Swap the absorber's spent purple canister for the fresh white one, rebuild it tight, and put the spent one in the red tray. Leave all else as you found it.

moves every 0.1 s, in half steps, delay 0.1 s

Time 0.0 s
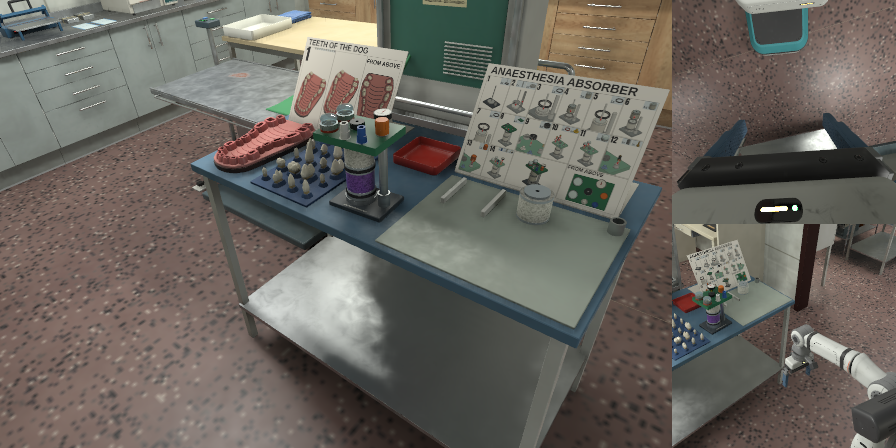C536 R351611388500600499437501578110e281543327

hold
B502500498
B506500492
B512500483
B519499472
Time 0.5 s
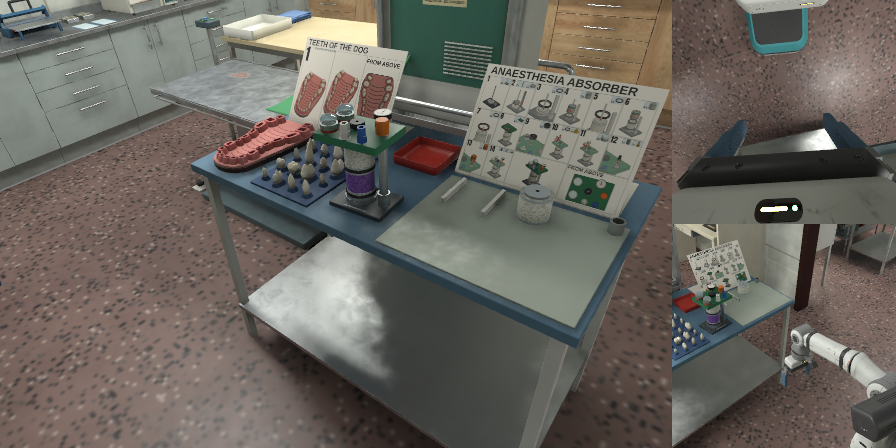C536 R353611388501600500438501578110e283543328

B526499461
R503500500 B532499450
B537498441
R501500499 B543497431
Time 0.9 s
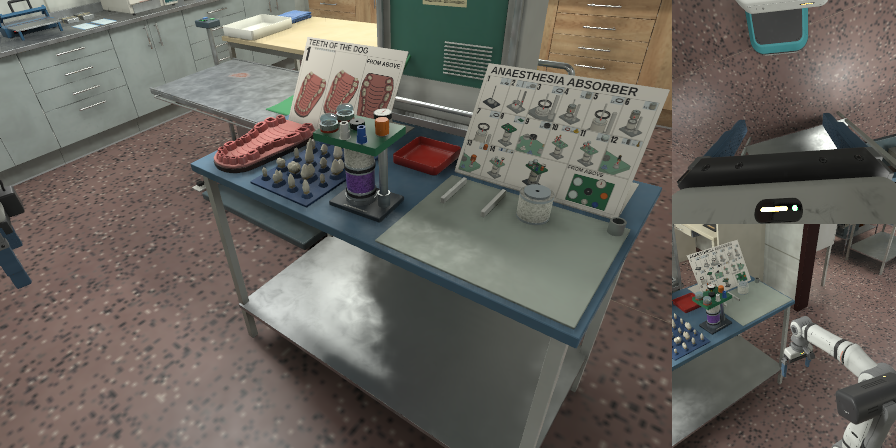C536 R369611388500600499445501583110e294543335

B547496423
B551496417
B554494411
R503500497 B558492405
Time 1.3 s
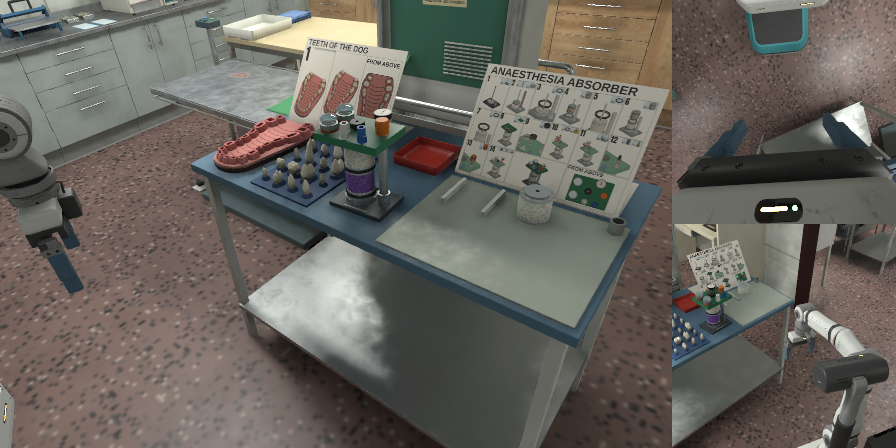C536 R396610383501600499459501591110e313543342

B557493403
B559490402
B560488408
B557490413
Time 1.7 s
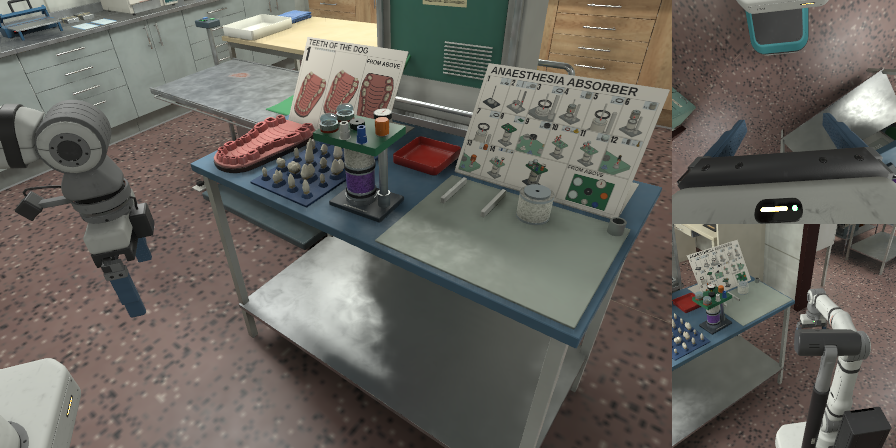C536 R429611366500600500481500598110e338543347

B555489419
B556485436
B550488441
R490496510 B547486446
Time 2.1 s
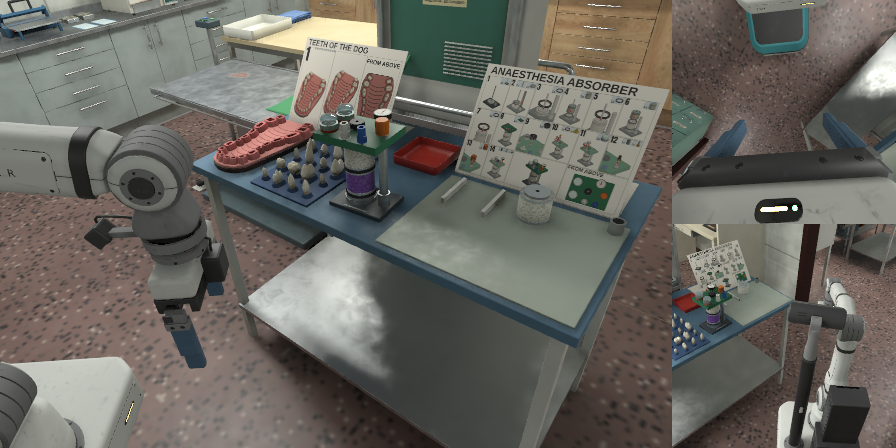C536 R453611347500600499504501600110e360543348

B544484456
B537485457
B532484463
B526483473
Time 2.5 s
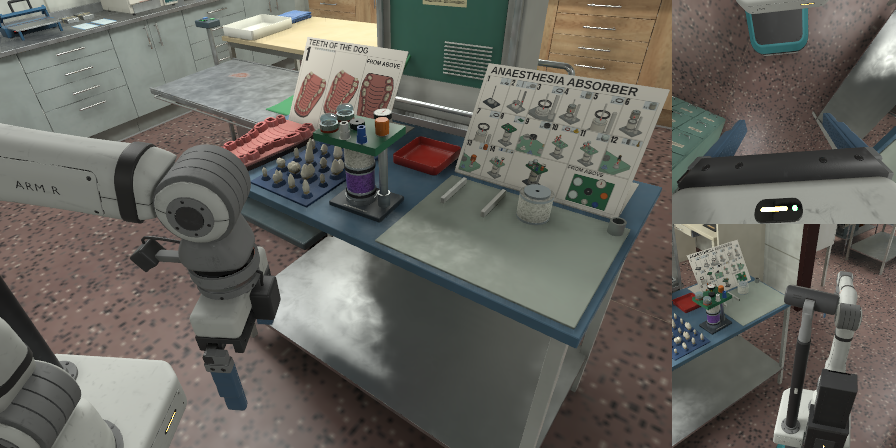C536 R468611333500600499516501599110e376543345

R501500499 B519483479
B512482489
B505481501
B502481509
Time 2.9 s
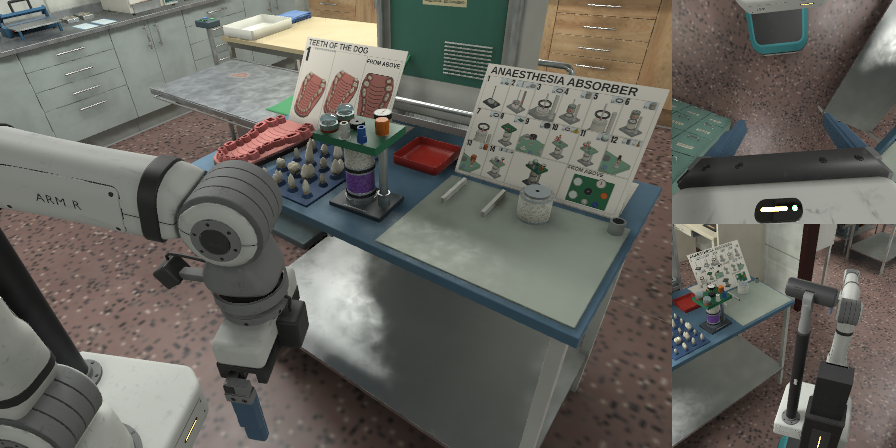C536 R474611326500600500522501598110e383543344

B505481515
R501500501 B511481524
B517482538
B523483554
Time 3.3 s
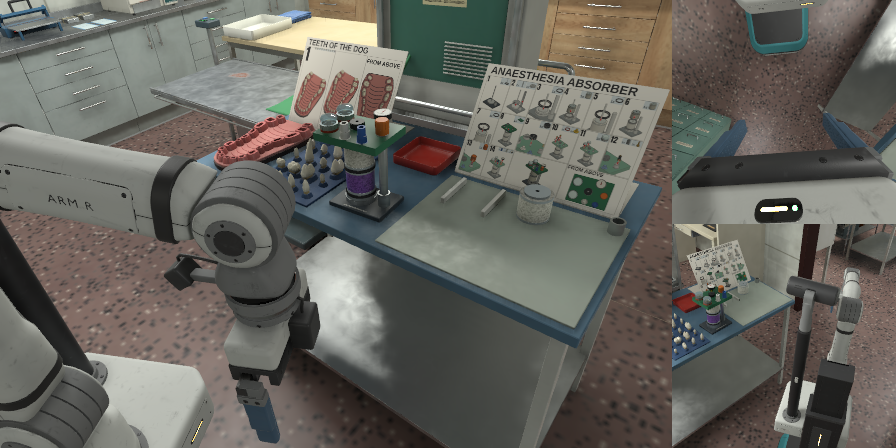C536 R479611326500600499521501598110e388543342

B529484571
R501500501 B534486586
B539488598
R500500503 B544490608
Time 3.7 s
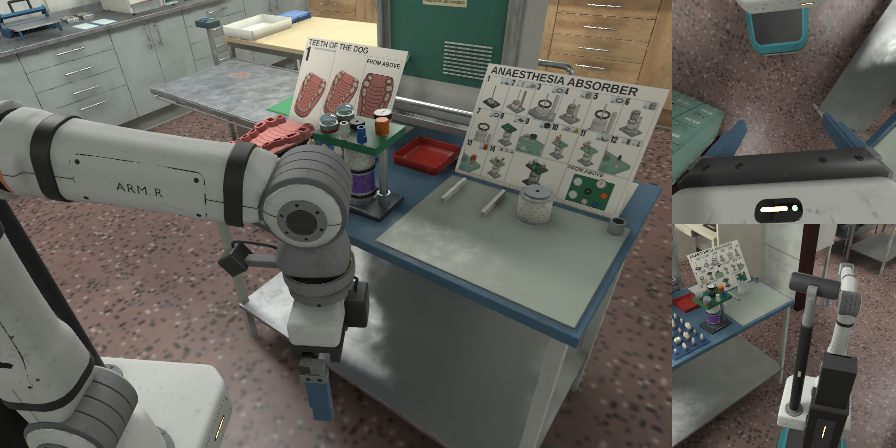C536 R493611334500600499512501599110e401543342

B550493619
R503502503500498500500 B553494627
B556498635
R500500503 B560502641
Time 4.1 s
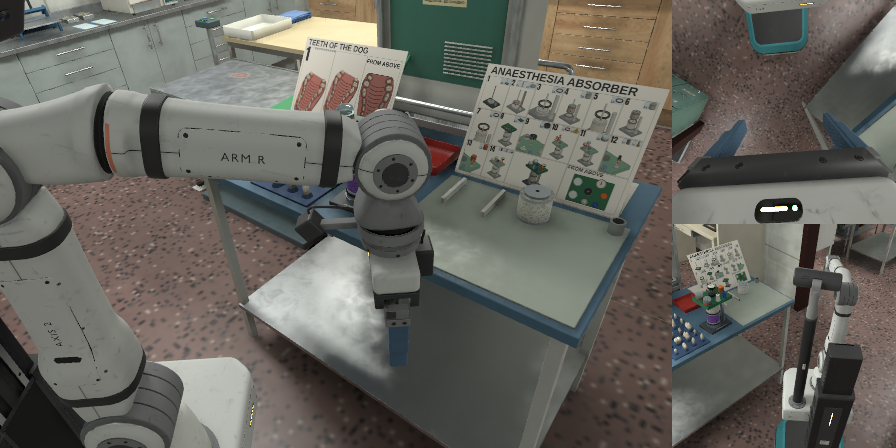C536 R513610353501600500493500600110e421543344

B559502642
B562506644
B564511632
B561507622
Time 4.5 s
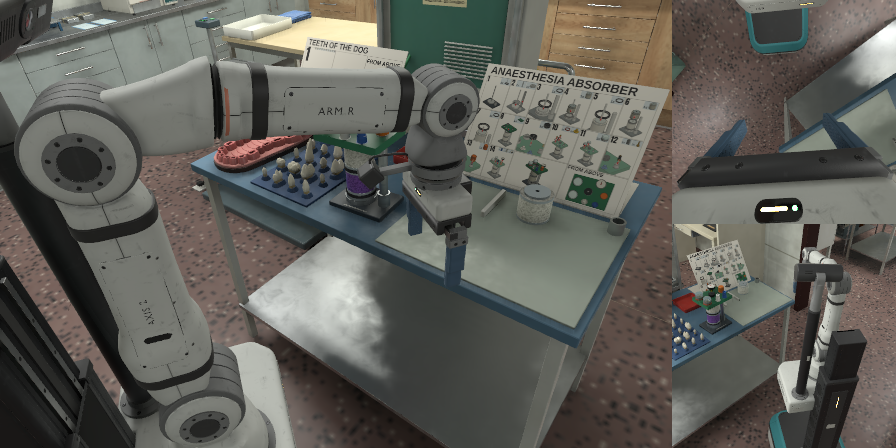C536 R531611387500600499467501594110e444543352

B559509618
B559514603
B553511591
B549511583
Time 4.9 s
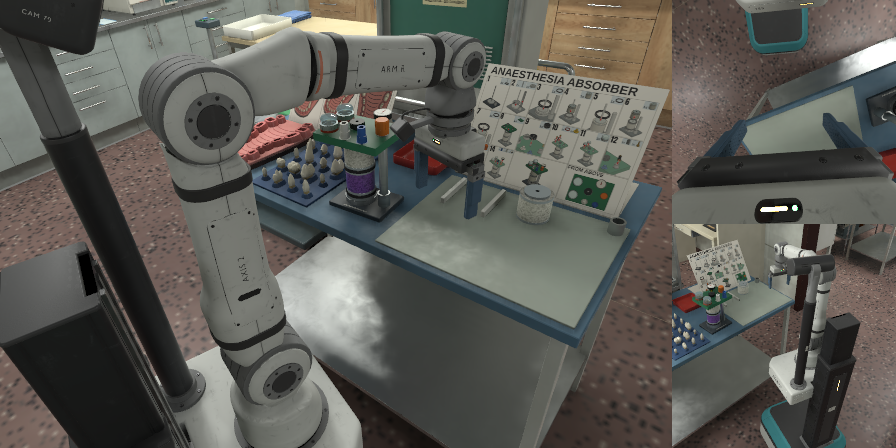C536 R537611421500600499442501581110e464543364

B548516561
B541513549
R502496487 B535512543
R500498494500502500500 B530515531
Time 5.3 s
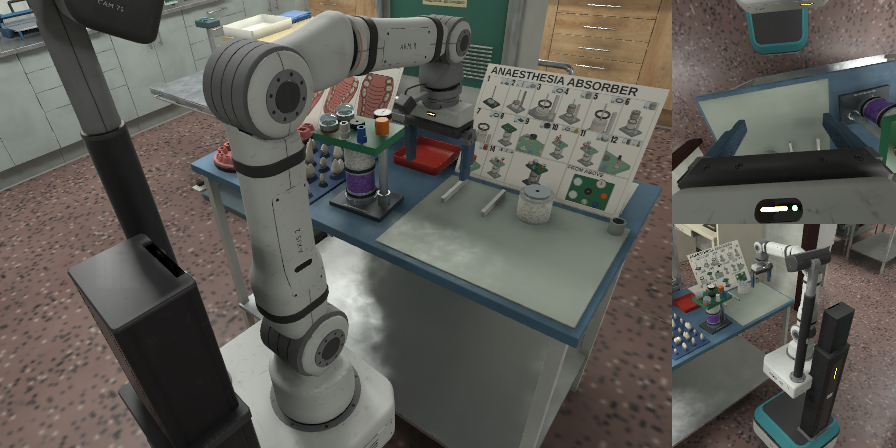C536 R540610445501600500429500570110e477543378

R501504507 B522514527
B516515518
R500498497 B510517506
hold
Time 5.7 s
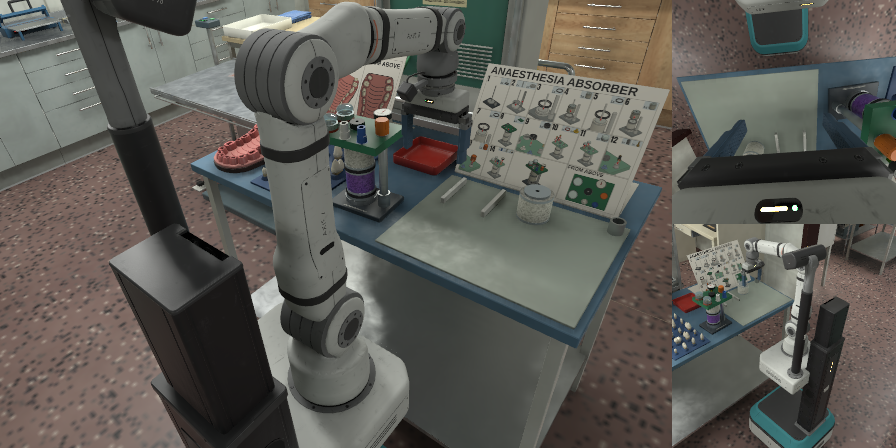C536 R540611457500600499424501565110e482543385

R500498494
hold
hold
hold
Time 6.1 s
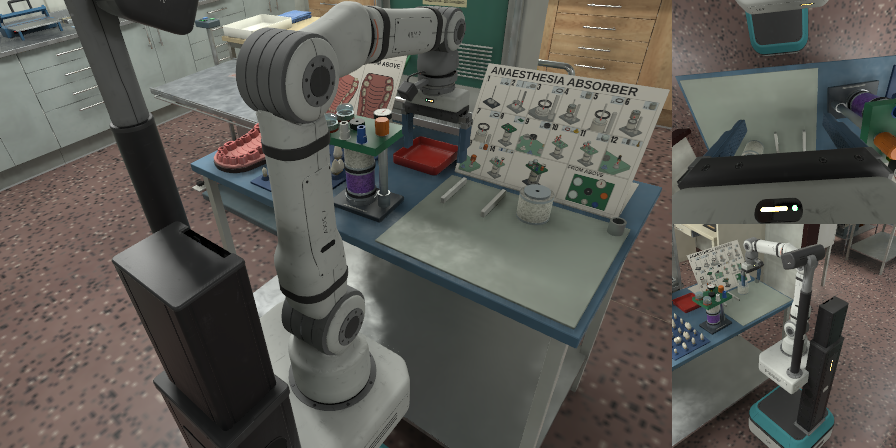C536 R540611456500600499425501566110e482543384

hold
R494488508500500500460 B500500500
R485476522500500500460
R466466546500502500460
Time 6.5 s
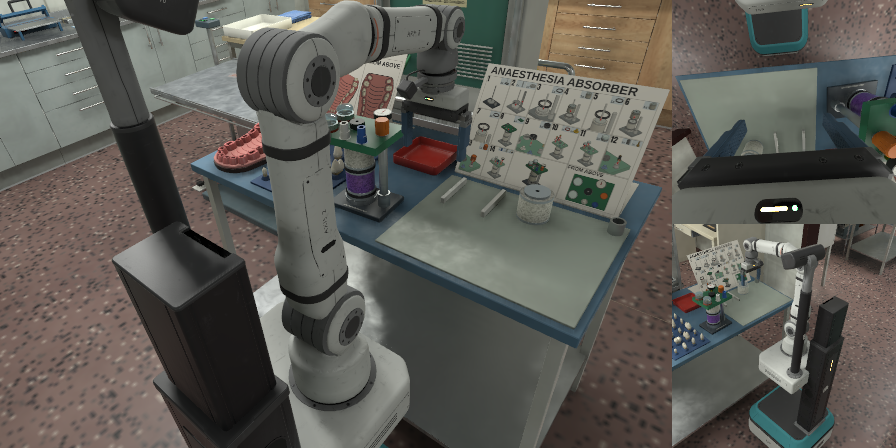C536 R539609458500600499425501566107e482543385

R451464568500502500460
R441466583500502500460
R436468590501502501460
R433470593501504501462
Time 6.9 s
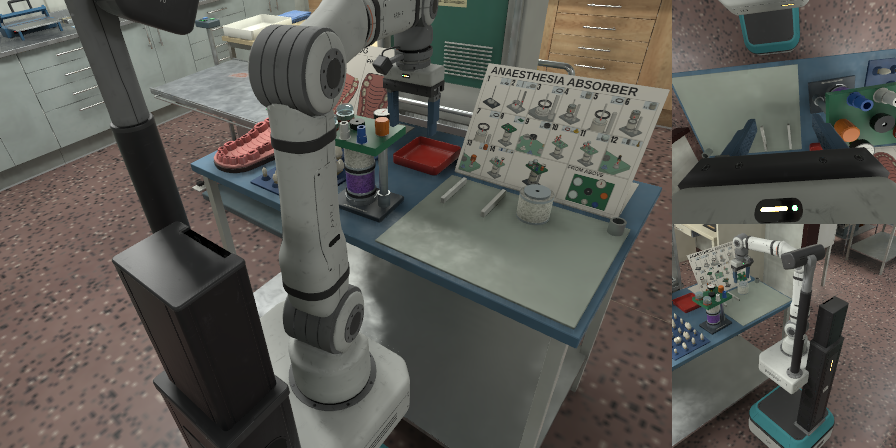C536 R528601474501600499426501567071e486543391

R430474592
R430480595501502501500
R430482595501502501500
R435486591501504501500
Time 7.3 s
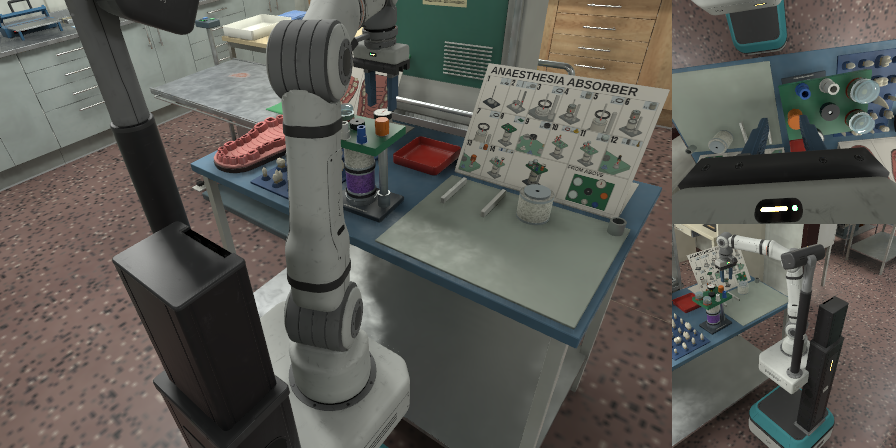C536 R514597493501600500427501568042e488545404

R439492584
R455502564
R470508541
R487508518
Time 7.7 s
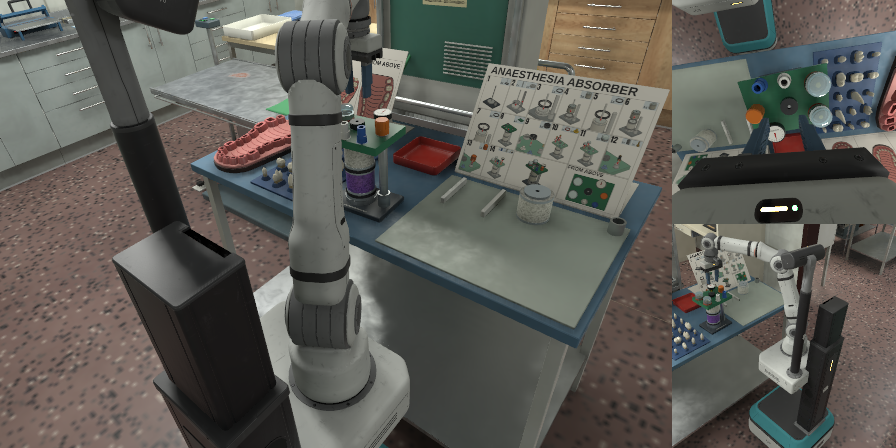C536 R504596507500600500428501569042e488548416

hold
hold
hold
R500514500
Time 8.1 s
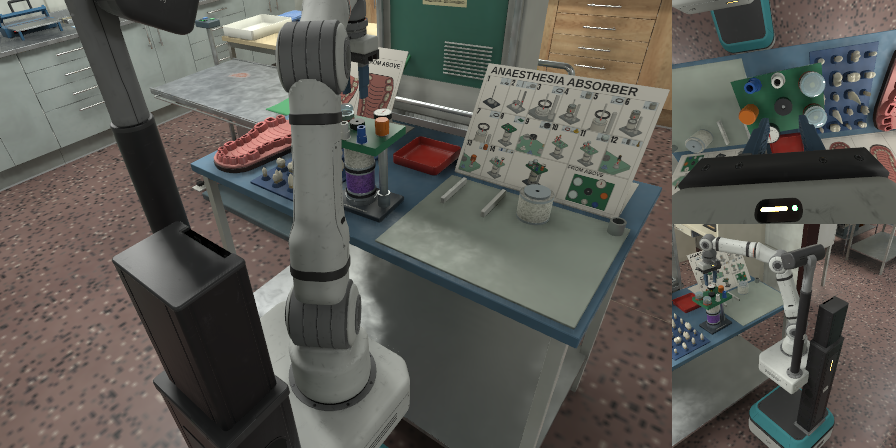C536 R504597507500600500428500569042e488548416

R503530500
R503554500
R504570499
R501570499500502500500
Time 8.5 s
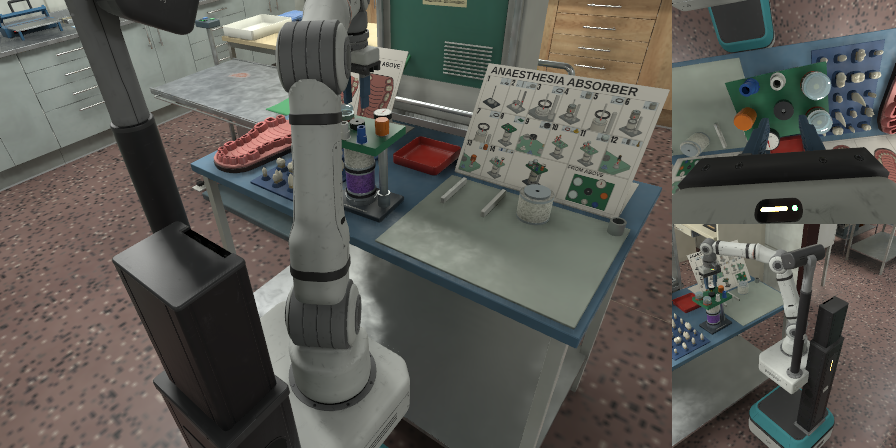C536 R504607507500600500428500569042e488548416

R501556499
R500536500
R500522500
R500510500
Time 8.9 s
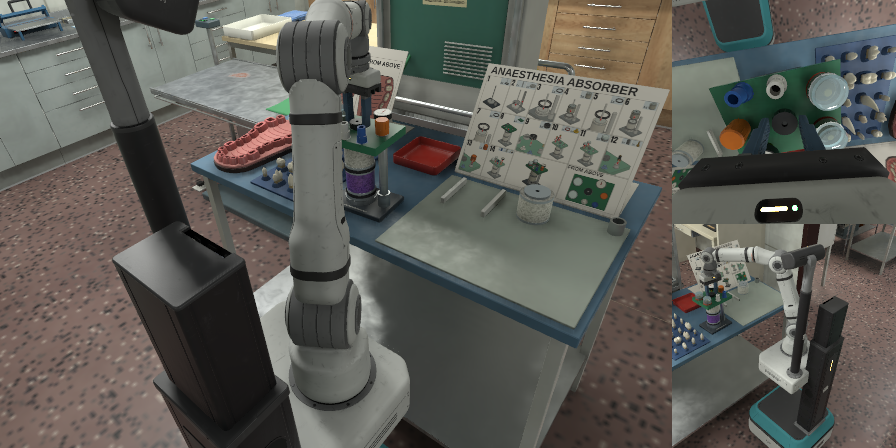C536 R504616507500600500428500570042e488548416

hold
hold
R500498500500500500483
hold
R500500500
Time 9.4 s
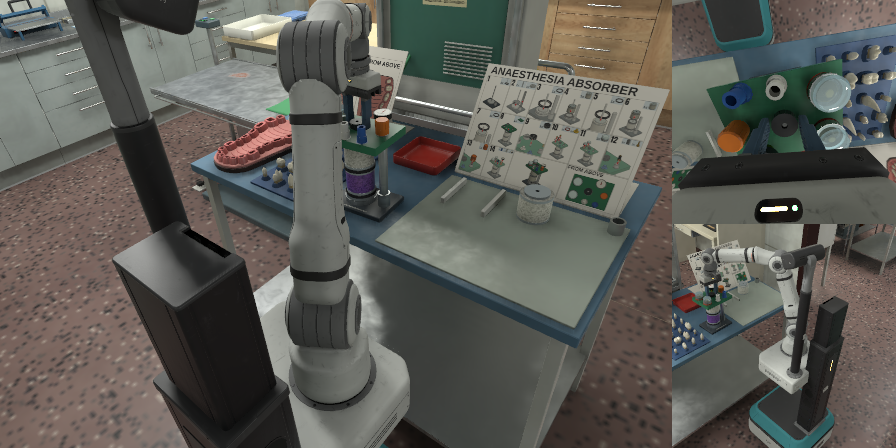C536 R504616507500600500428500570037e488548416

hold
hold
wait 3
R501500499500456500500
R501500499500412500500
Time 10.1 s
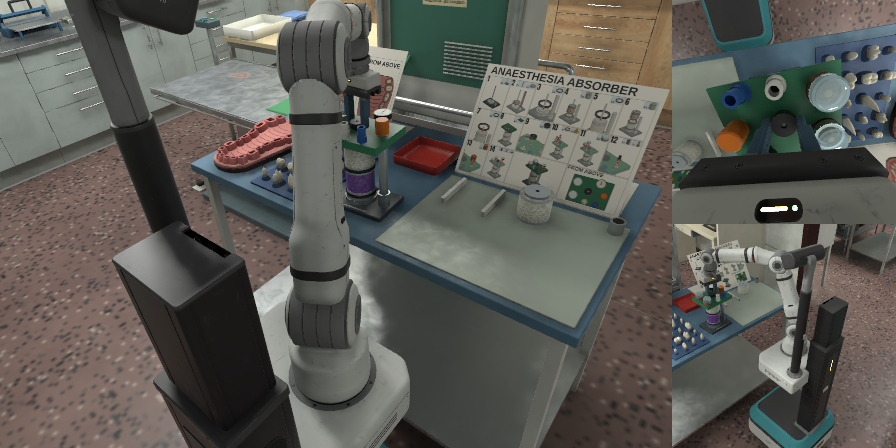C536 R504616508500600500427500569035e488548416

R500500500500390500500
R500500500500388500500
R501500499501388499500
R501500499501388499500
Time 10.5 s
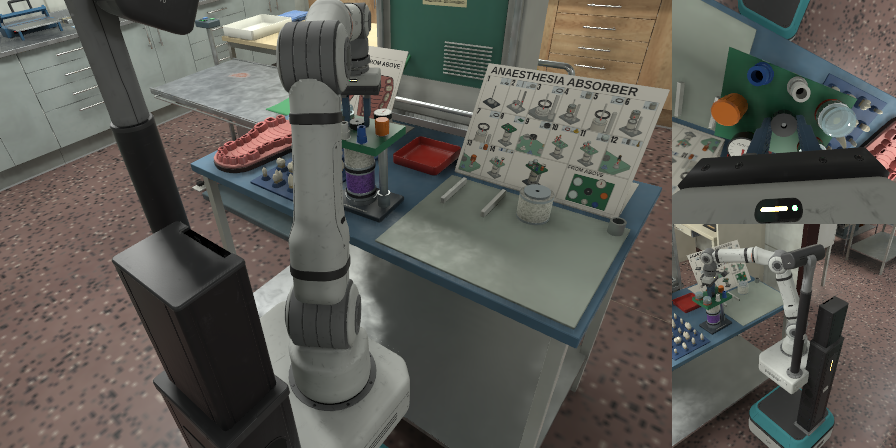C536 R504616508500600500400500500035e488548417

R501500499500388500500
R501500499500390500500
R503500500501390499500
R503500500501390499500
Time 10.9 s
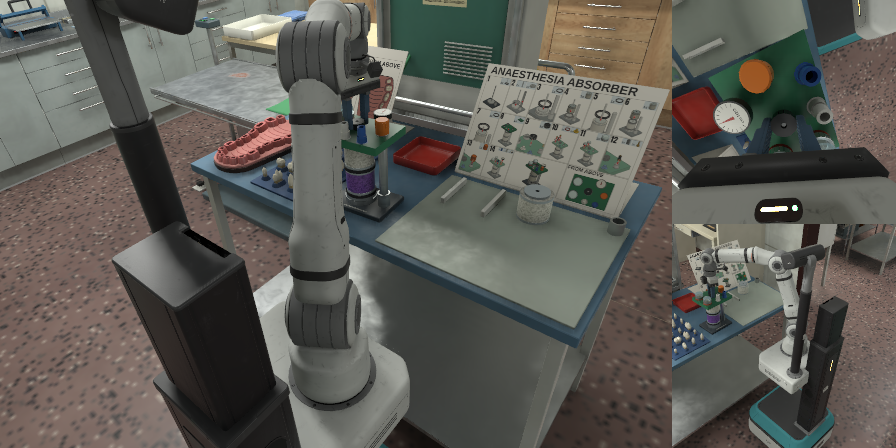C536 R504616508500600500429500430035e488548417

R503500500503390500500
R503500500503390500500
R503500500503390500500
R504500502503388500500
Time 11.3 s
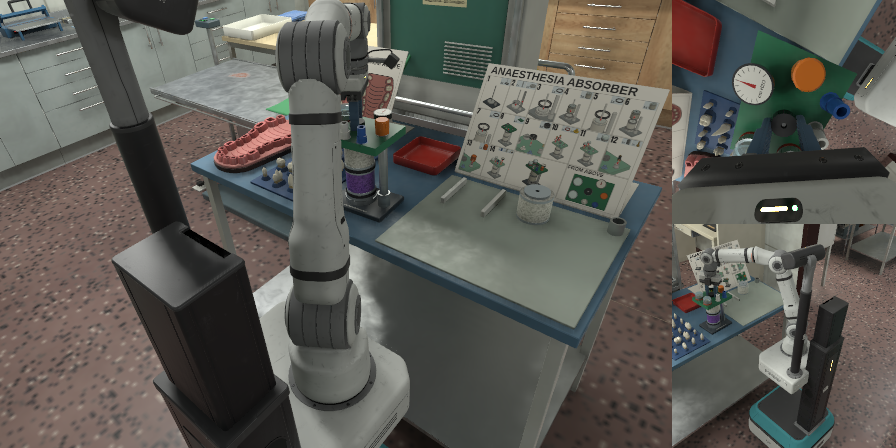C536 R503616507500600499499499400035e488548417

R504500502503388500500
R504500502503390500500
R504500502503390500500
R504500502503396500514
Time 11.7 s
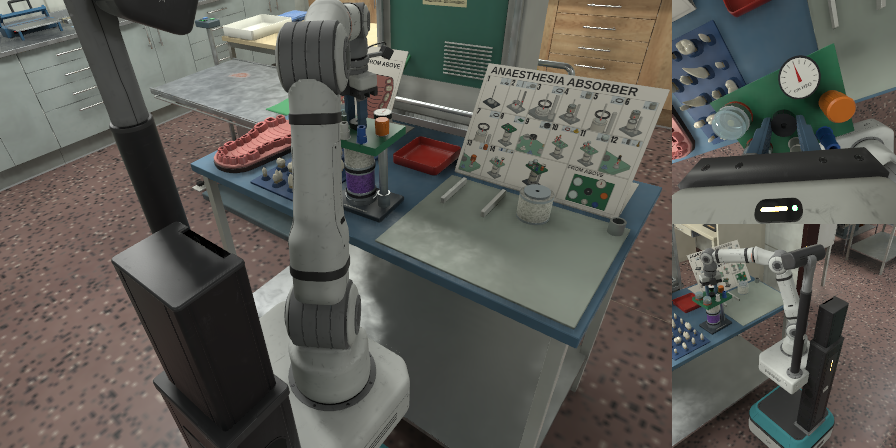C536 R504616507500600499570499428035e488548417

R503500503503432500507
hold
R501500501501496501500
hold
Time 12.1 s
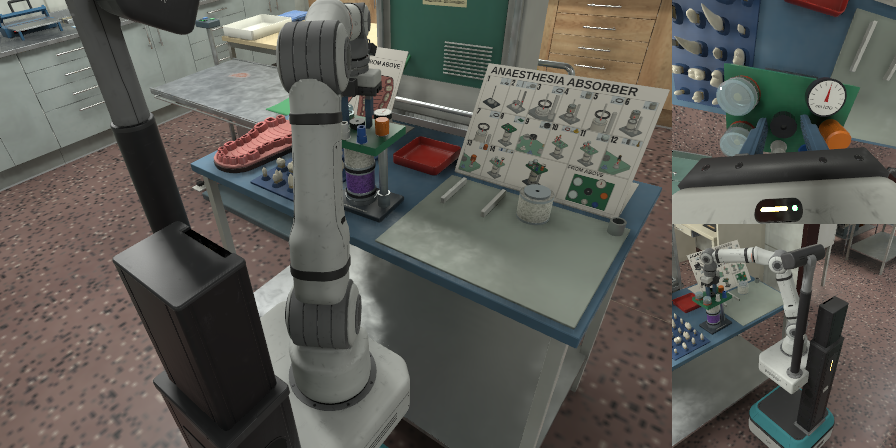C536 R504616507501600500592499461043e488548416

hold
hold
hold
R499500499500546500500
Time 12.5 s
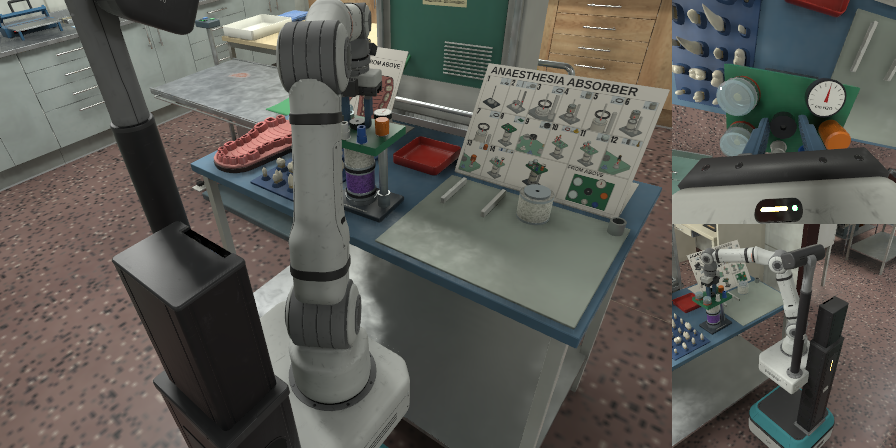C536 R504616507500600500592500461042e488548416

R499500499500592500500
R499498499500616500500
R500498500500618500500
R500500500500618500500
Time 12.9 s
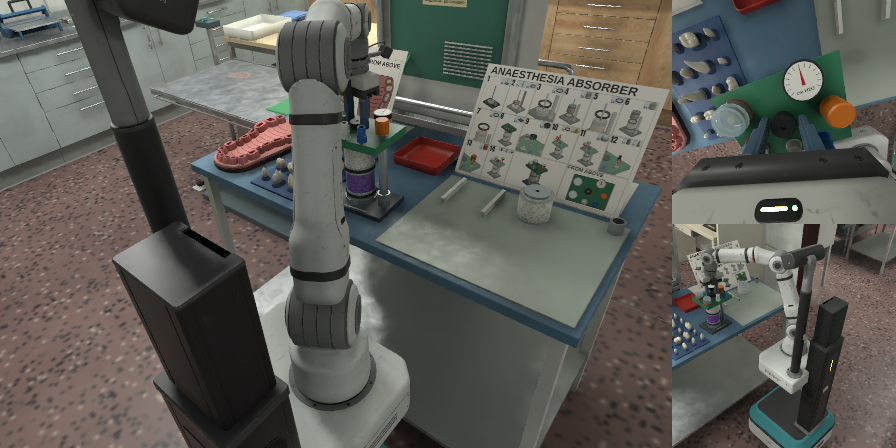C536 R504616507500600500543500410042e488548416

R501500499499618501500
R501500499499618501500
R500500500500618500500
R499500499499616499500
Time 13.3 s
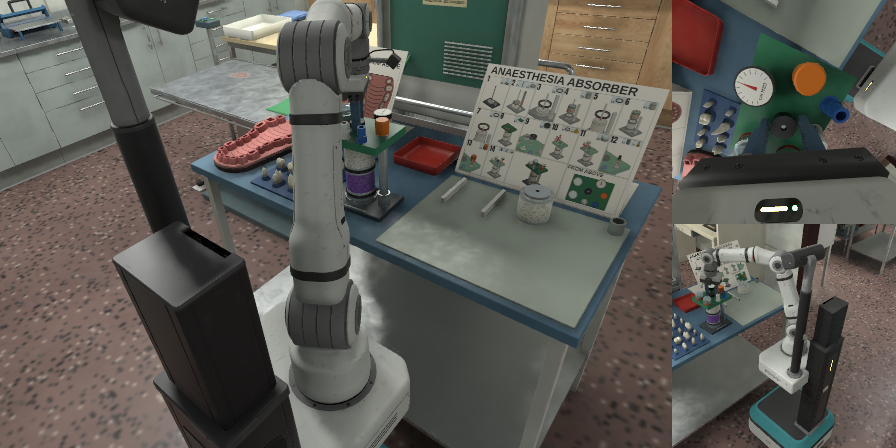C536 R504616507500600500462500407042e488548416

R499498499499616501500
R500498500499618501500
R501500501500618500500
R500500500499618499500
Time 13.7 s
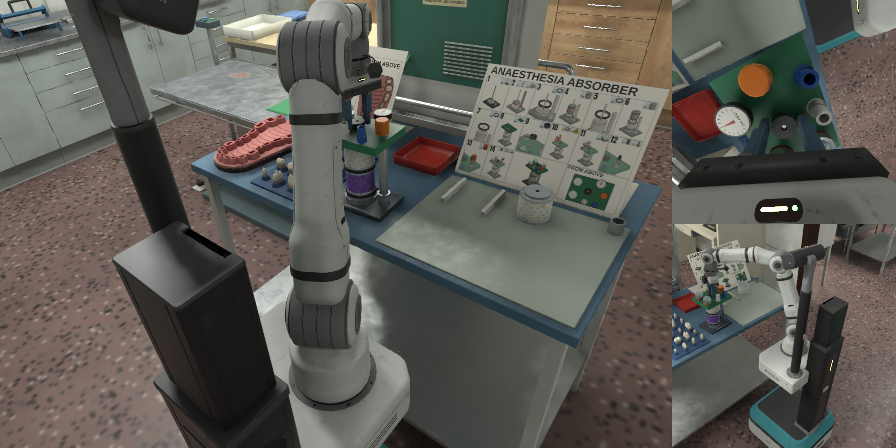C536 R504616507500600500406500466042e488548416

R500500500499616501500
R500500500499616501500
R500500500500618500500
R499500499500618500500
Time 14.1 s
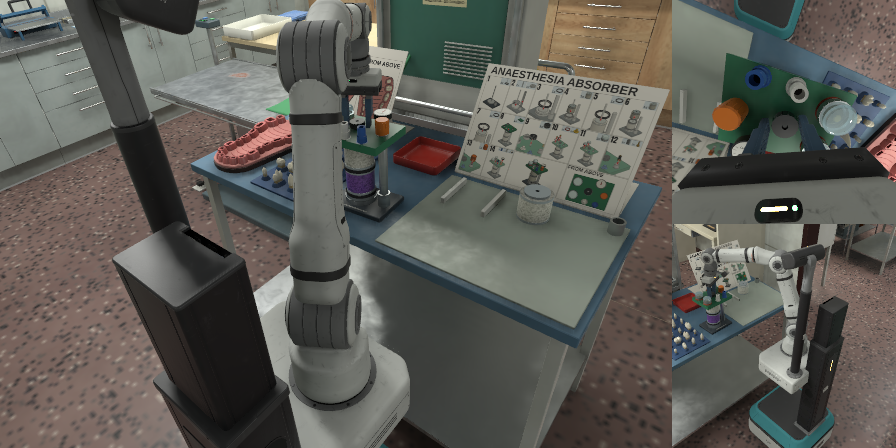C536 R504616507500600500411500546042e488548416

R499500499500618500500
R500500500499618501500
R500498500499618501500
R500498500500616500500
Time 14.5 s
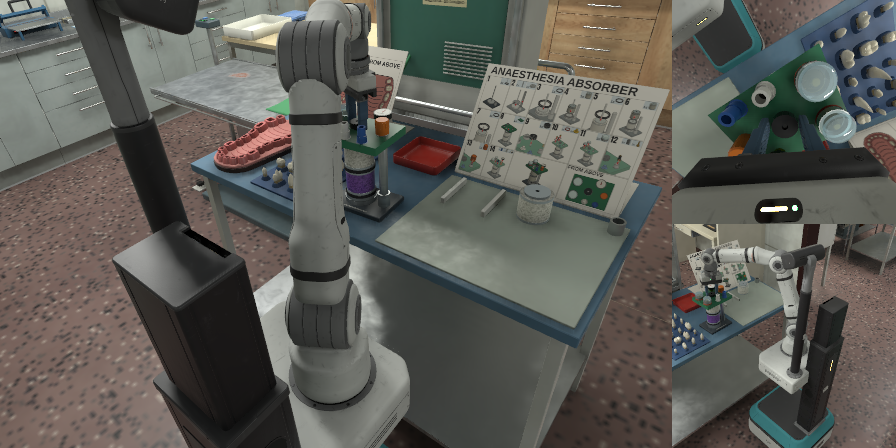C536 R504616507500600500475500597042e488548416

R501500499500616500500
R500500500500618500500
R500500500500618500500
R500500500500618500500
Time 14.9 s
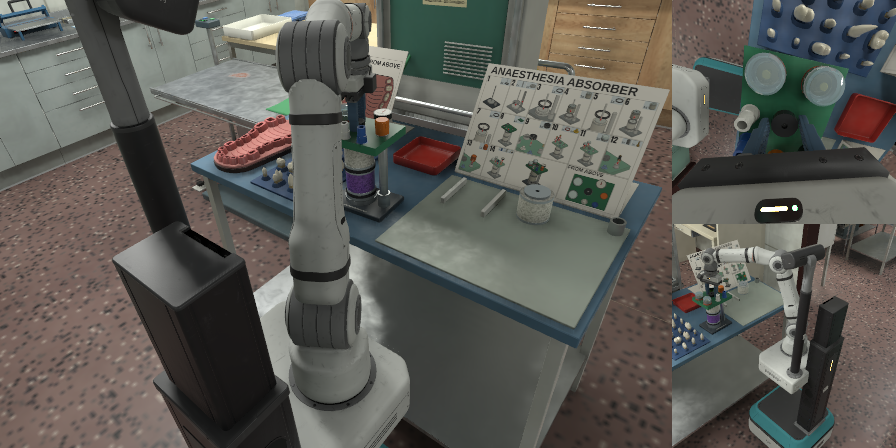C536 R504616507500600500554500584042e488548416

R500500500499618501500
R500500500499618501500
R500500500500608500500
R500498500500570500500
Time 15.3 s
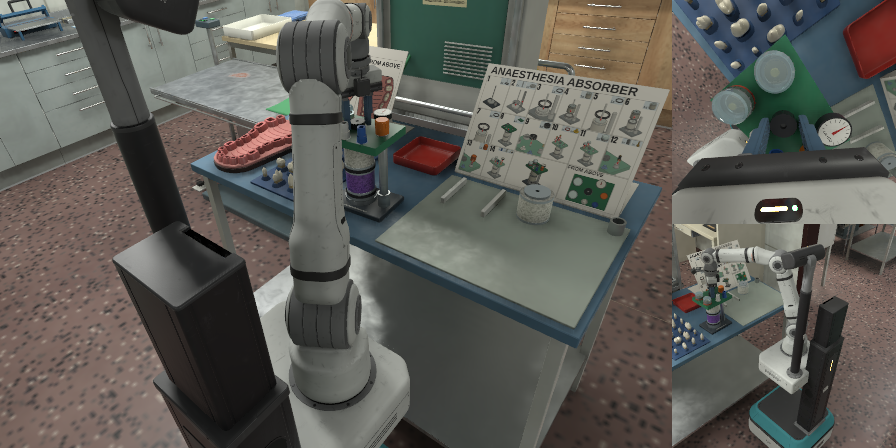C536 R504616507500600500598500518042e488548416

R500498500500528500500
hold
R500500500500500500483
hold
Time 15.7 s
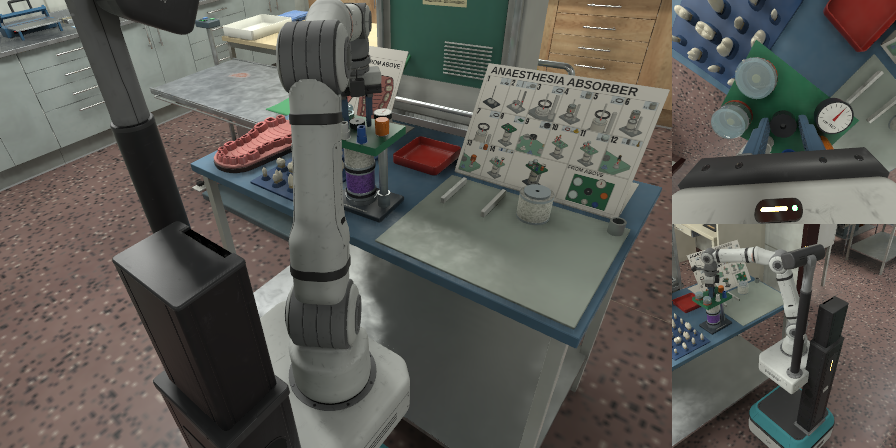C536 R504616507500600500600500506042e488548416

R500500500
hold
hold
hold
R501500499500454500500
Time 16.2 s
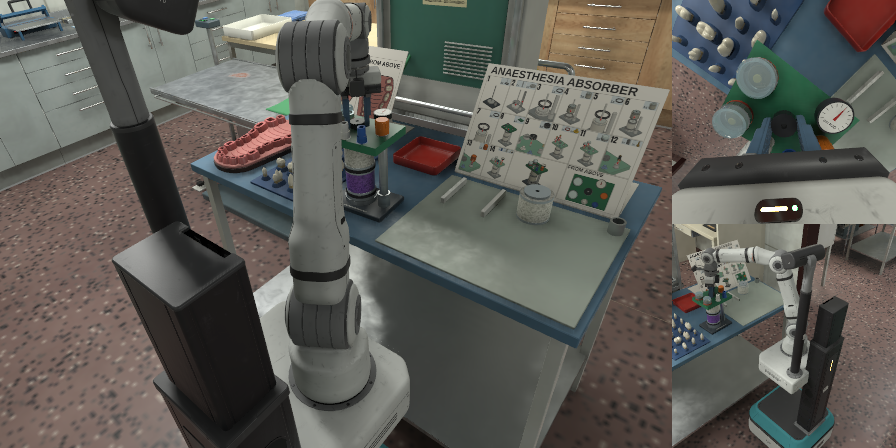C536 R504616507500600500600500505035e488548416

R501500499501408499500
R501500499501384499500
R501500499501382499500
R501500499501382499500
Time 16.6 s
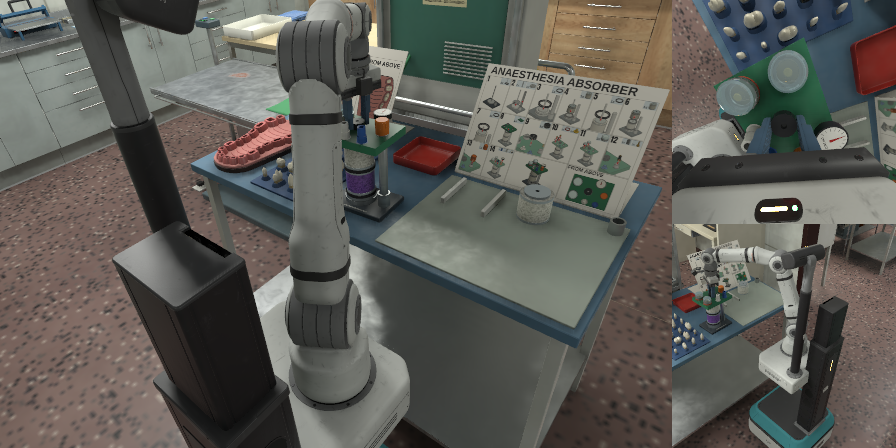C536 R504616507500600500572500570035e488548416

R501500499501382499500
R501500499501382499500
R501500499501380499500
R500500497503380500500
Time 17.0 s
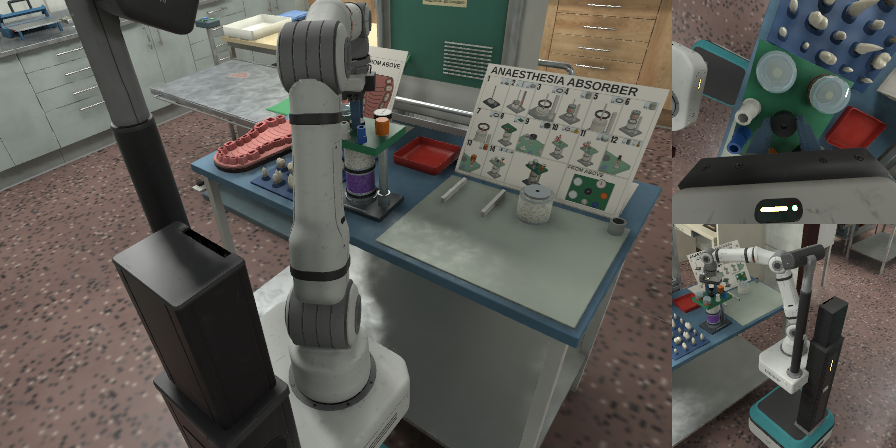C536 R504616507500600499496501600035e488548416

R500500497503382500500
R500500497503382500500
R500500497503382500500
R500500497501382501500
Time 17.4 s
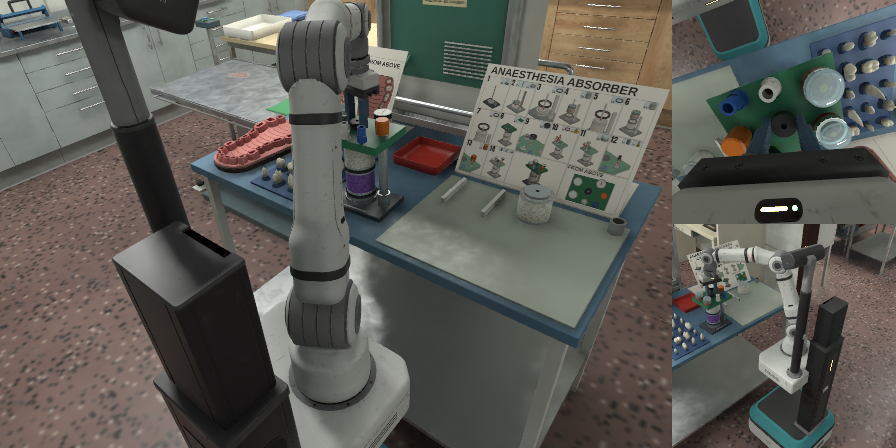C536 R504616507500600500424500565035e488548416

R500500497500382500500
R500500497500382500500
R502500496500382500500
R502500496500382500500
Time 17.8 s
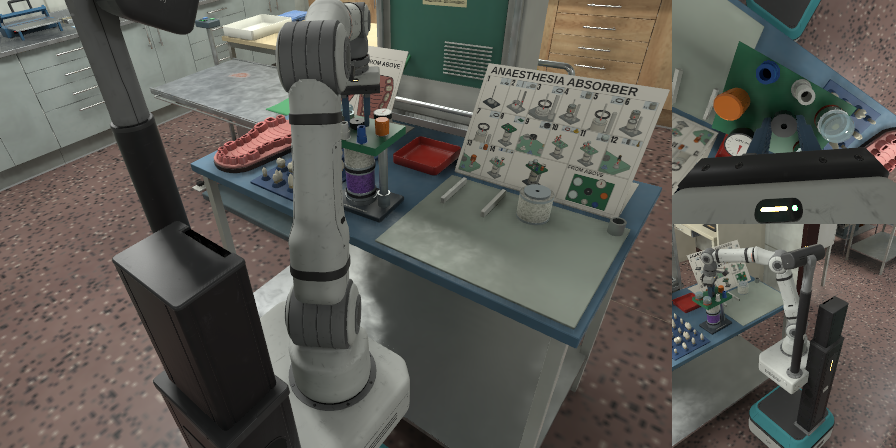C536 R504616507500600500401500487035e488548416

R502500496500380500500
R502500496500380500500
R503500497500382500500
R503500497500382500500
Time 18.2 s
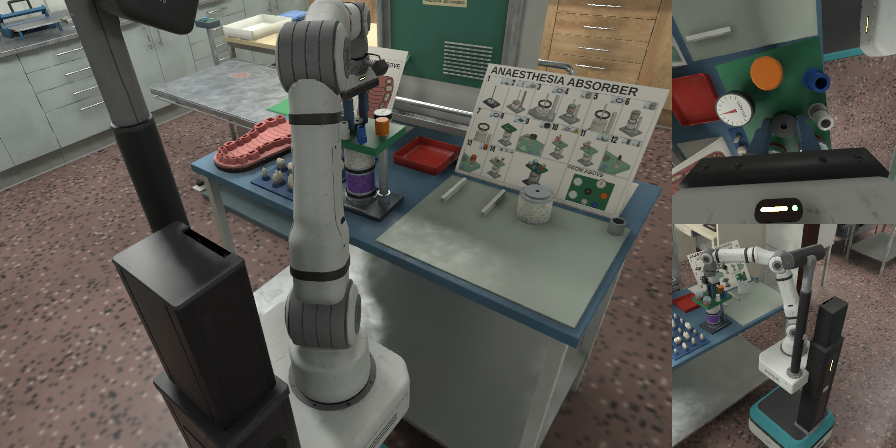C536 R504616507500600500443500418035e488548416

R503500497501382501500
R503500497501382501500
R503500497501382499500
R503500497501382499500
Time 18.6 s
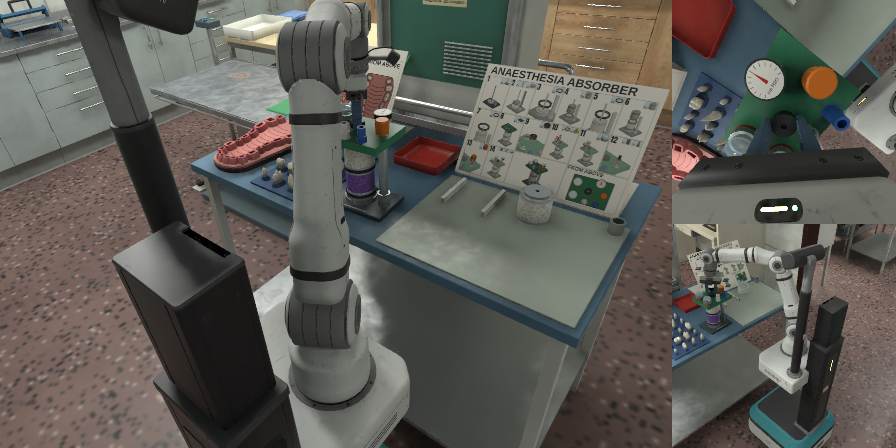C536 R504616507500600500522500403035e488548416

R503500497503382500500
R501500499503382500500
R501500499503388500514
R501500499501428501507
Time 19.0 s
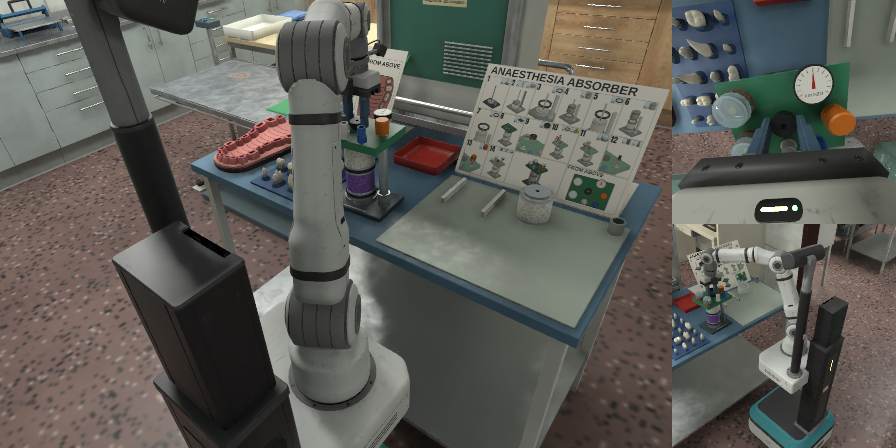C536 R504615507500600500586500450035e488548416

R501500499501470501500
hold
hold
hold
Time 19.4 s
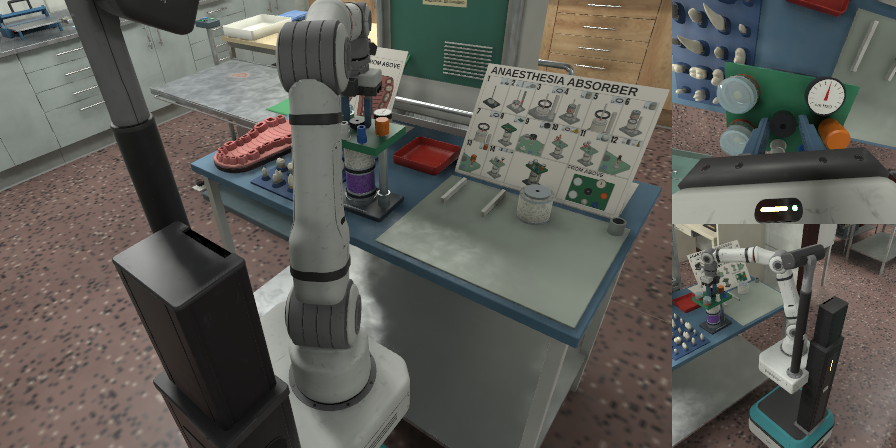C536 R504616507500600500592500461042e488548416

R500500500500546500500
R500500500499592499500
R500498500499616499500
R500498500500618500500
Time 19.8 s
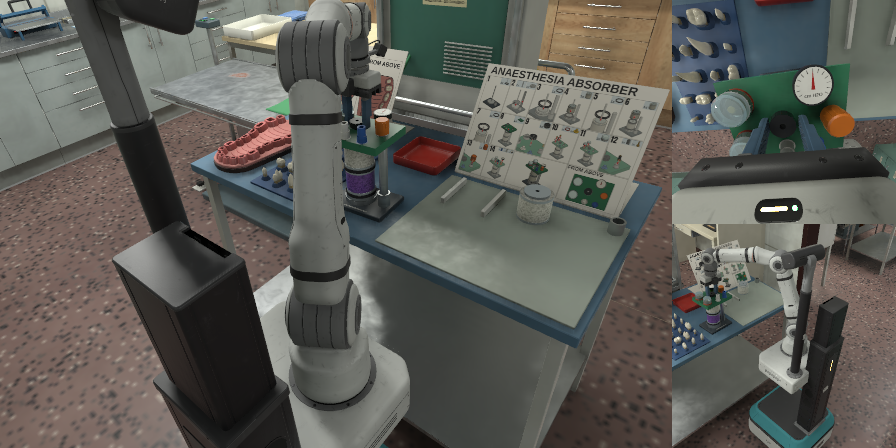C536 R504615507500600500561500421042e488548416

R500500500500618500500
R500500500499618501500
R500500500499618501500
R500500500500618500500
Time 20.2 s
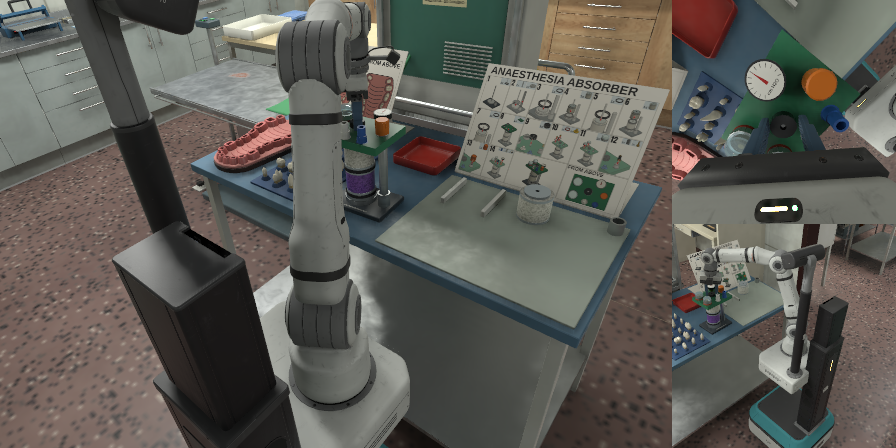C536 R504615507500600500482500402042e488548416

R500500500500616500500
R500500500500616500500
R500500500499618501500
R500498500499618501500
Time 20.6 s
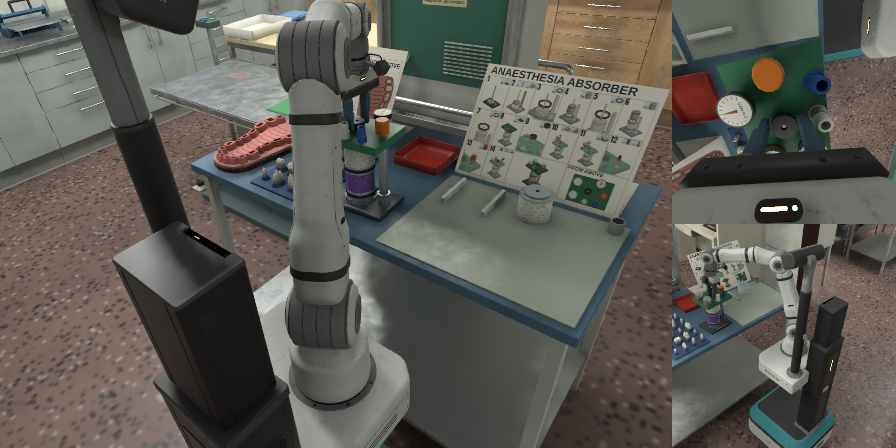C536 R504616507500600500416500446042e488548416

R500500500499618501500
R500500500500618500500
R500500500500618500500
R500498500500616500500
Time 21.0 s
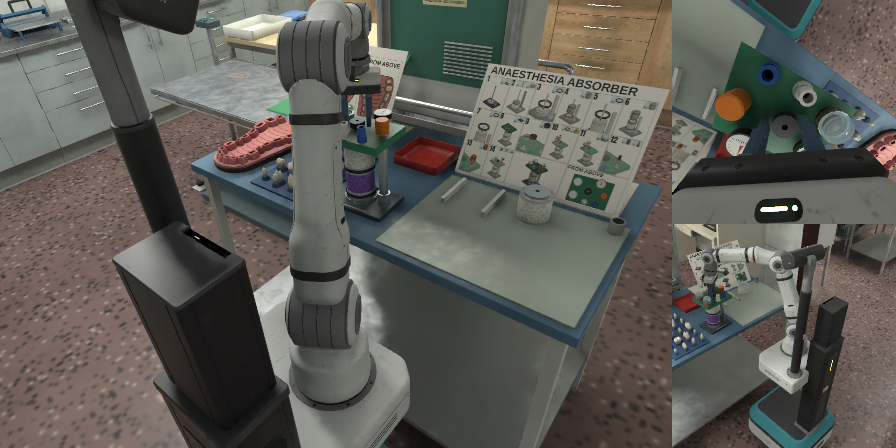C536 R504615507500600500404500527042e488548416

R500500500499616501500
R500500500499618501500
R500500500499618501500
R500500500500618500500
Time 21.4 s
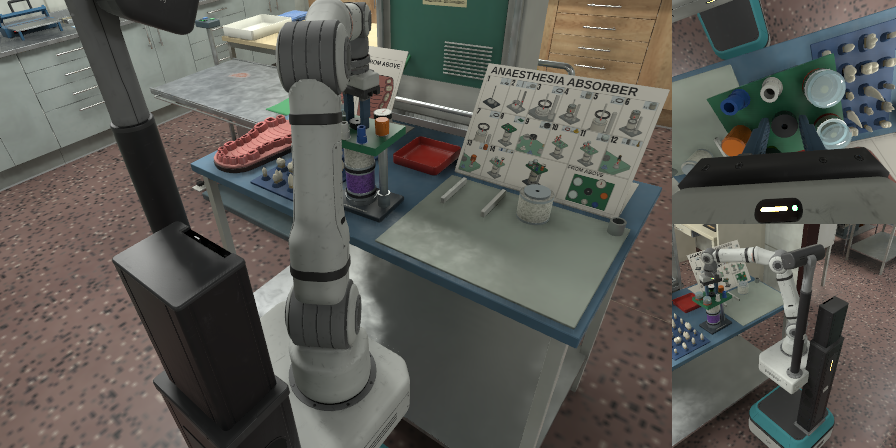C536 R504616507500600500455500589042e488548416

R499500499500618500500
R499500499500618500500
R500498500499616501500
R500498500499616501500
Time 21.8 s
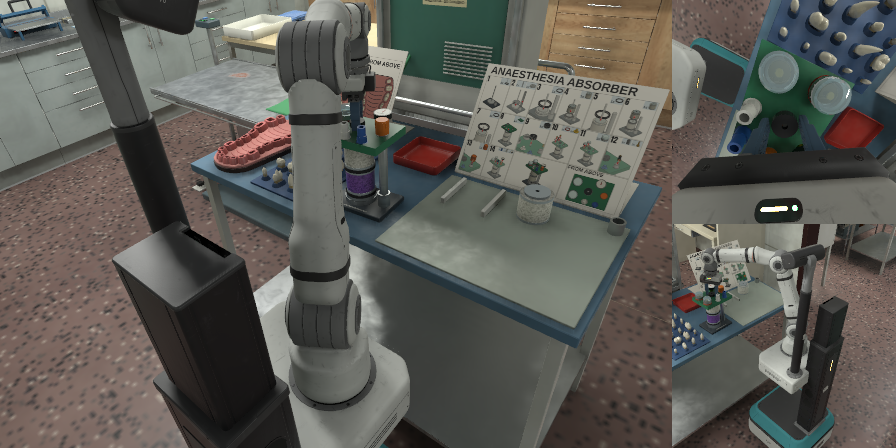C536 R504615507500600500536500593042e488548416

R500500500500618500500
R501500499500618500500
R500500500500618500500
R500500500499610501500
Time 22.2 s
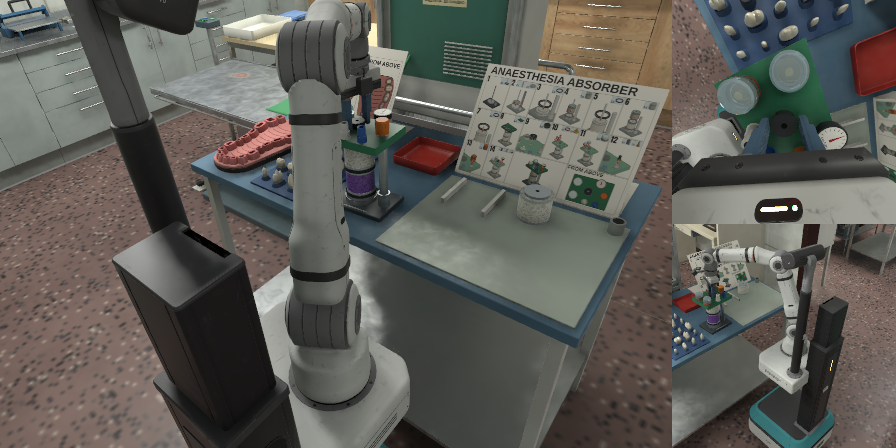C536 R504615507500600500593500536042e488548416

R500500500499570501500
R500498500500528500500
hold
R499500499500500500483
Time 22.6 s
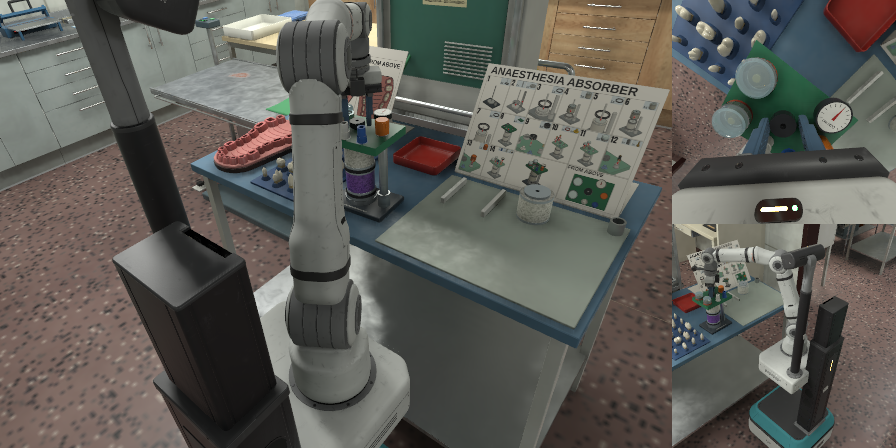C536 R504615507500600500600500505042e488548416

hold
hold
hold
hold
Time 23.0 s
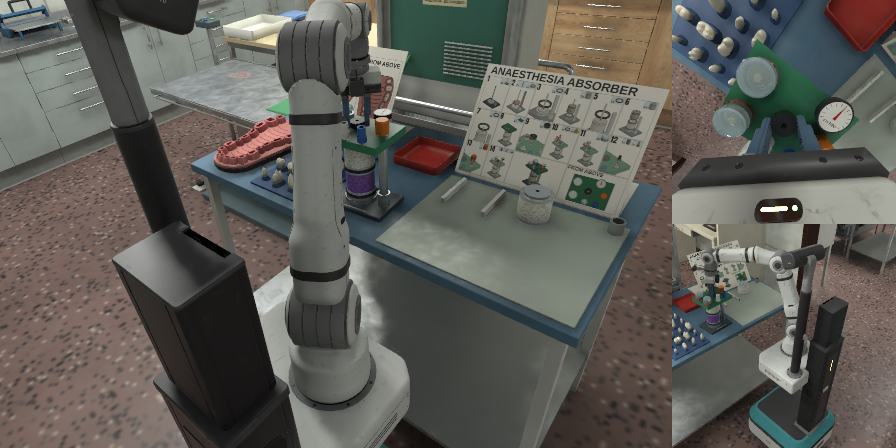C536 R504616507499600500600501506035e488548416

hold
R501500501501454499500
R501500501501408499500
R501498501501384499500
R500498500501382499500
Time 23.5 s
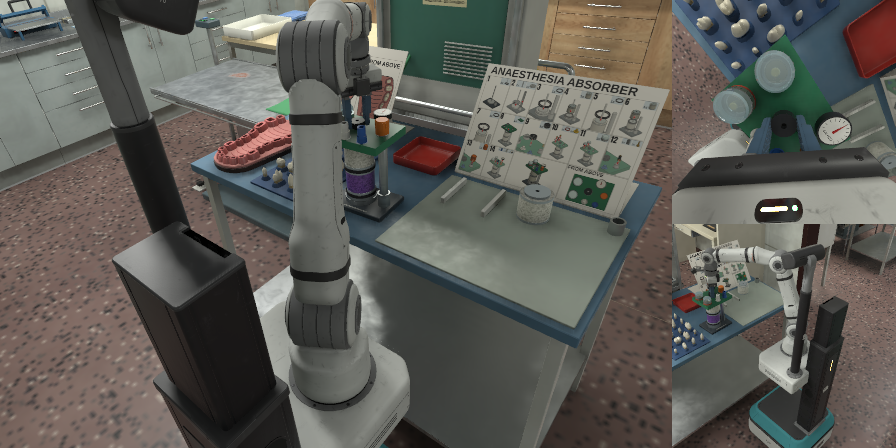C536 R504616507500600500584501554035e488548416

R500498500501382499500
R500498500501382499500
R500498500503382500500
R499498499503382500500
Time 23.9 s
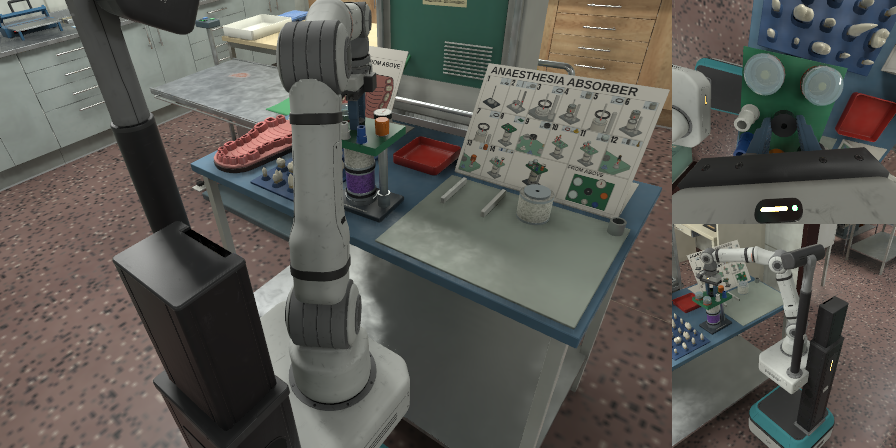C536 R504615507500600499517501599035e488548416

R499498499503382500500
R499498499503382500500
R500498497503384500500
R500498497501384501500
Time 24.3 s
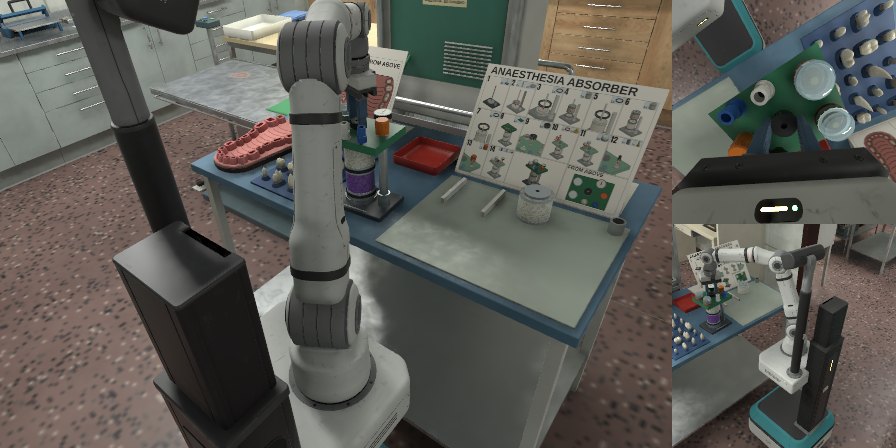C536 R504615507501600500438501579035e488548416

R500498497501382501500
R499498496501382501500
R502498496501382501500
R502498496501382501500
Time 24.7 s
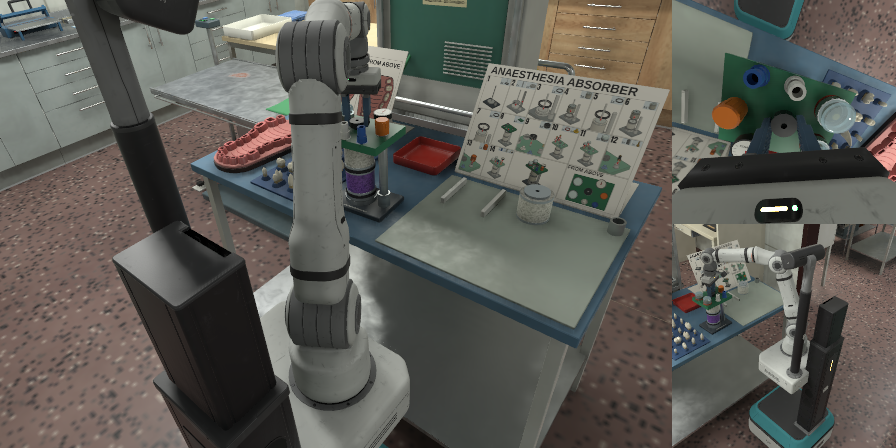C536 R504615508501600500400501507035e488548416

R502498496500382500500
R502498496500382500500
R502498496500384500500
R502498496500384500500
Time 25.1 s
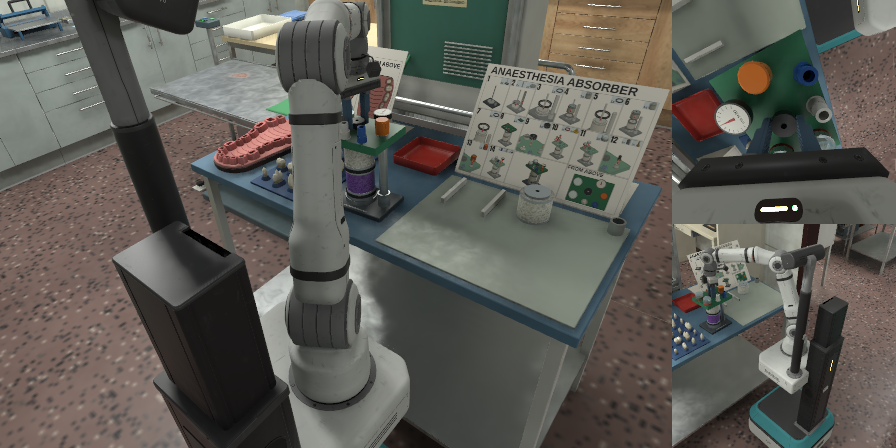C536 R504615508500600500428500431035e488548416

R503498497500382500500
R503498497500382500500
R503498497500382500500
R503498497500382500500
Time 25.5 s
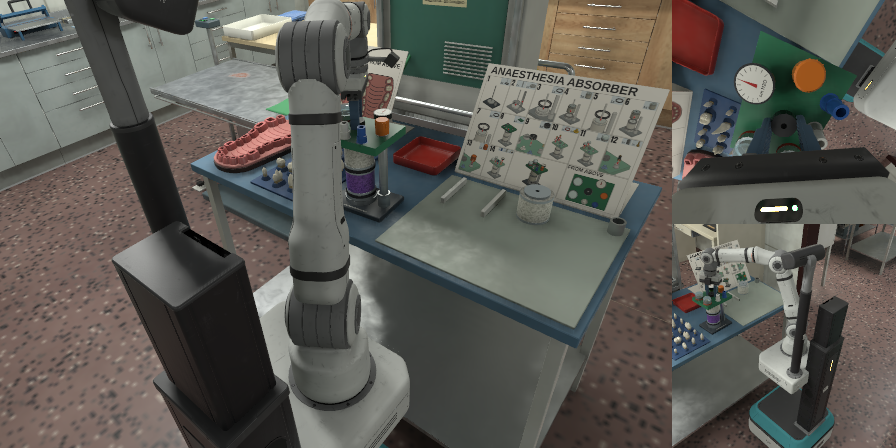C536 R504615507500600500502500400035e488548416

R504498499501382499500
R504498499503384500500
R504498499501384501500
R503498500501390501515
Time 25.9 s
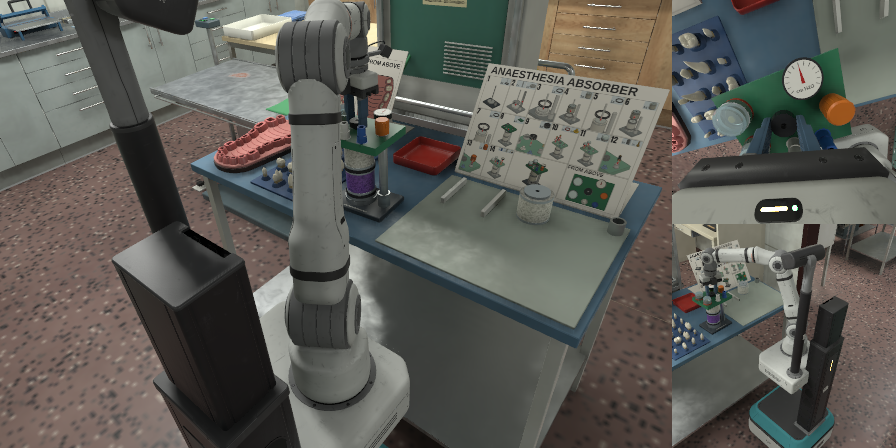C536 R504615507500600499575500434035e488548416

R503498500503428500507
R503498500503470500500
hold
hold
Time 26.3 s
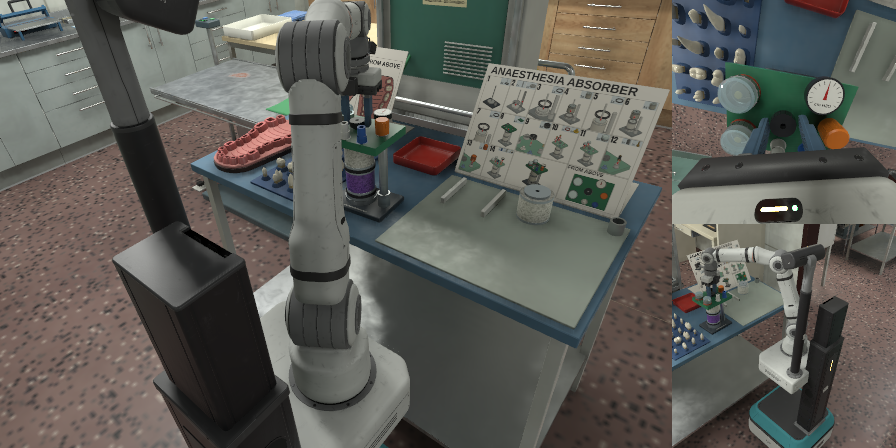C536 R504615507500600500592500462042e488548416

hold
R500500500499548501500
R500500500499594501500
R500500500500616500500
R499500499500616500500
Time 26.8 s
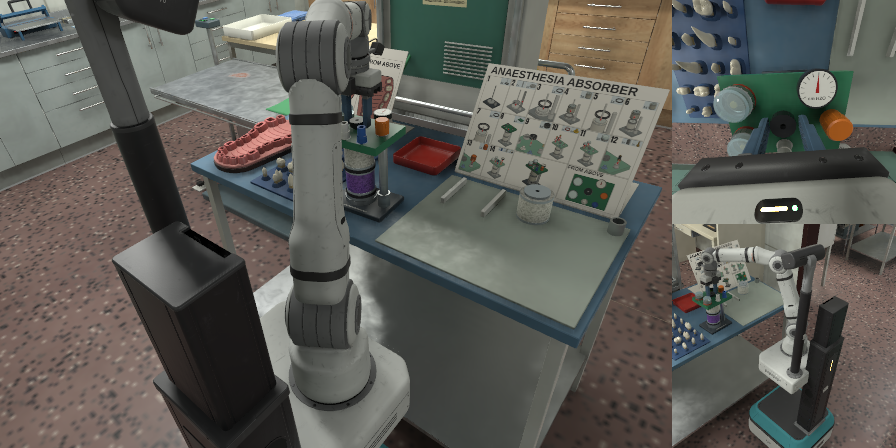C536 R504615507500600500569500428042e488548416

R499500499500618500500
R500500500499618501500
R501500501499618501500
R500500500497618500500
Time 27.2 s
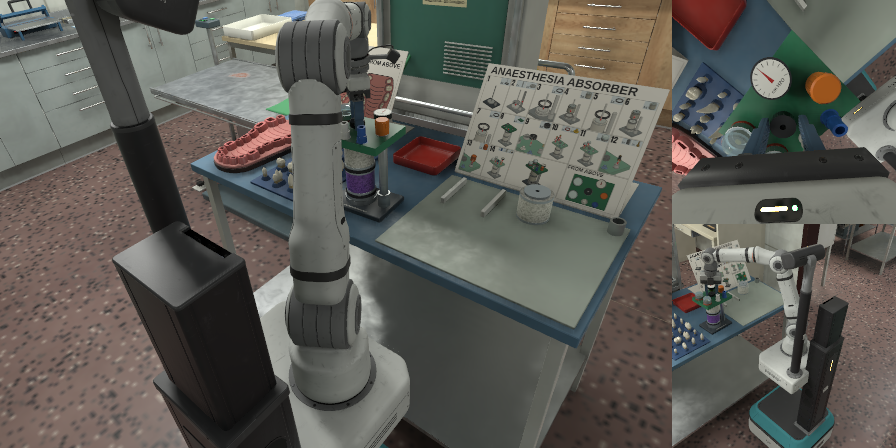C536 R504615507500600500493500400042e488548416

R500500500497616500500
R500498500500616500500
R501498499500618500500
R501500499500618500500
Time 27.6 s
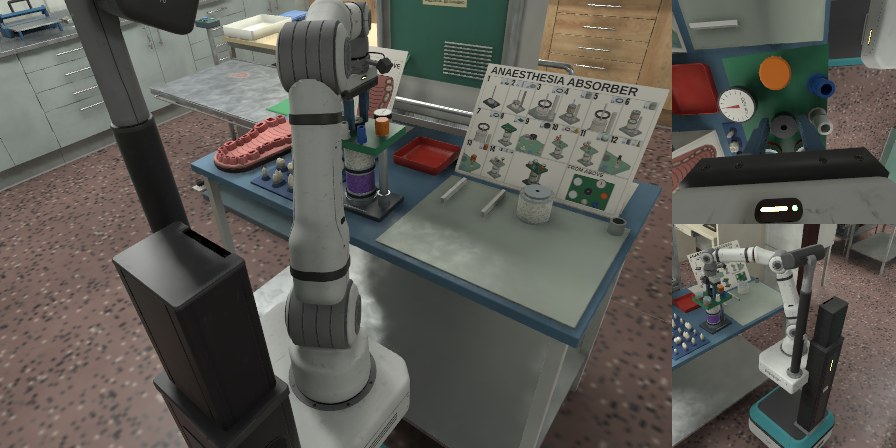C536 R504615507500600500422500438042e488548416

R500500500499618501500
R500500500499618501500
R500500500499618501500
R500500500499616499500
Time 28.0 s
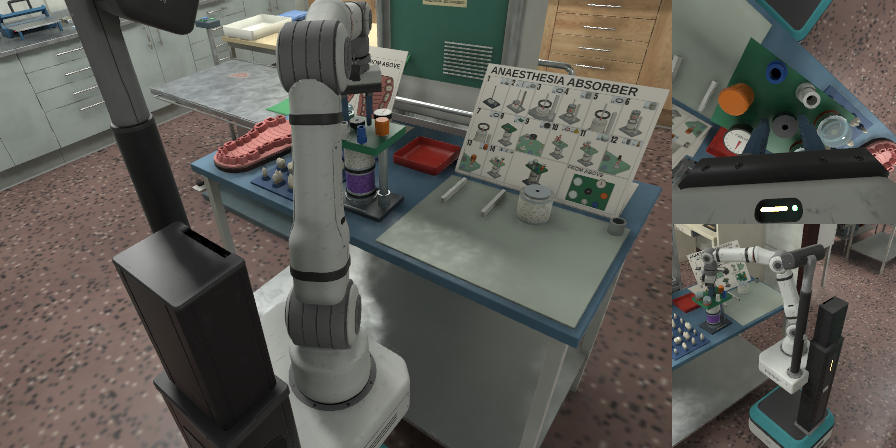C536 R504615507500600500401500517042e488548416

R500500500499616499500
R499500499500618500500
R499500499501618501500
R500498500500618500500
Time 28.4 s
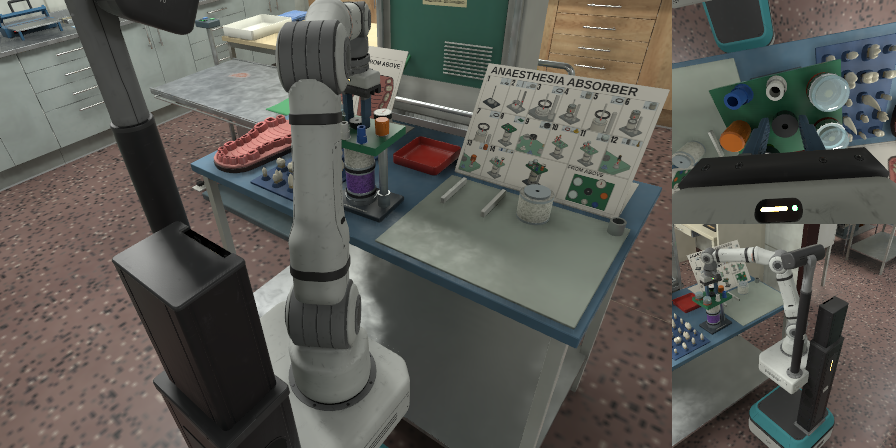C536 R504615507500600500446500584042e488548416

R500498500499618501500
R500500500499618501500
R500500500500616500500
R500500500500616500500
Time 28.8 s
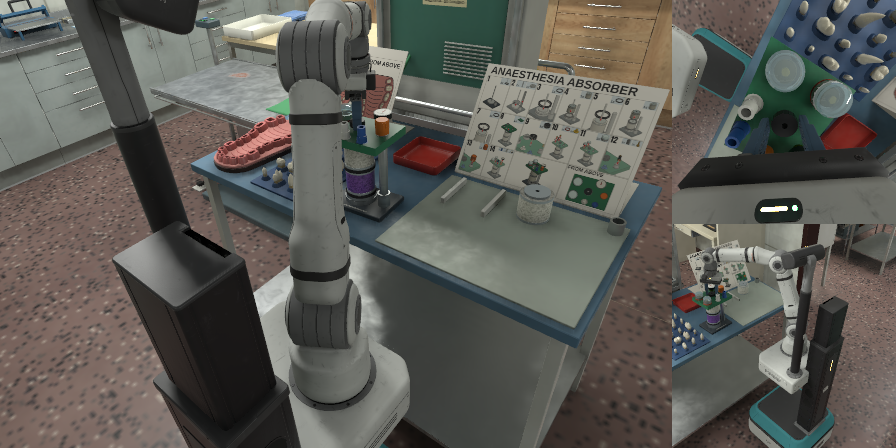C536 R504615507500600500526500597042e488548416

R500500500500618500500
R500500500500618500500
R500498500500618500500
R500500500499610501500
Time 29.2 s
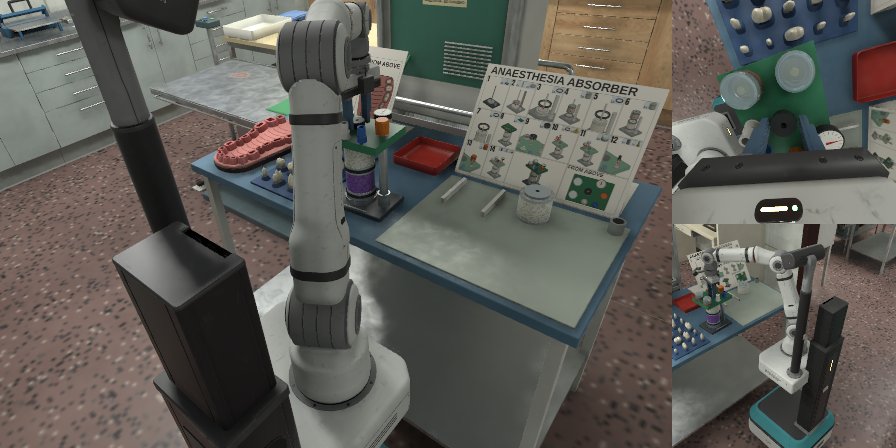C536 R504615507500600500589500546042e488548416

R500500500500570500500
R500500500500528500500
hold
R500498500500500500483
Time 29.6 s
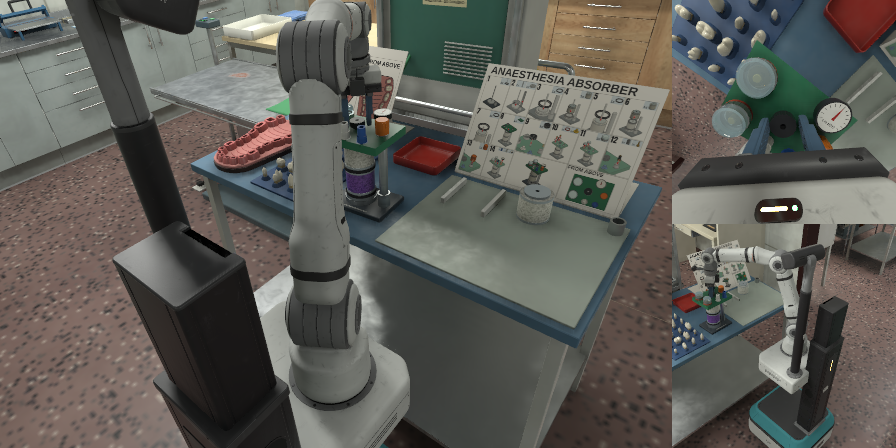C536 R504615507500600500600500505042e488548416

R500500500
hold
hold
hold
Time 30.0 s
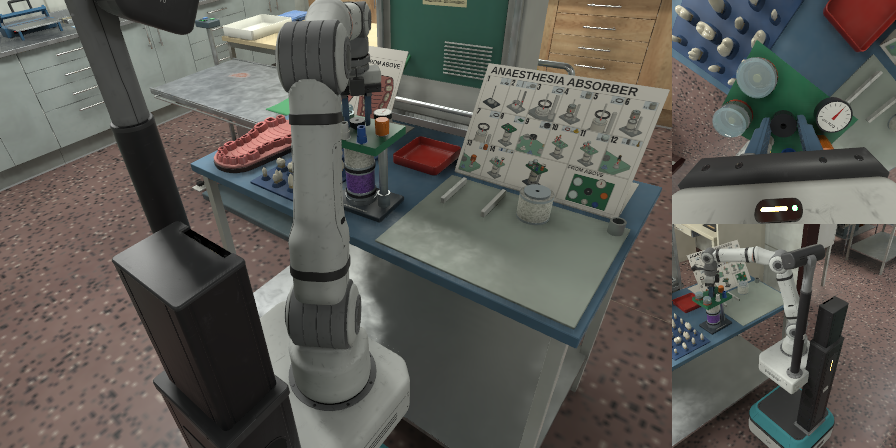C536 R504615507500600500600500506035e488548416

hold
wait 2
R503500500500454500500
R503498500500408500500
R501498499500384500500
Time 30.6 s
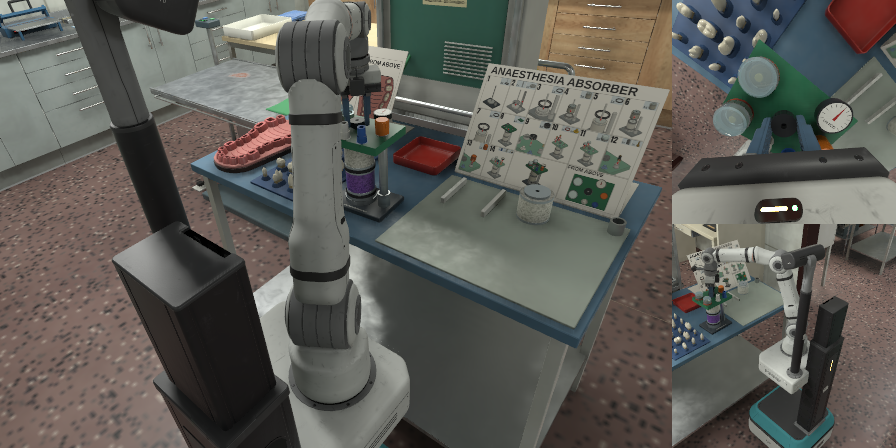C536 R504615507500600500597500525035e488548416

R501498499501382499500
R501498499501380499500
R501498499500382500500
R501498499501382499500
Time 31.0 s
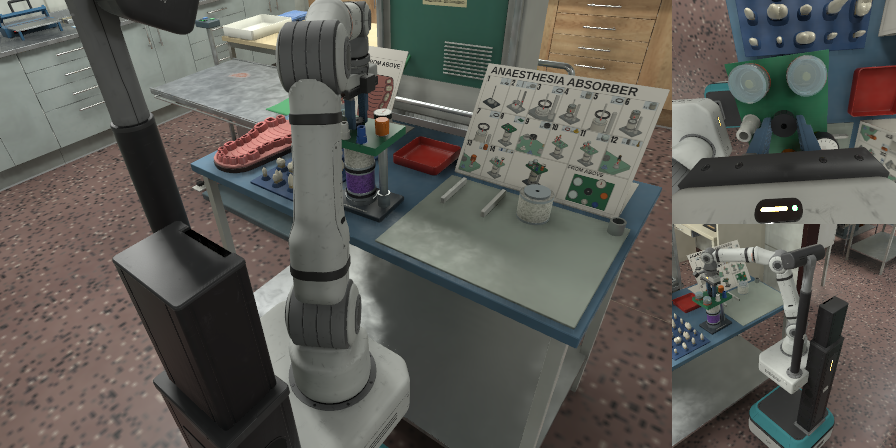C536 R504615507500600500546500589035e488548416

R501498499503382500500
R500498497501382501500
R500498497501382501500
R500498497503380500500
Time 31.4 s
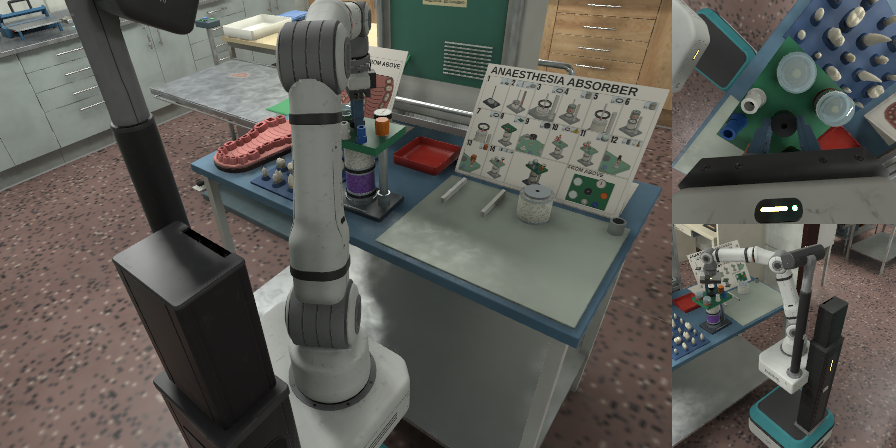C536 R504615507500600500466500594035e488548416

R500498497503380500500
R500498497501382501500
R500498497500382500500
R502498496500382500500
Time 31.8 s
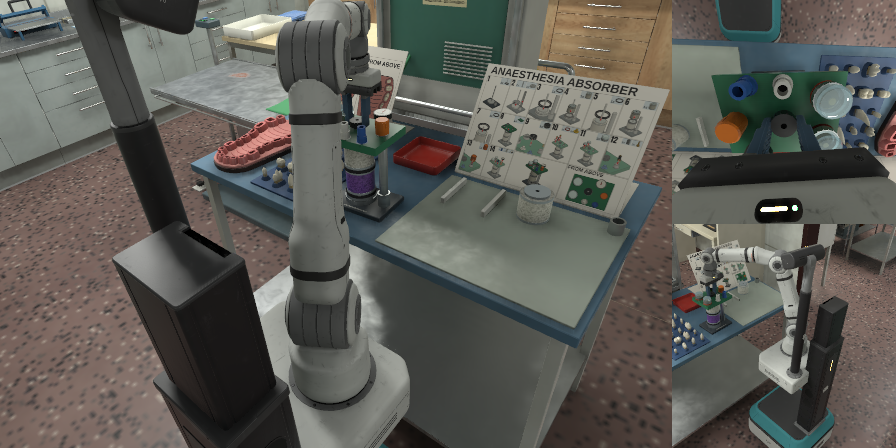C536 R504615508500600500408500538035e488548416

R502498496500382500500
R502498496500382500500
R502498496500382500500
R502498496500382500500
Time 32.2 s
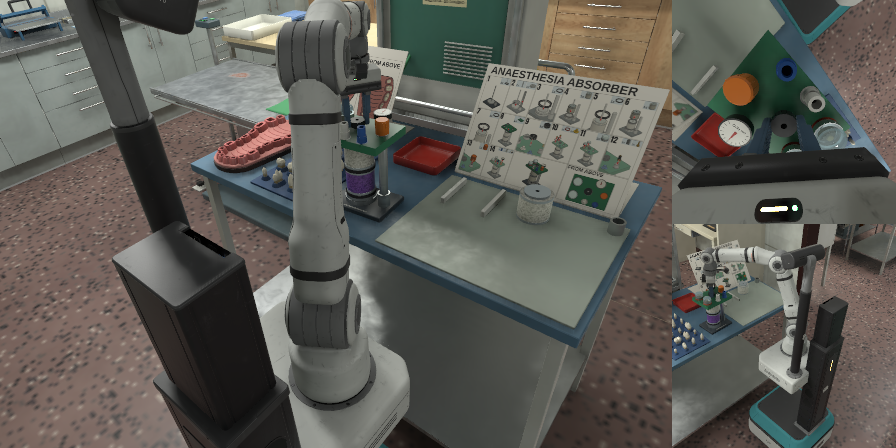C536 R504615508500600500410500457035e488548416

R503498497500382500500
R503498497500382500500
R503498497500382500500
R503498497500382500500
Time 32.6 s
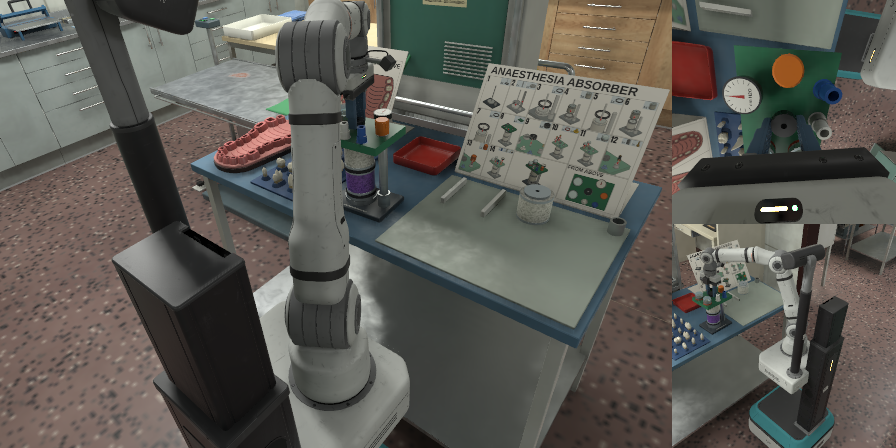C536 R504615507500600500471500404035e488548416

R503498497501382501500
R504498499501382501500
R504498499503382500500
R504498499503382500500
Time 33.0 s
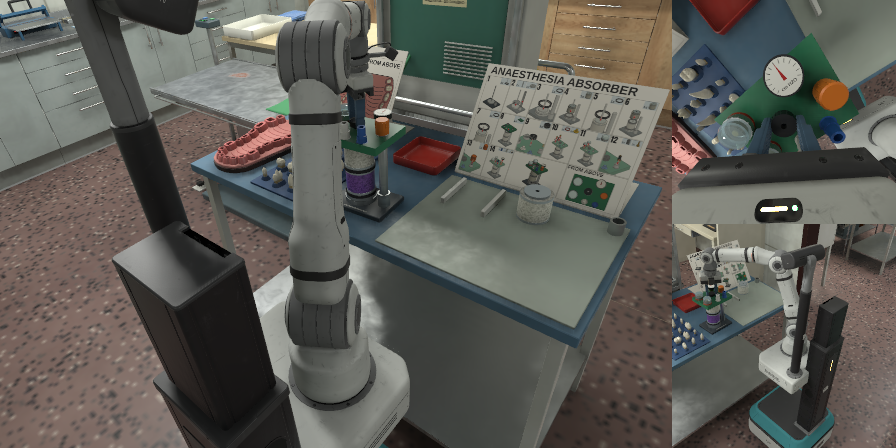C536 R504615507500600499551500414035e488548416

R504498499503388500514
R503498500503428500507
R501498499501470501500
hold
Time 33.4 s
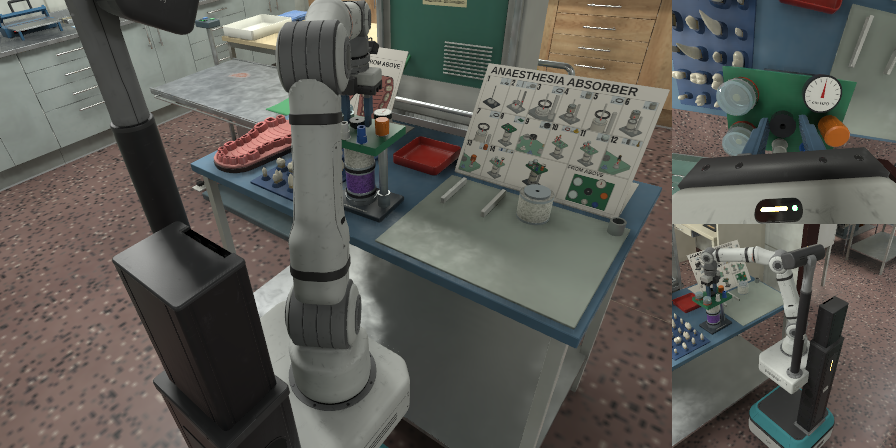C536 R504615507500600500592500460049e488548416

R500500500
hold
hold
hold
R500500500500544500500
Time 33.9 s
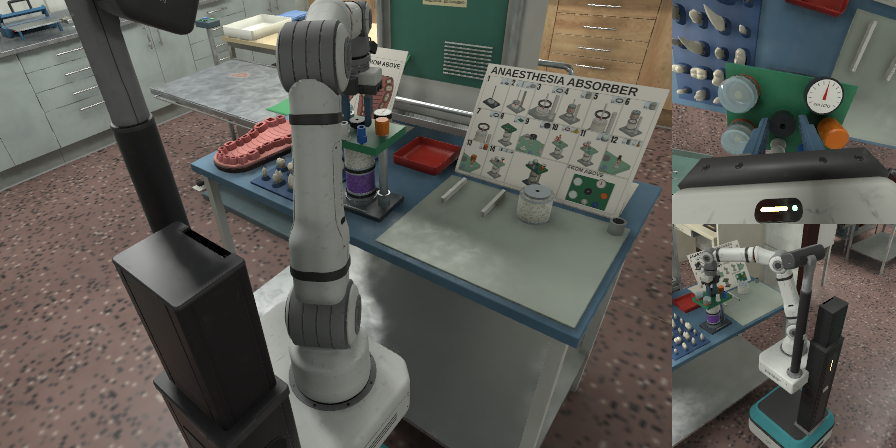C536 R504615507500600500592500461042e488548416

R500500500500588500500
R500500500499610499500
R500500500499610499500
R500500500500612500500
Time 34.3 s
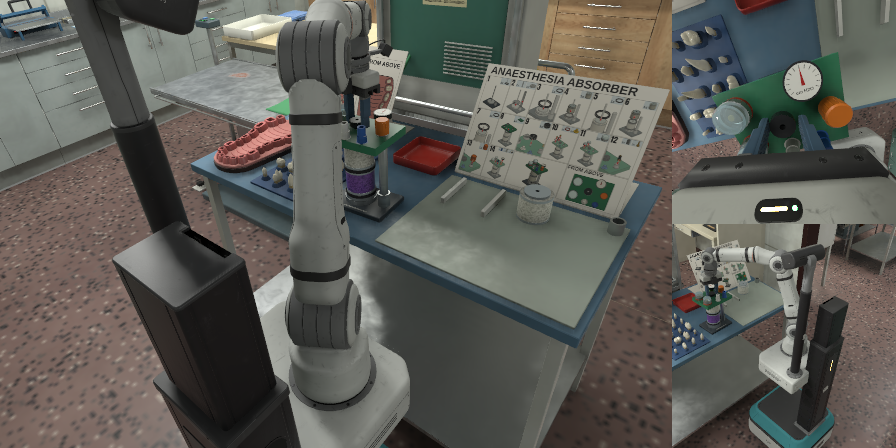C536 R504615507500600500547500412042e488548416

R500500500500612500500
R499498499499612501500
R499500501499612501500
R500500500500612500500
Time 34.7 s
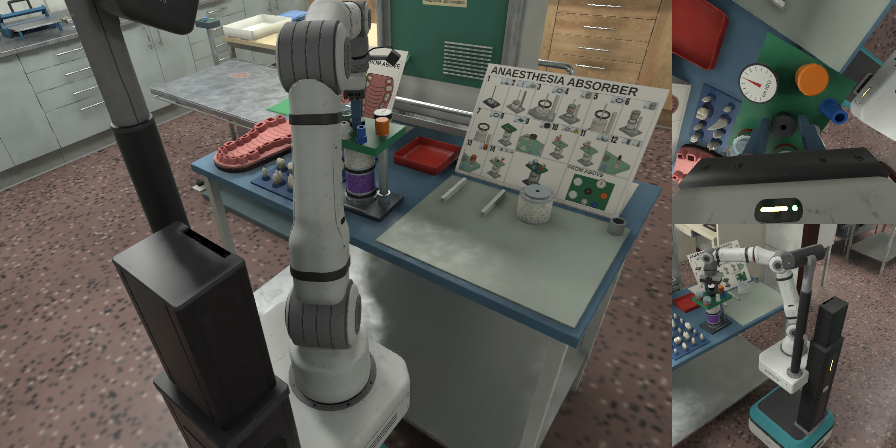C536 R504615507500600500470500405042e488548416

R501500499500610500500
R499498499500610500500
R500498500499612501500
R500500500499612501500
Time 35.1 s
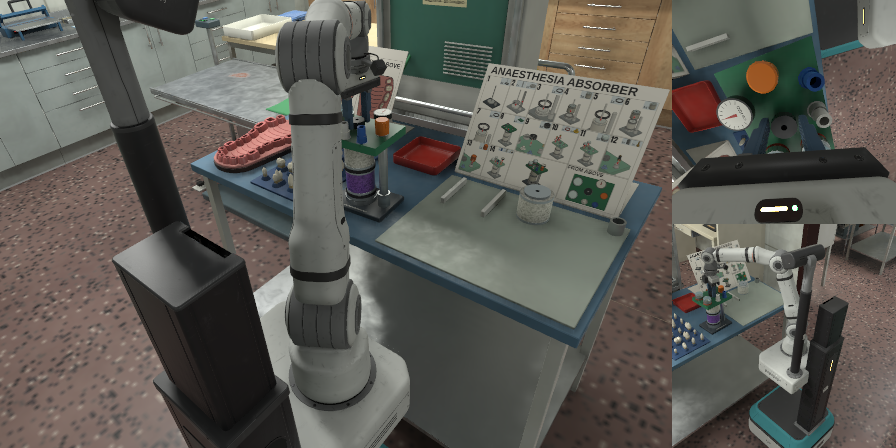C536 R504615507500600500411500454042e488548416

R500500500499612501500
R500500500500610500500
R500500500500610500500
R500500500500612500500
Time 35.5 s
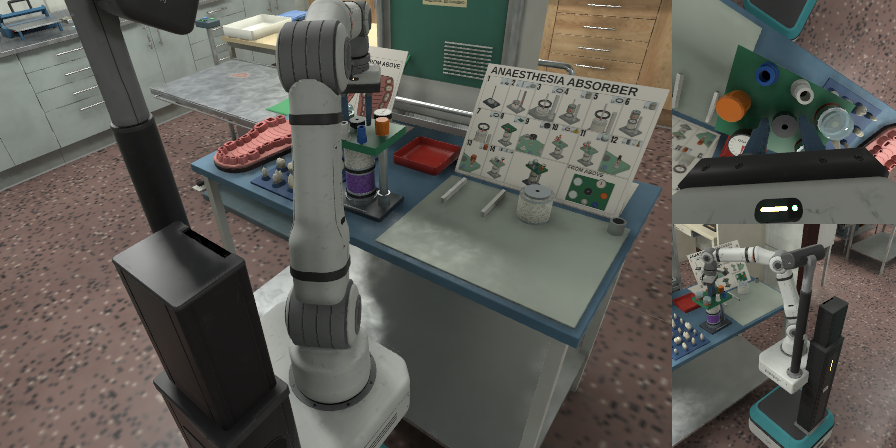C536 R504615507500600500405500531042e488548416

R500500500499612501500
R500500500499612501500
R500500500499612501500
R500498500500610500500
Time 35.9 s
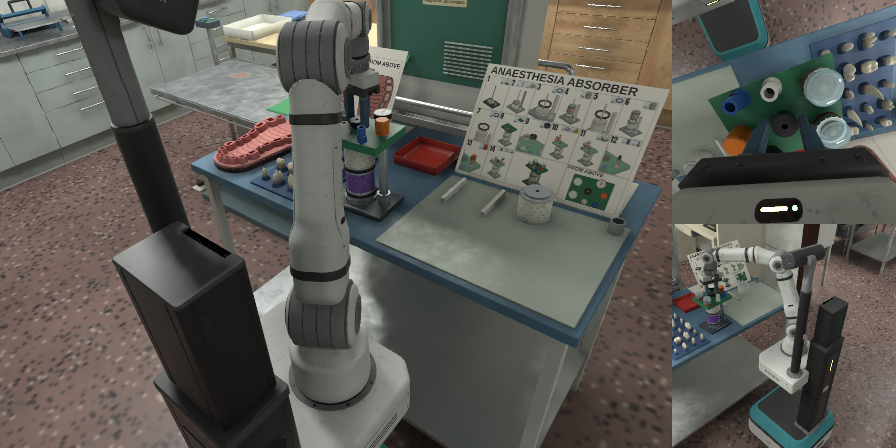C536 R504615507500600500455500589042e488548416

R500498500499610499500
R500500500500612500500
R500500500500612500500
R500500497500612500500
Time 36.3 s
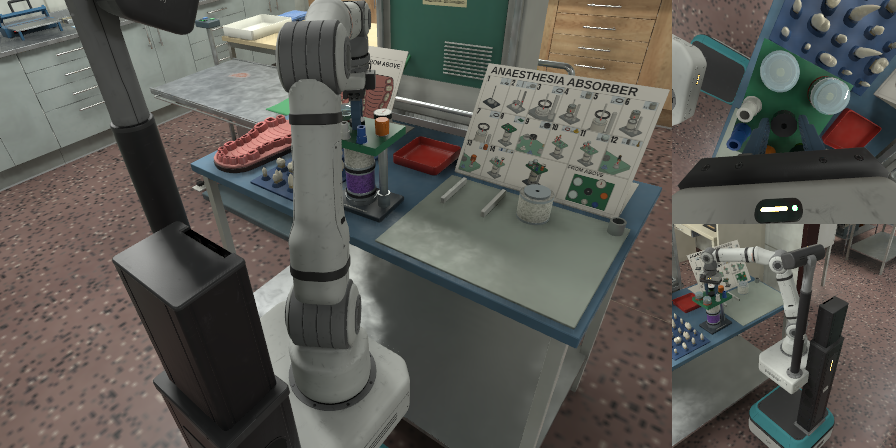C536 R504615507500600500532500595042e488548416

R499500499499610501500
R500500500499610501500
R500498500500604500500
R500500500500568500500
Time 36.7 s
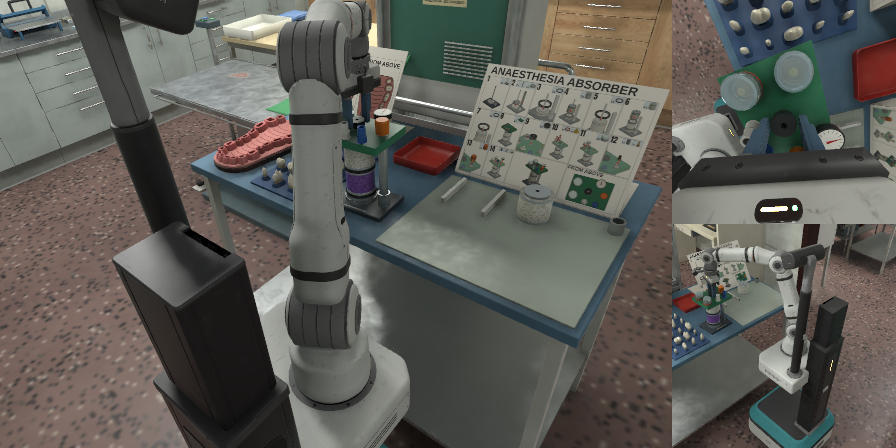C536 R504615507500600500589500546042e488548416

R500500500500528500500
hold
R500498500500500500483
hold
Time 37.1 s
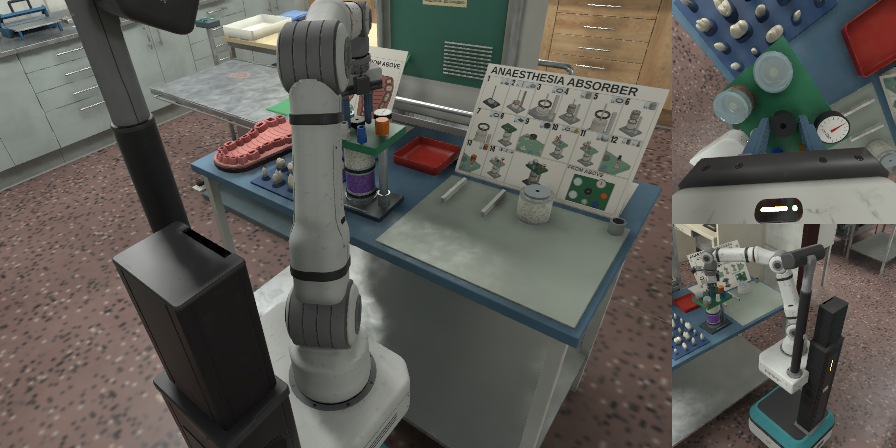C536 R504615507500600500594500534039e488548416

hold
hold
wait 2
R500500500500456500500
R500500500501412499500
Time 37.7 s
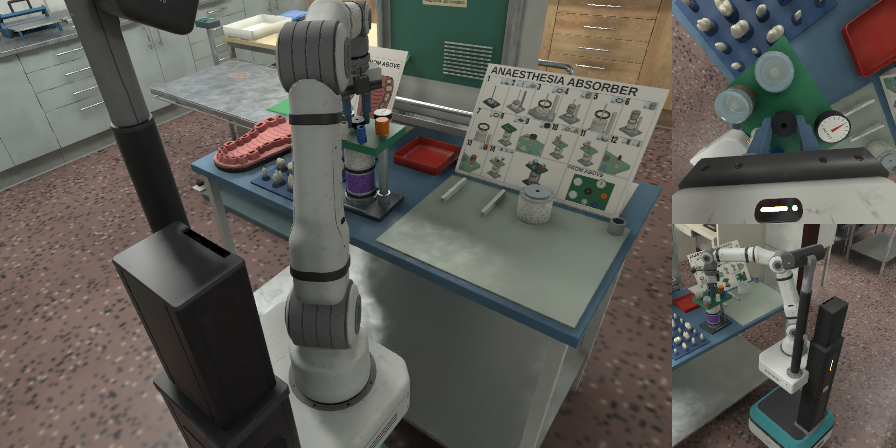C536 R504615507500600500593500536034e488548416

R500500500501390499500
R500498500501388499500
R500498500501388499500
R500498500503388500500
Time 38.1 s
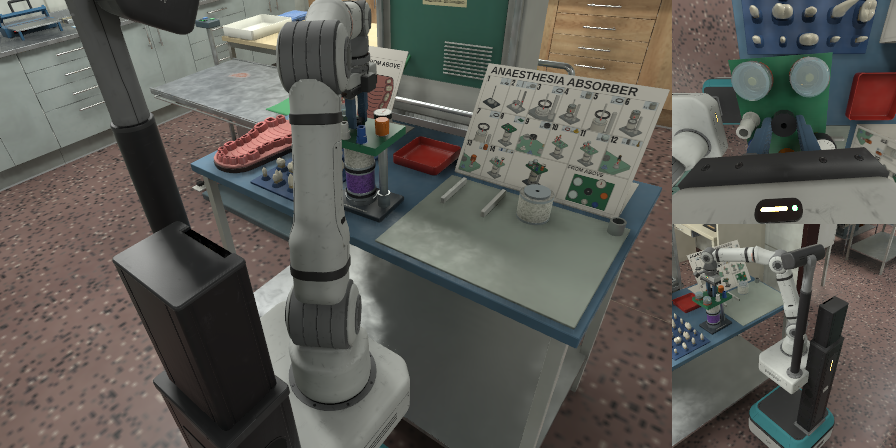C536 R504615507500600499542500591034e488548416

R499498499503388500500
R499498499503388500500
R500498497503388500500
R500498497503390500500
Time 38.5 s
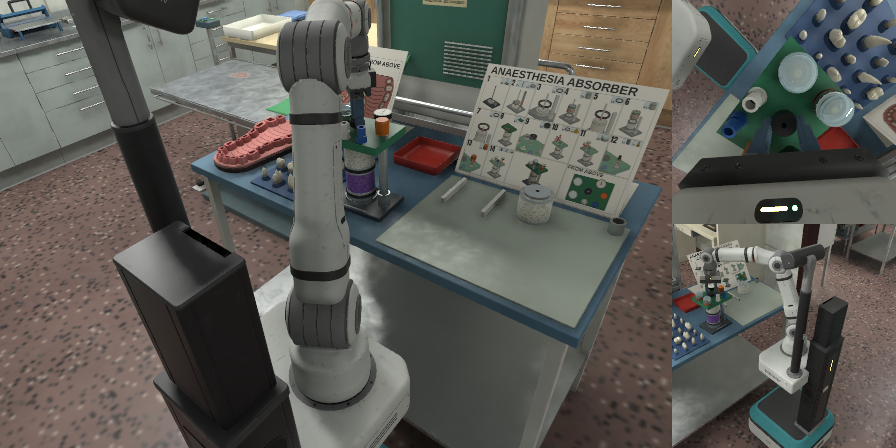C536 R504615507500600499465501594034e488548416

R500498497501390501500
R500498497501388501500
R500496497501388501500
R502496496501388501500
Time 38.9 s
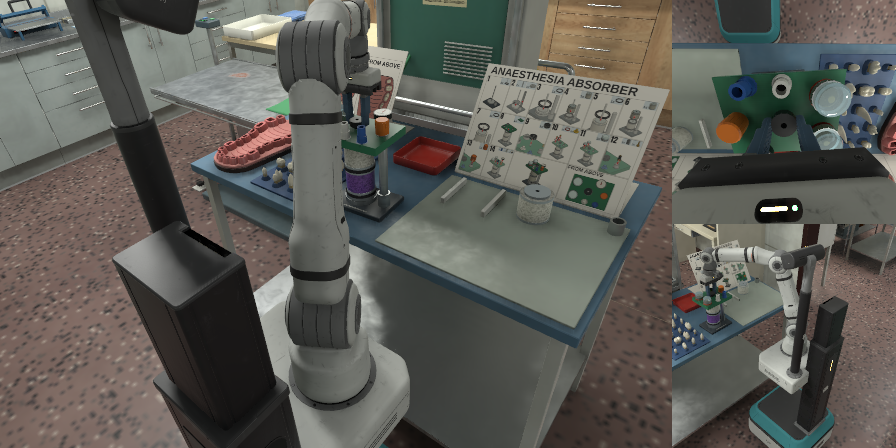C536 R504615508501600500409501541034e488548416

R502496496501388501500
R502496496501388501500
R502496496501390501500
R502496496501390501500
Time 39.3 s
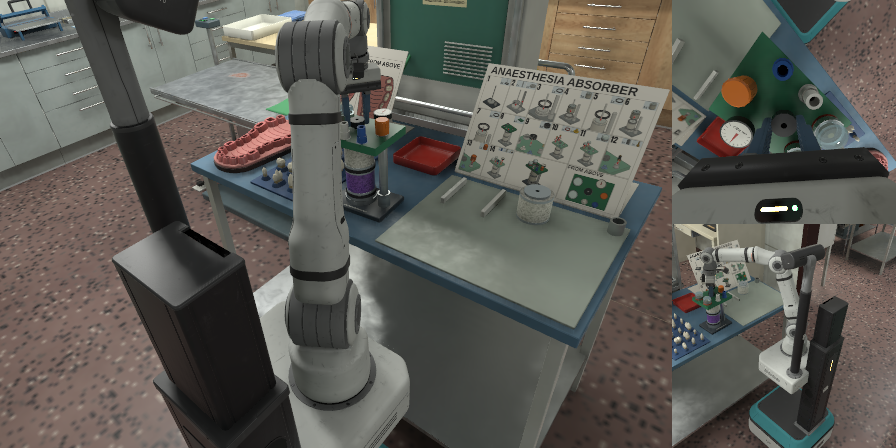C536 R504615508501600500407501464034e488548416

R503496494500388500500
R504496496500388500500
R504496496500388500500
R504494496500388500500
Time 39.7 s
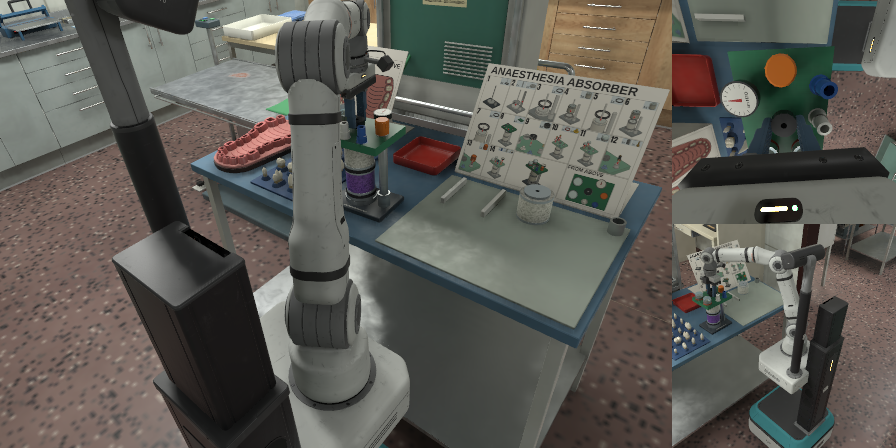C536 R504615507500600500460500408034e488548416

R504494496500388500500
R504494499500390500500
R504494499500390500500
R504496499500388500500
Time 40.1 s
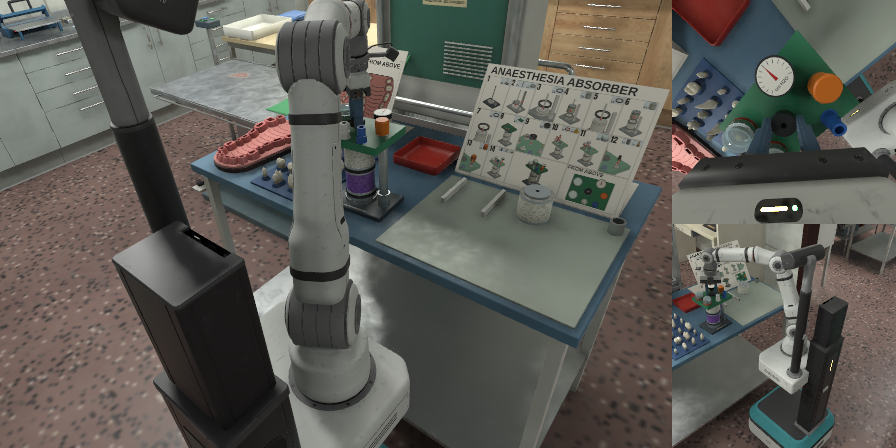C536 R504614507500600500537500407034e488548416

R503498500501388499500
R501498499503396500500
R501500499501434499500
R503500500500474500500
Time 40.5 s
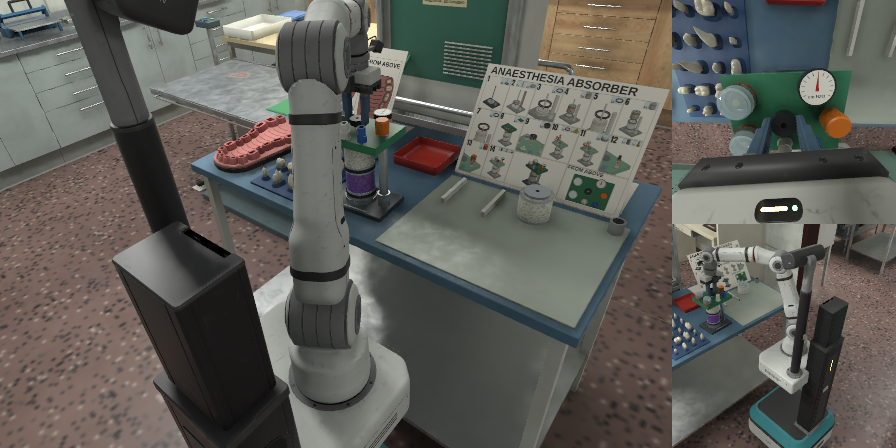C536 R504614507500600500590500457034e488548416

hold
hold
R501492501
R500486500
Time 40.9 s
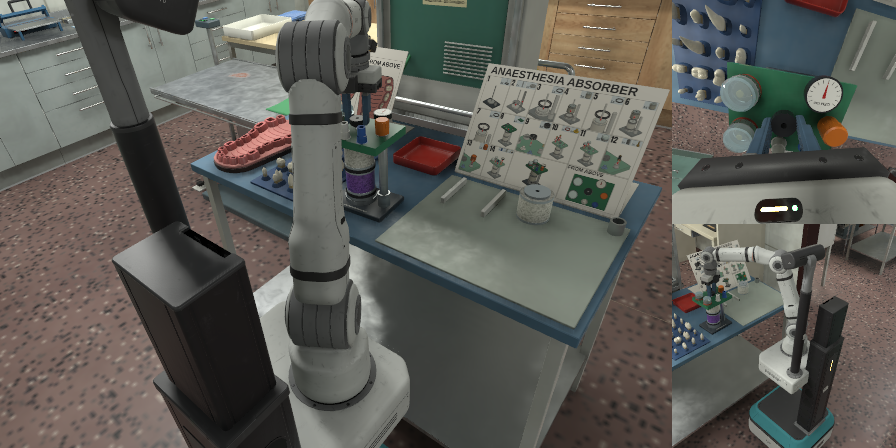C536 R504614507500600500592500461034e488548416

R501478499
R504470499
R514450492500506500500
R529436484500512500500
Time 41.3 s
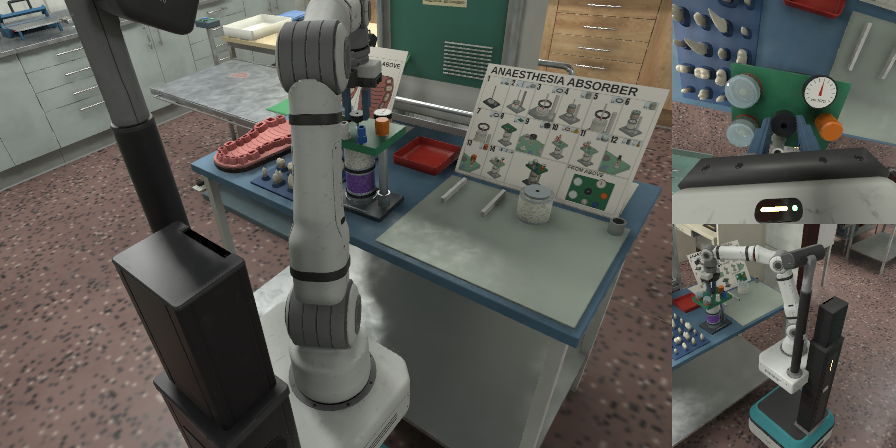C536 R505609507500600500592500461034e488548415

R553442469500516500500
R576464456500518500500
R589492449500520500500
R592512447500520500500
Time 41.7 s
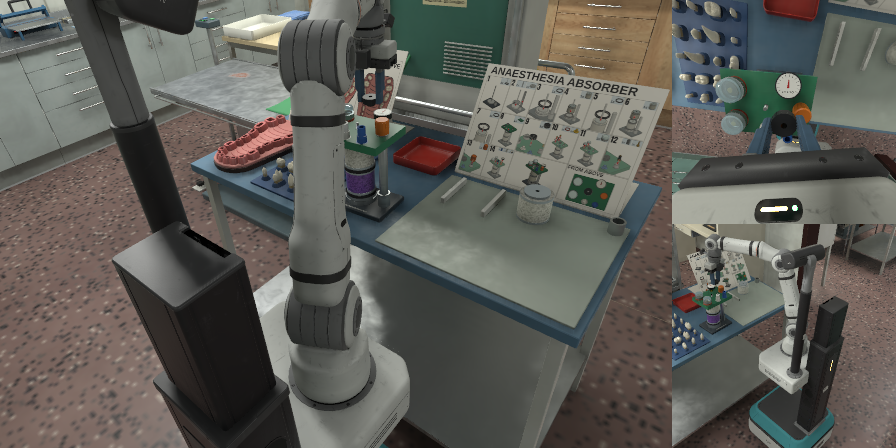C536 R517599500500600500587501450034e491546410

R591532448499520499500
R588544451499522499500
R582554453499522499500
R578562455499522499500
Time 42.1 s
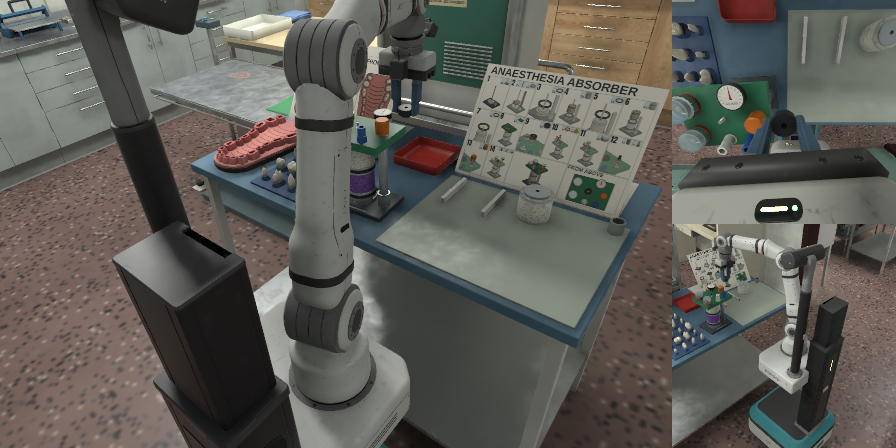C536 R535606489499600500578501437034e494546406

R574570459499520499500
R568576461500520500500
R559584467501518499500
R553590469500516497500
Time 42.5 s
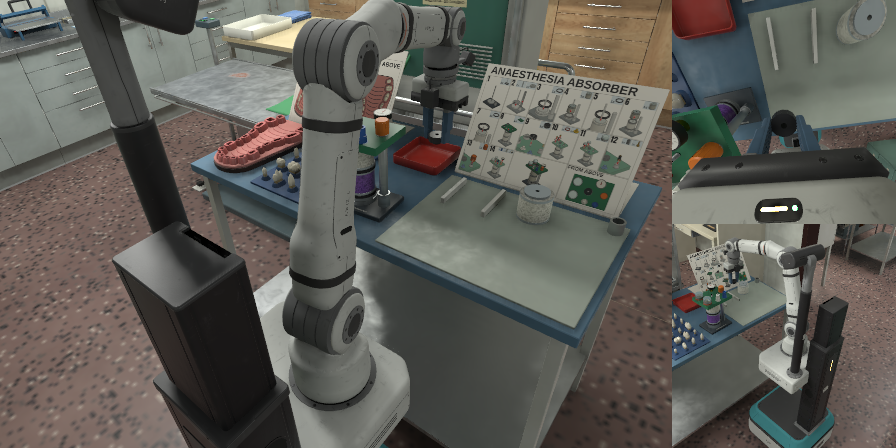C536 R550621481499600500568501427034e498546406

R546594473499516499500
R540598479500516500500
R530602483500518500500
R525604485501518499500
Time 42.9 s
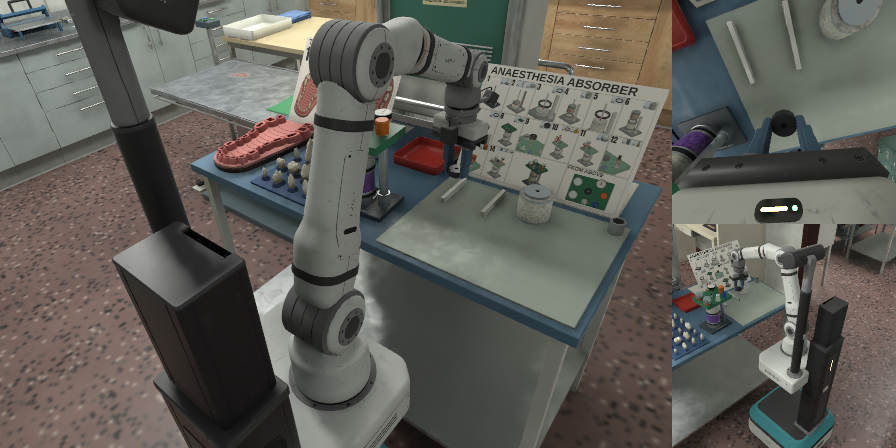C536 R559641476499600500560500420034e504548410

R517602489500518497500
R510594493499518499500
R503574497500512500500
R501552499500506500500
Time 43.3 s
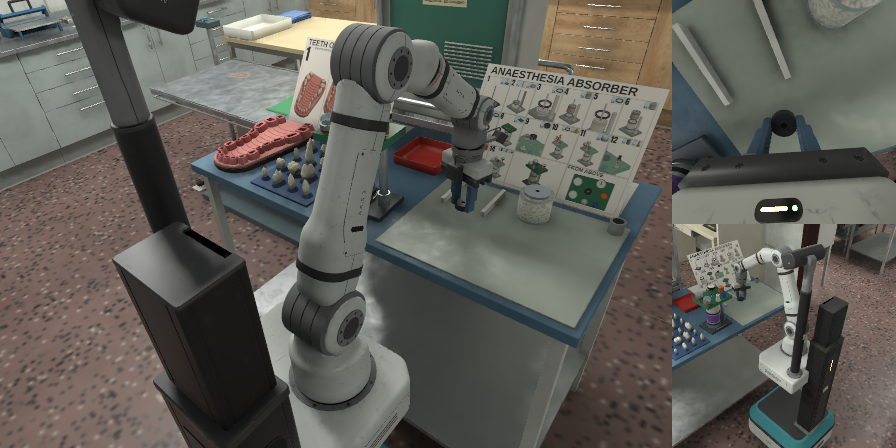C536 R562661474500600499549500413034e510552416

R499530499
R500516500
R500508500
hold
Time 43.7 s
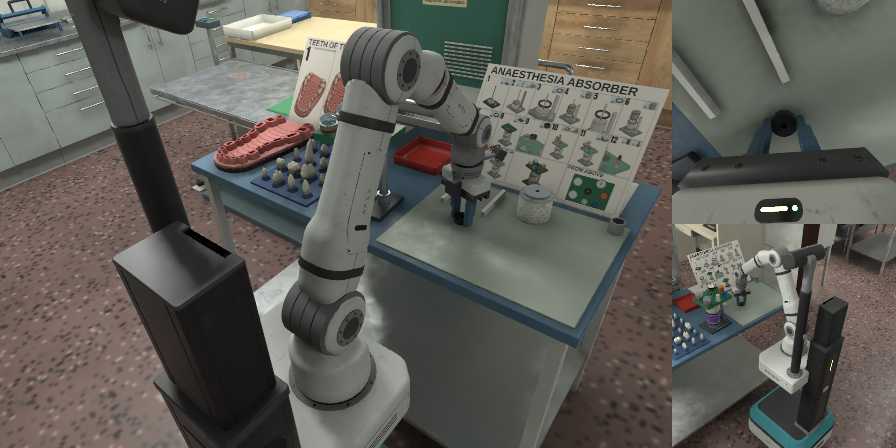C536 R562667474500600500548500412034e512553418

hold
R500500500
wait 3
R500500500500500500515
hold
hold
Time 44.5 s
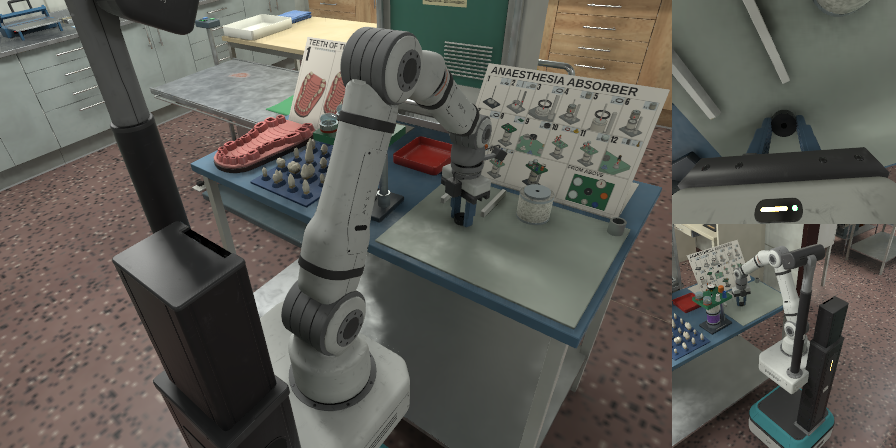C536 R562667474500600500548500412034e512553418

hold
hold
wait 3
R500486500
R500470500
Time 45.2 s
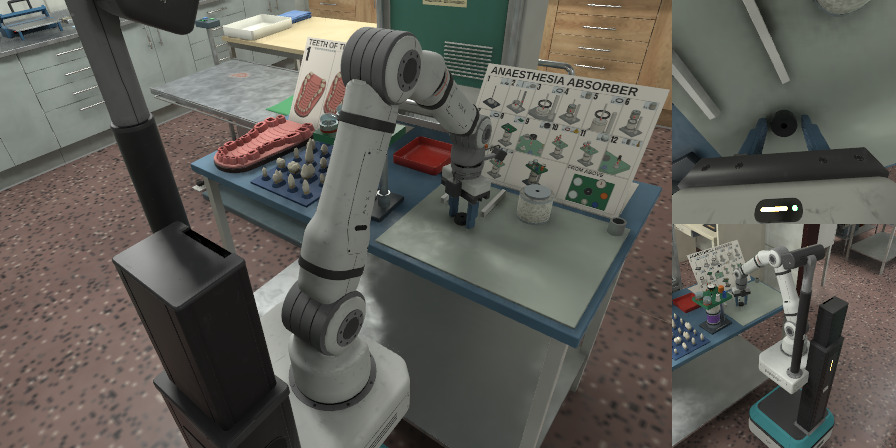C536 R562667474500600500548500412049e511553418

R497444500500498500500
R496420501501494499500
R491402505500488500500
R486394508500486500500
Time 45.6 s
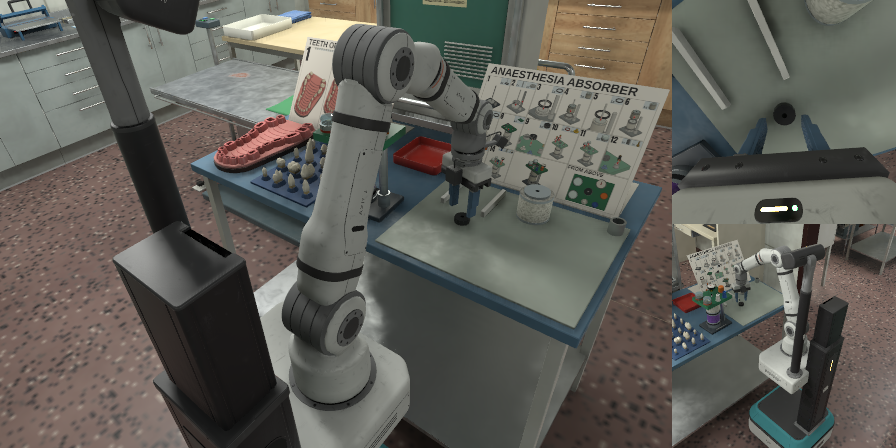C536 R561654474501600500550500413049e506550412

R476396512500484500500
R466398516501484501500
R458402520500484503500
R452406525499486501500
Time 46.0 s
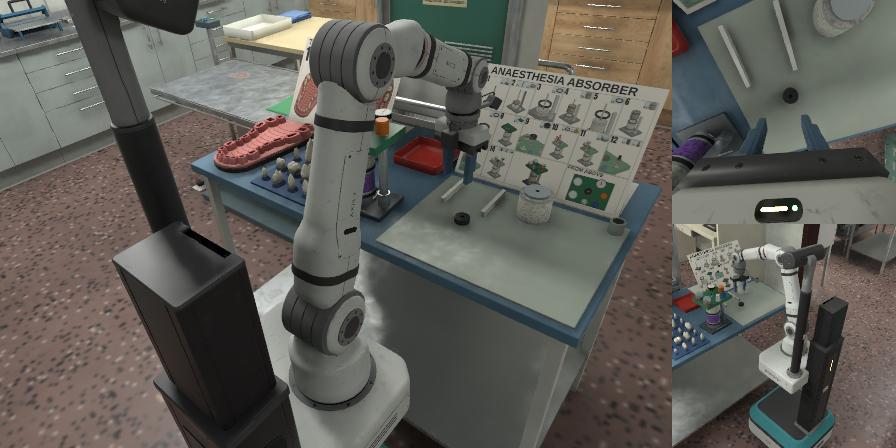C536 R556632477500600501559500420049e499547407

R445410529500486500500
R438416533500484500500
R431422534500484500500
R428430537499484501500
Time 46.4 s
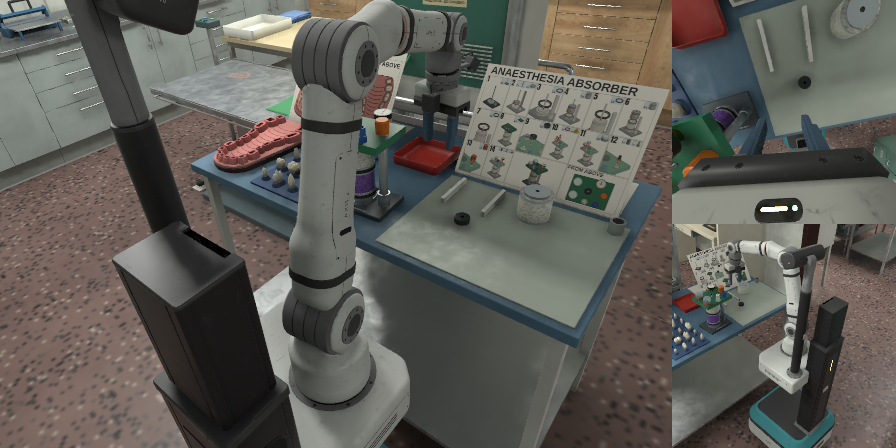C536 R544614483501600500568500426049e494545404

R422436540500486503500
R418446541501486501500
R416462542500486500500
R421480538500486500500
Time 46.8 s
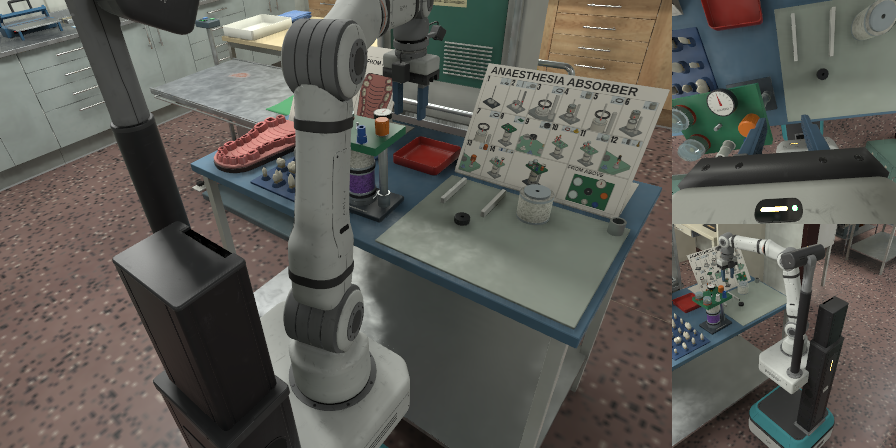C536 R528602491500600500575500434049e491545406

R445504529499490501500
R471518516500494503500
R489516505
hold
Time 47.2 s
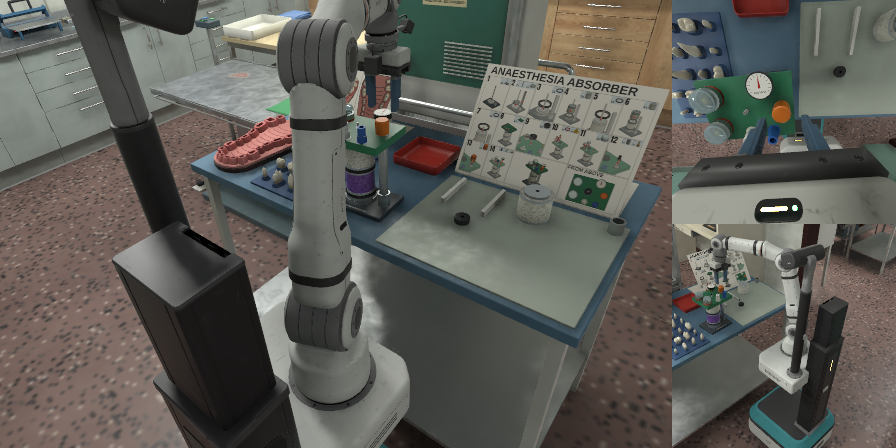C536 R518603496500600500579500439049e490546408

hold
hold
R503510500
R500524500
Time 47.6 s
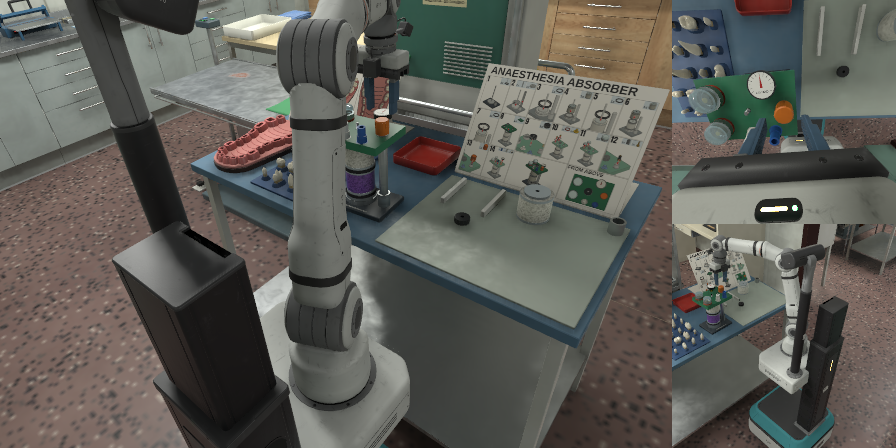C536 R518603496500600500579500439049e490546408

R500540500
R500550500
R500548500
R500538500
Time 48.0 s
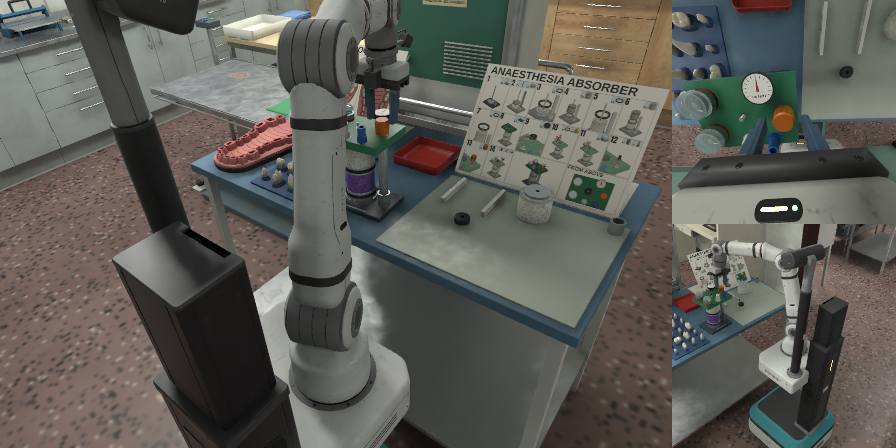C536 R518612496499600500579500439049e490546408

R499524499
R499516499
R500508500
hold
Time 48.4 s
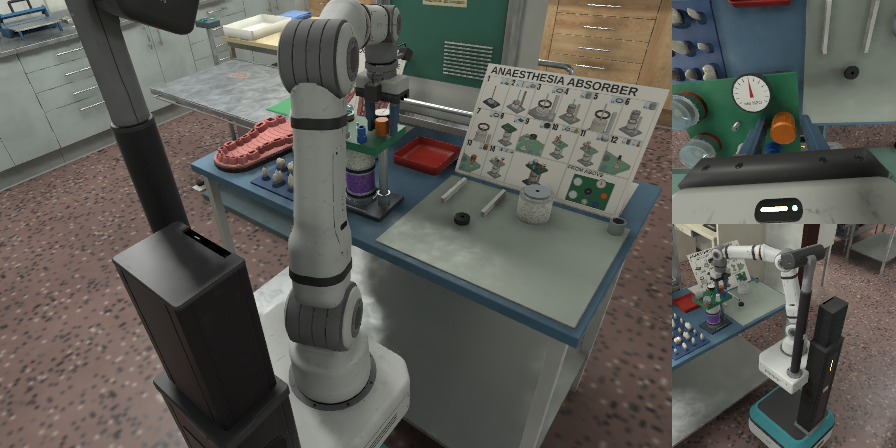C536 R518617496500600500579500439049e490546409

hold
R501498499501500499470
hold
hold
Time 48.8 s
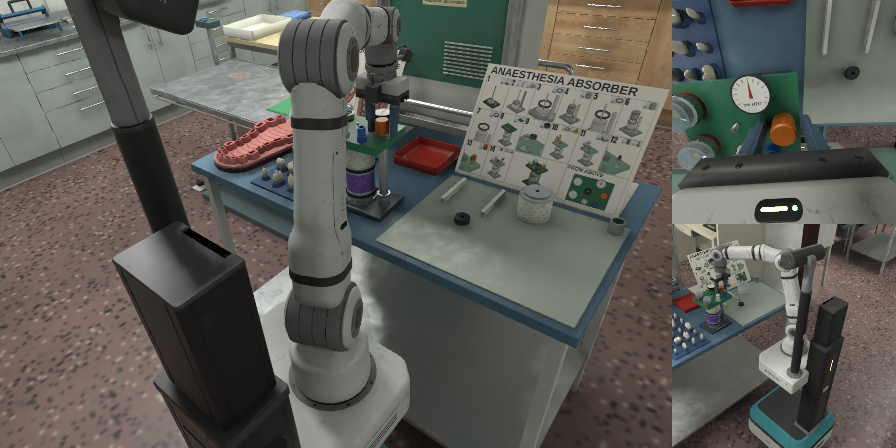C536 R518617496500600500579500439041e490546408

hold
R500500500
hold
hold
hold
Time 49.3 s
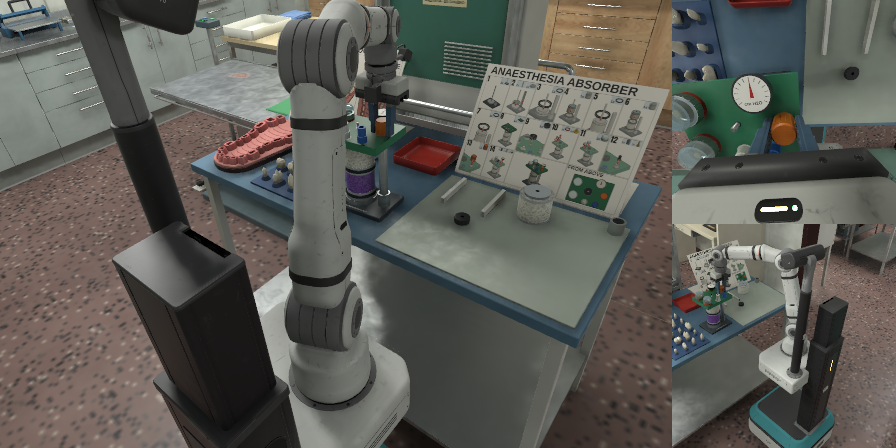C536 R518617497500600500579500439031e490546408

R500484500
R500466500
R500438500
R503422494
R516432479503510503500
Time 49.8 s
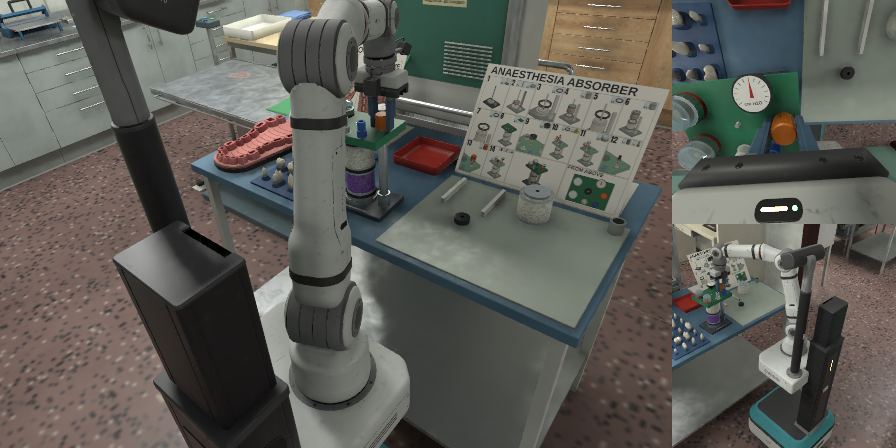C536 R518609497501600499579499439031e490546408

R532454461501522501500
R552474441503532503500
R563488427503536503500
R568500417503538503500
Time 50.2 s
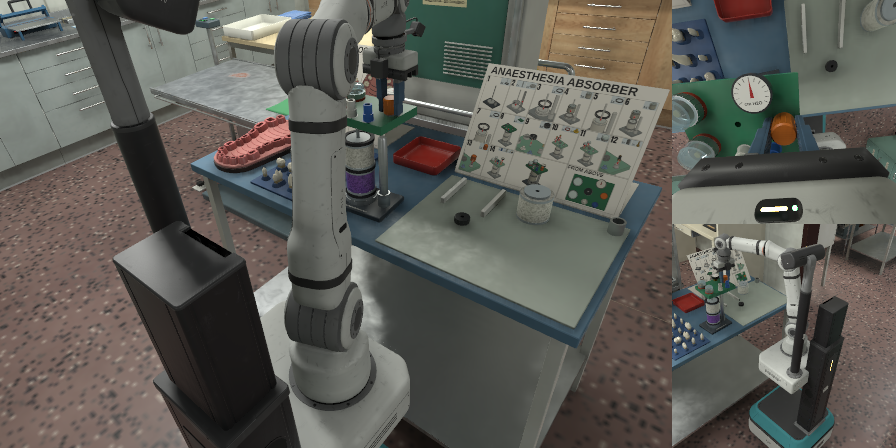C536 R526602488501600499568499427031e489544401

R568510417501540501500
R568516420501540501500
R568518420501540501500
R566522422503540500500
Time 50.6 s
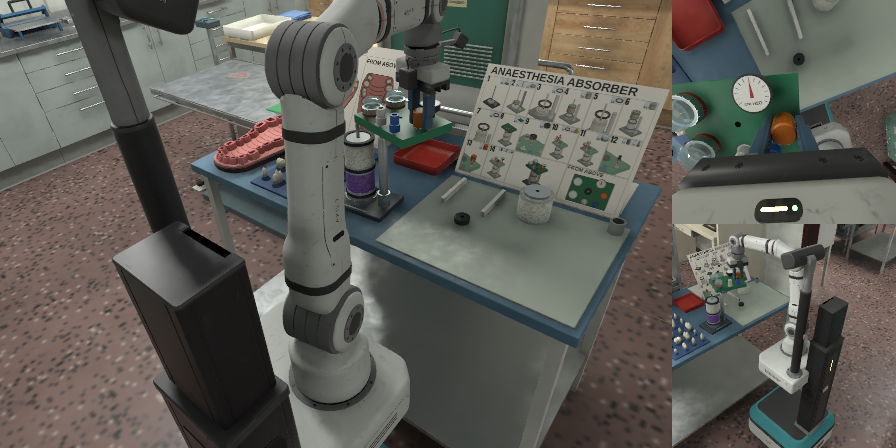C536 R540605471500600499545499411031e488543393

R566524422503540500500
R566528422503540500500
R568532423503540500500
R566536424503540500500
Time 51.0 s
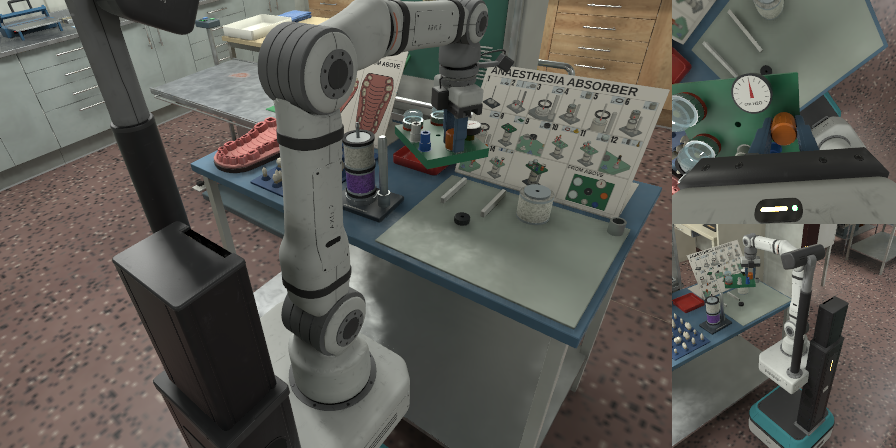C536 R553611454500600499517499401031e487543390

R565538426503540500500
R563542427503538500500
R562546429503538500500
R560552430503540500500
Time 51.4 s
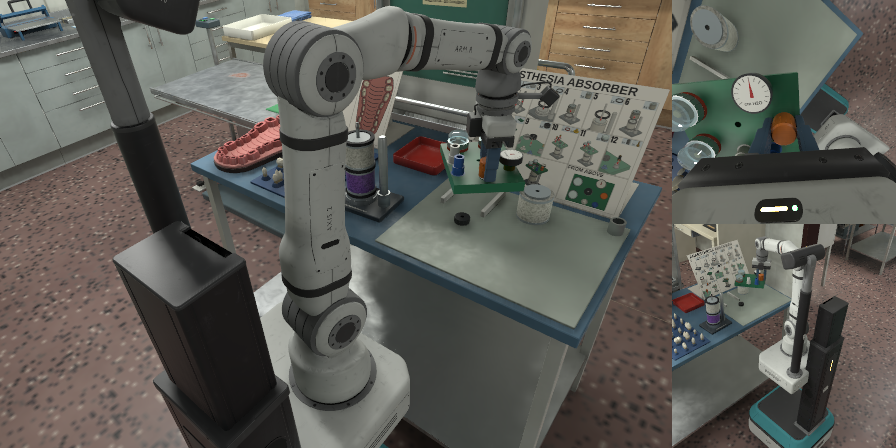C536 R566620439500600499489499401031e491543390

R557558433503540497500
R553564437503540497500
R552568441501538499500
R547576448503538500500
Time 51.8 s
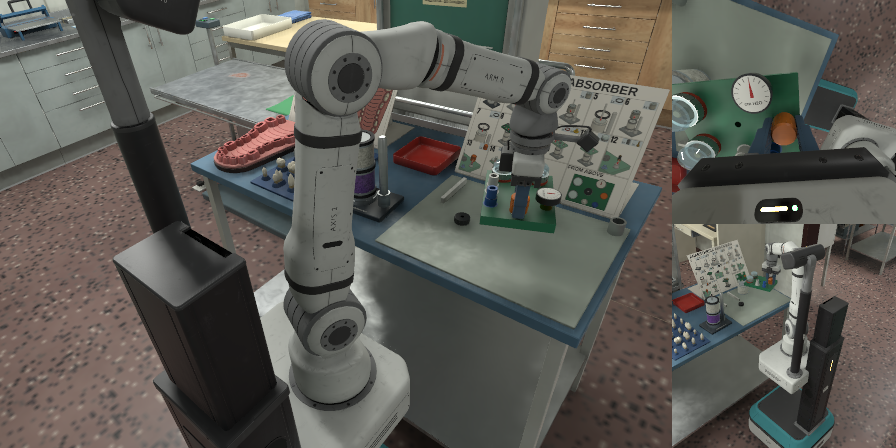C536 R578633425500600499461499408031e498544392

R541584456503540497500
R529590467503540497500
R519588479503536497500
R510574490503522497500
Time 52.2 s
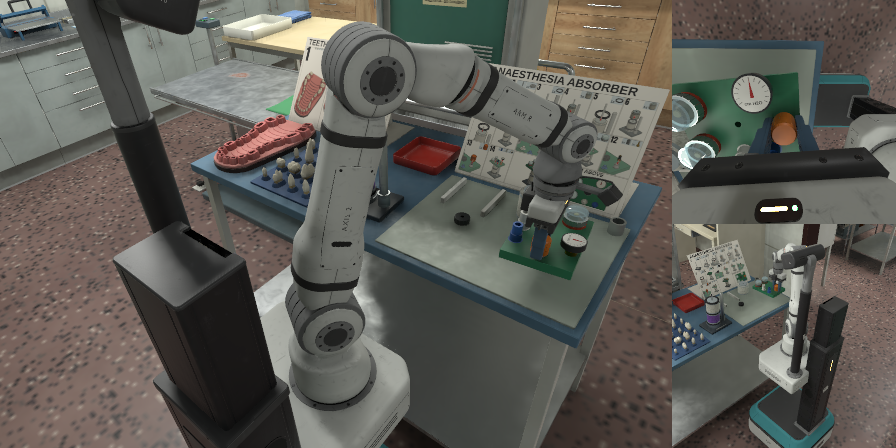C536 R585651417499600499437499423031e510547394

R503552497503510497500
R500530500503504497500
R499516501
hold
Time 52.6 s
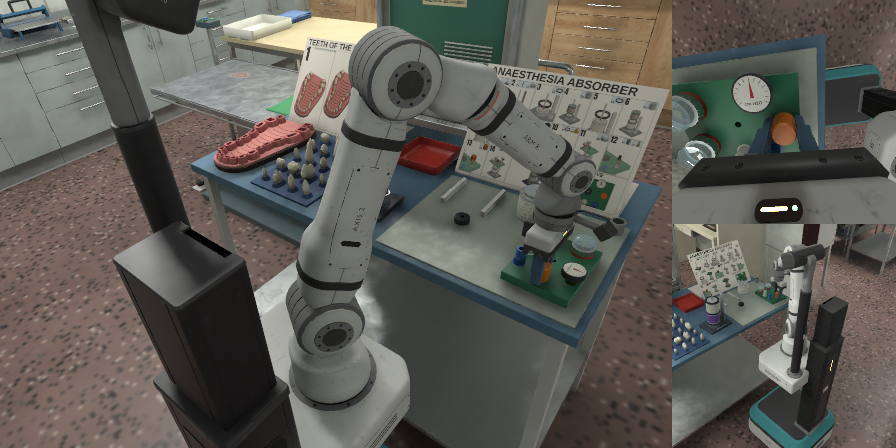C536 R586662416499600499431499428031e514548395

R499500501
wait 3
R500502500
R500504500
R500496500500500500500
hold
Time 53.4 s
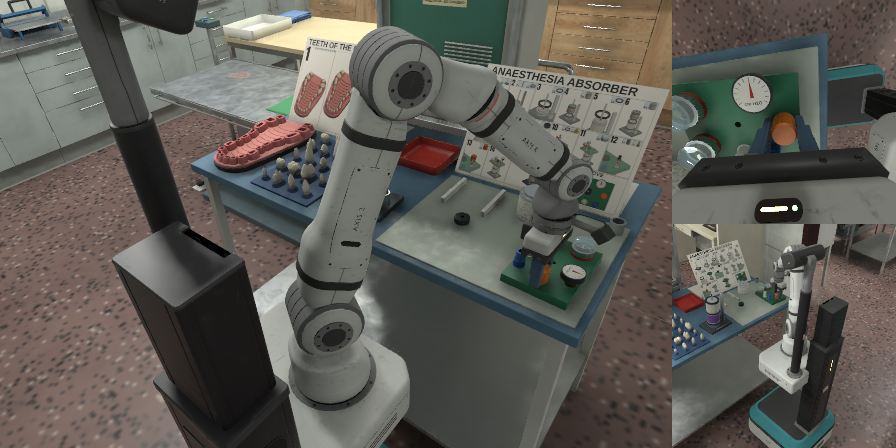C536 R586662416500600499431500428031e514548395

hold
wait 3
R500500500501500501519
hold
hold
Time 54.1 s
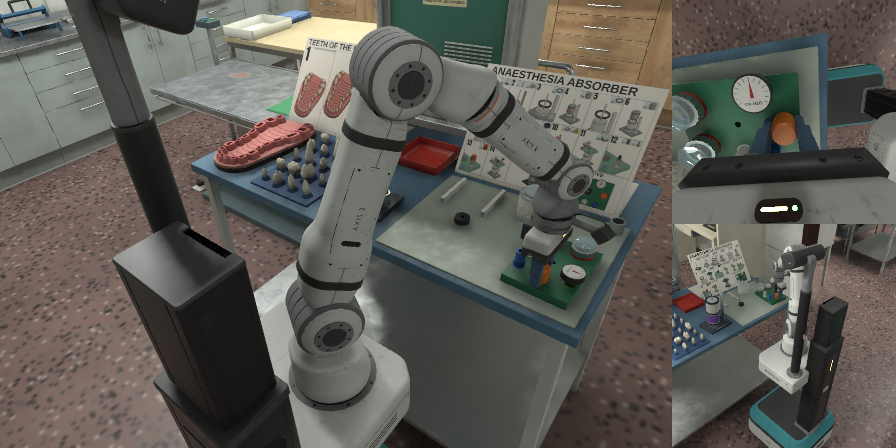C536 R586662416500600500430500428036e514548395

hold
hold
hold
R500484500
R499464501500498500540
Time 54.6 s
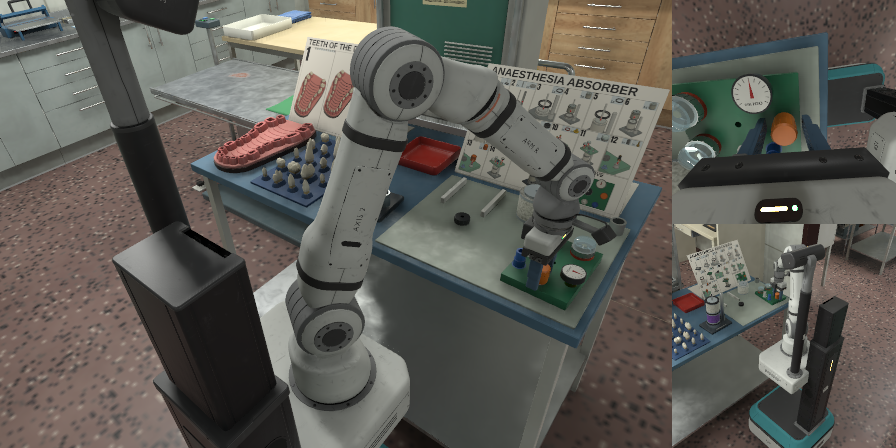C536 R586662416500600500430500428050e514548394

R497434500499496499540
R496412504496494496540
R482402519493486493540
R466406537489480488500
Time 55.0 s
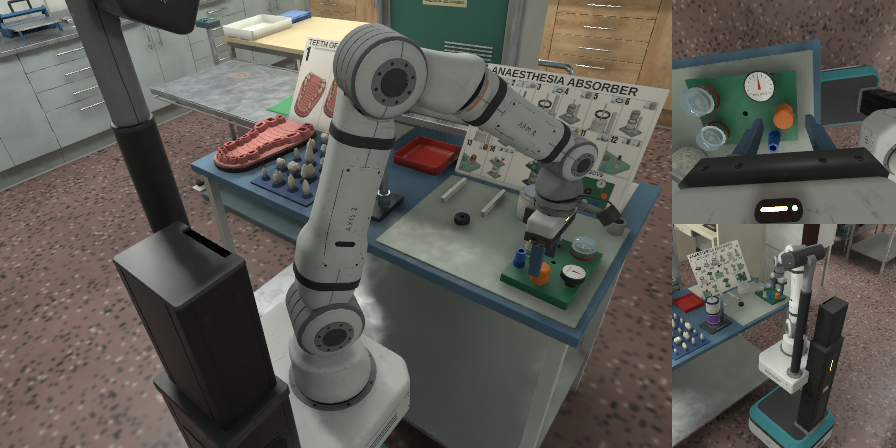C536 R585648417502600498433500426069e504545392

R450418555489476485500
R441430563491476484500
R435442569491476484500
R432448574491476484500
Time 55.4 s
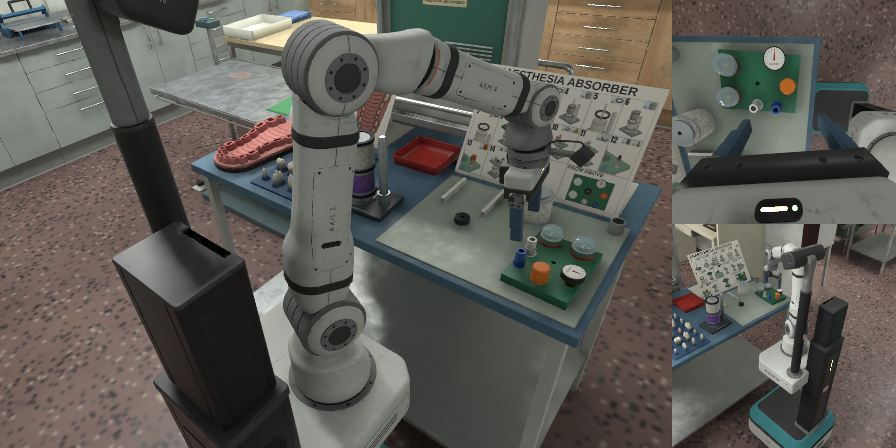C536 R575632428514599492446501416096e489543389

R429454577491476484500
R429458577491476484500
R429464580493476484500
R429468583493476484500
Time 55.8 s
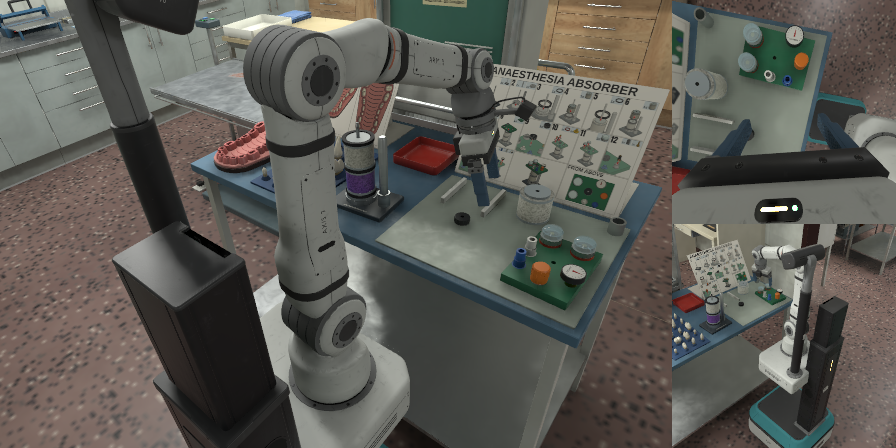C536 R561622444527596488461500408096e482543385

R428470581495476483500
R426470582495476483500
R428472584498476483500
R428476587498476483500
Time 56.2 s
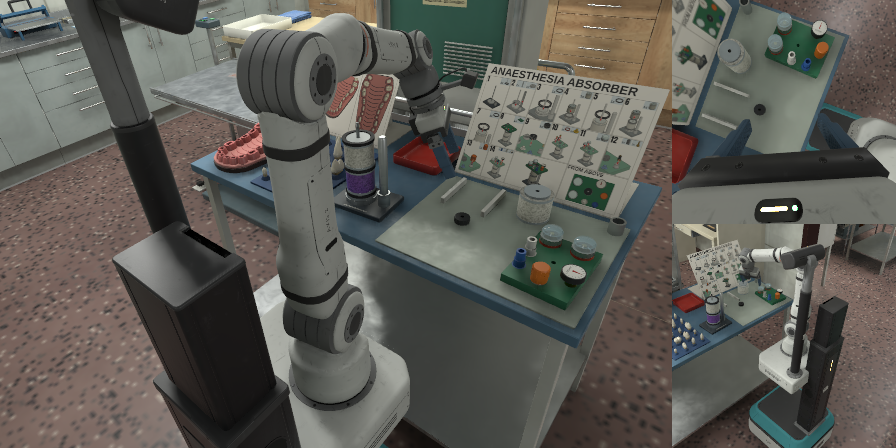C536 R546615461541591490478500403096e482543385

R428478587498476483500
R425478587498476483500
R425482587499476482500
R425484587501476483500
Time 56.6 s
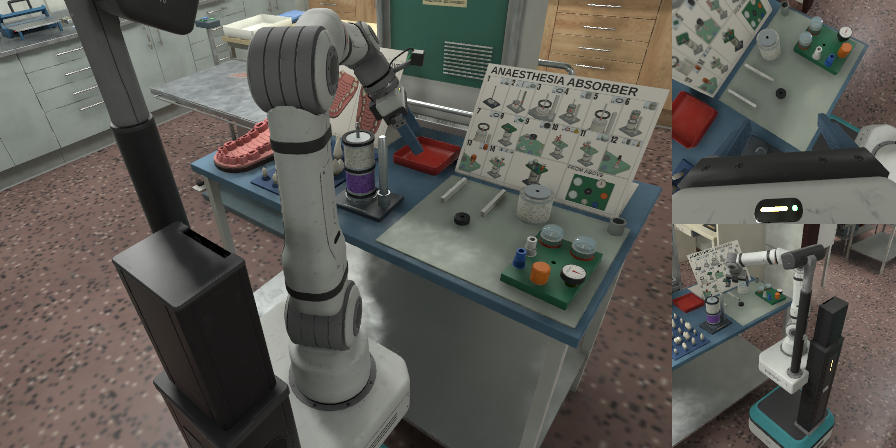C536 R531611478554584497494500400096e483543392

R425484589502476482500
R426486588502476482500
R429492585502476482500
R435496577502478485500
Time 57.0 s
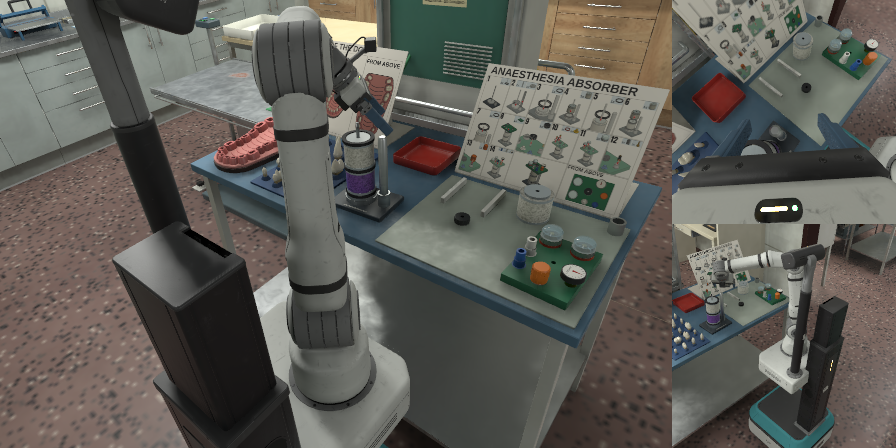C536 R516607496564576507511500401096e481544402

R451502559503484489500
R468504539502490493500
R485504516502494496500
R496502507
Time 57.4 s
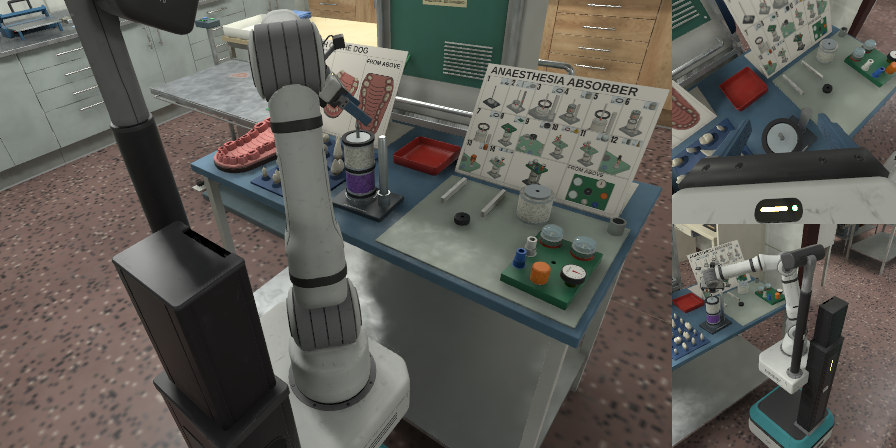C536 R507608507569571515521500402096e479546409

hold
hold
R500514500
R499530499
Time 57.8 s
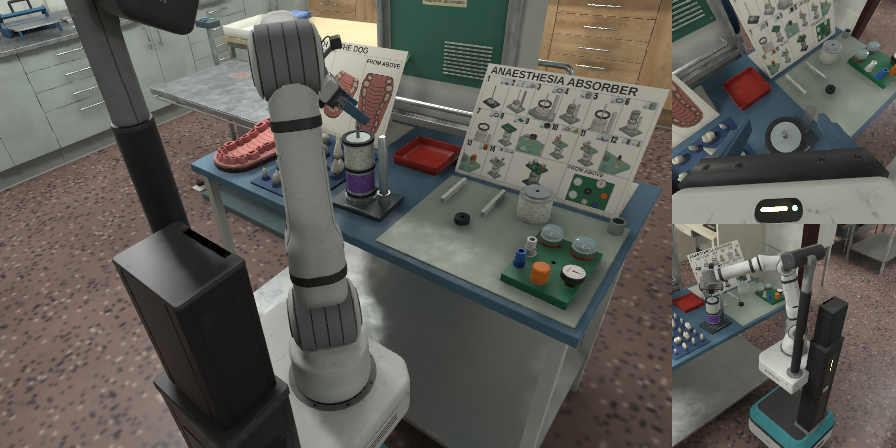C536 R506608508569571516522500402096e479546409

R499554501
R499572501
R499588501
R499592501
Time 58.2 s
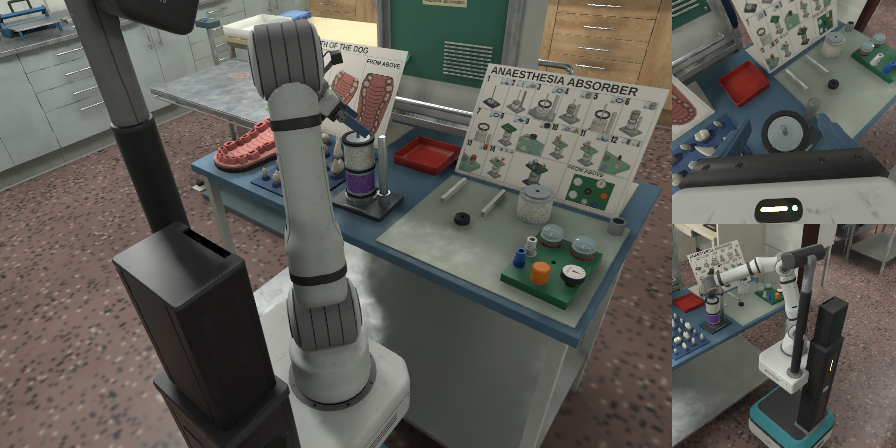C536 R506620508569570516522500402096e478547413

R500576500
R500556500
R499534499
R499522499
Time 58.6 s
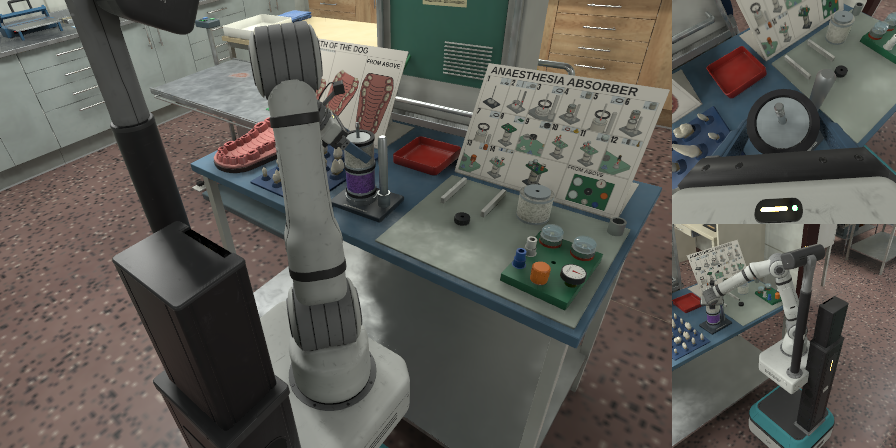C536 R506634508569571516522500402096e477549418

hold
hold
hold
R500500500500500500468
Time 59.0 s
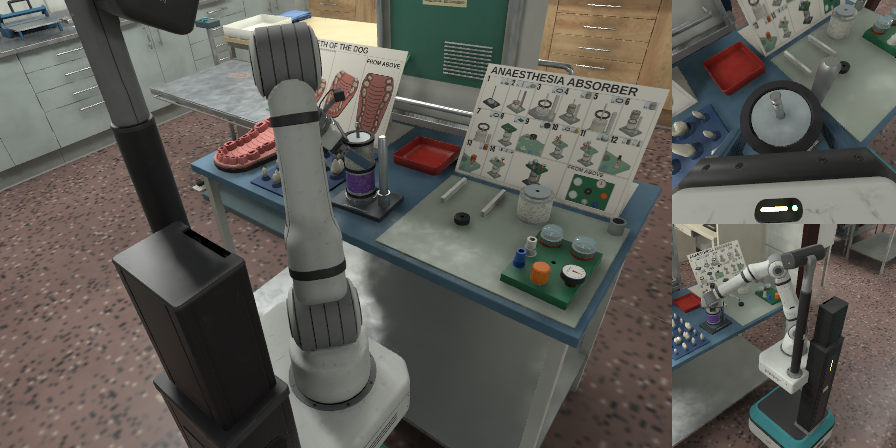C536 R506636508569571516522500402096e477549419

hold
hold
hold
hold
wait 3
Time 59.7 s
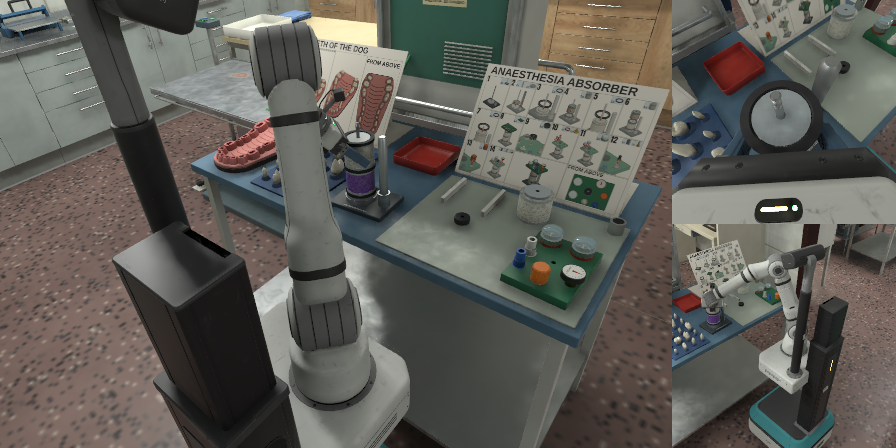C536 R506636508569571516522500402073e477549419

hold
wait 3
R500484500
R500466500
R500442500
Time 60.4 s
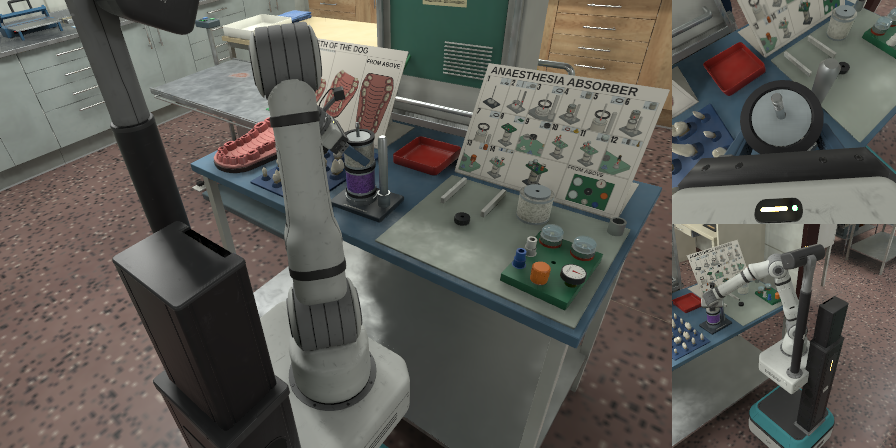C536 R506634508569571516522500402073e477548418

R500426500
R500414500
R499412499
R499412499
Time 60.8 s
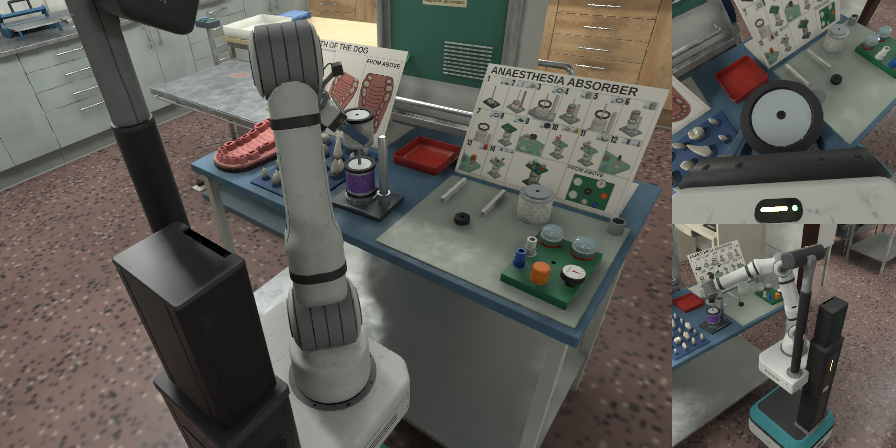C536 R506617508569571516522500402073e478547412

R503414497
R516420485
R531430468
R554458447
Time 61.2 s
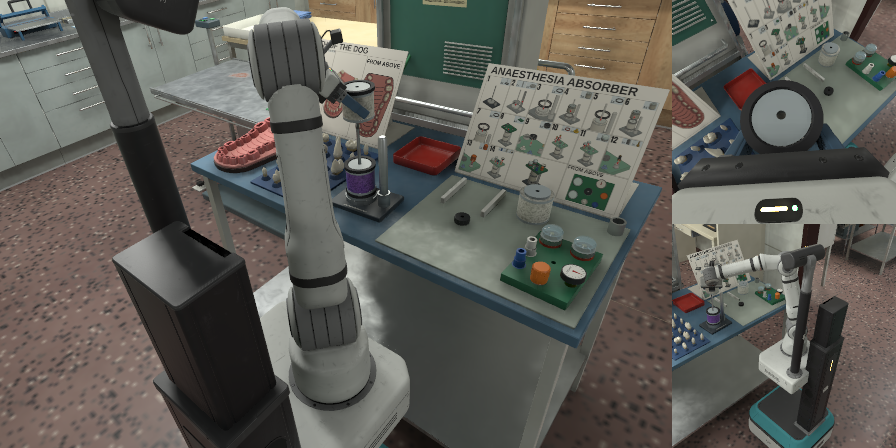C536 R509601505569571516522500402073e480545405

R572492430
R579524423
R573544426
R566562433
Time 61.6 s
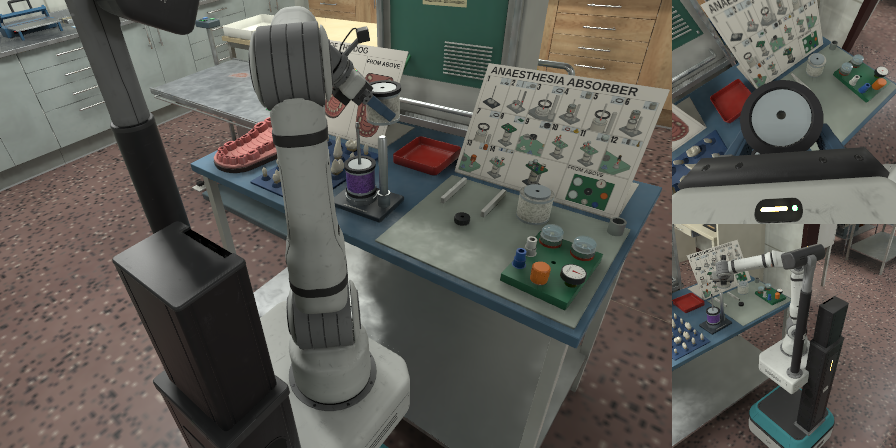C536 R524604490569571516522500402073e483543390

R560576438
R551588447
R544594453
R537600463
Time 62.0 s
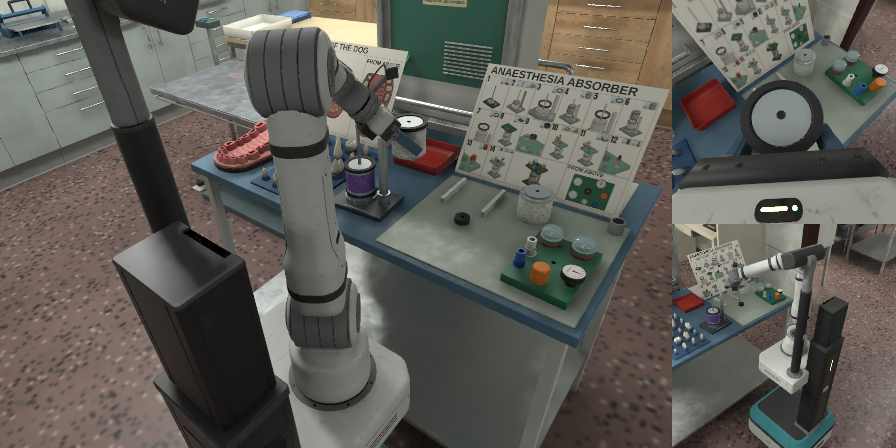C536 R535622479569571516522500402073e483543386

R531606468
R523610475
R516612479
R510610488
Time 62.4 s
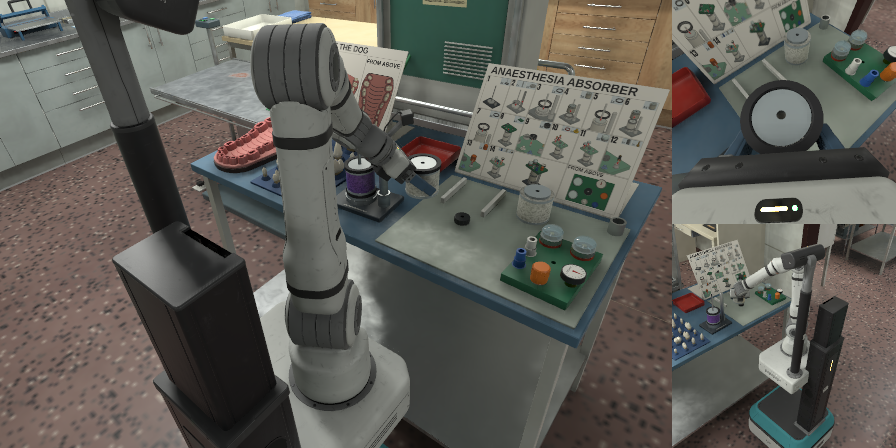C536 R540644474569571516522500402073e485543395

R506604492
R502582496
R500558497
R499534499
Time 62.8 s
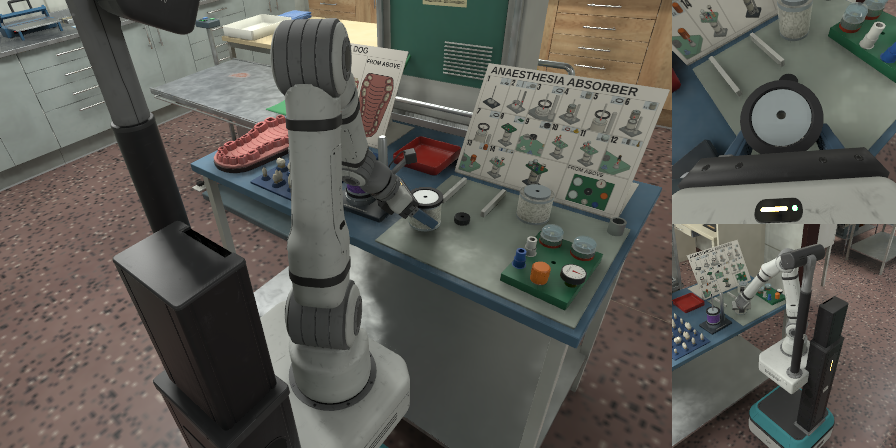C536 R541662473569571516522500403073e488546410

R499520499
R499508499500502500500
hold
hold
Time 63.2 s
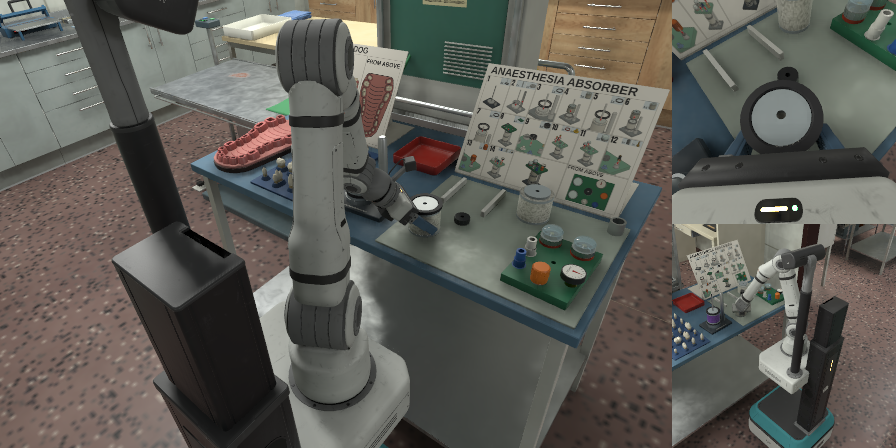C536 R541664473569570515522500402073e489547412

R500498500500500500500
hold
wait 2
R500500500500500500523
hold
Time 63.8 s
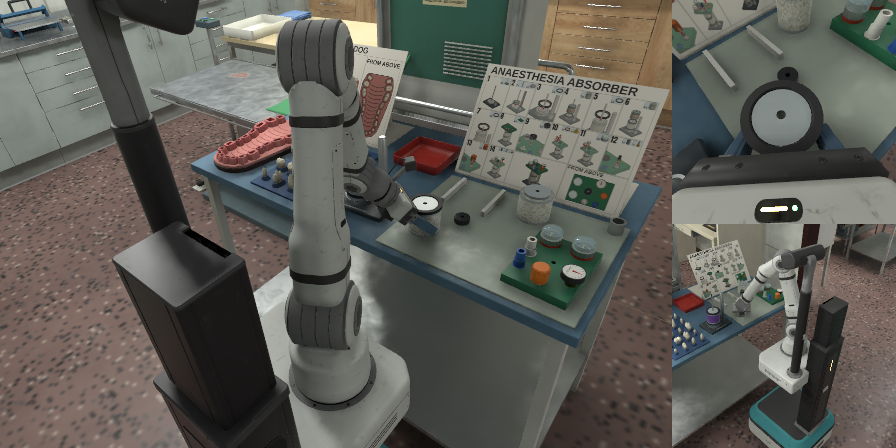C536 R541664473569570515522500402073e489547412

hold
hold
hold
hold
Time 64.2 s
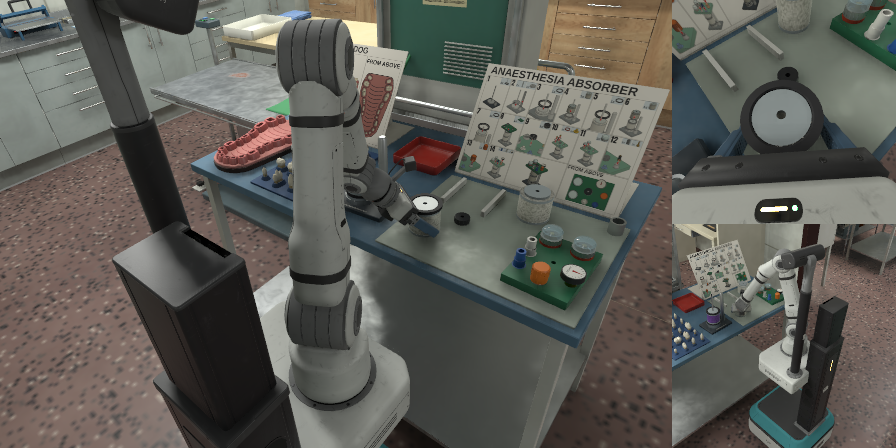C536 R541664473569570515522500402096e489547412

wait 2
R500490500
R500474500
R499446499
R499422499
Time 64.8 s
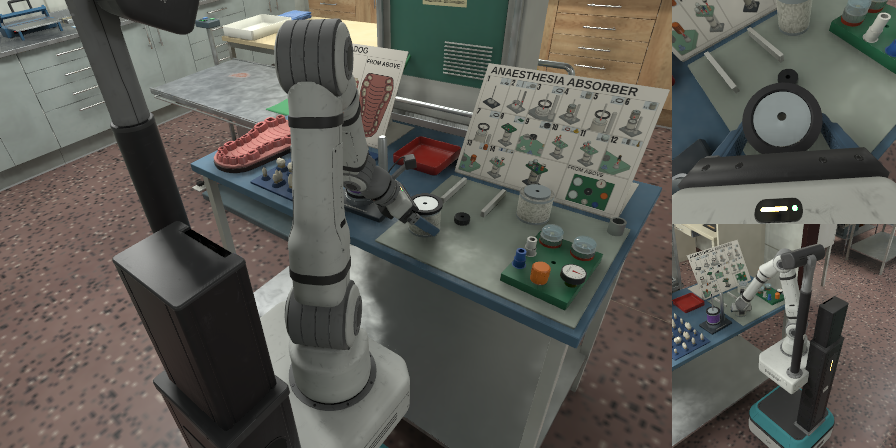C536 R541661473569571515522500402096e487545407

R499404501
R498396504
R491394511
R482394516
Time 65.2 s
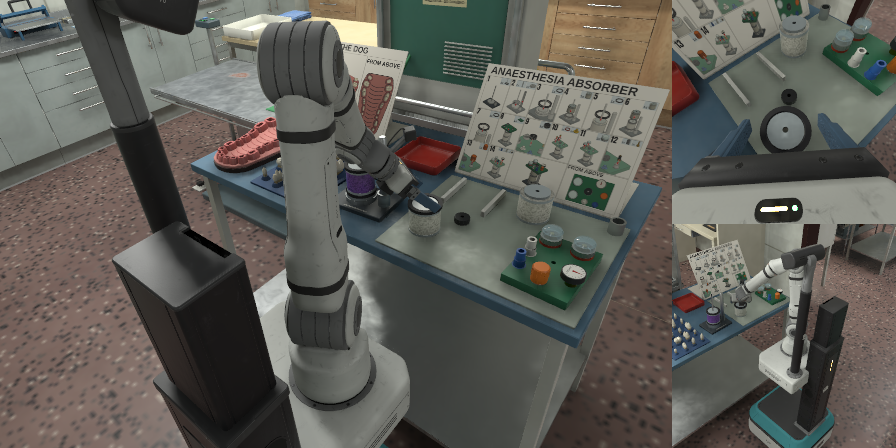C536 R541641473569570515522500402096e484543391

R474400527
R466406534
R456416547
R447426555
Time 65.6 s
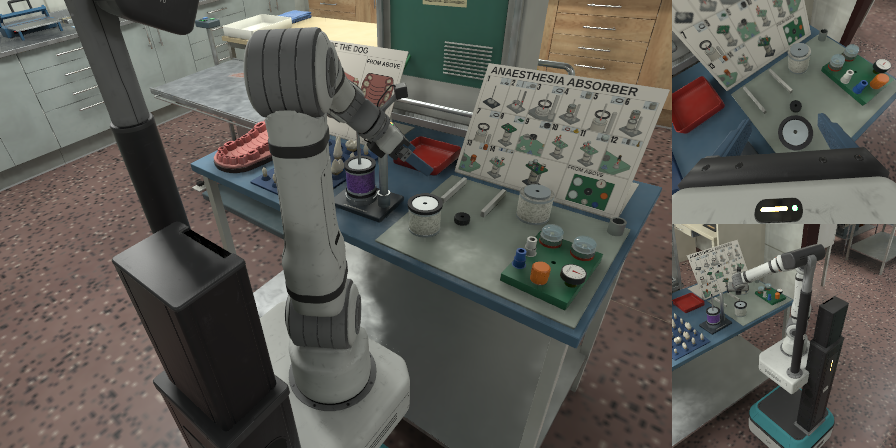C536 R535621479569571515521500402096e483543386

R438440563
R434450567
R430462571
R428474573
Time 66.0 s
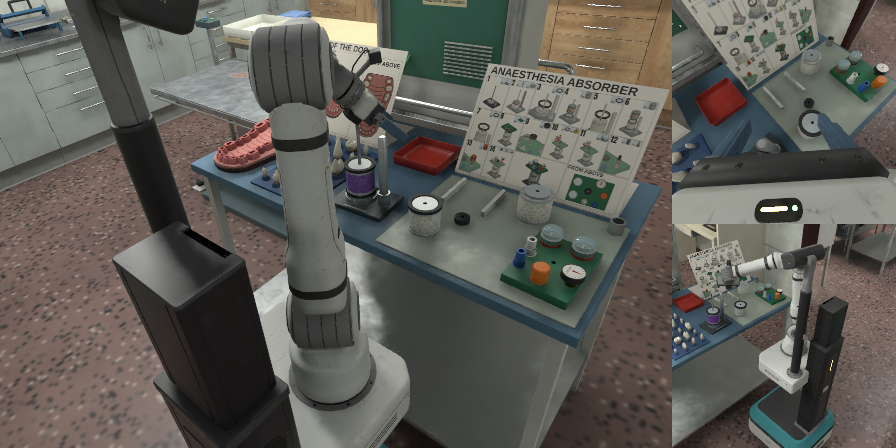C536 R522609492569570515521500402096e482543395

R431490570
R437500562501498501500
R455510545
R472514529
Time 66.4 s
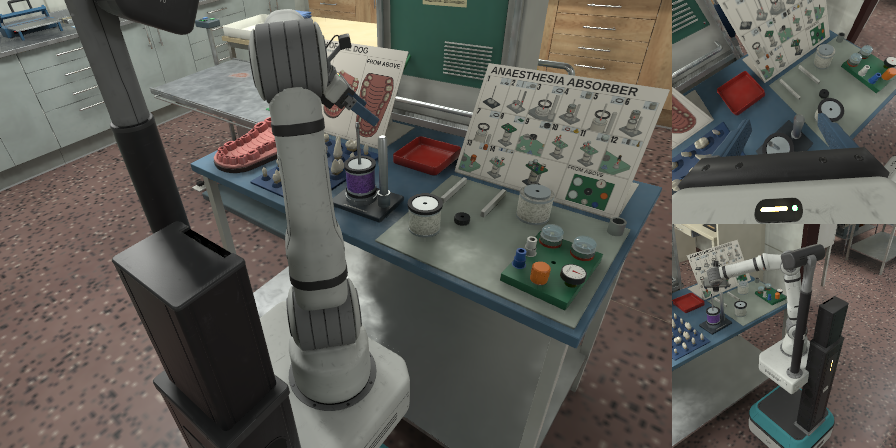C536 R508607505569571516522500402096e479545407

R487512512500500500500
hold
hold
hold
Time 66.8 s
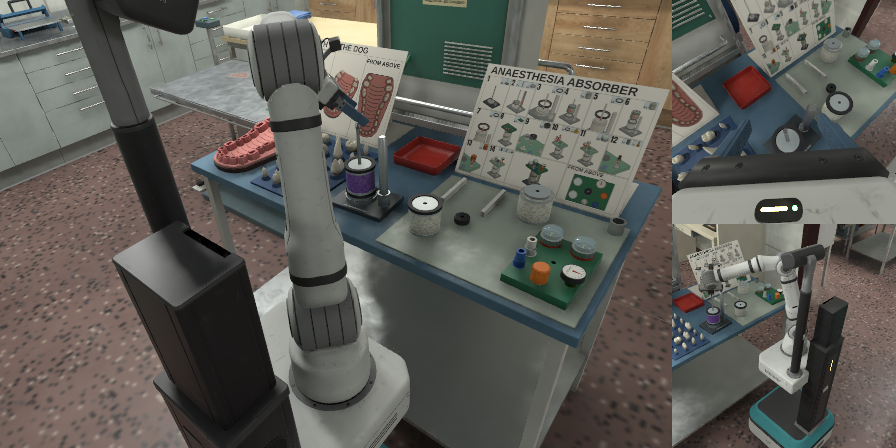C536 R506609508569571515522500402096e479546409

R500514500
R501534499
R501564499
R500586500
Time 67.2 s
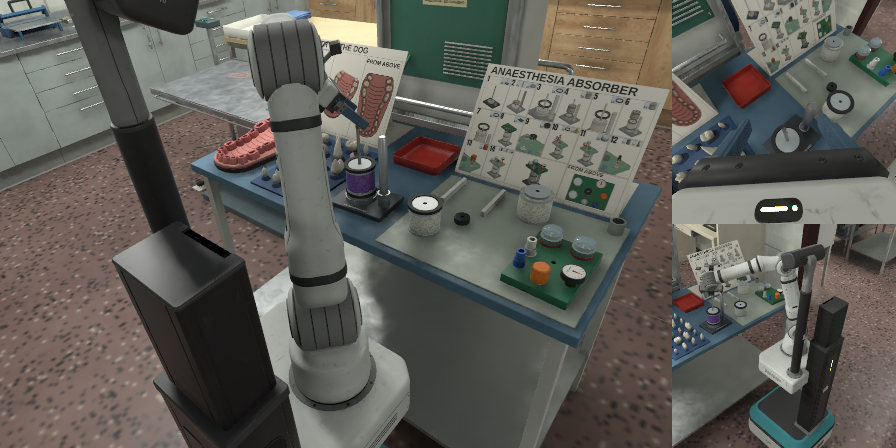C536 R506613508569571516522500402096e479546411

R500604500
R500612500
R500614500
R499610499
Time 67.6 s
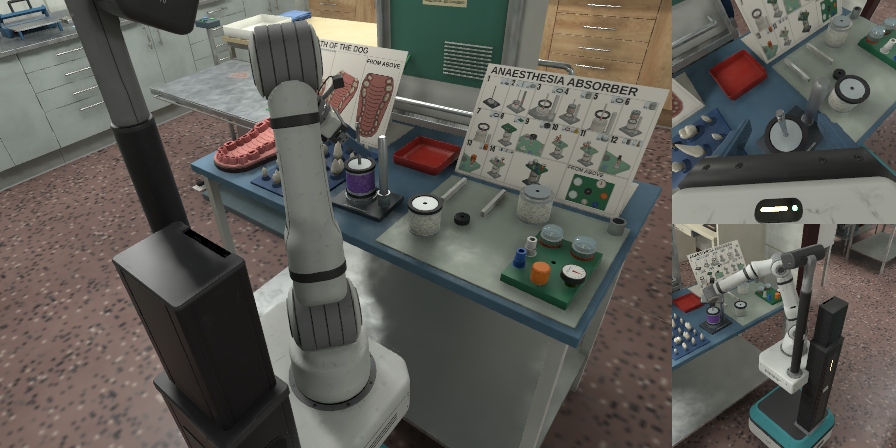C536 R506635508569571516522500402096e477549420

R499592499
R499568499
R500542500
R500526500
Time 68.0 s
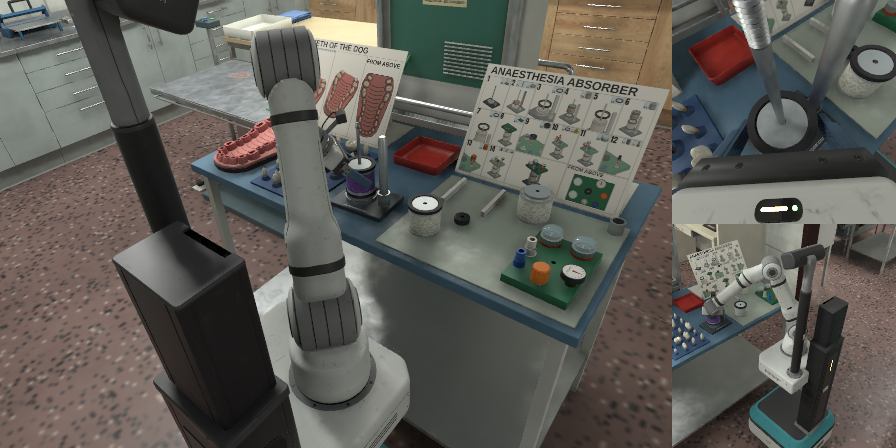C536 R506652508569571516522500402096e476553428

R501512499
hold
hold
R500498500500500500468
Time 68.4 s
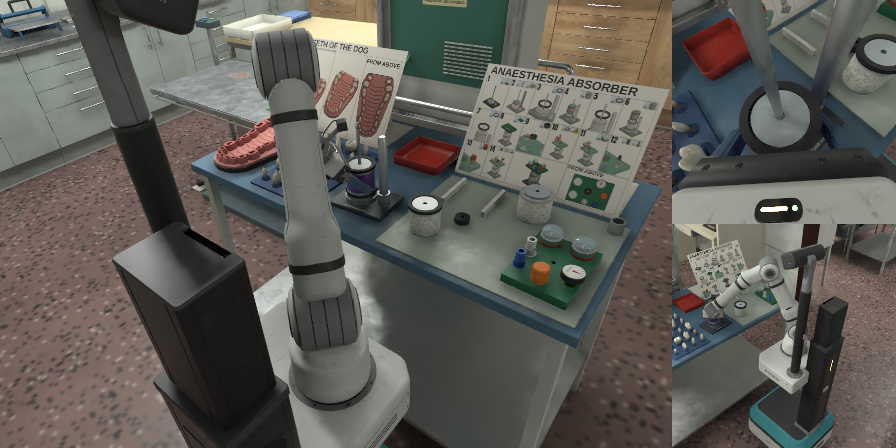C536 R506655508569571516522500402096e476553428

hold
hold
hold
hold
hold
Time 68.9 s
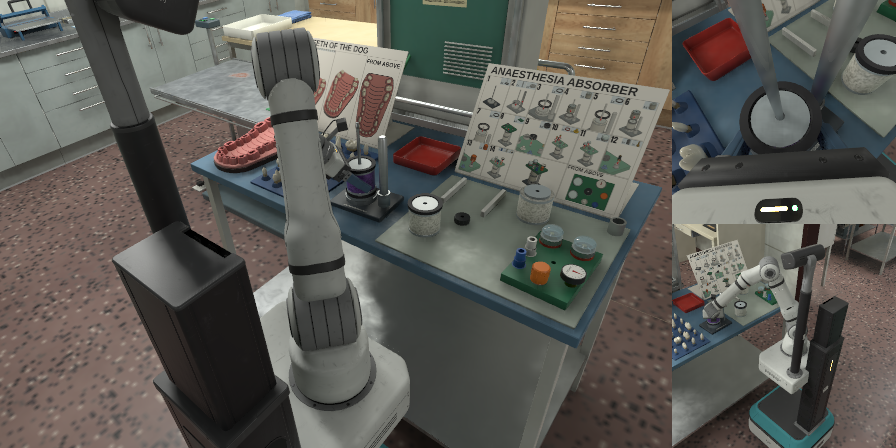C536 R506654508569571516522500402073e476553428

hold
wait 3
R500486500
R500466500
R500438500
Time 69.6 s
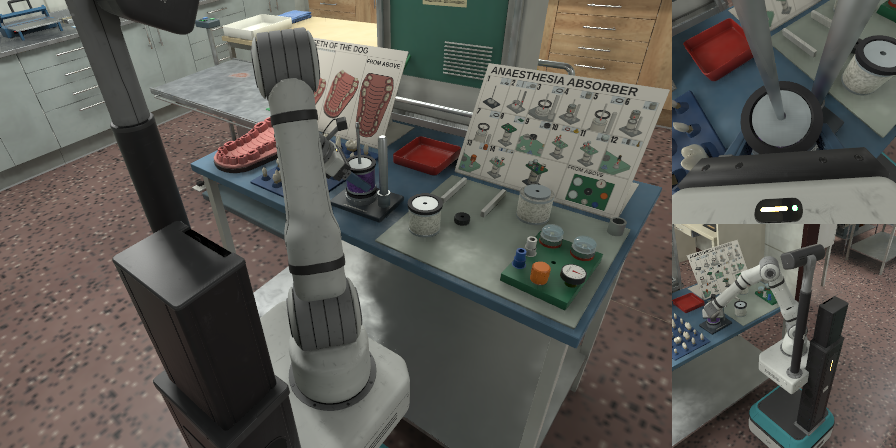C536 R506652508569571516522500402073e476552427

R499420499
R500412500
R500410500
R500408500
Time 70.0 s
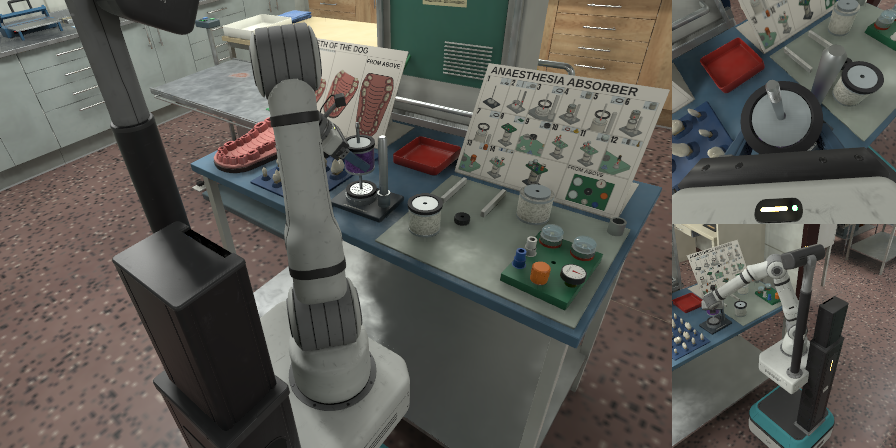C536 R506635508569571516522500402073e477549418

R500408500
R500410500
R501410501
R500412500
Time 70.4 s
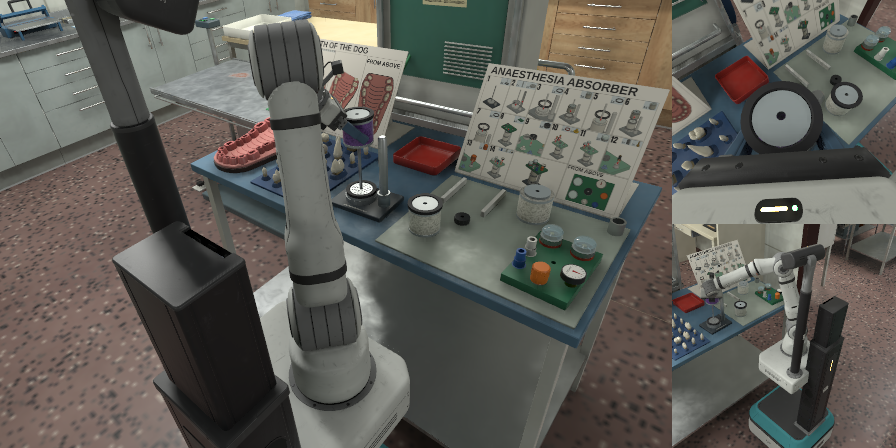C536 R506617508569571516522500402073e479546411

R503418503
R516440518500496500500
R536466538500490500500
R559496560500484500500
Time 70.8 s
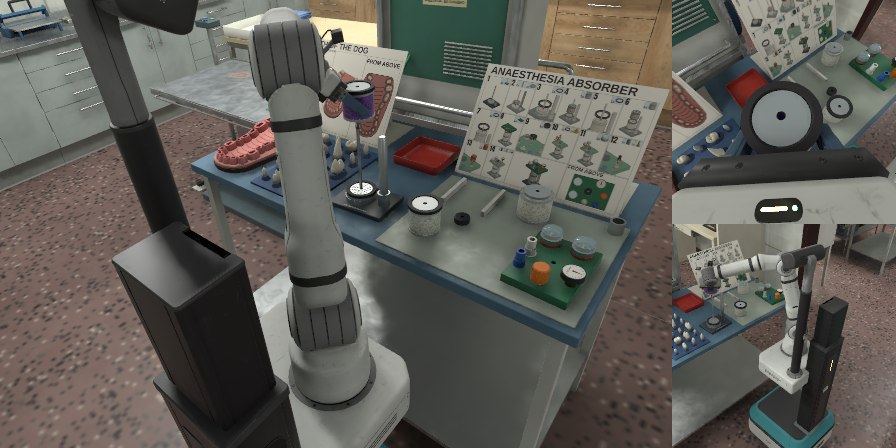C536 R509604512568571517525500403073e480546410

R572516575501482499500
R578534580501480499500
R576542582501480499500
R577548579501480499500
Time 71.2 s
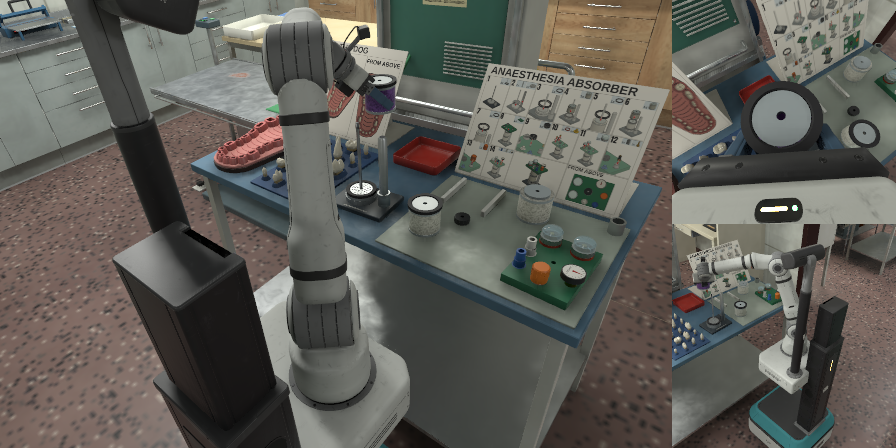C536 R525610527565571526537500407073e483549421

R575552578501480499500
R571556576501478499500
R568560573501478499500
R567566572503480500500
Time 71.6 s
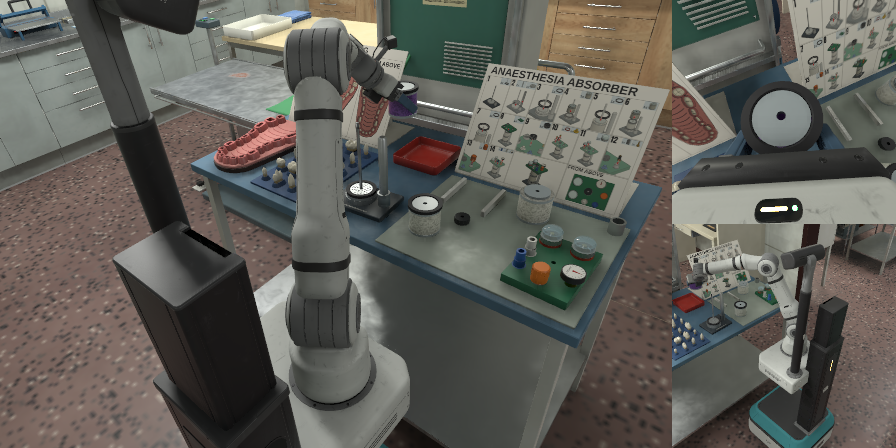C536 R540621543561571535550499414073e490555433

R564574569503480500500
R560580564500480500500
R553586557500480500500
R542590548503480500500
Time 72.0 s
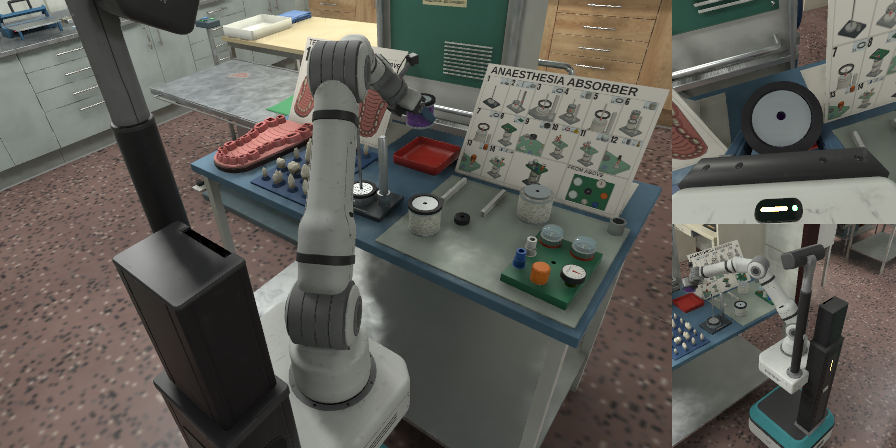C536 R553637556555571543562499421073e498565446

R531590536503482500500
R516572520501486499500
R505552509500490500500
R499526501
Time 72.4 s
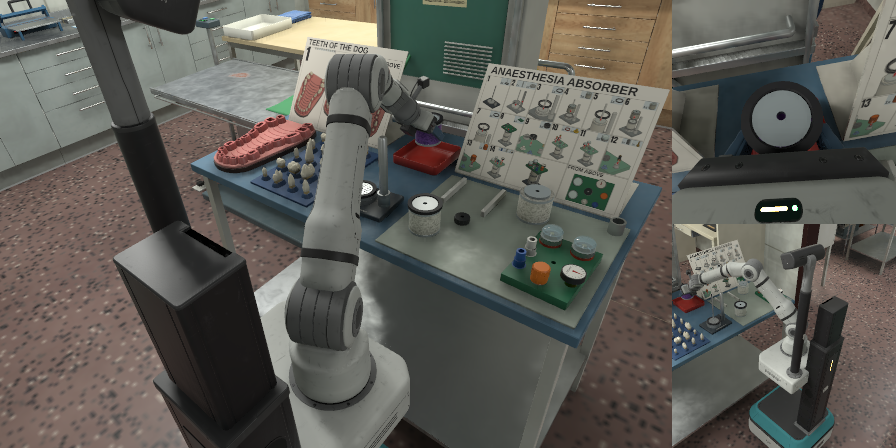C536 R557653561551571549569500428073e502571452

R499508499500498500500
hold
hold
hold
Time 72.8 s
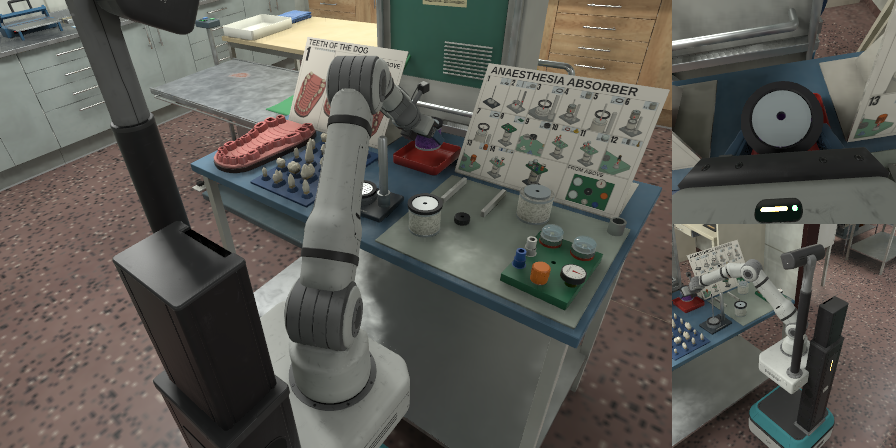C536 R557654561550571549570500429073e503571452

hold
R499508496
R496520493
R496534490
R496538493
R497536494
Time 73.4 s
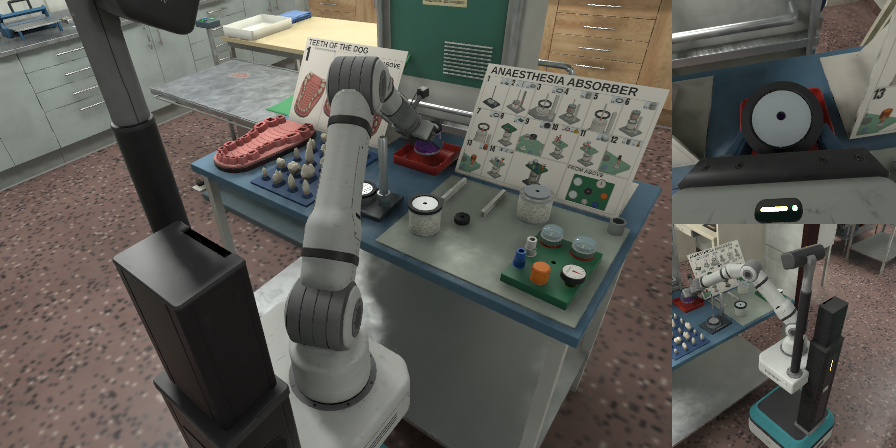C536 R557659560550571549570500429073e503573453

R499526499
R499518499
R500512497
hold
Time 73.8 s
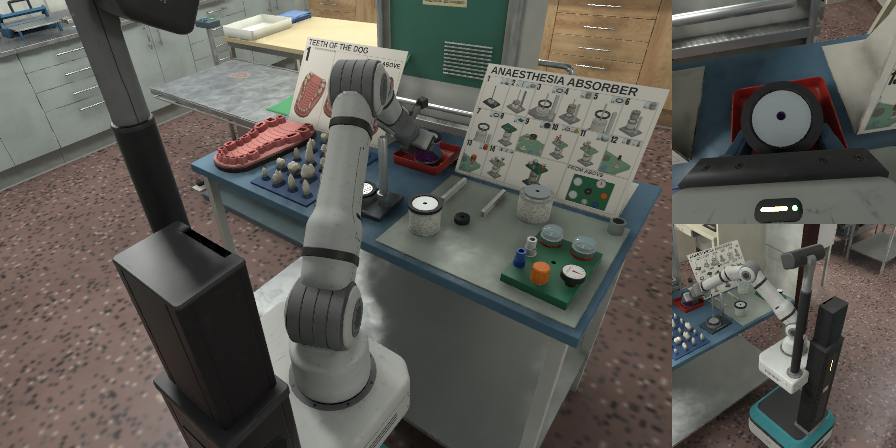C536 R556664560550571549570500429073e503574455

hold
hold
R500498500
hold
hold
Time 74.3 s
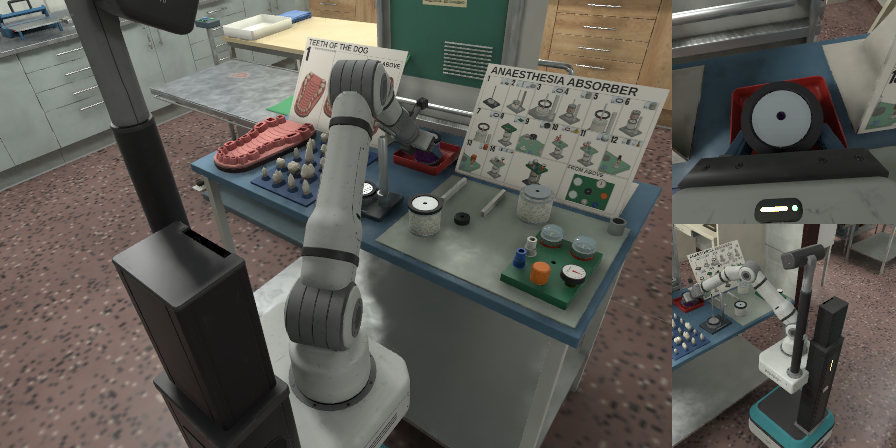C536 R556664560550571549570500429073e503574455

hold
R500500500500500500523
hold
hold
hold
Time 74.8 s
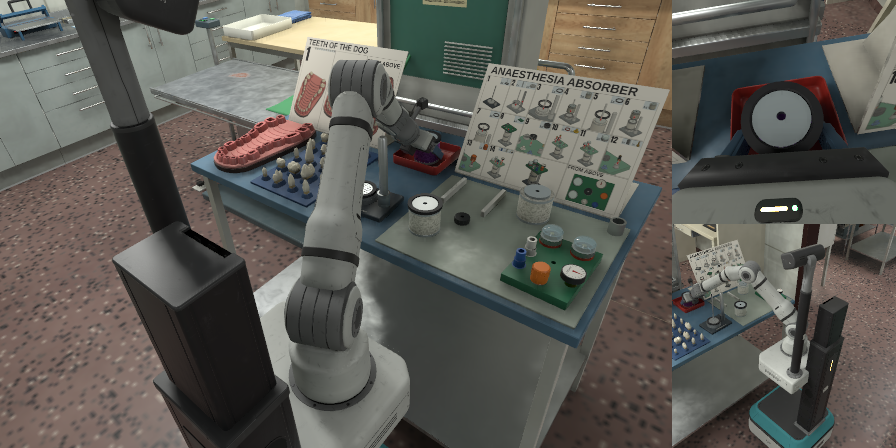C536 R556665560550571549570500429089e503574455

hold
hold
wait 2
R500488500
R501476499
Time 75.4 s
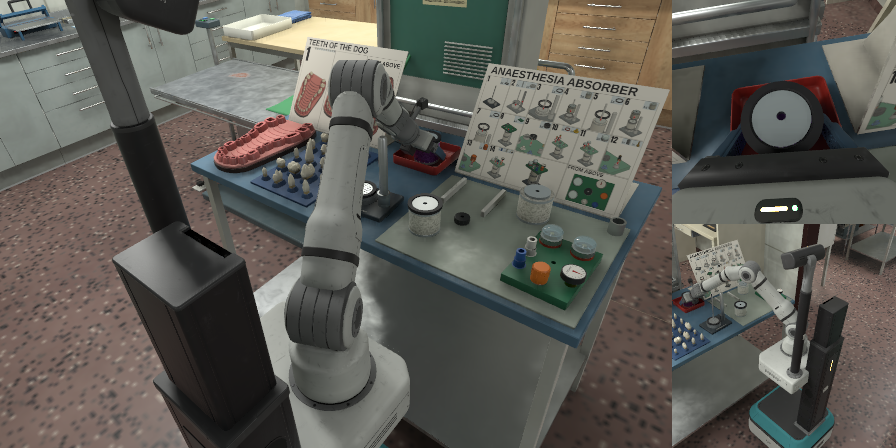C536 R556664560550571549570500429096e503574455

R500462497
R500460497
R500466500
R500476500
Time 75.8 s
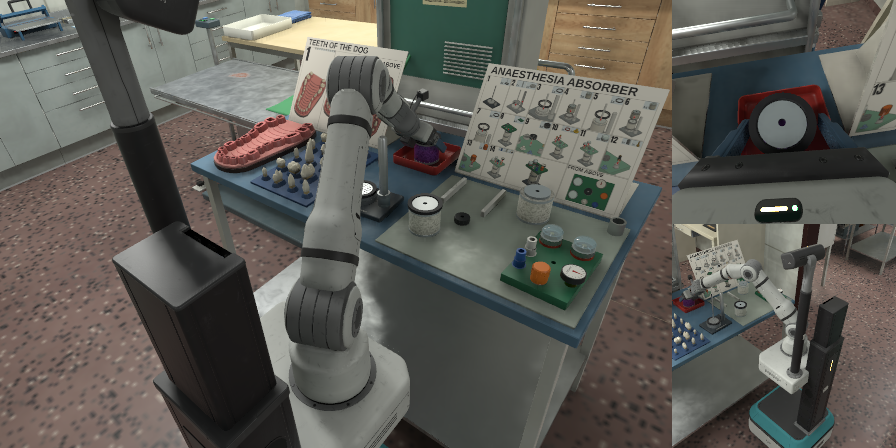C536 R556657559550571549570500429096e503571452

R500488500
hold
hold
R500500500500500500480
hold
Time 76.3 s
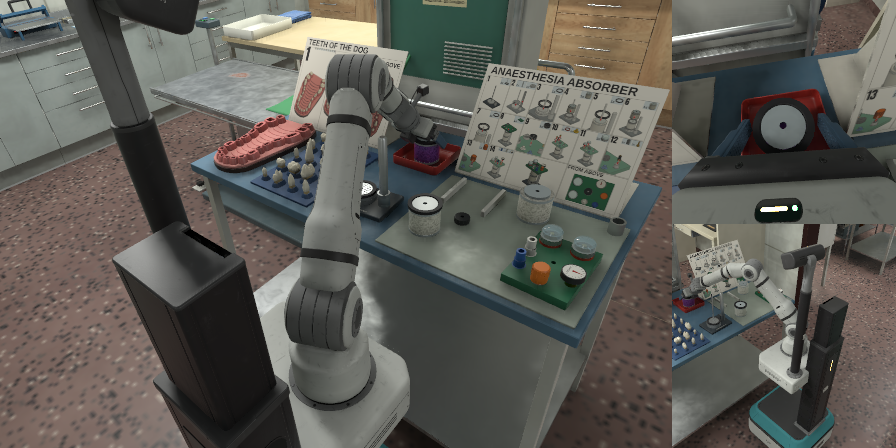C536 R556655559550571549570500429096e502571451

hold
hold
hold
hold
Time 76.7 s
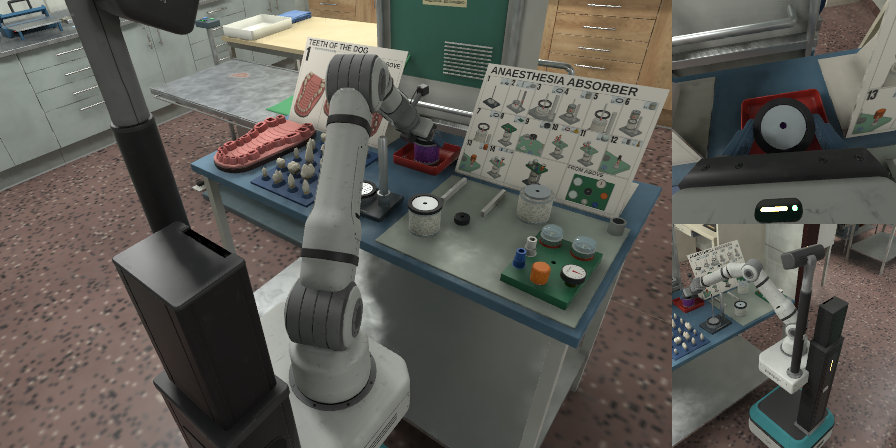C536 R556655559550571549570500429078e502571451

hold
R500500500500500500496
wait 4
R500484500
R500468497
R502452490500502500500
R506448478500506500500
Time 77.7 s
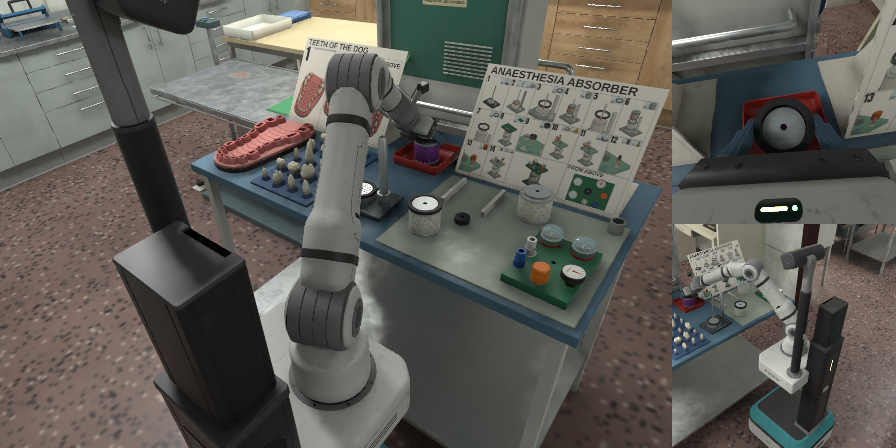C536 R556651559550571549570500429078e502569449

R515454445500510500500
R523462413500514500500
R531472392500518500500
R535482388500520500500
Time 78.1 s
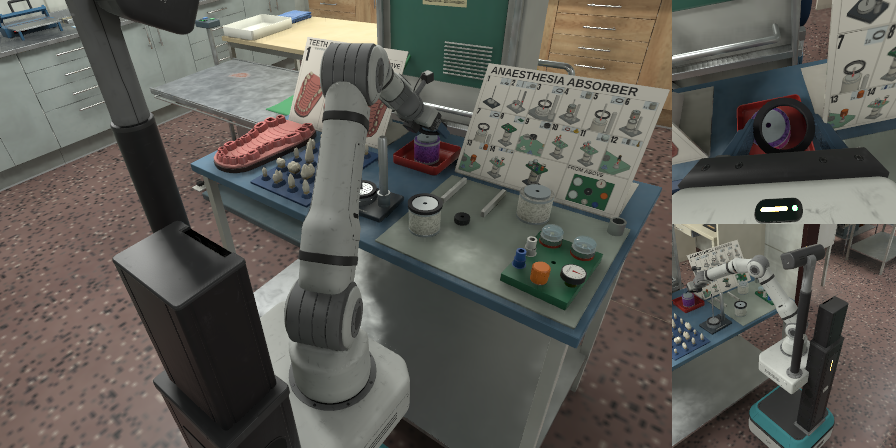C536 R560642546554571546564500424078e501560438

R542490387500520500500
R546492388500520500500
R553494393499518501500
R559498396499518501500
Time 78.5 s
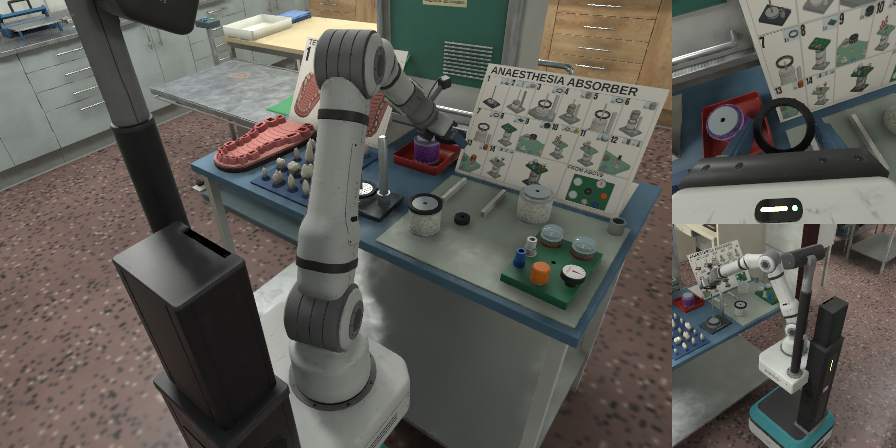C536 R568640523560570538553501415078e501553425

R566500398499520499500
R568502400499520499500
R574506406499520499500
R579508409500520500500
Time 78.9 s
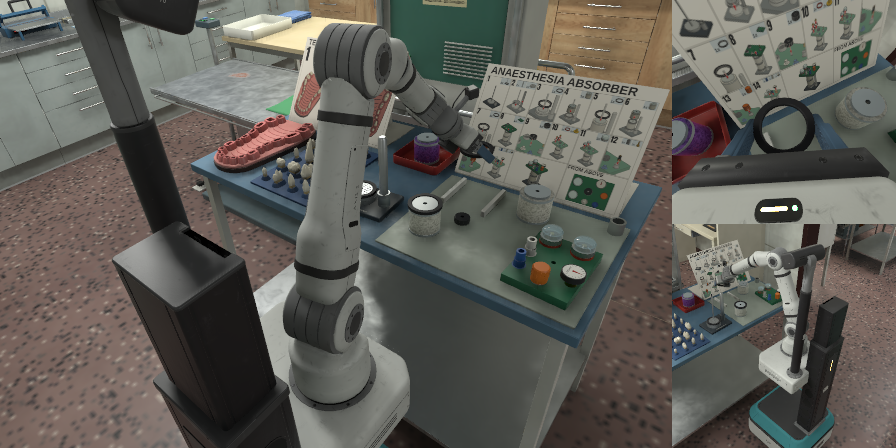C536 R582640503564571530542500409078e503550417

R582512415500518500500
R583514419500518500500
R582522426499518499500
R576528437499518499500
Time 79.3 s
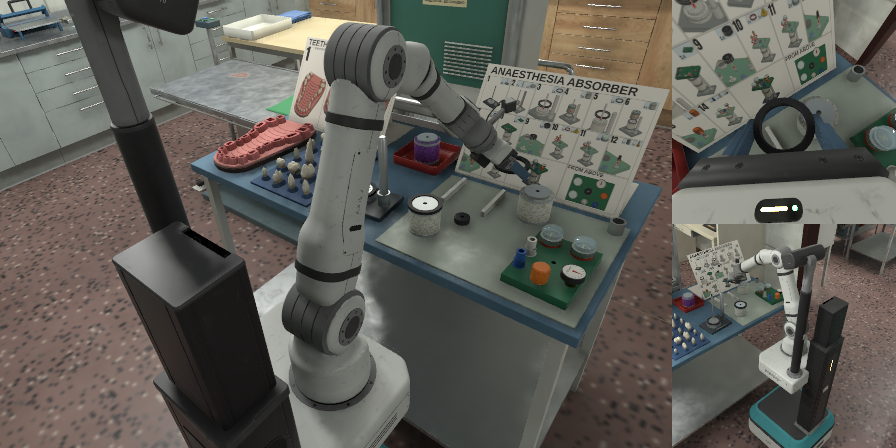C536 R599643485567571522530501405078e509551414

R554530455500514500500
R531526474500508500500
R512516489
hold
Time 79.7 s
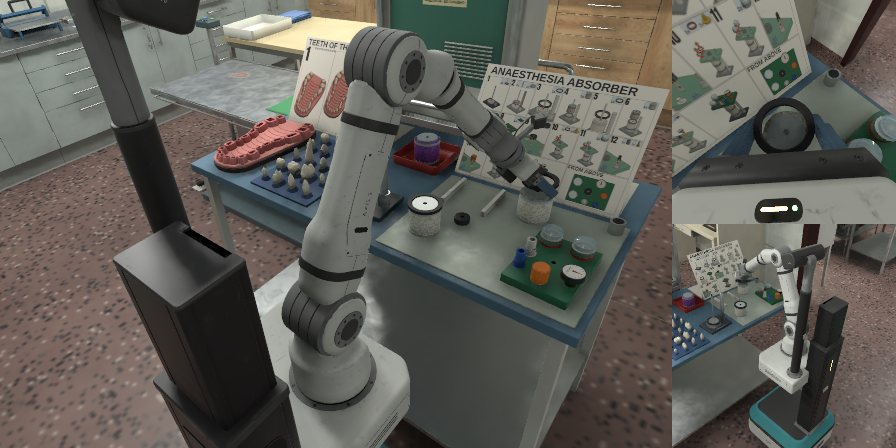C536 R608649477569571516522500402078e514553415

hold
hold
R494508500
R490518501
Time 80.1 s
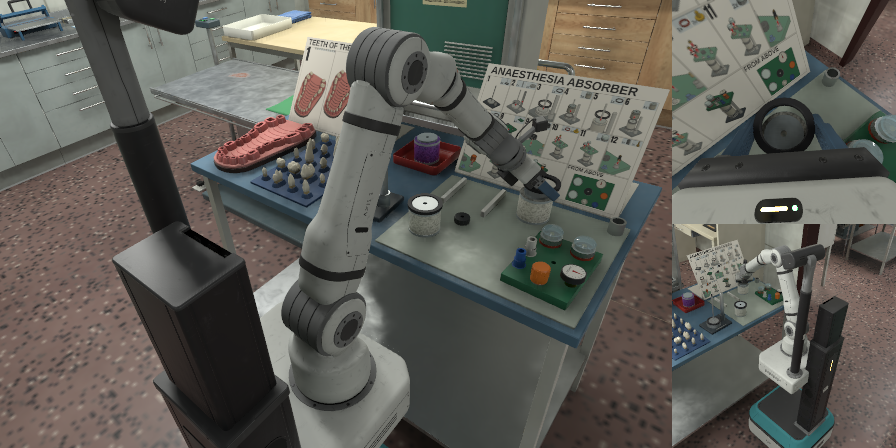C536 R608649477569571516522500402078e514553416

R490524501
R496524501
R499520499
R500512500
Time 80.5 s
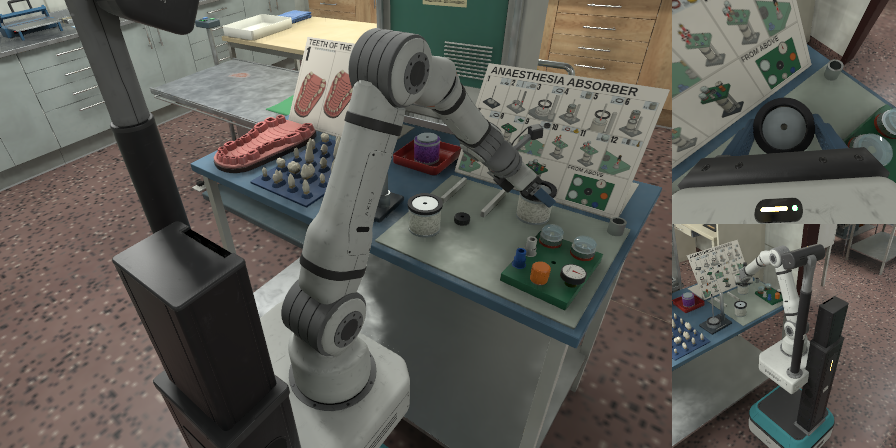C536 R607654477569571516522500402078e515554417

R500504500
hold
hold
R500500500
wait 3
R500500500500500500518
hold
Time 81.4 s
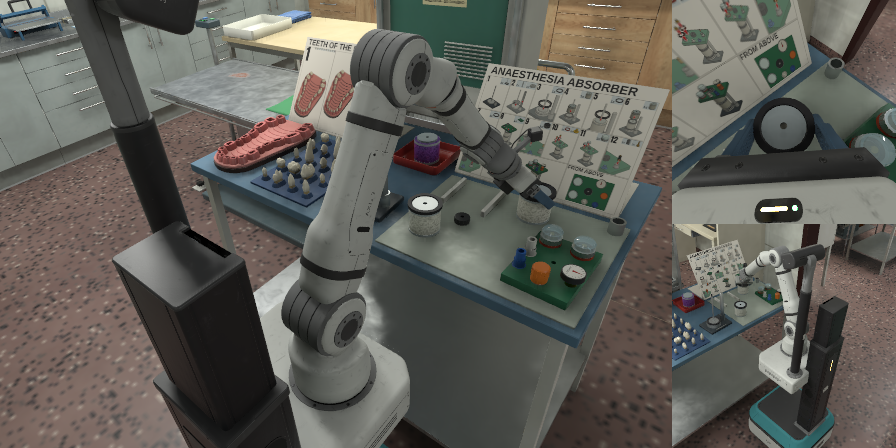C536 R607655477569571516522500402078e515554417

hold
hold
hold
hold
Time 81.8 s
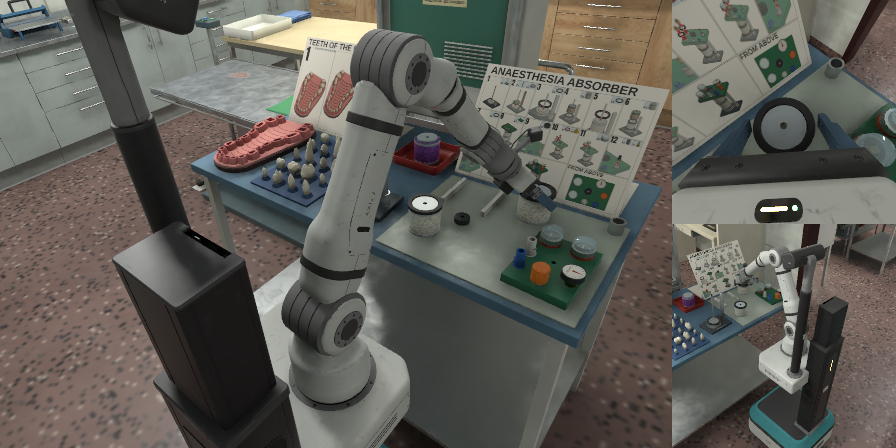C536 R607655477569571516522500402096e515554417

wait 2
R500514500
R497528500
R497538500
R499538499
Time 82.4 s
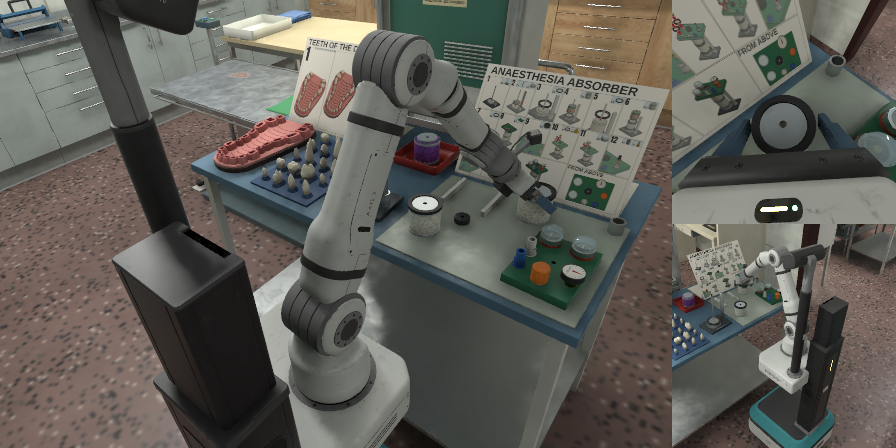C536 R607658477569571516522500402096e517555419

R500530500
R500520500
R500508500
hold
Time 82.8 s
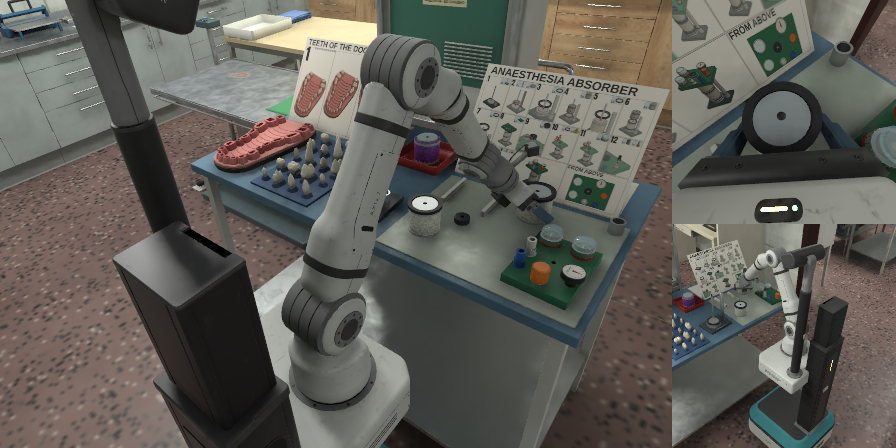C536 R607664477569571516522500402096e519557421

hold
R500500500500502500468
hold
hold
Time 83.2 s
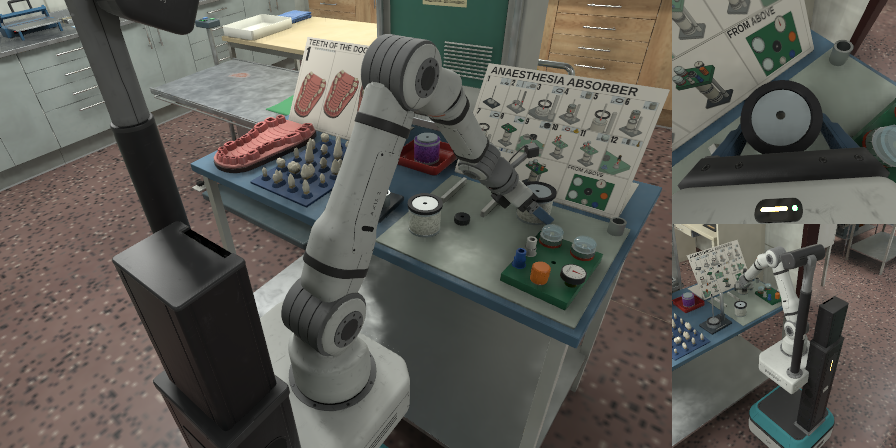C536 R607664477569570515521500402090e519557422

hold
hold
hold
hold
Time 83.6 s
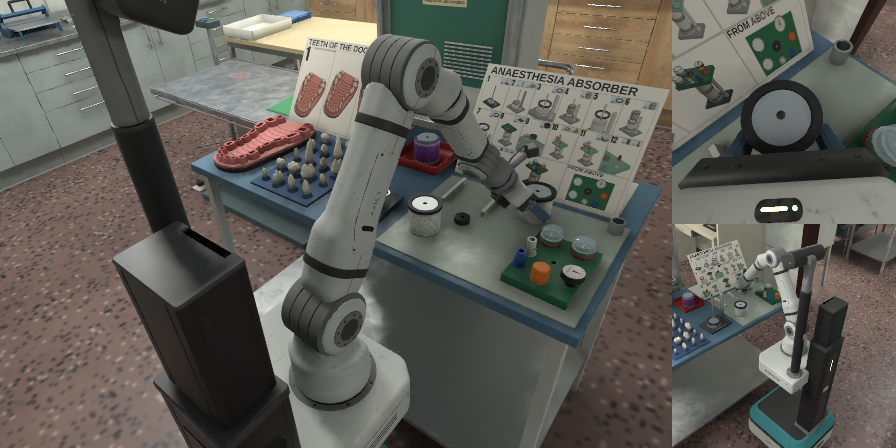C536 R607664477569570515521500402073e519557422

hold
R500486500
R497466500
R491436503
R480414505
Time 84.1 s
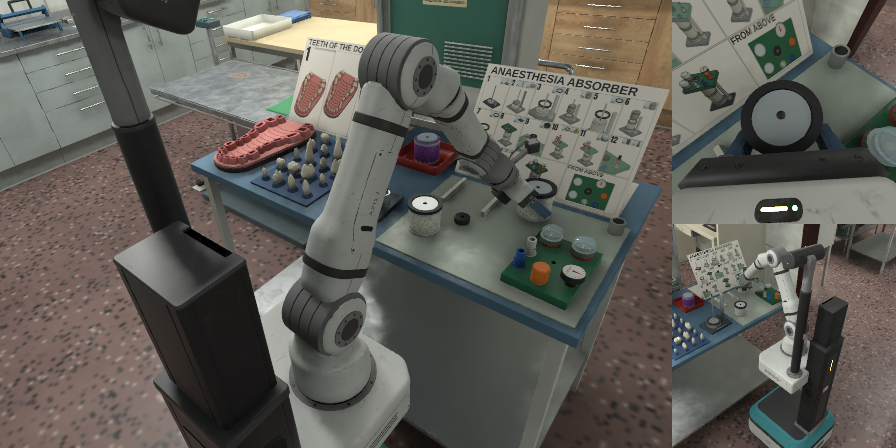C536 R606658477569571515521500402073e516555419

R461406511
R446408515
R431416520
R421422524
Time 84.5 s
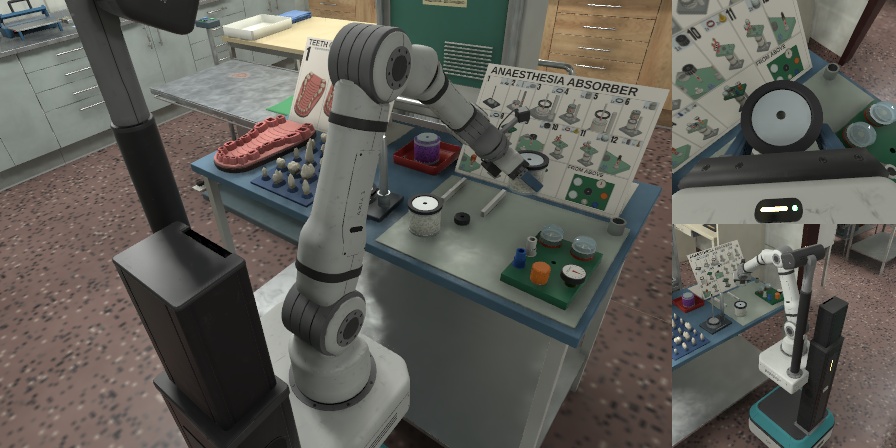C536 R596640480569570515521500402073e504549411

R414432525
R410438527
R407444527
R404448529
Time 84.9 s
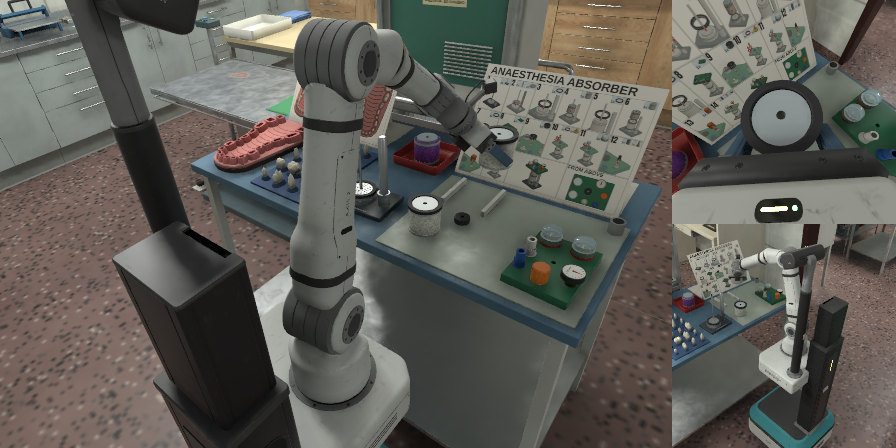C536 R578627486569570515521500402073e494545405

R403452528
R401456529499498501500
R400458531
R400460531500500500500
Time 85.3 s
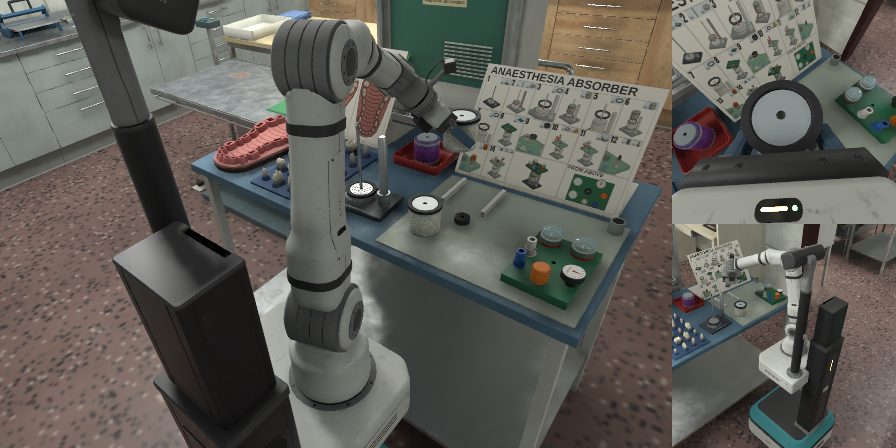C536 R558618492569571515522500402073e488544400

R398464532
R398466532
R398468532
R397472530
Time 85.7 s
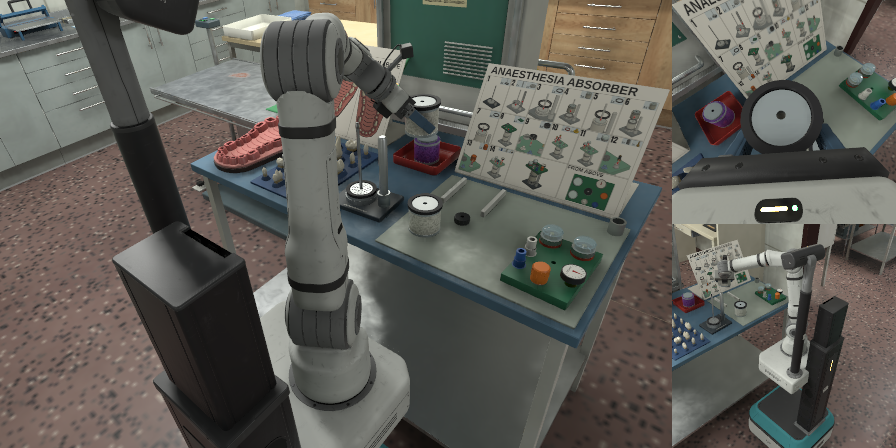C536 R537611498569571515522500402073e485544400

R396474532
R396478532
R401482532
R410488529
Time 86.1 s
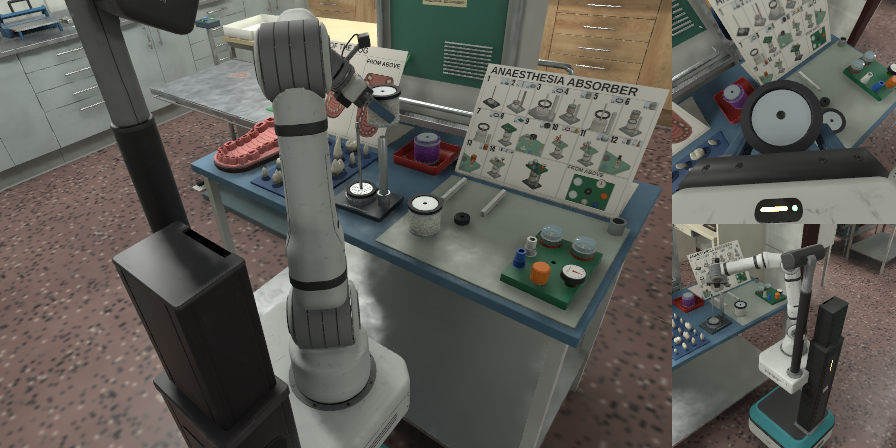C536 R516606504569571515522500402073e481545405

R433496522
R456504514
R481504506
R494502503
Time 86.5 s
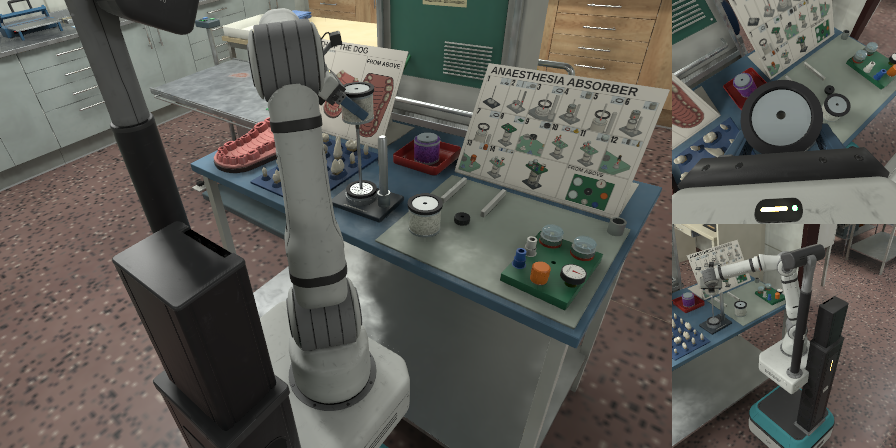C536 R506606508569571515522500402073e479546409

hold
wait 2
R500502500
R500506500
R500508500
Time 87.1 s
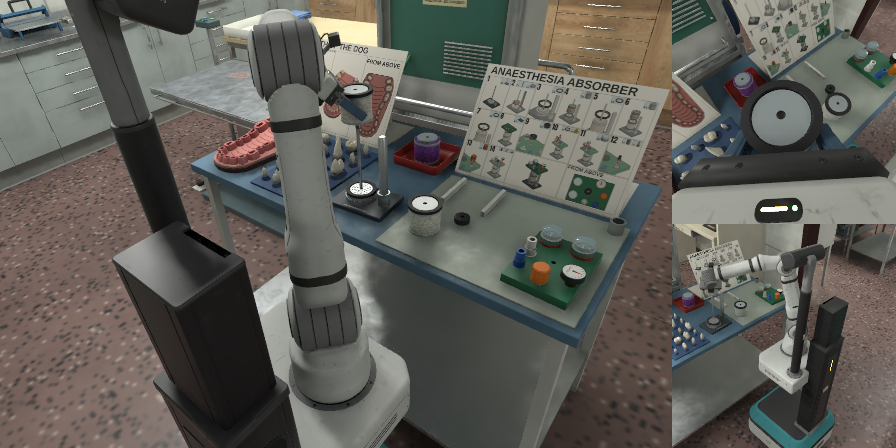C536 R506607508569571515521500402073e479546409

R500508500
R500508500
R500508500
R500508500
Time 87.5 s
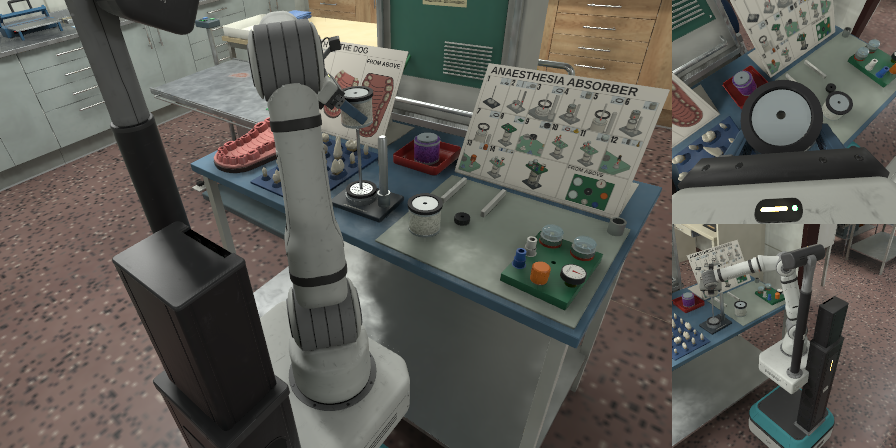C536 R506609508569571515522500402073e479546410

R500508500
R499508499
R499508499
hold
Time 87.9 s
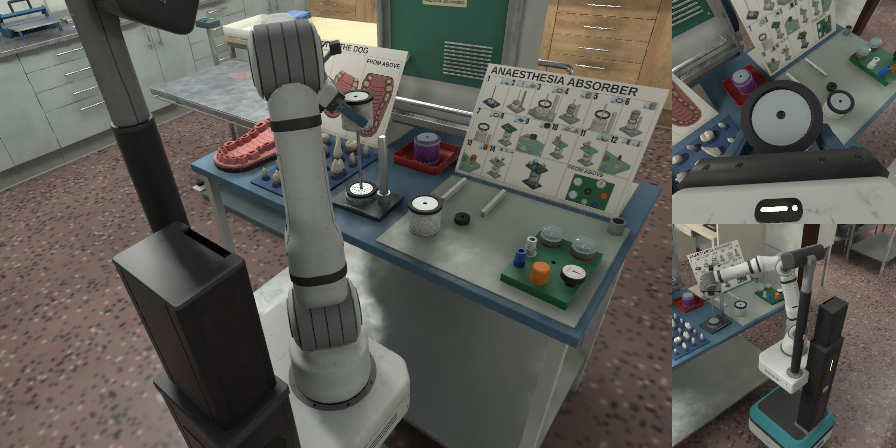C536 R506611508569571515521500402073e479546410

hold
R500498500
hold
R500500500
R500512500
R500528500
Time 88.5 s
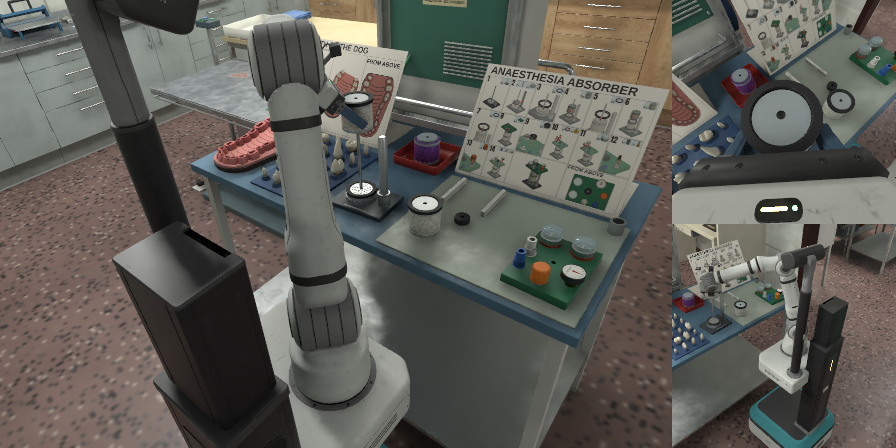C536 R506612508569571515522500402073e479546410

R500550500
R499568499
R499580499
R499584499
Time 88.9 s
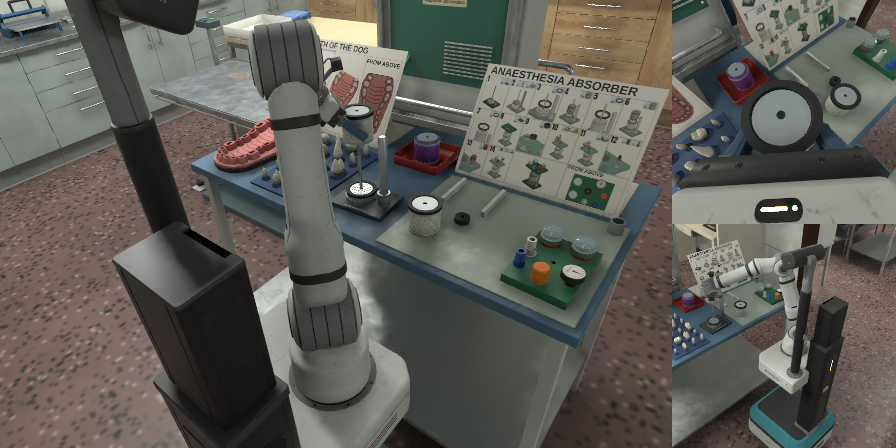C536 R506624508569571515522500402073e478547415

R500586497
R499586499
R499582499
R499578499
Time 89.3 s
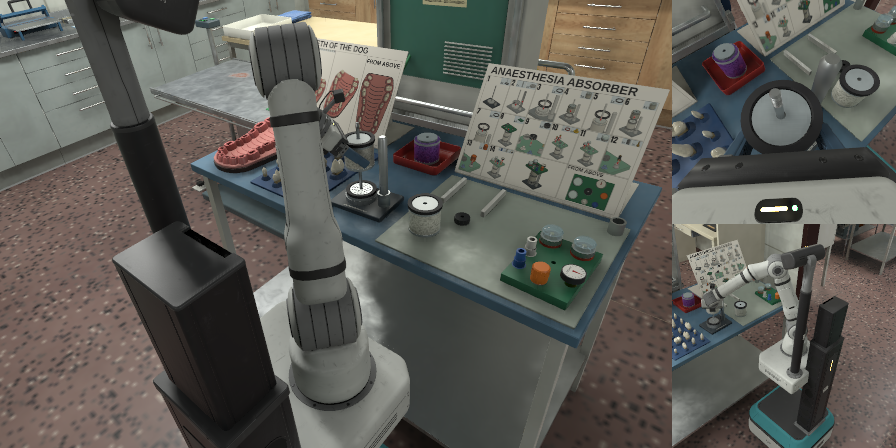C536 R506641508569571515522500402073e477550423

R499562499
R499544499
R499526499
R499516499
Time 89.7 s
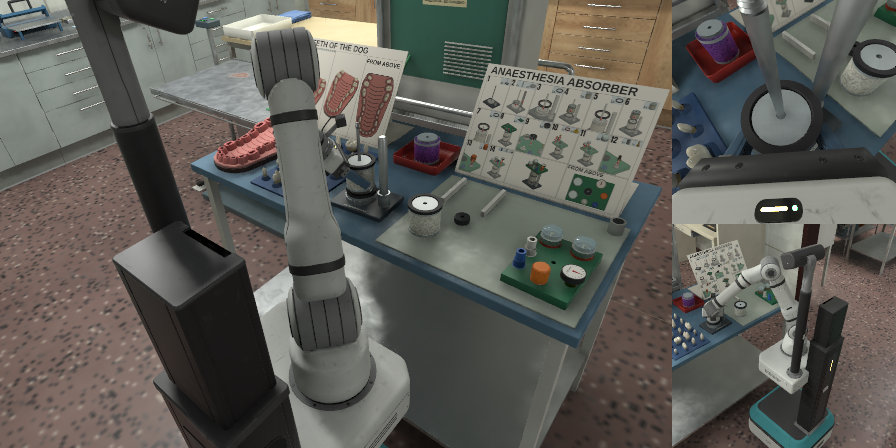C536 R506654508569571516522500402073e476553428

hold
hold
R500498500500500500500
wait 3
R500500500500500500523
hold
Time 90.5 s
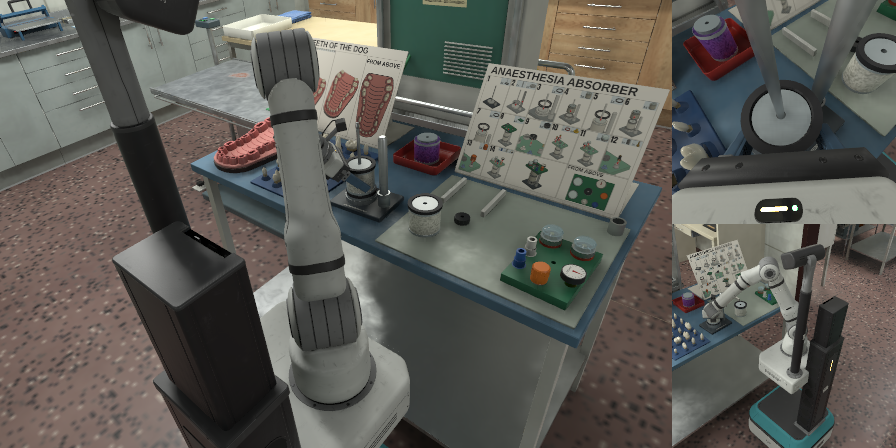C536 R506655508569570516522501402073e476553429

hold
hold
hold
hold
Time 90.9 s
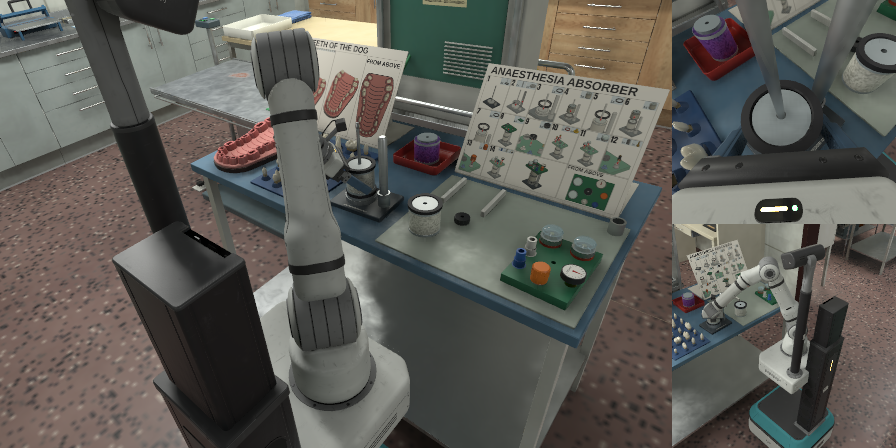C536 R506655508569570516522501402096e476553429

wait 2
R500486500
R501468499499500501500
R500436497
R500410500
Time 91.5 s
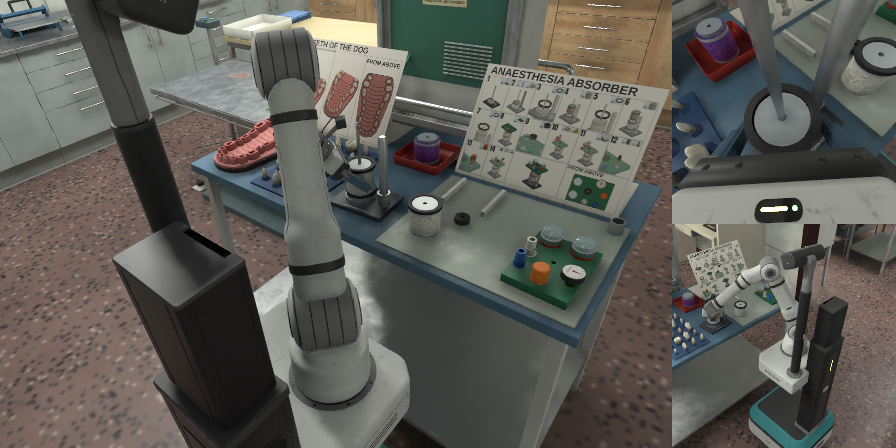C536 R506650508569571515522500402096e476551425

R500390500
R503384497
R510384490
R518386484
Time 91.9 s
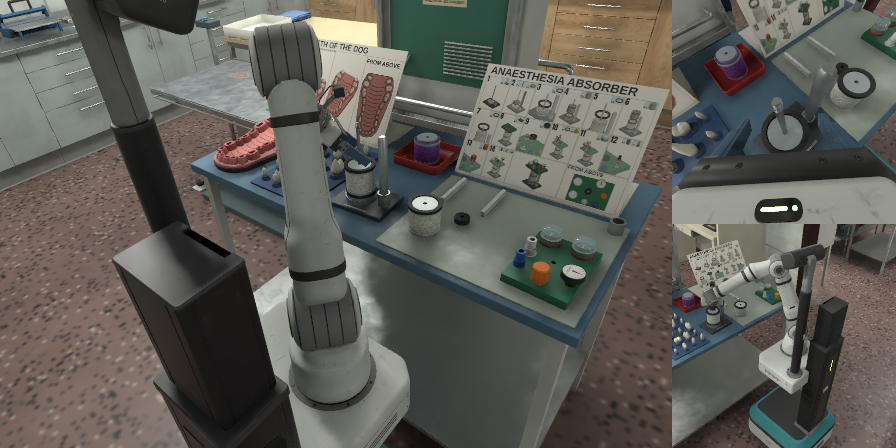C536 R506628507569571515522500402096e478547413

R531394471
R545406458
R561436440
R573470429
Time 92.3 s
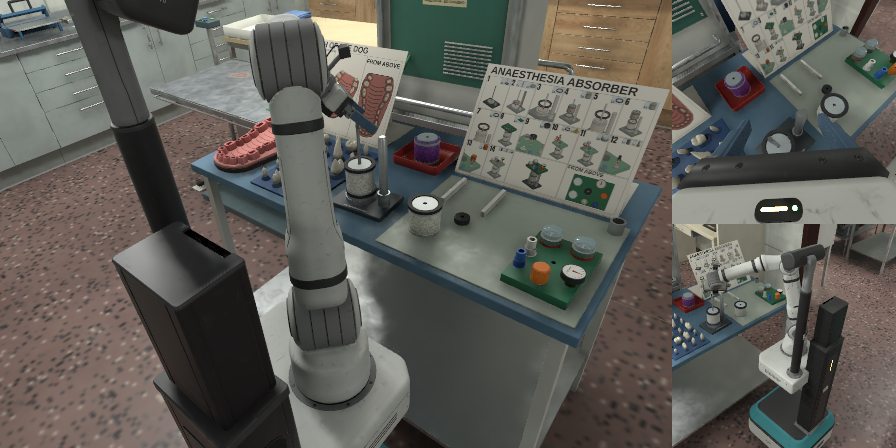C536 R513607501569571515522500402096e481544399

R578510425
R575540428
R569566433
R561578440
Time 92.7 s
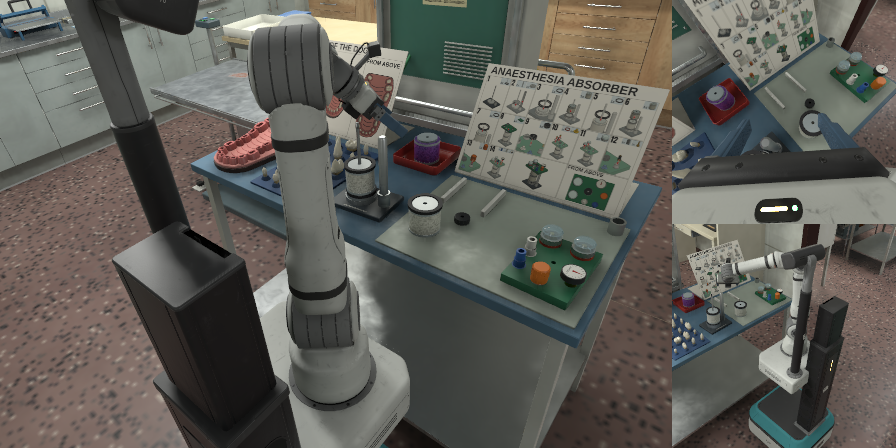C536 R529611485569571515522500402096e483543387

R553590448
R544598456
R532600467
R522596477
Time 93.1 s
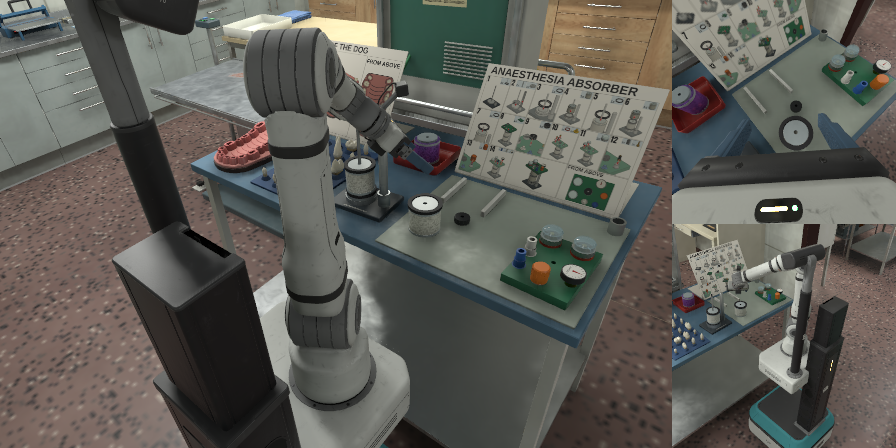C536 R539630475569571515522500402096e483543388

R512576486
R504552493
R501524499
R500510500
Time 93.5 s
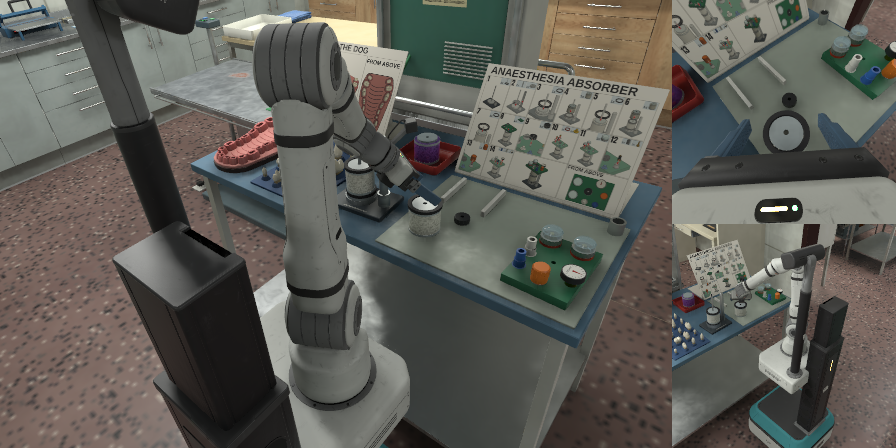C536 R541644473569571515522500402096e485543394

R500500500
hold
hold
hold
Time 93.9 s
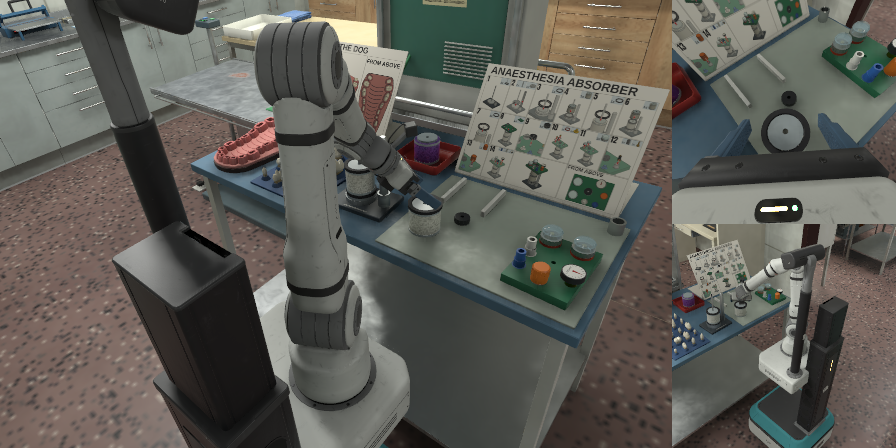C536 R541644473569571515522500402096e485543394

R500514500
R500530500
R500556500
R500572500
R501572499
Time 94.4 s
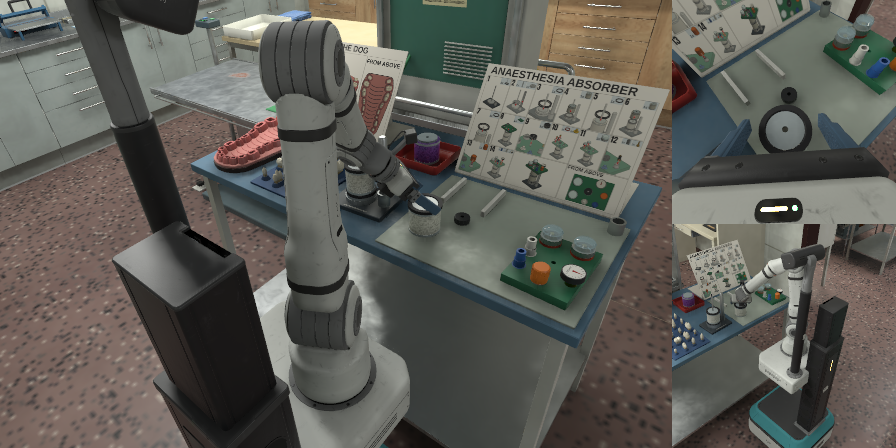C536 R541652473569571515522500402096e487544402

R500558500
R499538499
R500524500
R500510500
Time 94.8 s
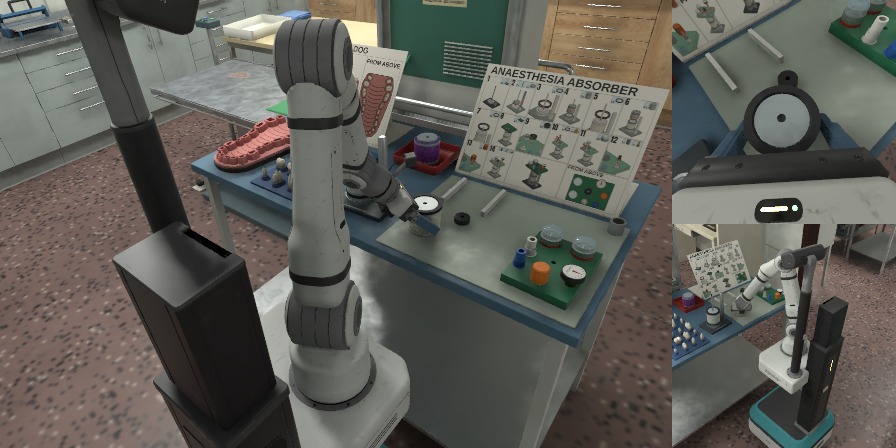C536 R541663473569571515522500402096e488546411

hold
hold
R500500500500500500468
hold
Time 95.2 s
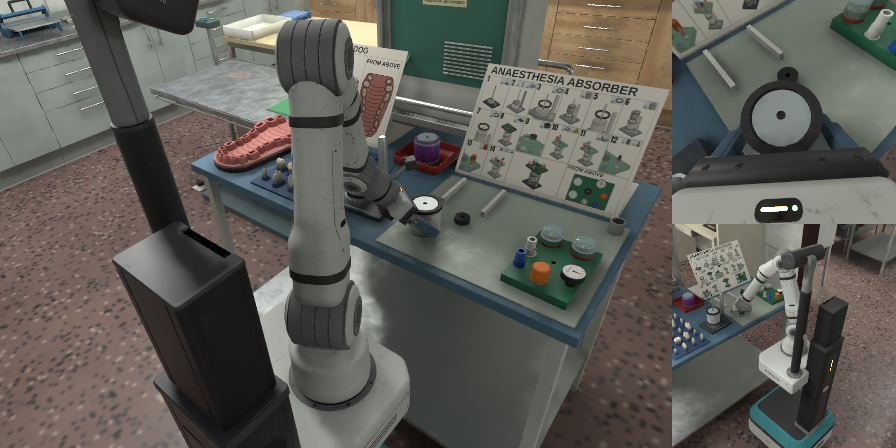C536 R541664473569571515522500402096e489547411

hold
hold
hold
hold
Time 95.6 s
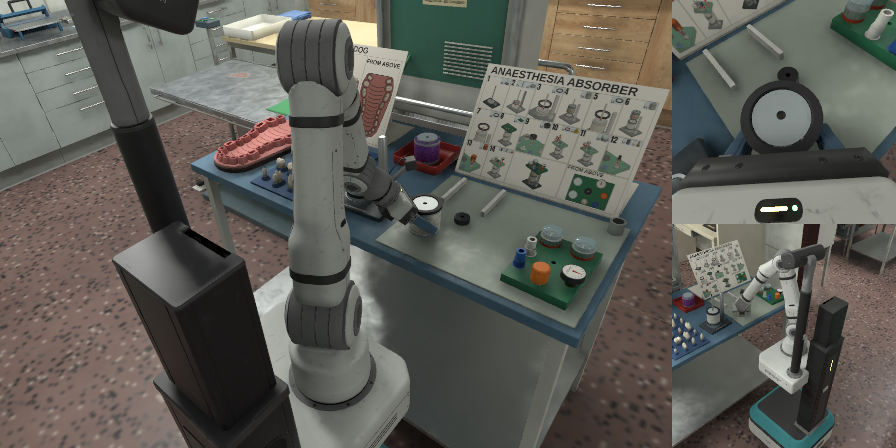C536 R541664473569571515522500402073e489547411

hold
hold
R500484500
R500466500
R500438500
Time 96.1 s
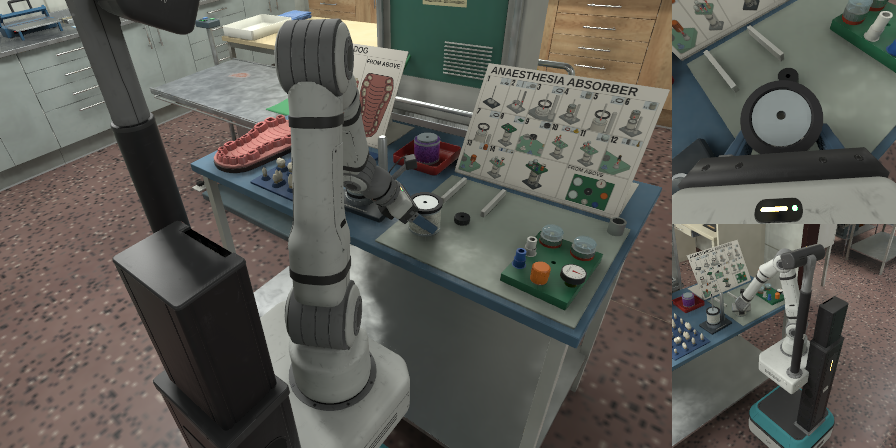C536 R541661473569571515522500402073e488546409

R497414503
R494396505
R491390508
R485390514
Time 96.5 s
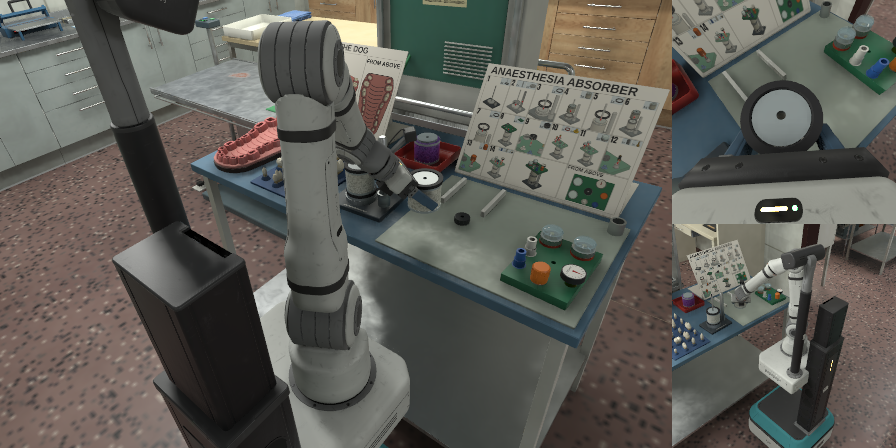C536 R540642474569571515522500402073e484543393

R482392519
R475394526
R468398533
R459406541
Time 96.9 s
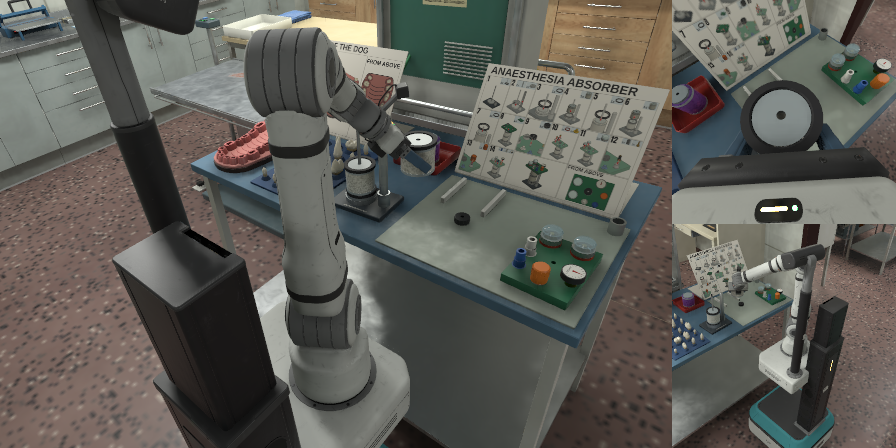C536 R535620479569571515522500402073e483543385

R452414548
R444426558
R436440566
R428460573
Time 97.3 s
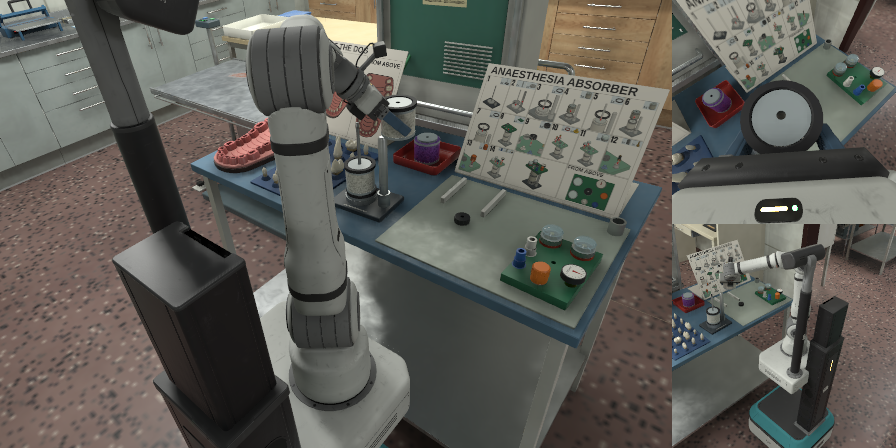C536 R524605490569571515521500402073e483543390

R424478574
R427498571
R434512564
R455520545
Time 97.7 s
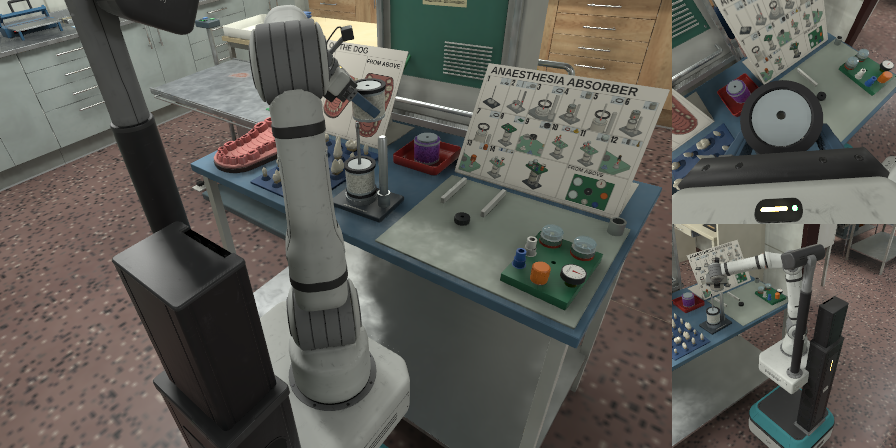C536 R509603504569571515521500402073e480545405

R474520527
R490512510
hold
hold
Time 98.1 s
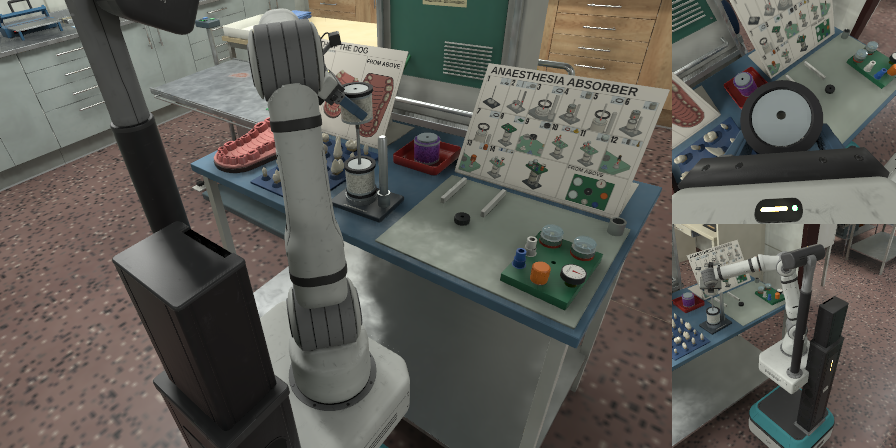C536 R506606508569571515521500402073e479546409

hold
hold
R500500500
R500504500
R500508500
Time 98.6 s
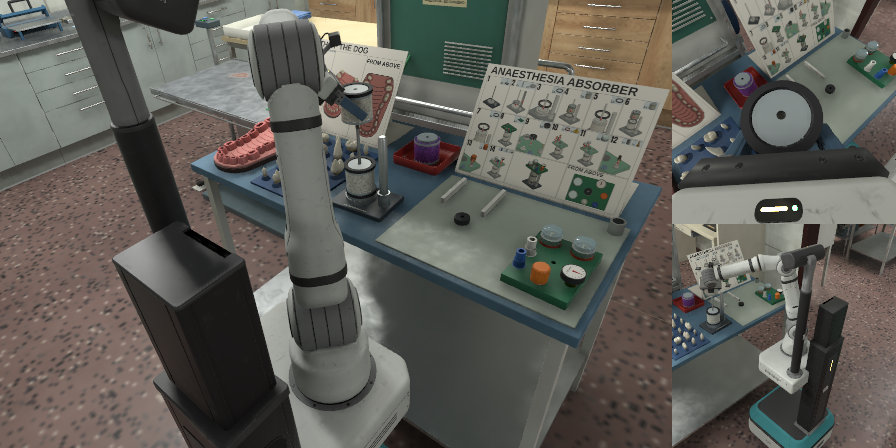C536 R506607508569571515522500402073e479546409

R500508500
R499508499
R499508499
R499508499
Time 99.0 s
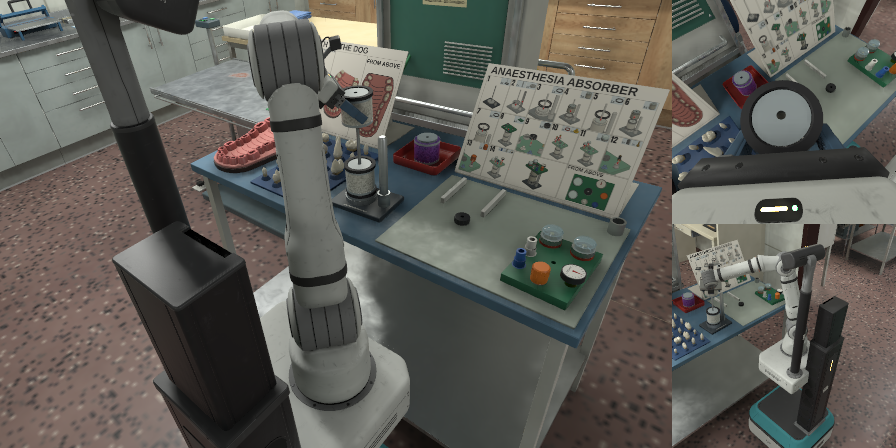C536 R506609508569571515521500402073e479546410

R500508500
R500508500
R500510500
R499508499
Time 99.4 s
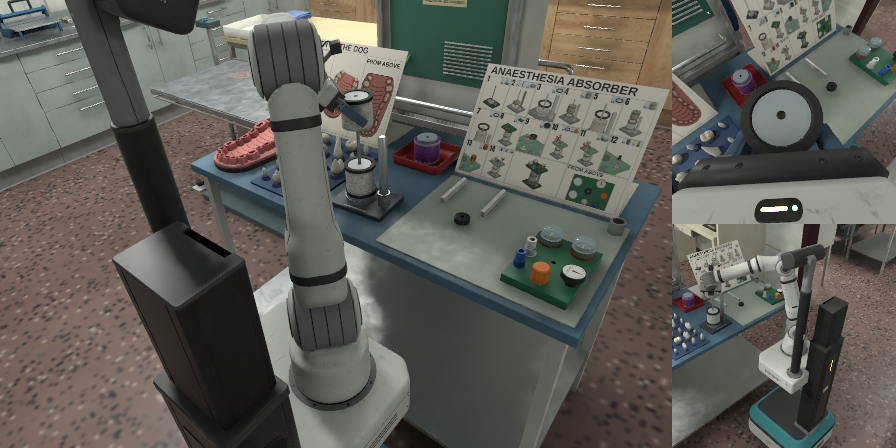C536 R506611508569571515522500402073e479546410

R499504499
R500500500
hold
hold
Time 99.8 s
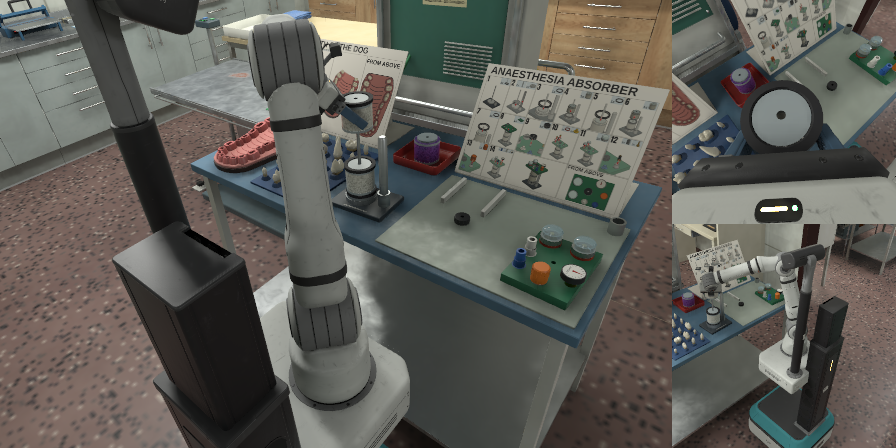C536 R506612508569571515522500402073e479546410

R499512499
R499528499
R499552499
R500568500
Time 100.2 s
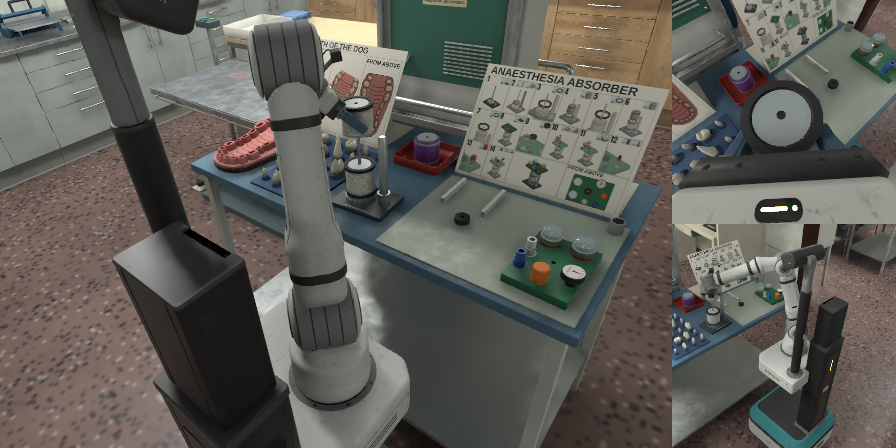C536 R506618508569571515521500402073e478547412

R500578500
R499576499
R500562497
R499542499
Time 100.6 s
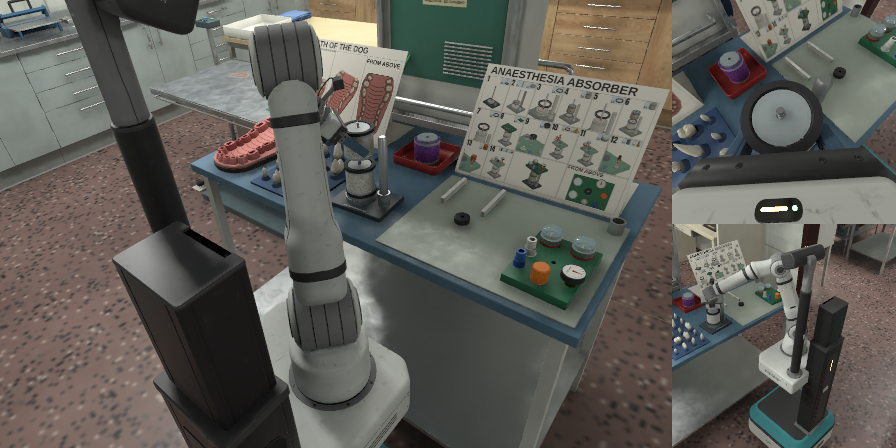C536 R506633508569571515522500402073e478548417

R499526499
R499516499
hold
hold
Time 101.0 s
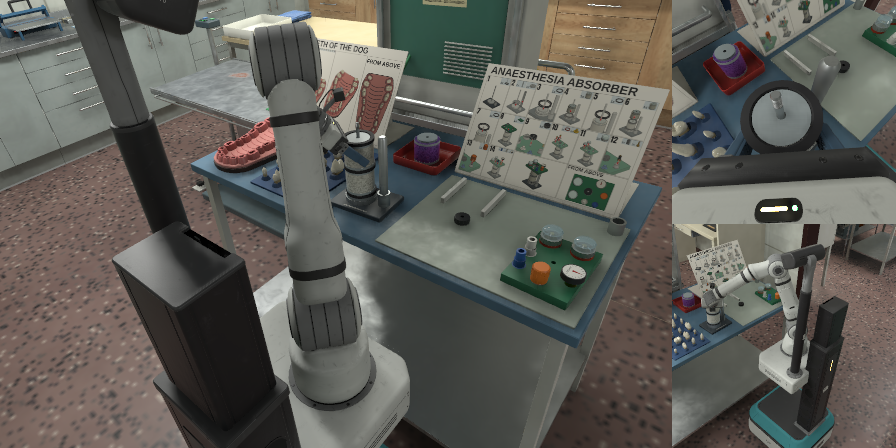C536 R506636508569571515522500402073e477549419

R500498500
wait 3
R500500500500500500523
hold
hold
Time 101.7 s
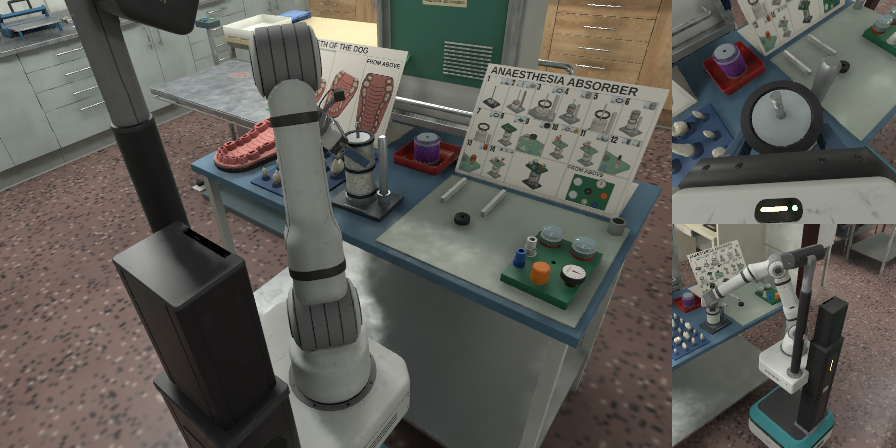C536 R506636508569571515522500402084e477549419

hold
hold
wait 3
R500486500
R500468500
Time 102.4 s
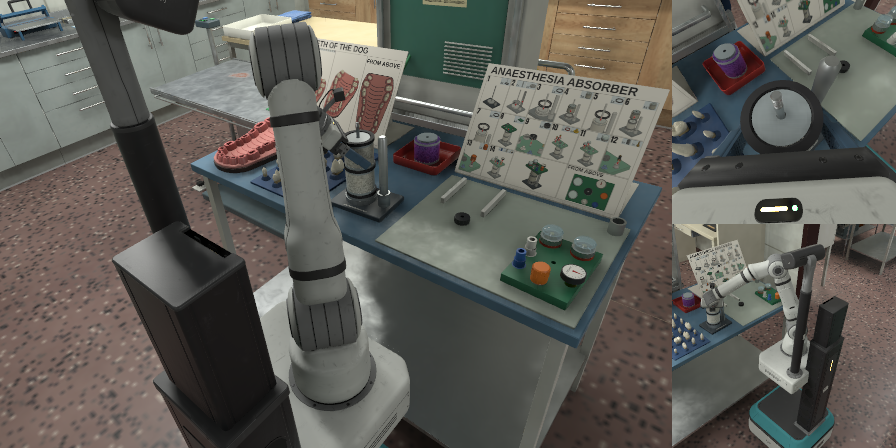C536 R506636508569571515522500402096e477549419

R500436500
R501410499500502500460
R506392492500508506460
R515392481497514511460
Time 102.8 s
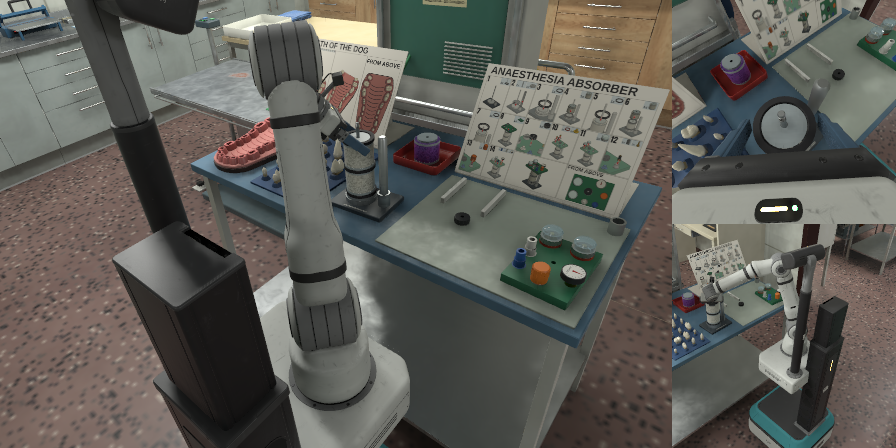C536 R506622508569571515521500402095e478547412

R535408459498518515460
R553430437497522517467
R569456419498524518500
R574478415499524517500
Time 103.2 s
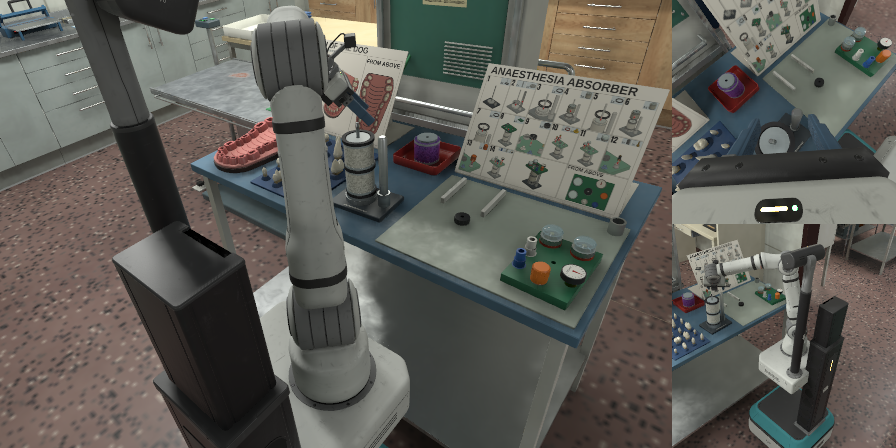C536 R514604498561579505507500400059e482544402

R577498412499522517500
R578506411499522517500
R577516412501524518500
R575522413502524517500
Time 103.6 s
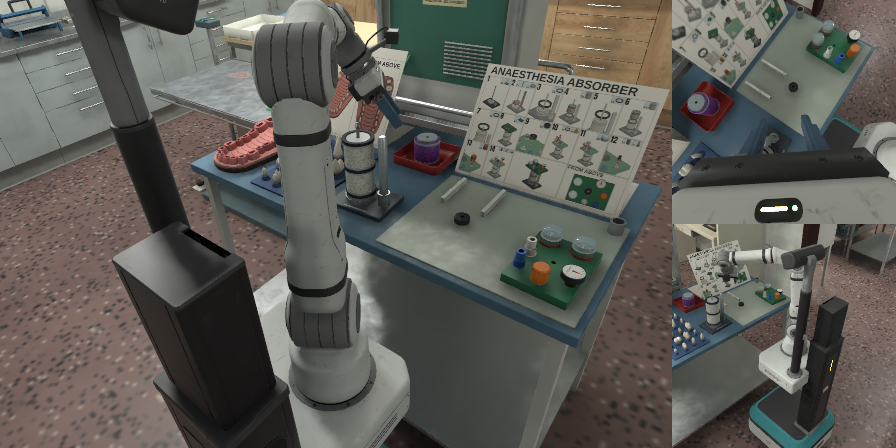C536 R530604480551586496491500400048e484543390

R576528415502524517500
R576532415502522517500
R575536416504522519500
R574540418505524517500
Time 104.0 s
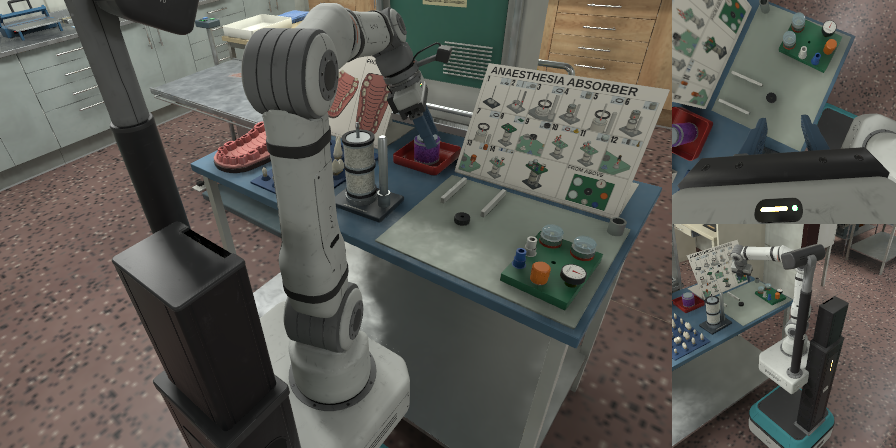C536 R545610462538592490475500403048e482543384

R572542419504524516500
R572546422505522514500
R572548422507522516500
R572550422507524516500
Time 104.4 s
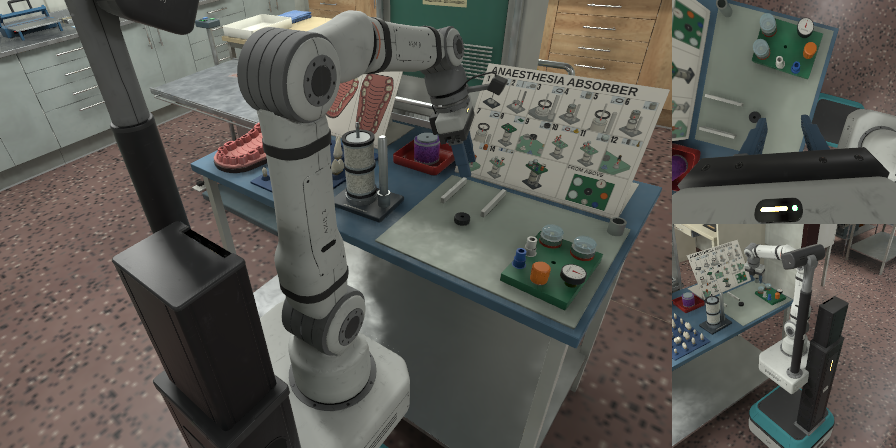C536 R560619445525596490460500408048e483543386

R571554423507524516500
R568560426508522514500
R566562427508522514500
R565566431509524513500
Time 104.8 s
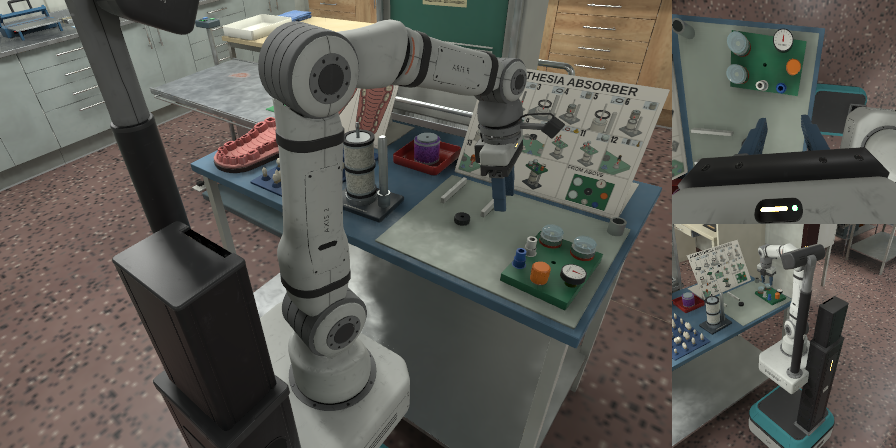C536 R573631429512599493445500416048e492543390

R560572438509522513500
R550572448508520512500
R534560466507516507500
R518544484504510504500
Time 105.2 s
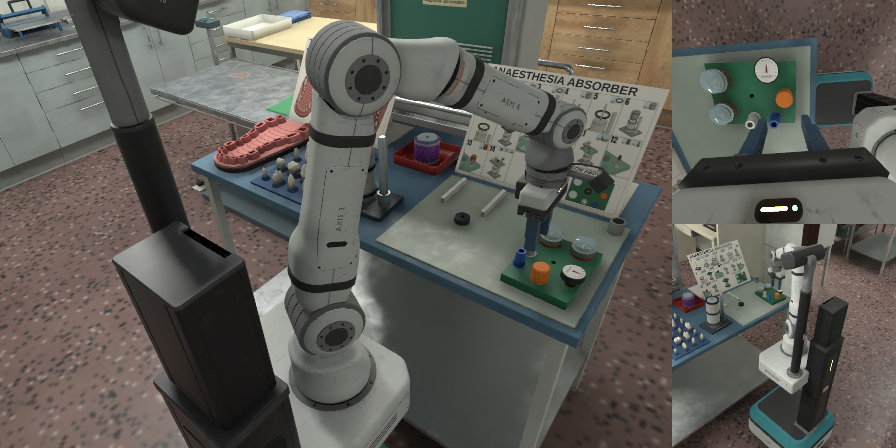C536 R585645417501600498433500426048e505546392

R504524493503504503500
hold
hold
hold
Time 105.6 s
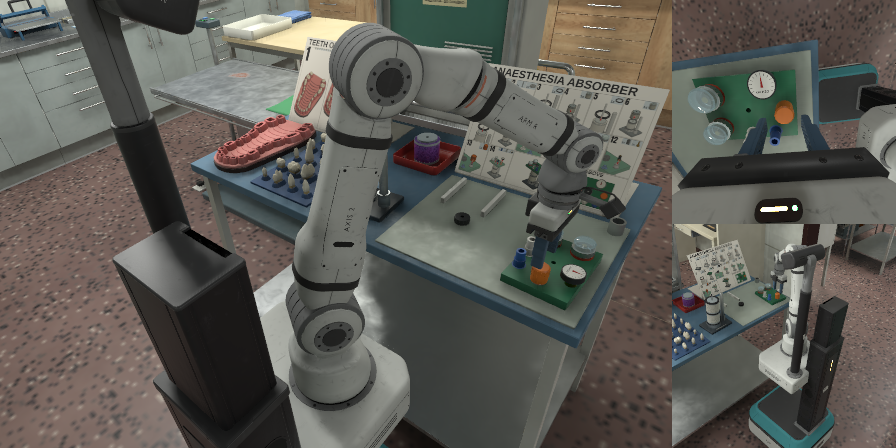C536 R586649416500600500431500428048e508546393

hold
R500510500
R500524500
R500540500
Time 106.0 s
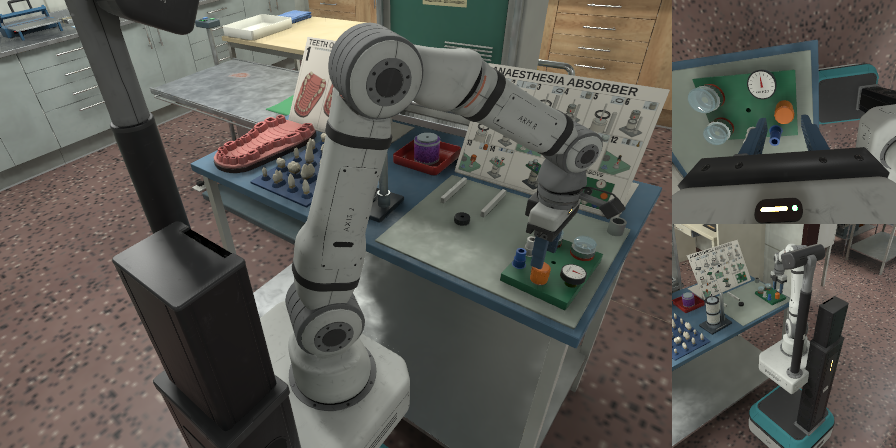C536 R586650416500600500431500427048e509547393

R500548500
R499546499
R499536499
R500524500
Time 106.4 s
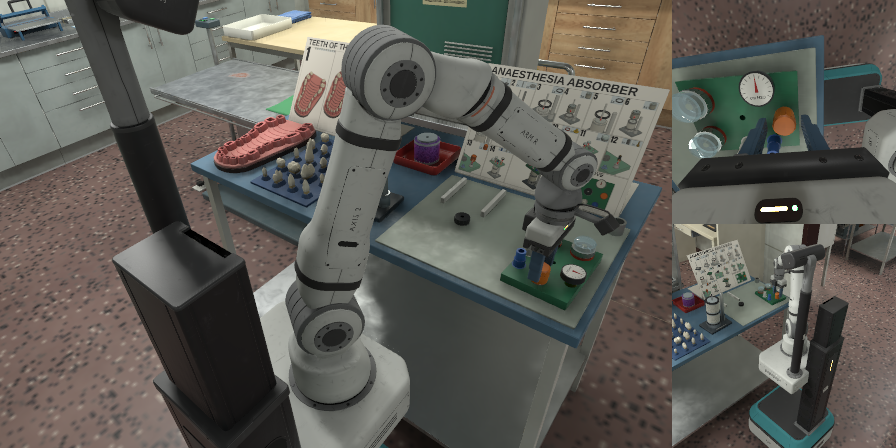C536 R586660416500600500431500427048e513548394

R500516500
hold
hold
R500500500
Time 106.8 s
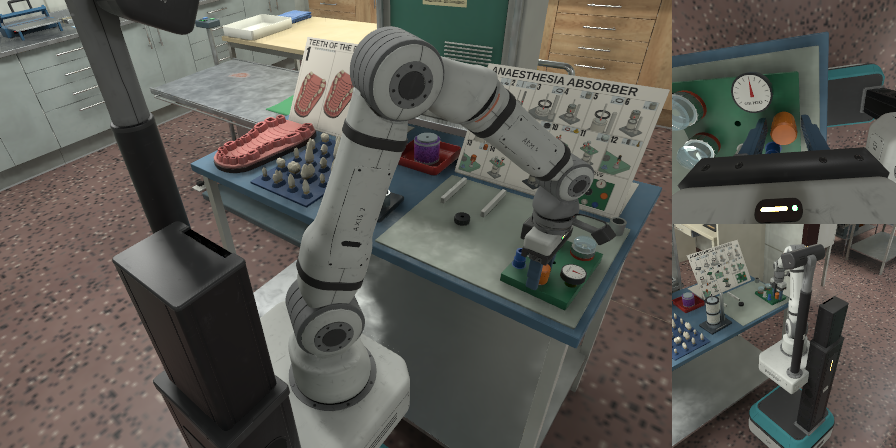C536 R586663416500600500431500427048e514548395

R500500500500502500470
hold
hold
hold
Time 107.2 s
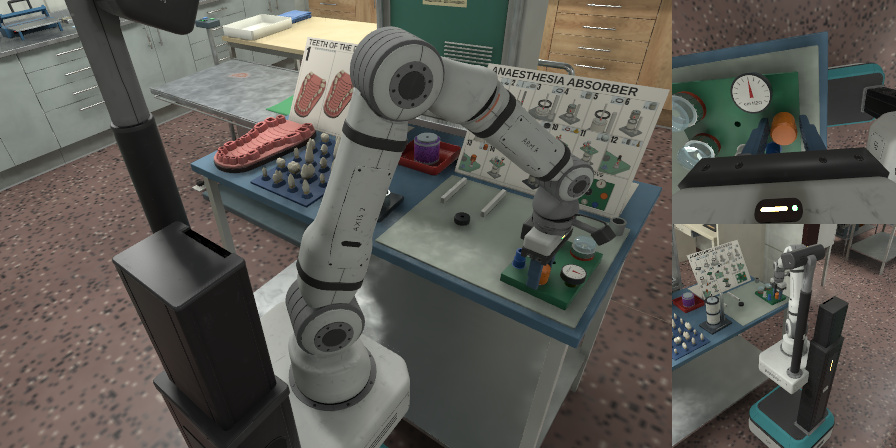C536 R586663416500600500431500428034e514548395

hold
hold
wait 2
R500484500
R500466500500496500500
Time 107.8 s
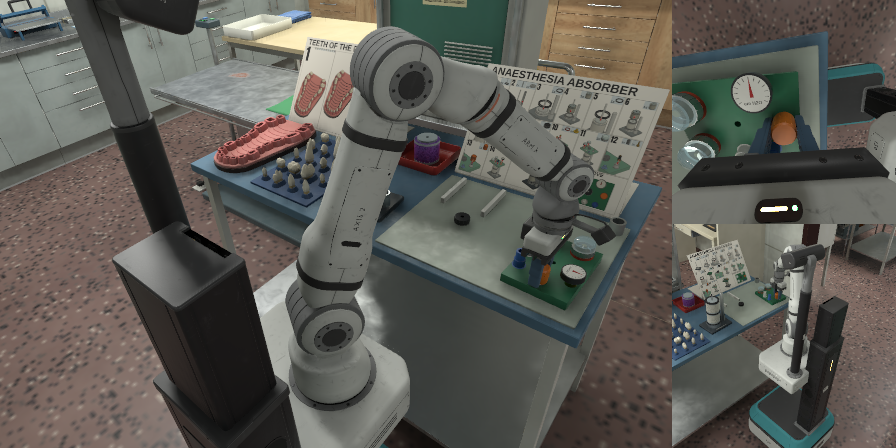C536 R586662416499600500431499428031e514548395

R497438506501486499500
R493412512503474497500
R482398522504466496500
R473400533504462496500
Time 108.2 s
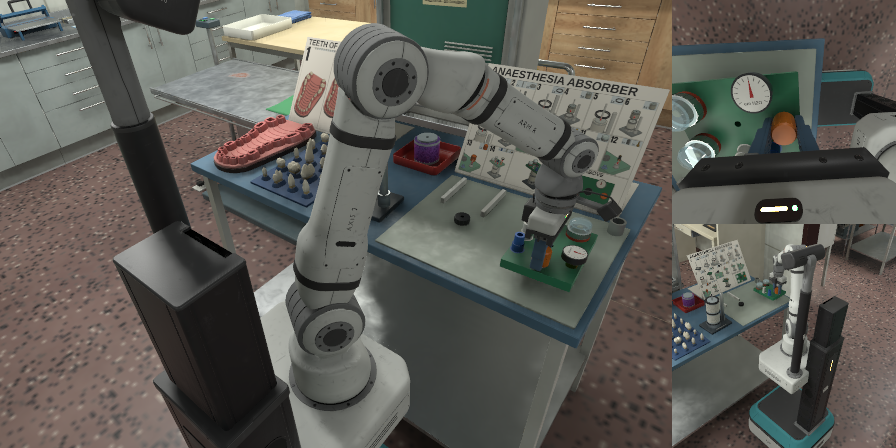C536 R584647418498600499443498418031e506546393

R463408545503462497500
R456414552503462497500
R451420559503462497500
R447426560504460499500
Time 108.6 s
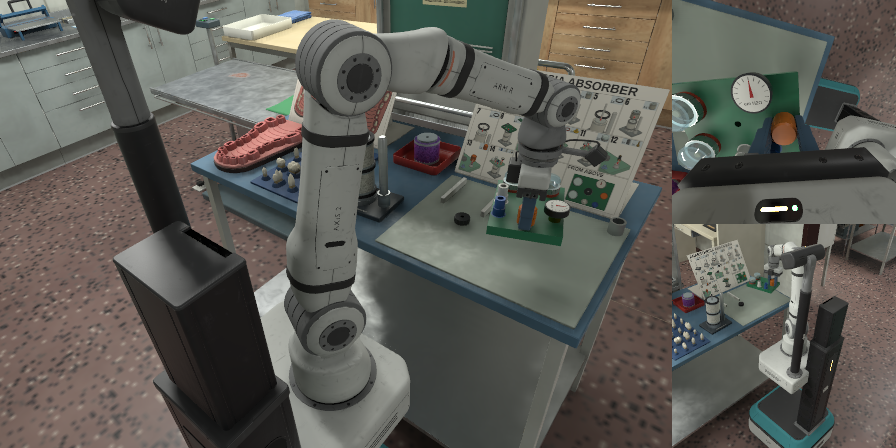C536 R575630428499600498468498405031e495544391

R444434566504460499500
R442440570504462499500
R440444573504462499500
R440446573504462499500
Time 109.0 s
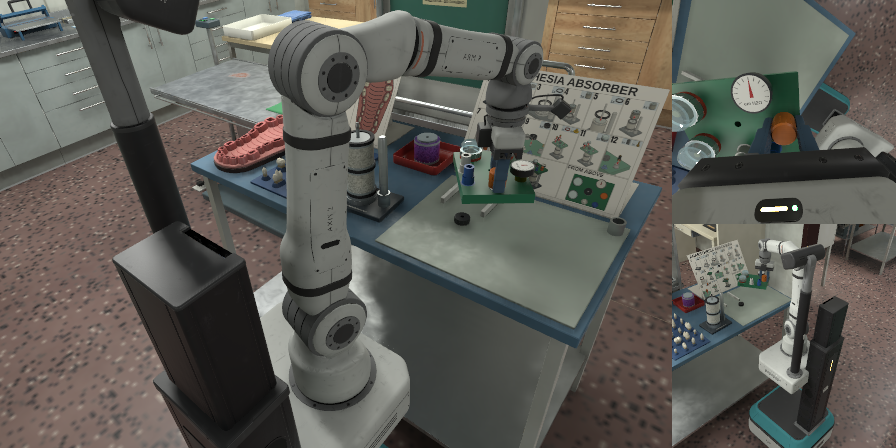C536 R564619442500600498495498400031e489543390

R437450573504462502500
R435454574504462502500
R435458577504460502500
R434462578506460500500
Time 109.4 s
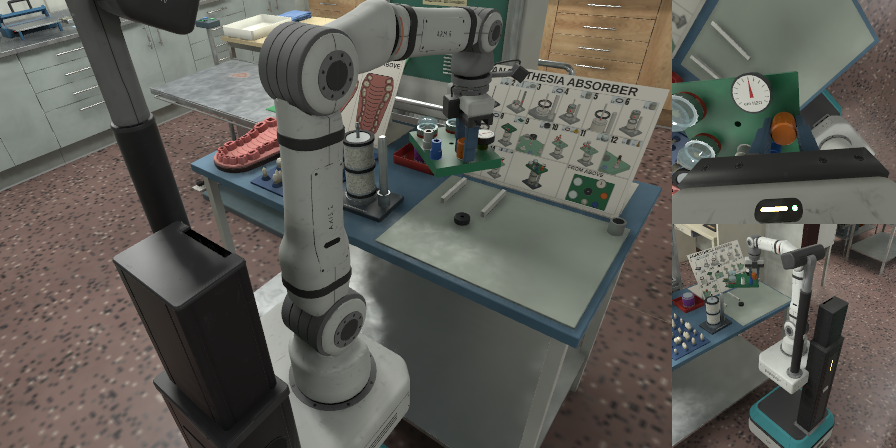C536 R551610457500600498523498403031e488543390

R434464578506462500500
R431468578504462502500
R432470580504462502500
R431474581504460502500
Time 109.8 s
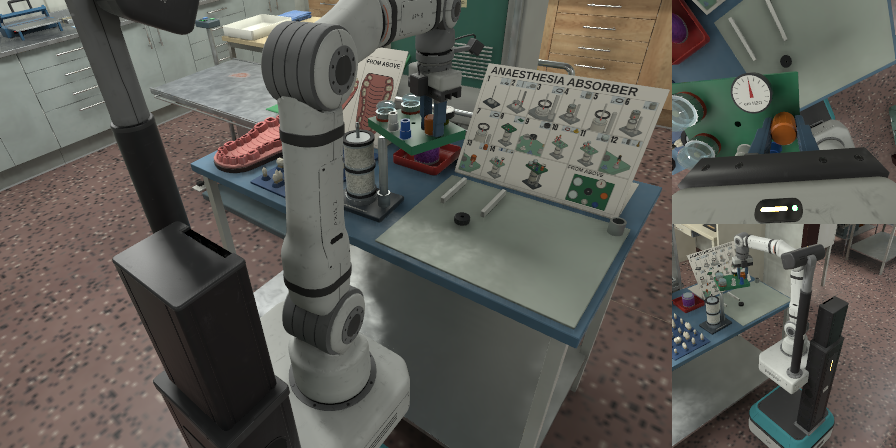C536 R538604473501600498549498413031e488543394

R431478581504462502500
R431484581503462503500
R435492577504464504500
R441500569504466504500
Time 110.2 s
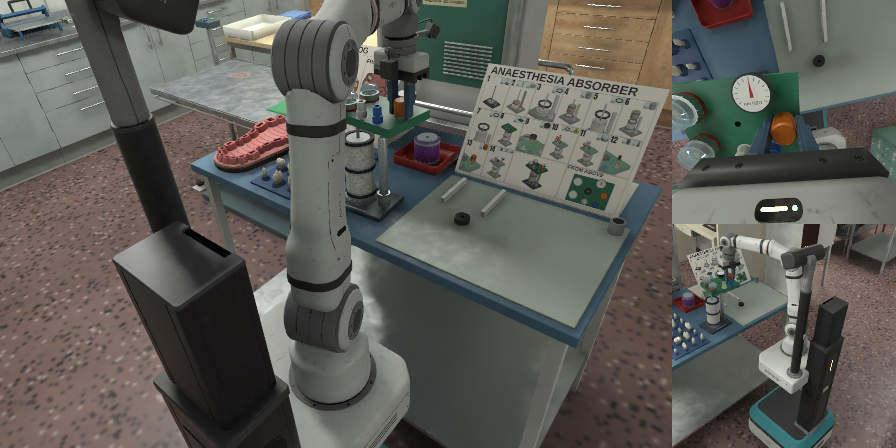C536 R524601489501600498570498429031e490545403

R456508549504474502500
R474514530504484502500
R490510512503492503500
hold
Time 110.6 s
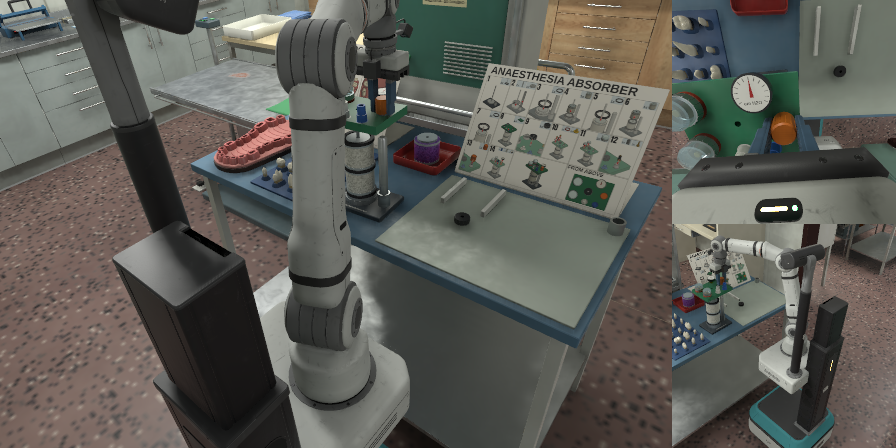C536 R518604496501600499579498439031e490546408

hold
R499494499504500504500
hold
hold
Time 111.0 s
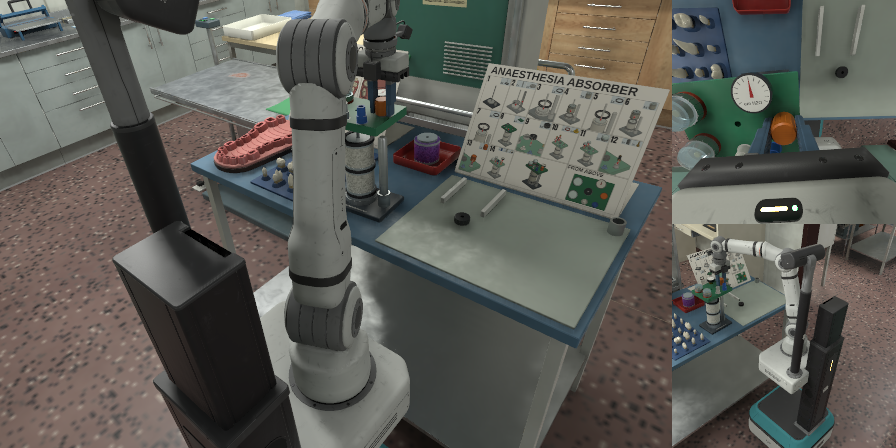C536 R518604496501600499580499439031e490546408

hold
R497496500
R497500500504500504500
R497504500
R500506500
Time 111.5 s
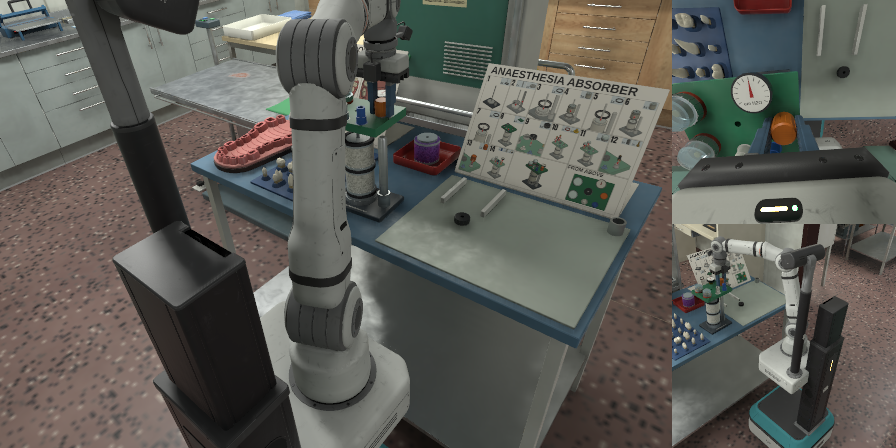C536 R518605496500600500580500439031e490546407

R499506501
R499506501503502503500
R497506500
R499506499
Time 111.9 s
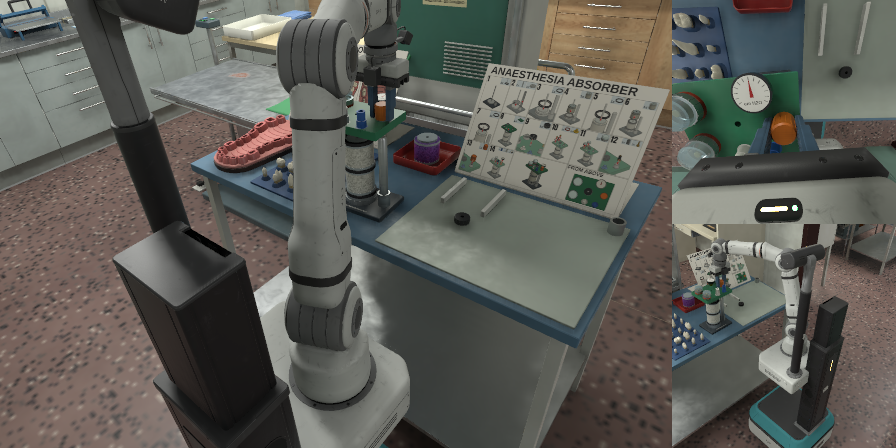C536 R518608496500600500579500439031e490546408

R499504499
R499504499
R499506499
R500506500
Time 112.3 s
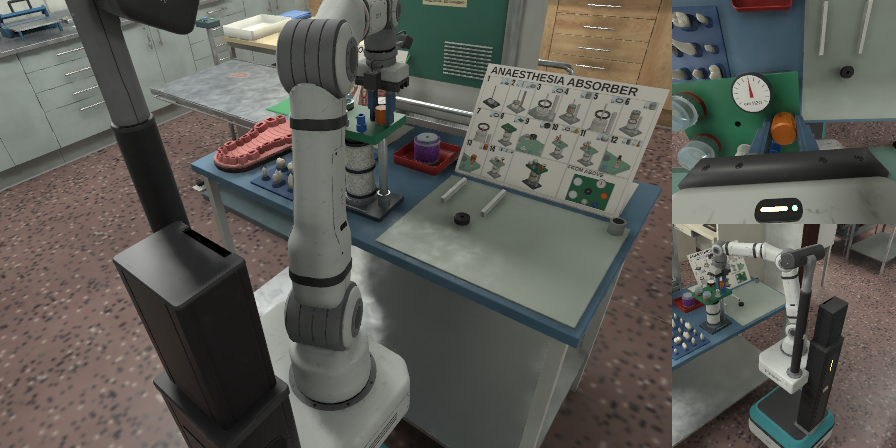C536 R518610496500600500579500439031e490546408

R500506500
R500504500
R497506500
R497506500
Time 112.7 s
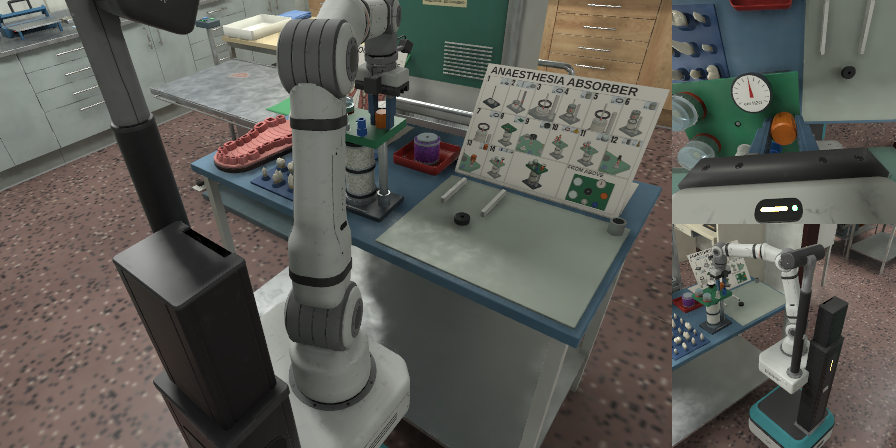C536 R518612496500600500579500439031e490546408

R499506499
R499504499
R500504500
R500506500
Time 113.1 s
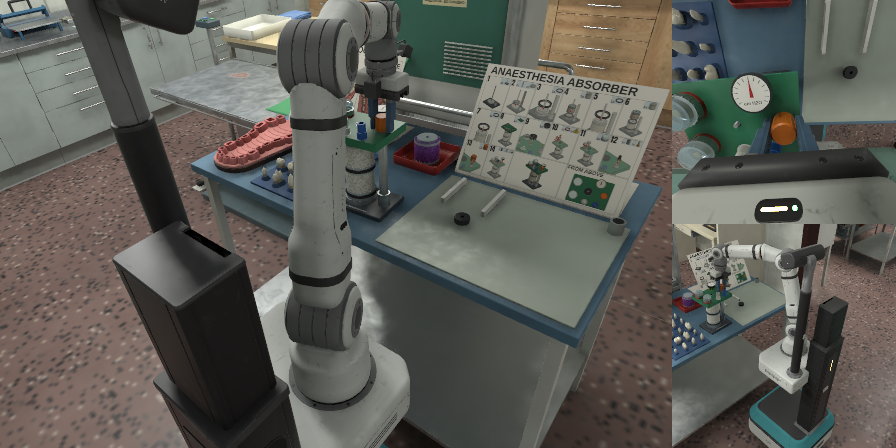C536 R518615496500600500579500439031e490546408

R500506500
R499506499
R499502499
hold
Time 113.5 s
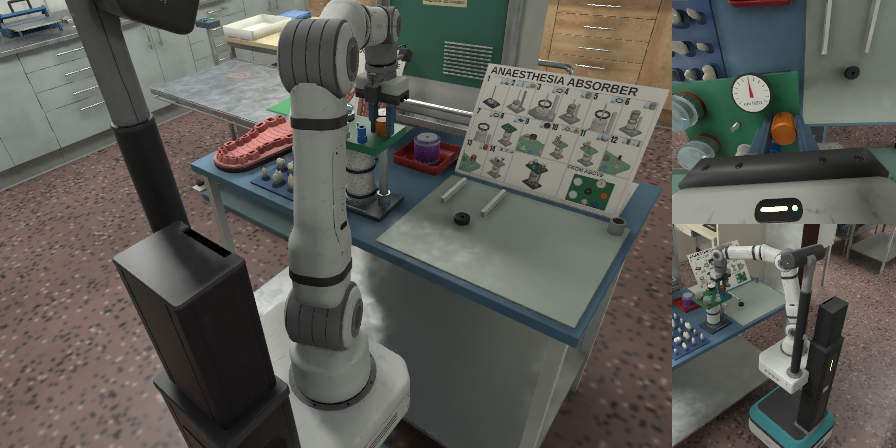C536 R518617496500600500579501439031e490546408

R497498500501500501500
hold
hold
R500494500
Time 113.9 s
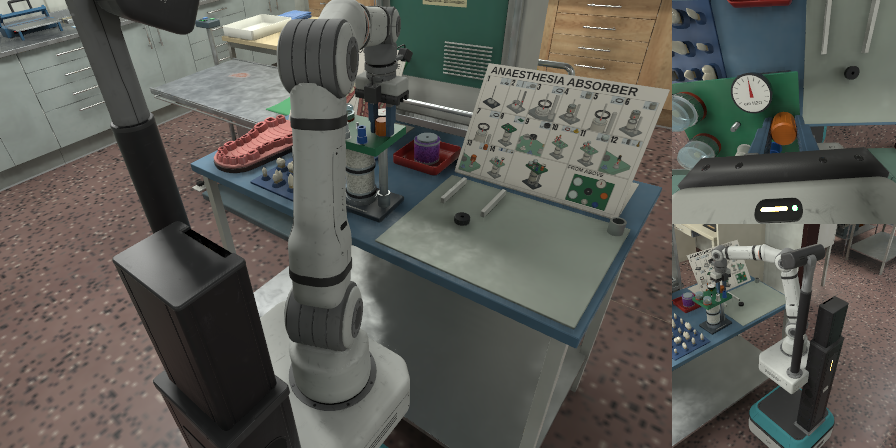C536 R518617496500600500579500439031e490546408

hold
hold
hold
R499496499503500503517
R499500499500500500500
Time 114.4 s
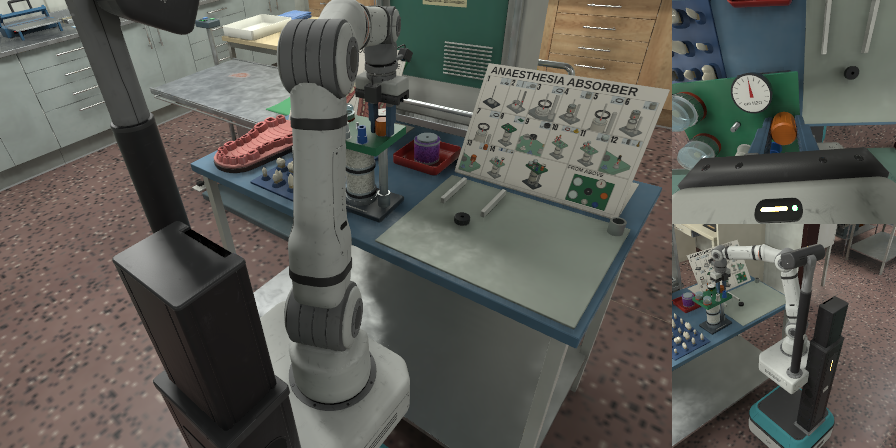C536 R518617496500600500579500439032e490546408

hold
hold
hold
hold
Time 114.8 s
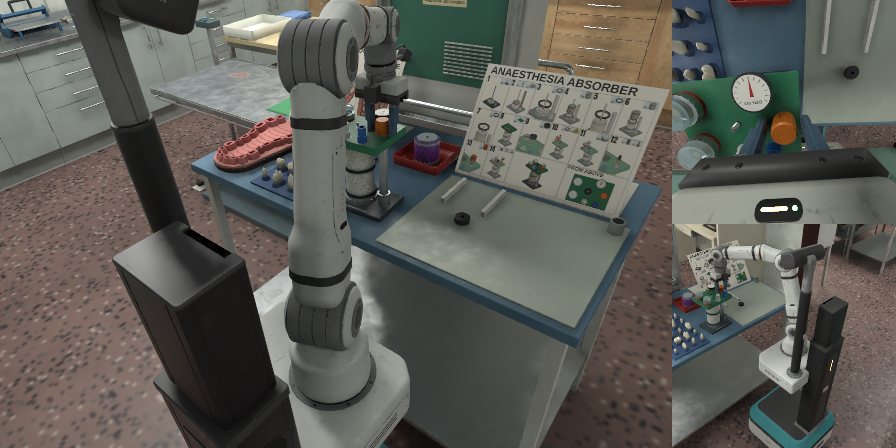C536 R518617496500600500579500439048e490546408

hold
R500486500
R500470500
R500448500
R504436499
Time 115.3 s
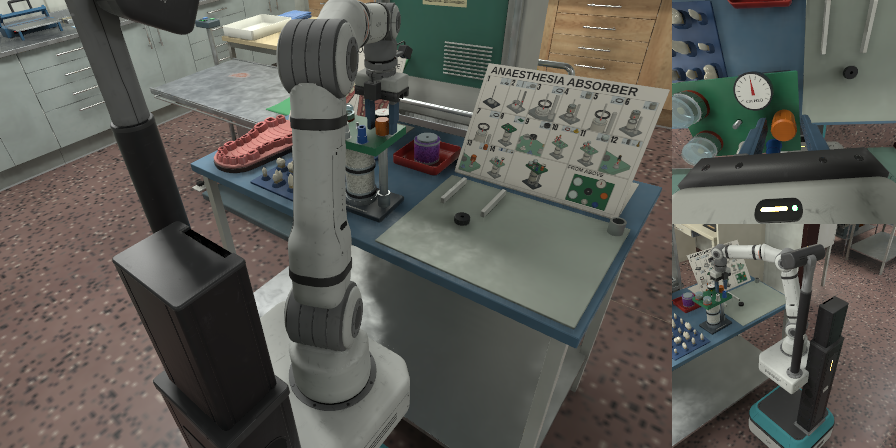C536 R518613496500600500579500439048e490546408

R522446491500504500500
R543472479500510500500
R569508466500514500500
R585532456500516500500
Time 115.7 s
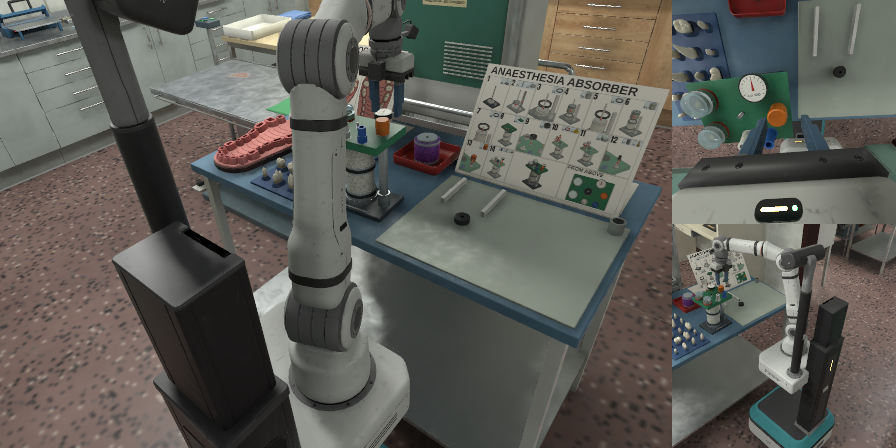C536 R524604493500600500576500435048e491545406

R589552455500516500500
R586562458500516500500
R581570460499516499500
R575576463499518499500
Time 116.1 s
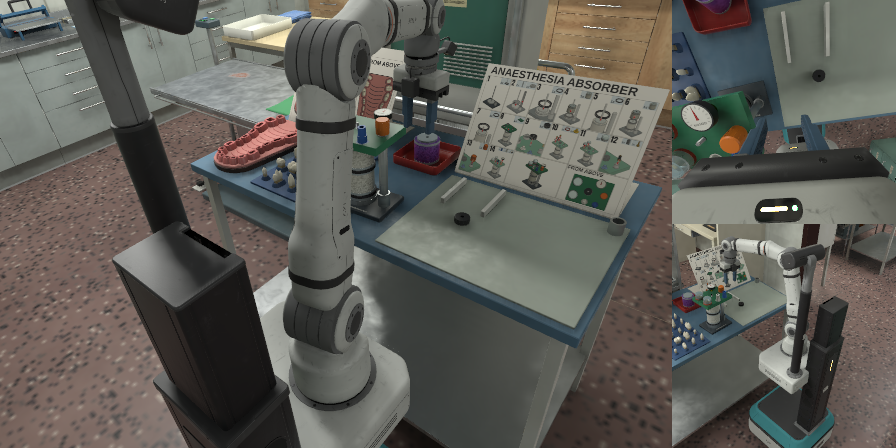C536 R541615484499600500568501427048e495546405

R568584464499518499500
R563590468500518497500
R555596474500516497500
R545600477500516500500
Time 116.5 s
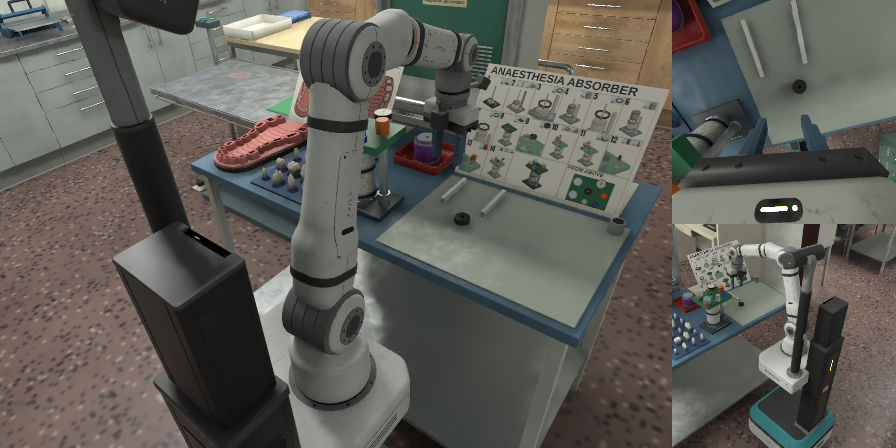C536 R555633477500600500559500419048e501547408

R533600483500516500500
R523592489500516500500
R513572493500512497500
R504550496500508497500
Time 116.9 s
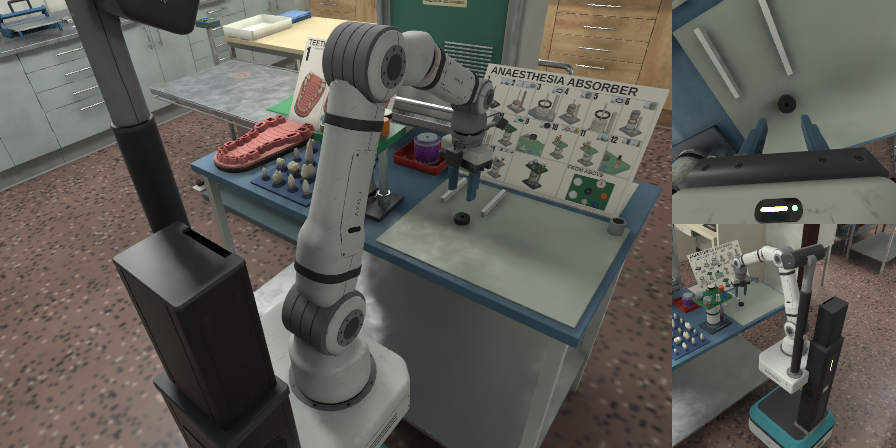C536 R561652474499600500549500413048e508550413

R500524497
hold
hold
hold
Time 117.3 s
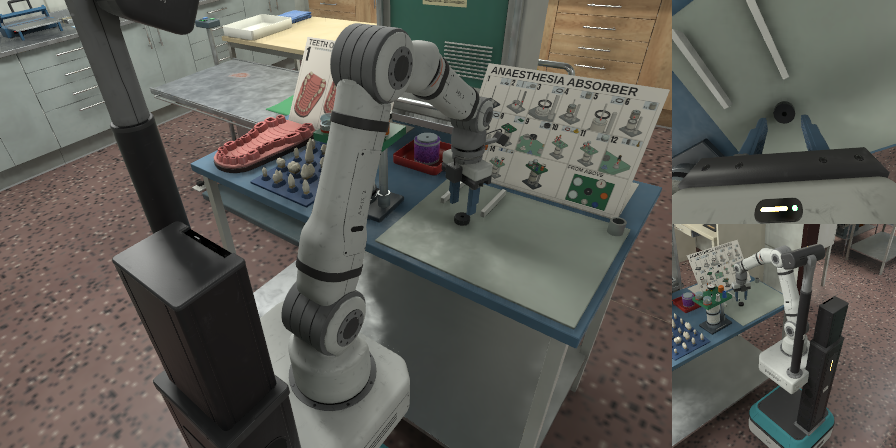C536 R562657474500600500547500412048e508551414

hold
R500514500
R500528500
R500540500
R501540499
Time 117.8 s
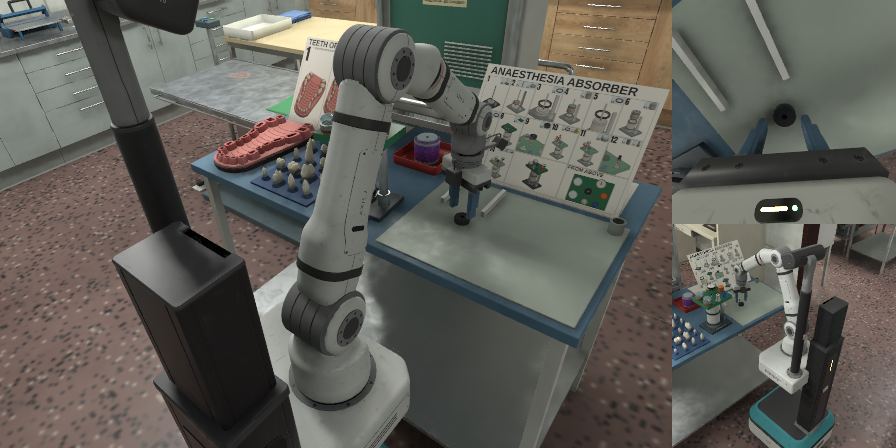C536 R562662474500600500547500412048e510552416

R501534499
R500522500
R500510500
hold
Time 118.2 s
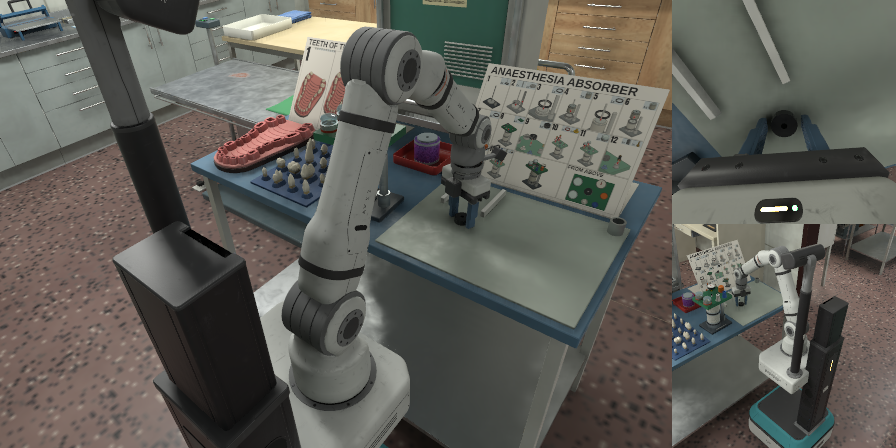C536 R562667474500600500547500412048e512553418

hold
R500500500500500500476
hold
hold
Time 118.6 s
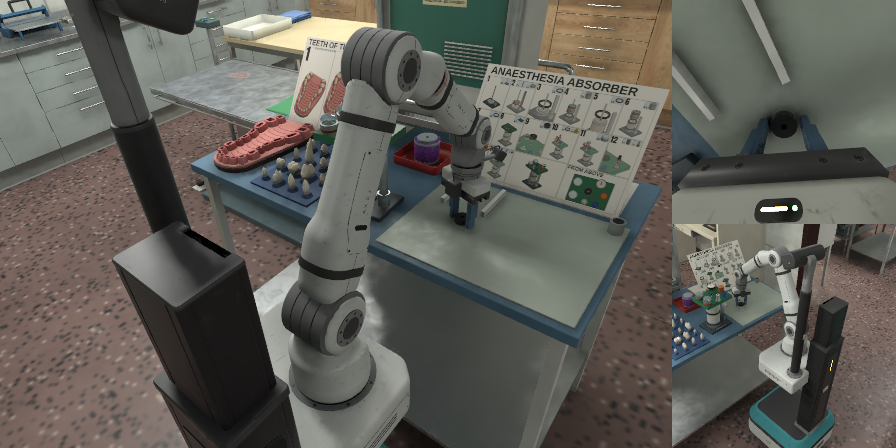C536 R562667474500600500547500412037e512553418

hold
hold
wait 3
R500484500
R499466499
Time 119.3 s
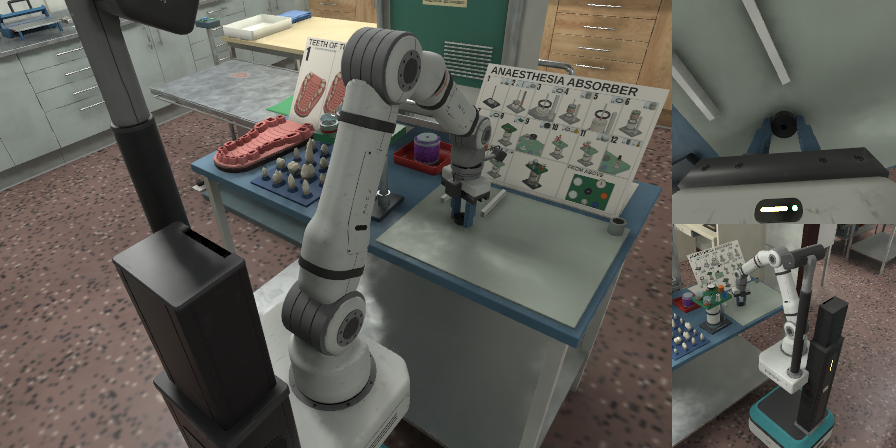C536 R562666474500600500547500412034e511553418

R497440500500494500500
R496418501500488500500
R491402505500482500500
R487394507501482501500
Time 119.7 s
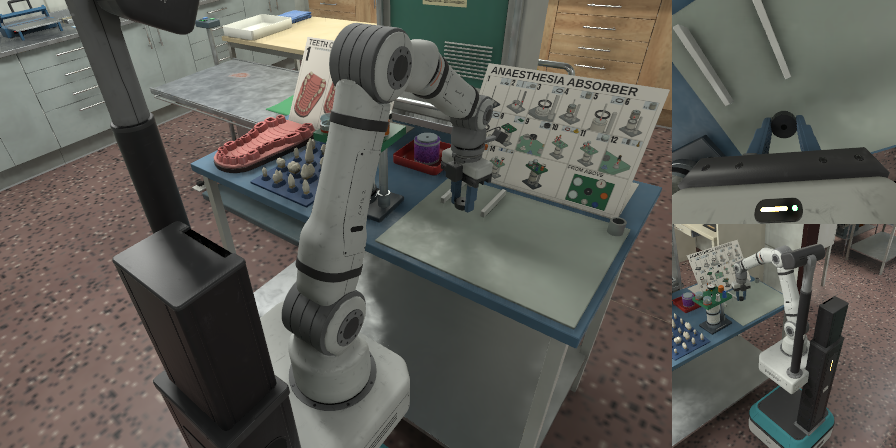C536 R561651474501600500554500416034e506549412

R481394512500482503500
R475394515499482501500
R467398520500484500500
R458402523500486500500
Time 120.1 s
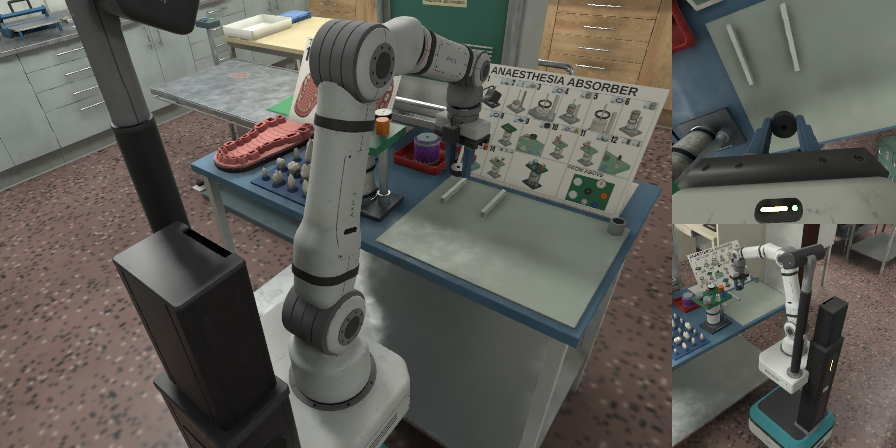C536 R556629477500600500564500423034e500547407

R450408528500486500500
R442414532499484501500
R434422537499482501500
R428430540500480500500
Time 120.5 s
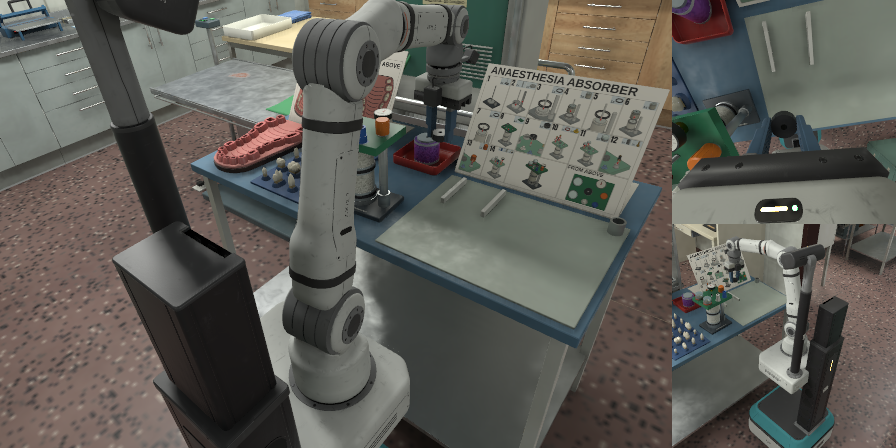C536 R545611484500600500572500431034e495546405

R422442545501478501500
R416450548501476501500
R411464551500476503500
R406478552500478500500
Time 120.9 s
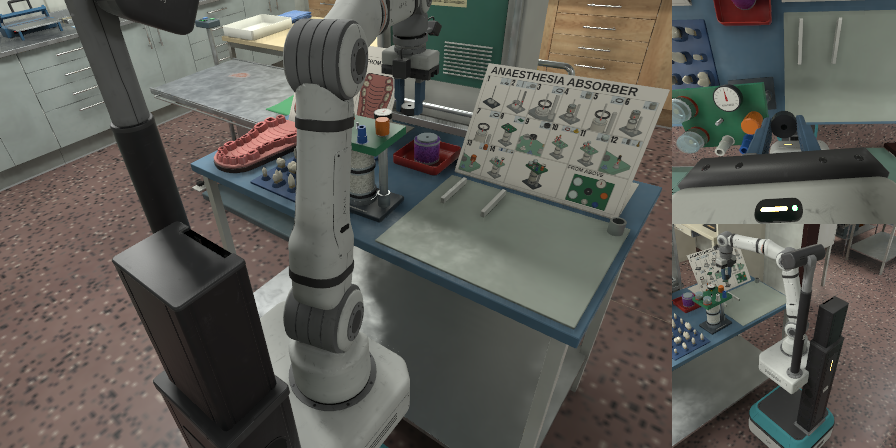C536 R528601493500600500582500443034e492546408

R406494552500480500500
R409508552501480501500
R418530547500482503500
R434544537501484501500
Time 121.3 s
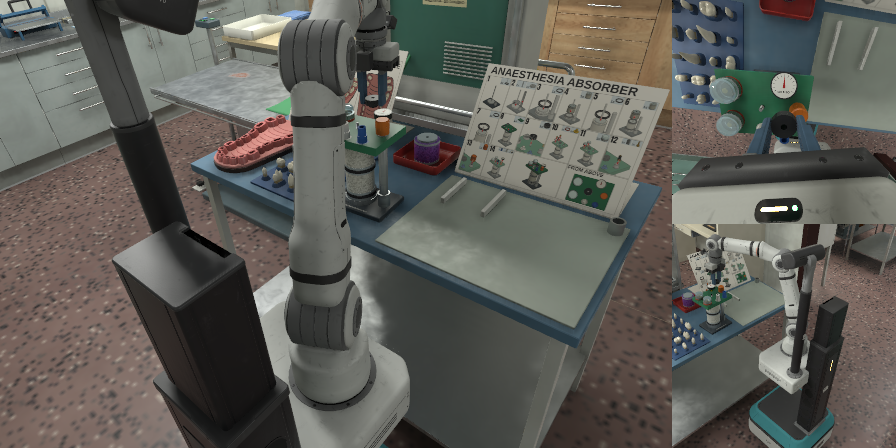C536 R509602504500600500590500455034e489547414

R458546523500488500500
R483538511500492500500
R497522503
hold
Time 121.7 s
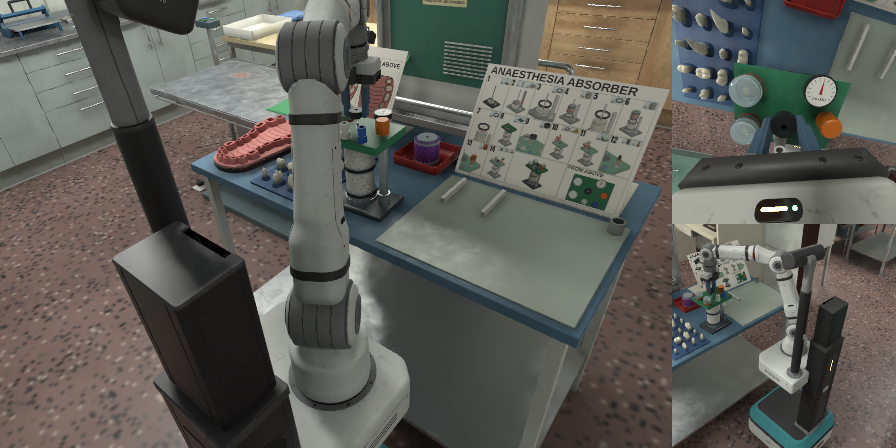C536 R504610507500600500592500461034e488548416

hold
R500498500
hold
R500502500
R500508500
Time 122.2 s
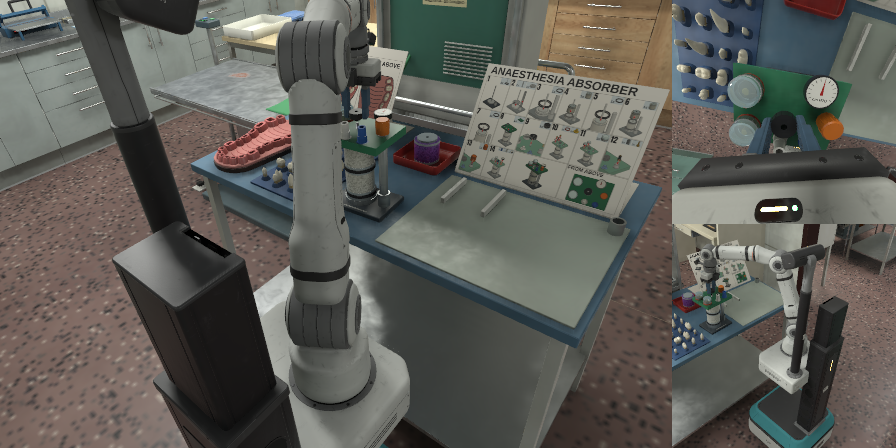C536 R504610507500600500592500461034e488548416

R500510500
R500510500
R500508500
R500510500
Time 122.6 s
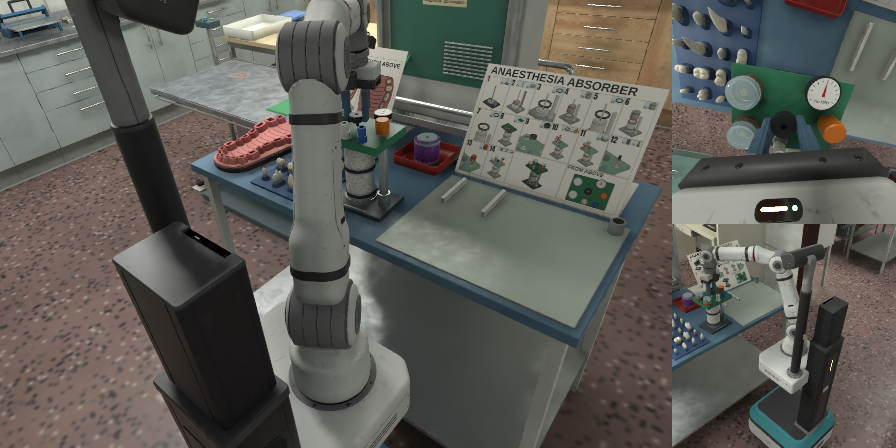C536 R504612507500600500592500461034e488548416

R500510500
R500510500
R500508500
R500508500
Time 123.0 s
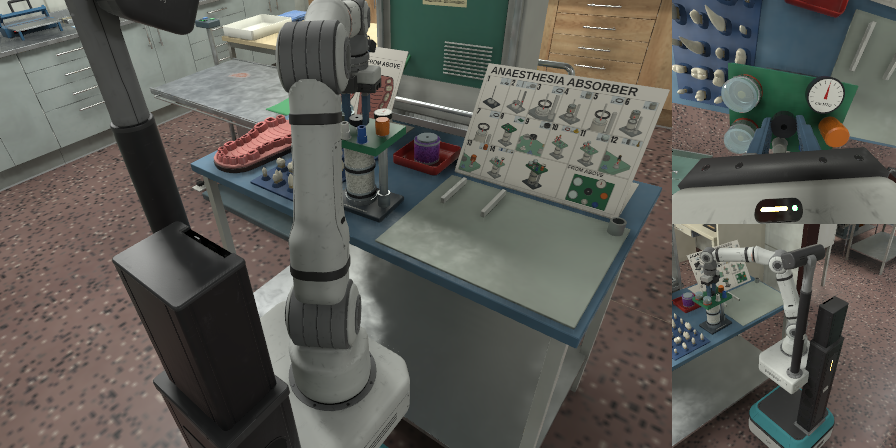C536 R504614507500600500592500461034e488548416

hold
R500502500
hold
hold
R500500500501546501500
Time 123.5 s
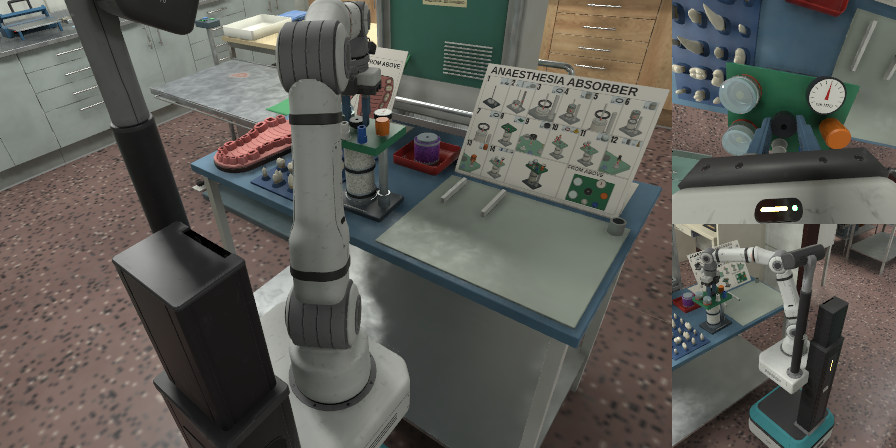C536 R504615507500600500592500461034e488548416

R500500500500592500500
R500500500500616500500
R501500499500618500500
R501502499500618500500
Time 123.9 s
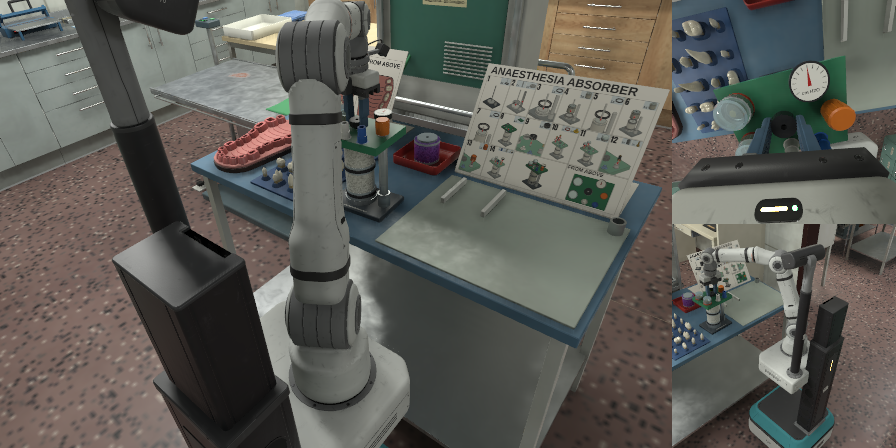C536 R504615507500600500553500415034e488548416

R501502499500618500500
R501502499499618501500
R501502499499618501500
R501502499499616501500
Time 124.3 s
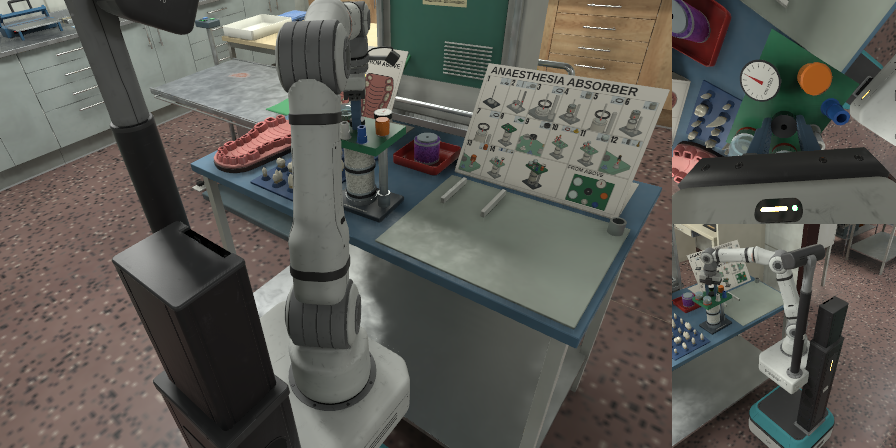C536 R504615507500600500472500404034e488548416

R501502499499616501500
R501502499499618501500
R500502497499618501500
R500502497499618501500
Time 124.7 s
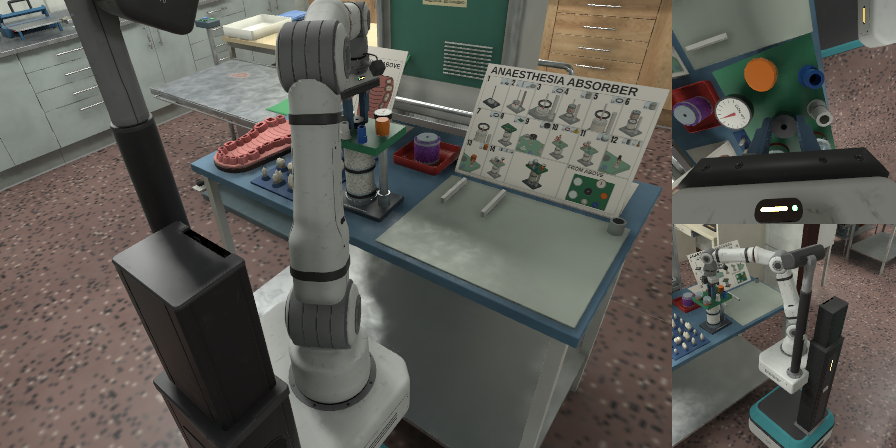C536 R504615507500600500410501456034e488548416

R500502497499618501500
R500502497499618501500
R500502497499618501500
R500502497500618503500
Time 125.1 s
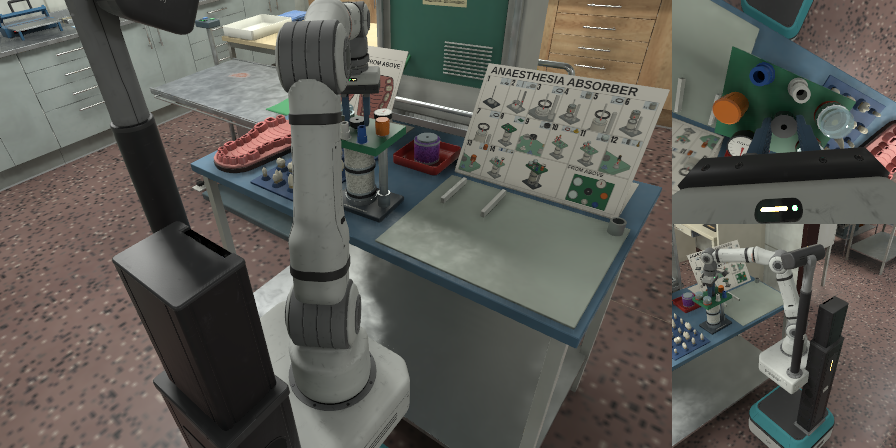C536 R504615507501600500407501537034e488548416

R500502497500616503500
R500502497500616503500
R500502497500618503500
R499502499500618503500
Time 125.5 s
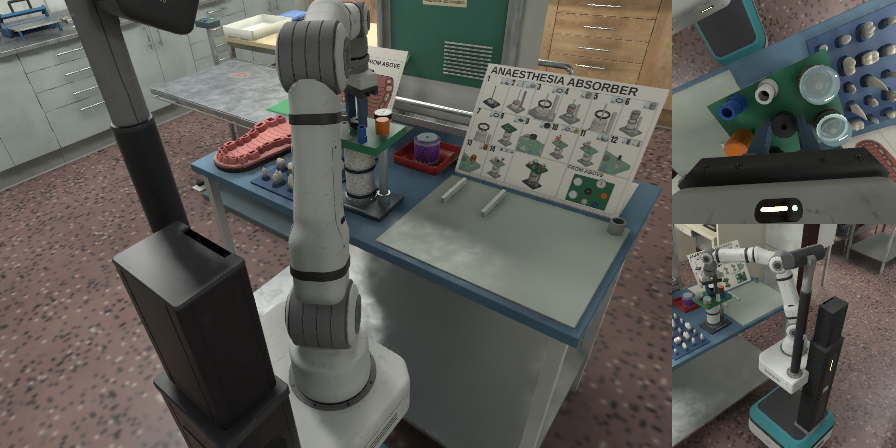C536 R504615507501600500464500593034e488548416

R499502499500618503500
R499502499500618503500
R499502499500618503500
R499502499501618501500
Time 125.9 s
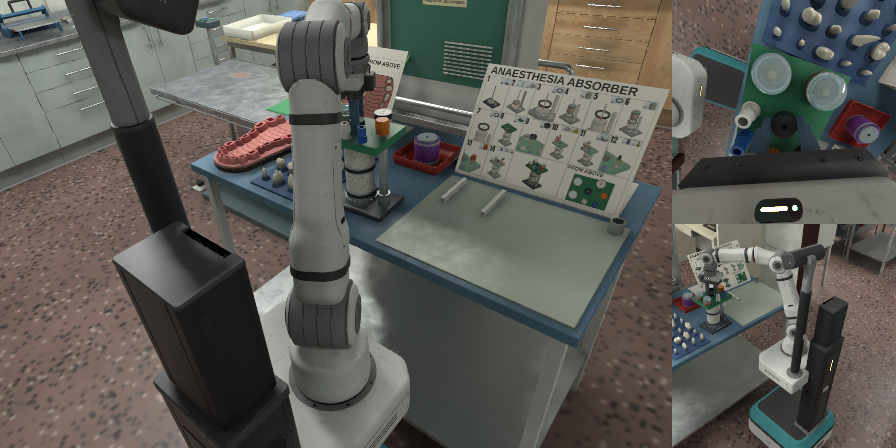C536 R504615507501600500545500589034e488548416

R500502500501618501500
R500502500500618503500
R500502500500610500514
R500502500500570500508
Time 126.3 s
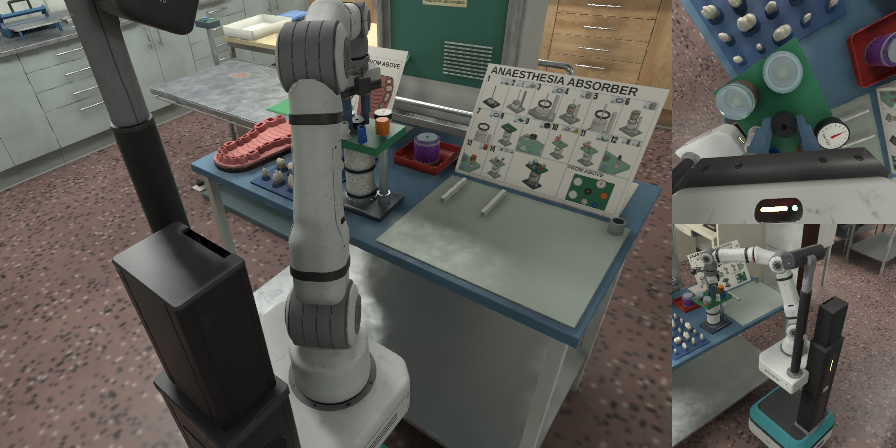C536 R504615507500600500596500527034e488548416

R500502500501528501500
hold
hold
hold
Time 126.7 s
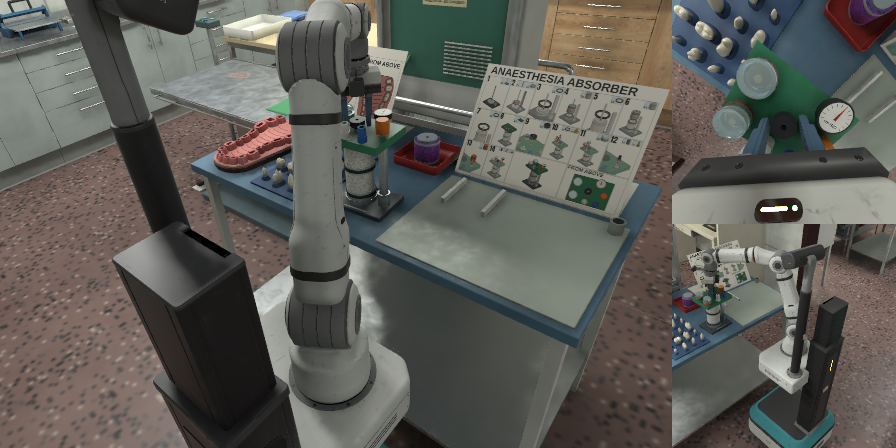C536 R504616507500600500600500506042e488548416

R500498500500454500500
R500498500500408500500
R500500500500384500500
R500500500500382500500
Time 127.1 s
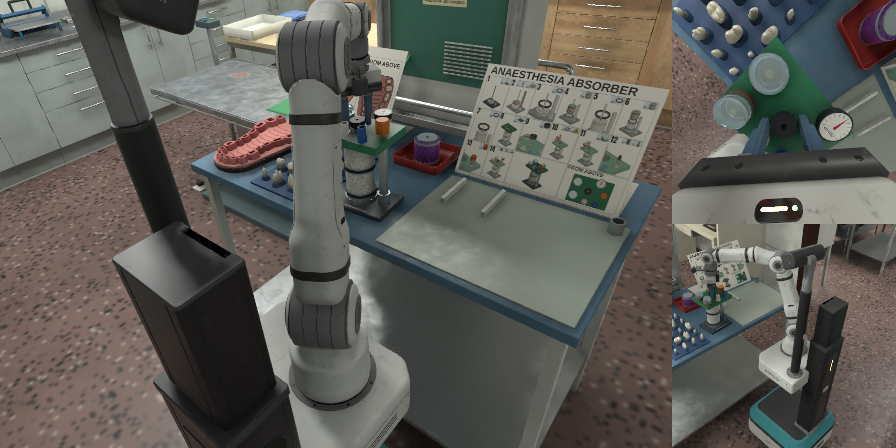C536 R504615507500600500589500545042e488548416

R499500499500382500500
R499498499500382500500
R500500500500382500500
R501500499501382501500
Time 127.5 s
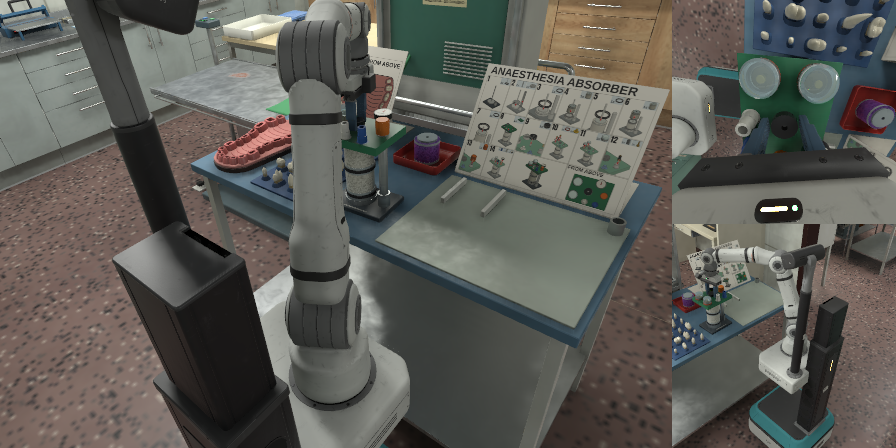C536 R504615507500600500527500596042e488548416

R501500499501384501500
R500498500501384499500
R500498500501382499500
R500500500500382500500
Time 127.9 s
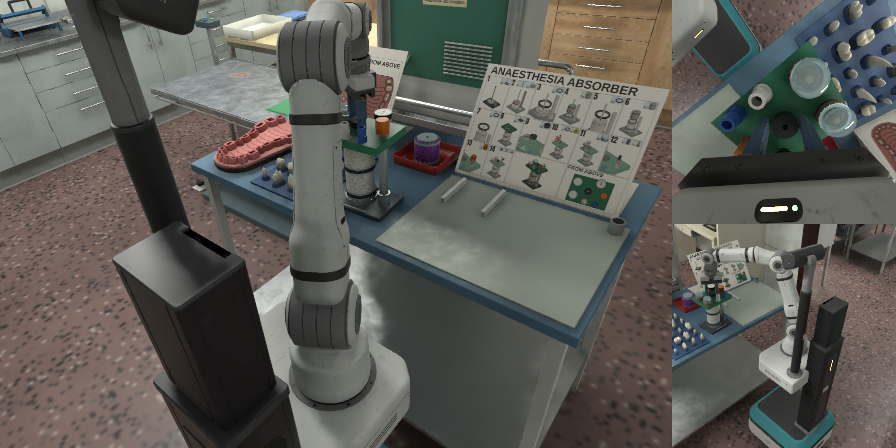C536 R504615507500600500447500585042e488548416

R500500500500382500500
R500500500500382500500
R500500500500382500500
R500498500500384500500
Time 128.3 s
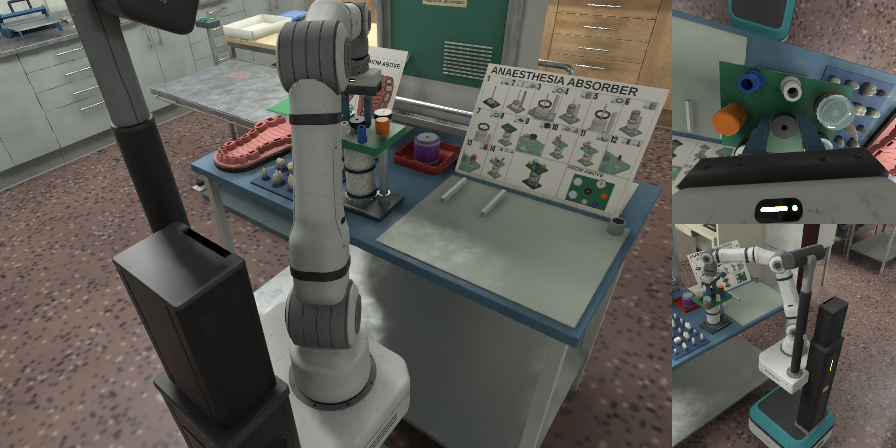C536 R504615507500600500401500517042e488548416

R500500500501384499500
R499500499503382500500
R499500499500382500500
R500498500500382500500
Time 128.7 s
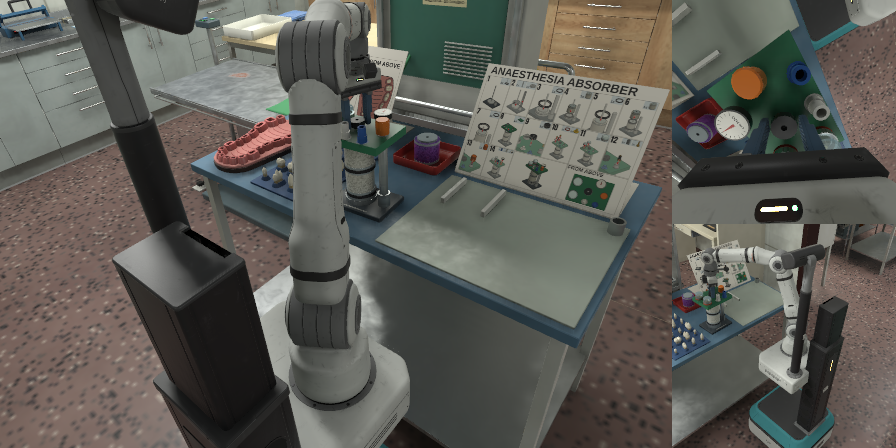C536 R504615507500600500421500439042e488548416

R501500501500382500500
R501498499503384500500
R500500500501384499500
R500500500501382499500
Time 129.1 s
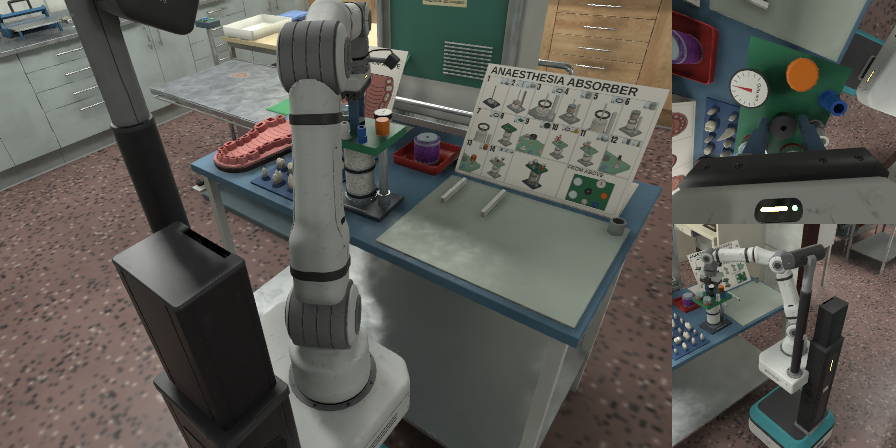C536 R504615507500600500492500400042e488548416

R500500500500382500500
R500498500500382500500
R500498500500382500500
R500500500500390500500
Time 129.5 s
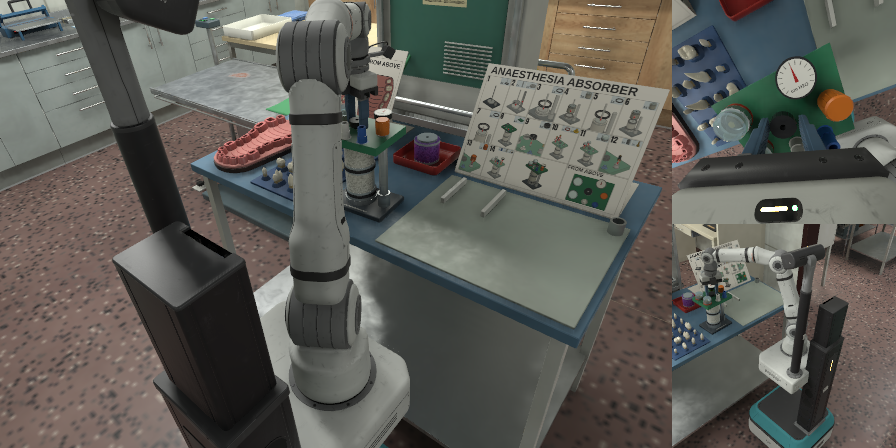C536 R504615507500600500569500427042e488548416

R500500500501430501500
R500500500501472501500
hold
R500500500500500500482
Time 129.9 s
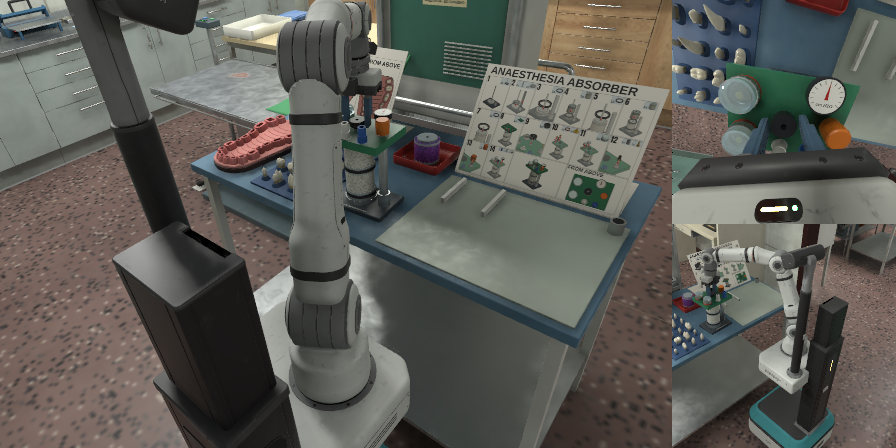C536 R504615507499600500592500462042e488548416

hold
hold
hold
hold
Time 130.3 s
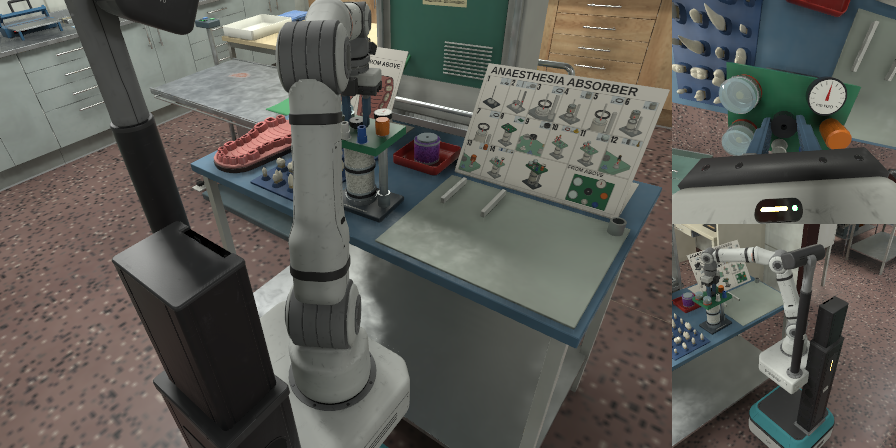C536 R504615507499600500592501461034e488548416

hold
R501500499499546499500
R501500499499592499500
R501500499499616499500
R501500499499618499500
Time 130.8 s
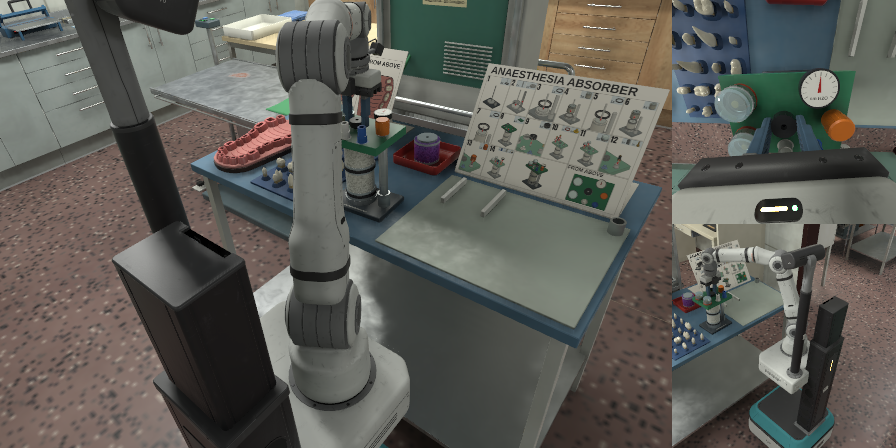C536 R504615507500600500569500428034e488548416

R501500499497618500500
R501500499497618500500
R501500499497618500500
R501500499499618501500
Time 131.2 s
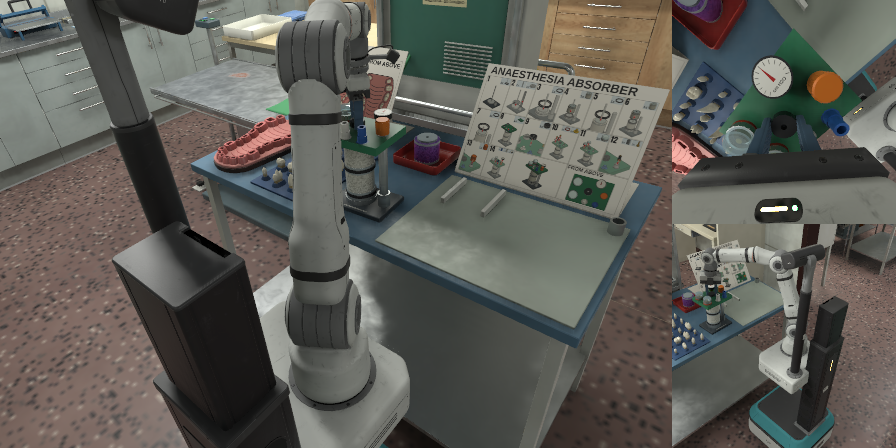C536 R504615507500600501493501400034e488548416

R500500497499618501500
R500500497497618503500
R500500497497618503500
R500500497497616503500
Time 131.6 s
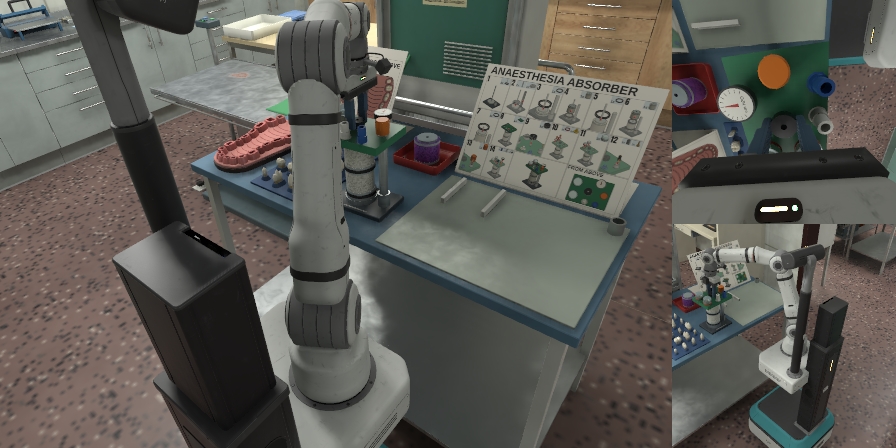C536 R504615507501600501421501438034e488548416

R500500497497616503500
R500500497498618504500
R500500497498618504500
R500500497500618503500
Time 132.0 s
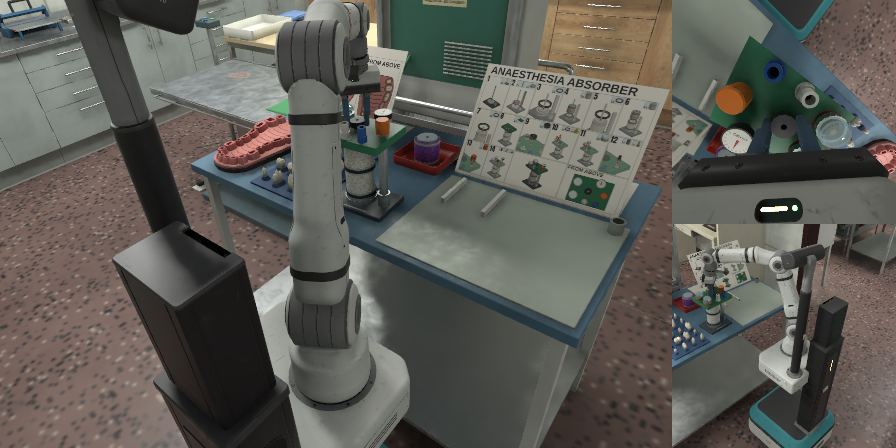C536 R504615507501600500401501516034e488548416

R500500497500618503500
R500500497500618503500
R500500497500618503500
R500500497500618503500
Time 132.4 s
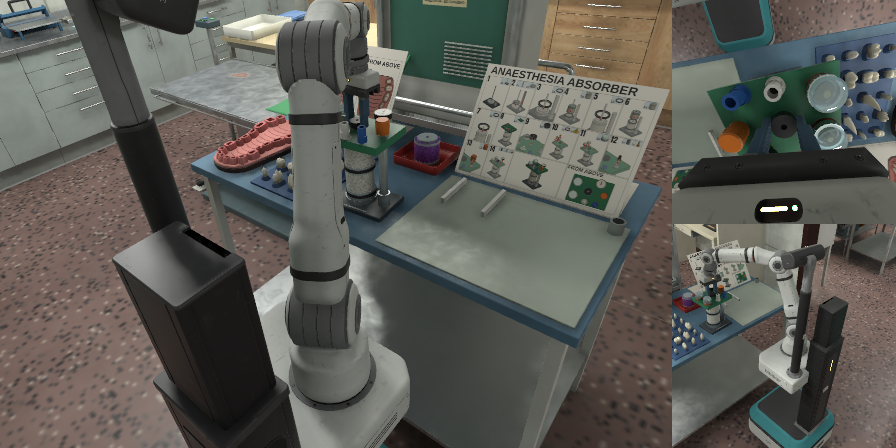C536 R504615507501600500446501584034e488548416

R500500497500618503500
R500500497501618501500
R500500497501618501500
R500500497500618500500
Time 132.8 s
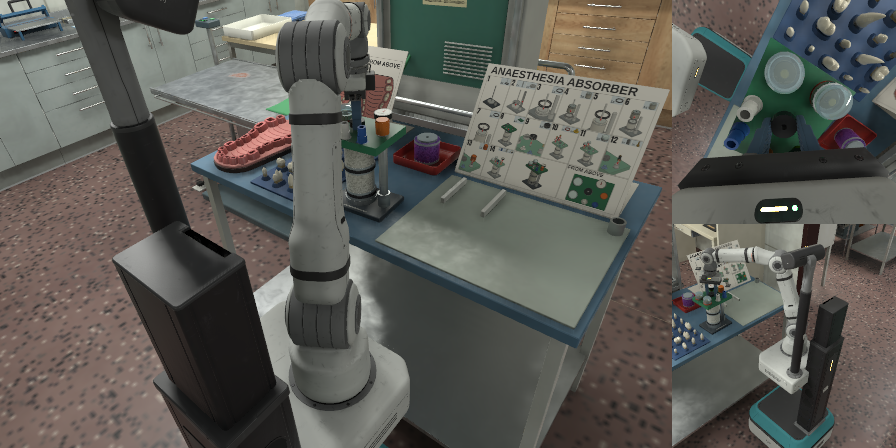C536 R504615507500600500526500597034e488548416

R500500497500618500500
R500500497500618500500
R500500497500616500500
R500500497499610501514
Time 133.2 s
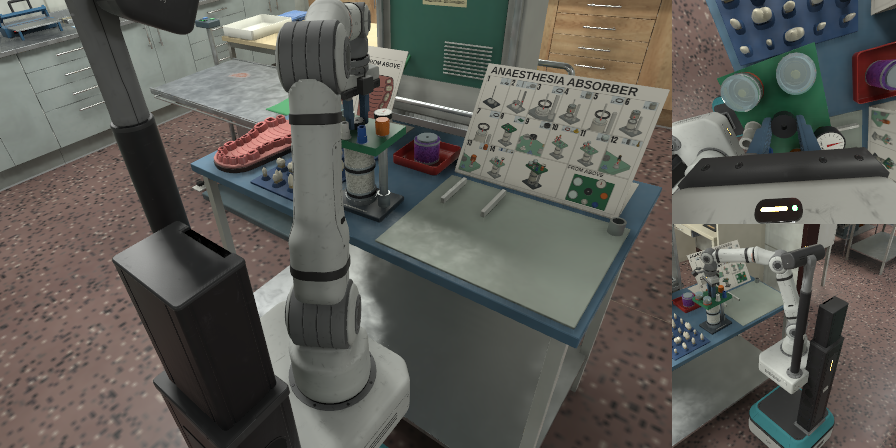C536 R504616507500600500589500546034e488548416

R501500499499572501508
hold
R500500500500504500500
hold
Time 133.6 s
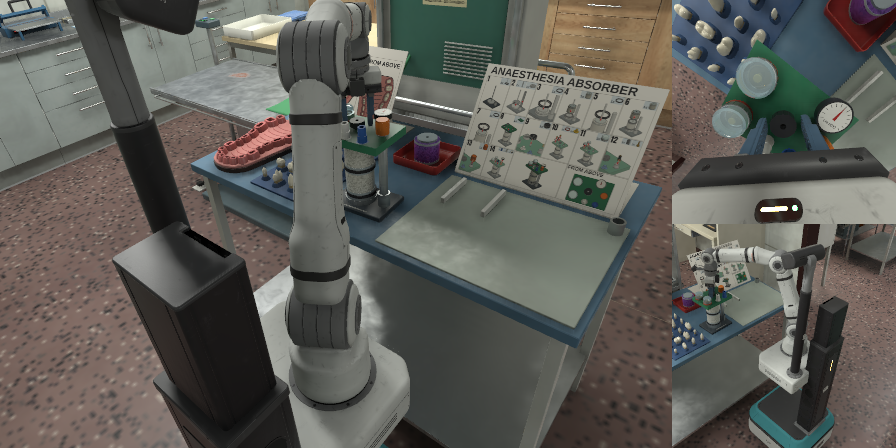C536 R504616507500600500600500506044e488548416

hold
hold
hold
R500498500500454500500
R500500500500408500500
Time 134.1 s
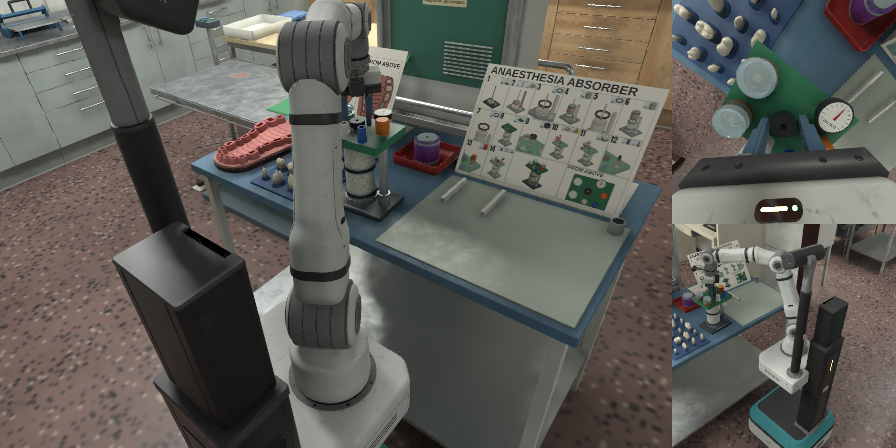C536 R504616507500600500600500508042e488548416

R500500500501384499500
R500500500503382500500
R499498499501382501500
R500500500500384500500
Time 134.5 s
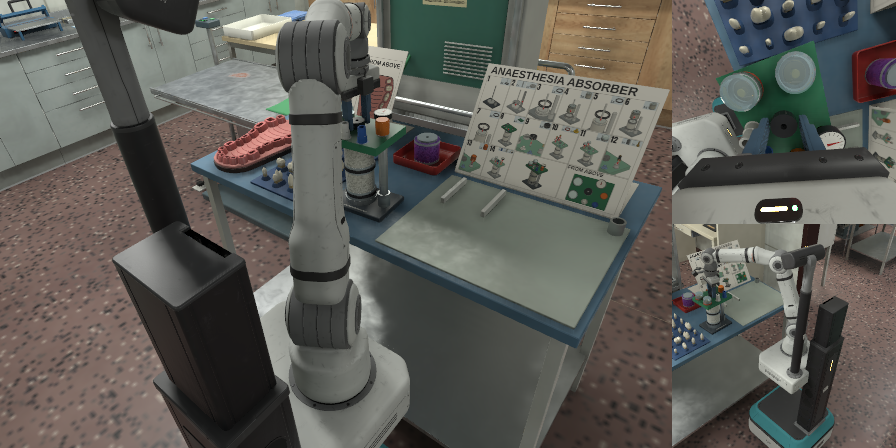C536 R504616507500600500563500577042e488548416

R500500500500384500500
R500500500500382500500
R500500500500382500500
R500500500501382499500
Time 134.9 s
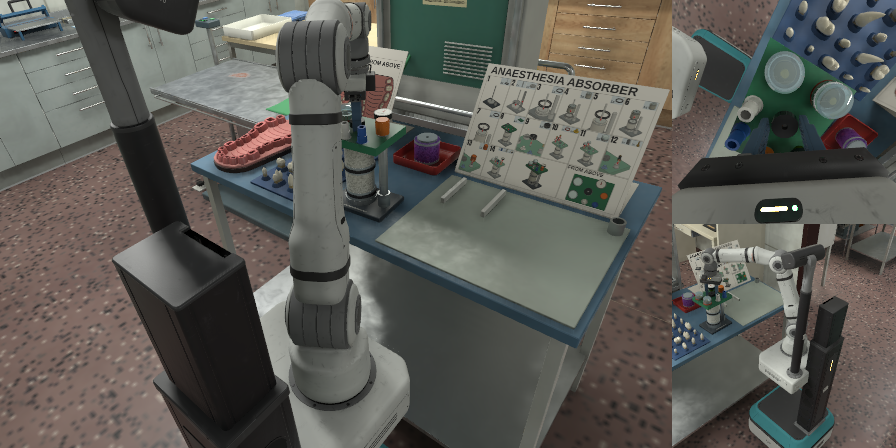C536 R504616507500600500486500599042e488548416

R500500500501382499500
R500498500500382500500
R500498500500382500500
R500500500500384500500
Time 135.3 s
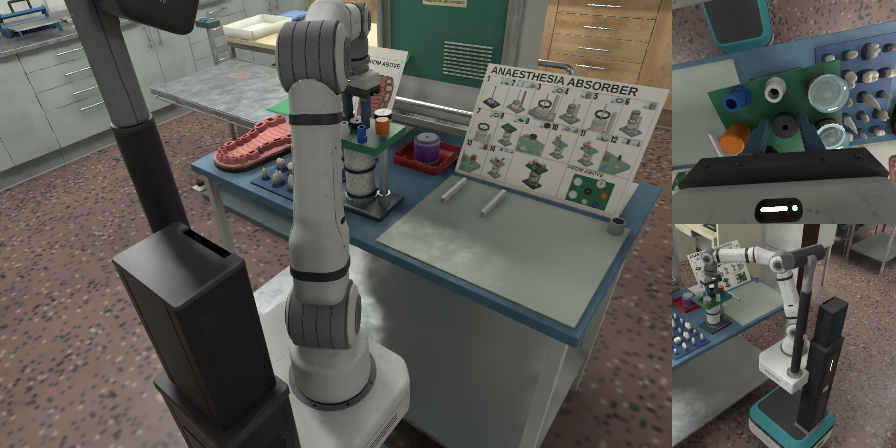C536 R504615507500600500417500556042e488548416

R499500499500384500500
R500500500500382500500
R500500500500382500500
R500500500500382500500
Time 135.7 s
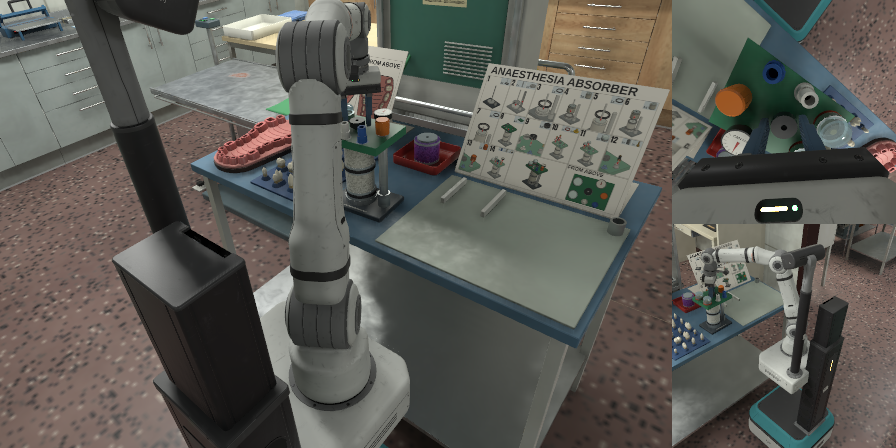C536 R504616507500600500403500476042e488548416

R500500500503382500500
R500500500503382500500
R501498499500384500500
R500498500500384500500
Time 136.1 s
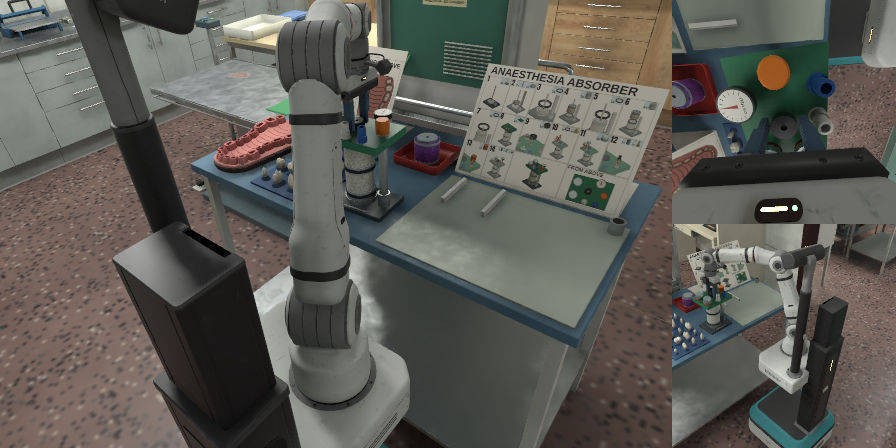C536 R504616507500600500453500412042e488548416

R500500500500382500500
R499500499501382499500
R500500500501382499500
R500500500500382500500
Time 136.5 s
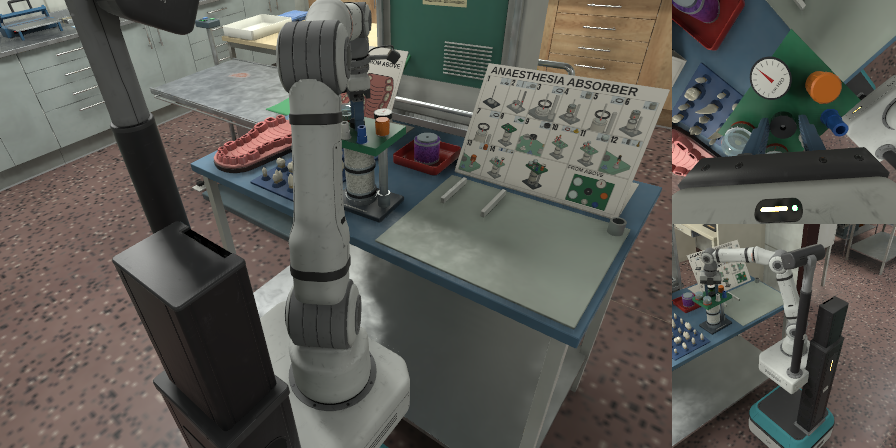C536 R504616507500600500533500406042e488548416

R500500500501384501500
R500500500501392501500
R500500500501428499500
hold
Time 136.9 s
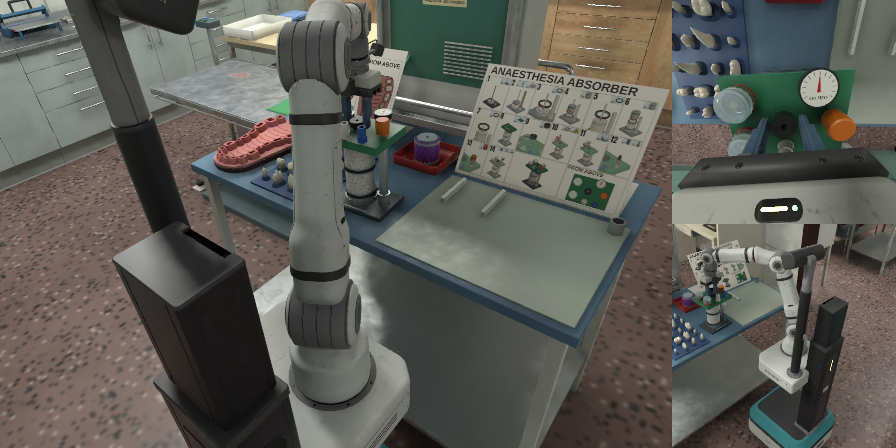C536 R504616507500600500590500456042e488548416

hold
R500498500500500500482
hold
hold
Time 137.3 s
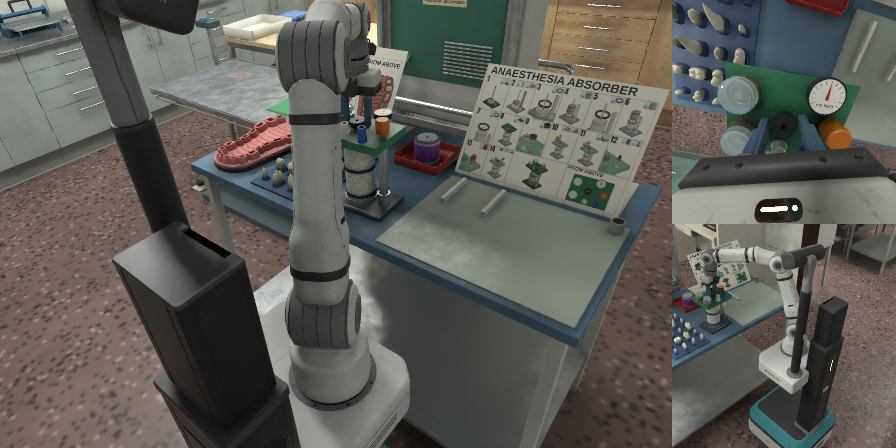C536 R504616507501600500592500462039e488548416

hold
hold
hold
R501500499499546501500
R501500499499594501500
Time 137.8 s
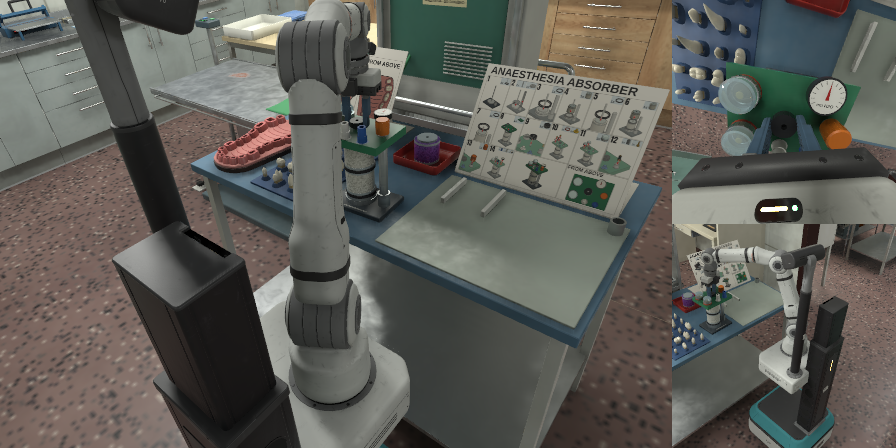C536 R504615507500600500592500460035e488548416

R501500499500616500500
R501500499500618500500
R501500499500618500500
R501500499499620501500
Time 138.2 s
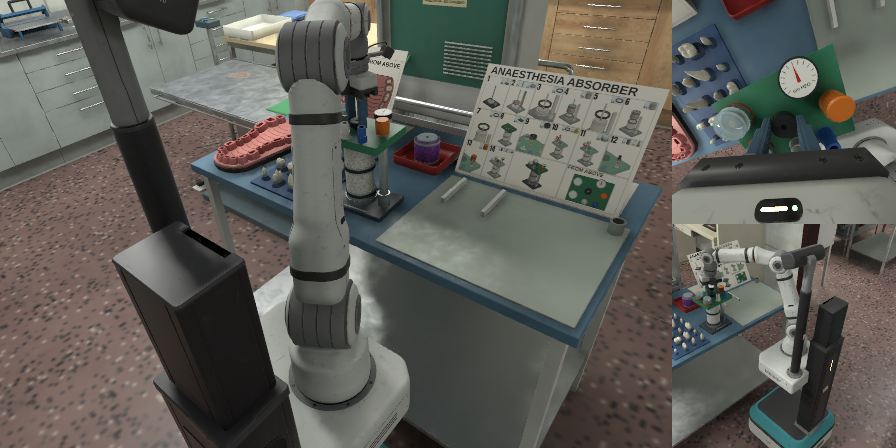C536 R504616507500600500535500406035e488548416

R501500499499620501500
R501500499499618501500
R501500499499618501500
R501500499499618501500
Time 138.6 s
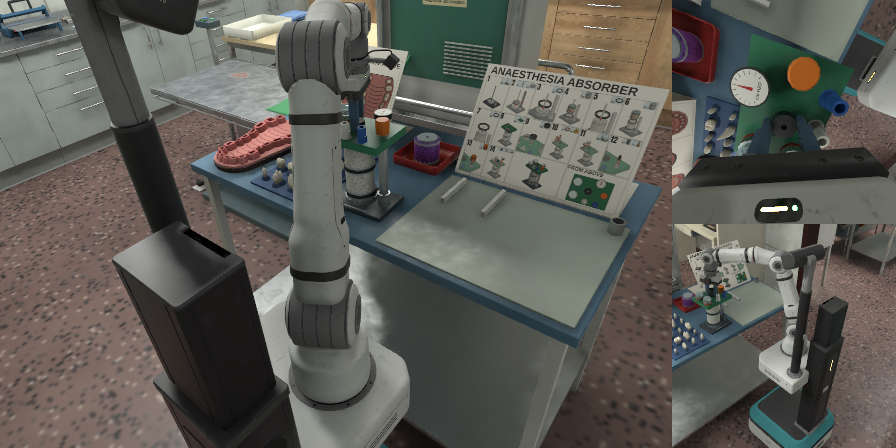C536 R504616507500600501454501411035e488548416

R500500497499618501500
R500500497499618501500
R500500497499618501500
R500500497499620501500
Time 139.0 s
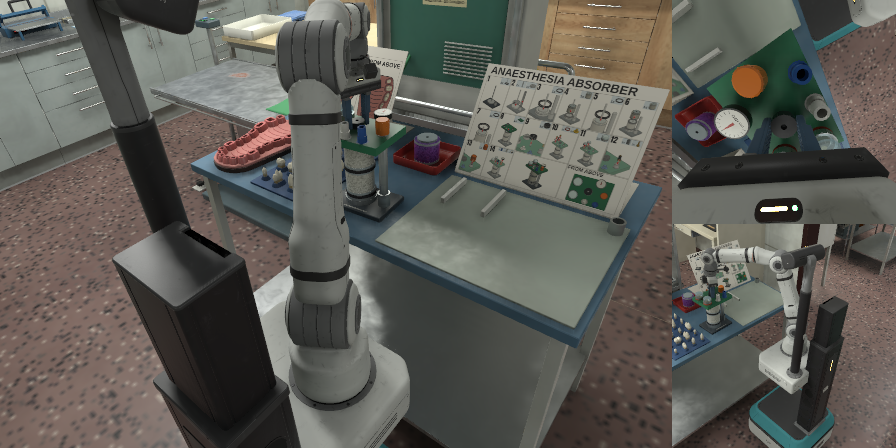C536 R504616507501600501403501474035e488548416

R500500497497620503500
R500500497498618504500
R500500497500618503500
R500500497500618503500
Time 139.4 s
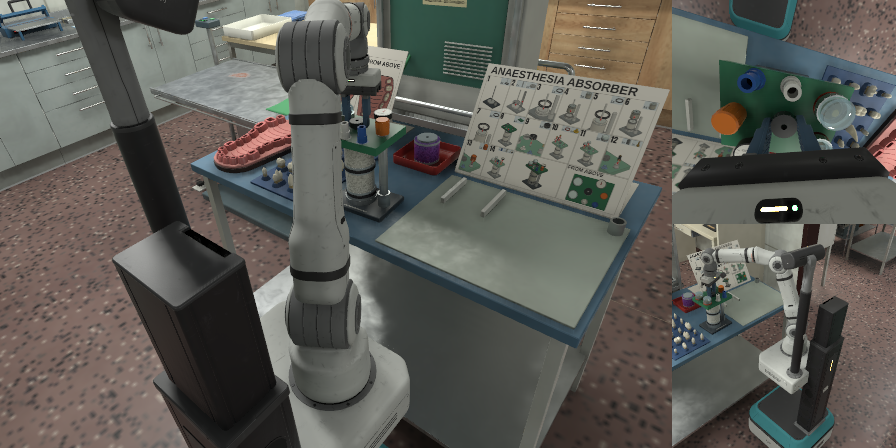C536 R504616507501600500416501554034e488548416

R500500497500618503500
R500500497499618501500
R500500497500618500500
R500500497500618500500
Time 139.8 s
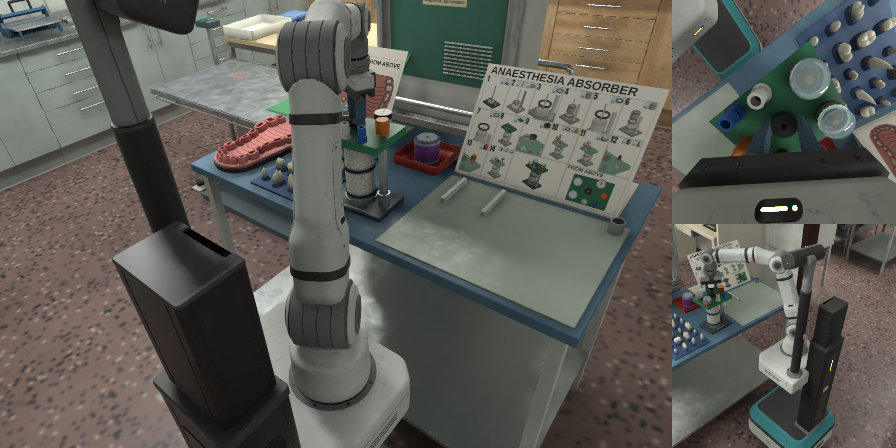C536 R504616507500600500484500599034e488548416

R500500497499618501500
R500500497499620501500
R500500497499620501500
R500500497499618501500
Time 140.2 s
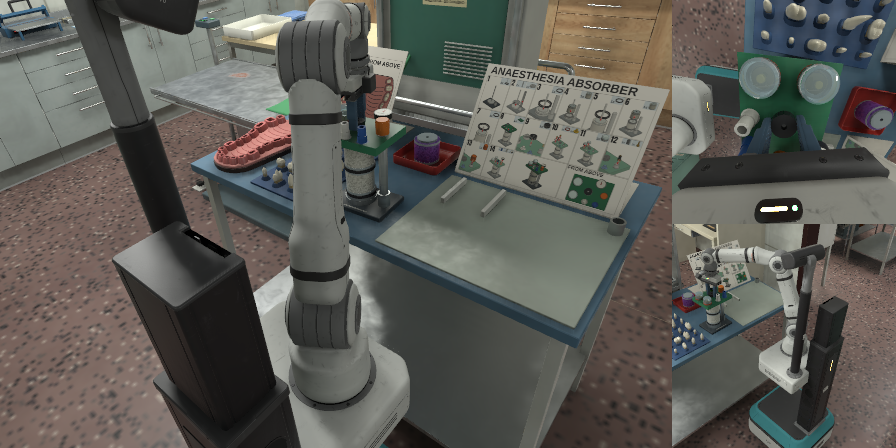C536 R504616507500600500563500578034e488548416

R500500497499618501500
R500500497499610501514
R500500497499572501507
R500500500
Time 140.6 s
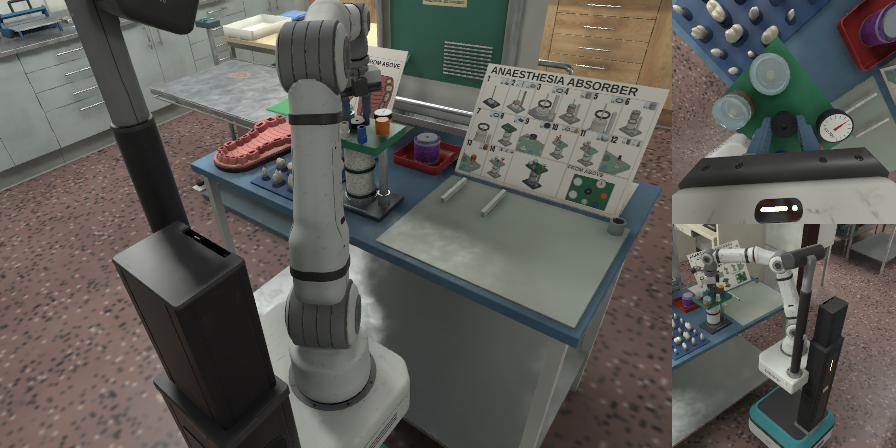C536 R504616507501600500599499511042e488548416

hold
hold
R500500500500500500500
hold
hold
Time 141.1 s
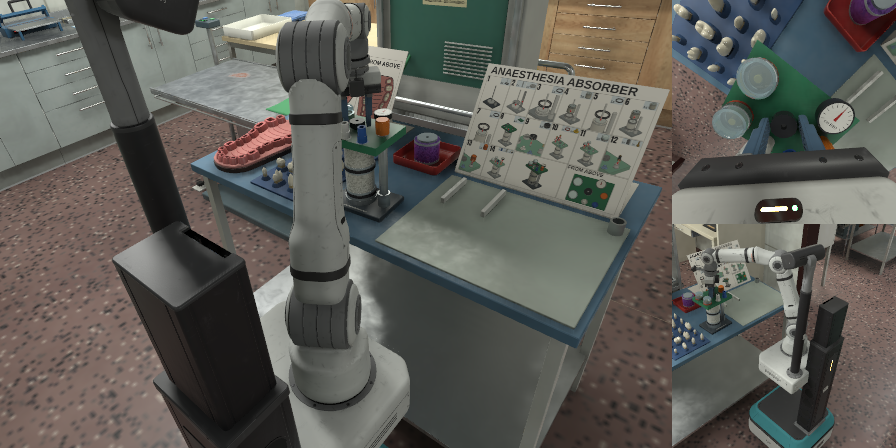C536 R504616507500600500600500506041e488548416

R499500499500454500500
R499500499500408500500
R500500500501384501500
R501500499501382501500
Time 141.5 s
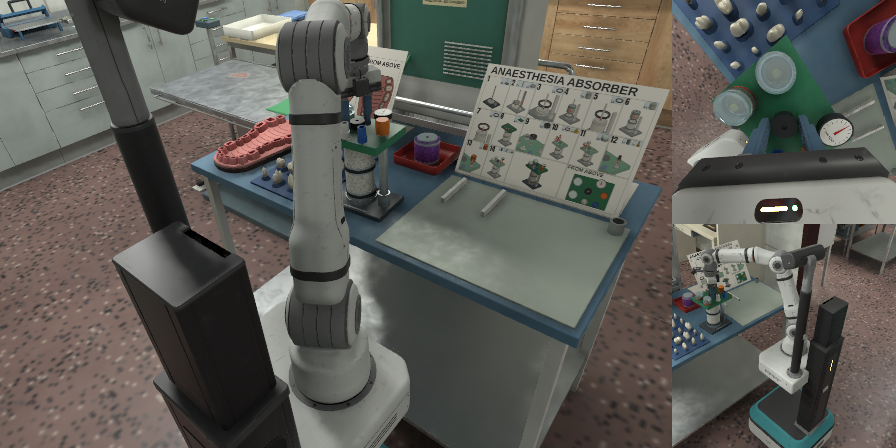C536 R504616507500600500584500554041e488548416

R501498499500382500500
R500498500501382499500
R499500501501382499500
R500500500500382500500
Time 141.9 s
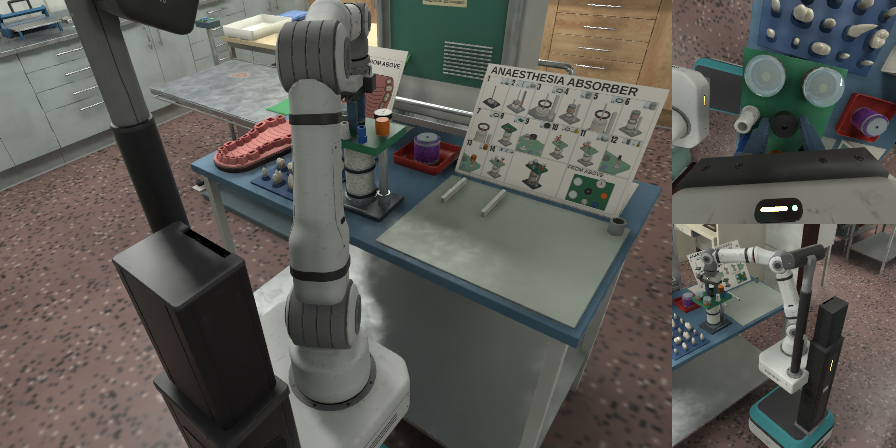C536 R504616507500600500516500599041e488548416

R500500500500384500500
R500500500500384500500
R500500500500382500500
R500498500500382500500
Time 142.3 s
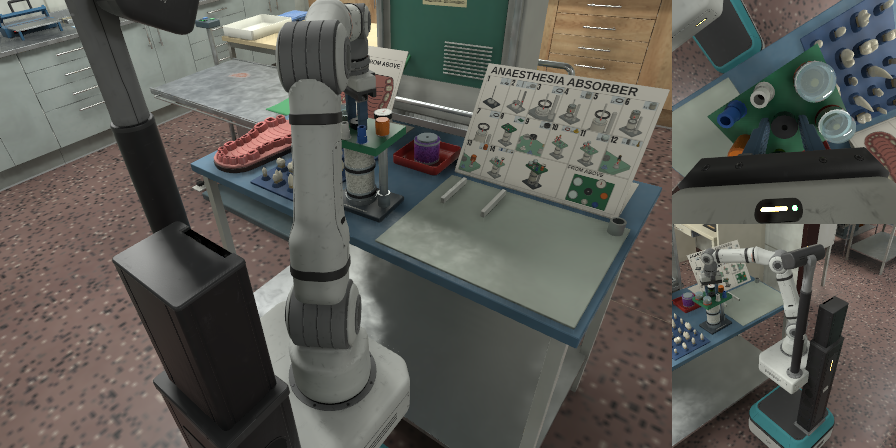C536 R504616507500600500438500579041e488548416

R500500500501382501500
R501500499501382501500
R501500499500384500500
R500500500501384499500
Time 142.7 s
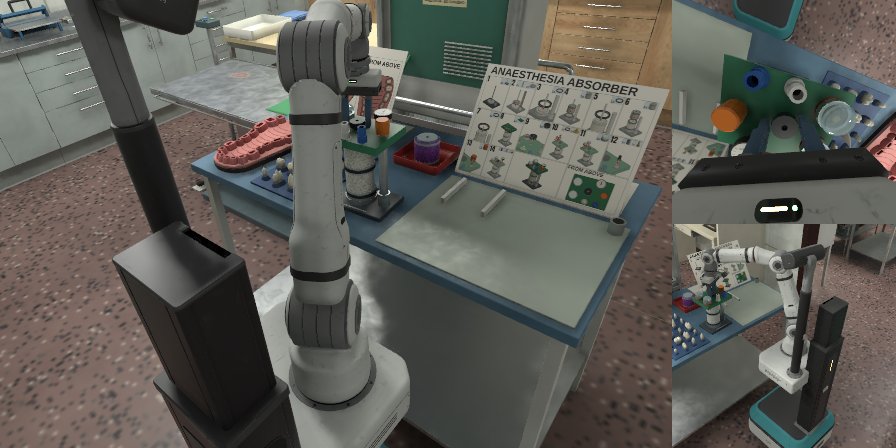C536 R504616507500600500400500507041e488548416

R499500501501382499500
R499498499501382499500
R500498500500382500500
R500500500500382500500
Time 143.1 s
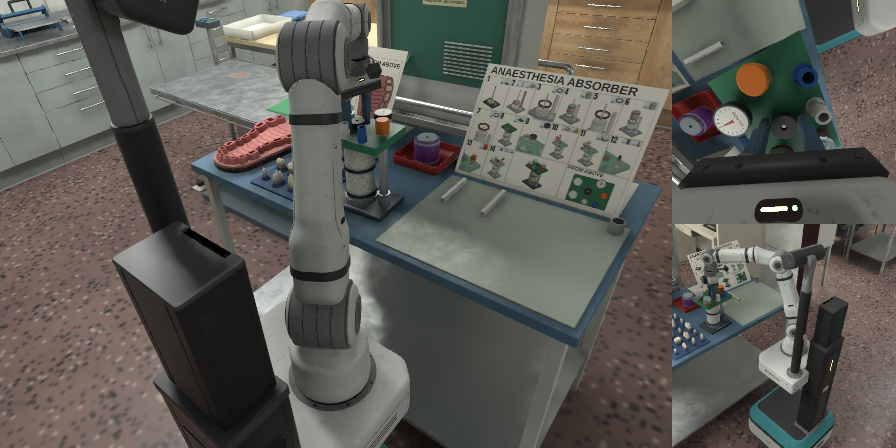C536 R504616507500600500428500431041e488548416

R500500500500382500500
R500500500501384499500
R500500500501384499500
R500500500500382500500
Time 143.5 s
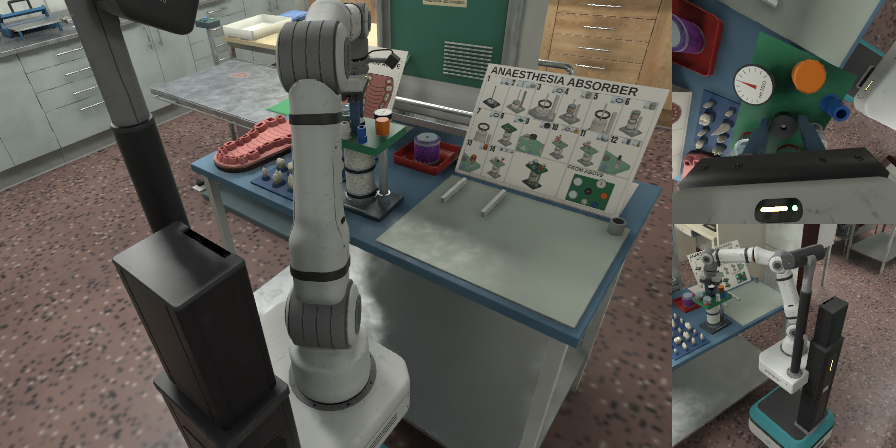C536 R504616507500600500502500400041e488548416

R500500500500382500500
R500500500501382501500
R500500497501382501500
R501498499500390500500
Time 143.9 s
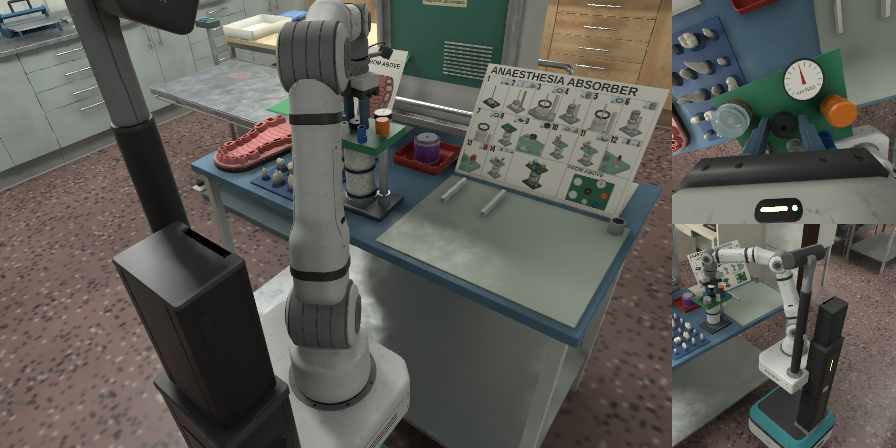C536 R504616507500600500576500435041e488548416

R500498500501430499500
R499500501500472500500
hold
R500500500500500500483
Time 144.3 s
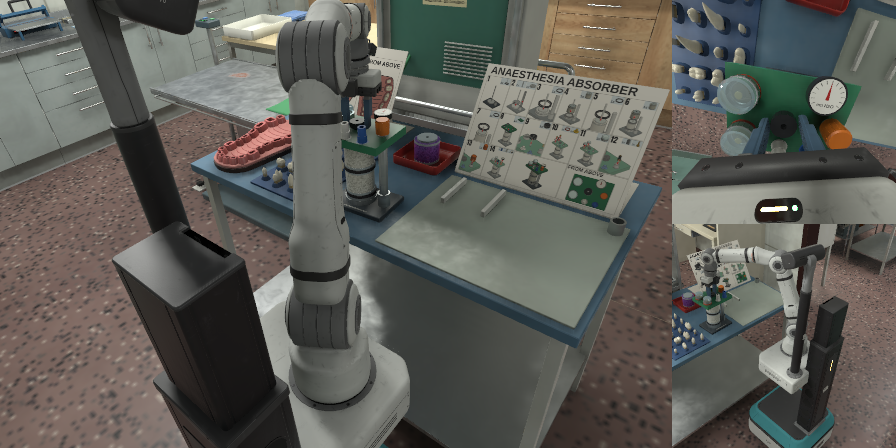C536 R504616507500600500592500462041e488548416

hold
hold
hold
hold
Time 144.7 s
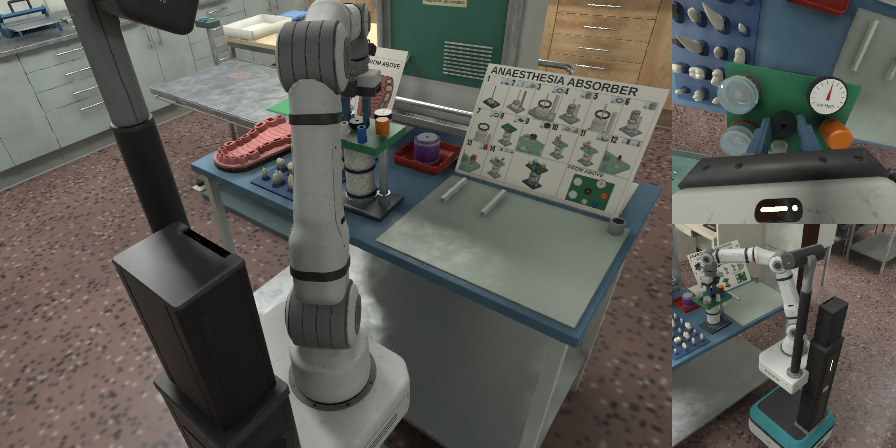C536 R504616507500600500592500461035e488548416

hold
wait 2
R500500500500546500500
R500500500500592500500
R503500500500616500500
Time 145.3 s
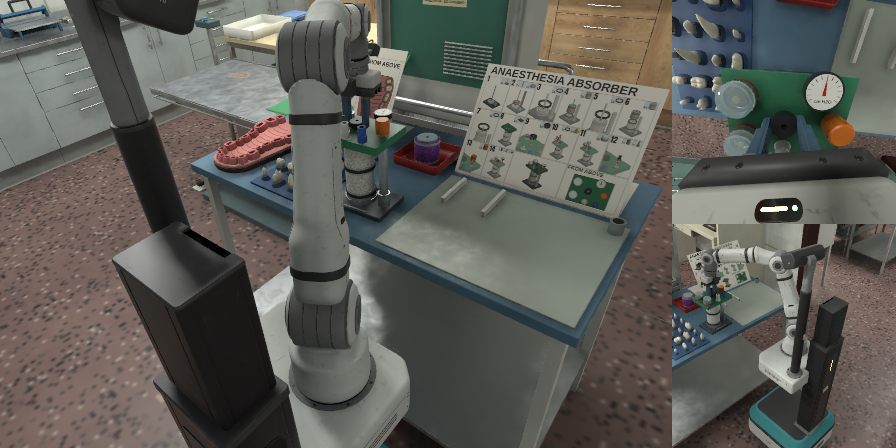C536 R504616507500600500576500435035e488548416

R503500500500618500500
R503500500499618501500
R501500499499618501500
R501500499499618501500
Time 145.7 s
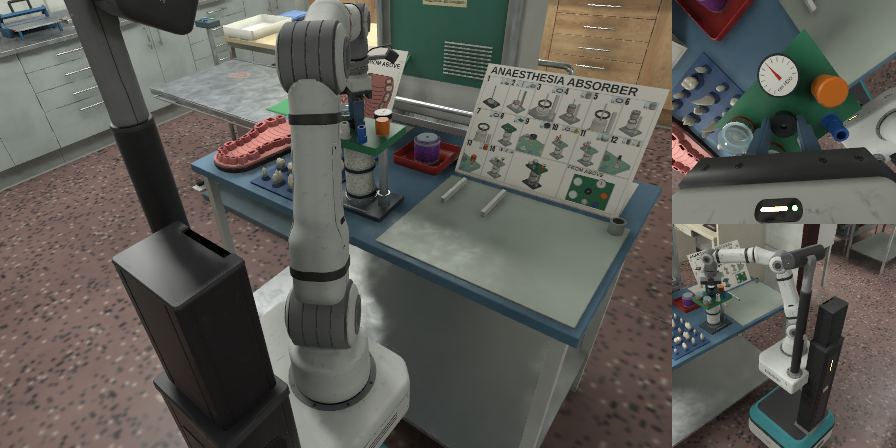C536 R504616507500600500503500400035e488548416

R503500497497618500500
R503500497497618500500
R503500497499618501500
R503500497499618501500
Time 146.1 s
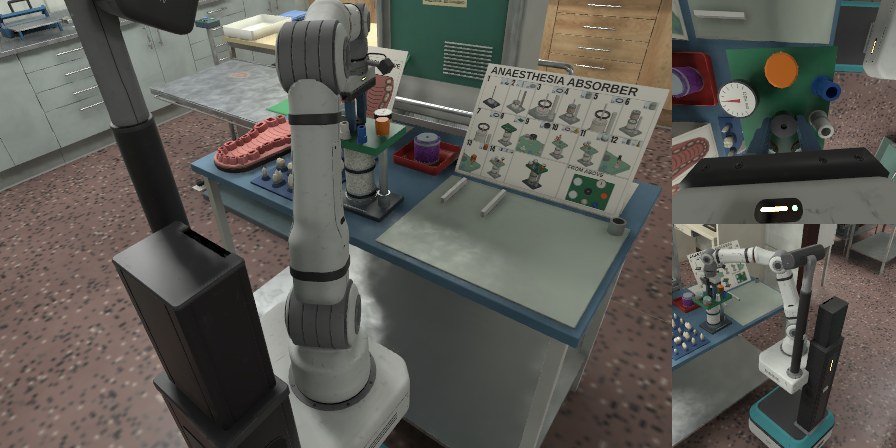C536 R504616508500600501428501430035e488548416

R502500496499618501500
R502500496497616503500
R502500496497616503500
R502500496497618503500
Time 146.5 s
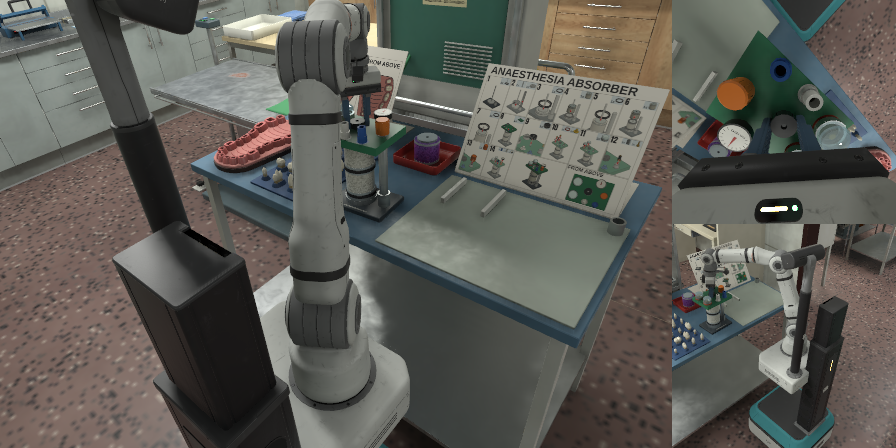C536 R504616508501600501400501506035e488548416

R502500496497618503500
R499500496500618503500
R499500496500618503500
R499500496500618503500
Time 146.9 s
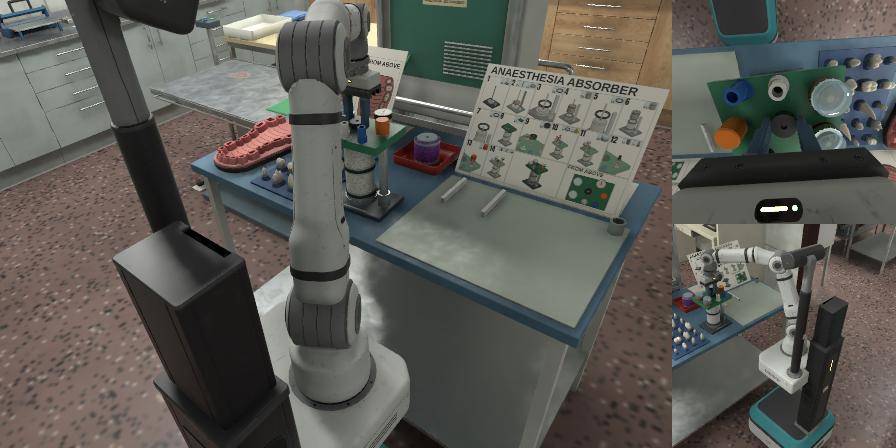C536 R504616507501600500437500578035e488548416

R499500496500618503500
R497500497500618503500
R499500499500618503500
R499500499500618503500
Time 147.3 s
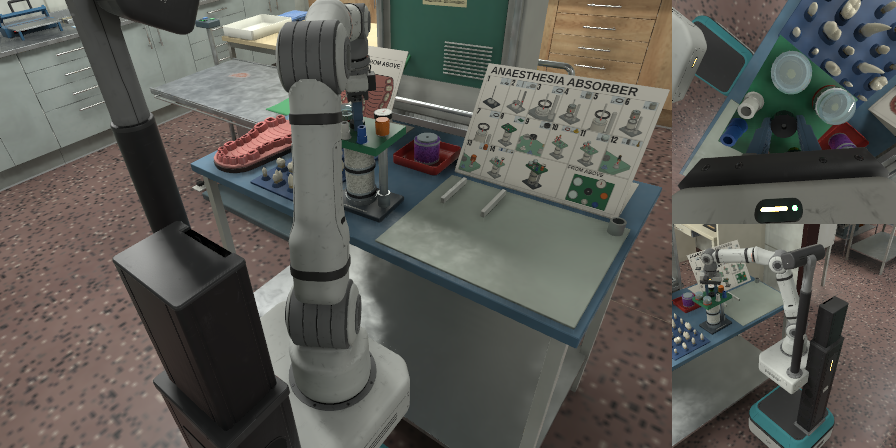C536 R504616507501600500516500599035e488548416

R499500499499618501500
R499500499499618501500
R499500499499616501500
R499500499499616501500
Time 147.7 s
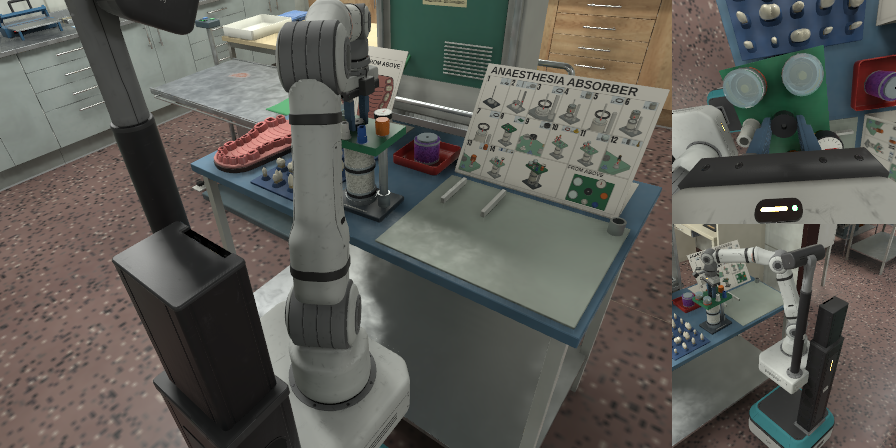C536 R504616507500600500583500555035e488548416

R500500500499610501514
R500500500499572501507
R500500500499530501500
hold
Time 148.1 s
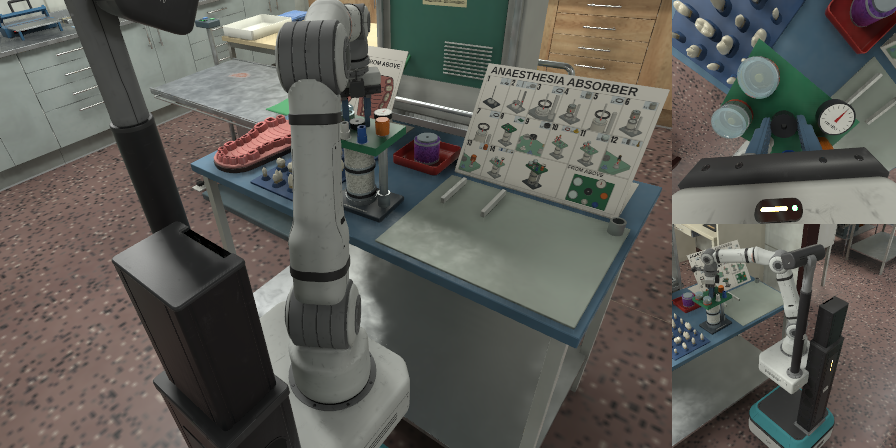C536 R504616507500600500600500506042e488548416

hold
hold
R500500500500454500500
R500500500503408500500
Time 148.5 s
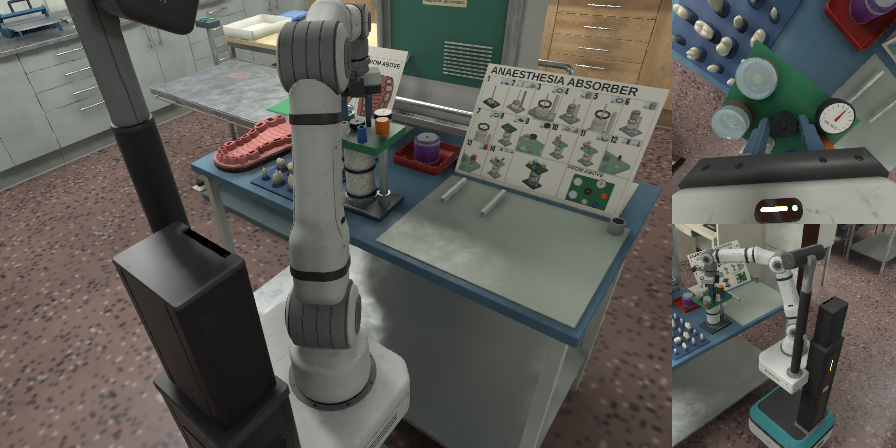C536 R504616507500600500599500516042e488548416

R500500500503386500500
R500500500500386500500
R500500500500384500500
R500500500500384500500
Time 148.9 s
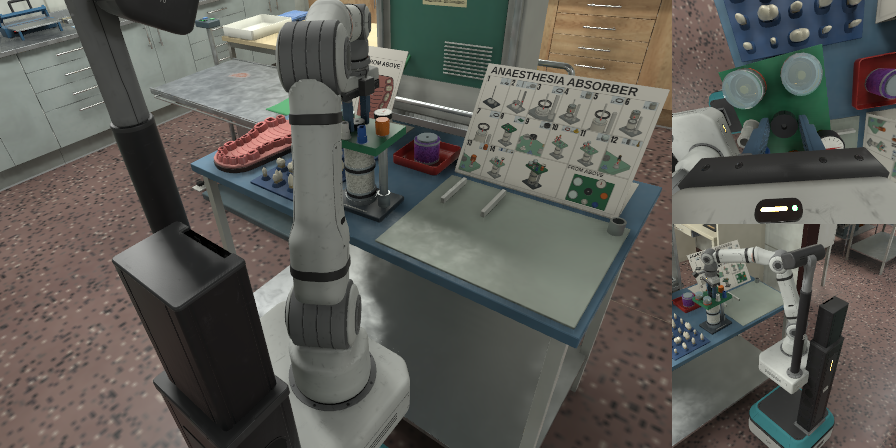C536 R504616507500600500556500583042e488548416

R500498497500386500500
R500498500501386499500
R500500500500384500500
R500500500500384500500
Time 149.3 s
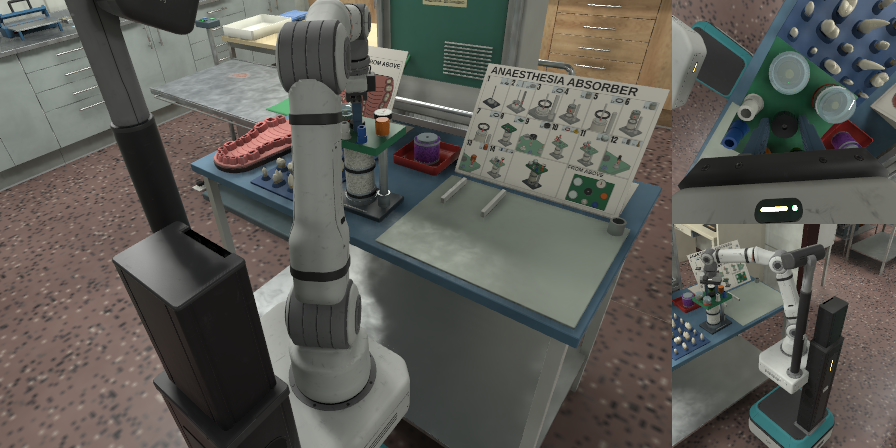C536 R504616507500600500479500598042e488548416

R500500500500384500500
R500500500501386501500
R500500500501386501500
R500500500501384499500
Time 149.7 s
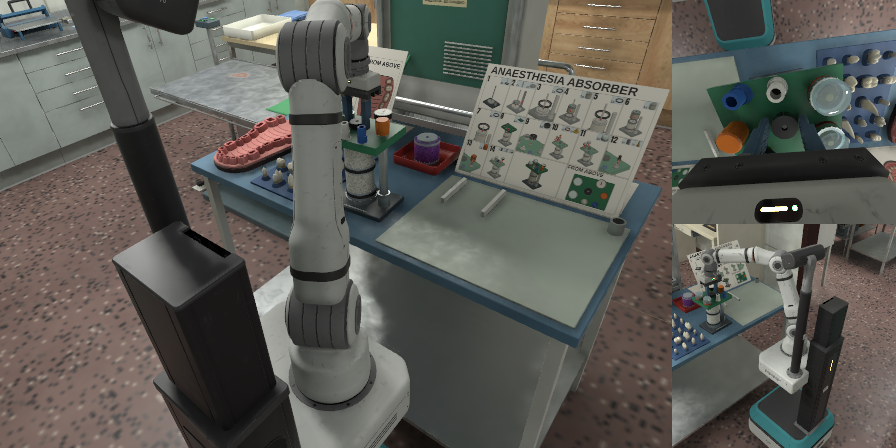C536 R504616507499600500414499552042e488548416

R500500500501384499500
R499498499500384500500
R500498500500386500500
R500500500501386499500
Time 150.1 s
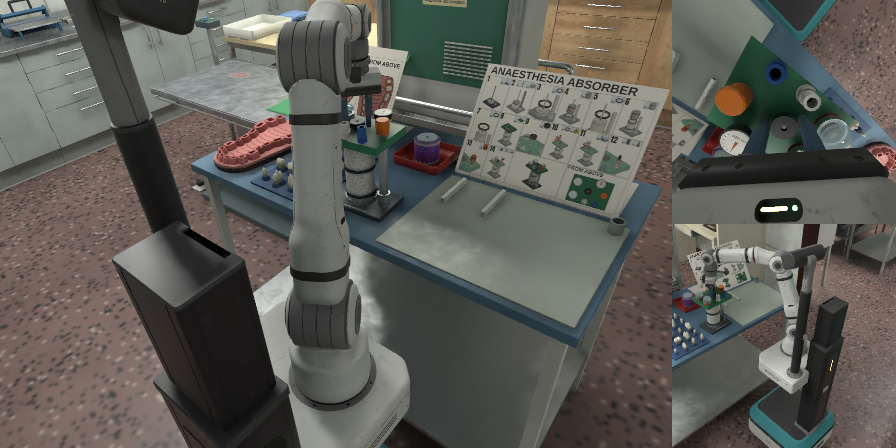C536 R504616507500600500404500472042e488548416

R500500500501386499500
R500500500500392500500
R500500500500430500500
R500500500500472500500
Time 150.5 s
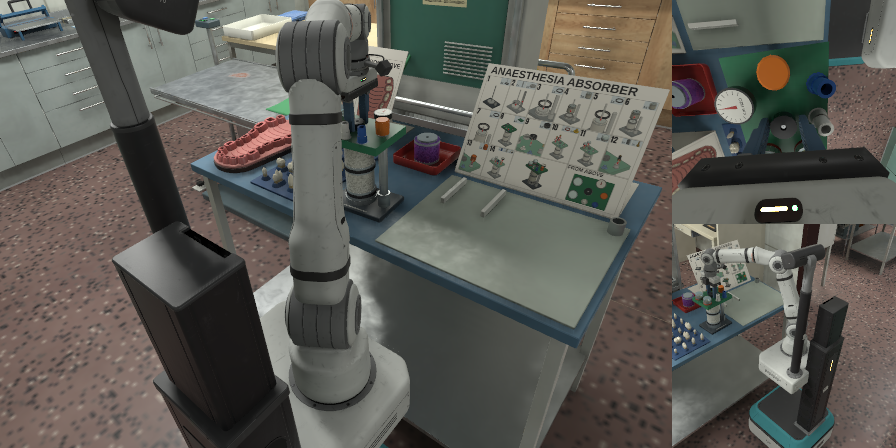C536 R504616507500600500444500417042e488548416

hold
R500500500500500500482
R500500500
hold
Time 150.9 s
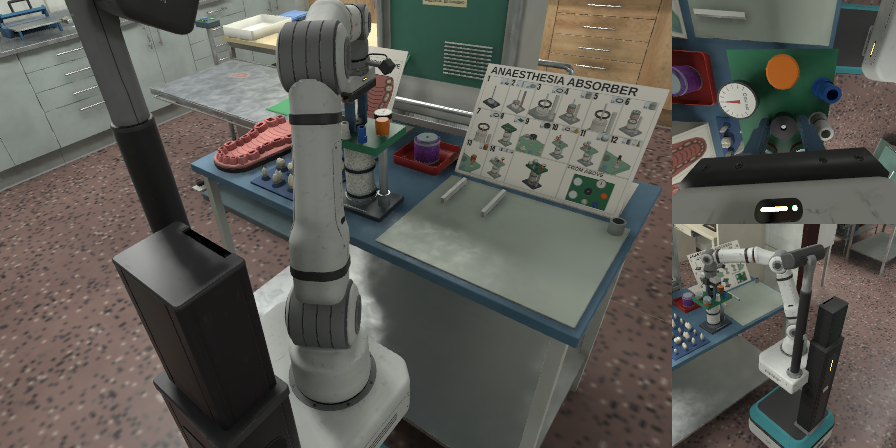C536 R504616507500600500446500416036e488548416

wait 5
R499498499
hold
hold
R500498497500546500500
R500498497500590500500
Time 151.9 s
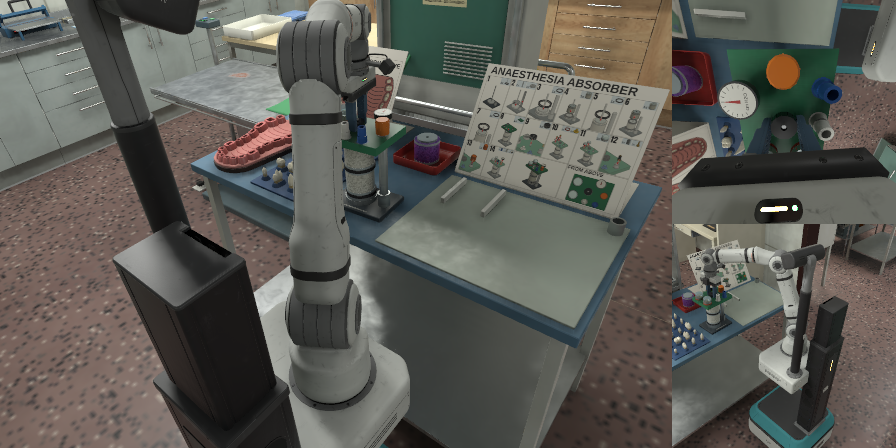C536 R504616507500600500437500422035e488548416

R500498497500614500500
R500498497499616501500
R500498497499616501500
R500498497499616501500
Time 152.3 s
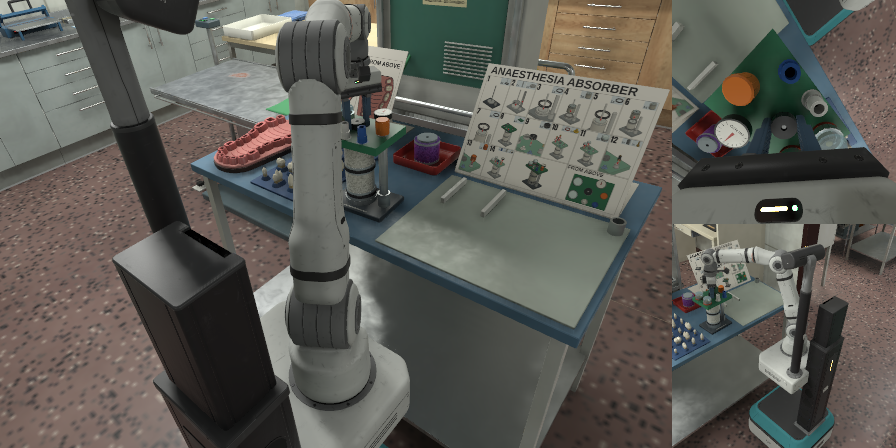C536 R504616507500600500400500491035e488548416

R500498497499616501500
R500498497499616501500
R500498497499616501500
R500498497499616501500
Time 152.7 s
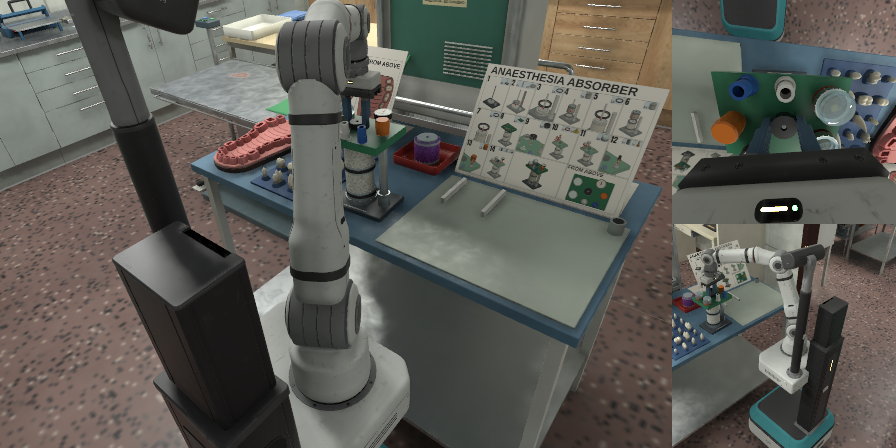C536 R504616507501600500425500566035e488548416

R500498497499616501500
R500498497500618503500
R500498497500618503500
R500498497499618501500
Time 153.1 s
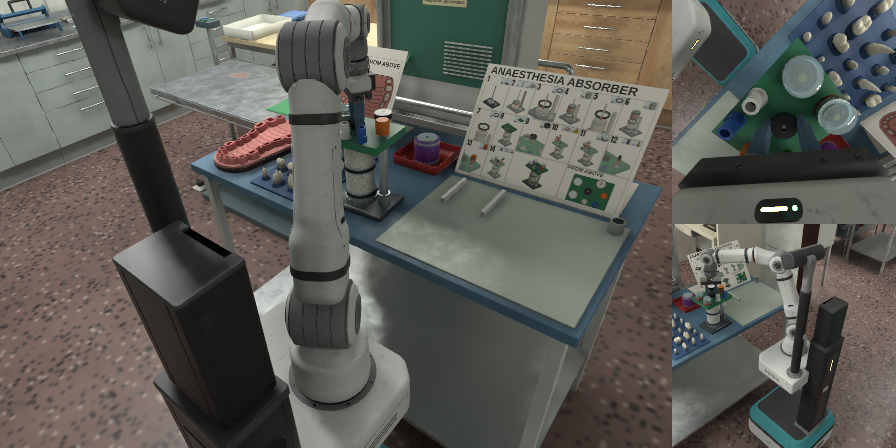C536 R504617507500600500497500600035e488548416

R500498497499616501500
R500498497499616501500
R502498496500618500500
R502498496500614500500
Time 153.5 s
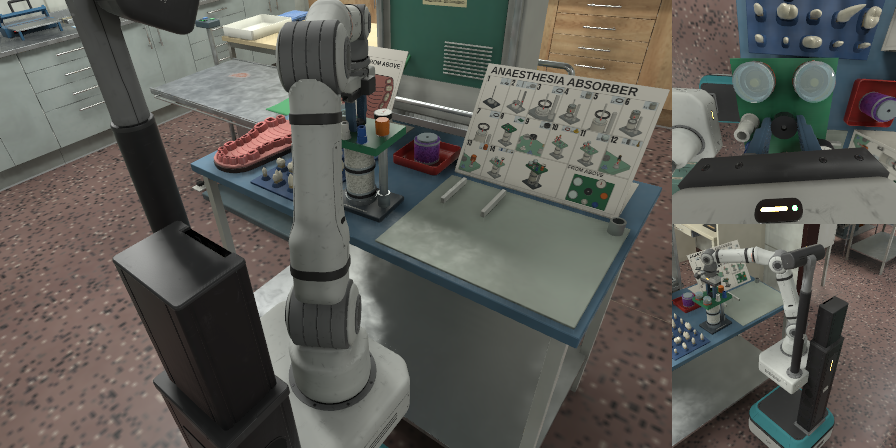C536 R504617507500600500570500571035e488548416

R500498497499588501500
R500498497497562500500
R499498499500486500500
hold
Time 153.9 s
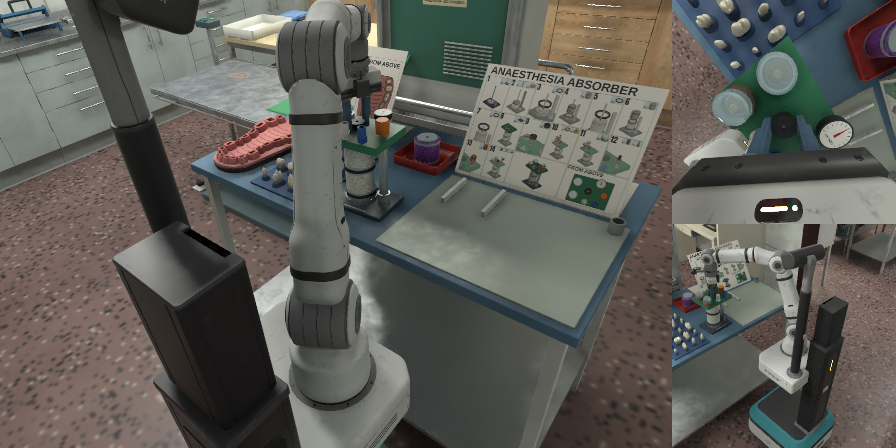C536 R504617507500600500591500542034e488548416

hold
hold
hold
R500498500500496500514
R500498500500496500508
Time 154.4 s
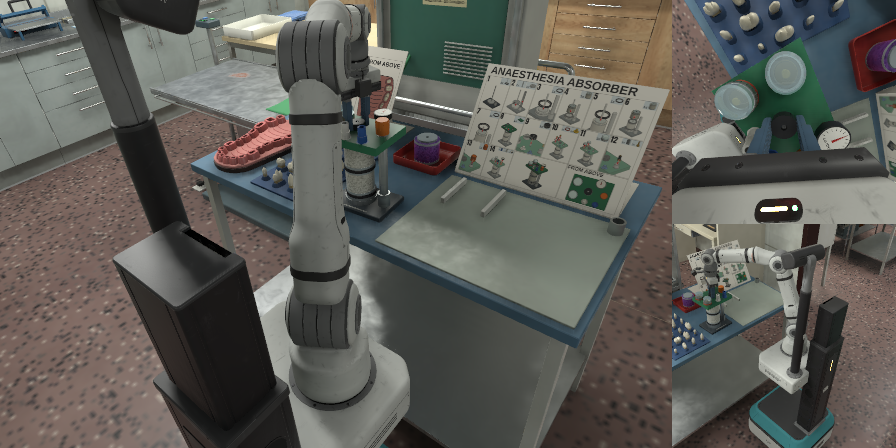C536 R504616507500600501587500550037e488548416

hold
hold
R500498500
R499486499
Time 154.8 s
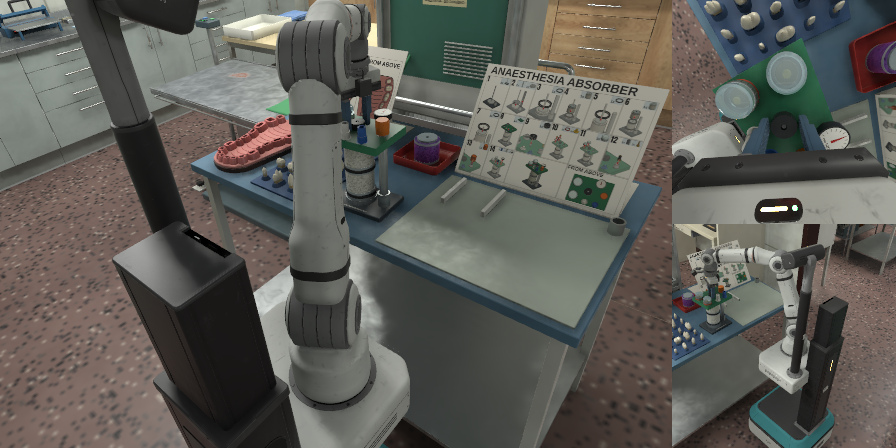C536 R504616507500600501586500551042e488548416

R499468499
R501446499
R501428499500500500540
R500412500500500500540
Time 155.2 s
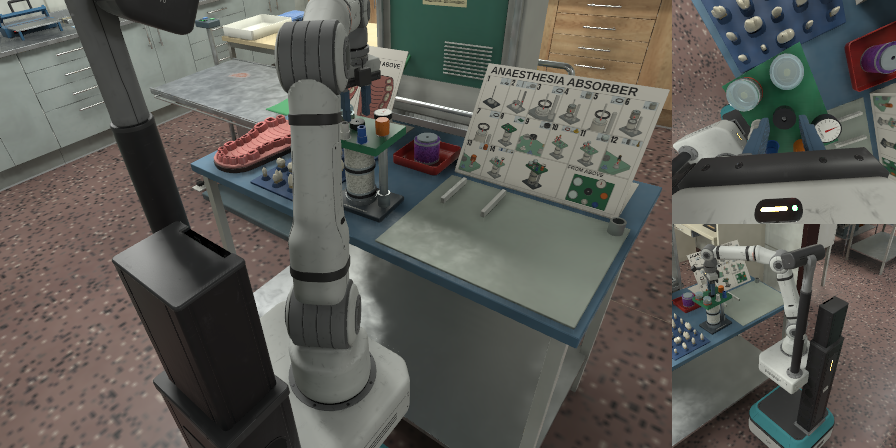C536 R504606507500600501586500551042e488548415

R500406500500500500540
R500412500500500500537
R500426500
R500446500
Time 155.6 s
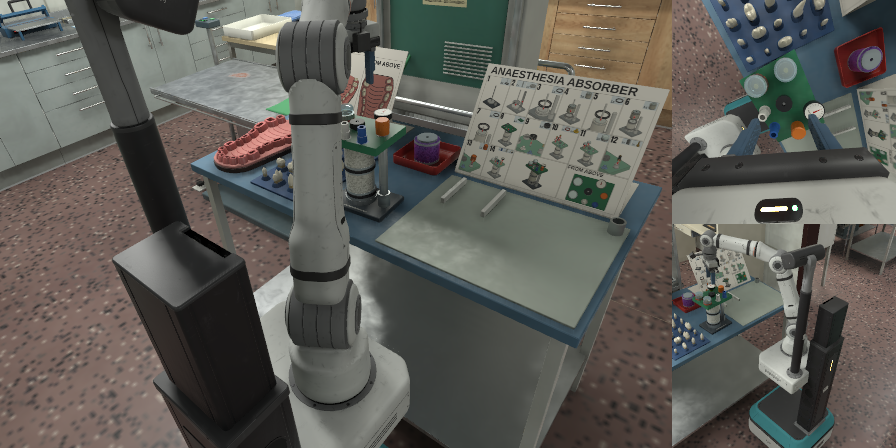C536 R504588507500600501586499551078e488548417

R500466500
R500484500
hold
hold
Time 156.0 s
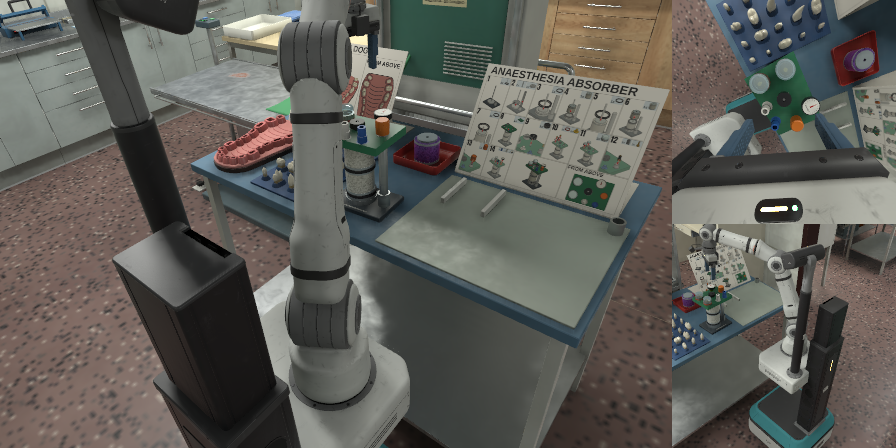C536 R504584507500600501586499551088e488549418

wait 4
R501500501
hold
hold
hold
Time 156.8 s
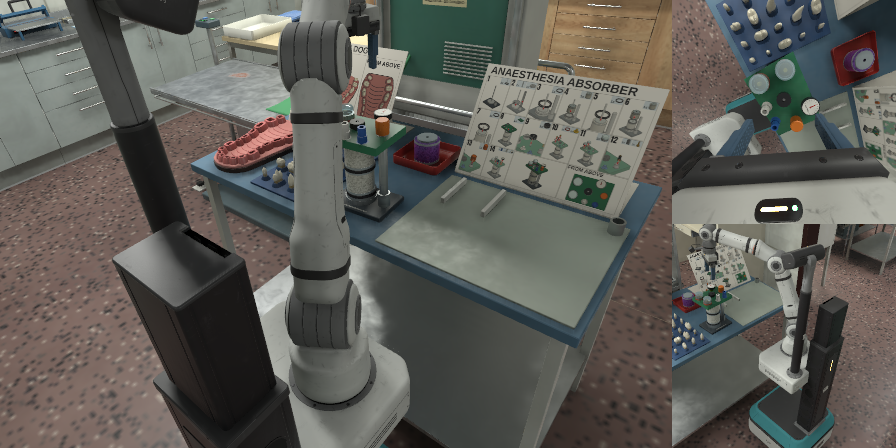C536 R504584507500600501586499551088e488549418

hold
R500500500
hold
hold
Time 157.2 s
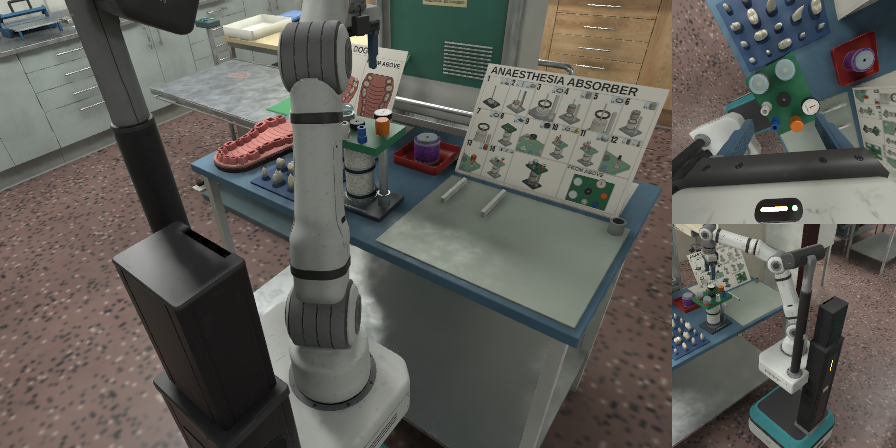C536 R504584507500600501586499551088e488549418

hold
hold
hold
hold
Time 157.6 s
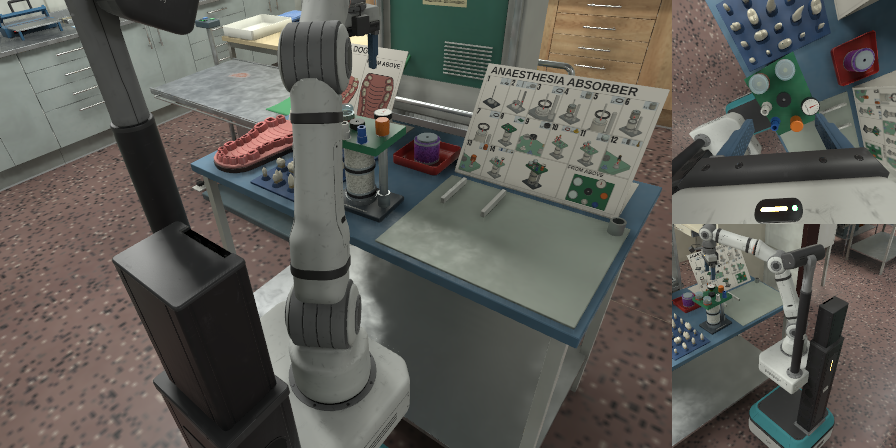C536 R504584507500600501586499551088e488549418

done
